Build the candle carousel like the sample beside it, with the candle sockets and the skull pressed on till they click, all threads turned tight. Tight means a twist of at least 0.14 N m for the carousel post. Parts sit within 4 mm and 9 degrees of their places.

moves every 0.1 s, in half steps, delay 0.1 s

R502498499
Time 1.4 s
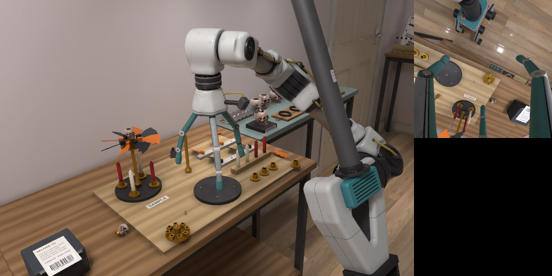C525 R497606434500600500421500439175t500404700i583548700m417548700e556570493

R506500510t500506500i495497500m505497500e508496516
R513500532500502500500t500512500i490494500m510494500e523486533
R523502561t500511500i490494500m510494500e536484562
R535502591500504500500t500511500i491495500m509495500e542492592
R540504611500506500500t500511500i490495500m510495500e545504611
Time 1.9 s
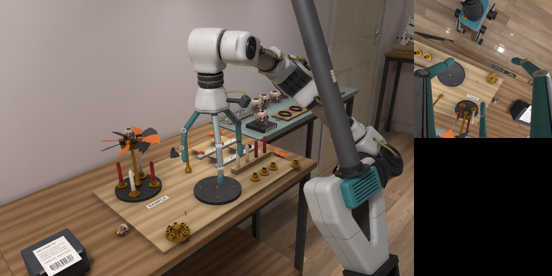C525 R499606440500600500421500439153t500417700i572541700m428541700e559568497

R545506623500506500500t500511500i491495500m509495500e549512618
R547508626500506500500t500511500i491495500m509495500e552516616
R547508626500506500500t500511500i491494500m509494500
R552516623502506499500t500511500i491494500m509494500
R558526617502506499500t500511500i490494500m510494500
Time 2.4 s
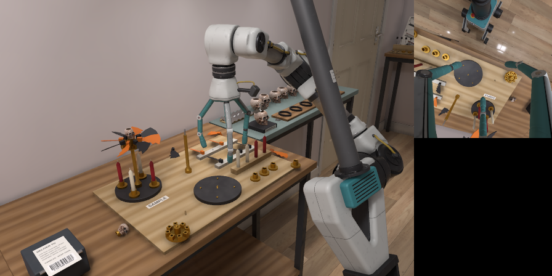C525 R508608465499600499418499443117t500436700i557532700m444532700e569570520

R565544610502506499500t500511500i490495500m510495500
R572562599502506499500t500511500i490495500m510495500e576546608
R565570587502526499500t500512500i490494500m510494500e581538594
R549566576502556499500t500512500i490494500m510494500e581522570
R535570568499568498500t500512500i490494500m510494500e570522558
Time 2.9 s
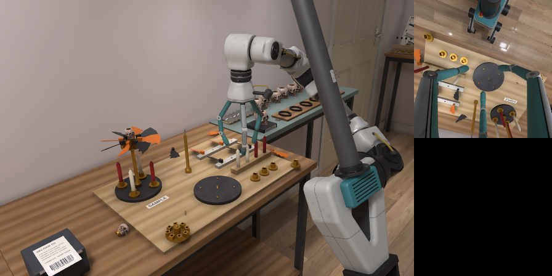C525 R521620488499600500411499455075t500458700i539522700m461522700e587577544

R534586566499558498500t500512500i489494500m511494500e567534560
R537602564500540500500t500513500i489494500m511494500
R544610560502526499500t500513500i489494500m511494500
R543598547502518499500t500506500i490494500m510494500
R534578533500512500500t500503500i495497500m505497500
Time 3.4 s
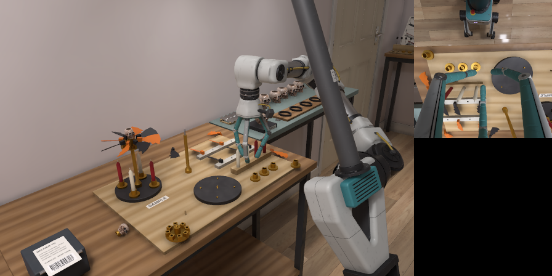C525 R529639501500600500401500483035t500477700i521513700m479513700e599585555

R521550520500508500500t500503499i497498499m503498499
R512526509t500501500i499499500m501499500
hold
R501502497
hold
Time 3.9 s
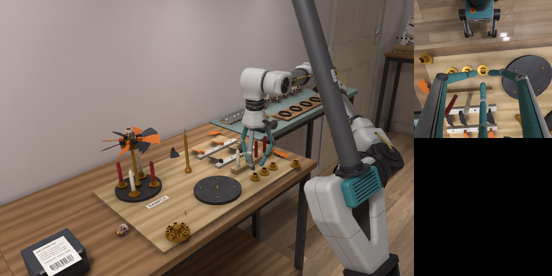C525 R532646504500600500401500487030t500478700i519511700m481511700e603589559

hold
hold
hold
R500496496
R499496494
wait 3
R501500497
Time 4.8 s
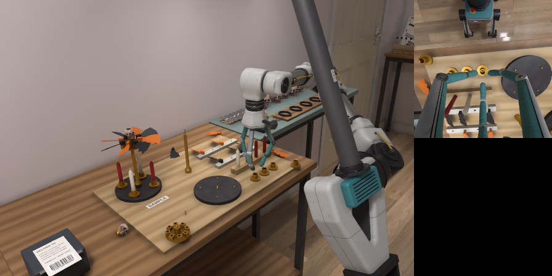C525 R532646503500600500401500487030t500478700i519511700m481511700e602589558

R502520496
R504540495
R504552495e505528516
R502550496e502522515
R501532497
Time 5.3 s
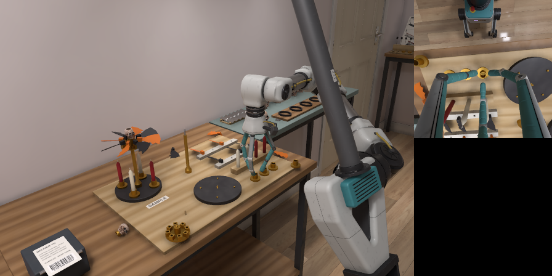C525 R532652503500600500401500487030t500478700i519511700m481511700e602591560

R501518497
hold
hold
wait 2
Rt500506500i495497500m505497500
hold
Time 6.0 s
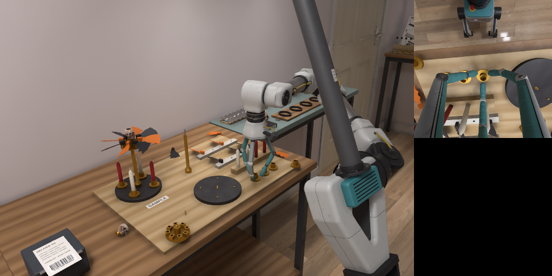C525 R533655503500600500401500487030t500479700i518510700m482510700e602593560

Rt500506500i495497500m505497500
Rt500506500i495497500m505497500
Rt500506500i495497500m505497500
Rt500502499i497498499m503498499
Rt500506497i492495496m509495496
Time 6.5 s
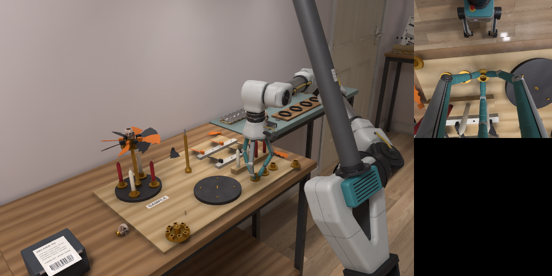C525 R533655503500600500401500487015t500487700i513507701m487507701e602593560

Rt500510496i487493494m514492494
R500484496t500512496i485492494m515492494
R500462496t500511496
R483444484
R457436461m514491494
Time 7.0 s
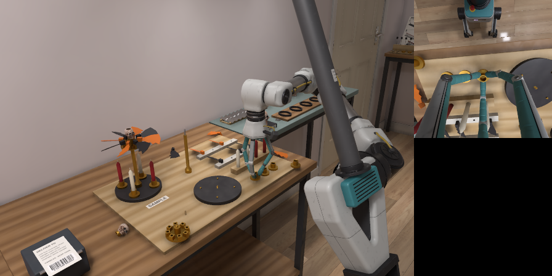C525 R532652503500600500401500487013t500488699i511506699m488507700e602591559

R429452438
R409480420e402472443
R410504419e402488447
R426516433e420498457
R450514453e446504472
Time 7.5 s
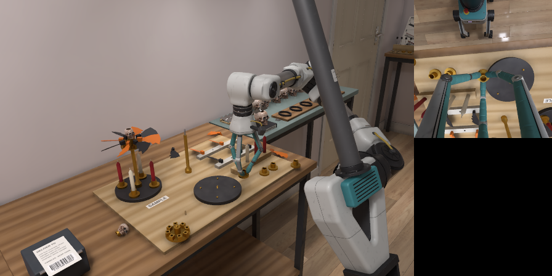C525 R518647491501600500401501487013t500488699i511506699m488507700e584585549

hold
Rt500509497i486494495
R497500495
hold
hold
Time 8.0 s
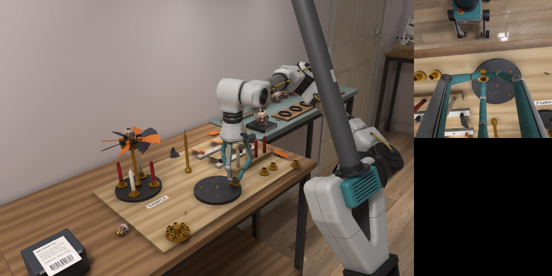C525 R513648487500600500401500487013t500488699i511507699m488507700e581585547

hold
R501498497501500502500
R501502497501500506500
R503506498501500509500m516491493
R503510498501500509500
R503512498
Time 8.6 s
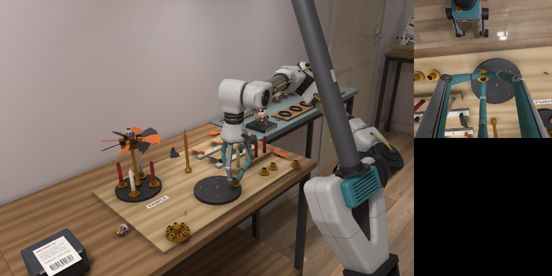C525 R513649487497600501401497487013t500488699i511507699m488507700e583586548

R501512497
R501512497
R499512498
R499512498
hold
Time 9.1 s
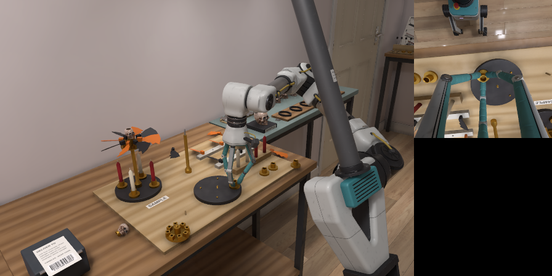C525 R513652487495600501401495487013t500488699i511507699m488507700e583587549

R500504496
R501498497
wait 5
R500504496
R500508496
R500512496
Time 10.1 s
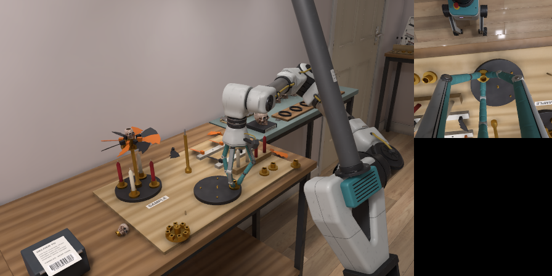C525 R514652487495600501401495487013t500488699i511507699m488507700e583587549

R498516497
R498520497
R499522498t500508498m516492494
Rt500510497i487492495m515492495
hold
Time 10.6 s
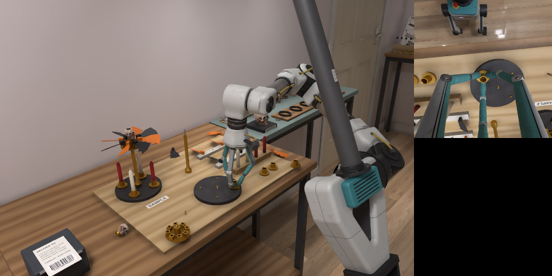C525 R513653487494600501401495487013t500489698i511507699m488507699e582588549

hold
R498524497
R500526496
R500526496
hold
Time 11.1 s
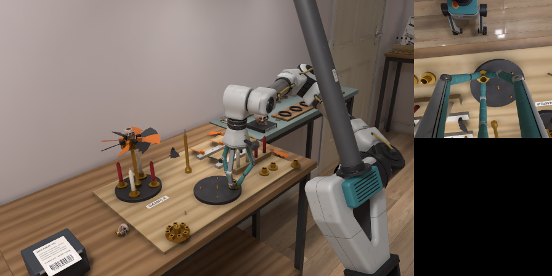C525 R513653487494600501401495487012t500489698i511506699m488507699e582588549

hold
R498516497
R500508496
R500500496
R500492496
hold
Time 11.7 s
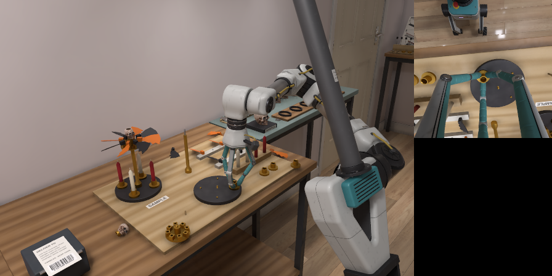C525 R513653487495600501401495487013t500489698i511506699m488507699e582588549

hold
hold
Rt500508498i490494497m512494496
R501498497t500503499i497498499m504498499
Rt500499500i501500500m499500500
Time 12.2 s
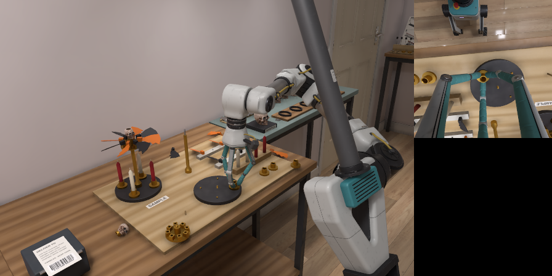C525 R513653487495600501401495487013t500488699i511506699m487507700e582588549

Rt500499500i501501500m499500500
Rt500498500i501501500m499501500
Rt500498499i502501499m499501499
Rt500494500i505503500m496503500
Rt500494501i505503500m496502500
Ri504502500
Rt500498500i502501500
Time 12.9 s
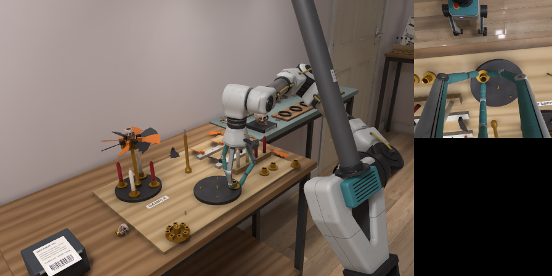C525 R514653487495600501401495487028t500480699i517510699m482511700e582588549

R499500498
Rt500499500
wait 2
R501478497
R505456501
R528444523500504500500
R555448548499510498500e569490528
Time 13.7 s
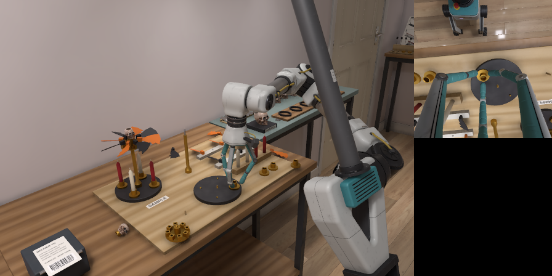C525 R514649487495600501401495487030t500479699i518511699m481511700e584586549

R585464577500516496500e601500546
R604478593499520494500e622510554
R609490597499520494500e625524555
R603496592499518494500e623526547
R581506570501514495500e595528536
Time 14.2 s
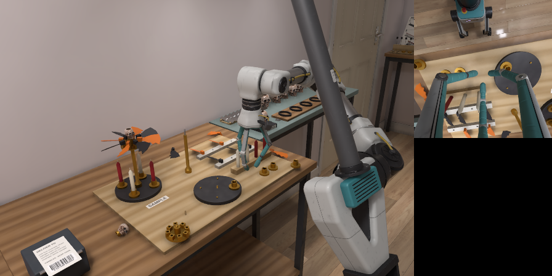C525 R532643503497600500400497498030t500479699i518511699m481511700e607588559

R555514548501510495500e564524524
R529516524
hold
hold
hold
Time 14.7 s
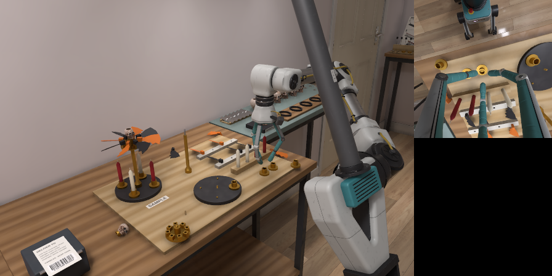C525 R541646512500600500400500503030t500479699i518511699m481511700e615590562

hold
R502522496
R506542494
R506556494
R502550496
R501534497
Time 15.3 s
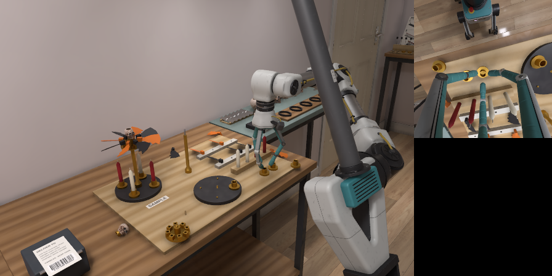C525 R542652512500600500400500504030t500479699i518511699m481511700e615593563

hold
hold
hold
hold
Rt500503500i498499500m503498499
Rt500505500i496498500m505497499
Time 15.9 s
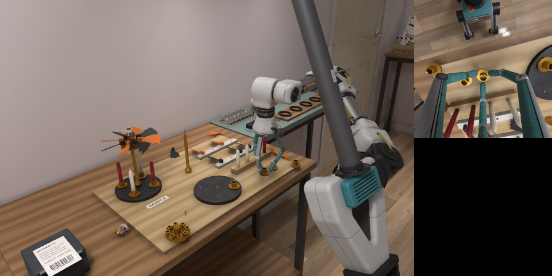C525 R542656512500600500400500503030t500479699i518511699m481511700e615595564

Rt500505500m505498500
Rt500505500i496498500m504498500
R500498496t500505500i496498500m504498500
Rt500505500i496498500m504498500
Rt500501500i499499500m501499500
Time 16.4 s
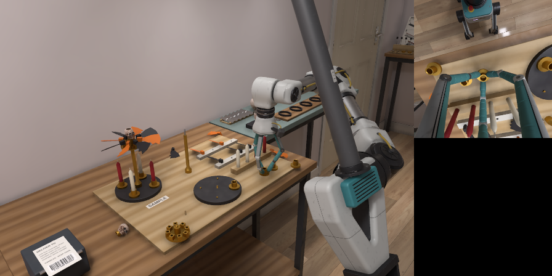C525 R542656512500600500400500503016t500486700i513508700m488507700e615595564

Rt500504498i494496497m506496497
Rt500508496i489493495m511493495
Rt500511496i487492495m513492495
R498494497
R495478491
R487458480i488492495
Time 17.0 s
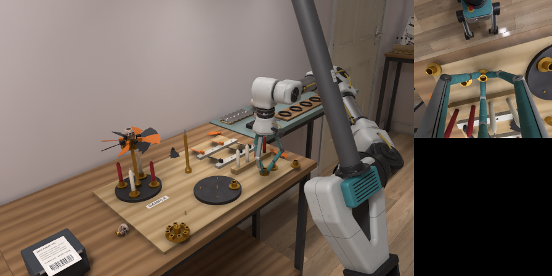C525 R542656512500600500400500503013t500487699i511508699m489507699e615595564

R467444450m512492495
R443436422e425448457
R413440415e400444444
R389448422
R370462456
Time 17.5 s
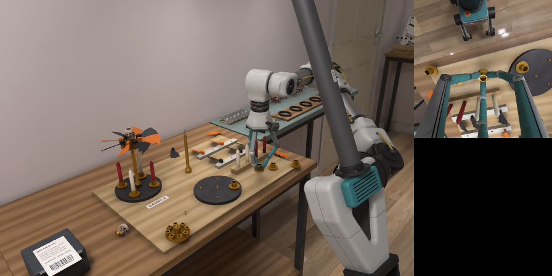C525 R534646502500600500400500503013t500487699i511508699m489507699e604586558

R359480488
R360502516
R371522527
R406538522
R443542514e463528497
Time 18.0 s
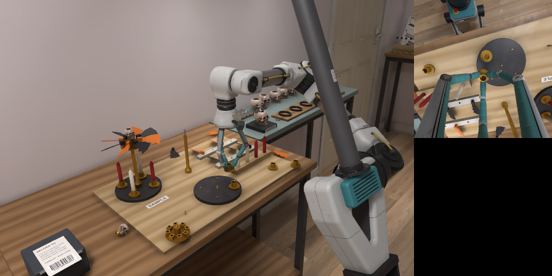C525 R505644500501600500400501503013t500487699i511508699m489507699e580587547

R474532507
R489516502i489491495
hold
hold
hold
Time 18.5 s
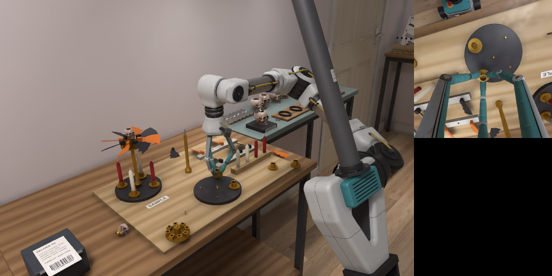C525 R500649501500600500400500503013t500487699i512507699m489507699e578589547

hold
R501500497
R501504497497500499500
R501508497
R499512498m511491495
R499512498
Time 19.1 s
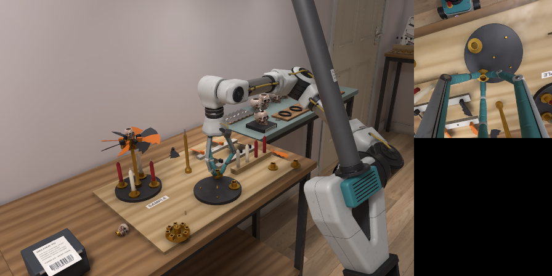C525 R500650501500600499400500503013t500487699i512507699m489507699e578590548

R499512498
R501510497
R501510497
R501508497
hold
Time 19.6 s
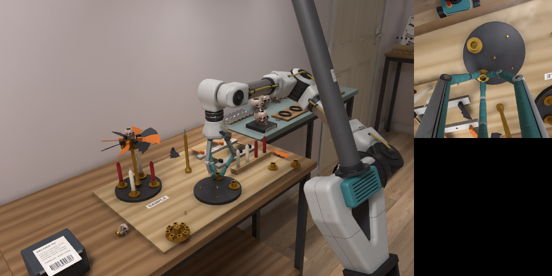C525 R500653502500600499400500503013t500487699i511507699m489506699e578591549

R501504497
R501498497
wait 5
R501504497
R501510497
R501516497
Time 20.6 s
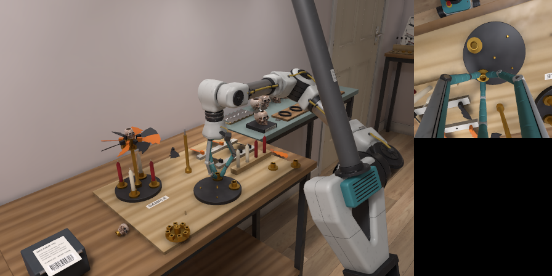C525 R500653502500600499400500503013t500487699i511507699m489506699e578592549

R501520497
R501524497
R501528497
Ri488493496m512493496
hold
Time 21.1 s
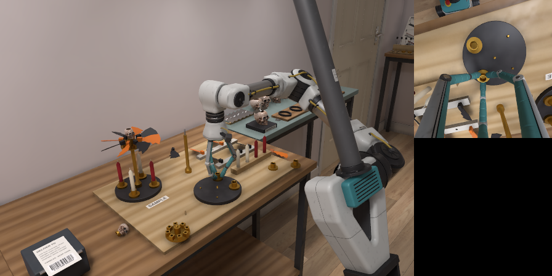C525 R500654502499600499400499504013t500488698i511508698m489507698e578592549

R498526497
hold
hold
R499518498
R501508497
R501500497
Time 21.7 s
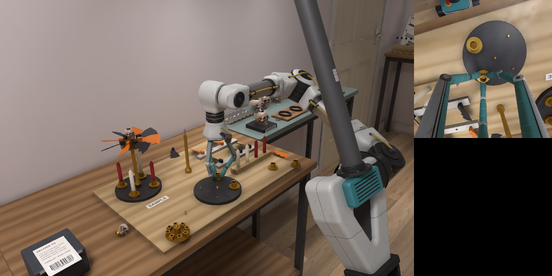C525 R500654502500600499400500504013t500488698i511508698m489507698e577593549

R500492496
R500492496
hold
hold
hold
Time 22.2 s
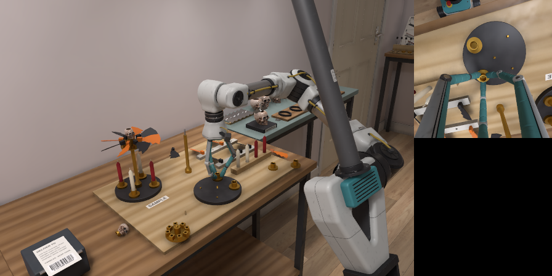C525 R500653502500600499400500503013t500487699i511508698m489507699e577592549

R501496497
Rt500508498i491494497m510494497
R501498497t500503499i497498499m503498499
Rt500499500i501500500m499500500
Rt500499500i501500500m499500500
Rt500498500i501501500m499501500
Rt500498500i502501500m498501500
Rt500495500i504502500m496502500
Rt500495500i504501500m496502500
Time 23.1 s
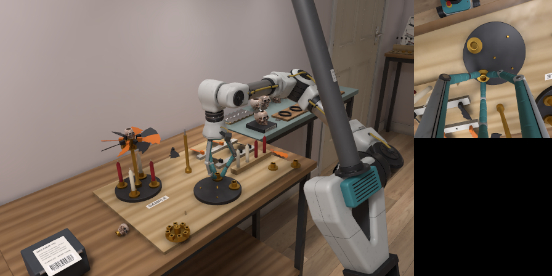C525 R500653501500600499400500503019t500485699i513509699m486509699e577592549

Rt500496500i503501500
Ri502500500m498501500
R499488498t500499500
R499468498
R516452492
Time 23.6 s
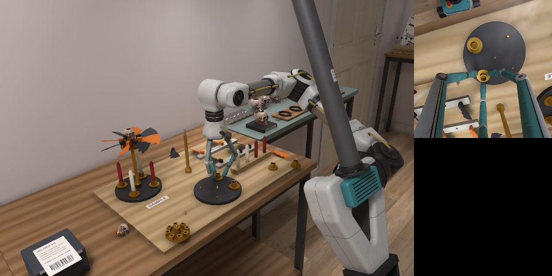C525 R500651502500600499400500503029t500479699i518511699m482511700e578592549

R549444484e534470502
R587452477e563466515
R620468474e585472528
R640482487
R647494513502500499500
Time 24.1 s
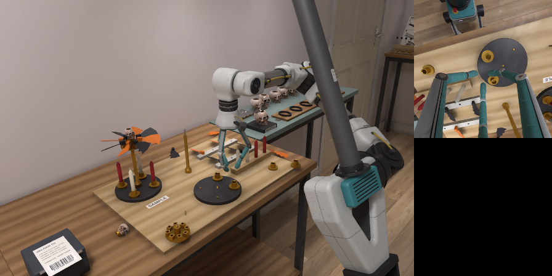C525 R514643498500600499400500503030t500479699i518511699m482511700e586586550

R642496544
R633498571
R619498587e636540550
R605500591e633542541
R586504579
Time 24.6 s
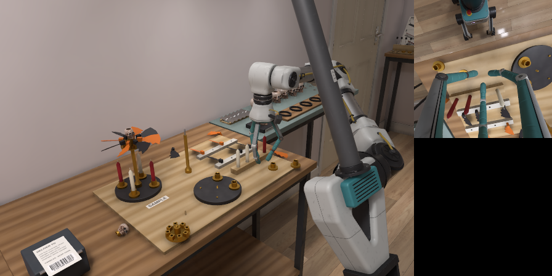C525 R543643512499600500400499503030t500479699i518511699m482511700e617590562

R561514557
R535516535
R517512516
R507504503502502499500
hold
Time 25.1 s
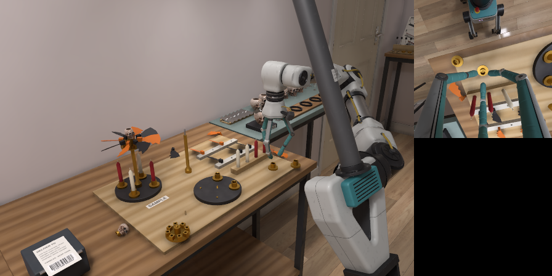C525 R551645520500600500400500503030t500479699i518511699m482511700e627595564

hold
hold
R500522496
R500544496
R500556496
R499552498
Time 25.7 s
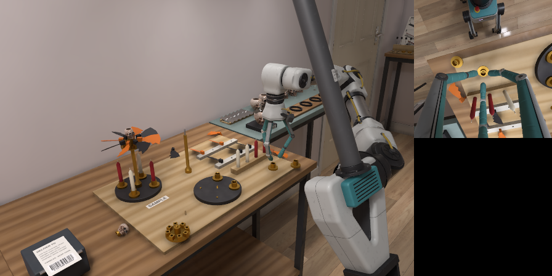C525 R551648520500600500400500504030t500479699i518511699m482511700e627596565

R501534497
hold
hold
hold
hold
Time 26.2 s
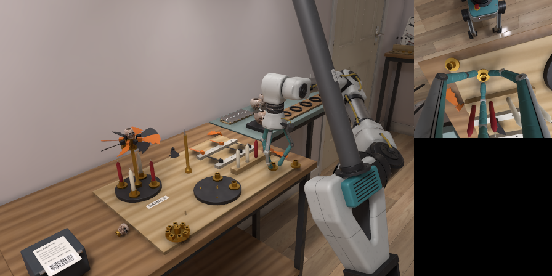C525 R551655520500600500400500504030t500479699i518511699m482511700e627599567

R498498497t500504500i496498500m504497500
hold
Rt500504500i496498500m504497500
Rt500504500i496498500m504498500
Rt500504500i496498500m504498500
Rt500504500i496498500m505498500
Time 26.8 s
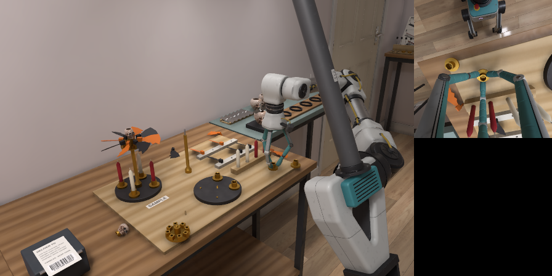C525 R551655520500600500400500504018t500484699i513508699m487508700e627599567

Rt500501500i498499499m503499499
Rt500505498i493496497m507496497
Rt500509497i488493495m512492495
Rt500510496i486492494m514492494
R497488495i487492495
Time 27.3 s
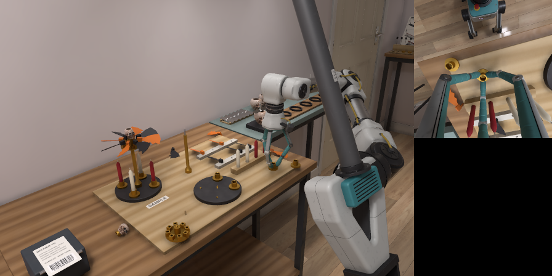C525 R551655520500600500400500504014t500487699i511507699m489507699e627599567

R492470491i488492495
R474454473m512492495
R448446450e434454477
R420446427
R404450411
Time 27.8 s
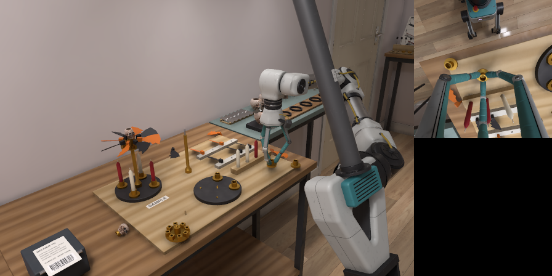C525 R546649516500600500400500504013t500487699i511507699m489507699e618593563

R398456406
R394464403
R392474400e380462438
R391482398
R391490398
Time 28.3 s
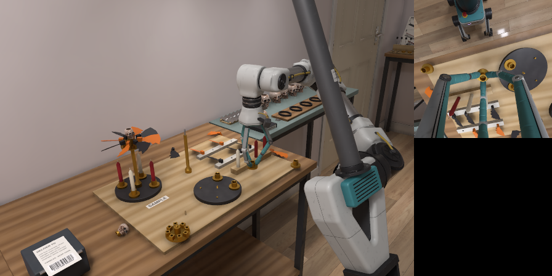C525 R525642497501600500400501504013t500487699i511507699m489507699e592583551

R391496398
R394506403m512491495e395492424
R400520409
R421534424
R448542450
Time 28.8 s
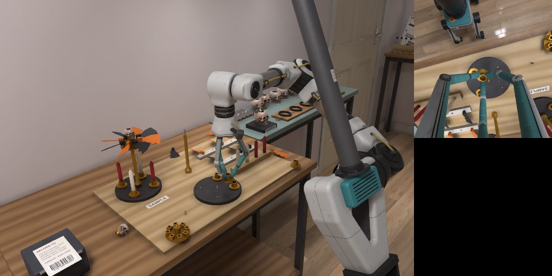C525 R506642480501600500400501504013t500487699i511507699m489506699e574581538

R473540475
hold
hold
R500502496
hold
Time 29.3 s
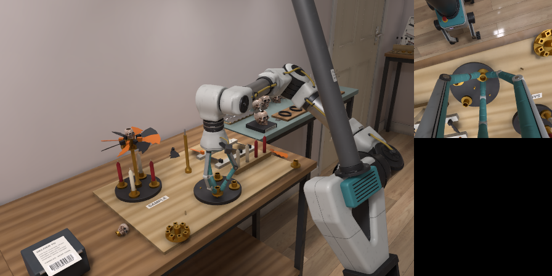C525 R499649473500600500400500504013t500487699i511507699m489506699e567583534

hold
hold
R499502498499500503500
R499506498
R499510498i489491495m512491495
R499512498
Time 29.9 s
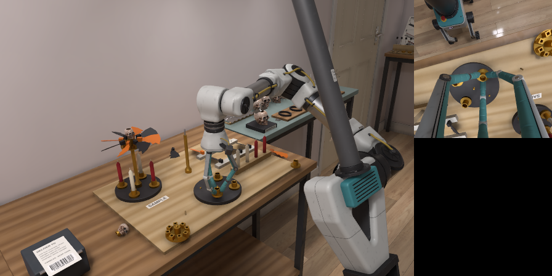C525 R499649473499600500400499504013t500487699i511507699m489506699e567584534

R499512498
R501512497
R501512497
R501510497
R501508497
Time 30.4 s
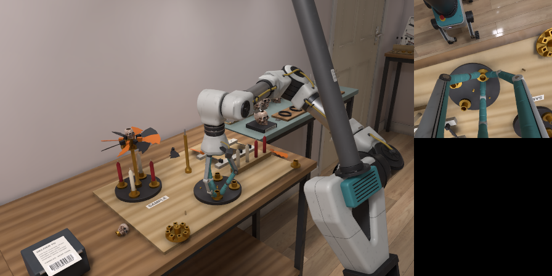C525 R498652474499600500400499504013t500487699i511506699m489506699e567585535

hold
R501498497
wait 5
R501504497
R501510497
R501516497
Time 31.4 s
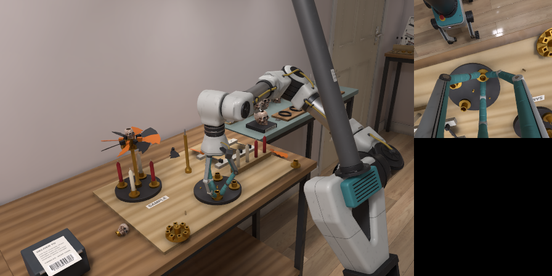C525 R498653474499600500400499504013t500487698i511506699m489506699e567585535

R501520497
R501524497
R501528497
R501526497i488493496m513493495
hold
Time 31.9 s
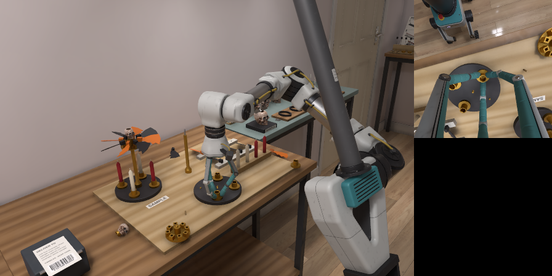C525 R498654474498600500400498504013t500487698i511507698m489506698e567586536

hold
R501516497
R501508497
R500500496
R500492496
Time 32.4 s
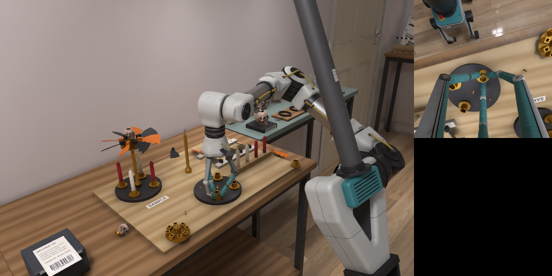C525 R498654474498600500400498504013t500487698i511507698m490507698e566586536

hold
R501494497
hold
hold
hold
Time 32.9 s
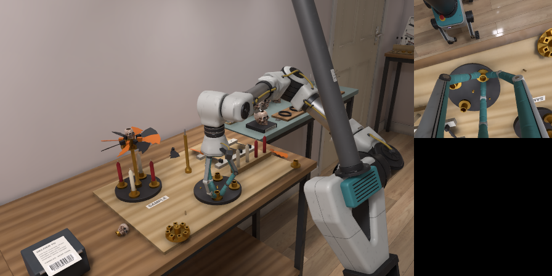C525 R498653474499600500400499504013t500487698i511507699m489507699e566586536

Rt500507498i491494497m510494497
R501498497t500502499i497498499m503498499
Rt500499500i501500500m499500500
Rt500499500i501501500m499501500
Rt500498500i501501500m499501500
Rt500498500i502501500m498501500
Rt500497500i503501500m497501500
Rt500497500i504502500m496502500
Rt500497501
R499488498t500497501i503501500m497501500
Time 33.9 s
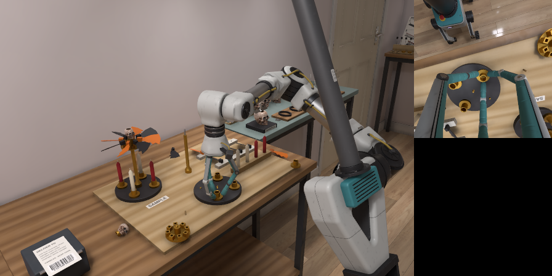C525 R499653474499600500400499504026t500481699i517511699m483510699e567586536

R498466497
R509442504
R531424516e536472509
R562430537e562474532
R596456561e589486561
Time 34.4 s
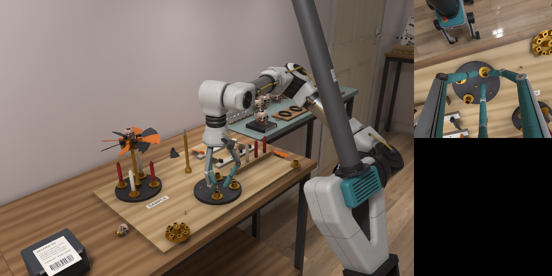C525 R502643476499600500400499504030t500479699i518511699m482511699e571582536

R620484577e611502582
R633502587
R637508590
R638510587
R636510588e641536569
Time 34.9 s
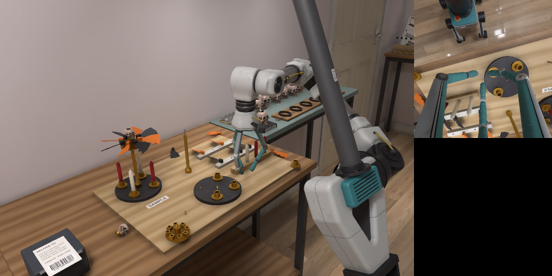C525 R525641491498600499400498504030t500479699i518511699m482511699e591582550

R635512586502498496500e647540560
R635512586e652544550
R636512588
R633510583
R626508580
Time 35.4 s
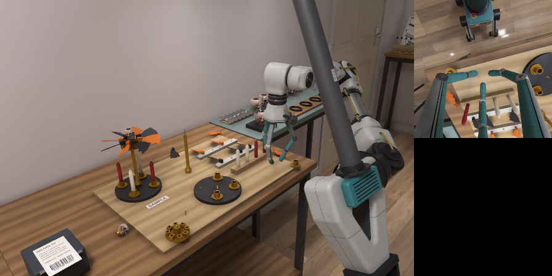C525 R555644512498600500400498503030t500479699i518511699m482511699e628593563

R607508568
R583506552
R556504534
R529500517
hold
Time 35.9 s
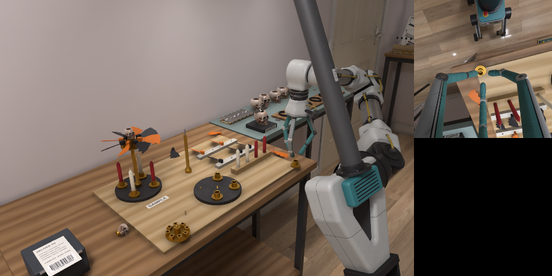C525 R571646522499600500400499503030t500479699i518511699m482511699e646600565

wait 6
R500496496
hold
hold
hold
R499522498
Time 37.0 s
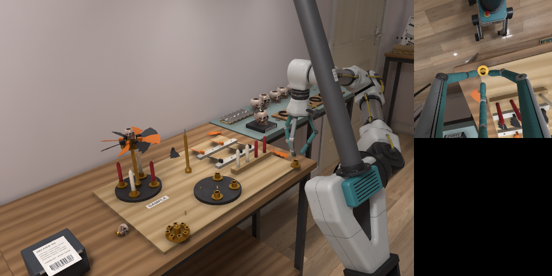C525 R572645523499600500400499503030t500479699i518511699m482511699e647601564

R500544496e512520504
R501556497
R501552497
R500534496
hold
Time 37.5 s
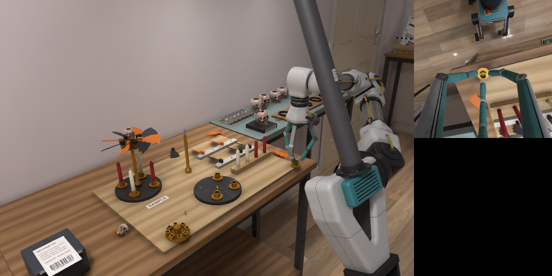C525 R572653522500600500400500503030t500479699i518511699m482511699e648604565

hold
hold
hold
R499498498t500502500i498499500m502499500
Rt500505500i496498500m504498500
Ri496498500m504498500
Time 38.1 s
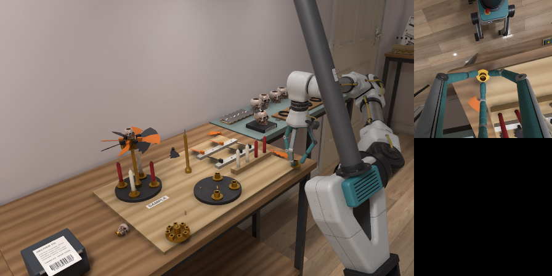C525 R572655522499600500400499503027t500480699i517510699m483510699e649605566

Rt500505500i496498500m504498500
Rt500505500i496497500m504498500
Rt500505500i496497500m504498500
Rt500499500i500499500m504497500
Rt500504498i496497498m504497498
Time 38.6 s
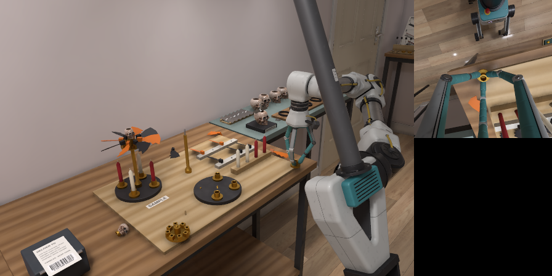C525 R572655523499600500400499503016t500486700i513508700m488508700e649605566

Rt500509497i490494496m509495496
hold
R498494497
R491478494t500507498m508494497
R479460489
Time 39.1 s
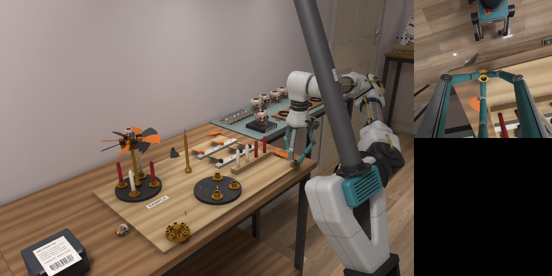C525 R572655522499600500400499503014t500488699i512507699m489507699e648604566

R448448476
R416444462
R389444453
R374446448t500508497i489494496m510494496e364444485
R368448445t500509497i488493495m512493495e365444475
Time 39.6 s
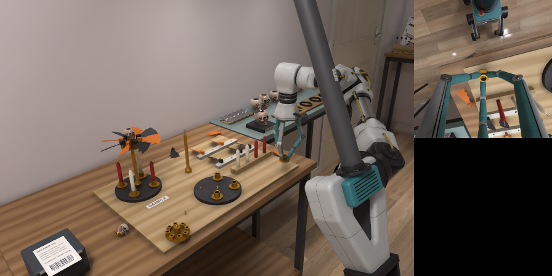C525 R558645517500600500400500503014t500488699i512507699m488507699e634597565

R366454441t500510497i486492495m513493495e365452468
R363464441
R361472442
R360482443
R360488440
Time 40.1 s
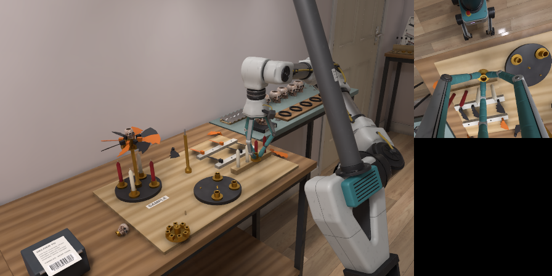C525 R528637505500600500400500503013t500488699i512507699m489507699e600586556

R360496440e379490440
R359498441
R359500441
R363506441
R376528447
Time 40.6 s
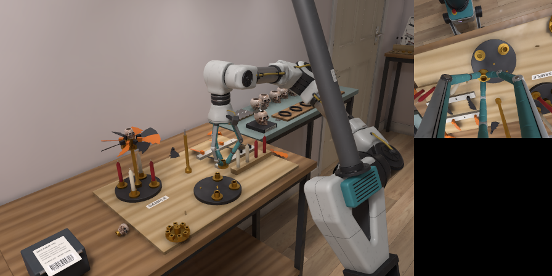C525 R502637495500600500400500503013t500488699i512507699m489507699e579584545

R395550454e415528446
R427560469
R461558482
R483538492
R495520496
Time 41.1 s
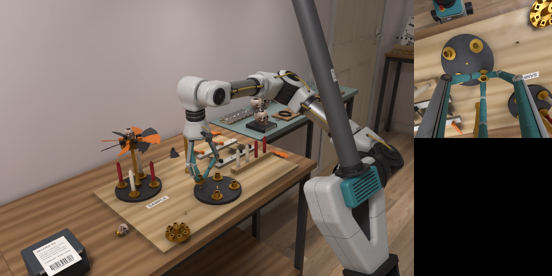C525 R485648488500600500400500503013t500488699i512507699m489507699e563589535

hold
hold
hold
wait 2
Rm514493495
R503502498497500502500
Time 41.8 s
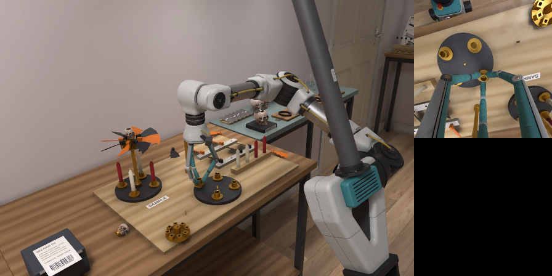C525 R485648488499600500400499503013t500488699i512507699m489507699e563590535

R504506500494500501500
R505510501494500501500
R503512501
R501512497
R501512497
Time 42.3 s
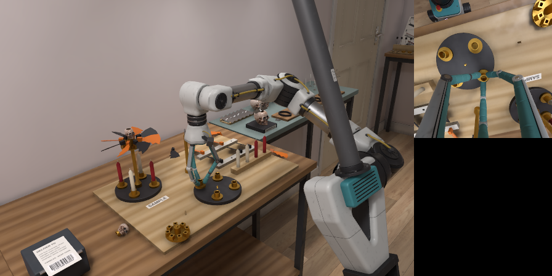C525 R485650488499600497400499503013t500488699i512507699m489507699e564592537

R501512497
R501512497
hold
hold
R501498497
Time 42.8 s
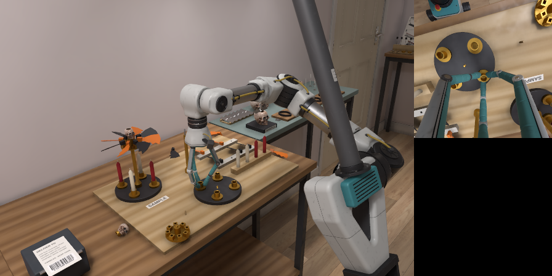C525 R486652488498600497400498503013t500488699i512507699m489507699e564593538

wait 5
R500504496
R500510496
R500516496
R501522497
R499526498
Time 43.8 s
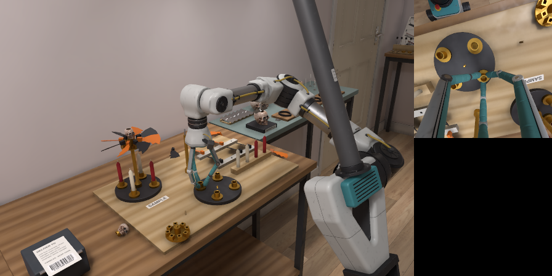C525 R486653488498600497400498503013t500488699i511507699m489507699e564593538

R499528498
Rt500509497i487492495m513492495
R498526497499500498500
R498524497
hold
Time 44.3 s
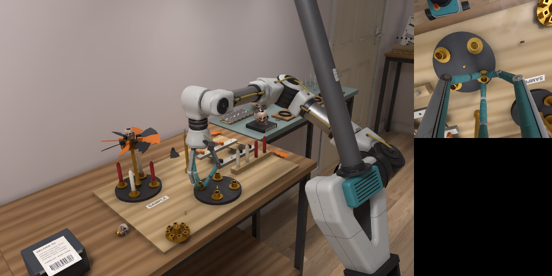C525 R486654488498600497400498504013t500489698i512507699m489508698e563594539

hold
R498516497
R498508497
R498500497
R500494496
R500492496
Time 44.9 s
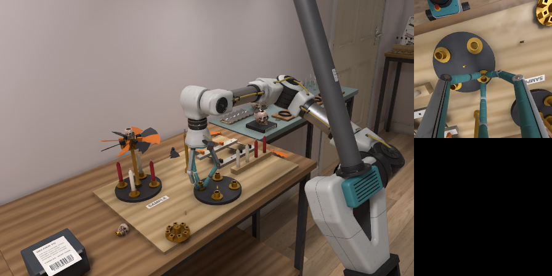C525 R485653488499600497400499503013t500488698i512507699m488507698e563594538

hold
hold
R501496497
hold
hold
R501498497t500505499i494496498m507496498
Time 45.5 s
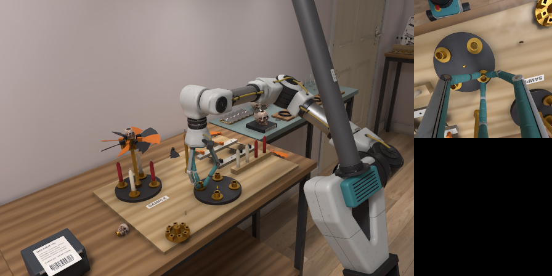C525 R485653488499600497400499503013t500488699i511507699m488507699e563594538

R501500497t500499500i499500500m499500500
Ri501500500
Rt500498500i501501500m499501500
Rt500498500i502501500m499501500
Rt500497500m498501500
Rt500494500i504502500m495502500
Ri504502500m497502500
Rm498501500
Rt500499500
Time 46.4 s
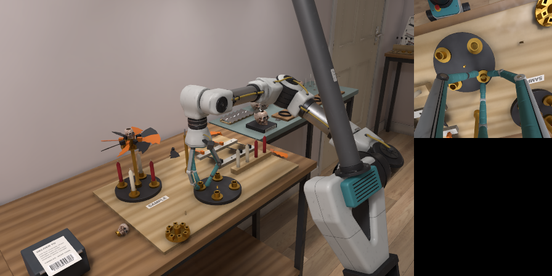C525 R486653488498600497400499503027t500480699i517510700m482510699e563594539

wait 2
R501496497
R501486497e497510502
R501472495501500502500i501500500e496506498
R501456495e498498492
R502444492503500501500e501488486
R501434495503500501500e499480479
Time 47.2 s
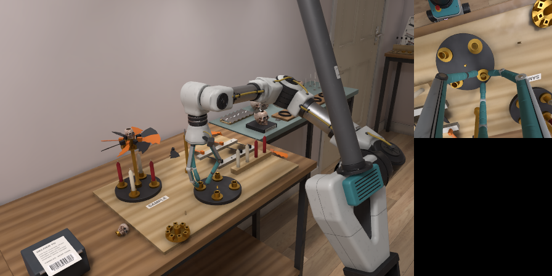C525 R486648488498600497400498503029t500479699i519510700m482510699e563593537

R502434496e504474479
R501434497e505468478
R501444497e506470480
R499444498e505468478
R499446498e508466479
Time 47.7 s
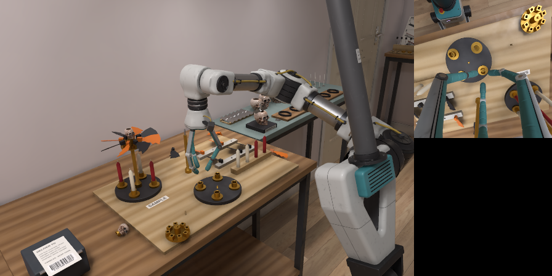C525 R486636487497600498400498503029t500479699i519510700m482510699e564587534

R500444496e510460478
R500444496e507462477
R499446498e508462479
R499448498e506464480
R499454498e505468481
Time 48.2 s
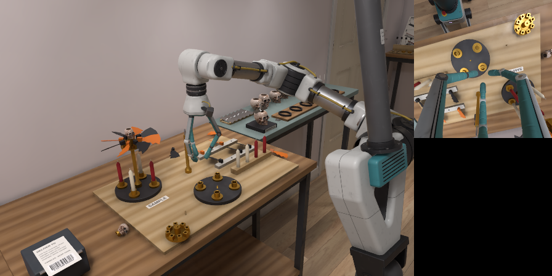C525 R486624487498600498400498503029t500479699i519510700m482510699e566577528

R499454498e505468481
R499448498e504466479
R499446498500500500500e504464479
R499448498e505466481
R499450498e502466480
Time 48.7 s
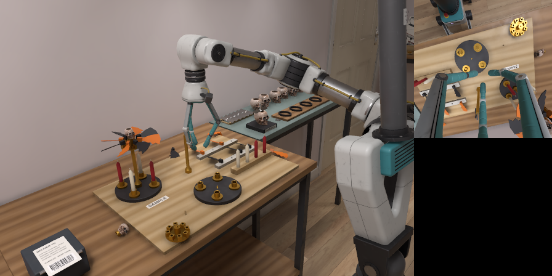C525 R486614487498600498400498503029t500479699i519510700m482510699e567570524

R499448498e501468478
R499448498499500498500e502470480
R498456501e497476480
R498468501e498484485
Re494502490
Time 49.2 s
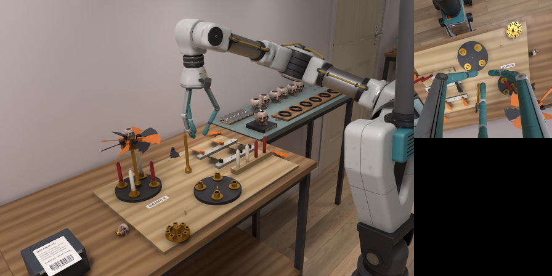C525 R486605488498600497400498503029t500479699i519510700m482510699e567565521

R499492498
hold
hold
hold
hold
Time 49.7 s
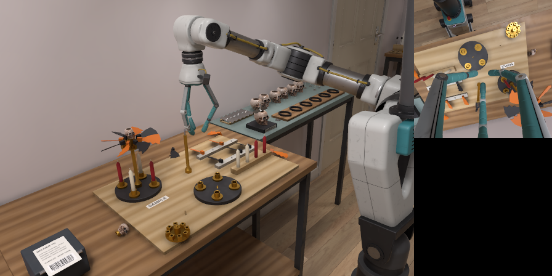C525 R485604488499600497400499503029t500479699i519510700m482510699e567565520

hold
R501480497e501476495
R501464497e510456494
R501454497e510440489
R501456497e511438487
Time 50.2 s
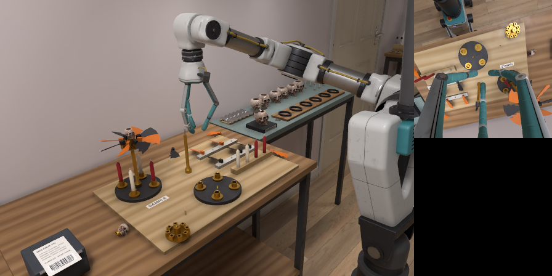C525 R486600488498600497400499503029t500479699i519510700m482510699e568559519

R501468497e507454489
hold
hold
hold
hold
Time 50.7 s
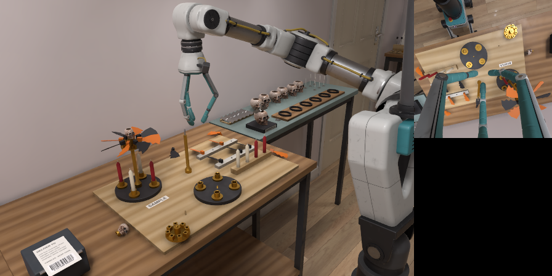C525 R486596488499600497400499503029t500479699i519510700m482510699e569554518

hold
hold
hold
R501498495
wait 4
Rt500496502i503502501m496502502
Rt500478505i519511504m481511505
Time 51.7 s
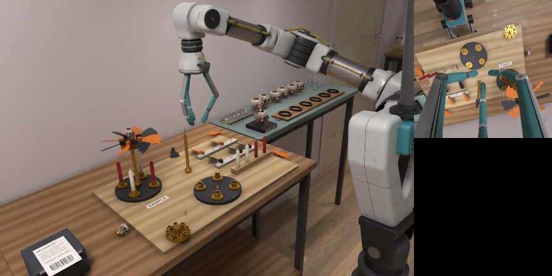C525 R486596488498600497400499503030t500479699i519510700m482510699e569554518

Rt500453505i541524505m458524505
Rt500446500i553531499m447531499
Rt500452495i542525495m457525495
hold
Rt500489497m493504497
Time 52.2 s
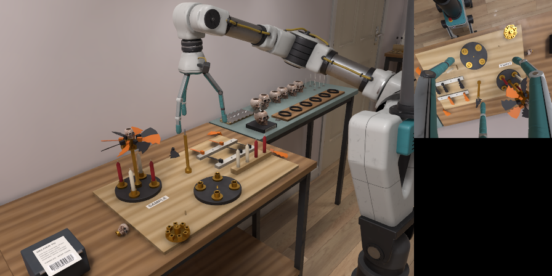C525 R486596488498600497400499503171t500409701i580546701m420546701e569554518

Ri502501499
hold
R496502505500490500500t500505500i496497500m504498500e504496500
R491508520500470500500t500511500i491494500m509495500e508482498
R484516535501448502500t500512500i490494500m510494500e508478498
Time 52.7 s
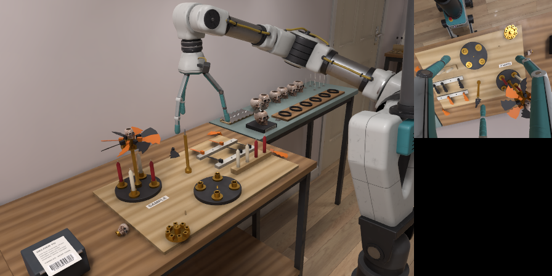C525 R485596488498600497400499501172t500408700i580546700m420546700e569553518

R480522548501428502500t500512500i491495500m510494500e502486496
R479524553504416502500t500512500i490495500m510494500e502490496
R478526556504408502500t500512500i490495500m510494500e495502496
R479524553504406502500t500512500i491495500m510494500e491514496
R479524550504404502500t500512500i491494500m510494500e487528498
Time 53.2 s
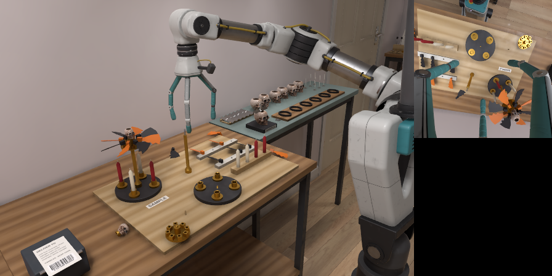C525 R481601498499600497413498451131t500429700i563536700m438536700e570550517

R479524550503404501500t500512500i491494500m510494500e481530493
R479524550503404501500t500512500i490494500m510494500e480530491
R479524550503404501500t500512500i490495500m510494500e481530488
R479524550503404501500t500512500i490495500m510494500e479526489
R480526552503404501500t500512494i490494500m510494500e478526483
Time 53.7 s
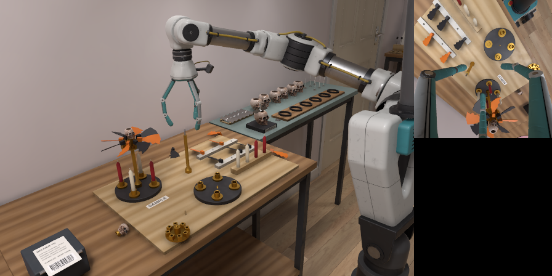C525 R477606509500600498462498408092t500450700i547527700m454526700e567555516

R477528554503404501500t500512482i490494496m511494489e476524477
R479526550503412501500t500512472i490494485m511494479
R482522546503426501500t500511477i490494475m510495471
R486516534503446501500t500511488i490495474m508495480
R493508519503468501500t500503496i491495484m508495490
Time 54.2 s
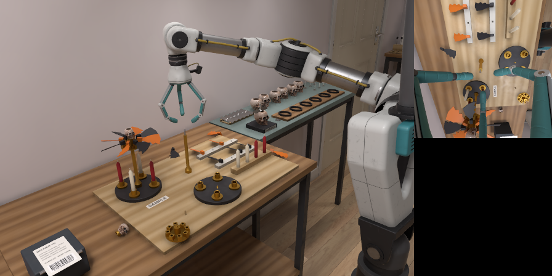C525 R473611520500600499521499402047t500472669i528516678m474515672e563560512

R497504507t500503499i493496494m502499498
Rt500503500i498499499m503499500
Rt500501500i499499500m502499500
Rt500503498i496497498m506496498
R502500496500496500500t500501499i499499499m501499499
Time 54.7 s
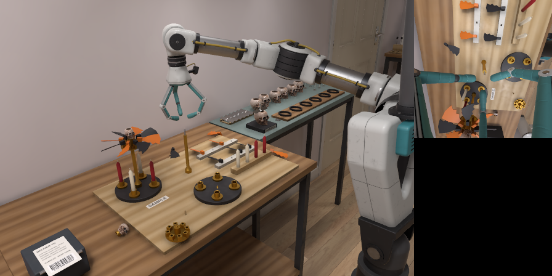C525 R472612522500600500531500405032t500477667i519511667m482511667e561561511

R504512495501470502500t500500501i500500501m499501501
R507530493501446502500i501501501
R507550493501440502500t500500501
R506564494501450502500e514538531
R504572495e511538526
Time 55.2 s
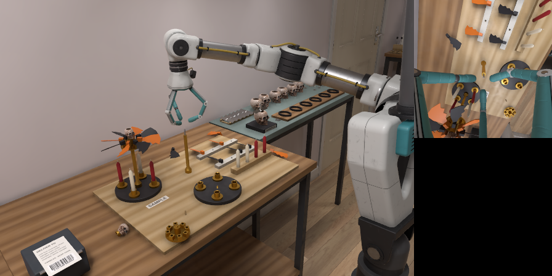C525 R473619522499600500556500417032t500478668i519511667m481511668e564565516

R504576495500486500500
R502580496
R501582497500498500500
R501582497
R501578497
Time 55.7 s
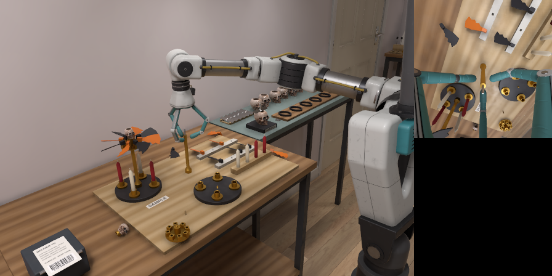C525 R473634521500600500561500421032t500478668i519511667m481511668e565572519

R501568497
R502558496e498528504
R501538497
hold
hold
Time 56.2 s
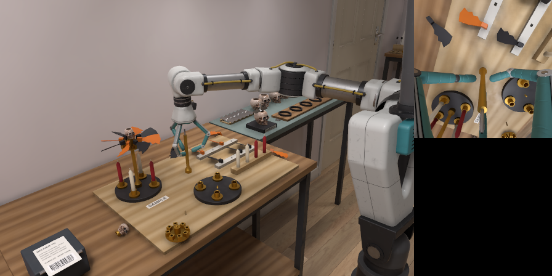C525 R473646521500600500561500421032t500478668i519511667m481511668e566579521

hold
hold
Rt500503500i498499500m503498500
Rt500505500i496497500m504497500
Rt500505500m504497500
Rt500505500i496498500m505497500
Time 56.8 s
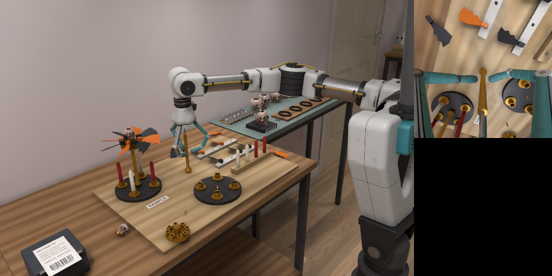C525 R473646521499600500561500421024t500482668i516509667m484509668e566579522

Rt500505500i496498500m505498500
Rt500505500i496498500m505498500
Rt500505500i496498500m504497500
Rt500505500i496498500m504497500
Rt500500499i496498500m500500499
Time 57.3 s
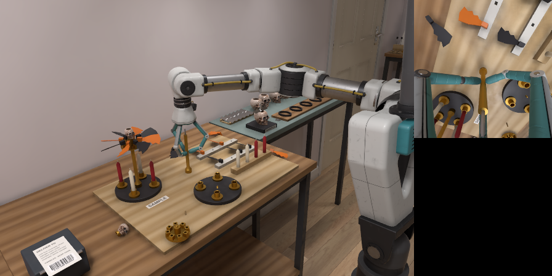C525 R473646521499600500561500421010t500489668i510506667m490506668e566579522

Rt500502499i499499499m502498498
Rt500505497i496498497m506496496
Rt500507496i494497496m508495495
R502494496500498500500m508496496
R505478492500490500500t500505497
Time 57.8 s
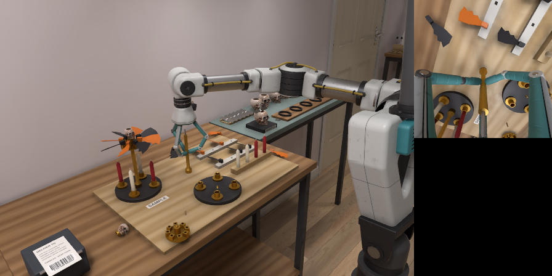C525 R473647521499600500561500421008t500491667i509506667m491506667e566579522

R511460484500480500500
R526442463500460500500m507495496
R546434437500440500500
R563436415500420500500t500506497i493496496
R575444400500408500500m509494495e546478540
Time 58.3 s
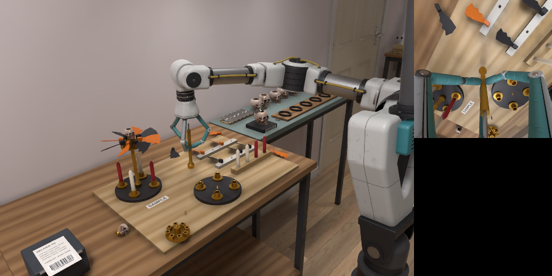C525 R478638515499600500578501438007t500491667i509506667m491506667e569576524

R582460393500404500500t500507496i491495495m510494494e541484536
R585478389499404498500e535494530
R582500393499406498500e527510525
R573518404499412498500e519520519
R553532430499426498500e513526513
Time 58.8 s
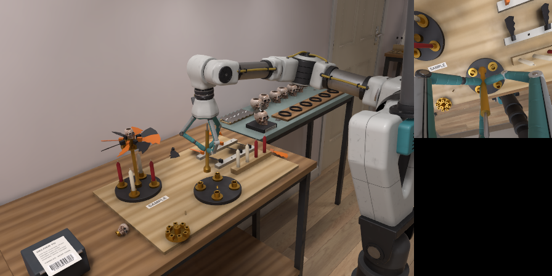C525 R494633495499600500600501499007t500491667i509505667m491505667e577573532

R531536455499444498500
R514526477499464498500
hold
R501504495
hold
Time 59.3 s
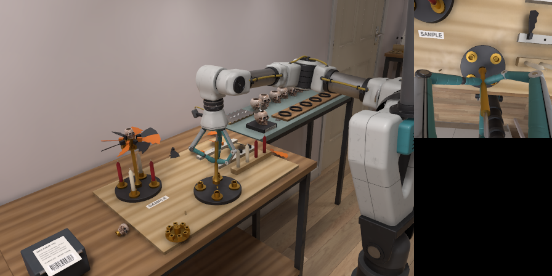C525 R499639488500600499595501531007t500491667i509505667m491505667e578578533

hold
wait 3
R500500496502500496500
R499506494505500492500
R499510494505500492500
R498512497
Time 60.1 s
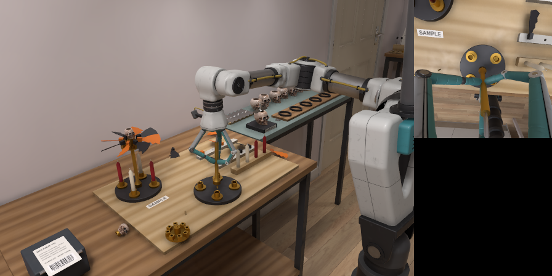C525 R499639487502600500595498531007t500491667i509505667m491505667e577577532

R499512498
R501512497
R501510497
R501510497
R501506497
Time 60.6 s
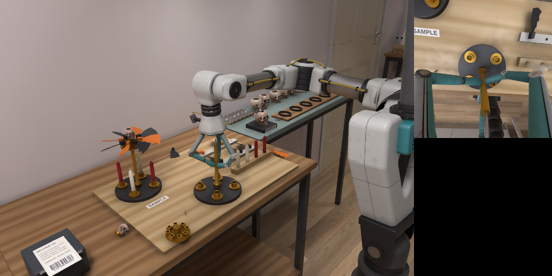C525 R499642487504600501595496531007t500491667i509505667m491505667e576579532

hold
R501496497
hold
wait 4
R501498497501550502500
R501498497502598503500t500507497i491496494m509494494
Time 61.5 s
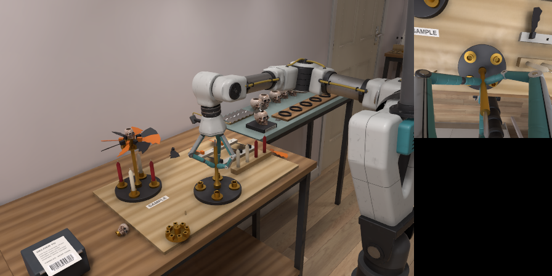C525 R499642487504600501595496531007t500491667i509505667m491505667e576579532

R501498497503638505500e509496506
R501498497503652505500
R501498497503658505500
R502498499500660504500e509492506
R501498497500660504500
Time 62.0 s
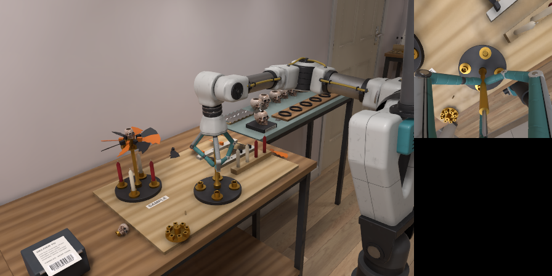C525 R499643487501600501586499450007t500491667i509505667m492506667e577578533

R501498497501660502500
R501498497500660500500i490497494m508492495e500490500
R501498497500660500500
R501498497500660500500
R501498497500660500500e503488501
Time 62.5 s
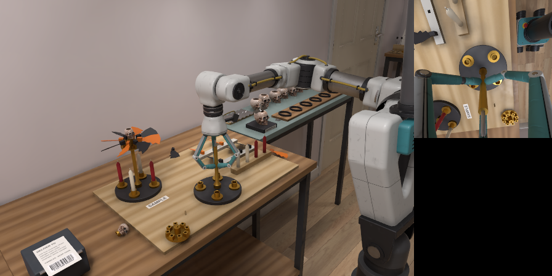C525 R499643487500600500494500400007t500491667i509505667m492506667e578576533

R499498498500660500500
R499498498500660500500
R499498498500660500500e502484499
R499498498500660500500
R499498498500660500500
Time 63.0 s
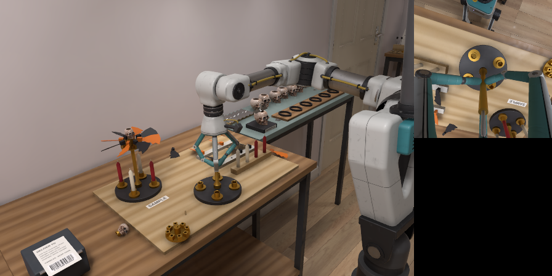C525 R499643487500600500408500461007t500491667i509505667m492506667e579574533

R499498498500660500500e502484499
R499498498500660500500
R499498498500660500500
R499498498500660500500e504482500
R499498498500660500500
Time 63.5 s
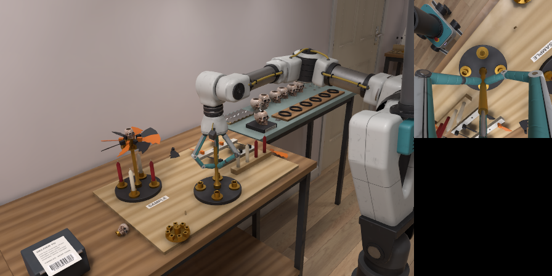C525 R499643487500600500431500573007t500490667i509505667m492505667e579569533

R501498497500660500500e503478498
R501498497498654501500
R501498497498620501500
R499498498500582500500
R499498498500550500500
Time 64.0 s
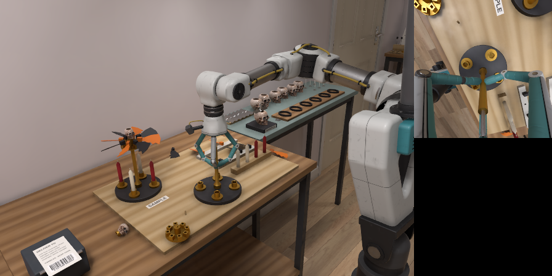C525 R499643487500600500524500597007t500490668i509505667m491505667e579566532

R499498498500536500500
R501498497500530500500e502492499
R501498497500528500500
R501498497500528500500
R499498498500528500500
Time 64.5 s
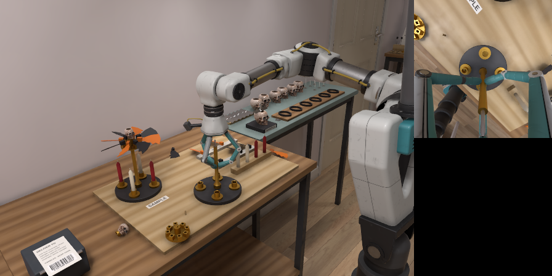C525 R499643487500600500548500588007t500490668i509505667m491505667e580564532

R499498498500528500500e502480496
R500500493500526500500e501440483
R502500492500524500500e501370448
R501498497500522500500e501356433
R500498500
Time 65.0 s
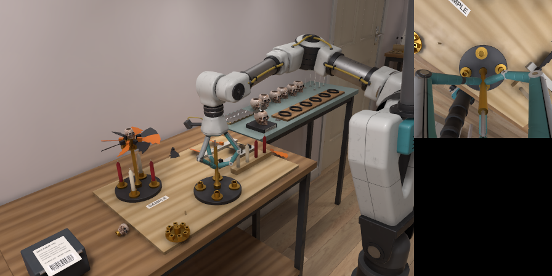C525 R499643487500600500562500579007t500491667i509505666m492505667e580556529

hold
hold
hold
hold
R499498498500454500500t500505497i493498496m506494496e500512507
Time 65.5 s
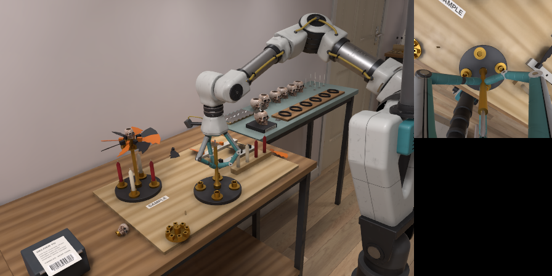C525 R499643487500600500567500574007t500491667i509505666m491505667e580543523

R502498499500406500500t500501499i498499499m502498499
R502500499500366500500t500499500i501500500m500501500
R502500499500352500500t500499500i502500500m499502500e500546526
R501500497500348500500t500499500i502500500m499502500
R501498497500346500500t500498500i502501500m498501500e501542521
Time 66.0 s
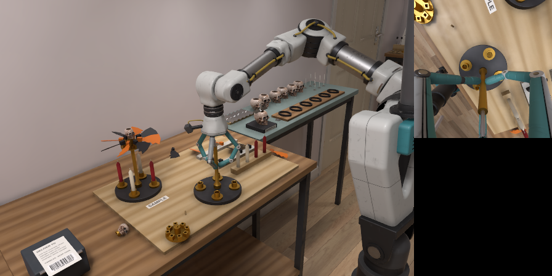C525 R499643487500600500513500599010t500489668i510506667m490506668e580548526

R501498497500344500500t500497500i502501500m498501500
R499498498500344500500m498501500e498540515
R499498498500344500500
R500498496500346500500e497534511
R500500496500346500500
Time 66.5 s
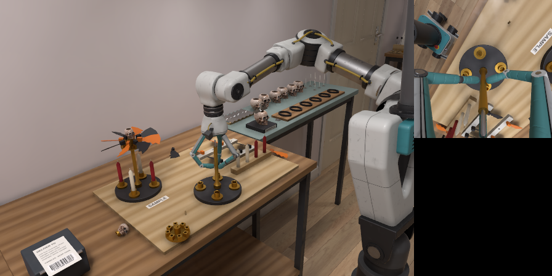C525 R499643488500600500413500550017t500485668i513507667m487507668e580557530

R499498498500346500500i500500501
R501498497500344500500e498530508
R501498497500344500500
R500498496500344500500
R500498496500344500500e496528505
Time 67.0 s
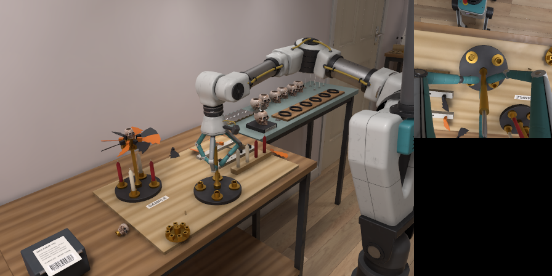C525 R499643488500600500410500457017t500485668i513507668m487507668e580562531

R499500498501344502500
R499498498501346502500e498522504
R501498497501346502500
R500498496502346499500
R501498497502344499500e497522502
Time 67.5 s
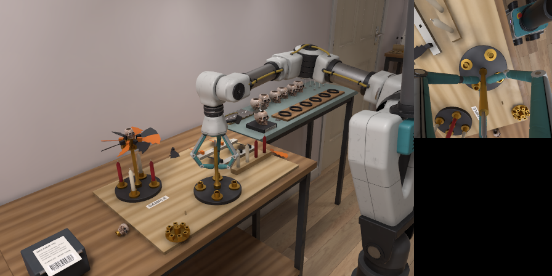C525 R499643488500600500505500400017t500485668i513507668m487507668e579568533

R501500497502344499500
R501500497500344500500e499516503
R501498497500344500500
R498498497500344500500
R498498497500344500500e502516503
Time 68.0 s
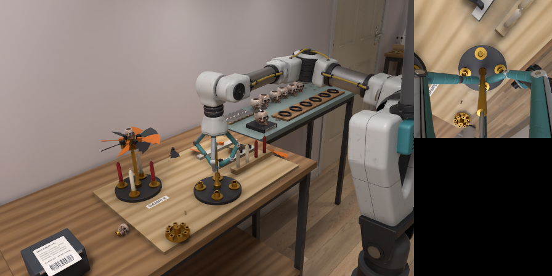C525 R499643488500600500591500457017t500485668i513507668m487507668e579572533

R499500498500346500500
R501498497501354502500
R501498497500392500500
hold
R499498498500474500500
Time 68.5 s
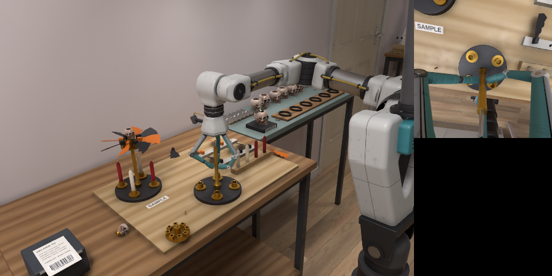C525 R499643488500600500587500549017t500485668i513507668m487507668e579575533

hold
R501498497
hold
Rt500506500i495497500m505497500
hold
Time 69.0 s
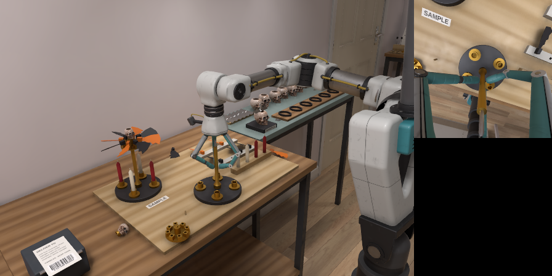C525 R499643488500600500584500555016t500485668i512507668m487507668e579575534

Rt500506500i495497500m505497500
Rt500502498i498499498m502499498
Rt500505496i495497496m505497496
Rt500508494i492495494m509495494
R501498497500526500500t500509494i491495494m509495494
R501498497500572500500e499490498
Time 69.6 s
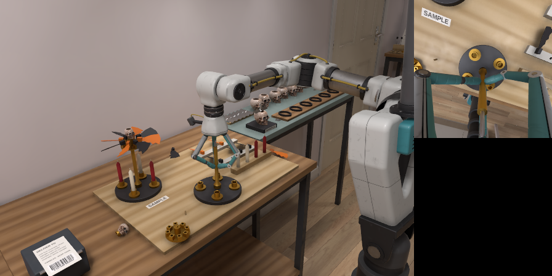C525 R499643488500600500584500555007t500489667i508505667m491505667e579575534

R501498497500614500500t500508496i491495495
R501498497500640500500m508494495
R501498497500650500500e502484499
R499498498500654500500
R499498498500656500500
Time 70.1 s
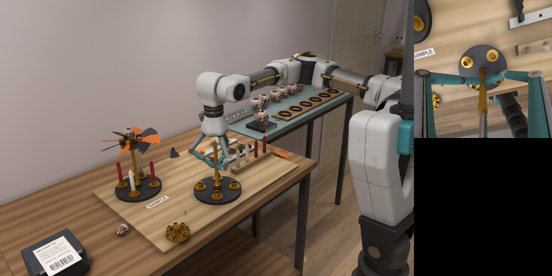C525 R499643487500600500599500487007t500490667i509504667m492506667e579573533

R499498498500656500500e501482497
R501498497500656500500
R501498497500656500500
R501498497500656500500e500478496
R499498498500656500500
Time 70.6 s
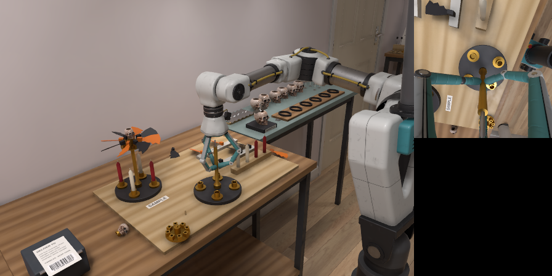C525 R499643487500600500536500407007t500490667i509505667m492506667e579569533

R501498497500656500500
R501498497500656500500e499478494
R501498497500654500500
R501498497500654500500m508492495
R501498497500654500500e500474493
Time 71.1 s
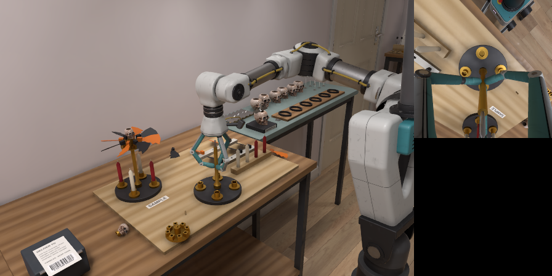C525 R499643487500600500435500424007t500490667i509505667m492506667e579564532

R502498499500656500500
R502498499500656500500
R501498497500656500500e501468490
R501498497500656500500
R501498497500656500500
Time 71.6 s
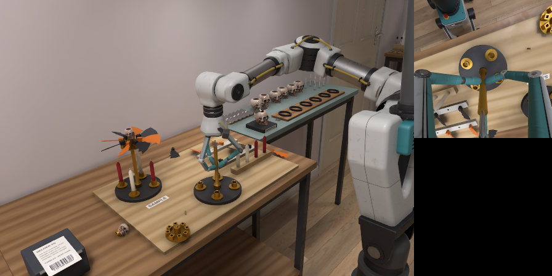C525 R499643487500600500405500532007t500490667i509505667m492506667e580557530

R501498497500656500500e501464486
R501498497500656500500
R501498497500656500500
R501498497500654500500i490496494m507492494e500462481
R501498497500654500500
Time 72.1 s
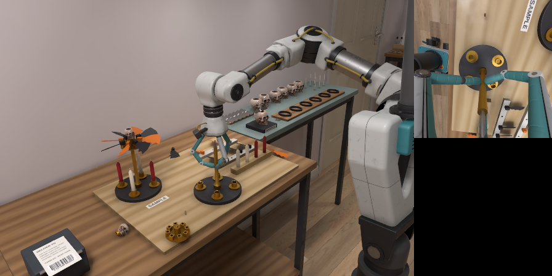C525 R499643487500600500473500596007t500490667i509505667m492506667e580551527

R501498497500656500500
R501498497501630502500
R501498497501584502500
hold
hold
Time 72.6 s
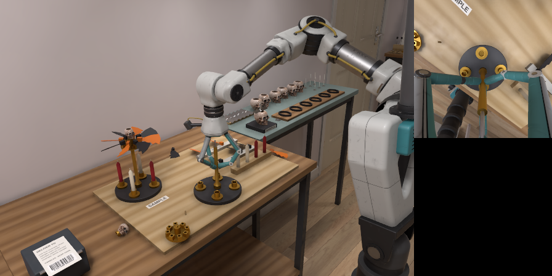C525 R499643487500600500562500578007t500490667i509505667m492505667e580544524

R501498497500504500500
hold
R501498497500494500500t500506497i492497496m506494496e499498498
R501498497500452500500t500502499i497499499m502498499e499510505
R501498497500406500500t500499500i501500500m499500500
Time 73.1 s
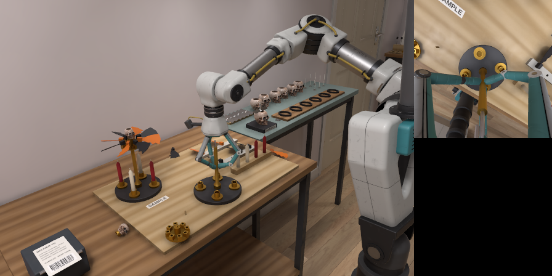C525 R499643487500600500566500575007t500490667i509505667m492505667e580544523

R501498497500370500500t500499500i501500500m499501500
R499498498500354500500t500498500i502500500m499502500e498546524
R499498498500348500500t500498500i502500500m498502500
R498498497500346500500t500497500i502501500
R500500496500344500500t500498500m498501500e495540515
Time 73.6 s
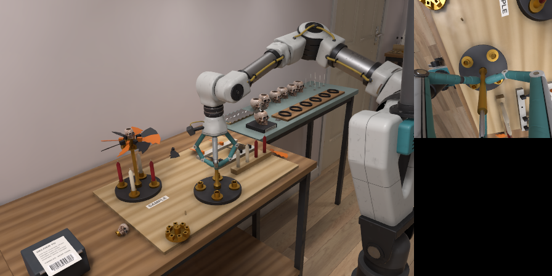C525 R499643488500600499492501600013t500487668i511506668m490507667e580550527

R499500498500344500500i501501500
R499498498500344500500m499500500
R501498497501346502500
R499498498500346500500e496534509
R501498497500346500500
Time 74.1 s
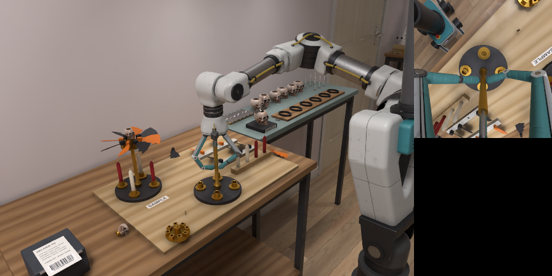C525 R499643487500600499405500530017t500485668i513507668m487507668e580560531

R500498496500344500500e496526505
R500498496500344500500
R500498496501344502500
R501500497501346502500e500526507
R499500498501346502500
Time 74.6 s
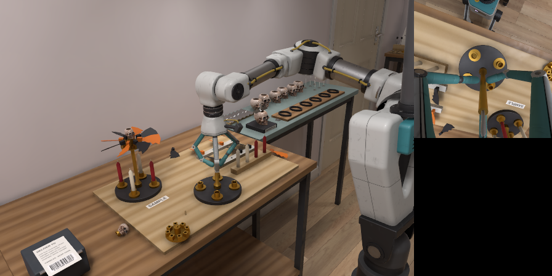C525 R499643487500600500428500431017t500485668i513507668m487507668e579565532

R499498498502344499500
R500498496502344499500e497522502
R500498496502344499500
R501498497500346500500
R501498497500346500500e500522504
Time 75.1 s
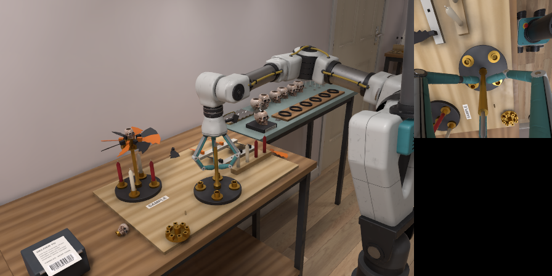C525 R499643487500600500516500401017t500485668i513507668m487507668e579568532

R501500497500344500500
R499498498501344502500e502514503
R500498496501344502500
R501498497500346500500
R501498497500346500500e499518503
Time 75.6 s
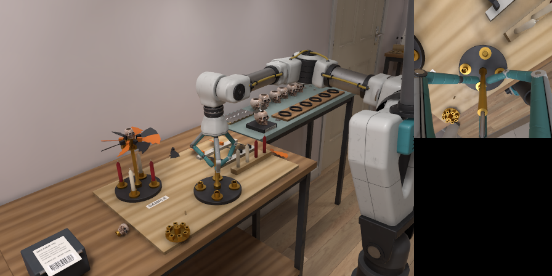C525 R499643487500600500597500478017t500485668i513507668m487507668e579573533

R499498498500352500500
R499498498500392500500
R499498498500438500500
hold
hold
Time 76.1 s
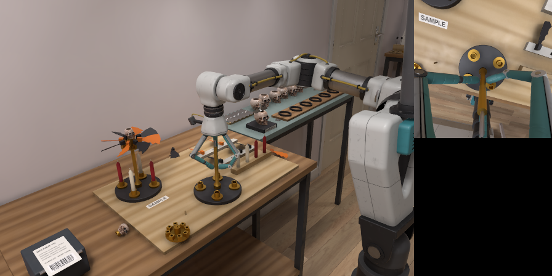C525 R499643488500600500586500551017t500485668i513507668m487507668e579575533

hold
hold
Rt500505500i495497500m504497500
hold
Rt500505500i495497500m504498500
Rt500502499i498499499m502499499
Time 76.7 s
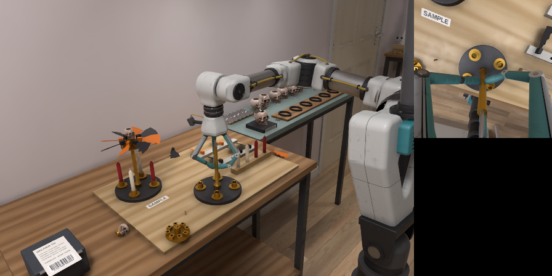C525 R499643488500600500584500554009t500489668i509505668m490506668e579575534

Rt500504496i495497496m505497496
Rt500507495i492495494m509495494
R501500497501526502500t500508495i491495494m509495494
R500498496501572502500e503492501
R501498497500614500500
R501498497500640500500m508494495e502484499
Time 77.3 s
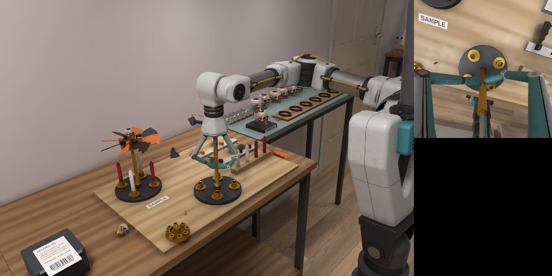C525 R499643487499600500590501543007t500490667i509504667m491506667e579575534

R501498497500650500500
R501498497500654500500e498484497
R500498496500654500500
R498498497500656500500e500478496
R499498498500656500500
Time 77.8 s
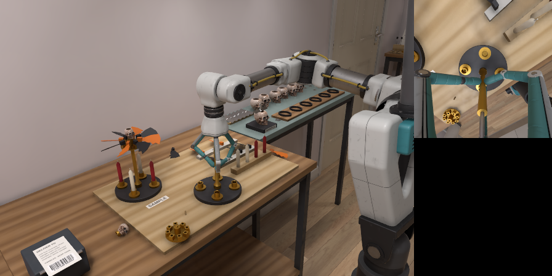C525 R499643487500600500585500447007t500490667i509504667m491506667e579572533

R499498498500656500500
R499498498500656500500e501484497
R499498498500656500500i490497494m508493495
R499498498500656500500e500480496
R499498498500654500500
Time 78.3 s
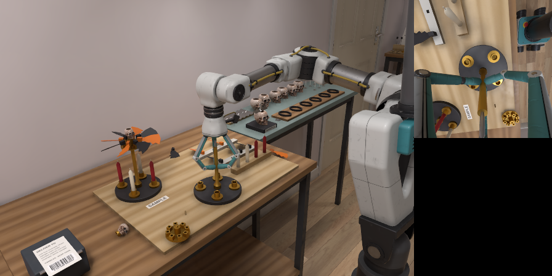C525 R499643487500600500493500400007t500490667i509504667m492506667e579568532

R499498498500654500500e501474495
R501498497500656500500
R501498497500656500500
R499498498500656500500e504474495
R501498497500656500500
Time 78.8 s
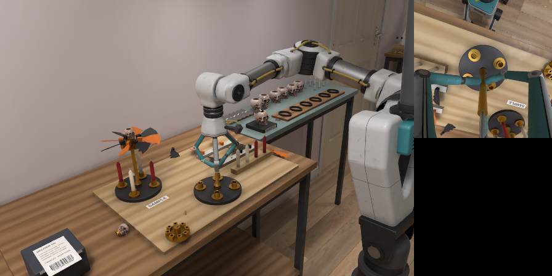C525 R499643487500600500409500458007t500490667i509504667m492506667e579563531

R501498497500656500500e501468490
R501498497498656501500
R501498497498654501500m507492495e501466490
R501498497498654501500
R501498497500654500500
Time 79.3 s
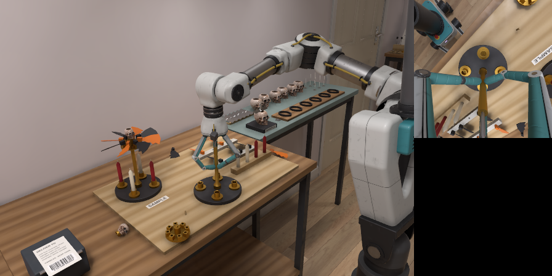C525 R499644487500600500420500560007t500490667i509505667m492506667e580557530

R501498497500656500500e500464484
R501498497500656500500
R501498497500656500500
R501498497500656500500e500458477
R501498497500630500500
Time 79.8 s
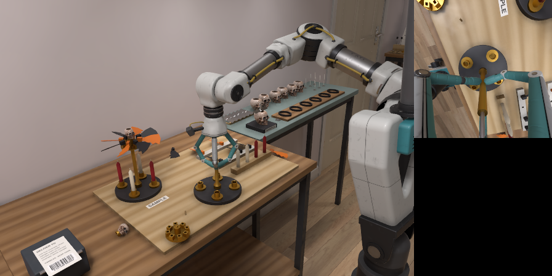C525 R499644487500600500515500599007t500490667i509505667m491505667e580549526

R501498497500584500500
hold
hold
Rt500506497i489497495
hold
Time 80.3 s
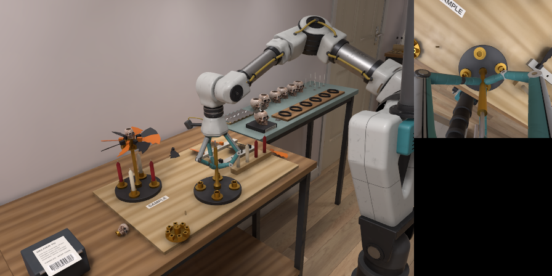C525 R499644487500600499567500574007t500490667i509505667m491505667e580544524

R501498497500492500500t500505497i492498496m506494496
R501498497500452500500t500502499i497499499m502498499
R501498497500406500500t500499500i501500500m500501500
R501498497501370502500t500499500m499501500e499538522
R501498497501354502500t500498500i502500500m499502500
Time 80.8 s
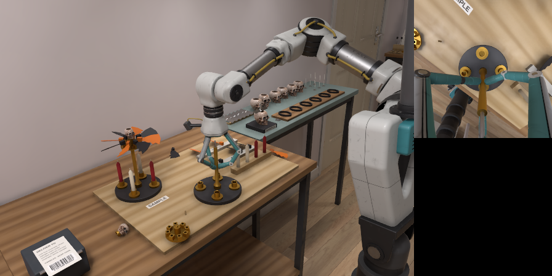C525 R499644487500600499550501587009t500489667i509506667m490505667e580547525

R501498497501348502500t500498500i502501500m498502500
R500500496500346500500m498501500e499542517
R499500498500346500500i501501500
R499498498502346499500i501500500
R499496498500344500500t500499500i501500500e498536513
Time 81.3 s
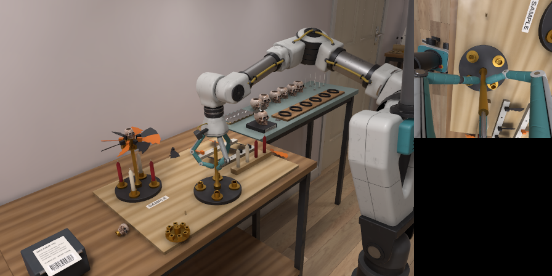C525 R499644487500600499451501587015t500486667i511507667m488507667e580554529

R501498497500344500500
R499498498500344500500m499500500e499532510
R498500497500346500500
R500498496502346499500e496528505
R500500496502346499500
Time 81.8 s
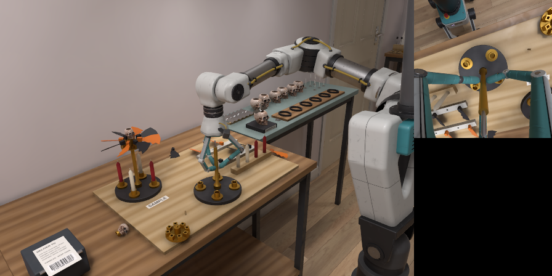C525 R499643488500600499401500488016t500485667i512507667m487507667e579563531

R501498497500344500500e499524505
R501498497500344500500
R499498498500344500500
R500498496501344502500e501524506
R500500496501344502500
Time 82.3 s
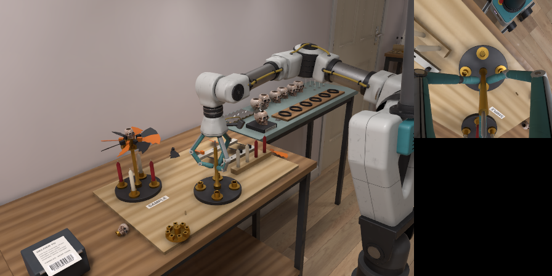C525 R499643487501600500463500407016t500485667i512507667m487507667e579568532

R501498497501346502500
R501498497502346499500e499518503
R499500498502346499500
R499498498500344500500
R501498497500344500500e499516503
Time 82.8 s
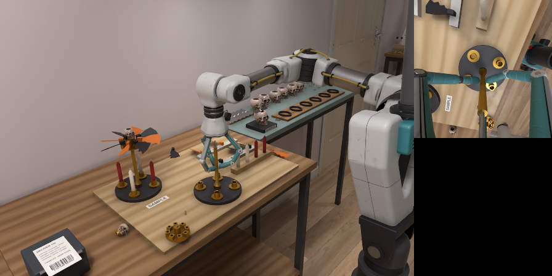C525 R499644488500600500556500417016t500485667i512507667m487507667e579571533

R501498497500344500500
R501498497500344500500
R500498496500344500500e501512502
R499498498501352502500
R499498498501394502500
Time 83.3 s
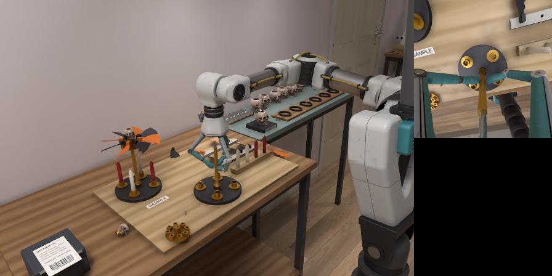C525 R499644487500600500598500520016t500485667i512507667m487507667e579574533

R501500497500440500500
hold
R500498496500492500500
R500498496
hold
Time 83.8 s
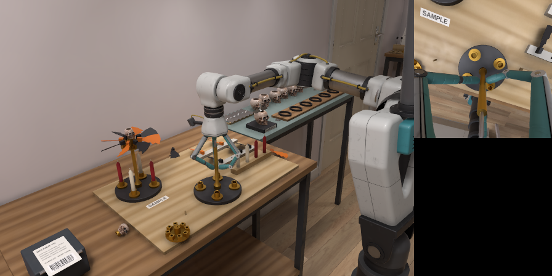C525 R499644487500600500584501554016t500485667i512507667m487507667e579575534

R499498498t500505500i496498500m504498500
hold
Rt500505500i496498500m504498500
Rt500501500i499500500m500501500
Rt500503498i496498498m504498498
Rt500506496i493495495m507496496
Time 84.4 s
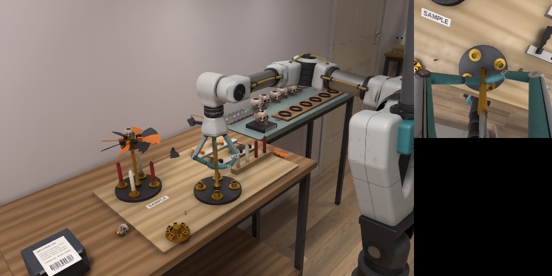C525 R499644487499600500584501554008t500490667i509505668m491505667e579575534

Rt500508494i491494493m509494494
Ri491495494
R501498497500526500500t500507496m508495495
R501498497500572500500
R501498497500614500500e499490498
R501498497500640500500
R498498497500650500500
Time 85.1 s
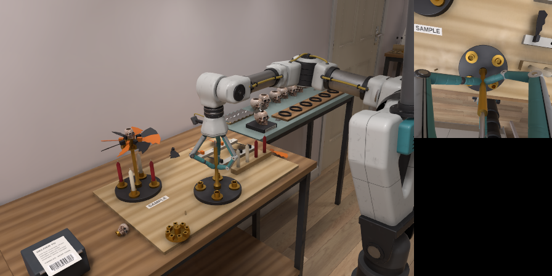C525 R499644487500600500598500518007t500490666i509505667m491505667e579574533

R499498498500654500500e498484497
R499498498500654500500
R499498498500656500500
R501498497500656500500e497482495
R501498497500656500500
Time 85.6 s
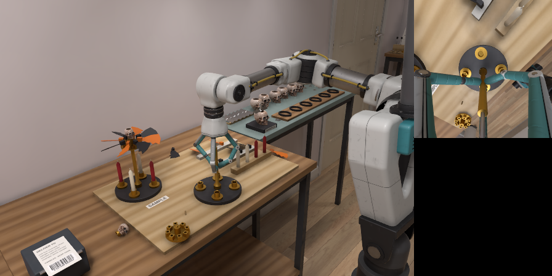C525 R499644487500600500571500430007t500490666i509505667m491506667e579571533

R499498498500656500500
R499498498500654500500e500480496
R499498498500654500500
R499498498500656500500
R499498498500656500500e499478494
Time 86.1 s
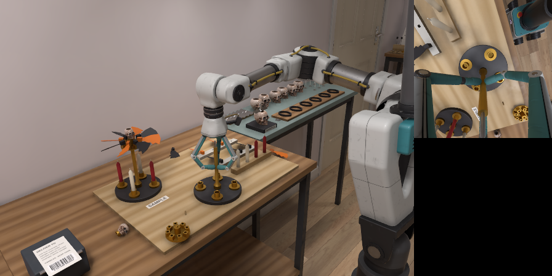C525 R499644487500600500473500404007t500490666i509505667m492506667e579567532

R499498498500656500500m507493495
R501498497500656500500e500472493
R501498497500656500500
R501498497500656500500
R501498497500656500500e499474491
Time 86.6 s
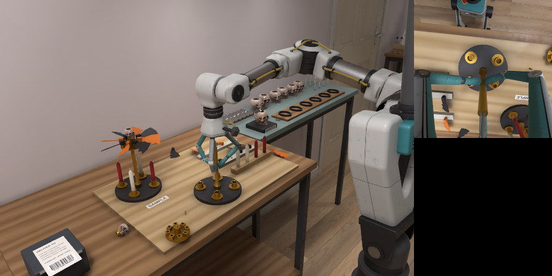C525 R499644487500600500401500489007t500490666i509505667m492506667e579561531

R499498498498656501500
R499498498500654500500e502468492
R501498497500654500500
R501498497500654500500e502466487
R501498497500656500500
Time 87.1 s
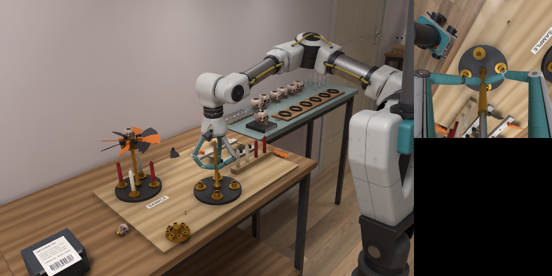C525 R499644487500600500435500576007t500490667i509505667m492505666e579556529

R501498497500656500500e501460483
R499498498500656500500
R501498497500656500500e501456478
R499498498500630500500
R499498498500584500500i490497495m507493495
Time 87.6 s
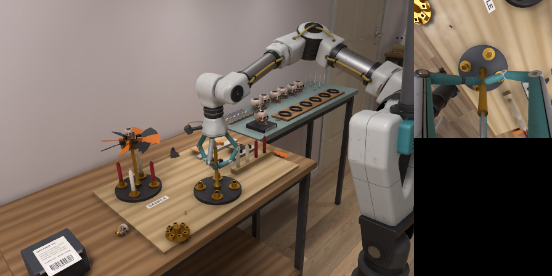C525 R499644487500600500545500589007t500490667i509505667m491505666e580547525

hold
Rt500504498i493498497m504494497
hold
hold
R501498497500452500500t500503499i495498498m504496498e499512505
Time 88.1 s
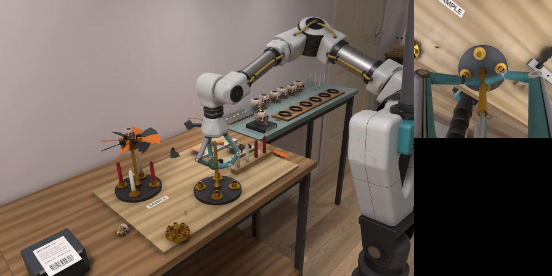C525 R499644487500600500567500574008t500490667i508505667m491505667e580545524

R500498496500402500500t500501499i498499499m502499499
R501498497500364500500t500499500i501500500m500501500
R501498497500348500500m499501500e499542522
R501498497500344500500t500498500i502500500m499502500
R500498496500342500500t500498500i502501500m498502500
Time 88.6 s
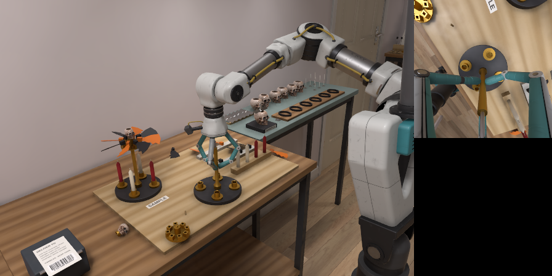C525 R499644488500600499512501599010t500488667i509506667m489505667e580550527

R500500496500340500500e498540515
R499500498500340500500
R499500498500340500500i502500500
R499498498500342500500t500499500e496534509
R501498497500342500500
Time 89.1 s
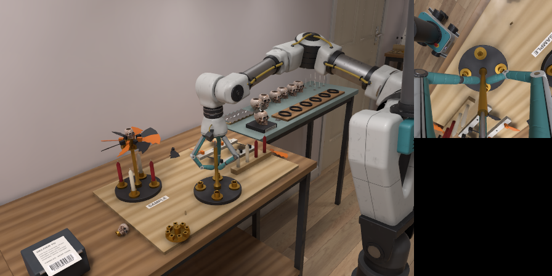C525 R499644487500600499411501546015t500486667i512507667m488507667e579559530

R501498497500340500500
R501498497500340500500e497530507
R501498497500340500500
R498498497501342502500e498522504
R500500496501342502500
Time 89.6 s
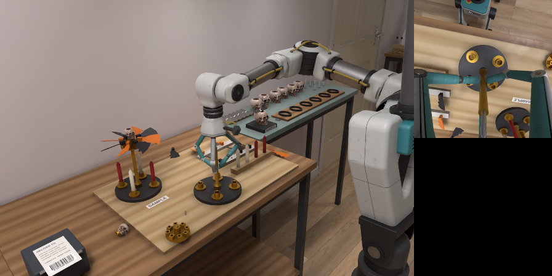C525 R499644487501600500413500451016t500485667i513507668m487507667e579564532

R500498496501340502500
R501498497502340499500e498526504
R499498498502340499500
R499498498502348499500e499518503
R500500496500390500500
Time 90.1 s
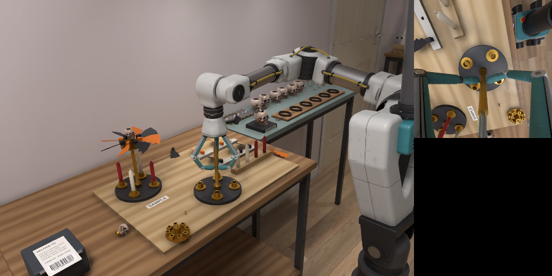C525 R499644488500600500505500400016t500485667i513507668m487507667e579569533

R501498497500438500500
R501498497
hold
hold
hold
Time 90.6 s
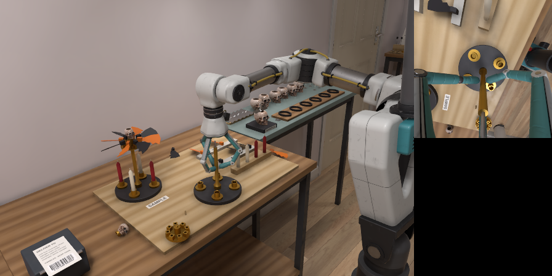C525 R499644487500600500551500414016t500485667i513507668m487507667e579570533

Rt500505500i496498500m504498500
hold
Rt500505500i496498500m504498500
Rt500501499i499500499m501500499
Rt500508494i490494493m510494493
Rt500516488i481489486m519489486
Rt500520485i476486482m524486482
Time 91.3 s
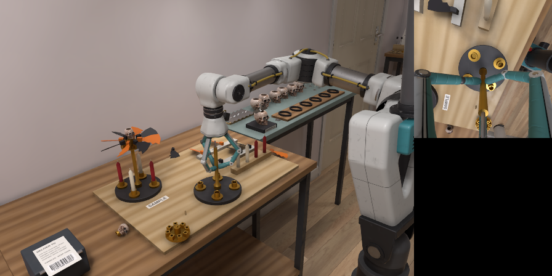C525 R499644487500600500551500414008t500490667i509505667m491505667e579570533

Rt500519487
R501496497501512502500
R499496498501536502500
R499496498501558502500
R499496498502572499500e497486495
R500496496502578499500
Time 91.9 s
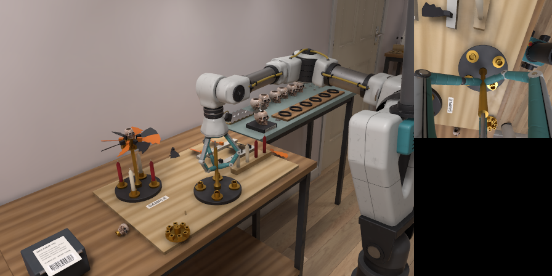C525 R499644487500600500537500407007t500491665i509505666m491505666e579571533

R498496497502580499500
R500496496501580502500
R501496497501580502500
R501496497500580500500e502488499
R501496497500580500500
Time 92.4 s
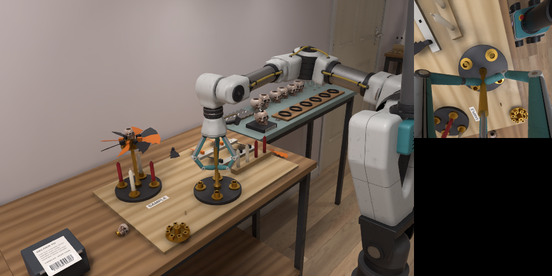C525 R499644487500600500478500402007t500491665i509504666m492506666e579568532

R501496497502580499500
R501496497502580499500
R501496497502580499500t500518488i475488482
R501496497500580500500e500484496
R501496497500580500500
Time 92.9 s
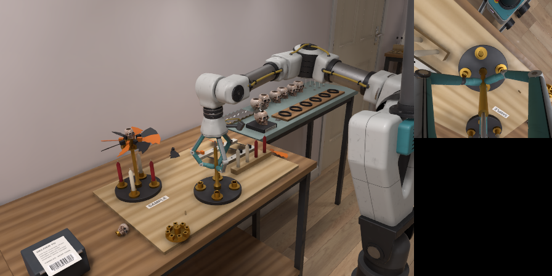C525 R499644487500600500434500425007t500491665i510504666m492506666e579566532

R500496496502580499500
R498496497502572499500i473490482m522483482
R501498497500480500500
hold
hold
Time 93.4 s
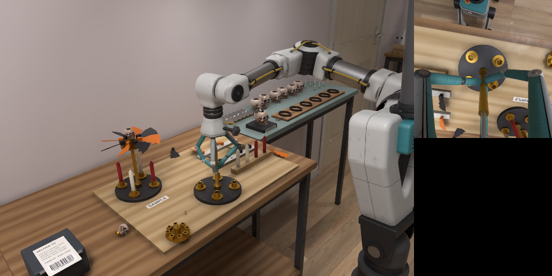C525 R499644487500600499411500454007t500491665i511503666m493507666e579565532

hold
hold
R501498497502512499500e498492497
R501498497502528499500t500518489i473491482m521483482
R498498497502540499500
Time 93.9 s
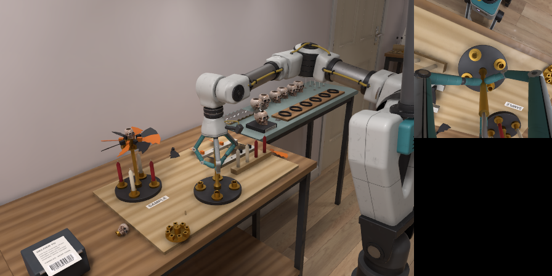C525 R499644487500600499416500446007t500491665i510504666m492507666e579565532

R498498497502546499500
R498498497503548498500
R498498497503548498500i471493481m520481482
R498498497502548499500
R498498497502546499500
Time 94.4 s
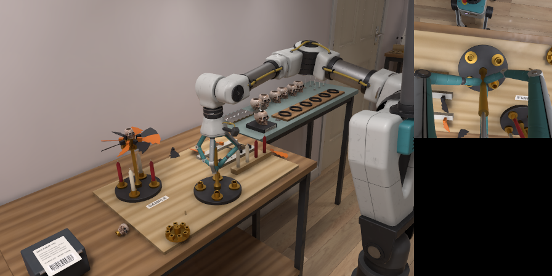C525 R499644488501600500404500471007t500491666i511503666m493507666e579563531

R498498497502534499500
Ri470495481m519480482
hold
hold
Rt500518489i470496481m519478482
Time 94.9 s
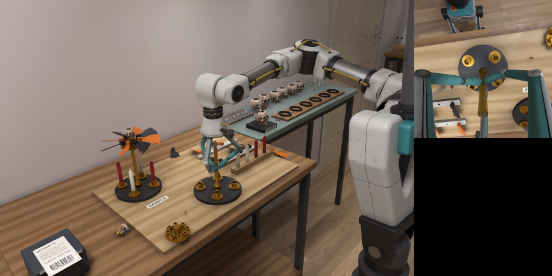C525 R499644487501600500400501492007t500491666i511502666m493508666e579563531

hold
Rt500514494i477494488m519484487
Rt500493516i493503511m501494512
Rt500457533i529522534m466515534
Rt500427530i563540532m434535532
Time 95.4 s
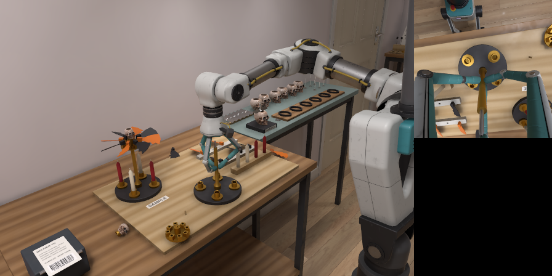C525 R499644487501600500400501492028t500474688i514511685m484508686e578562531

R500502500500500500500t500434512i568536514m434539514
Ri539519499
Rt500486498i515507497m486509497
R501498497
hold
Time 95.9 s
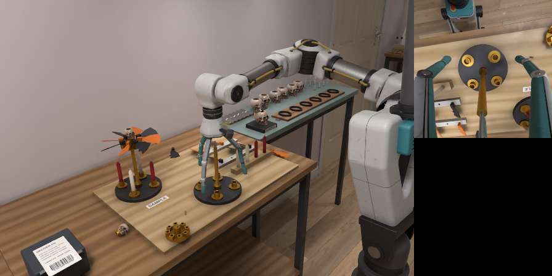C525 R499644488501600500400501492175t500404700i582548700m417548700e579563531

R501484497t500507500i495497500m505497500e500486496
R501462497t500512500i490494500m510494500
R510444501500502500500t500511500i490494500m509495500
R529438508500504500500t500511499i491495499m509495499
R551450518500506500500t500511500i491495500m509495500
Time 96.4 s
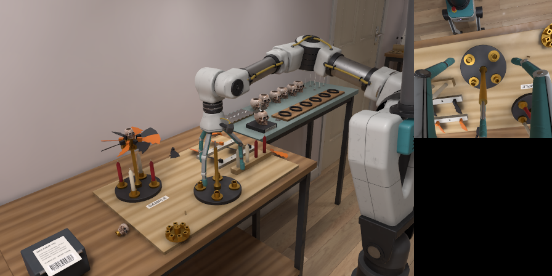C525 R500639488501600500400501493153t500417700i571541700m428542700e580559531

R572468529500506500500t500511500i490494500m509494500
R584484538500506500500t500512500i490494500m510494500
R588492547500508500500t500511500i490494500m510494500e584492549
R578492558500508500500t500512500i490494500m510495500e586494546
R561490573500508500500t500512500i490494500m510494500e578498539
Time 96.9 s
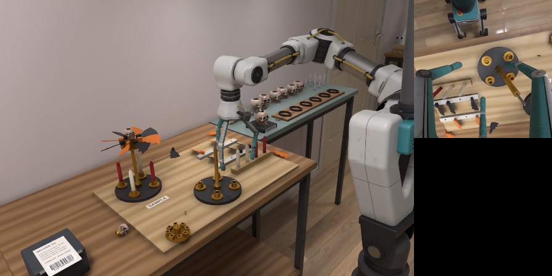C525 R516633497500600500400500498111t500439700i553531700m446531700e596555540

R538488585499508498500t500512500i490494500m510494500e564504531
R515486594499508498500t500512500i490494500m510494500
R500484589t500512500i490494500m510494500
R491486578502506499500t500512500i490494500m510494500
R490488556t500512500i489494500m510494500
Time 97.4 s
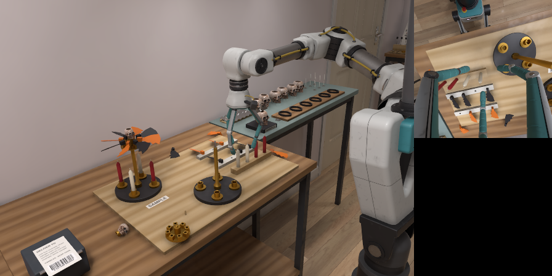C525 R520631514500600499400500502071t500460700i537521700m462522700e606556545

R492492533t500512500i489494500m511494500
Rt500512500i489494500m511494500
Rt500512500i489494500m511494500
Rt500506500i491495500m510494500
Rt500503500i495497500m505497500
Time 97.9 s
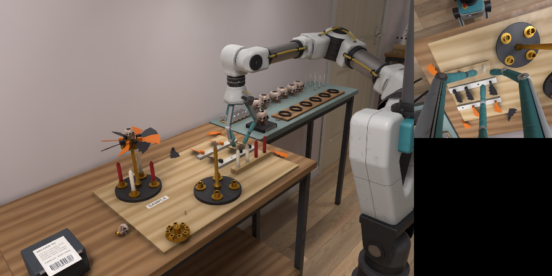C525 R519630519500600500400500504035t500479700i521512700m478513700e606556545

R500500496t500502499i498499499m502499499
R500516493t500501500i499500500m502499500
R500536488501500502500
R501548490
R500550493
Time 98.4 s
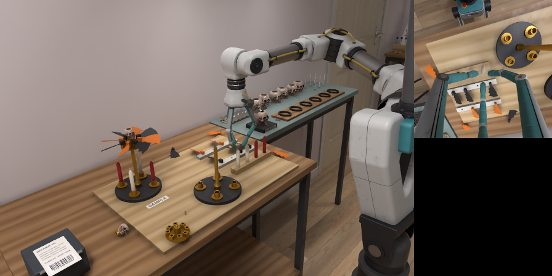C525 R519634518500600500400500504027t500480700i517510700m483510700e606557545

R500546496e501520506
R500540496
R501528497
hold
hold
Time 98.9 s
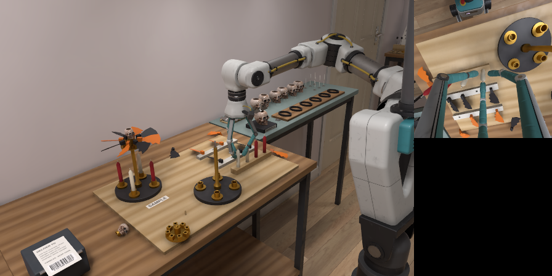C525 R519642518500600500400500504027t500480700i517510700m483510700e606562546

hold
hold
Rt500505500i496497500m505497500
hold
Rt500506500i496497500m505497500
Rt500505500i495497500m505497500
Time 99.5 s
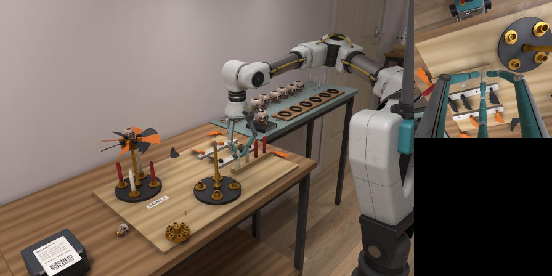C525 R519642518500600500400500504017t500485700i514508700m487507700e606562547

Rt500505500m505497500
Rt500505500i495497500m505497500
Rt500503498i496498498m504498498
Rt500507497i491495496m509495496
Rt500510496i486492494m514492494
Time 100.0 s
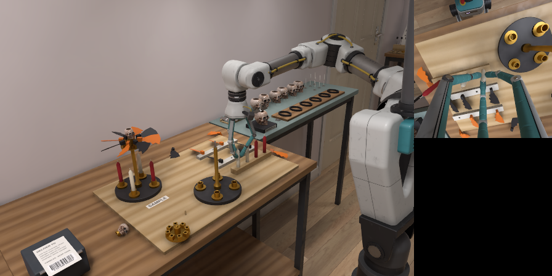C525 R519642518500600500400500504008t500490699i510506699m491505700e606562547

Rt500511496i486492494m514492494
R500490496
R500472496
R493454493
R484438486
R465434470
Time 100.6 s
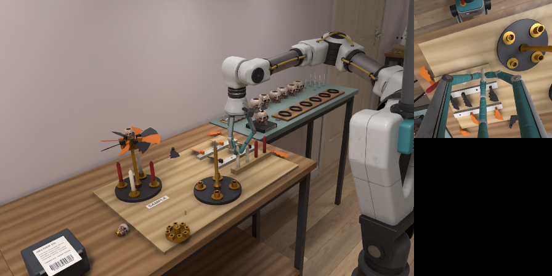C525 R518637517499600500400499504008t500490699i510506699m492505700e605559546

R440436448
R419450430e415470449
R410470422503500501500e410482445
R419492430e418494450
R442512447e441508466
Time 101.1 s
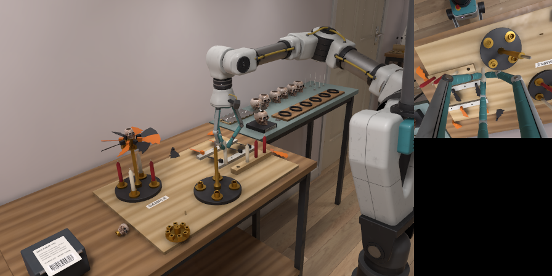C525 R504628505500600501400500504008t500490699i510506699m492505700e590554536

R466520467
hold
R495506491
hold
hold
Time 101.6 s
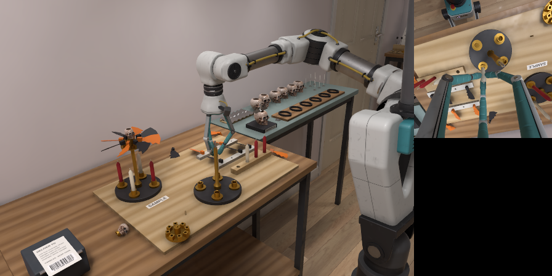C525 R499631501499600501400499504008t500490699i510506699m492505700e586555534

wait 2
R502500496499500503500
R505504497499500505500
R505508497t500509497i486492494m514491493
R503512498
R501514497
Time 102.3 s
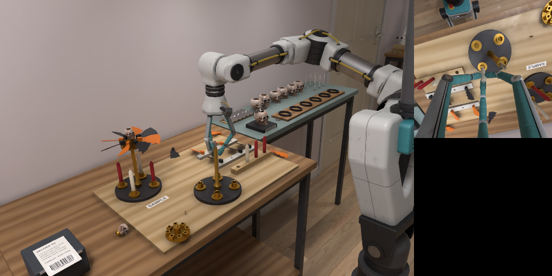C525 R500632501497600501400497504008t500490699i510506699m492505699e587556535

R501514497
R501512497
R501512497
R499512498
R499512498
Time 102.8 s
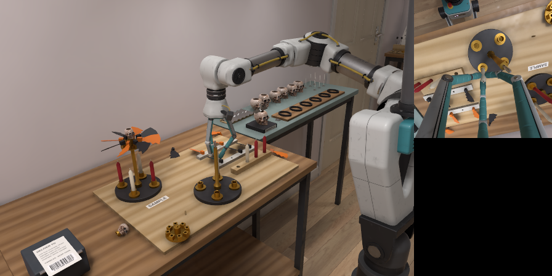C525 R500635501497600501400497504008t500490699i510506699m492505699e587558536

R501512497
R501512497
R501512497
R500512496
R500508496
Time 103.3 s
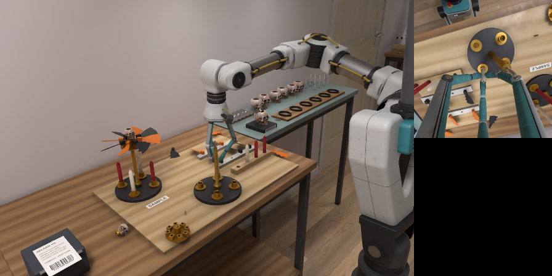C525 R500638501497600501400497504008t500490699i510506699m492505699e587559536

hold
R501498497m514493494
hold
hold
hold
hold
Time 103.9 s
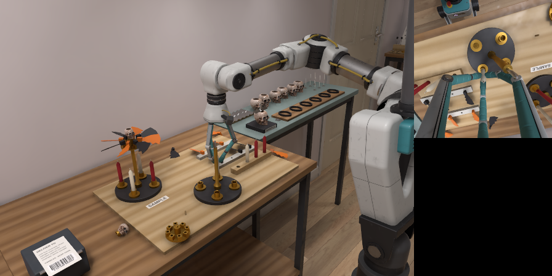C525 R500638501497600501400497504008t500490699i510506699m492505699e587560536

hold
Rt500506498i490494496m510494496
R498500497t500502499i497498499m503498499
Rt500499500i501500500m499500500
Rt500499500i501501500m499501500
R501500497t500498500i501501500m499501500
R501500497t500498500i502501500m498501500
Rt500494500i505503500m494503500
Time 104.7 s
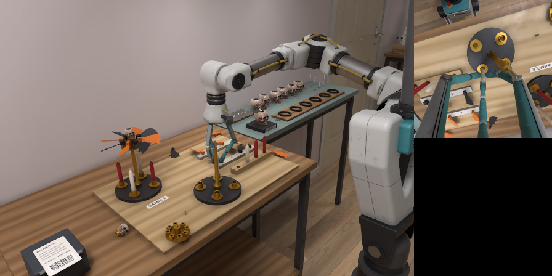C525 R500638501497600501400497504012t500488699i511507699m490506699e587560536

Rt500494500i505503500m494504500
Rt500495500
Rm498501500
R501488497
R502468499
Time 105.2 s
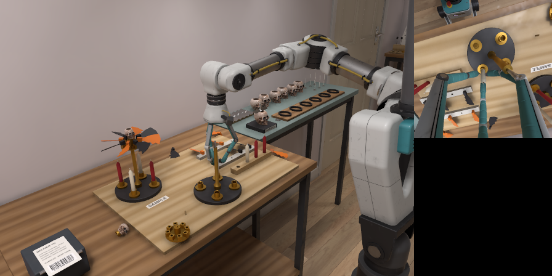C525 R500638501497600501400497504026t500480699i517510699m483510699e587560536

R514466508
R536490520
R558514533
R573522542
R579510552499500498500e576504540
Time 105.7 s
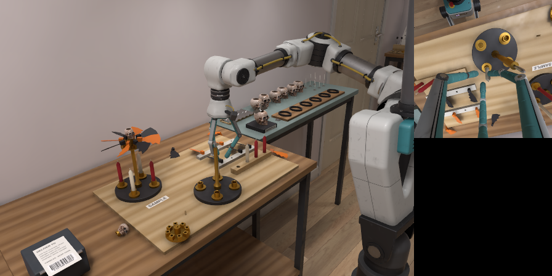C525 R504636504497600501400497504026t500480699i517510699m483510699e592559539

R584496564500500496500
R582478576
R577466584500500496500
R564460578
R550462563500500496500
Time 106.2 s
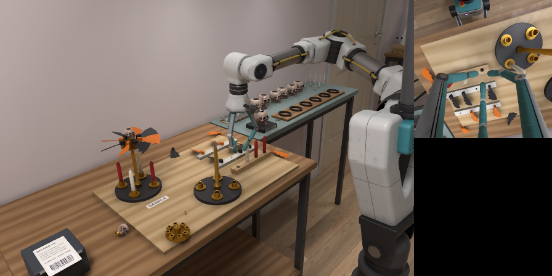C525 R521635518498600500400498504026t500480699i517510699m483510699e609559547

R532472541e535490507
hold
hold
R502496499
hold
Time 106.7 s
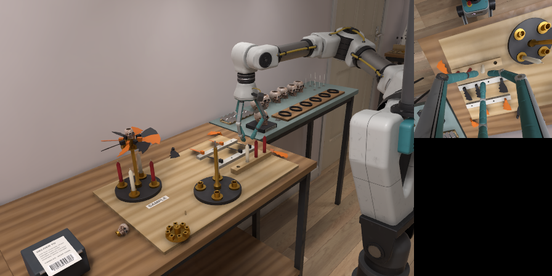C525 R527630527500600500400500504026t500480699i517510699m483510699e617557549

R501498497
hold
hold
hold
hold
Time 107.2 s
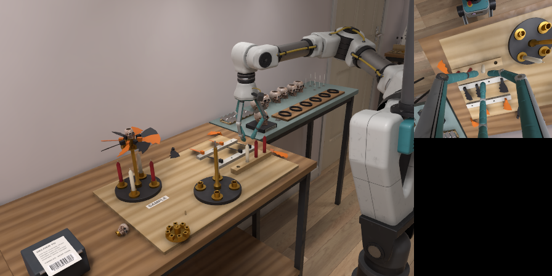C525 R528630527500600500400500504026t500480699i517510699m483510699e617557549

hold
R501518495
R502536492
R502550492
R501548495
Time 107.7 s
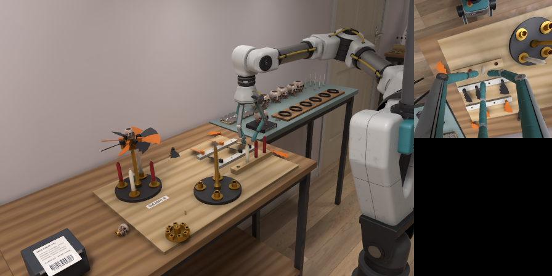C525 R528634526500600500400500504026t500480699i517510699m483510699e617558549

R501546495
R500540496
R500528496
hold
hold
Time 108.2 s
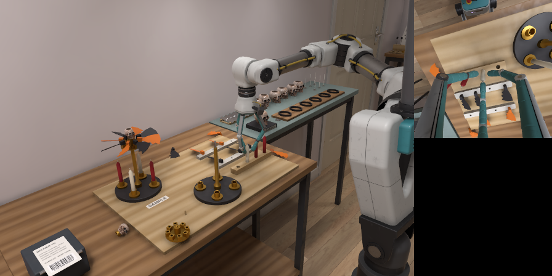C525 R528642526500600500400500504026t500480699i517510699m483510699e616563550

R501500497
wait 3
Rt500502500i498499500m502499500
Rt500504500i496498500m504498500
Ri496498500m504498500
Rt500504500i496498500m504498500
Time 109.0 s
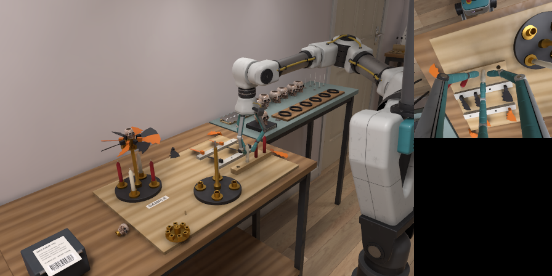C525 R528643526500600500400500504022t500483699i515509699m485509699e616564550

Rt500504500i496497500m504498500
Rt500504500i496497500m504498500
Rt500504500i496497500m504497500
Rt500500501i499500500m500499500
Rt500503499i495497498m505497498
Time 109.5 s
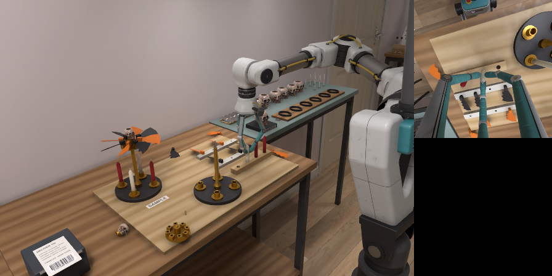C525 R528643526500600500400500504010t500488699i510505700m490506700e616564550

Rt500507496i489494495m511494495
R498494497t500511496i486492494m514492494
R499480491
R498464482t500509497m513493495e499476494
R497448457
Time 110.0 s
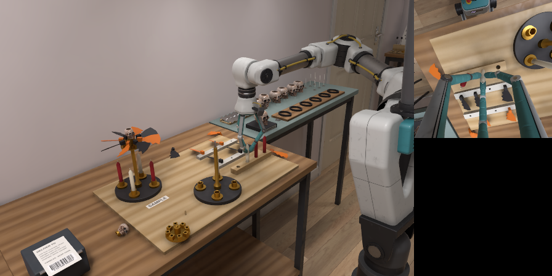C525 R528642526500600500400500504008t500489699i508505699m491505699e616563550

R496442432
R493442408500500500500
R489446394
R483448384
R478448375
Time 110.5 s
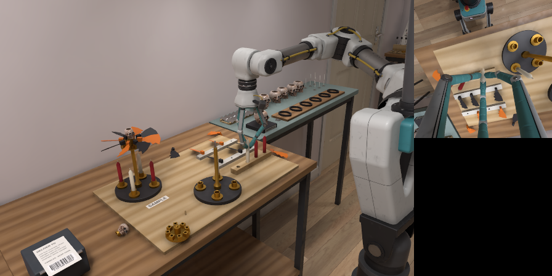C525 R527632513500600500400500504008t500489698i509505699m491505699e612556547

R468446372e433454456
R462448369
R452452368
R441460369
R424482380
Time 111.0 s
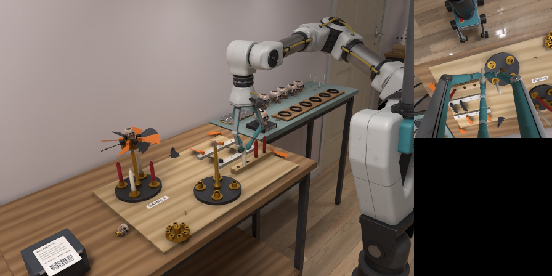C525 R520621486500600500400500504008t500489698i509505699m491505699e593546535

R410506398e402500428
R405538434e412522441
R412562472e431538460
R436564502499500503500
R459554518
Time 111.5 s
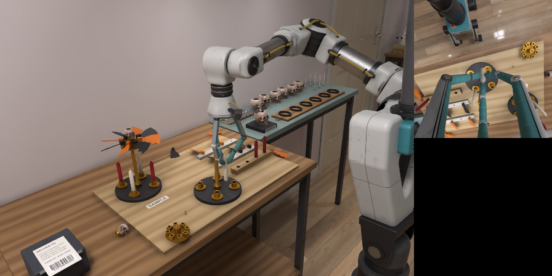C525 R504624471500600500400500504008t500489698i509505699m491505699e578547524

R480532517
R492516510
hold
hold
hold
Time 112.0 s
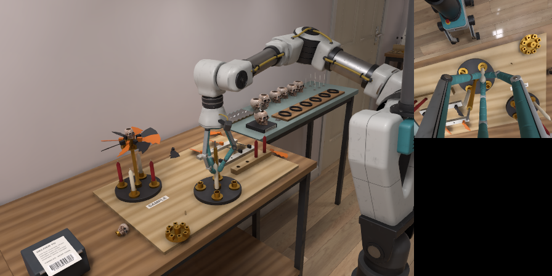C525 R498631473499600500400499504008t500489698i509505699m491505699e576552524

hold
R502502496501500502500
R502506496
R502510496499500503500
R500512496
R498514497
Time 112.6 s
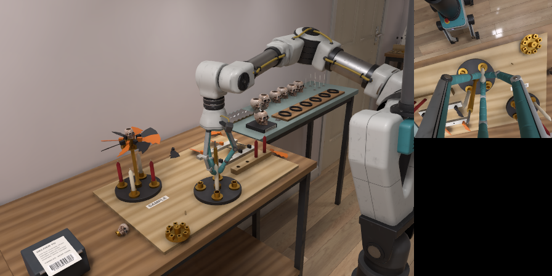C525 R499633473498600500400498504008t500489698i509505699m491505699e576553525

R498514497
R501514497
R501512497
R501512497
R501512497
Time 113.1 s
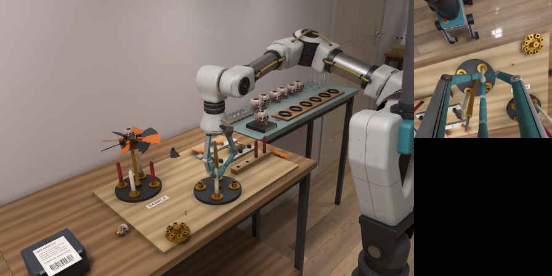C525 R499635473498600500400498504008t500489698i509505699m491505699e576554525

R501512497
R499512498
R499512498
R498512497
hold
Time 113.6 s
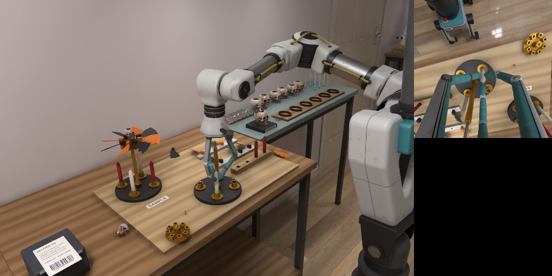C525 R499638473498600500400498504008t500489698i509505699m491505699e575556525

hold
R501498497
hold
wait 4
R501500497t500505498i491494496m509495496
Rt500501499i498499499m502499499
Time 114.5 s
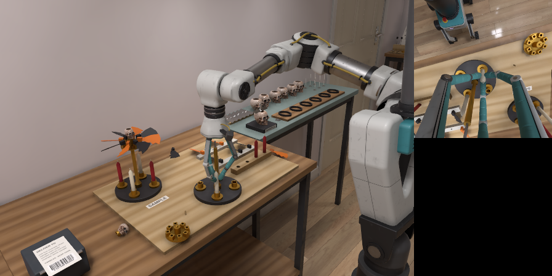C525 R499638473498600500400498504008t500489698i509505699m491505699e575556525

Rt500499500i501500500m499500500
Rt500499500i501501500m499501500
Rt500498500i501501500m498501500
Rt500498500i502501500m498501500
R498500497t500494500i506504500m494503500
Rt500495501i506504500
Rt500496501
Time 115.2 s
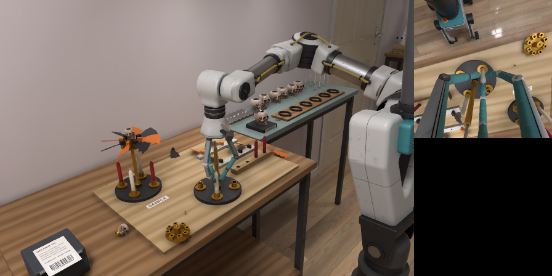C525 R499639473498600500400498504021t500483698i514508699m485508699e575556525

hold
R502486496
R505466497
R521444492
R548428482
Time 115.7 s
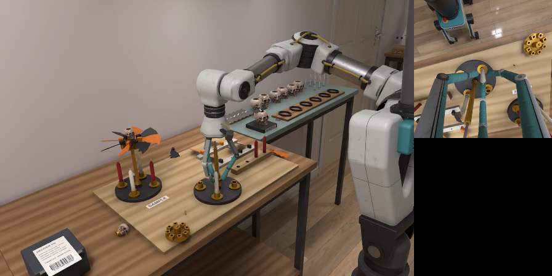C525 R499636473498600499400498504026t500481699i517510699m483509699e576554526

R578434490
R603450512e577464545
R608472551501500497500
R596488589
R580498615
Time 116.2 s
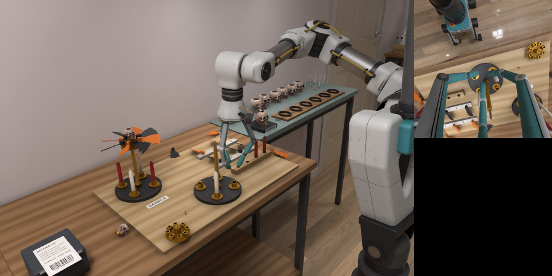C525 R513626475497600500400497504026t500481699i517510699m483509699e587548532

R566502631
R553500636501500497500e603520554
R541492639
R531490643502500496500
R527494643
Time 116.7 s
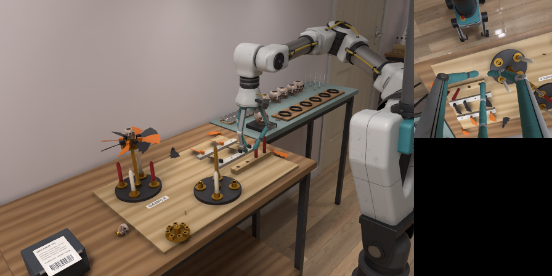C525 R528625503498600499400498504026t500481699i517510699m483509699e612552546

R531508638
R538522631e572532526
R542528610
R536526586
R526516554
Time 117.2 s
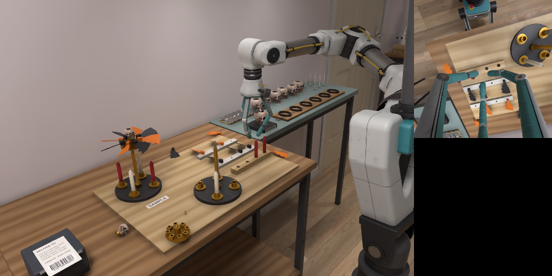C525 R534628528499600500400499504026t500481699i517510699m483509699e623557550

R515508528
R506502510
hold
hold
hold
R500516493
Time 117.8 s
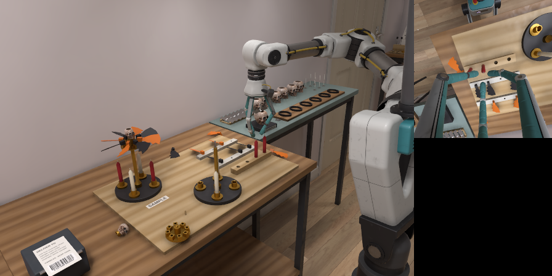C525 R537630536500600500400500504026t500481699i517510699m483509699e628559551

R501536490
R501550490
R500550493
R500546496
R500540496e499516503
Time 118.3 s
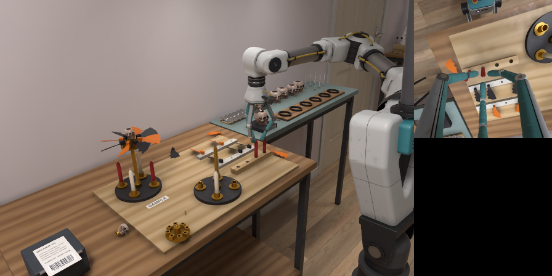C525 R537637535500600500400500504026t500481699i517510699m483509699e627563552

R500528496e501508502
R500514496e501508502
Re501508502
hold
hold
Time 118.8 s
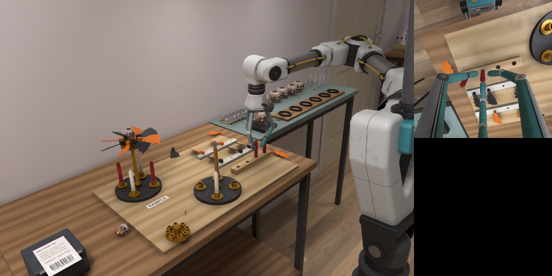C525 R537643534500600500400500504026t500481699i517510699m483509699e627565553

hold
Rt500504500i496497500m504498500
hold
Rt500505500i496498500
Rt500505500i496498500m504498500
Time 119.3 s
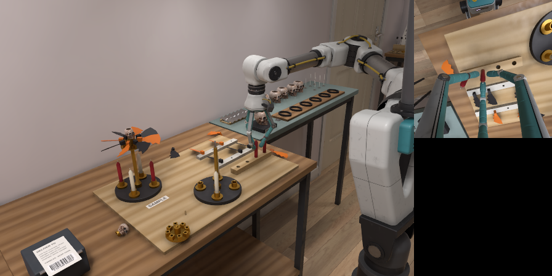C525 R537643535500600500400500504019t500484699i514508699m486508699e627565553

Rt500504500i496498500
Rt500505500i496498500m504498500
Rt500505500i496497500m504498500
Rt500502499i497498499m503498499
Rt500505497i491495496m508495496
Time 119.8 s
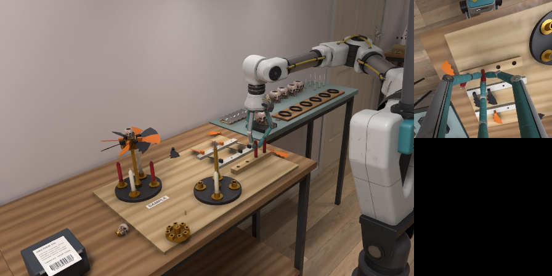C525 R537643535500600500400500504010t500490700i510506700m490506700e627565553

Rt500509496i486492494m513492494
R499488498t500510496
R501470497m513493495
R494454487i487492494
R486446469
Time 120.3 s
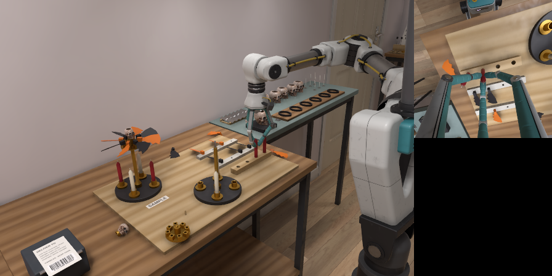C525 R537640535500600500400500504008t500490698i509505699m491506699e627564553

R471450441
R455460411e440470483
R443470387499500498500e419470475
R436478373e410472468
R435482366e403476463
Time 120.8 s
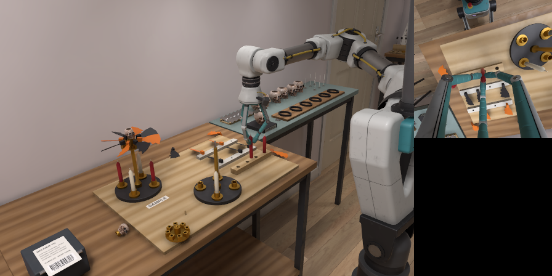C525 R530632520500600500400500504008t500490698i509505699m491505699e619558550

R435482366498500501500e406482461
R437480370e407480456
R440484375e410482452
R449494393
R461510421
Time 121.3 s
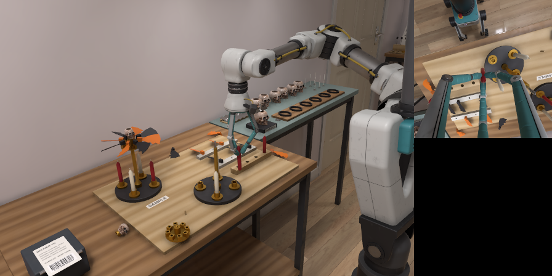C525 R517629495500600500400500504008t500490698i509505699m491505699e599553541

R477516451498500501500
hold
hold
hold
hold
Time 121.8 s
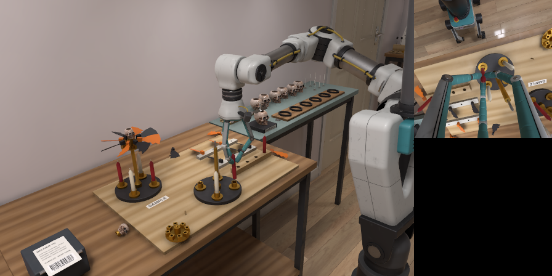C525 R513631487500600499400500504008t500490698i509505699m491505699e591554537

hold
R500502496
R501504495500500504500
R502508496
R502510496
R501512497502500503500
R501514497501500502500
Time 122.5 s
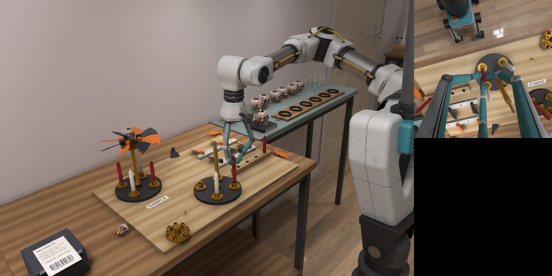C525 R513632487498600499400498504008t500490698i509505699m491505699e592554537

R501512497
R501512497
R501512497
R500512496
R500512496
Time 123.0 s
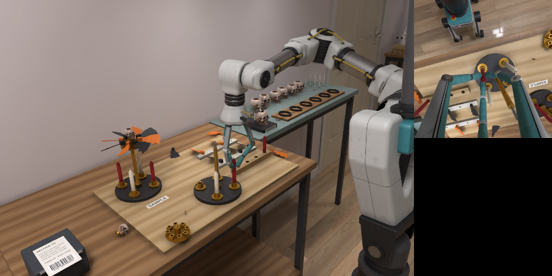C525 R513636487497600499400497504008t500490698i509505699m491505699e592556538

R499512498
R499512498
R499512498t500508497m514493494
R501510497
hold
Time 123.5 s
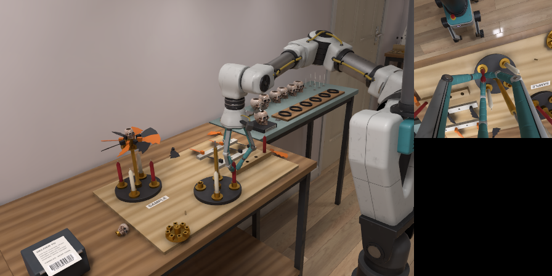C525 R513638487497600499400497504008t500490698i509505699m491505699e591557538

hold
R499498498
hold
hold
hold
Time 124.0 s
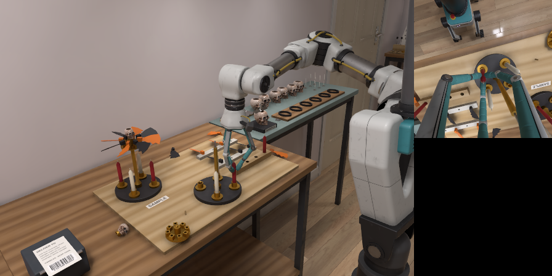C525 R513638487497600499400497504008t500490698i509505699m491505699e591558538

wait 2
R500500496t500506498i490495496m510495496
Rt500502500i496498499m503498499
Rt500499500i501500500m499500500
R501502497t500499500i501501500m499501500
Rt500498500i502501500m499501500
R501500497t500498500i502501500m498501500
Rt500494500i505503500m495503500
Rt500494500i505503500
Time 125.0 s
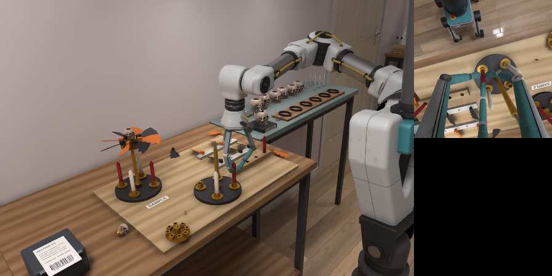C525 R513639487497600499400497504017t500485699i513507699m487508699e591558538

Rm496502500
Ri502501500
R499488498i501501500
R500468500t500499500
R503448517t500499501m500500501
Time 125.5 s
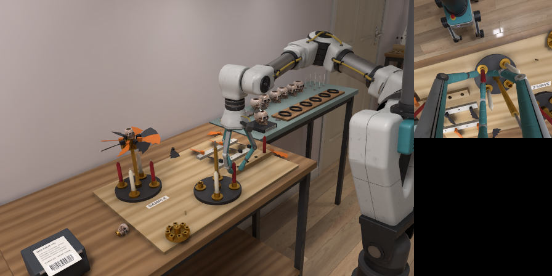C525 R513638487497600499400497504026t500481699i517510699m483510699e591558538

R510436543
R518442576501500497500
R526460604
R535484619e574506537
R546502624
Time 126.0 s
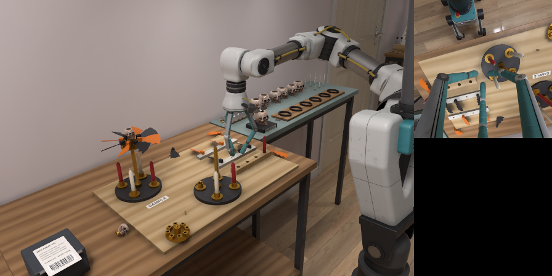C525 R516628499497600499400497504027t500480700i517510699m483510700e598554541

R558512622
R571518616502500499500
R582520611
R592522608e613524532
R593516602
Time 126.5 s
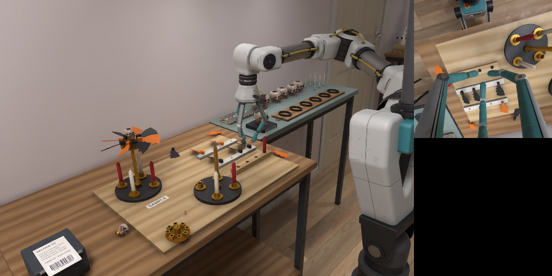C525 R531632526498600499400498504027t500480700i517510699m483510700e621560550

R589506596
R576492582501500497500
R556482562502500496500
R534480540
R516486518502500496500
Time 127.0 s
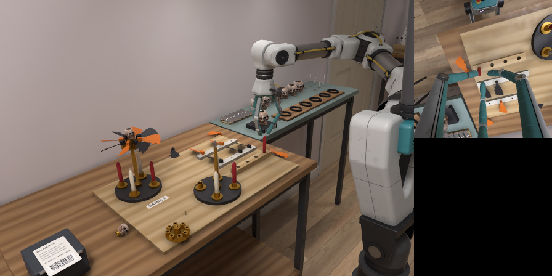C525 R546631542499600500400499504027t500480700i517510699m483510700e637562553

hold
hold
R499496498
hold
R499500498
R500518496
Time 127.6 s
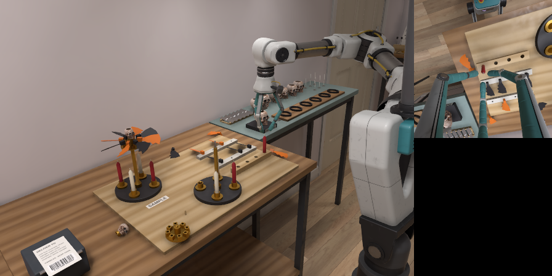C525 R546630544500600500400500504027t500480700i517510699m483510700e637561553

R499536494e505516504
R500548496e505518504
R500550496
R500546496
R501542497
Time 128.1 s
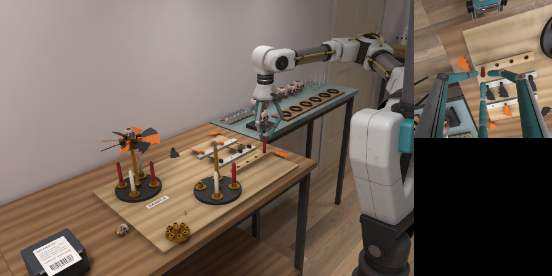C525 R546638543500600500400500504027t500480700i517510699m483510700e637564553

R501528497
hold
hold
hold
hold
Rt500506500i496498500m505497500
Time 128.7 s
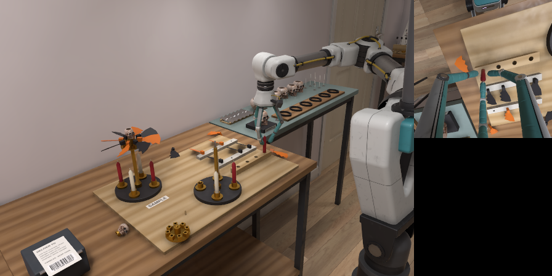C525 R546643543500600500400500504027t500480700i517510699m483510700e637566554

hold
Rt500506500i496498500m505497500
Rt500506500i496497500m505497500
Rt500506500i496497500m505497500
Rt500506500i496497500m505497500
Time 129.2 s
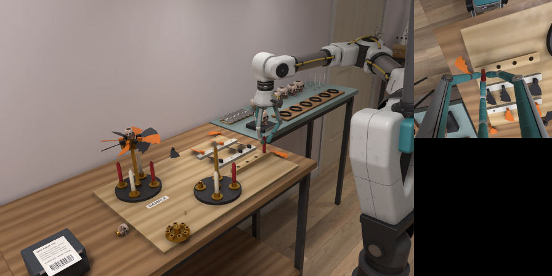C525 R546643543500600500400500504011t500489700i512507700m490506700e637566554

Rt500504499i496498499m505497498
Rt500507496i491495496m510494495
Rt500511495i486492494m515491493
hold
R498488497i486492494m514492494
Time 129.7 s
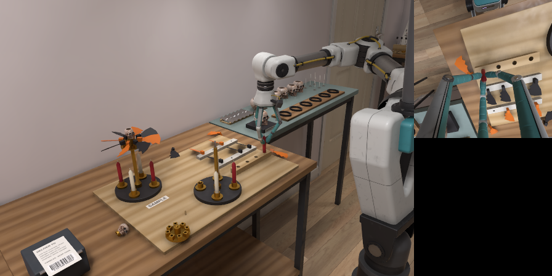C525 R546643543500600500400500504008t500491699i511506699m492505700e637566554

R498468497
R492444491500502500500
R479422478500506500500
R459406460500510500500
R437394440500514500500e434440480
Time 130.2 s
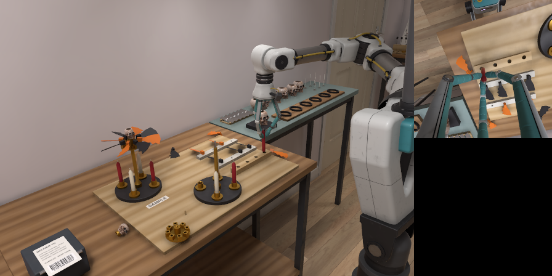C525 R545634542500600500400500505008t500491699i510506699m491505700e636564553

R422390426500516500500e417430471
R415386418500518500500
R408390415500520500500
R404400409500520500500
R397420404500522500500
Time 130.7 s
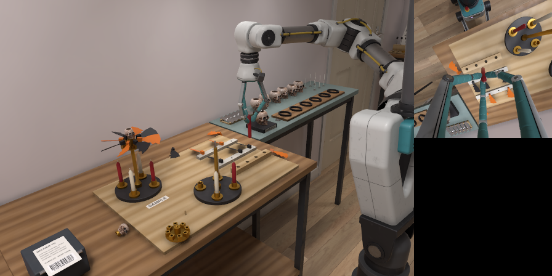C525 R529612528500600500402500517008t500491699i510506699m491505700e620550547

R390440396500522500500e386456436
R387462391498522501500e380466430
R382480387498522501500e383474424
R380494388499522503500
R380504388501522502500
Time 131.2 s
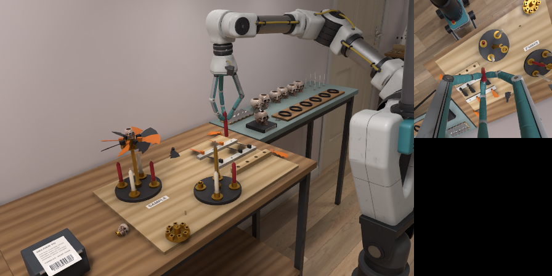C525 R506603507500600499405500532008t500491699i510506699m491505700e596541534

R390528396501524502500
R404564409501524502500e406526431
R429600433501524502500
R459624460499520503500
R481624481499516503500
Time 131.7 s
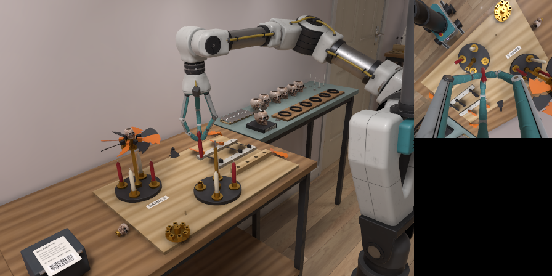C525 R486616488500600500412500548008t500491699i510506699m491505700e573546518

R496604493499512503500
R501572497e492530510
R502538496
hold
hold
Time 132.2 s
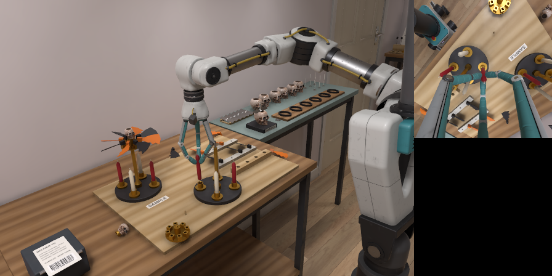C525 R485631488499600500415499553008t500491699i510506699m491505700e572551520

hold
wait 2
R501502497501500502500
R503506498500500504500
R503510498t500510497i486492494m515493494
R503512498
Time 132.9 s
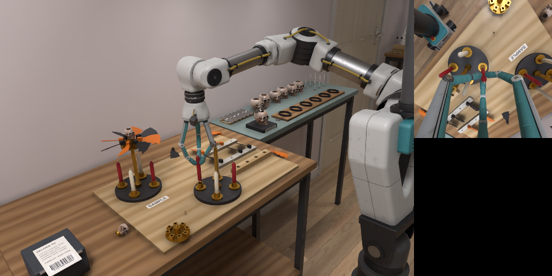C525 R485632488498600500415498553008t500491699i510506699m492505700e573552521

R501512497501500502500
R501512497
R501512497
R501512497
R500512496
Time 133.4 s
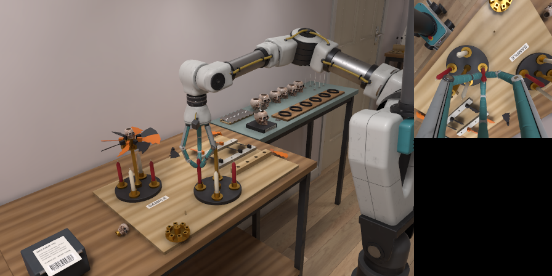C525 R486635488497600500415497553008t500491699i510506699m492505700e573553522

R500512496
R500512496
R501512497
R501514497
R501512497
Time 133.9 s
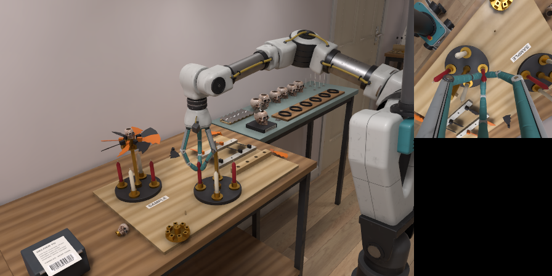C525 R486637488497600500415497553008t500491699i510506699m492505700e573554522

R499508498
hold
hold
Rt500505498i493496497m507496497
R501500497t500501500i500500501m500500501
Rt500499500i501500500m499501500
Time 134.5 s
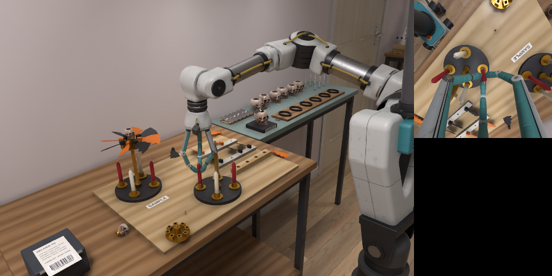C525 R486638488497600500415497553010t500491700i512507700m491506700e573555522

Rt500498500i501501500m499501500
Rt500498500i501501499m499501499
Rt500497500i502501500m498501500
Rt500491500i507504500m493504500
Ri505503500
Ri502501500
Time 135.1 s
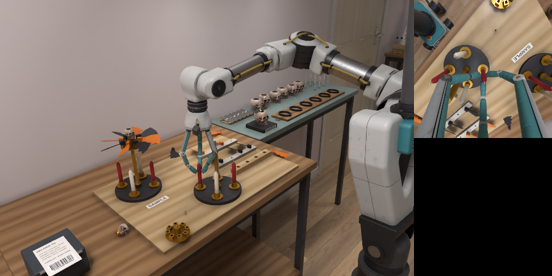C525 R486639488497600500415497553019t500485700i515509700m487508700e573555522

hold
R500488496
R500466496m500499500
R500448496
R501438497
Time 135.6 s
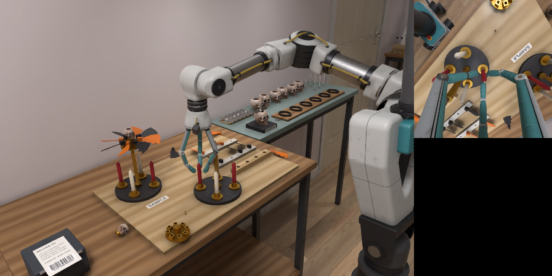C525 R486637488497600500415497553027t500480700i517510700m483510700e573554522

R501446497e504474491
R499464498
hold
hold
hold
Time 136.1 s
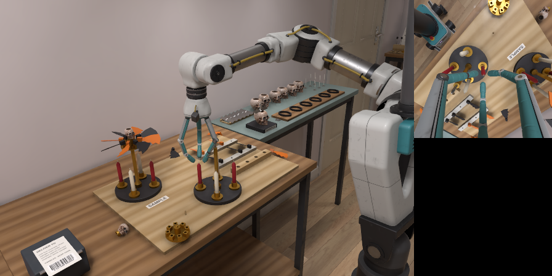C525 R486628488497600500415497553027t500480700i517510700m483510700e574550521

R501498497
hold
R503498498 B501500501
R507498500500502500500 B502500503
R511498503 B503500506
R516500504500504500500 B505501508
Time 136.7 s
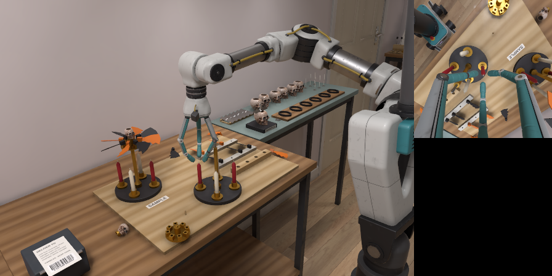C525 R485628488497600500415497553027t500480700i517510700m483510700e573550522

R523500507500506500500 B507501510
R527500509500508500500 B508501513
R532500511502508499500 B509501515
R538498512502508499500 B510501517
R543498513502508499500 B511501518
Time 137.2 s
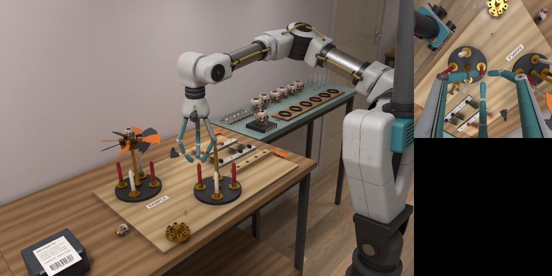C525 R485628487497600501415497552027t500480700i517510700m483510700e570549526

R547498516500510500500 B512501520
R551498518500512500500 B513502521
R552498520500512500500e544488534 B513502522
R554498519499512498500e542486531 B514502523
R555498518499512498500 B514502523
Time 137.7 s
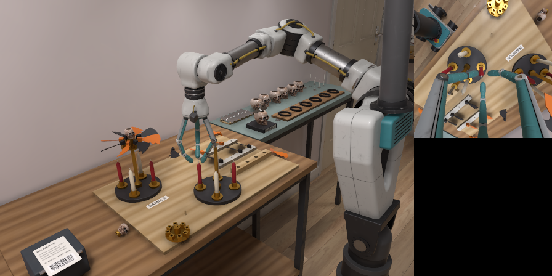C525 R484628487496600501415496552027t500480700i517510700m483510700e565547534

R556498519499512498500 B515502524
R557498521500512500500 B515501524
R557498521500512500500 B514501524
R557498521500512500500 B514502523
R556498519500512500500 B514502522
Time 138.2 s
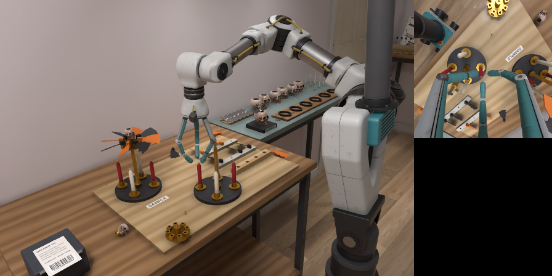C525 R484628487496600500414497552027t500480700i517510700m483510700e558544543

R553498517502512499500 B513502521
R550500516502512499500 B512501520
R549498515502510499500 B511501519
R542498514500510500500e534492521 B510501517
R539498514499508498500e533490520 B509501515
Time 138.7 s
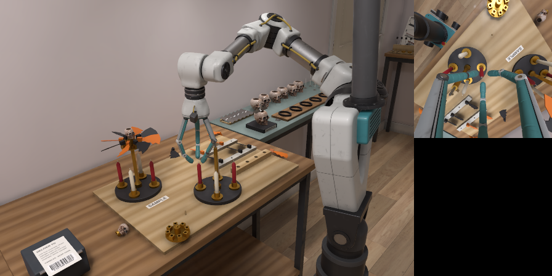C525 R484628487496600501415497552027t500480700i517510700m483510700e550542551

R534498510499508498500e530492519 B508501513
R530498507e524496516 B507501511
R523498507500504500500e518502515 B505501508
R516498504500504500500 B504500506
R513498502 B502500504
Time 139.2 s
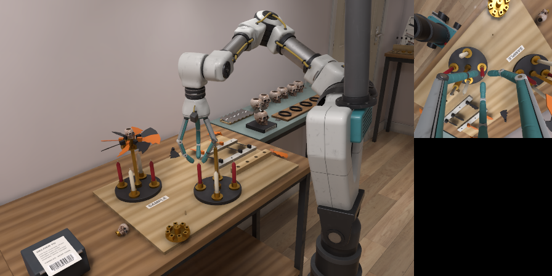C525 R485628487497600500415497552027t500480700i517510700m483510700e548541553

hold
hold
hold
hold
R497496495
R485486483t500494500i505503500m495503500
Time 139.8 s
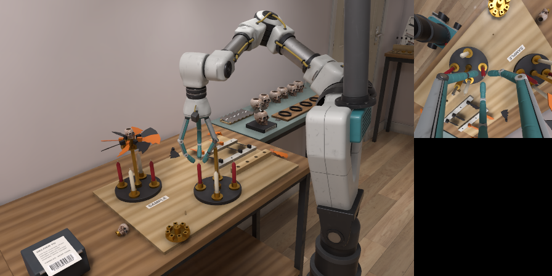C525 R486628487497600500415497553027t500480700i517510700m483510700e548541554

R469476468t500489500i510506500m490506500
R446466442500502500500t500485500i514508500m486508500
R427462416500504500500t500484500i515508500m485509500
R420470392499510498500t500486500i513507500m487508500e416484401
R422484377501518497500t500491500
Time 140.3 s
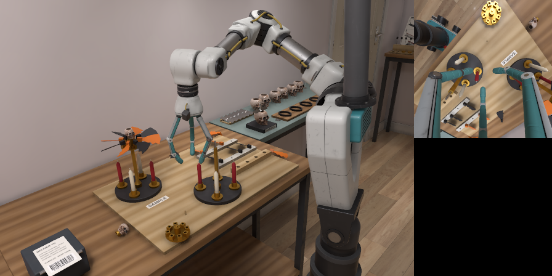C525 R477623478497600500416498554067t500460700i534520700m466520700e537539543

R434506374501526497500
R449526374501530497500
R472556381499524498500
R495582388499516498500
R508598394e450536430
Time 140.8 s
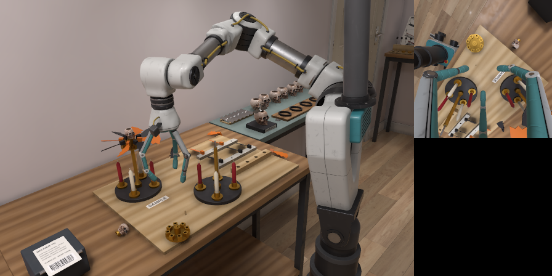C525 R466626456500600501425500566079t500454700i540523700m460523700e524539525

R514600400498506501500
R513584417
R511562437
R508536463
hold
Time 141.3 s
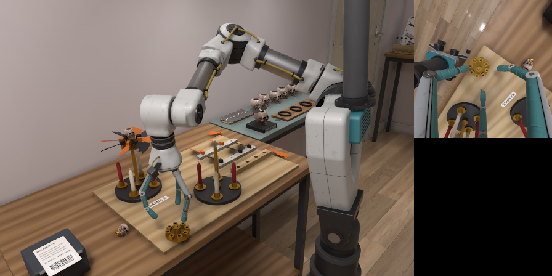C525 R468644437500600500428500569079t500454700i540523700m460523700e515546511

hold
hold
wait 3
R500500500
hold
hold
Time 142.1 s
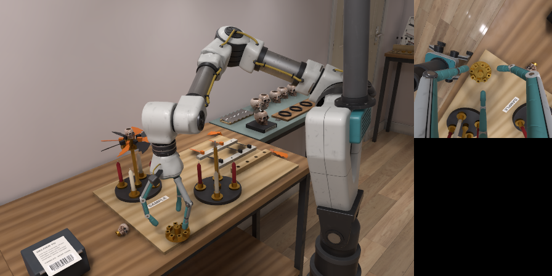C525 R468646435500600500428500569079t500454700i540523700m460523700e514547510

R503514498
R506528499
R508540498
R505542497
R505538497
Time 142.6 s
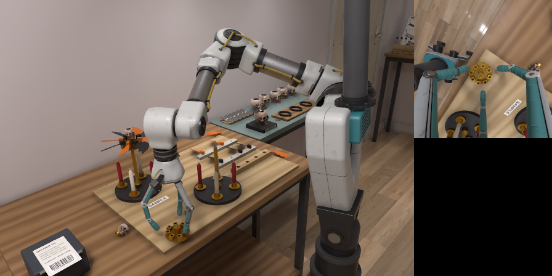C525 R468650435500600500428500569079t500454700i540523700m460523700e514549510

R501532497
R501522497
hold
hold
R502500499
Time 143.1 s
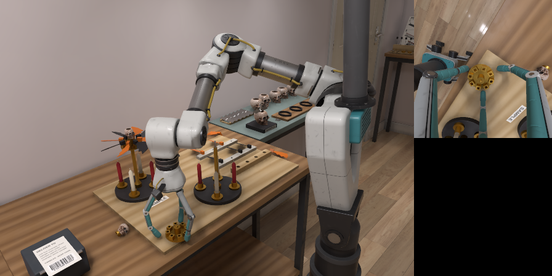C525 R469656435500600500428500569079t500454700i540523700m460523700e512552510

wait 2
Rt500505500i496498500m504497500
hold
Rt500505500i496498500m504497500
Rt500505500i496497500m505497500
Rt500505500i496497500m505497500
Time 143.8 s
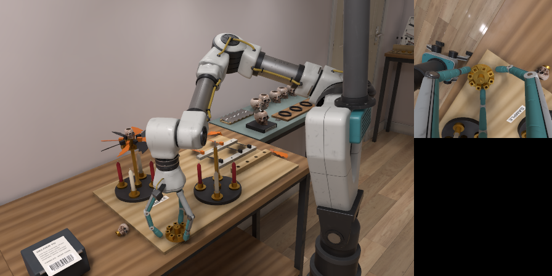C525 R469656435500600500428500569069t500460700i536521700m464520700e512552510

Rt500505500i495497500m505497500
Rt500505500i495498500m505497500
Rt500505500i495498500m505497500
Rt500505500i495497500m501500499
Rt500506500i499500500
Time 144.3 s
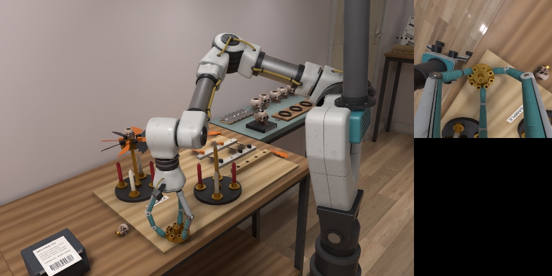C525 R469656435500600500428500569055t500467700i529517700m469518700e512552510

hold
Rt500506500m500499500
Rt500503499i497497499m503497499
Rt500506498i491494498m509494498
Rt500510497i486491496m516490496
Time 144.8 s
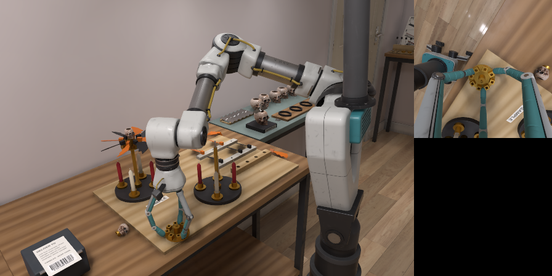C525 R469656435500600500428500569055t500470700i529517700m468519700e512552510

Rt500511497i484491496m517490496
R501488497i485492496m518490496
R501470497e506482499
R505444504502502499500i485492496m517491496
R510418513502506499500
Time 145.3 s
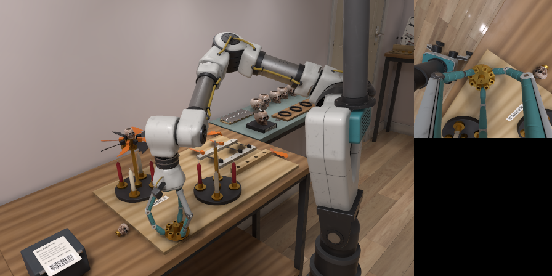C525 R469654435500600500428500569052t500472699i528517699m468519700e513551510

R519398528500508500500
R527380544500512500500t500509498i485491496m511497498
R532370556500514500500e556434557
R537364560500514500500e563432557
R540364565502516499500i486490496m512497497e569432556
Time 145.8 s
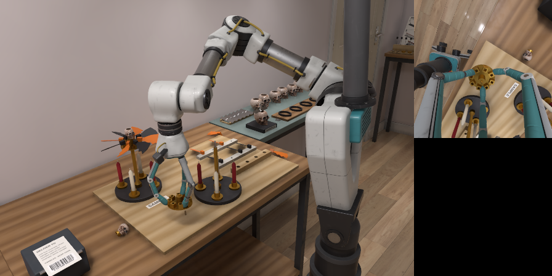C525 R473632443500600500433500574048t500473699i527518699m473515699e520540517

R542366568502516499500e572438557
R548378578502518499500e579446564
R555396590500518500500m512498498e586456576
R563424607500518500500e594470588
R569452620501518497500e597486598
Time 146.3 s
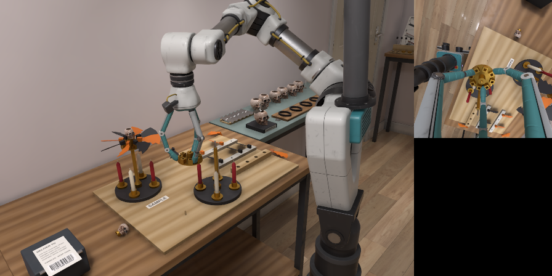C525 R483607461499600500443500582048t500473699i528517699m474516699e539526533

R572476625501516497500e600498598
R572490625501514497500
R562500605502512499500
R548510578502510499500
R531514547
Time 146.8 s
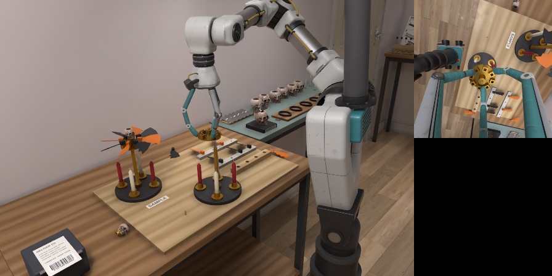C525 R496605485500600500452500588048t500473699i528517699m474517699e558527551

R514512522502504499500
hold
R501500497
Rt500508498i485489496m511498497
hold
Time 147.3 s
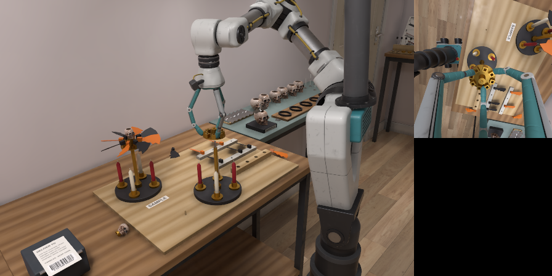C525 R498607488500600500453500588048t500473699i528517699m474517699e560528553

hold
hold
Rt500509498i484491496m509493498
hold
hold
R501498495502500499500
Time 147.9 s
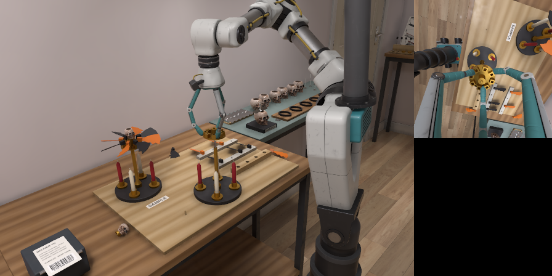C525 R498607488500600500453500588048t500473699i528517699m473515698e560528553

R502502492506500499500i487490497m512495498
R503506489508500498500
R503510489
R502512492
R501514495502500499500i485490496m511495497
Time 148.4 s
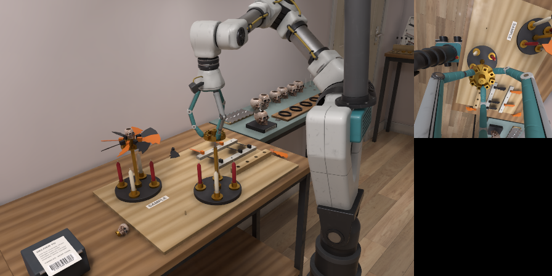C525 R498608487501600503453498588048t500473699i529517700m474516699e558527552

R501514497
R501514497
R501512497
R502514496
R501514495
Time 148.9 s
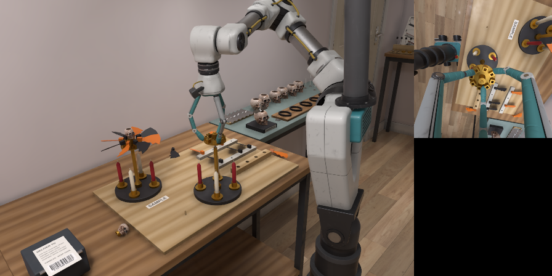C525 R498611487502600504453497588048t500473699i528517700m474516699e557528551

R501512495
R500512496i486489496m511495497
R500512496
R500514496
R501514497
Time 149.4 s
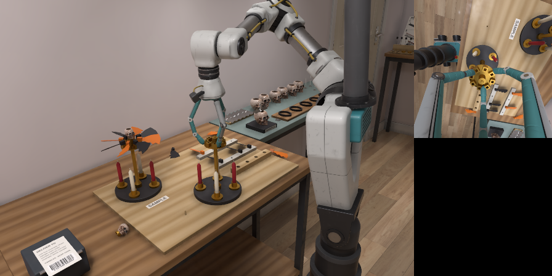C525 R498614487502600504453497588048t500473699i529517700m474516699e556529552

R502510496
R502506496
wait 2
Rt500504499i493494498m505498499
Rt500499500i500500501m500500501
R501500497i501500500m499500500
Rt500498500i501500500m499500500
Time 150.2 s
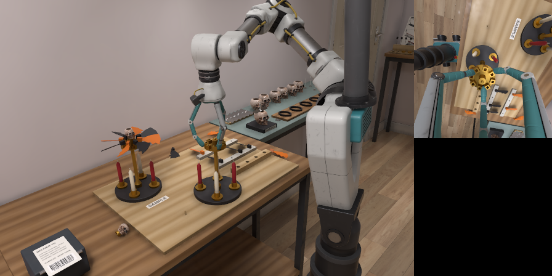C525 R498616487501600504453497588050t500473698i530518700m474517699e556530552

Rt500497500i501501499m498501499
Rt500496500i502501500m497501500
Rt500487501i507504500m491505501
Rt500479501i511506500m484508501
Rt500479501i510506500m484508501
Rt500492500i505503500m493503500
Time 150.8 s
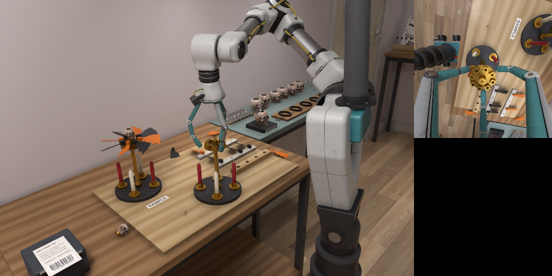C525 R498616487502600504453497588080t500453699i540523700m460524699e556530552

Rt500501500i501500500m500499500
R500486496
R500468496
R501454497
R501448497e517480494
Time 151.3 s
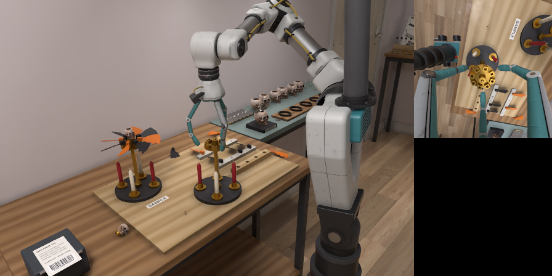C525 R498613487502600504453497588086t500451699i543524700m457525699e556530552

R501458497
R501474497
R502488496
hold
hold
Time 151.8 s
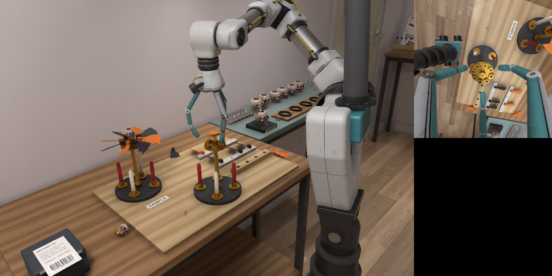C525 R498607487502600504453497588086t500451699i543524700m457525699e558527551

hold
R492482510t500503500i497499500m503498500
R482466528t500509500i492496500m508495500
R467460560501496502500t500512500i490494500m510494500
R458468592500492504500t500512500i490494500m510494500
R456496616500488507500t500512500i489494500m510494500
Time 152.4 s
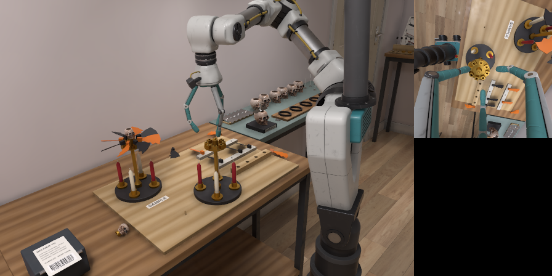C525 R496603491501600504453497588068t500460700i535521700m465520699e560527552

R459526628499484510500t500512500i489494500m510494500
R465550634498480513500t500512500i489494500m510494500e552568569
R467562633499478514500t500510500i490494500m510494500
R468566632499478514500t500505500i495497500m504498500
R469568629502478515500t500503500i497498500m504498500
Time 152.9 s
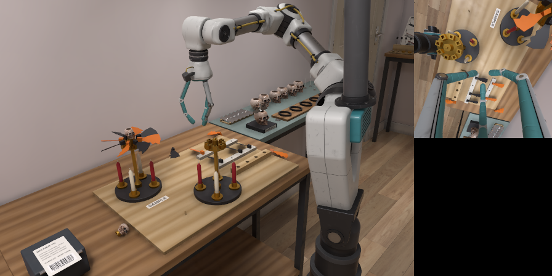C525 R486609519494600502442495581027t500481700i517510700m482510699e570541566

R463572628502478515500t500504499i495497498m505498499
R461574625503474520500t500501500i499499500m502499500
R458582619505452535500e571586548
R457588613510428550500
R454592605518416560500
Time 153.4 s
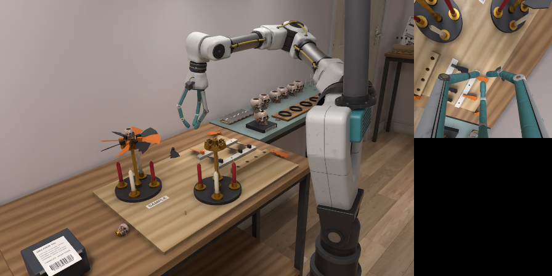C525 R477625544479598499427485567021t500483699i515508700m485509699e581558576

R450596599520420560500
R443594591518444545500
R440590581e508560509
R447574563507488512500e478536502
R460556546
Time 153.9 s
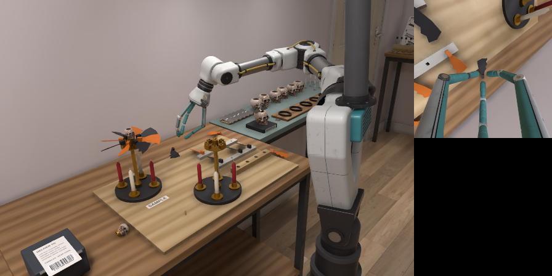C525 R465642562452587493416456531022t500483699i515508700m485509699e591573581

R476532526
hold
hold
hold
hold
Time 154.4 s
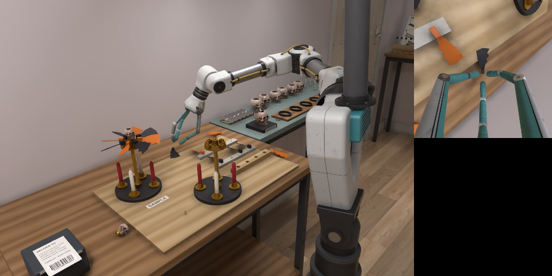C525 R460649568450586493416454529022t500483699i515508700m485509699e587575580

R494510494
R489524493
R483534492
R481538493498498501500
R482532494
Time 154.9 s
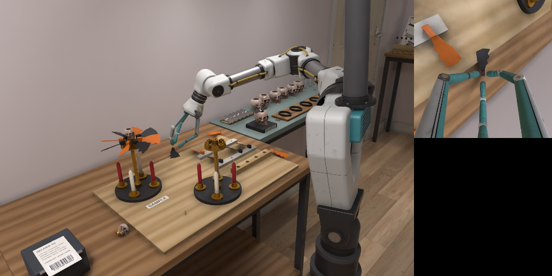C525 R458654567450586493416454529022t500483699i515508700m485509699e585577580

R485526495
R490516495
hold
hold
hold
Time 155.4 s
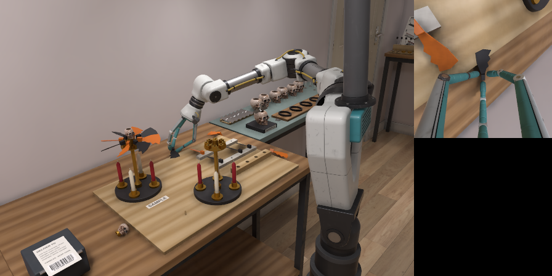C525 R456658567450586492416454528022t500483699i515508700m485509699e582579580

Rt500503500i497498500m502499500
R501498497t500505500i495497500m504498500
Rt500505500i495497500m504498500
Rt500505500i495497500m504498500
Rt500501500i499500500m504498500
Rt500502499i497498498m501499499
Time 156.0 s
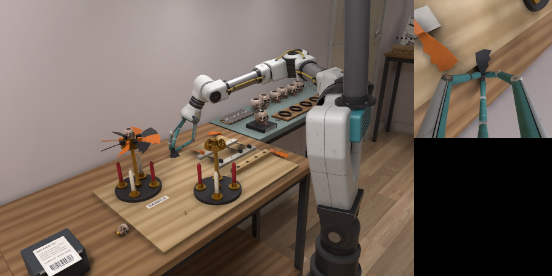C525 R456658567450586492416454528012t500488700i510506700m489507700e582579580

Rt500506497i492495496m506496497
Ri491494496m506496497
R501494497t500506498
R501476495502500499500m506496498
R502452492503498498500
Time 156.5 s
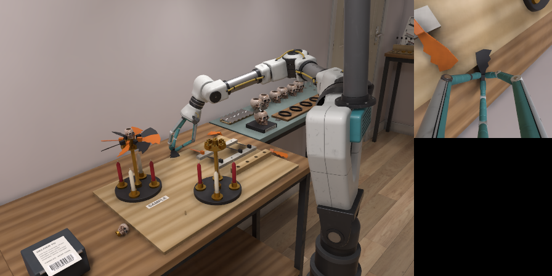C525 R456657567450586492416454528009t500489699i509506699m490506699e582579580

R512420474504496495500m507496498e501460497
R522396456506494491500e507444496
R533378435507490489500e506438494
R538370425509488488500e504432491
R541366418509486485500
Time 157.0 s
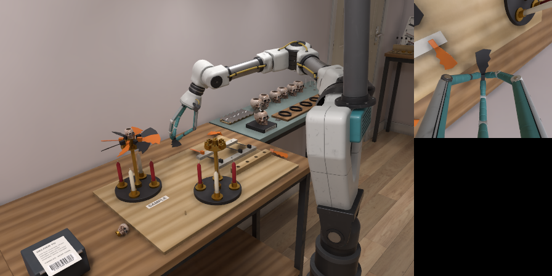C525 R459641560454588494413456524009t500489699i509505699m490506699e583571579

R543364417511486484500t500506498i492494497
R542366416510484482500
R542366416510484482500e484420474
R544368415510484482500i491493497
R549374407510482482500
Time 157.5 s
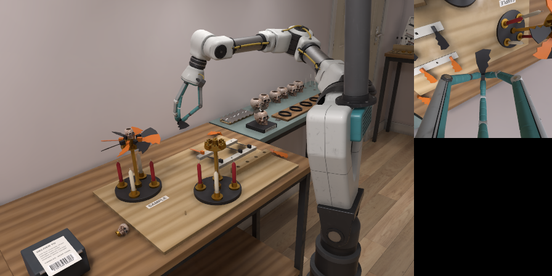C525 R468614545464593496407465512009t500489699i509505699m490506699e582557576

R555390394509482480500
R561414381508480479500
R568444369508482479500e474436462
R573468362509482480500
R574484361507482481500
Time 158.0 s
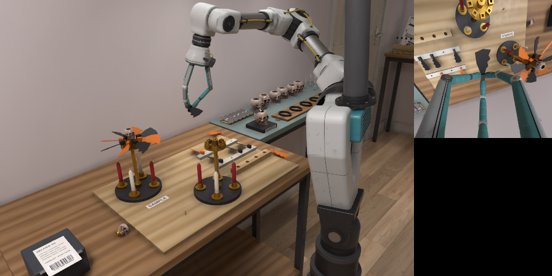C525 R481596523477597498403477498009t500489699i509505700m490506699e576542569

R576492360507482481500
R575498358506484482500e464452456
R576504360506484482500e461450451
R571522367506484482500e456458452
R563542384503484482500
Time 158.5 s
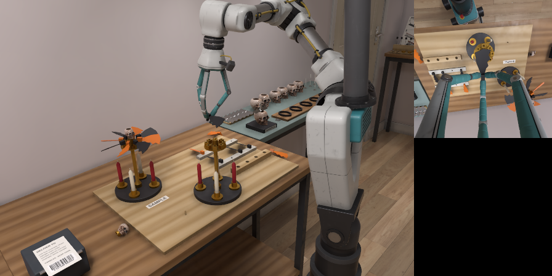C525 R498596492489599502402490484009t500489699i509505700m490506699e567528557

R543556417502488485500
R525556452500490488500
R513540478
R505522490
hold
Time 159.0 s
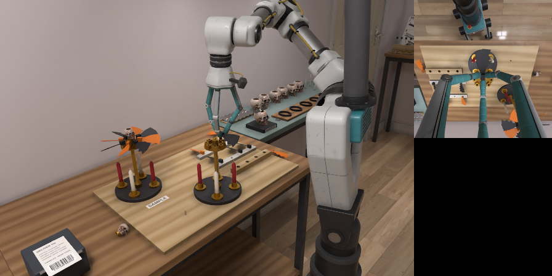C525 R504606482497600503403497478009t500489699i509505700m490506699e560528553

hold
hold
hold
R501500497502500499500i492492496m507496497
R500504496503502501500
R500508496504504500500
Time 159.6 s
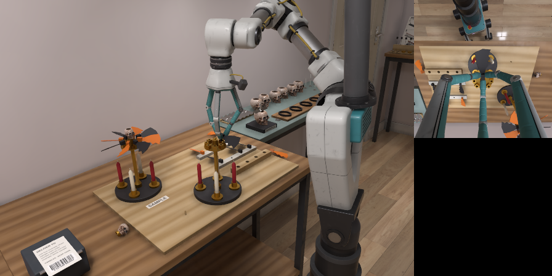C525 R504606482497600503403498478009t500489699i509504700m491505699e560529553

R500510496
R501512497
R499512498
R499512498
R501512497
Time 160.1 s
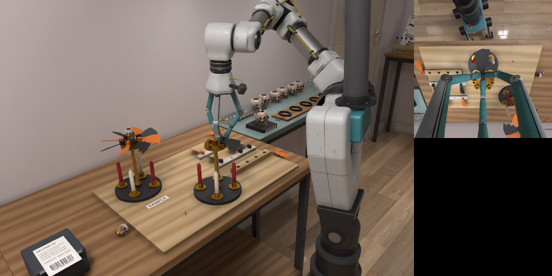C525 R504609482497600504402498479009t500489699i510504700m491505699e558529553

R500512496
R501512497
R501512497
R501512497i491494496m505496498
R500510496
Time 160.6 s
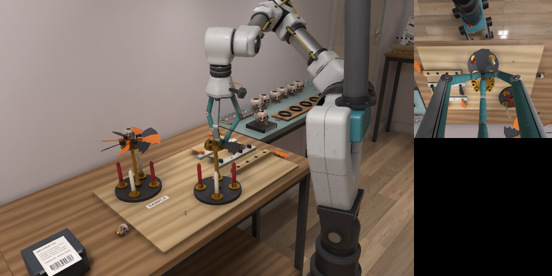C525 R504612482497600504402498479009t500489699i509504700m491505699e558530553

hold
hold
R501502497
hold
hold
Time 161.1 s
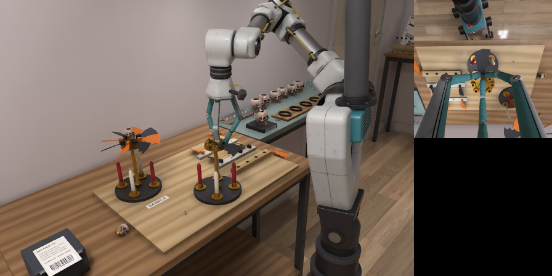C525 R504612482497600504402498479009t500488699i509504699m491505698e557530553

Rt500503499i496497498m503498499
R501500497t500501500i500500501m500500501
Rt500499500i501501500m499501500
Rt500499500i501501500m498501500
Rt500498500i502501499m497502500
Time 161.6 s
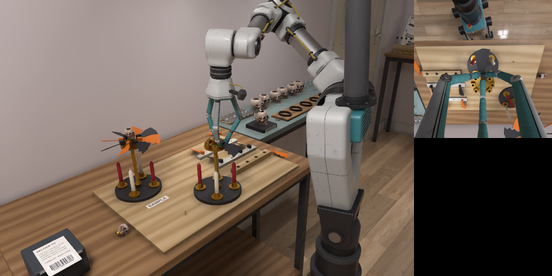C525 R504612482497600504402498479011t500487699i511505700m491505698e557530553

hold
Rm497502501
Rm497502501
R501486497t500499500i501501500m495503501
R501464497m495503501e516486500
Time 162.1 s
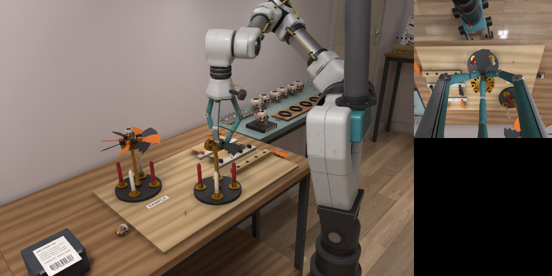C525 R504612482497600504402498479016t500485699i513506699m488506698e557530553

R503448520498498501500m495502501e537490515
R506446555496494505500t500499500i502501500m500500501e567510544
R512462600493488507500e598540576
R518486637490484511500t500499500i501501500m501500500e622570596
R531500654488482512500t500499500e643590600
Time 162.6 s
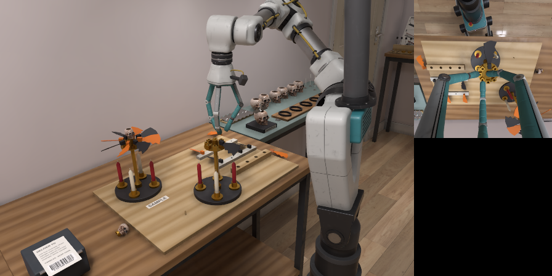C525 R504604491494600501403495475020t500484699i515508699m485508699e566531558

R549506660489482513500e661602591
R569508655489480513500e679604574
R585504647489480513500e689604553
R596504641491480515500
R602502637491480515500
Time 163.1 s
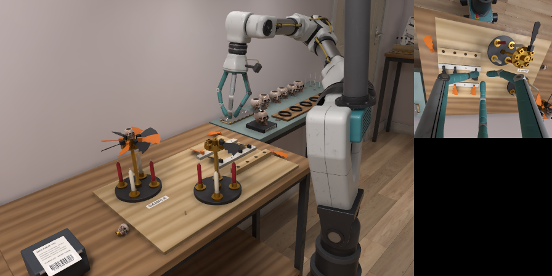C525 R517605526484598490409482463021t500483699i515508699m485508699e606554577

R607518629490478518500
R610540618490478518500
R610572599490478518500
R603600576492480517500
R597622555492480517500
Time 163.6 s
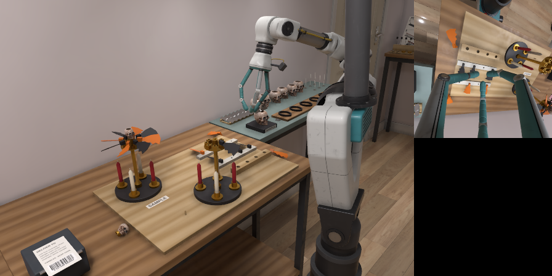C525 R538615548474594479419467452021t500483699i515508699m485508699e642577572

R592634540493482516500e641588412
R588636533495482515500e625576409
R583632529495484515500e605564410
R571616524497488514500e584550418
R556592519497492511500e559534436
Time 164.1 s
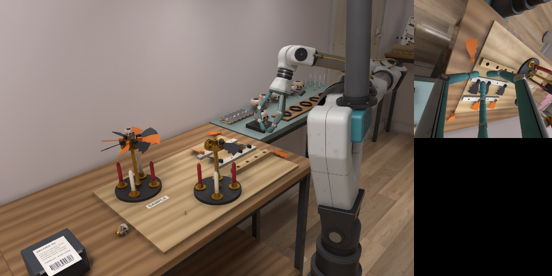C525 R553639555468590471429456445021t500483699i515508699m485508699e663590558

R538560512
hold
R507512500502498499500
hold
R501498497
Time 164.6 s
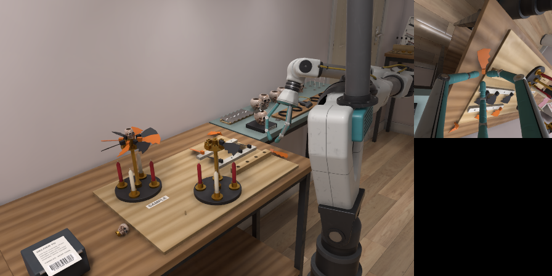C525 R559649557465588469432453444021t500483699i515508699m485508699e671594550

hold
R501498497
R495510491498500501500
R490524487497502502500
R487532482
R487536482
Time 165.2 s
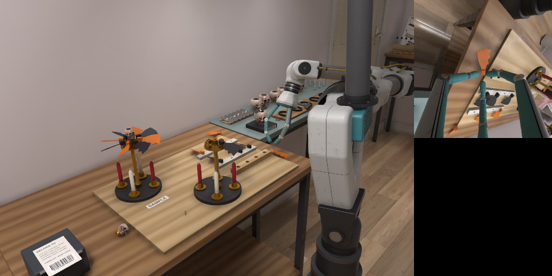C525 R558652556465588468432453444021t500483699i515508699m485508699e670594550

R485532483
R489528486
R492518491500500500500
R496508493
hold
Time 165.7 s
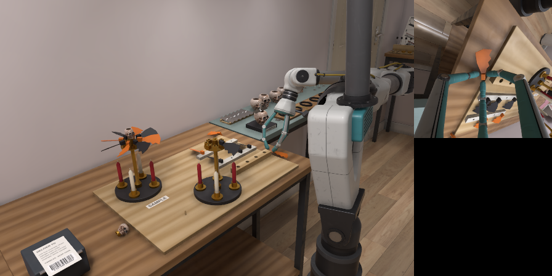C525 R556658554465588467432452445021t500483699i515508699m485508699e669593552

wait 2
Rt500505500i496498500m504498500
hold
Rt500505500i496498500
Rt500505500i496498500m504498500
Rt500505500i496498500
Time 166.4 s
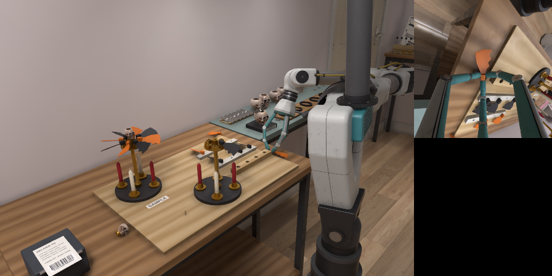C525 R556658554465588467432452445013t500488699i511506699m489506699e669593552

Rt500501499i498498499m502499499
Rt500505497i492495496m506496497
Rm507495497
R501486497t500506498
R500466496i493495497e499510498
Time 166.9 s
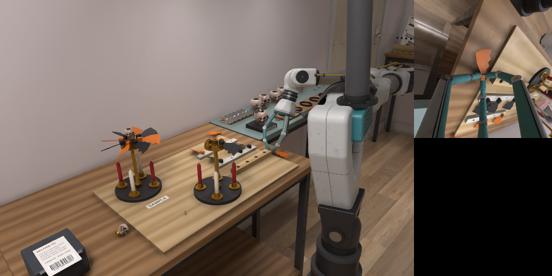C525 R556658554465588467432452445009t500490699i509506699m490505699e669593552

R491438494503498498500
R476408487508496498500m507497497
R459384483511494495500
R447368479513492494500
R440360475515492493500i492495497m507496498
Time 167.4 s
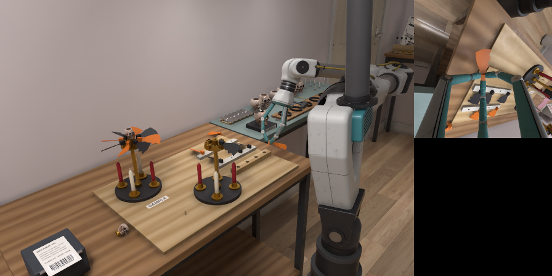C525 R552643553467590471432456441009t500490699i510506699m491506699e663590558

R438356475516492492500
R437354473516490492500
R437354473516490492500
R432358466516490492500e382414553
R428364455518488491500e375400544
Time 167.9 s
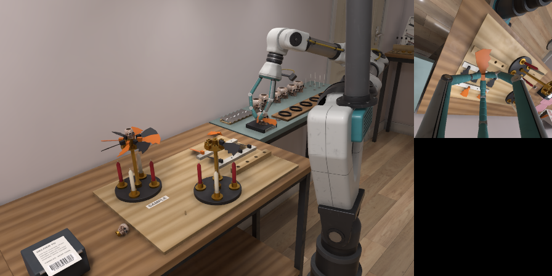C525 R541618550473594479434465434009t500490699i510506699m491506699e647580570

R420384434520488490500
R412412411520488487500
R405444391520488487500
R404470378519488489500e347400495
R406488370518488491500e348408481
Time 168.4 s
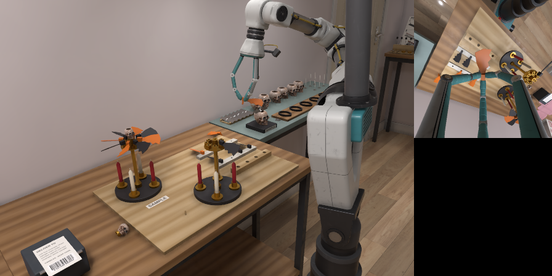C525 R523596535482598491438482424009t500490699i510506699m491505699e610554576

R415500365516490492500e348414466
R428514359515490491500e352424457
R443526354515490491500e355434448
R461538353514490492500e366444441
R478544356512490493500e377454437
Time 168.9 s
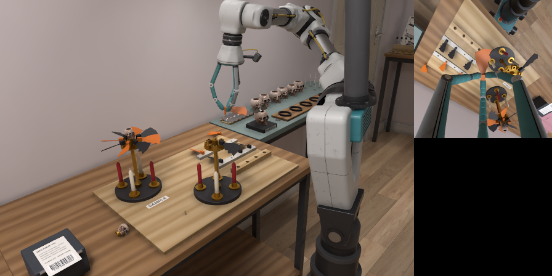C525 R509597512489599501442494419009t500490699i510506699m491505699e585539569

R489544375509492492500i492494497e397462439
R496536402506494494500
R500524434
R501514464502498499500
hold
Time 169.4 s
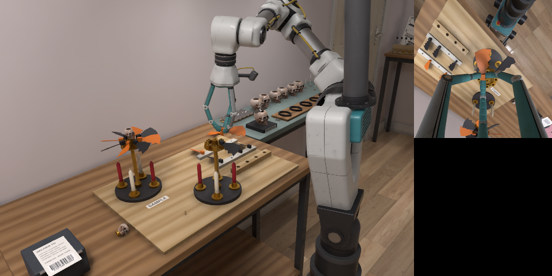C525 R506606488494600508447503416009t500490699i510506699m491505699e563530556

hold
hold
hold
R501500495500502500500
R501504495503504498500
R503508493505504497500
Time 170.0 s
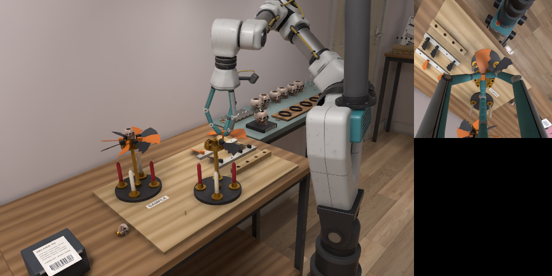C525 R506606487494600508447503416009t500490699i510506699m491505699e562530556

R501510495506504499500
R501510495
R501512497
R501512497
R501512497
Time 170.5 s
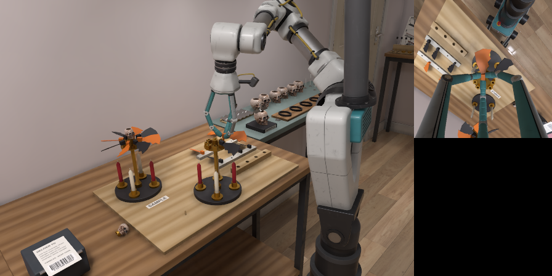C525 R506609487495599511445506417009t500490699i510506699m491505699e560530555

R502512496m507495497
R502512496
R501512497
R501512497
R501510497
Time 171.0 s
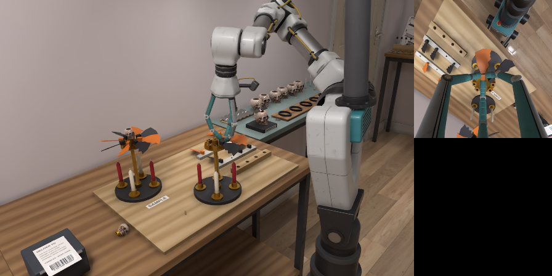C525 R506612487495599511445506417009t500489699i510505699m491505699e559531555

hold
hold
hold
Rt500503499i496497498m503498499
R501500497t500501500i499500500m500500501
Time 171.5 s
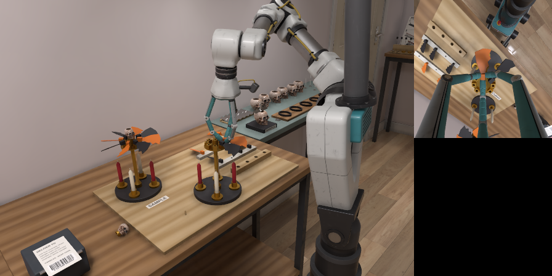C525 R506612487495599511445506417008t500489699i510505699m491504698e559531555

Rt500499500i501501500m499501500
Rt500498500i501501500m498501500
Rt500498500i502501500m497502500
hold
Rm497502501
Rm497502501
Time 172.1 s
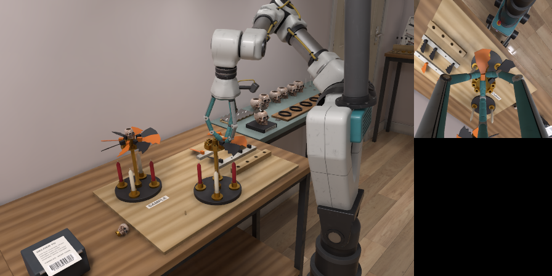C525 R506612487495599511445506417013t500486699i513507699m490505697e559532555

hold
Rm497502502
R501492497m496502502
R501480497
R501478497
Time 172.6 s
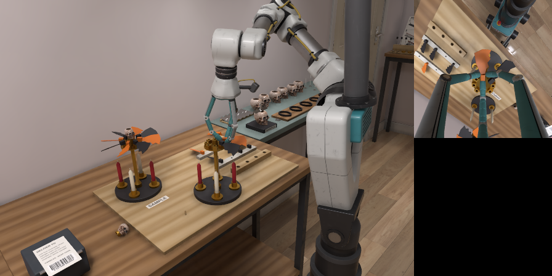C525 R507612487495599511445506417016t500486699i513507699m487507699e559531555

Rt500499500i501500500m499501500
Rm501500500
Rt500499500i501501500
Rt500499500
Rm500501500
R501490497500502500500t500498500i501501500m498501500
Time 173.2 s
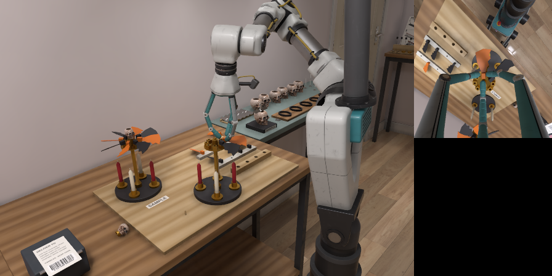C525 R507610487495599511445506417018t500485699i514508700m487507699e560531555

R501470497500506500500m498501500
R499452505500520500500
R498448527499550498500e536472497
R495460557499584498500e551474506
R494496593500610500500e557492521
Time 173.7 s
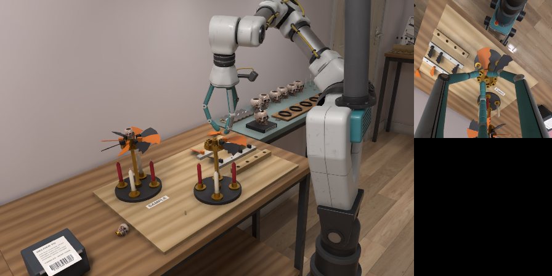C525 R506603489497599511432506427021t500483699i515509700m485508699e562528554

R492528622503624501500e558510533
R490552637504630500500e552522539
R491560642507634500500e544522534
R490560637512636500500e537520529
R491560635514636501500e525518522
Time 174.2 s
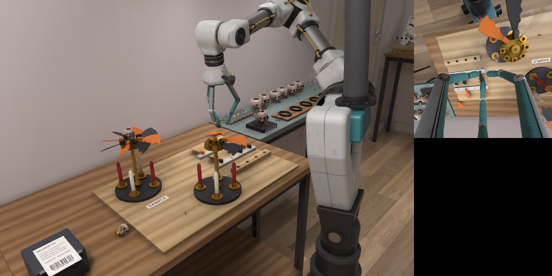C525 R505610514507599510400507505021t500483699i515509700m485508699e573529559

R492560632519636500500e519518519
R492558632522636501500e508516514
R492558632524636502500e499516510
R492558632527634502500e493514507
R492558632531634500500e484528512
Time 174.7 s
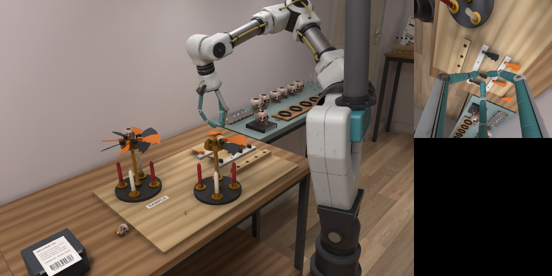C525 R504622542518598510446501584021t500483699i515509700m485508699e576532563

R492558632533634501500e478546521
R491560635536632501500e472570531
R491562639538632500500
R491564642540630501500e463566520
R492564643542626500500e458570516
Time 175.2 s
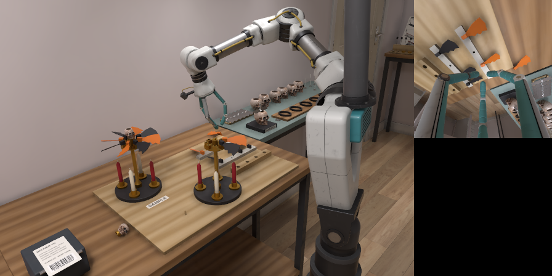C525 R502636572530595510543477587021t500483699i515509700m485508699e570543567

R493562638542614500500e451564509
R496556624538598500500
R494542597532576502500
R497528568524552502500
R498514539514528501500
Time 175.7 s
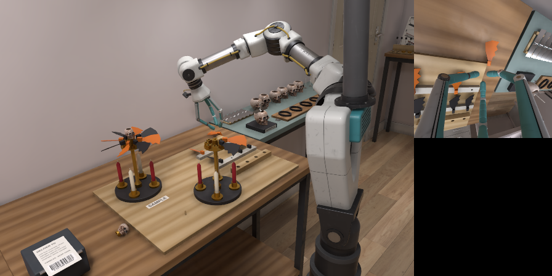C525 R501646595537593510584463539021t500483699i515509700m485508699e562552568

R500506516507512500500
hold
hold
hold
R497510495513494490500
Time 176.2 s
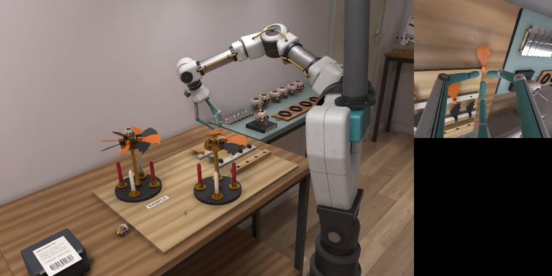C525 R501648599537592511587461530021t500483699i515509700m485508699e560554568

R497524495525486480500
R500542496531484474500e449540486
R504548500530484477500
R513546506520490483500
R517538508e493540507
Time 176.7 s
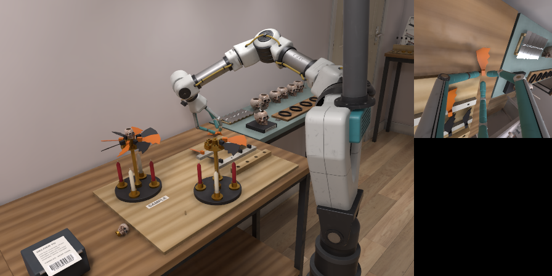C525 R502655600548583529578445530021t500483699i515509700m485508699e552559565

R513524506
hold
hold
hold
R501496497
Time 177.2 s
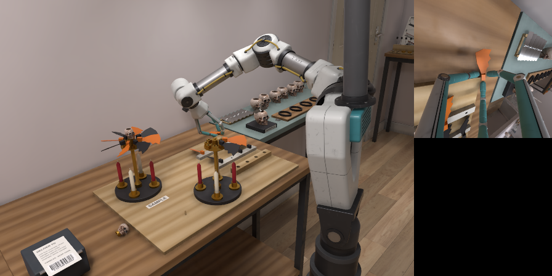C525 R504658601549581531577443529021t500483699i515509700m485508699e553562566

hold
hold
hold
hold
R501494497
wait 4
Rt500504500i496497500m504498500
hold
Rt500504500i496497500m504498500
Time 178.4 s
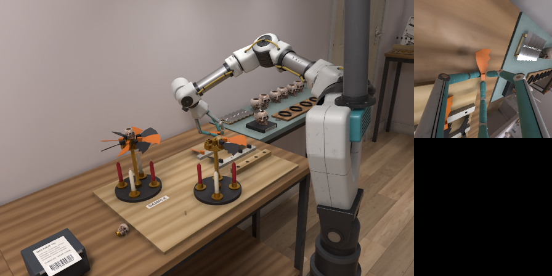C525 R503658601549582531577443529019t500484699i514508700m486508699e553562566

Rt500504500i495498500m504498500
Rt500504500i495498500m504498500
Rt500501500i498499499m501499500
Rt500504498i493495496m506496497
Rt500507497i491494495m509495496
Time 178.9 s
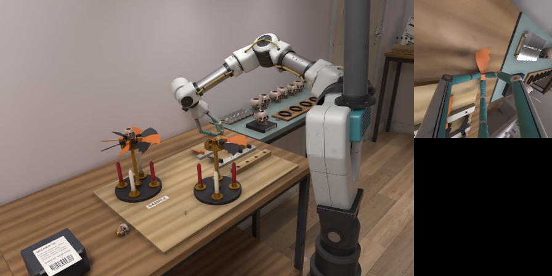C525 R503658601549581531577443529010t500488699i509506700m490506700e553562566

R502488496498498501500
R501468495498496501500t500506498i492494497
R501440483493490500500
R501416460486480499500m507496497
R500398434480470498500
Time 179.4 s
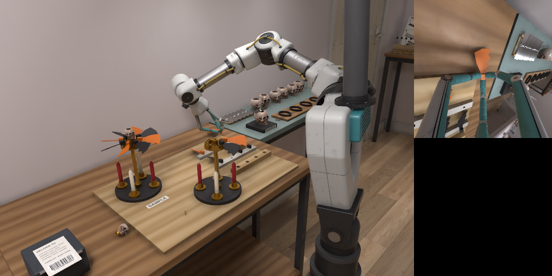C525 R503651599547583531575444535009t500489699i509505699m491505699e556558567

R502386415475462497500e538438498
R500380404470456497500e541434494
R499378400467452497500e540438492
R501378398467448497500e539442490
R501378398468446498500
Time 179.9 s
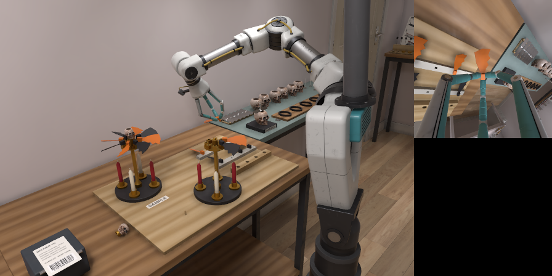C525 R503631583540587528561452563008t500489699i509505699m491505699e563547566

R500378397468444498500e534448486
R500378397469442500500e531432474
R502382393469440500500e529432471
R501388387469436500500e526438470
R500406378471434502500e521440466
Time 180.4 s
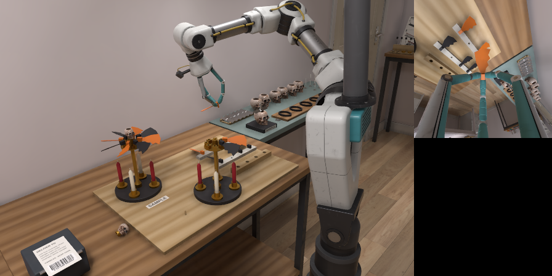C525 R502607563530593523529468590008t500489699i509505699m491505699e570534562

R500428366471432502500e516450469
R498450356473432502500e508464474
R499472348476432503500e498480482
R499486346477434505500e490490487
R498494344480436505500e483492487
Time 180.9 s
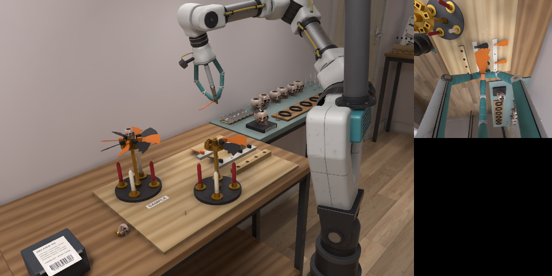C525 R501596535519597517484486598008t500489699i509505699m491505699e573524556

R501496345481436507500e477494486
R500498343483438506500e470494481
R498498344484438508500e461498479
R498500344485442507500e449504477
R498512351488442507500
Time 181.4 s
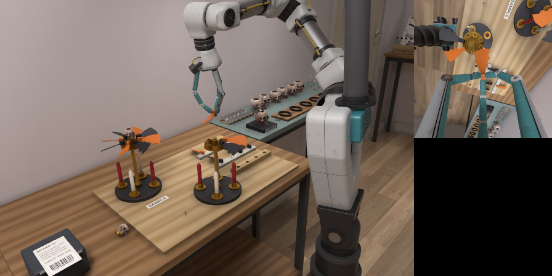C525 R500596501507599511440495580008t500489699i509505699m491505699e565522550

R500530362489442509500
R500546392491446508500
R502554431493458507500
R503546463494472506500
R502528485
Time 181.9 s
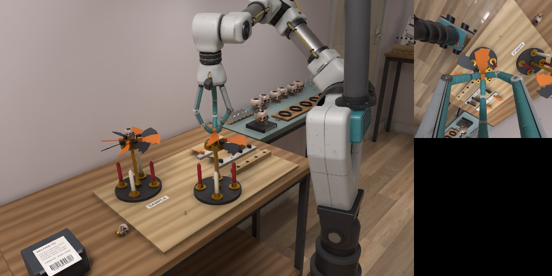C525 R499604481499600507417495556008t500489699i509505699m491505699e556525548

Ri493493497
R501502495498498501500
R501500497
hold
hold
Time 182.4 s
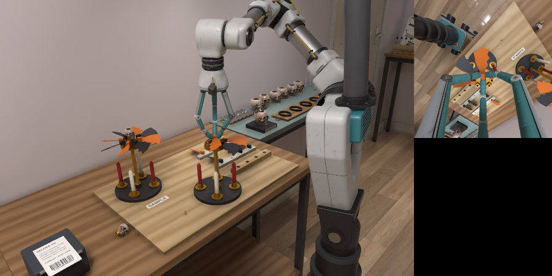C525 R499606480498600505416495554009t500489699i510505699m492505699e556526549

R498502497500502496500
R498506497499506494500
R496510498499508494500
R498512497500508496500
R499514498
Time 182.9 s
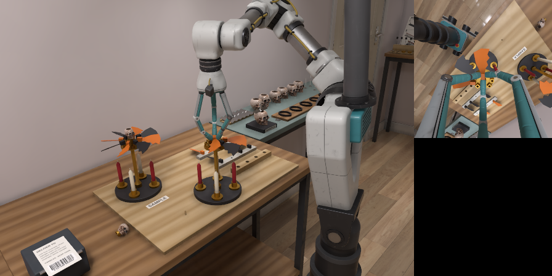C525 R499607480501600505417498556009t500489699i510505699m492505699e554527548

R500514496
R501514497
R501512497
R501512497i491495497m505495498
R501512497
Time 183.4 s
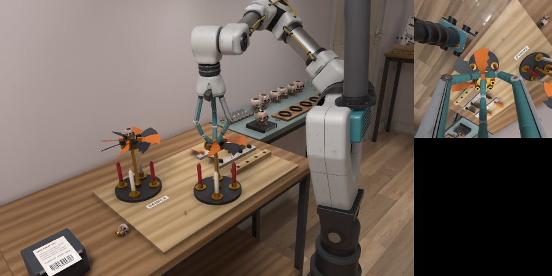C525 R499610480502600505418499558009t500489699i510505699m491505699e553528549

R501512497
R501512497
hold
hold
Rt500507498i493494497m506497498
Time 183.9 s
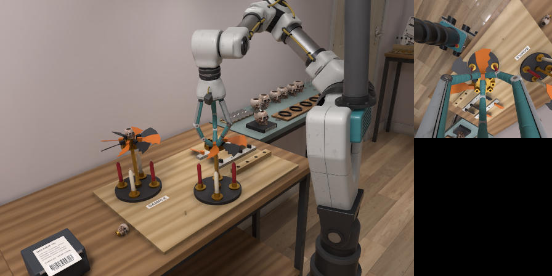C525 R499612480501600505418498557008t500489699i509505699m491504699e553529549

hold
hold
hold
R501500497t500503499i496497499m503498499
Rt500500499i500500501m500500501
Rt500499500i501500500m499501500
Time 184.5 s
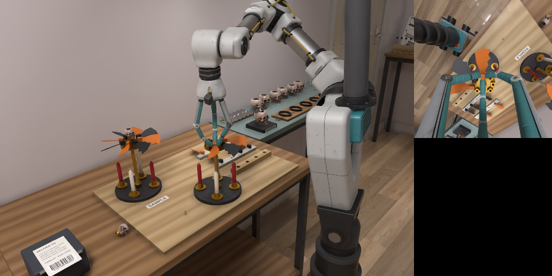C525 R499612480501600505418498557009t500488699i510505700m491505699e552529549

Rt500499500i501501499m498501500
Rt500498500i502501499m497502500
Rt500498500
R501498497t500498500m496502501
Rt500499500m496502501
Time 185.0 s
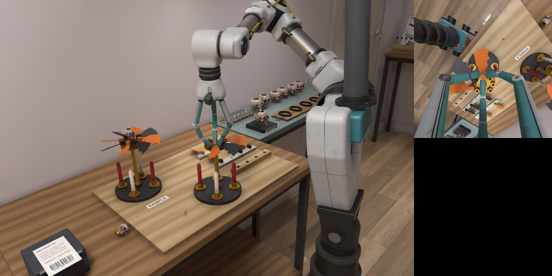C525 R499612480501600505418498557014t500485699i512507699m490505698e552529549

R501486497i501501500m495502501
R501464497m495502501
R501444509499480498500m496502501e519492507
R502436529497444495500i501501500m500501500e522510524
R503446555496408493500t500499500
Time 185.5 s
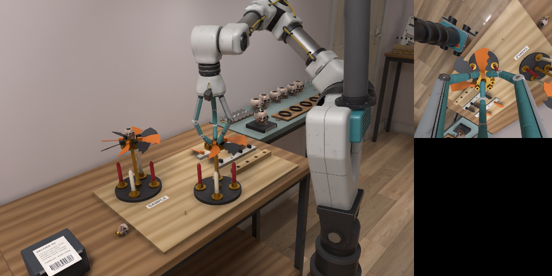C525 R499607481502600505415499553019t500485699i513508699m485508699e555528550

R504464575495382491500m501500500
R504480591494368490500
R503490601494362490500e526582566
R503496604492358491500e529584562
R504500603491358494500e529580555
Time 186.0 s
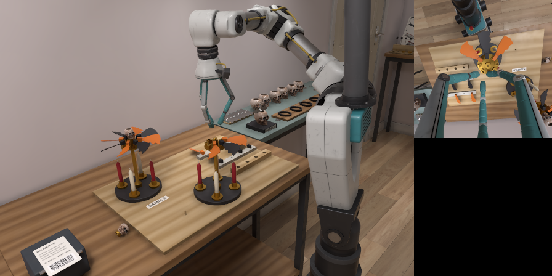C525 R499601498505600502404505473020t500484699i514508699m486508699e559542562

R504508594491358494500e537558545
R503516582490358495500e542526531
R503530571490356495500e541518524
R502542560490356495500e535522523
R501556551488356496500e523546526
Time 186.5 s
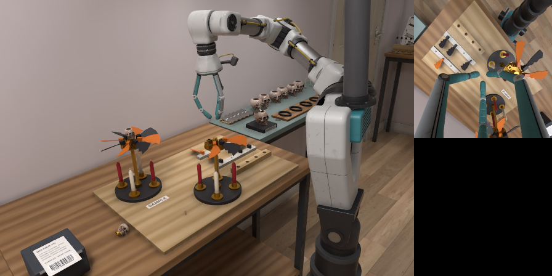C525 R500604516507600500469503405020t500484699i514508699m486508699e567550569

R501570544485358495500e515566528
R501582537485358495500e508582528
R503590531485358498500e508584525
R502594527483358499500
R502598527483358499500
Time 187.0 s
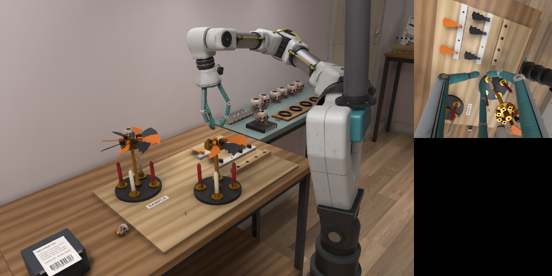C525 R500619524511599499562492422020t500484699i514508699m486508699e568564574

R502600527481362500500
R501602528481368500500e517582516
R501590525484384500500e516566511
R501574521487408501500e514550508
R501550513491438501500
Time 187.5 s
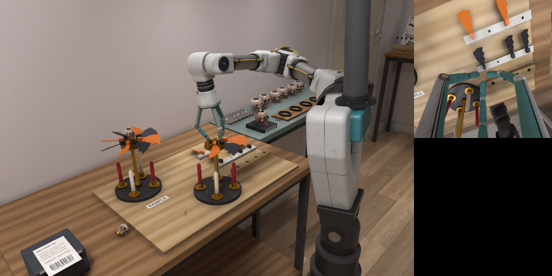C525 R501639530514599497599486502020t500484699i514508699m486508699e570579577

R501528506496466500500
hold
hold
hold
hold
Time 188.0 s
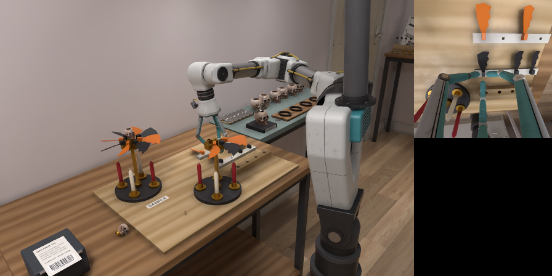C525 R501644532514599497597487523020t500484699i514508699m486508699e571582577

R512508493504500514500
R523518488507500526500
R527532486507500526500
R523538488504500518500
R511540491502500511500
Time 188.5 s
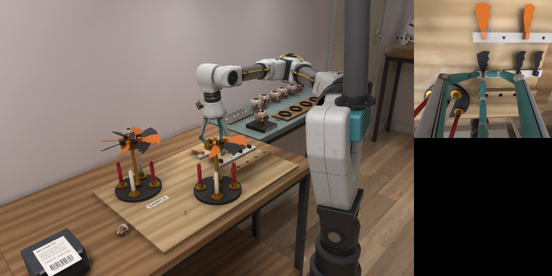C525 R503647531504600499597496522020t500484699i514508699m486508699e577584579

R506536494
R502524496
R502512496
hold
hold
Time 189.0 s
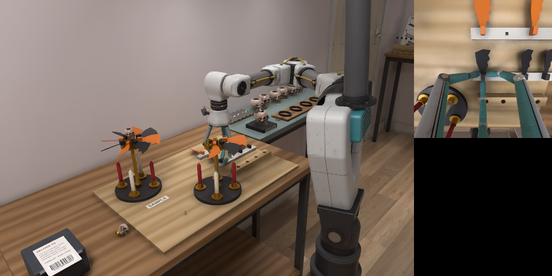C525 R504654530500600500597500522020t500484699i514508699m486508699e581588580

hold
Rt500504500i496498500m504498500
hold
Rt500504500i496498500m504498500
Rt500504500i496497500m504498500
Rt500500501i496497500m500500501
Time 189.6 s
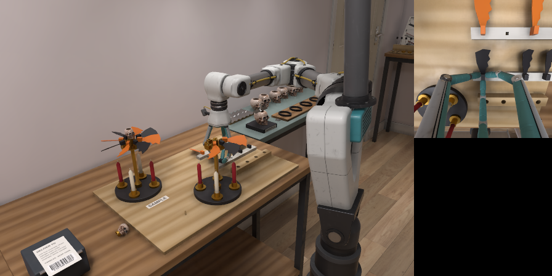C525 R504654530500600500597500522011t500488699i510506700m490506700e581588580

Rt500502499i497498498m504498498
Rt500506497i492495496m509494496
Rt500505498i495497497m506496497
R501488497t500503499i495497498
R500470496t500503499
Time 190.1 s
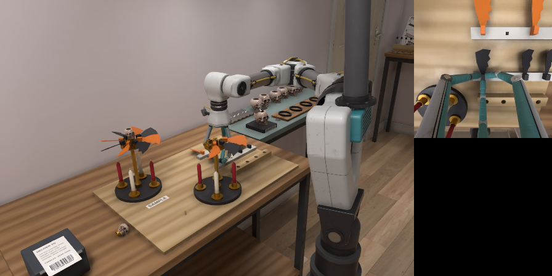C525 R504654530500600500597500522009t500489699i509506699m491505699e581588580

R496444486
R493420469t500504499i495496498e475456494
R489400448502500499500
R486386431
R481380420504500500500i494496498m505497498
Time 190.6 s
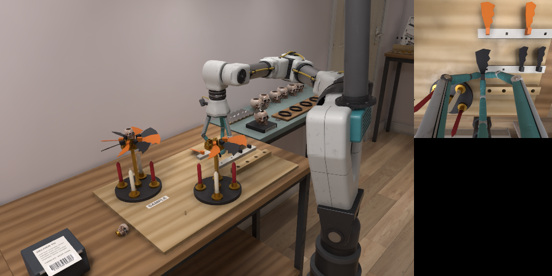C525 R503641526500600500597500522009t500488699i509505699m491505699e577582579

R481378415t500505498
R480376414e435406462
R483376414503500501500e445388456
R483376414503500501500e447386448
R482376413503500501500e455384441
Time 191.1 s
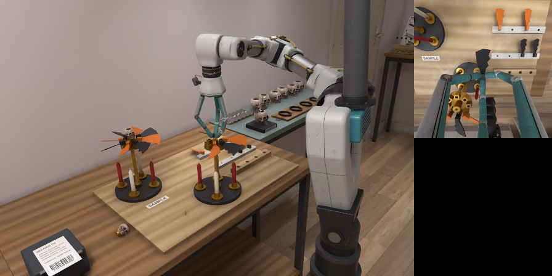C525 R499617510499600503597500522009t500489698i509506699m491505699e563565572

R482400413503500501500e461394440
R481436415504502500500e461418444
R487478428e464452456
R492514453503502501500e472490477
R495528477
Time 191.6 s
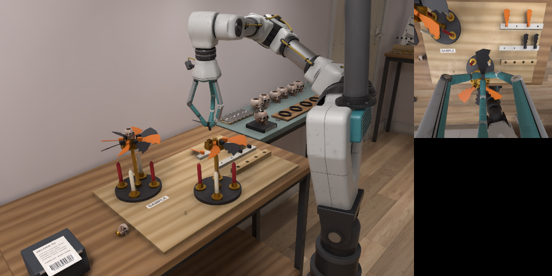C525 R495603493499600506598499522009t500489698i509506699m491505699e552544559

hold
hold
R501502497
hold
hold
hold
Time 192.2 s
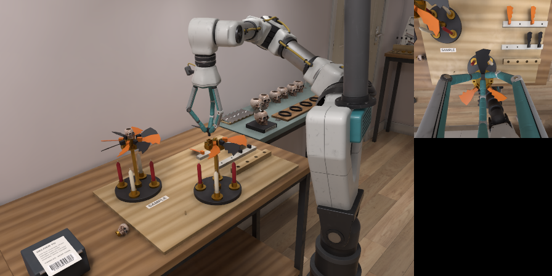C525 R495606492499600506598500521009t500489698i509506699m491505699e551546559

hold
R501500497t500504499i495495497
hold
hold
hold
Rt500504499i496496499m504498499
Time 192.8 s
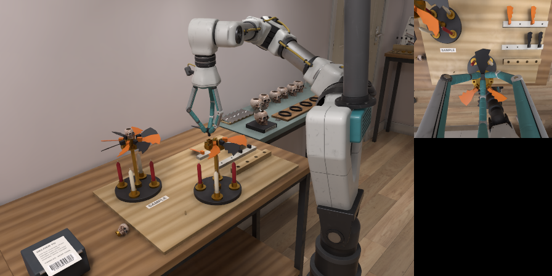C525 R495606492499600506598500521009t500488699i509505699m491505699e551546559

R502502499496500500500
R500506500493500500500
R501510502491500501500
R500512500491498501500
R500512500
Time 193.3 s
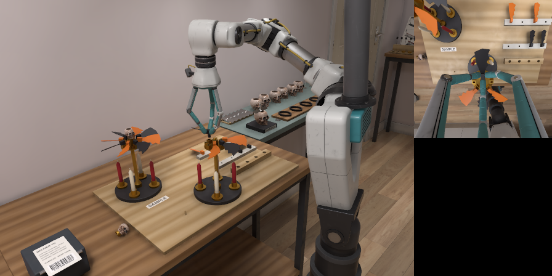C525 R495607493499600502598501521009t500488699i510505699m491505699e552548561

R501512497
R501512497
R501514497
R501514497
R501514497
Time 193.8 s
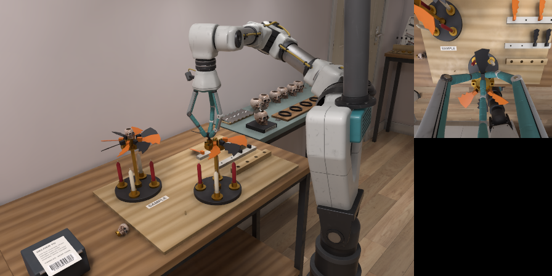C525 R494610493499600500598501522009t500488699i510505699m491505699e553550562

R501512497
R501512497
hold
Ri494496497m502498499
R501498497t500505498i493496497m503498499
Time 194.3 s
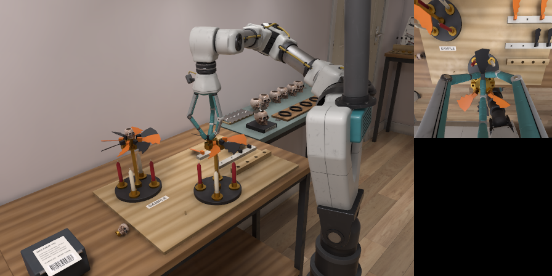C525 R494612493498600500598502522008t500488699i510505699m492504698e553552563

hold
Rm503498500
hold
hold
hold
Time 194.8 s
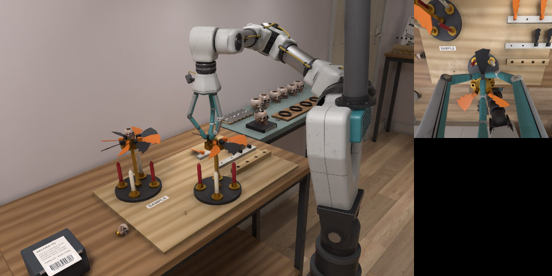C525 R494612493498600500598502522008t500489698i509505699m492505699e553552563

R501498497t500502499i497498499m502499499
Rt500501500i500500501m500500499
R501496497t500499500i501500500m499501500
Rt500498500i501501499m498501500
Rt500498500i502501499
R500498496
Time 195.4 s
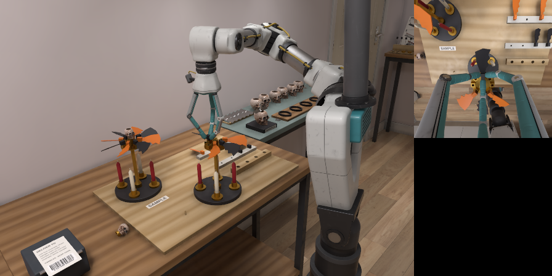C525 R495612493498600500598501522012t500487699i511506699m490506699e553552563

Ri501500500m499501500
Rt500501500m499501501
Rm498501501
R501494497
R501474497m497501501
R500454504t500499500
R495450538t500498500i501501500m498501500
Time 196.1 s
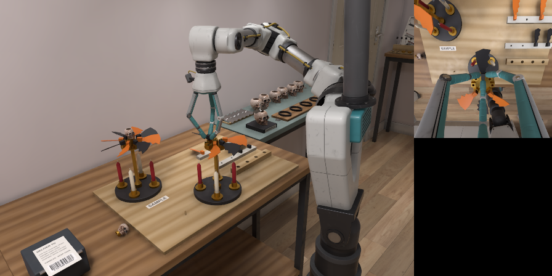C525 R494610493499600500598501522015t500487699i512507699m488507699e553550562

R490462579
R484486623t500498501i502501501e557524540
R479508649e567540548
R478522663e566546546
R477532666502500499500e556552541
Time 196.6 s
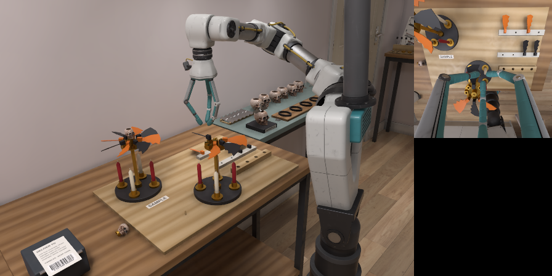C525 R491606513499600499598502522019t500484700i514508700m486508699e563555569

R476540665e552554536
R478554656e544554529
R482584631e537560526
R488616599502500499500e531566523
R493640558e521574520
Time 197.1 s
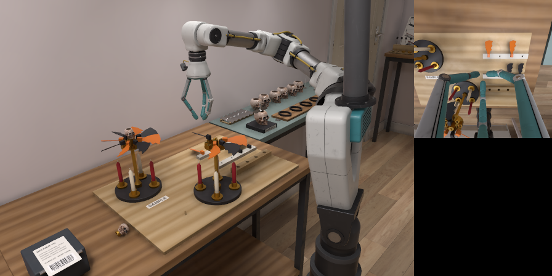C525 R487617544499600499598501522019t500484700i514508700m486508699e571566576

R497644525e514572515
R500622507e511558510
R501592497
R501554497
hold
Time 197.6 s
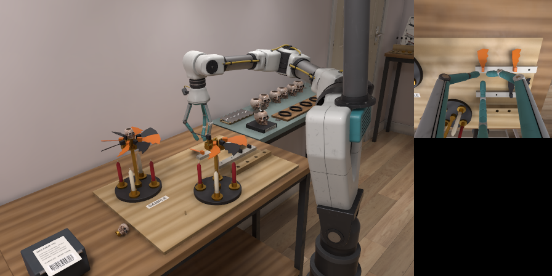C525 R486642549500600500597500522019t500484700i514508700m486508699e573577577

hold
hold
hold
R501512497
R501526497502498499500
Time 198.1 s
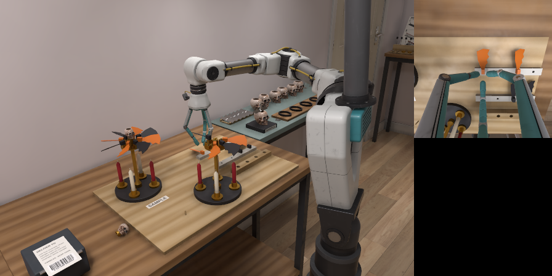C525 R486644549500600500598500522019t500484700i514508700m486508699e573577578

R501538497
R501542497
R501538497
R501532497
R501520497
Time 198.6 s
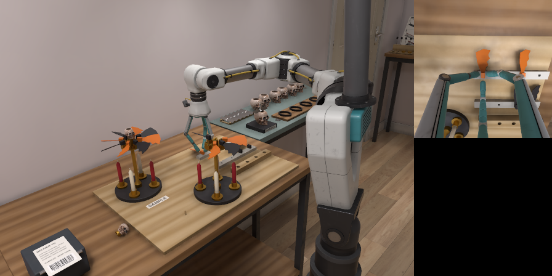C525 R486652550500600500597499523019t500484700i514508700m486508699e573581578

R501510497
hold
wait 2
Rt500505500i495498500m504498500
hold
Rt500505500i495497500m504498500
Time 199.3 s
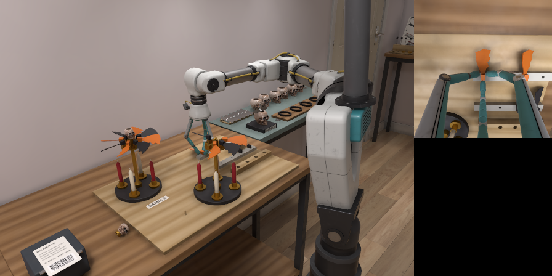C525 R486654550500600500597500523017t500485700i513507700m487507699e573582578

Rt500506500i495497500m504498500
Rt500503498i496497498m504498498
Rt500506497i492495496m508495496
R501486497500502500500
R501464495500504500500
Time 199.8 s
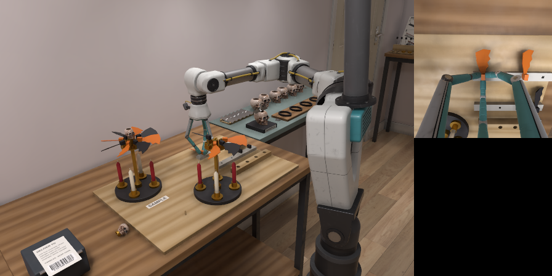C525 R486654549500600500597500523009t500489699i509506699m490505699e573582578

R502432485500510500500m507496498
R508402467500518500500e495452496
R513380448500526500500t500506498i492495497
R516362434502534499500
R518356426502540499500m508496497
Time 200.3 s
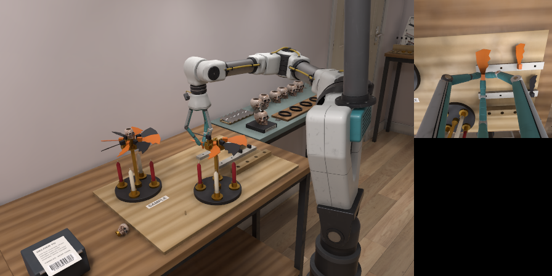C525 R487641546500600500599500515009t500489699i509506699m491505699e573576577

R517354421501544497500e479420480
R519360413501546497500
R523372399501548497500
R528398382501550497500
R533428363501550497500e468428463
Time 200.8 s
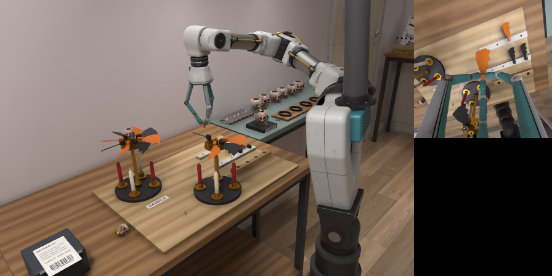C525 R490613530501600501599499485009t500489699i509506699m491505699e568560573

R536458352501548497500e462436460
R536480349501542497500e459440457
R532496365501536497500
R526512397499528498500
R518516433499520498500
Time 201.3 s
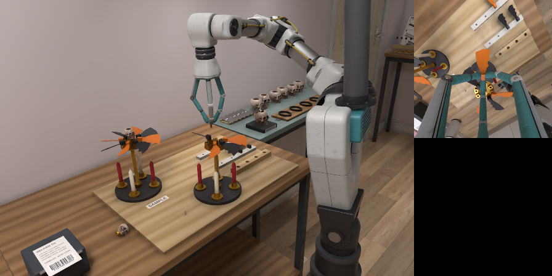C525 R497604503502600502589499455009t500489699i509506699m491505699e559546564

R510512466
hold
hold
hold
hold
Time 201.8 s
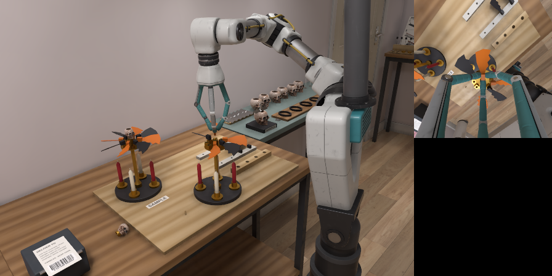C525 R499606494503600501585498447009t500489699i509506699m491505699e556544562

R501500497501500502500
R502506499503502505500i492494496
R502510499
R502512499
R501514497
R501514497501500502500
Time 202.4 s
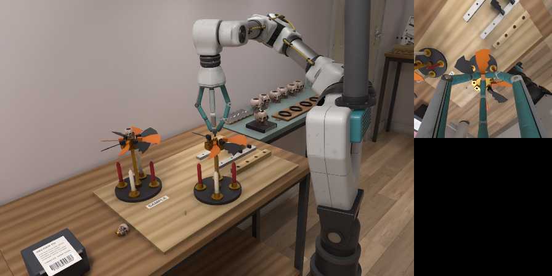C525 R499608495501600502585500447009t500489699i509506699m491505699e557545562

R501514497
R501514497
R501512497
hold
hold
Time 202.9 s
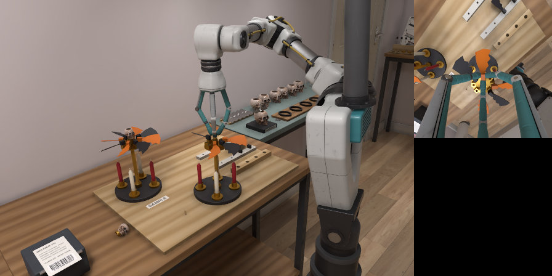C525 R499611495500600503585501447009t500489699i509506699m491505699e557546563

hold
hold
Rt500503499i496497498m504497498
R500500496t500499500i500500501m500500501
Ri501500500m499501500
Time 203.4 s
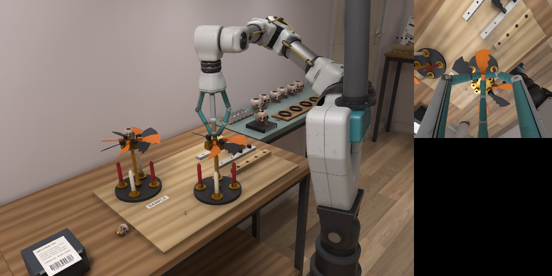C525 R499611495500600503585501447009t500489699i510506699m491505699e557547563

Rt500499500i501501500m499501500
Rt500498500i501501499m498501500
Rt500498500i502501500m497501500
Rm497502500
Rt500499500m497502500
R502486496m497502501
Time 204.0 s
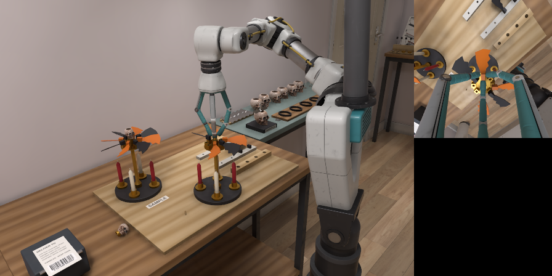C525 R499612495500600503585501447015t500486699i513507699m489507699e556547563

R502466496m496502501
R507448512500496500500
R520438540500488500500t500499500m499500500e544486515
R536444574500478500500i501501500m501499500e574504537
R551460607500470500500t500499500e599526554
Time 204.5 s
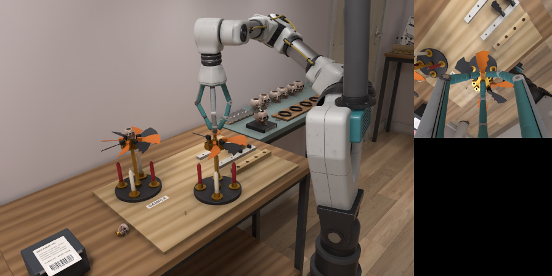C525 R500605497500600503586501448019t500485699i513507699m485509700e559545563

R559478628499464498500e613546562
R564492639499460498500e621556560
R564510639499458498500e622566554
R564532635500454500500e617576546
R556564618500452500500e610582538
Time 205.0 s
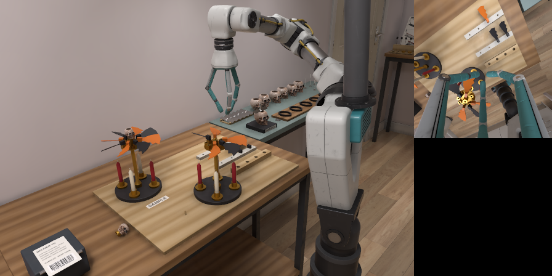C525 R511601522500600501596501470019t500484699i514508700m486508699e581552574

R545596597500450500500
R536622574502452499500
R527638556502456499500
R524640546500460500500
R522636540500466500500e561568505
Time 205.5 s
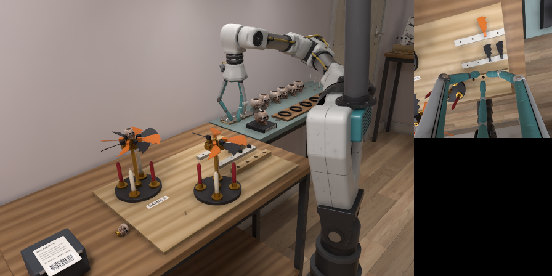C525 R520623543500600500600500506019t500484699i514508700m486508699e601572581

R520616532500472500500e555550502
R515590524501478502500
R509558515501486502500
hold
R503512501
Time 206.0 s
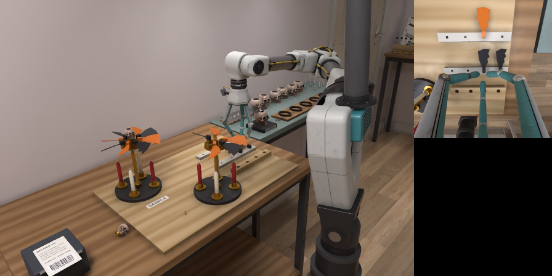C525 R523642548500600500598500522019t500484699i514508700m486508699e608579581

R501502497
hold
hold
R501512497
R501526495
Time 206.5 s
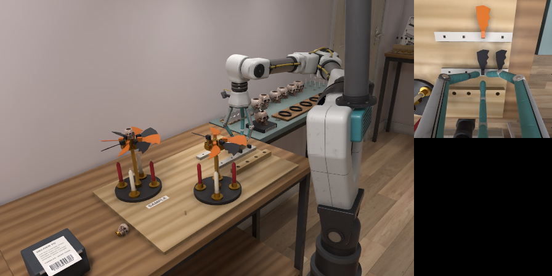C525 R523644549499600500597501523019t500484699i514508700m486508699e609580581

R501538495
R501540495
R501538495
R502532496
R501522497
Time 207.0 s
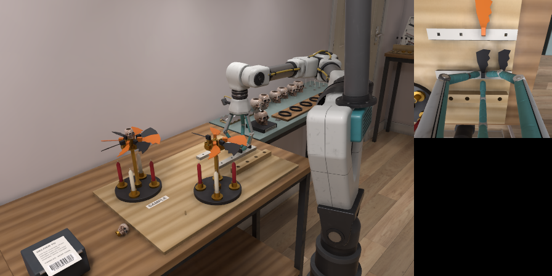C525 R524652549500600500597500523019t500484699i514508700m486508699e609583581

R501510497
hold
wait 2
Rt500505500i496497500m504498500
hold
Rt500505500i496497500m504498500
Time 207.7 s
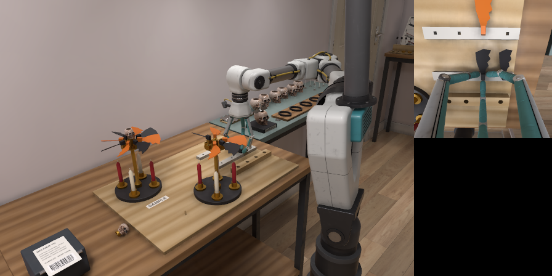C525 R524654549499600500597501523017t500485699i513508700m487507699e609584581

Rt500501500i495497500m504497500
Rt500502499i497498499m502499499
Rt500506498i493496497m507496497
R501486497500502500500i492495496m508496496
R500466496500506500500t500506498
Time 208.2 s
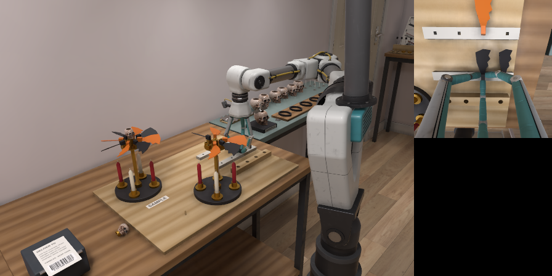C525 R524654549499600500597501523009t500489699i509506700m490505699e609584581

R496434486502516499500
R489404471502530499500t500506498m507496498
R485380456501544497500e459450502
R481364442501556497500e445434498
R479356435501566497500t500506498i492494497e438424494
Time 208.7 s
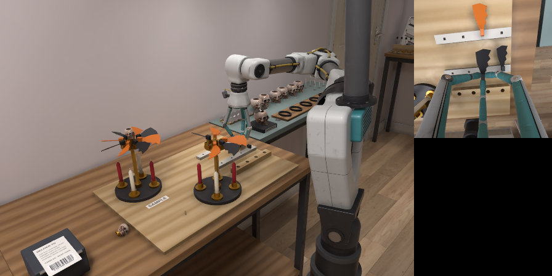C525 R522641545500600500600500509009t500489699i509506699m491505699e606579581

R479352431502572499500e434418489
R477354427502576499500e433414482
R476358423503580498500e432408476
R471372410502584496500e425406469
R464394391502586496500e416402458
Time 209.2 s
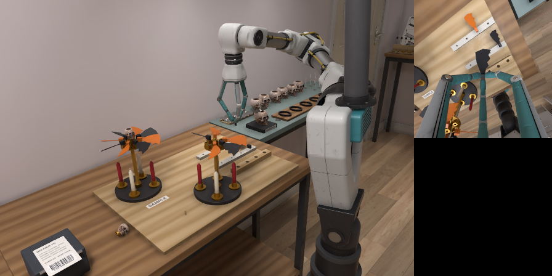C525 R517610531501600502590500456009t500489699i509506700m491505699e588558577

R457424372503586498500e408406449
R453454358503582498500e402412440
R452484353504578500500e403426437
R453510358503572501500e406440435
R460532381503564501500e422460445
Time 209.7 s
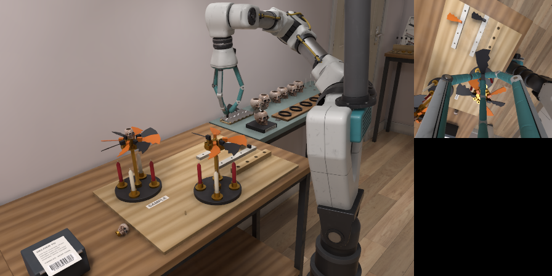C525 R510598508504600503556500417009t500489699i509506700m491505699e571542567

R473544418501554502500
R486542455501538502500
R496528482
R500512493498510501500
hold
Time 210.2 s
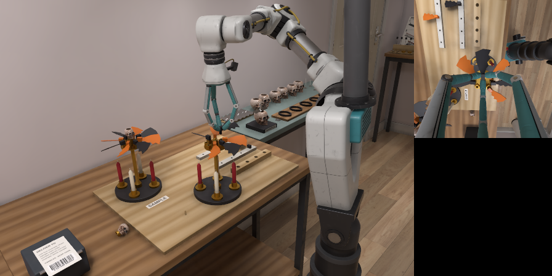C525 R504605492504600503524502403009t500489699i509506700m491505699e560537559

hold
hold
hold
R501502497502500499500
R501506497
R501510497
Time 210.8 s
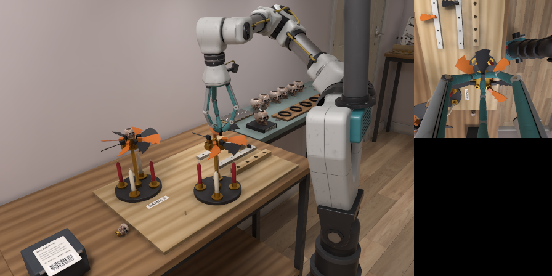C525 R504606492504600503523502403009t500489699i509506700m491505699e560538560

R502512496502500499500
R502512496i492493496m507496497
R501512497
R500512496
R500512496
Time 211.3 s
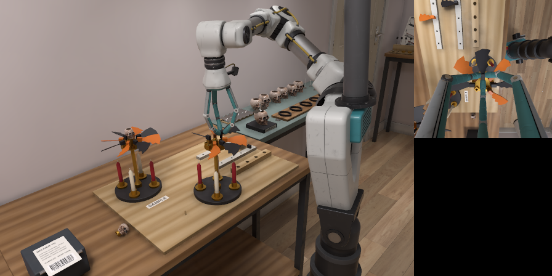C525 R504609492505600504523502403009t500489699i509505699m491505699e559539560

R501512497
R501512497
R501512497
R501510497
hold
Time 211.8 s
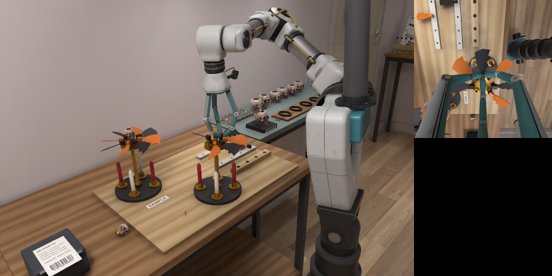C525 R504611492505600504523502403009t500489699i509505699m491505699e558540560

hold
R501502497
hold
Rm505496499
hold
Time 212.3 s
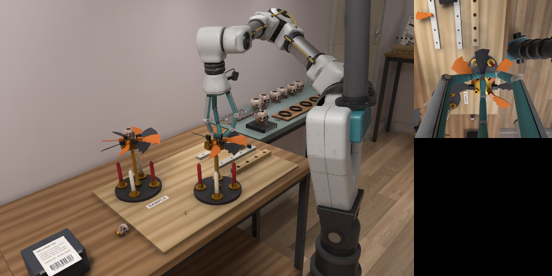C525 R504612492505600503523502403008t500489699i510505699m492505698e558540560

Rt500503499i496497498m502498499
R501500497t500501500i500500501m500500499
Rt500499500i501500500m499501500
Rt500498500i501501500m498501501
Rt500498499i501501499m497502500
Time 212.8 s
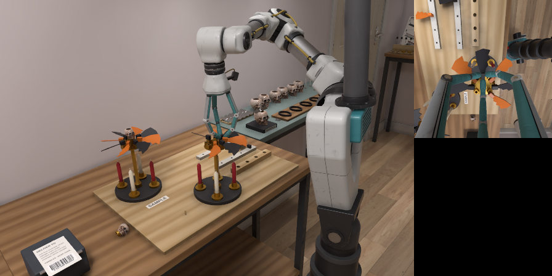C525 R504612492505600503523502403010t500488699i512506700m492505698e558540560

Rt500498500i502501500
Rm496502501
Ri501500500
R501494497t500499500i501500500m496502502
R501474497e511486498
R504452502500498500500m496503501
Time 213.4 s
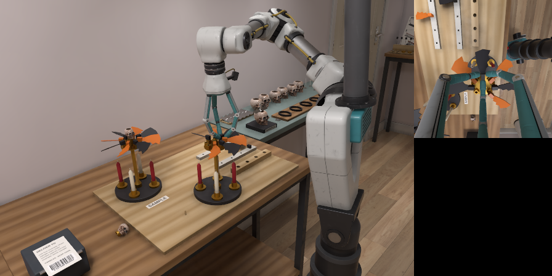C525 R504612492505600504523502403015t500485699i513506700m490506698e558540560

R517438532500482500500i501501500m498501500
R536438570497464499500
R552454611497446499500t500499500i500501500e601542565
R566470638496434500500e626562575
R571484651496426500500e633574571
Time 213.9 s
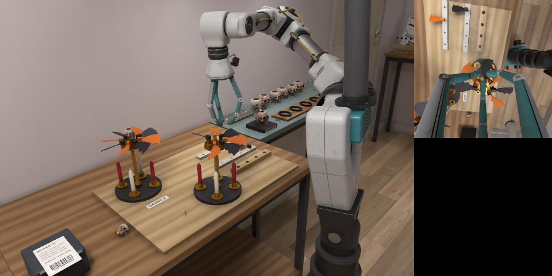C525 R509601504504600503542501409020t500484699i514508700m486508699e573543568

R573494654497420499500m500500501e635582563
R572510653497414499500e635586551
R570532645498410501500
R562566628498408501500
R553600610498406501500
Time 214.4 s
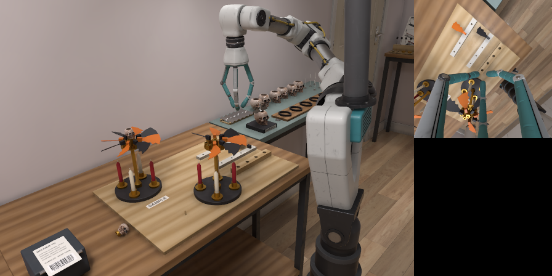C525 R522602533502600501581499441020t500484699i514508700m486508700e594556577

R543630589500410500500
R535646572501416502500
R531648558501426502500e587570496
R527640552499434503500
R522614540499448503500
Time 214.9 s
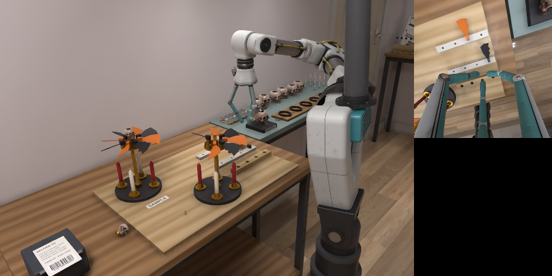C525 R531627552501600500600499497020t500484699i514508700m486508700e614575580

R516586530501464502500
R509550515501478502500
hold
hold
hold
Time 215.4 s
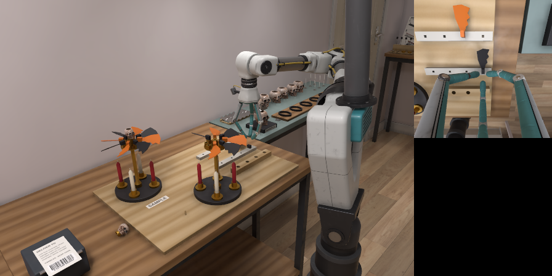C525 R534644558500600500597500523020t500484699i514508700m486508700e622581579

R501498497
hold
R501506497
R500518496
R500532496500502500500
R500540496
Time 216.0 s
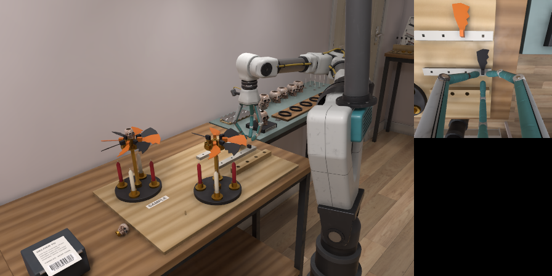C525 R534646558500600500597500523020t500484699i514508700m486508700e622581579

R501540497
R501536497
R501526497
R501514497
hold
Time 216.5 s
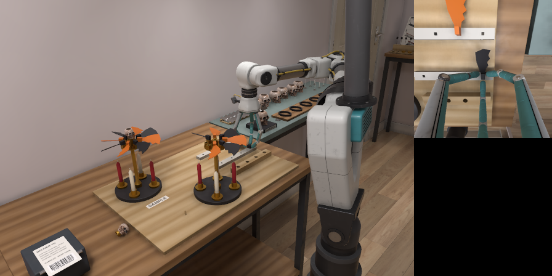C525 R534654558500600500598500522020t500484699i514508700m486508700e623584579

hold
hold
Rt500502500i497499500m503498500
Rt500504500i495498500m505497500
Rt500504501i495497500m505497500
Rt500504501i495497500m505497500
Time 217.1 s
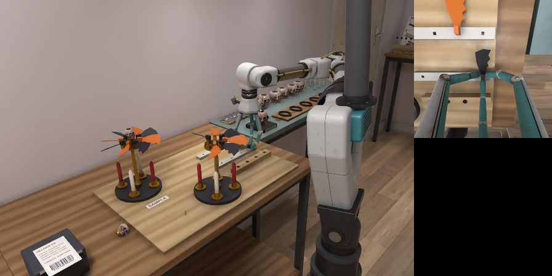C525 R534654558500600500598500522013t500487699i511506700m489506700e623584579

Rt500505500i499499500m501500500
Rt500504498i496497498m505497498
Rt500507496i490494495m511494495
Rt500507497i489493495m511493495
R501494497i490494496
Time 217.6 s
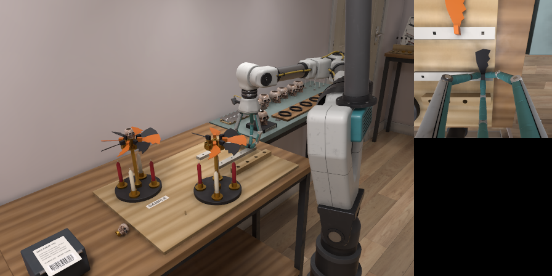C525 R534654558500600500598500522008t500489699i509506699m491505700e623584579

R499478498500506500500m510495496
R497458495500518500500
R490430480500548500500
R481410462500578500500
R474394446500606500500e453460508
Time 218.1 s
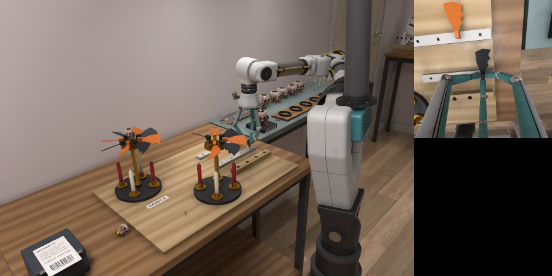C525 R533647556500600500600500508008t500489699i509506699m491505699e622583579

R469390437499624498500e444450508
R469390434499632498500
R468392435499636498500
R470396436499638498500
R471400438499640498500e440440494
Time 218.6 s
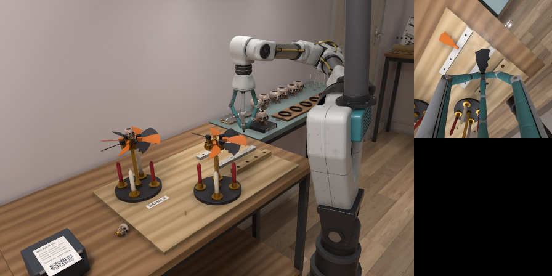C525 R527626545500600500571500430008t500489699i509506699m491505699e610573581

R471402438497640499500e447434490
R471404441497640499500e451428485
R470412439497638499500e452430483
R469422434496638498500e452432480
R464434430496638498500e452430475
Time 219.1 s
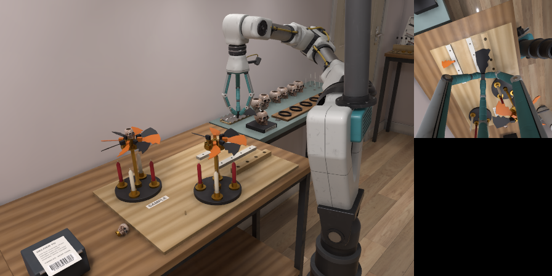C525 R520606532499600499474499404008t500489699i509506699m491505699e595556578

R462444422496638498500e452428471
R459458417498640497500e450430468
R456472409498640497500e447430462
R451484405498640497500e443430457
R448490400497638499500e442430451
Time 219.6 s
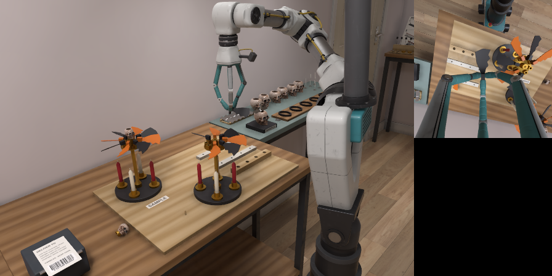C525 R512598517500600498409499458008t500489699i509506699m491505699e586544572

R448496396497638499500e442428444
R446498392497638499500e441426435
R443502387496640498500e437424424
R442508386496638498500e436424415
R448520396496634498500e445434418
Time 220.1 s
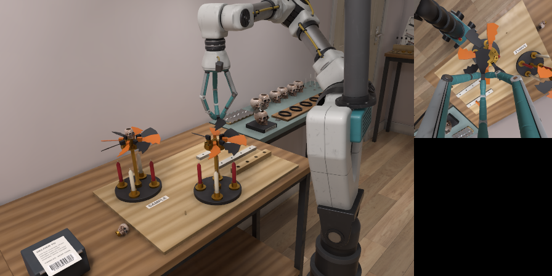C525 R501598496499600497413501550008t500489699i509506699m491505699e572528559

R458534416497626499500e460444426
R474540446497604499500e479462450
R487538471497578499500
R496526486497548499500
hold
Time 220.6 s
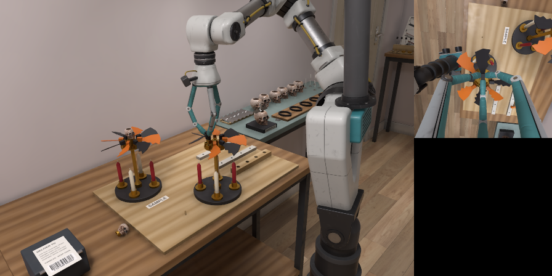C525 R494605483498600497470503595008t500489699i509506699m491505699e564517545

hold
hold
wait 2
R501500497
R500504496503500501500
R499508494
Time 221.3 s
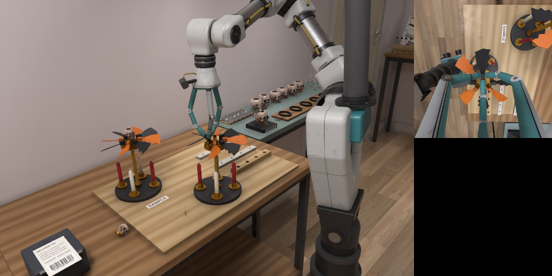C525 R494606483498600496477503597008t500489699i509506699m491505699e564516544

R499510494503500498500
R500512496t500506498i491493496m509495497
R501512497
R501512497
R501512497
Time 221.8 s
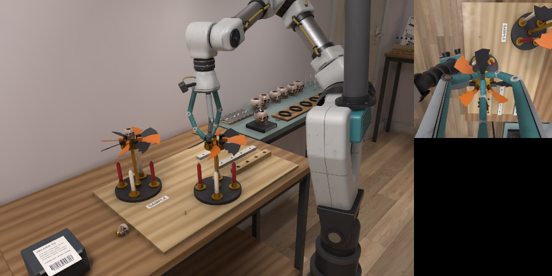C525 R494608483499600497477502597008t500489699i509505699m492505700e562516543

R500512496
R500514496
R501512495
R502512496
R501510497
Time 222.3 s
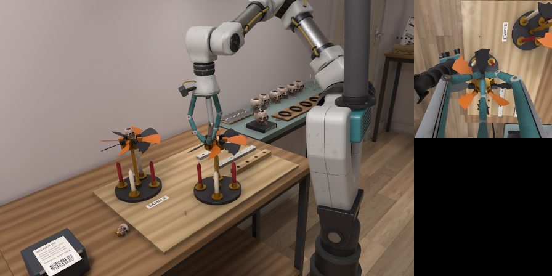C525 R494611483499600498477502597008t500489699i509505699m492505700e561517543

R501506497
hold
R501498497
hold
hold
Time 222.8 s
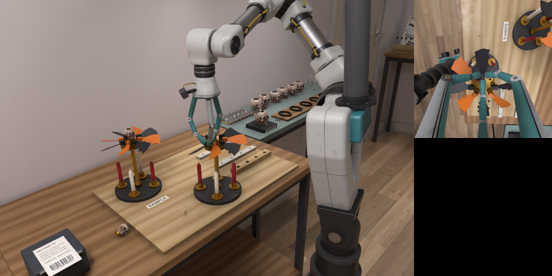C525 R494612482499600498477502597008t500489699i509505699m492504699e560518543

hold
hold
hold
R501498497t500504499i494496498m505498498
R501500497t500501500i499499500m501500500
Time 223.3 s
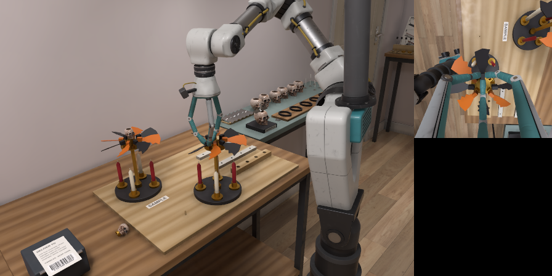C525 R494612482499600498477502597008t500489699i509505699m492504699e561518543

Rt500499500i501500500m499500500
Rt500498500i501501500m498501500
Rt500498500i502501500
Rt500498500m497502501
Rt500498500i502501500m496503501
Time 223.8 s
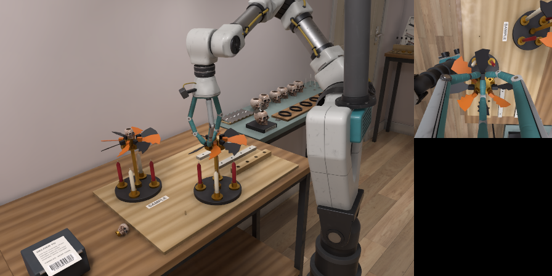C525 R494612483499600498477502597011t500486700i511506700m491505699e561518543

Rt500499500m495503501
R502498499496500505500
R505496501491500512500m494503501
R507494503484500519500m494503501
R510494505479500522500m494504501
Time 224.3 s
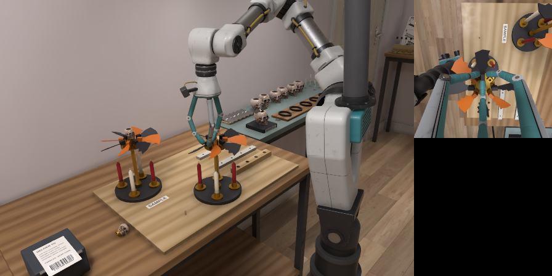C525 R494612482496600495476504597015t500485700i513507700m490505699e562518545

R510494505478500525500
R510494505478500525500m494504502
R510496505478500525500m493505502
R510496505476500526500
R510496505476500526500m492505503
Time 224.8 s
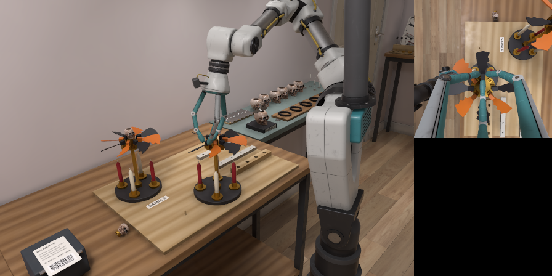C525 R494611483477595478474516595015t500485700i513507700m490506698e578525558

R510496505476500526500e576548552
R509498504477500524500m492506503
R508498502479498522500m491506503e575518522
R507496503483500518500e572482496
R504490502489500513500m490506503
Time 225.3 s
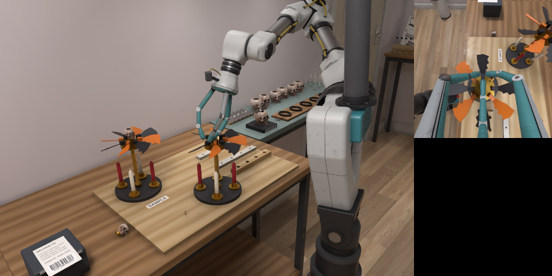C525 R495609483463586465471525592015t500485700i513507700m490506699e589531565

R503486498m490506503
hold
hold
hold
Rm497502501
Rm498501501
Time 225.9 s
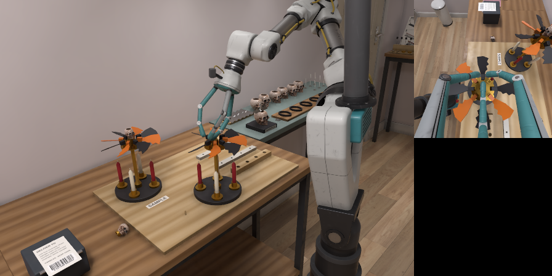C525 R495607483460583462470527592020t500485700i513507700m484510701e596527563

R501496497i501500500
R501476497m499500500e510498501
R500452500m499499500e516498500
R502428522505496497500m501499499e524500502
R507420550511490495500t500499500i500501500m502499499e529508506
R510436593518486491500m502499499
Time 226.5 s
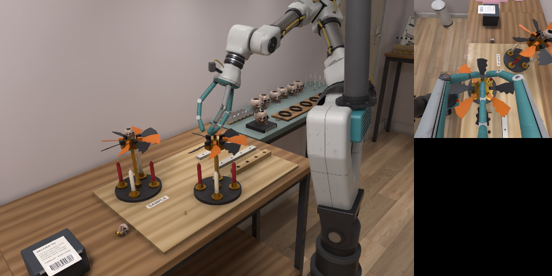C525 R495602484460584463470526592021t500485700i514507700m483509701e597526563

R517460628522484489500m502499499
R520482652523482488500
R522494662525480487500e530544526
R520506663527478486500e520536521
R520520659528476485500e510530517
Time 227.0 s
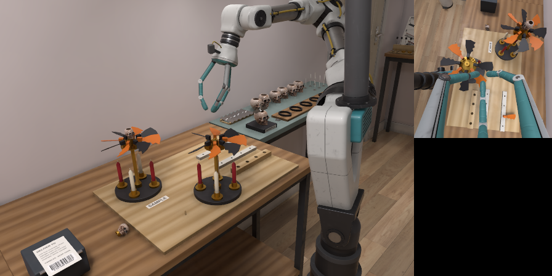C525 R498594513470591472460515590020t500484700i514508700m486508699e605534568

R518550648527476483500e500532519
R515580636529476482500
R514608618526476482500
R512626603526476482500
R511638594523478484500e478544521
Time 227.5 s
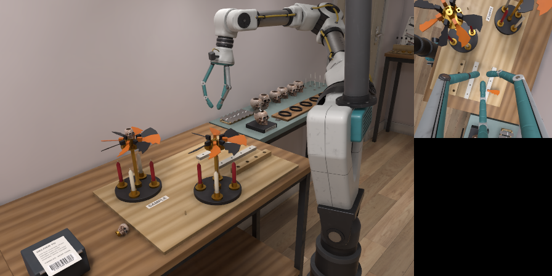C525 R503608543485598485446505584020t500484700i514508700m486508699e602542572

R509640591521478485500
R508636586519480486500
R510628581518482487500
R510606566514486489500
R509578549511490491500
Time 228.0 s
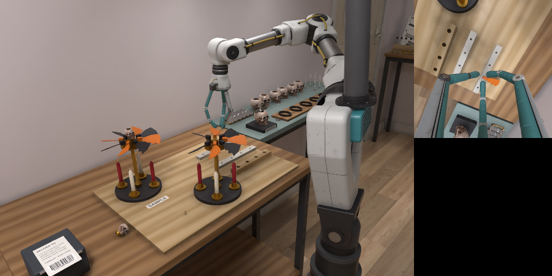C525 R505633560496600495435501576020t500484700i514508700m486508699e598549575

R506546529
hold
hold
hold
hold
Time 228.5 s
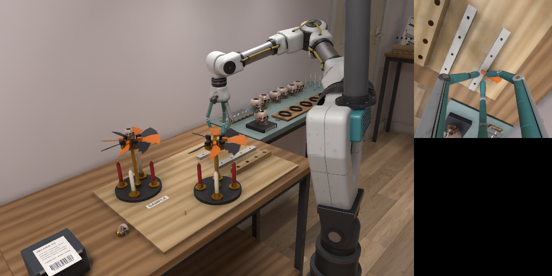C525 R506644568500600500432501573020t500484700i514508700m486508699e596553576

R499512498
R499526498501498502500
R499538498
R501542497
R501538497
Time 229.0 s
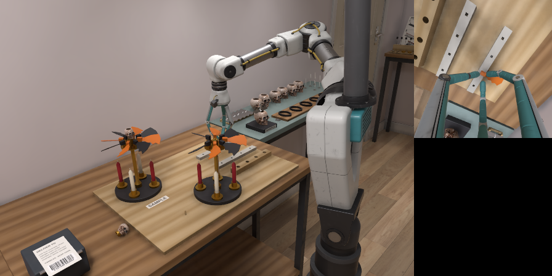C525 R506649568500600500432500573020t500484700i514508700m486508699e595555577

R502532496e498530508
R501520497
hold
hold
hold
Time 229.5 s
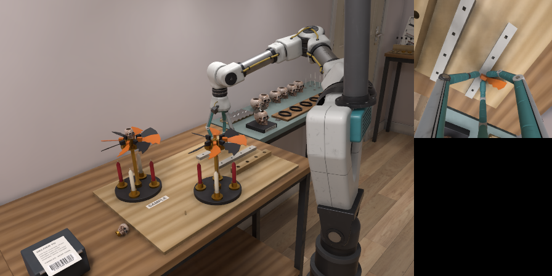C525 R506654568500600500432500573020t500484700i514508700m486508699e595558578

hold
Rt500505500i495497499m504498500
hold
Rt500505500i495497500m504498500
Rt500501500i500499500m504498500
Rt500502499i498499499m502499499
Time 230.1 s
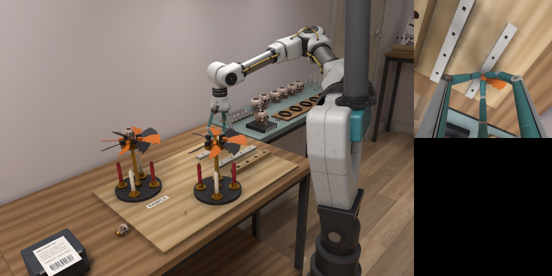C525 R506654568500600500431500573011t500488700i510506700m489506700e595558578

Rt500506498i492496497m506497498
Ri493496497
hold
R501486497i494497498
R500468496500498500500m506497498
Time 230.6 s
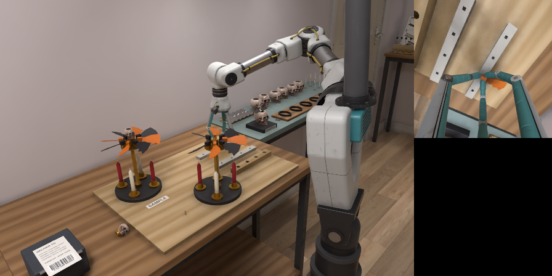C525 R506654568500600500431500573009t500489699i509505699m490506700e595558578

R498440485500494500500
R495416468500488500500
R491394447500482500500e502458487
R490382431500478500500e494448483
R490374422501474502500e492444479
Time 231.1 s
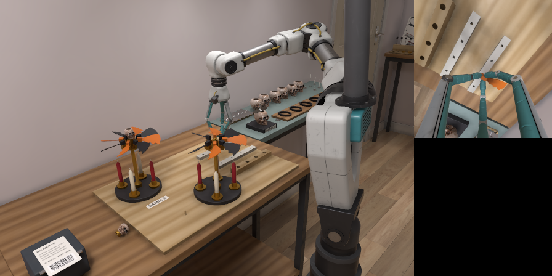C525 R505638561499600500426499567009t500490699i509505699m490506700e595552576

R488372416501472502500e488442477
R488370416500470500500e484442474
R488370416498470501500e481444472
R485376411498468501500e478446471
R484384402498466501500e471446468
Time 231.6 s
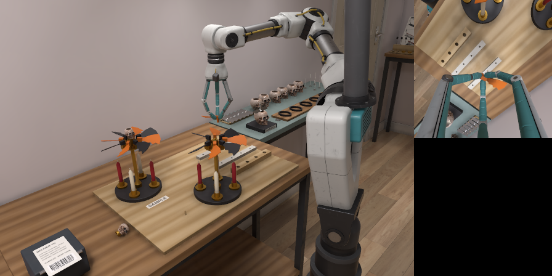C525 R502615547498600500415498552009t500490699i509505699m490506700e592542572

R483402388499466503500e463448466
R481424373501464502500e454450463
R479450363501466502500t500503499i493498498e447456462
R477472355499466503500e437460459
R476486350498468501500e432466457
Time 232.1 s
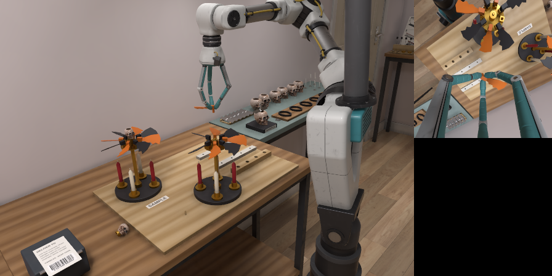C525 R498598521496600500404496528009t500490699i509506699m490506700e581529562

R477496348498470501500e427468453
R477506352499472503500e426474452
R478522361499472503500e427482453
R483534388499474503500
R489544425498480501500
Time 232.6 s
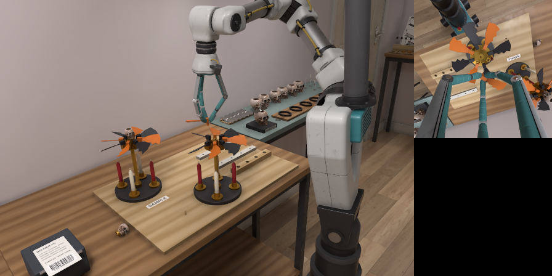C525 R493600493495600499400495508009t500490699i509506699m490506700e566523552

R495540461498486501500
R501526483
R500510493m507498497
hold
hold
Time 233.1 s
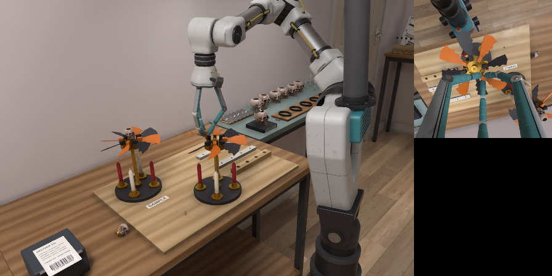C525 R492606488495600498400495502009t500490699i509506699m490506699e562524551

hold
R501500497
R500502496501500497500
R500506496502500496500
R497510495
R497512495502500496500
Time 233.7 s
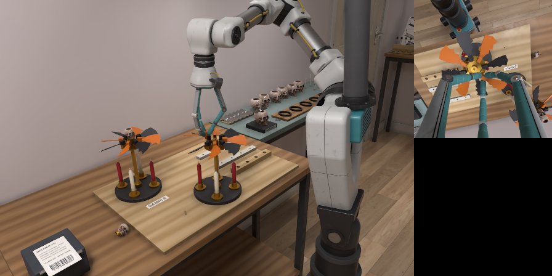C525 R492607488496600499400496502009t500490699i509506699m490506699e561525551

R500512496
R501512497
R501512497
R501512497
R501512497
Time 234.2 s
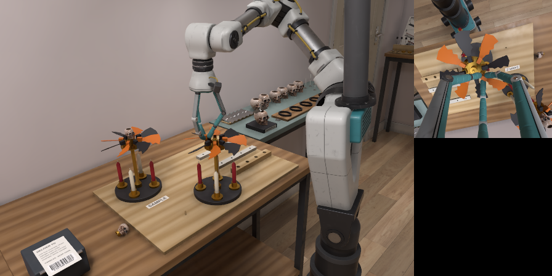C525 R492610488498600499400498502009t500490699i509506699m490506699e559526550

R501512497
R501512497
R501512497
hold
R500504496
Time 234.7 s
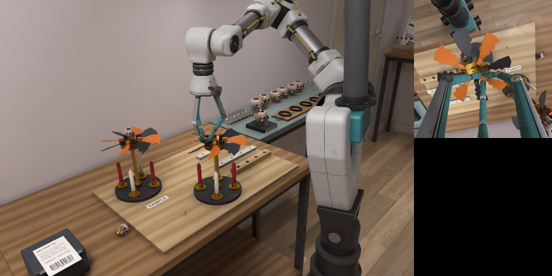C525 R492612488498600499400498502009t500490699i509506699m490506699e559526551

hold
hold
Rt500501500i496499499m503499499
R501498497t500499500i500500501m500500501
Ri501501500m499500500
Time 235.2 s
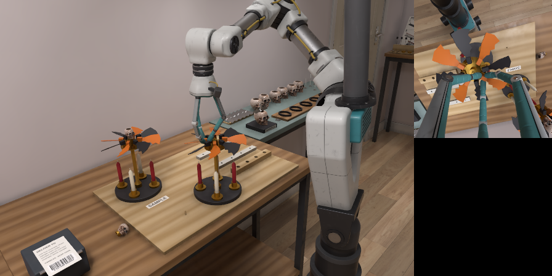C525 R492612487498600499400498502009t500490699i509506700m490506699e559527551

Rt500498500i501501500m499501500
Rt500497500i502501499m498501499
Rt500496501i502502500m498502500
Ri502501500
Rt500496500m501500500
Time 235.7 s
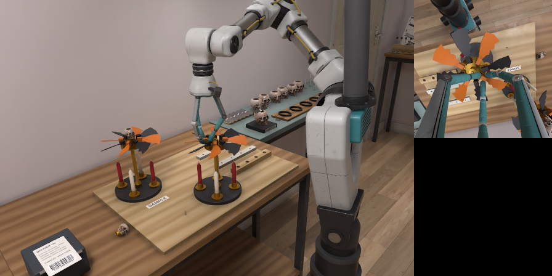C525 R492612488498600499400498502016t500488699i512508700m487508699e559527551

R502492496t500496500m501499500e504496500
R502476496e508490498
R502464496t500496501e511486495
R502458496t500498501
R501464497t500500501i501500500m499501500
Rt500501500
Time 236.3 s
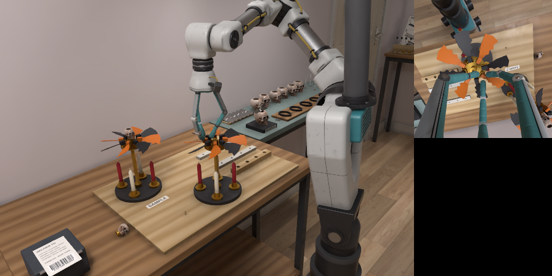C525 R492608487498600499400498502018t500483699i513508700m488507699e560524550

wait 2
Rm499500500
hold
R501498497
R500498500 B499501500
R498498504 B498502500
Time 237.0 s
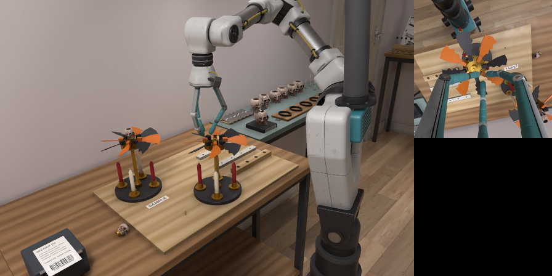C525 R492605487498600499400498502019t500484699i514508700m486508699e561524550

R498498508 B496504500
R496498512 B494505500
R494498518 B492506500
R493498523 B491507500
R492498529 B490509500
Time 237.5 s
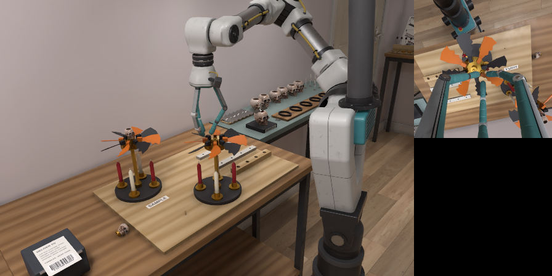C525 R492605487498600499400498502019t500484699i514508700m486508699e562525548

R489498532 B489510500
R489498532 B489510500
R490498534 B489510500
R490498537 B488510500
R490498537 B488510500
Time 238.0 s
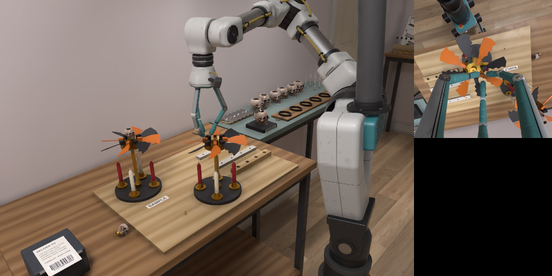C525 R492605486498600499400498502019t500484699i514508700m486508699e566527543

R490498537e510510513 B488510500
R490498534 B489509500
R491498531 B490509500
R493498527 B492508500
R491498524 B493507500
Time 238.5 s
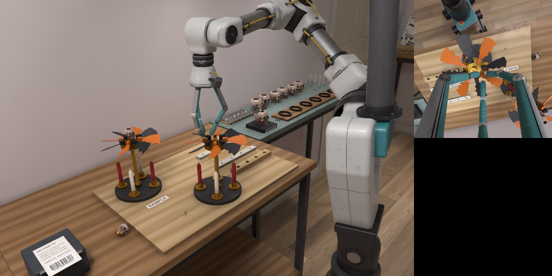C525 R492605486498600499400498502019t500484699i514508700m486508699e570529537

R493498519 B494505500
R497498514 B495503500
R498498508 B497502500
R500498504
hold
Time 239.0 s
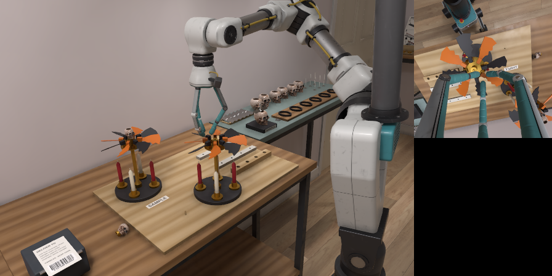C525 R492605487498600499400498502019t500484699i514508700m486508699e572530536

hold
hold
R483492484t500496500i503502500m497502500
R463484471t500491500i508505500m492504500
R436474453t500492500m493504500
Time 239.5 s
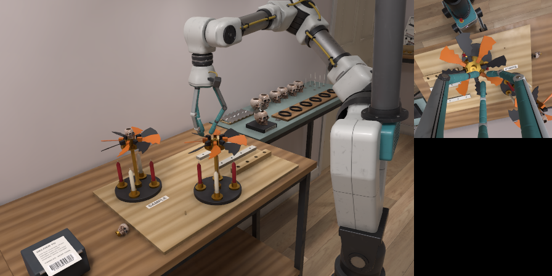C525 R491605486498600499400498502024t500481699i515509700m484509699e571530535

R412466437e419488440
R396468423500498500500i502501500e404490423
R389476415500494500500e395496412
R392498411500474500500e393516418
R399522412503448501500e396536425
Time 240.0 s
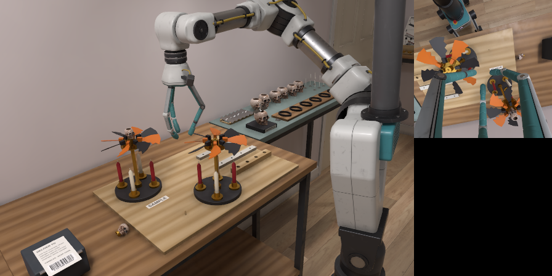C525 R470600472499600499400499498038t500475699i522513700m478512699e550528519

R411550416503424501500e400556437
R421572421503410501500e408570446
R428586424502418499500e414574444
R432594424502434499500e419576440
R432598424500454500500e423576435
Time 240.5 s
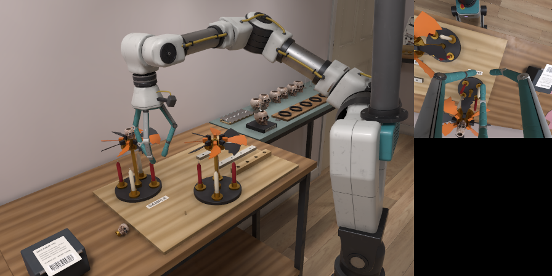C525 R455612458500600500413500451038t500475699i522513700m478512699e535538508

R429602426501468502500e430572428
R427608434501478502500
R423610444501484502500
R426612459
R429606476499494503500
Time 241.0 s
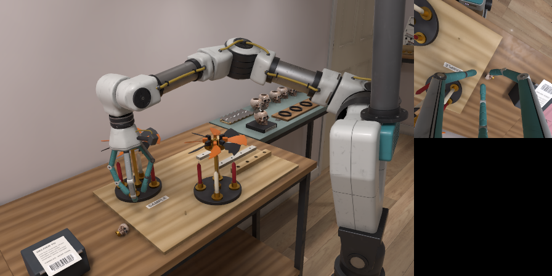C525 R441633445501600500424501435038t500475699i522513700m478512699e520553494

R442588489e466570444
R457564498
R476536498501500502500
R490516499
hold
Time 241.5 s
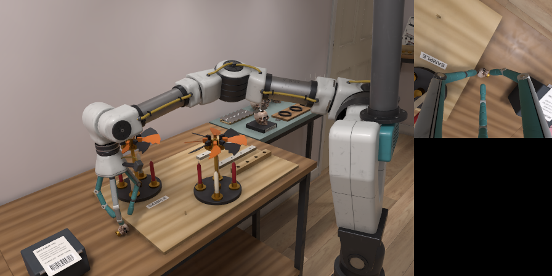C525 R430648443500600500426500433038t500475699i522513700m478512699e514566483

hold
hold
R502498499
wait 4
R503512501500490500500
R501528502500480500500
R501538502
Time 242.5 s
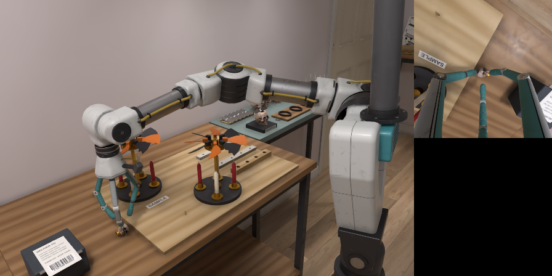C525 R430649443500600500427500432038t500475699i522513700m478512699e514567483

R500540500500488500500
R503538498
R503532498
R503522498
hold
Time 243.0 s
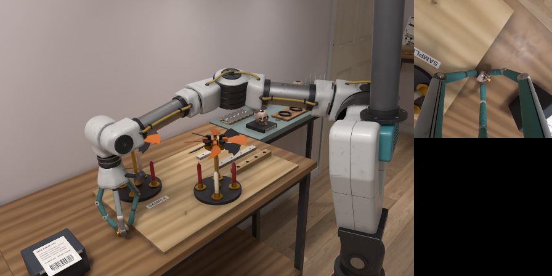C525 R430657443500600500432500427038t500475699i522513700m478512699e513572483

hold
R502500499
Rt500499500
hold
Rt500504500i495497500m504498500
hold
Rt500504500i495497500m504498500
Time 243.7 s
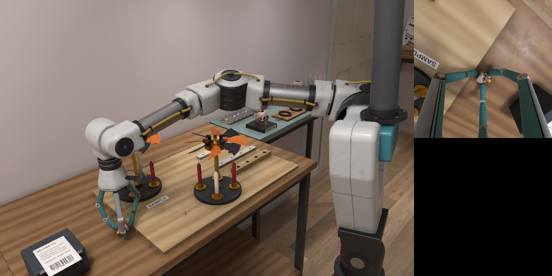C525 R430658443500600500432500427030t500479699i518511700m481511699e513573483

Rt500504500i495497499m504498500
Rt500504500i499499499m504498500
Rt500504500m499500500
Rt500503499i494497498m505497498
Rt500506497i488494496m511494496
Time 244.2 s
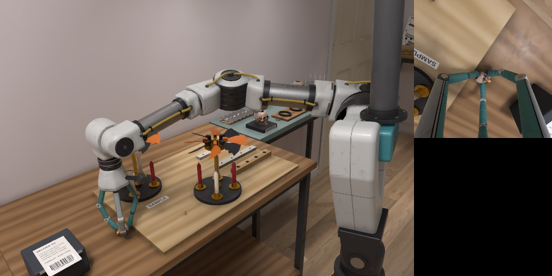C525 R430658443500600500432500427025t500482699i516509699m482510700e513573483

Ri490494497m512493496
Ri491496498
R502488499
R502468499m510494497e500484493
R507452500504484510500e511462522
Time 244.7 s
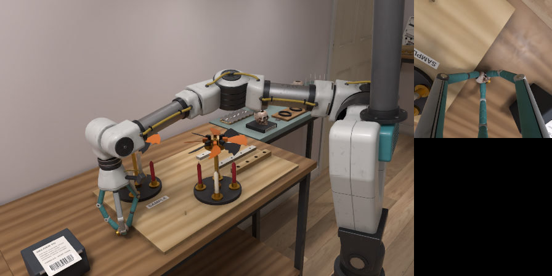C525 R430657443500600500432500427022t500483698i515508699m483509699e513572483

R518446503510456524500e526442562
R535450511519428538500e544428599
R551456518528406546500
R566462523537396550500t500508498i489494496m513493495
R575472522550390551500t500509498i487494495m515492495
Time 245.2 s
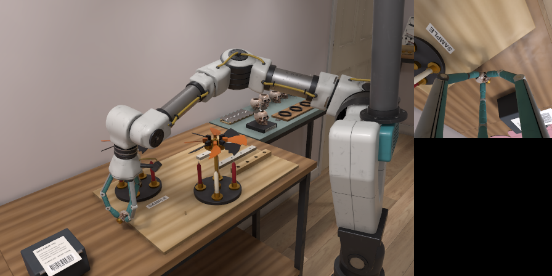C525 R433648446478597507465499406022t500483698i514508699m483509699e519561496

R579482522559388551500
R581492521571392548500e556448562
R584500522582396546500
R584508522593404544500
R576518521600412544500
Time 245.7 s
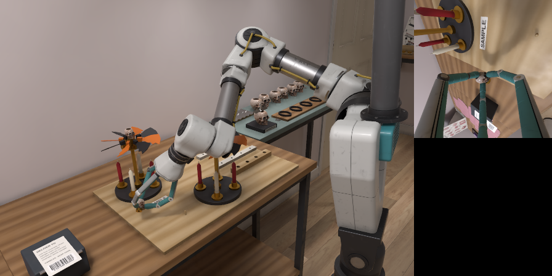C525 R447644454434573517535550421022t500484698i514508699m483509699e532548513

R562528516605424541500e474546492
R547536509598436538500
R532538502582454530500e463624509
R518528498560470522500e475616517
R509520499536486513500e487592522
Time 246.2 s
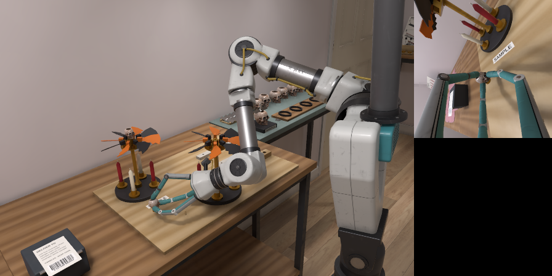C525 R455646456412543520539590480021t500484698i514508699m483509699e527555510

hold
hold
hold
hold
hold
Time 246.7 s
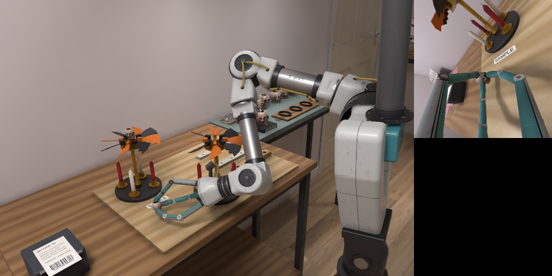C525 R456649456409537521536593492021t500484698i514508699m483509699e526567513

R491508508502500499500e502508503
R487512510505500497500e504514510
R486516511506500494500e504520510
R484520512506502491500e504524514
R481520514508502490500e505524516
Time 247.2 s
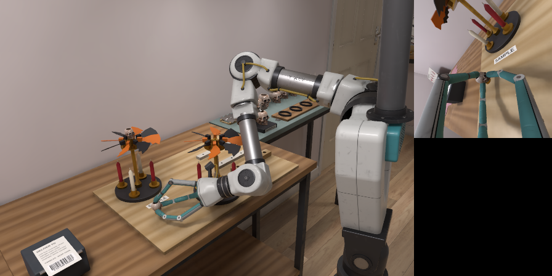C525 R455650456410538521538592495021t500484698i514508699m483509699e526569514

R485514509509500492500e505522511
R488512507510500494500e504522510
R485516507507500493500t499507498m516492494e505526511
R485518507e506532513
R485520507e507536515
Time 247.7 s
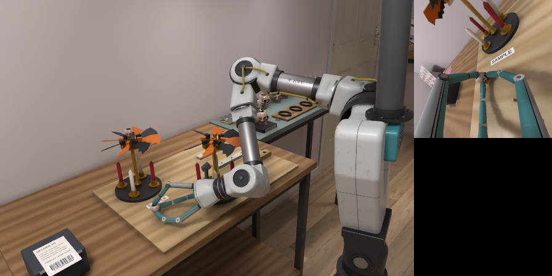C525 R455652457412541523542591499021t500483698i514508699m483509699e526574516

R485522507e508540516
R484522508e509538518
R487524506e508534516
hold
R491506505499500498500e502490503
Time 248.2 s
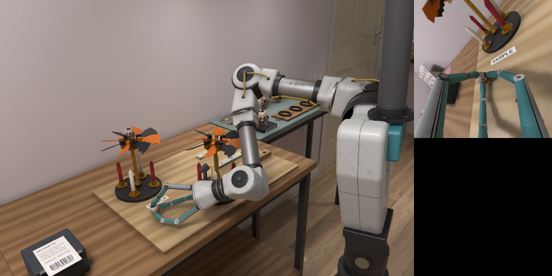C525 R454653457412541523542591500021t500483698i514508699m484509699e527578518

hold
hold
hold
hold
R491506501499500498500e499488498
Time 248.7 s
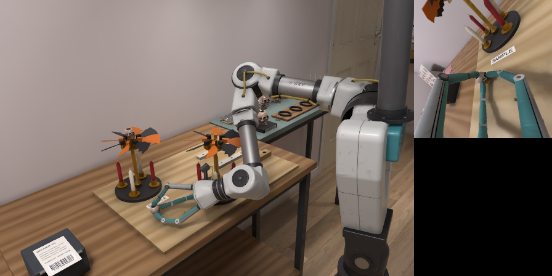C525 R454653457412541523542591500021t500483698i514508699m484509699e527577518

Re495480489
Re493472485
R489506505
hold
hold
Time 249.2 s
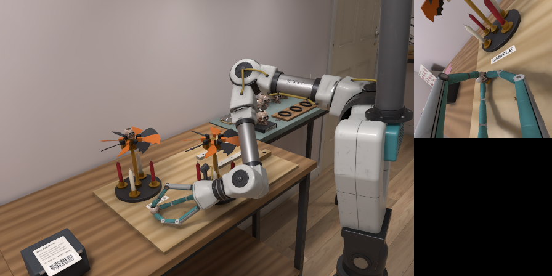C525 R454653456412542522542591499021t500483698i514508699m484509699e526574516

hold
hold
R494504501
hold
hold
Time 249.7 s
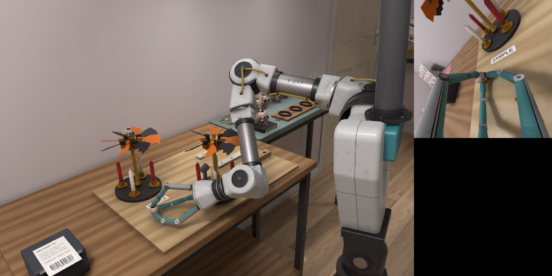C525 R454653456412542522543590499021t500483698i514508699m484509699e526573515

hold
hold
hold
hold
hold
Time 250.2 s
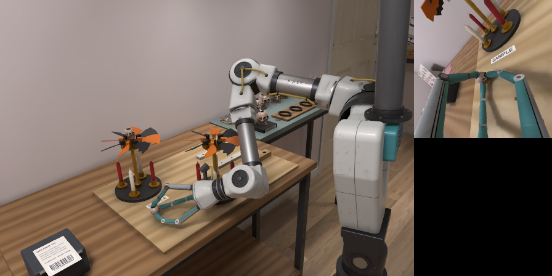C525 R454653456412542522543590499021t500483698i514508699m484509699e526573515

hold
hold
hold
hold
hold
hold
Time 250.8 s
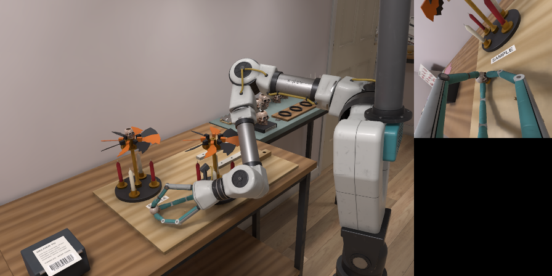C525 R454653456412542522543590499021t500483698i514508699m484509699e526573515

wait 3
R494502501
R496496500e505508509
R499490498e508512514
R503486498e511518519
R505484497500500500500e513516520
R510478496
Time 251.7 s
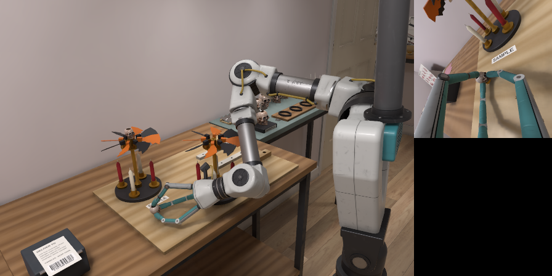C525 R454652456412542522543590499021t500483698i514508699m484509699e527575517

R515472493
R518466491
R520466490
R515474491
hold
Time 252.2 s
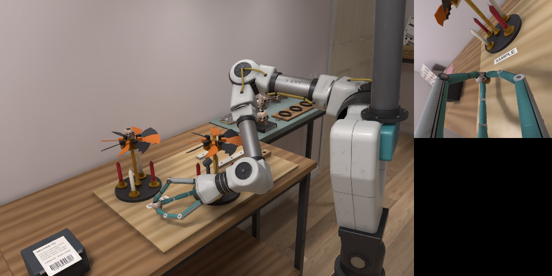C525 R457646455412542522543590499021t500483698i514508699m484509699e528573518

hold
hold
hold
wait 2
R500500496
hold
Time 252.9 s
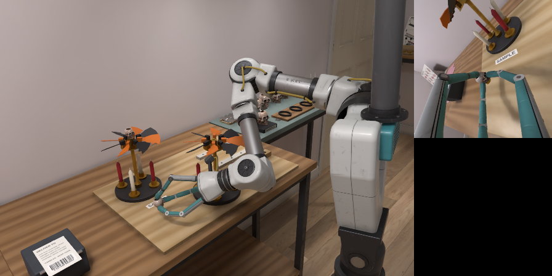C525 R458645454412542522543590499021t500483698i514508699m484509699e528573518

R500500496
hold
hold
hold
hold
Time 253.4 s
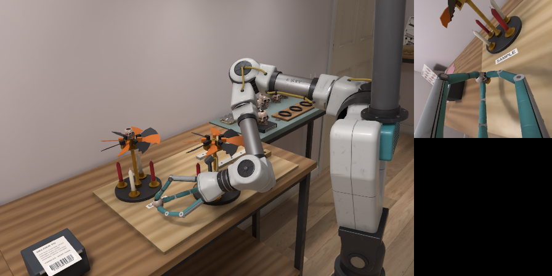C525 R458645454412542522543590499021t500483698i514508699m484509699e528573518

B496503500
B485510500
B472519500
B464525501
B464525501
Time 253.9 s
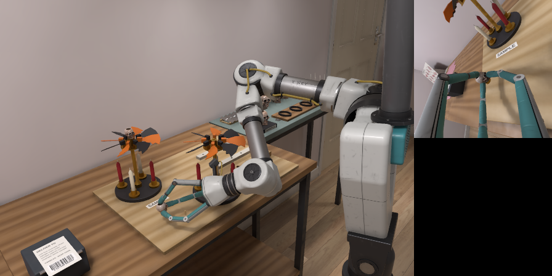C525 R463645443412542522543590499021t500483698i514508699m484509699e532573506

B472519500
B486509500
hold
hold
hold
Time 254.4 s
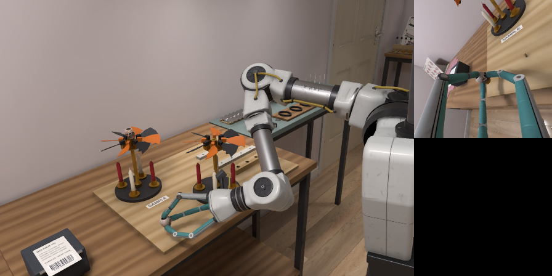C525 R465646433412542522543590499021t500483698i514508699m484509699e536573498

hold
hold
hold
R499500494 B500500500
R500504496
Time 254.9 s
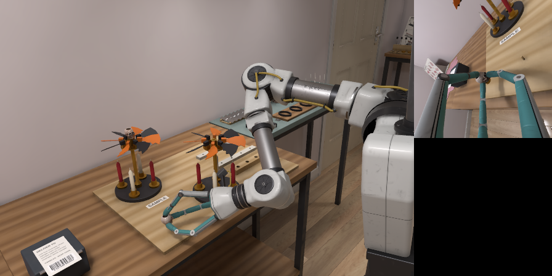C525 R466645435412542522543590499021t500483698i514508699m484509699e536573499

R502508499
R502512499
R501514497
R501514497502500499500
R501514497
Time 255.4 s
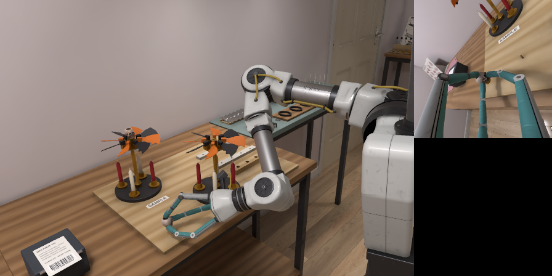C525 R466647435412542522543590499021t500483698i514508699m484509699e536575499

R501514497
R502514496503500501500
R501514497
R501514497
R501514497
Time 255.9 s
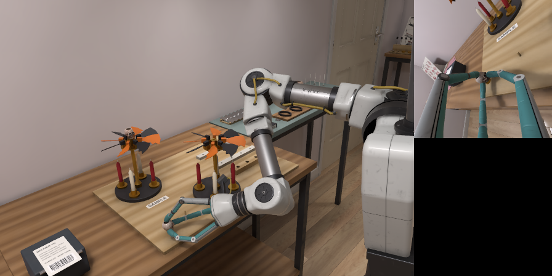C525 R466651435412542523543590500021t500483698i514508699m484509699e535577498

R501514497
R501512497
R501512497
R501514497
R501514497
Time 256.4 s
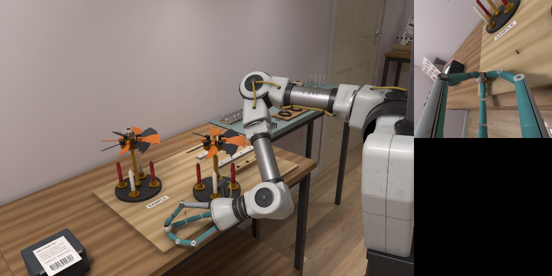C525 R466654435412542523543590500021t500483698i514508699m484509699e534580497

hold
hold
R499498498
hold
hold
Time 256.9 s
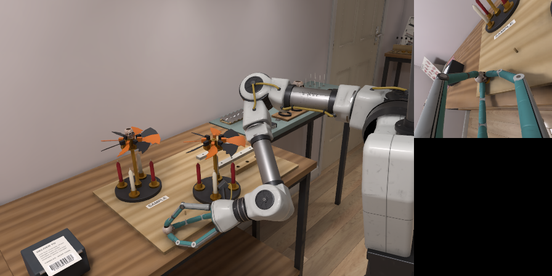C525 R466654435412541523542591500022t500482699i514507698m484508698e534580497

hold
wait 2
R502498499t499508498i490496497m513494496
Rt500503499i496498498m505498498
Rt500499500i501500500m499500500
R501498497i501501500m499500500
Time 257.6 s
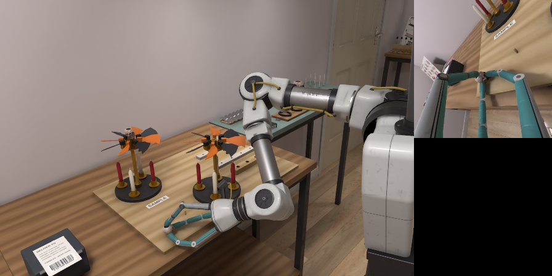C525 R466654435412542523543590500023t500481699i514507698m483508699e534580497

Rt500498500i501501500m499501500
Rt500498500i502501500m499501500
Rt500496500i504503500m497503500
Rt500495500i507505500m495504500
Rt500495501i506504501
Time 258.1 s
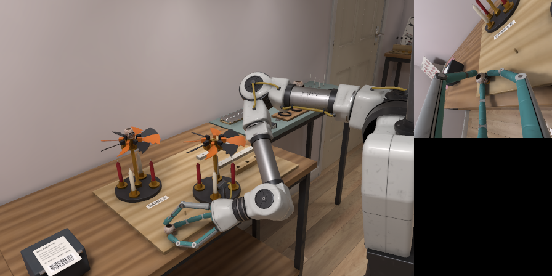C525 R466654435412542523543590500032t500477699i518509699m480511699e534580497

Ri504503501
hold
R510494496t500498500i502502500m498502501
R529484489
R545472486489506490500
R549462484467516473500t500499500
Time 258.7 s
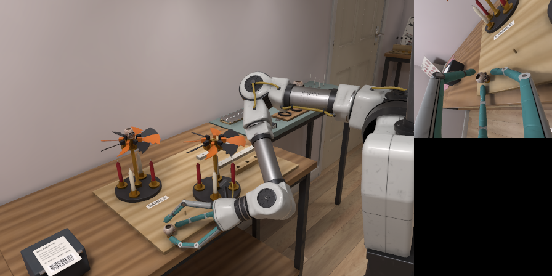C525 R470653434413543523544590499045t500471700i525514699m475514700e535580497

R533454489442530456500
R504452495426546440500
R478454499419558430500
R457458503422568423500
R450462502429574422500
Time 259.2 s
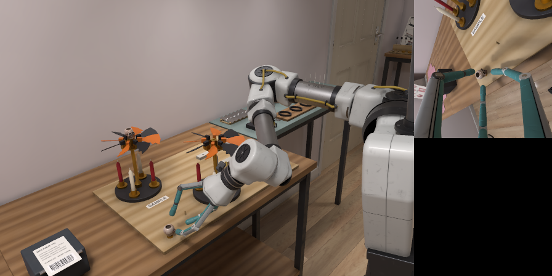C525 R472647434444581517564556447046t500470700i525515699m475515700e542576507

R444466501439578420500
R448470499451574424500
R457476496465562435500
R469484495478546453500
R484490496488526472500
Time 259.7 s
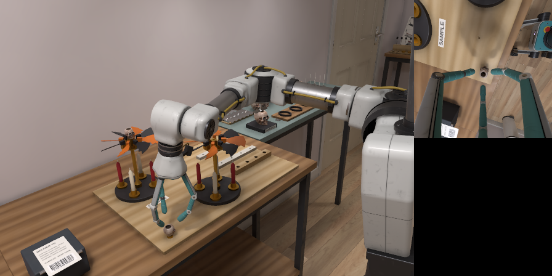C525 R465644434491600503545507411046t500470700i525515699m475515700e536574499

hold
hold
hold
hold
R502514499e501502502
R502528499
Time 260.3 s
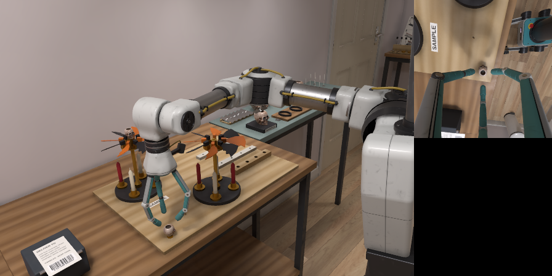C525 R464643434500600500538500407046t500470700i525515699m475515700e533575495

R502538499
R502540499
R502538499
R501534497
R501522497
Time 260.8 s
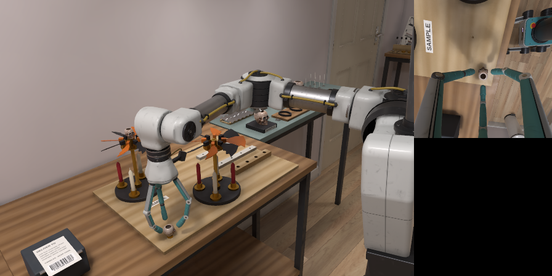C525 R464650434500600500538500408046t500470700i525515699m475515700e533578495

hold
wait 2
R501500497
hold
Rt500506500i496498500m505497500
hold
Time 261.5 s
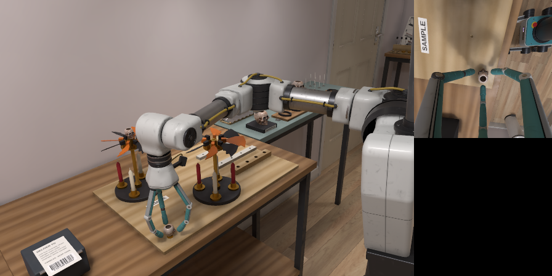C525 R464653434500600500538500407046t500470700i525515699m475515700e533579495

Rt500506500i496498500m505497500
Rt500506500i496498500m505497500
Rt500506500i496498500m505497500
Rt500506500i496498500m505497500
Rt500502500i496497501m501499500
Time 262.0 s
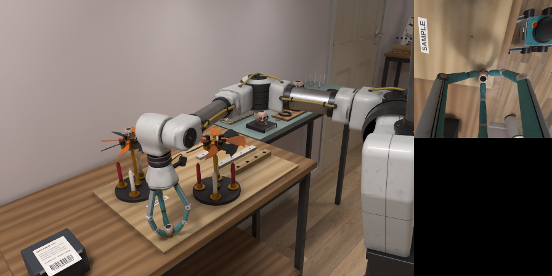C525 R464653434500600500538500407027t500481700i519511699m483510700e533579495

Rt500500499i496497500
Rt500505498i496497498m507496497
Rt500510497i492495496m513493496
R501488497t500510497
R501470497t500509498i491495497m510493497
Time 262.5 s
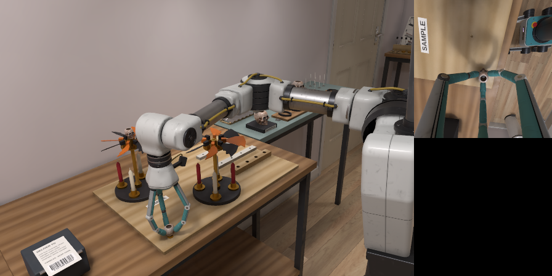C525 R464653434500600500538500407023t500483699i517510699m485509700e533579495

R504446502501508502500t500508498i490495497
R509422511503520501500
R516400523502536499500e517444516
R527384537501550497500e527432525
R533370546499562498500e536426532
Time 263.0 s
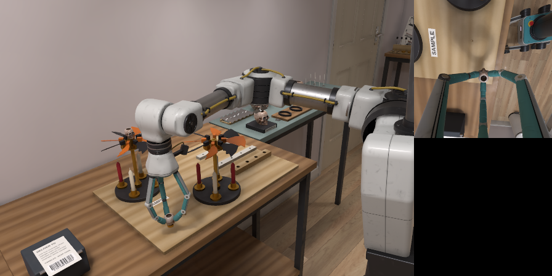C525 R465642436500600501530501404023t500484699i516510699m485509700e534574496

R537364553501570497500e540424532
R538362554501574497500e544422529
R538364554501578497500e545422524
R541368559502580499500e552416524
R548374567502584499500e567402525
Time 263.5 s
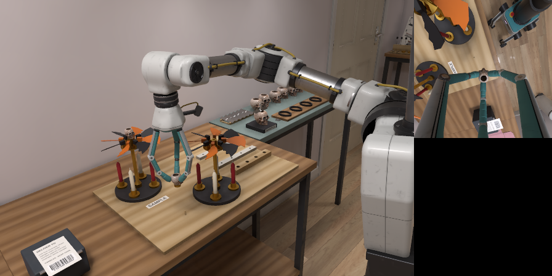C525 R473613448501600500477501403022t500484699i516510699m485509700e545554504

R556392580501588497500e581406533
R566418596501590497500
R572448611502588496500
R578470619502582496500
R580490620502576496500e600496568
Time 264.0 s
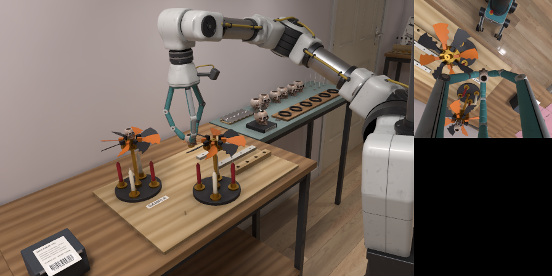C525 R485596466502600500426502433022t500484699i516510699m485509700e563541513

R577504615502568499500e601504565
R565520594502560499500e585510554
R544532564502548499500
R525532534502534499500
R510522513503520498500
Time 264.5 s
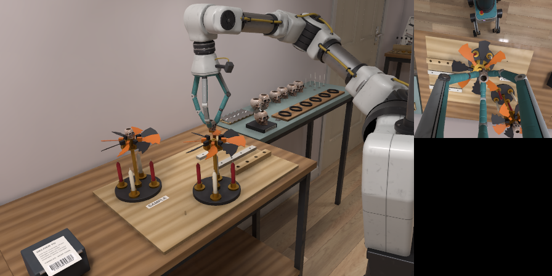C525 R498598486503600500404503471022t500484699i516510699m485509700e578543524

hold
hold
hold
R501498497500500500500
hold
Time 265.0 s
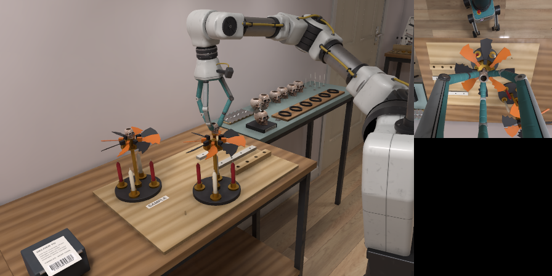C525 R499601488504600501403504477022t500484699i516510699m485509700e578543524

hold
R500500496499502503500
R500504496500504504500
R500508496501506506500
R501512497
R502512496t500507498i490494496m510493496
R501514497
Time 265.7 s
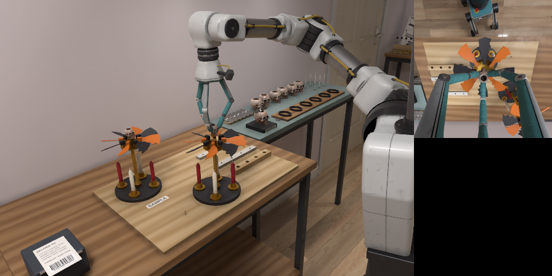C525 R498602488501600501402501479022t500484699i516510699m485509700e580544525

R501512497
R501514497
R501510497
hold
hold
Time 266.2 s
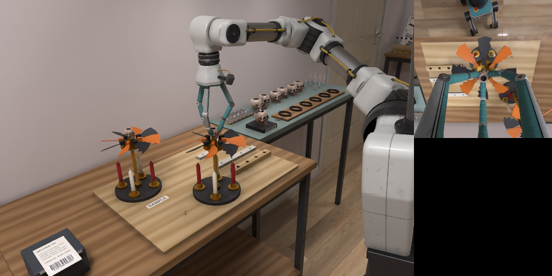C525 R498605488501600501402501480022t500484699i516510699m485509700e580545525

Rt500508498i489493496m511493496
Rt500509497i488492496m513492495
Rt500511497i486491495m514491494
Rt500508498i490493497m511493496
Rt500503499i496498499m503498499
Rt500499500i500501500m499500500
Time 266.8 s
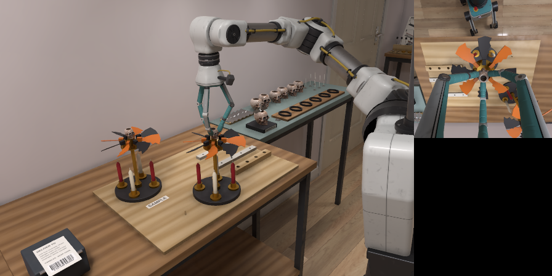C525 R498605488501600501402501480022t500483699i517510699m485509699e580545525

Rt500499500i501501500m499501500
Rt500498500i502501500m498501500
Rt500497500i502501500m498501500
Rt500493500i505503500m495503500
Ri505503500
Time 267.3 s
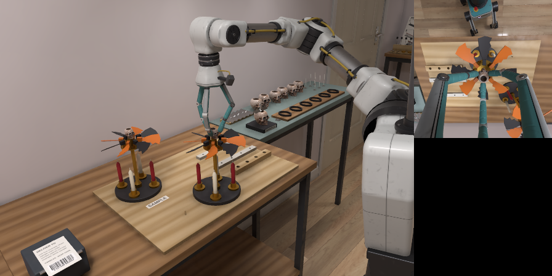C525 R498605488501600501402501480029t500481699i519512699m483510700e580545526

Ri503501500
Ri500499500
R501496497i499499500
R501494497
hold
hold
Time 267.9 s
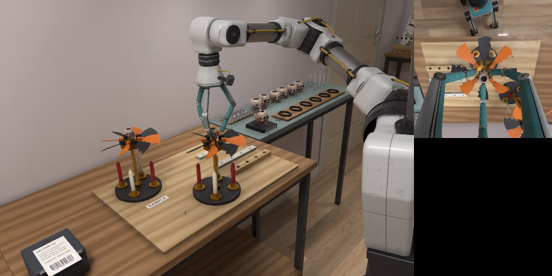C525 R498605488501600501402501480038t500475699i522513699m478513700e580545525

hold
R500486496
R500474496498500501500
R500466493
R500466493
R501474495
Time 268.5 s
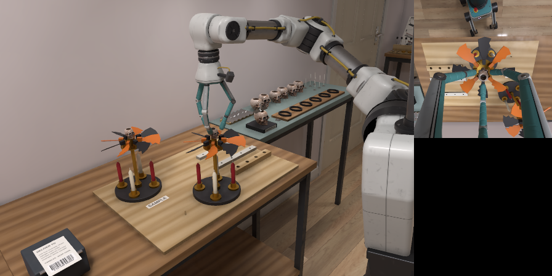C525 R498602487501600500402501480038t500475699i522513699m478513700e580544525

hold
hold
hold
hold
Rt500505500i497498500m504497500
hold
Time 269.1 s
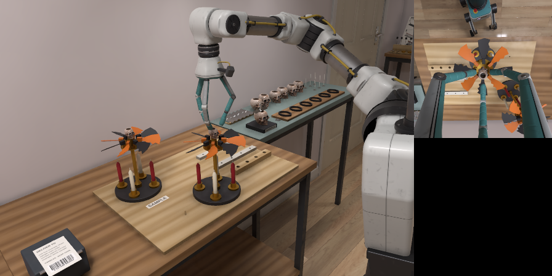C525 R498599487501600500402501480036t500476699i522513699m479512700e580543524

Rt500505500i497498500m504497500
Rt500505500i497498501m505497500
Rt500505500i497498501
Rt500505500i496498500m505497500
Rt500505500i495497500m505497500
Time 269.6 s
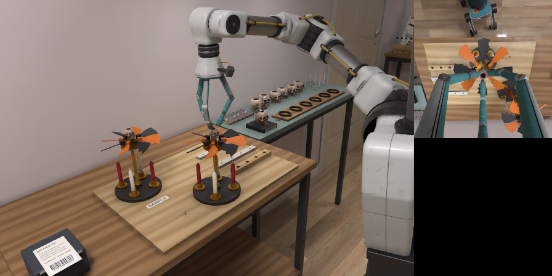C525 R498599487501600500402501480020t500485699i516509700m487507700e580543524

Rt500505500i495497500m505497500
Rt500505500i495497500m505497500
Rt500505500i495497500m505497500
Rt500505500i495497500m505497500
Rt500505500i495497500m505498500
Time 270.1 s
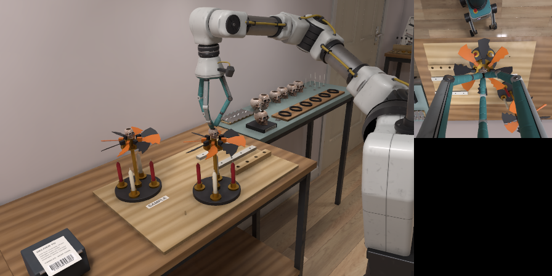C525 R498599487501600500402501480002t500493700i508505700m494503700e580543524

R500500496t500504500i495497500
R500504496t500502499i497499499m503498498
R501510497t500506498i493496497m508494497
R501512497
R501514497t500506498m508495497e508504505
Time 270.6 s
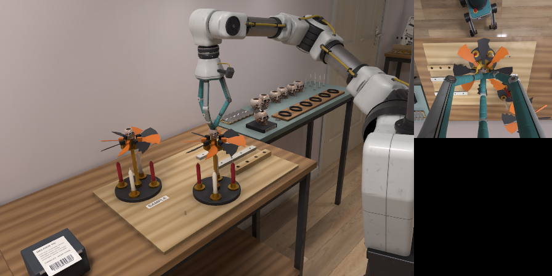C525 R498600487501600500402501480000t500495700i506503700m496503700e580544525

R501512497
R501514497500500500500
hold
Rt500510496i488493495m513492495
Rt500515494i482490492m519488491
Rt500516494i481490492
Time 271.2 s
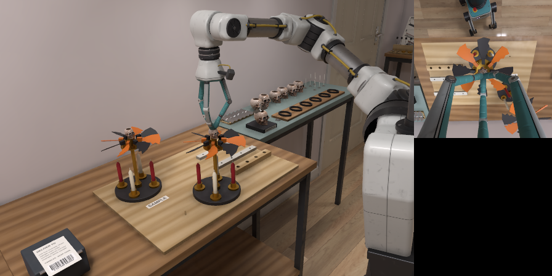C525 R498601487500600500402500480000t500495700i506503699m496503700e580543525

Rt500515494m519488491
Ri482490492
R501516497
R501518497
R502520496
hold
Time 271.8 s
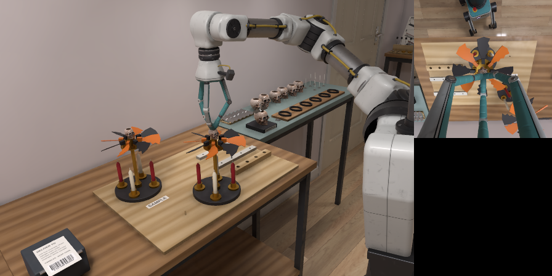C525 R498602487500600500402500480000t500496699i505502699m497503699e580544525

hold
R501518497
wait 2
R501504497
R501490497
R501478497
R501470495
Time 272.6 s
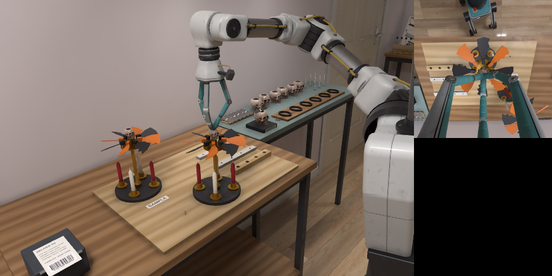C525 R498601487500600500402500480000t500496699i505503699m497503699e580543525

R503470493
hold
hold
hold
hold
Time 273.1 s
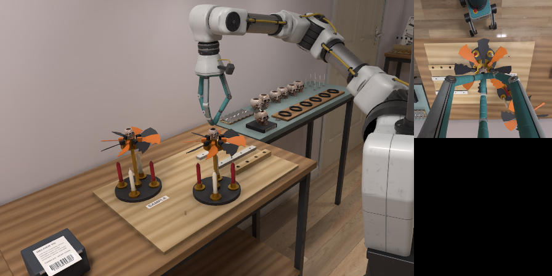C525 R498598487500600500402500480000t500496699i505503699m497503699e580542524

R504474495i483490492m518488491
R509448495t500503497i493497496m507495495
R515422491t500482500i512508500m487507500
R525412487t500469500i525515500m473515500e514462484
R525416487t500472501i525515501m474516501e518460484
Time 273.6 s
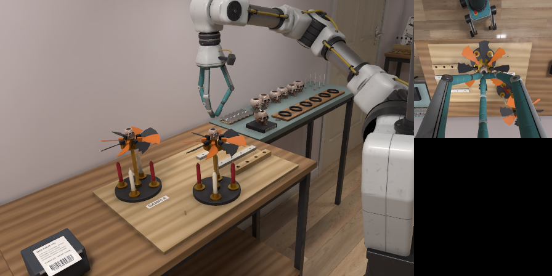C525 R500590487500600500402500480014t500484699i511507699m490506699e580540523

R523426488m485509500e520460483
R517450490e516470488
Ri501500500m499500500
hold
hold
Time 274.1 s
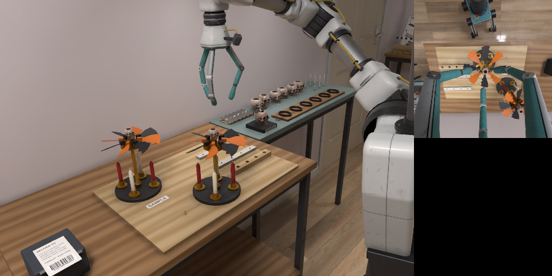C525 R503578485500600500402500480060t500463699i532518699m469519699e584532520

hold
hold
hold
hold
hold
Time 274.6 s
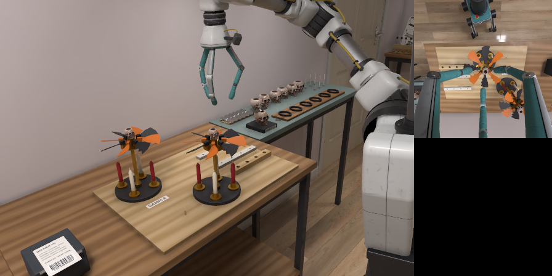C525 R503578485500600500402500480060t500463699i532518699m469519699e584532520

hold
hold
hold
hold
hold
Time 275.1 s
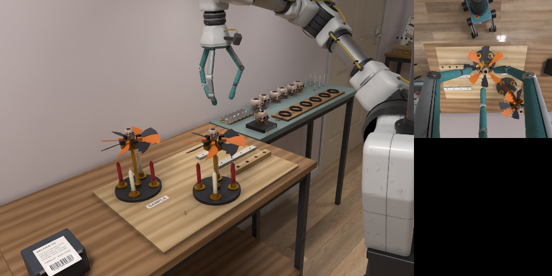C525 R503578485500600500402500480060t500463699i532518699m469519699e584532520

done
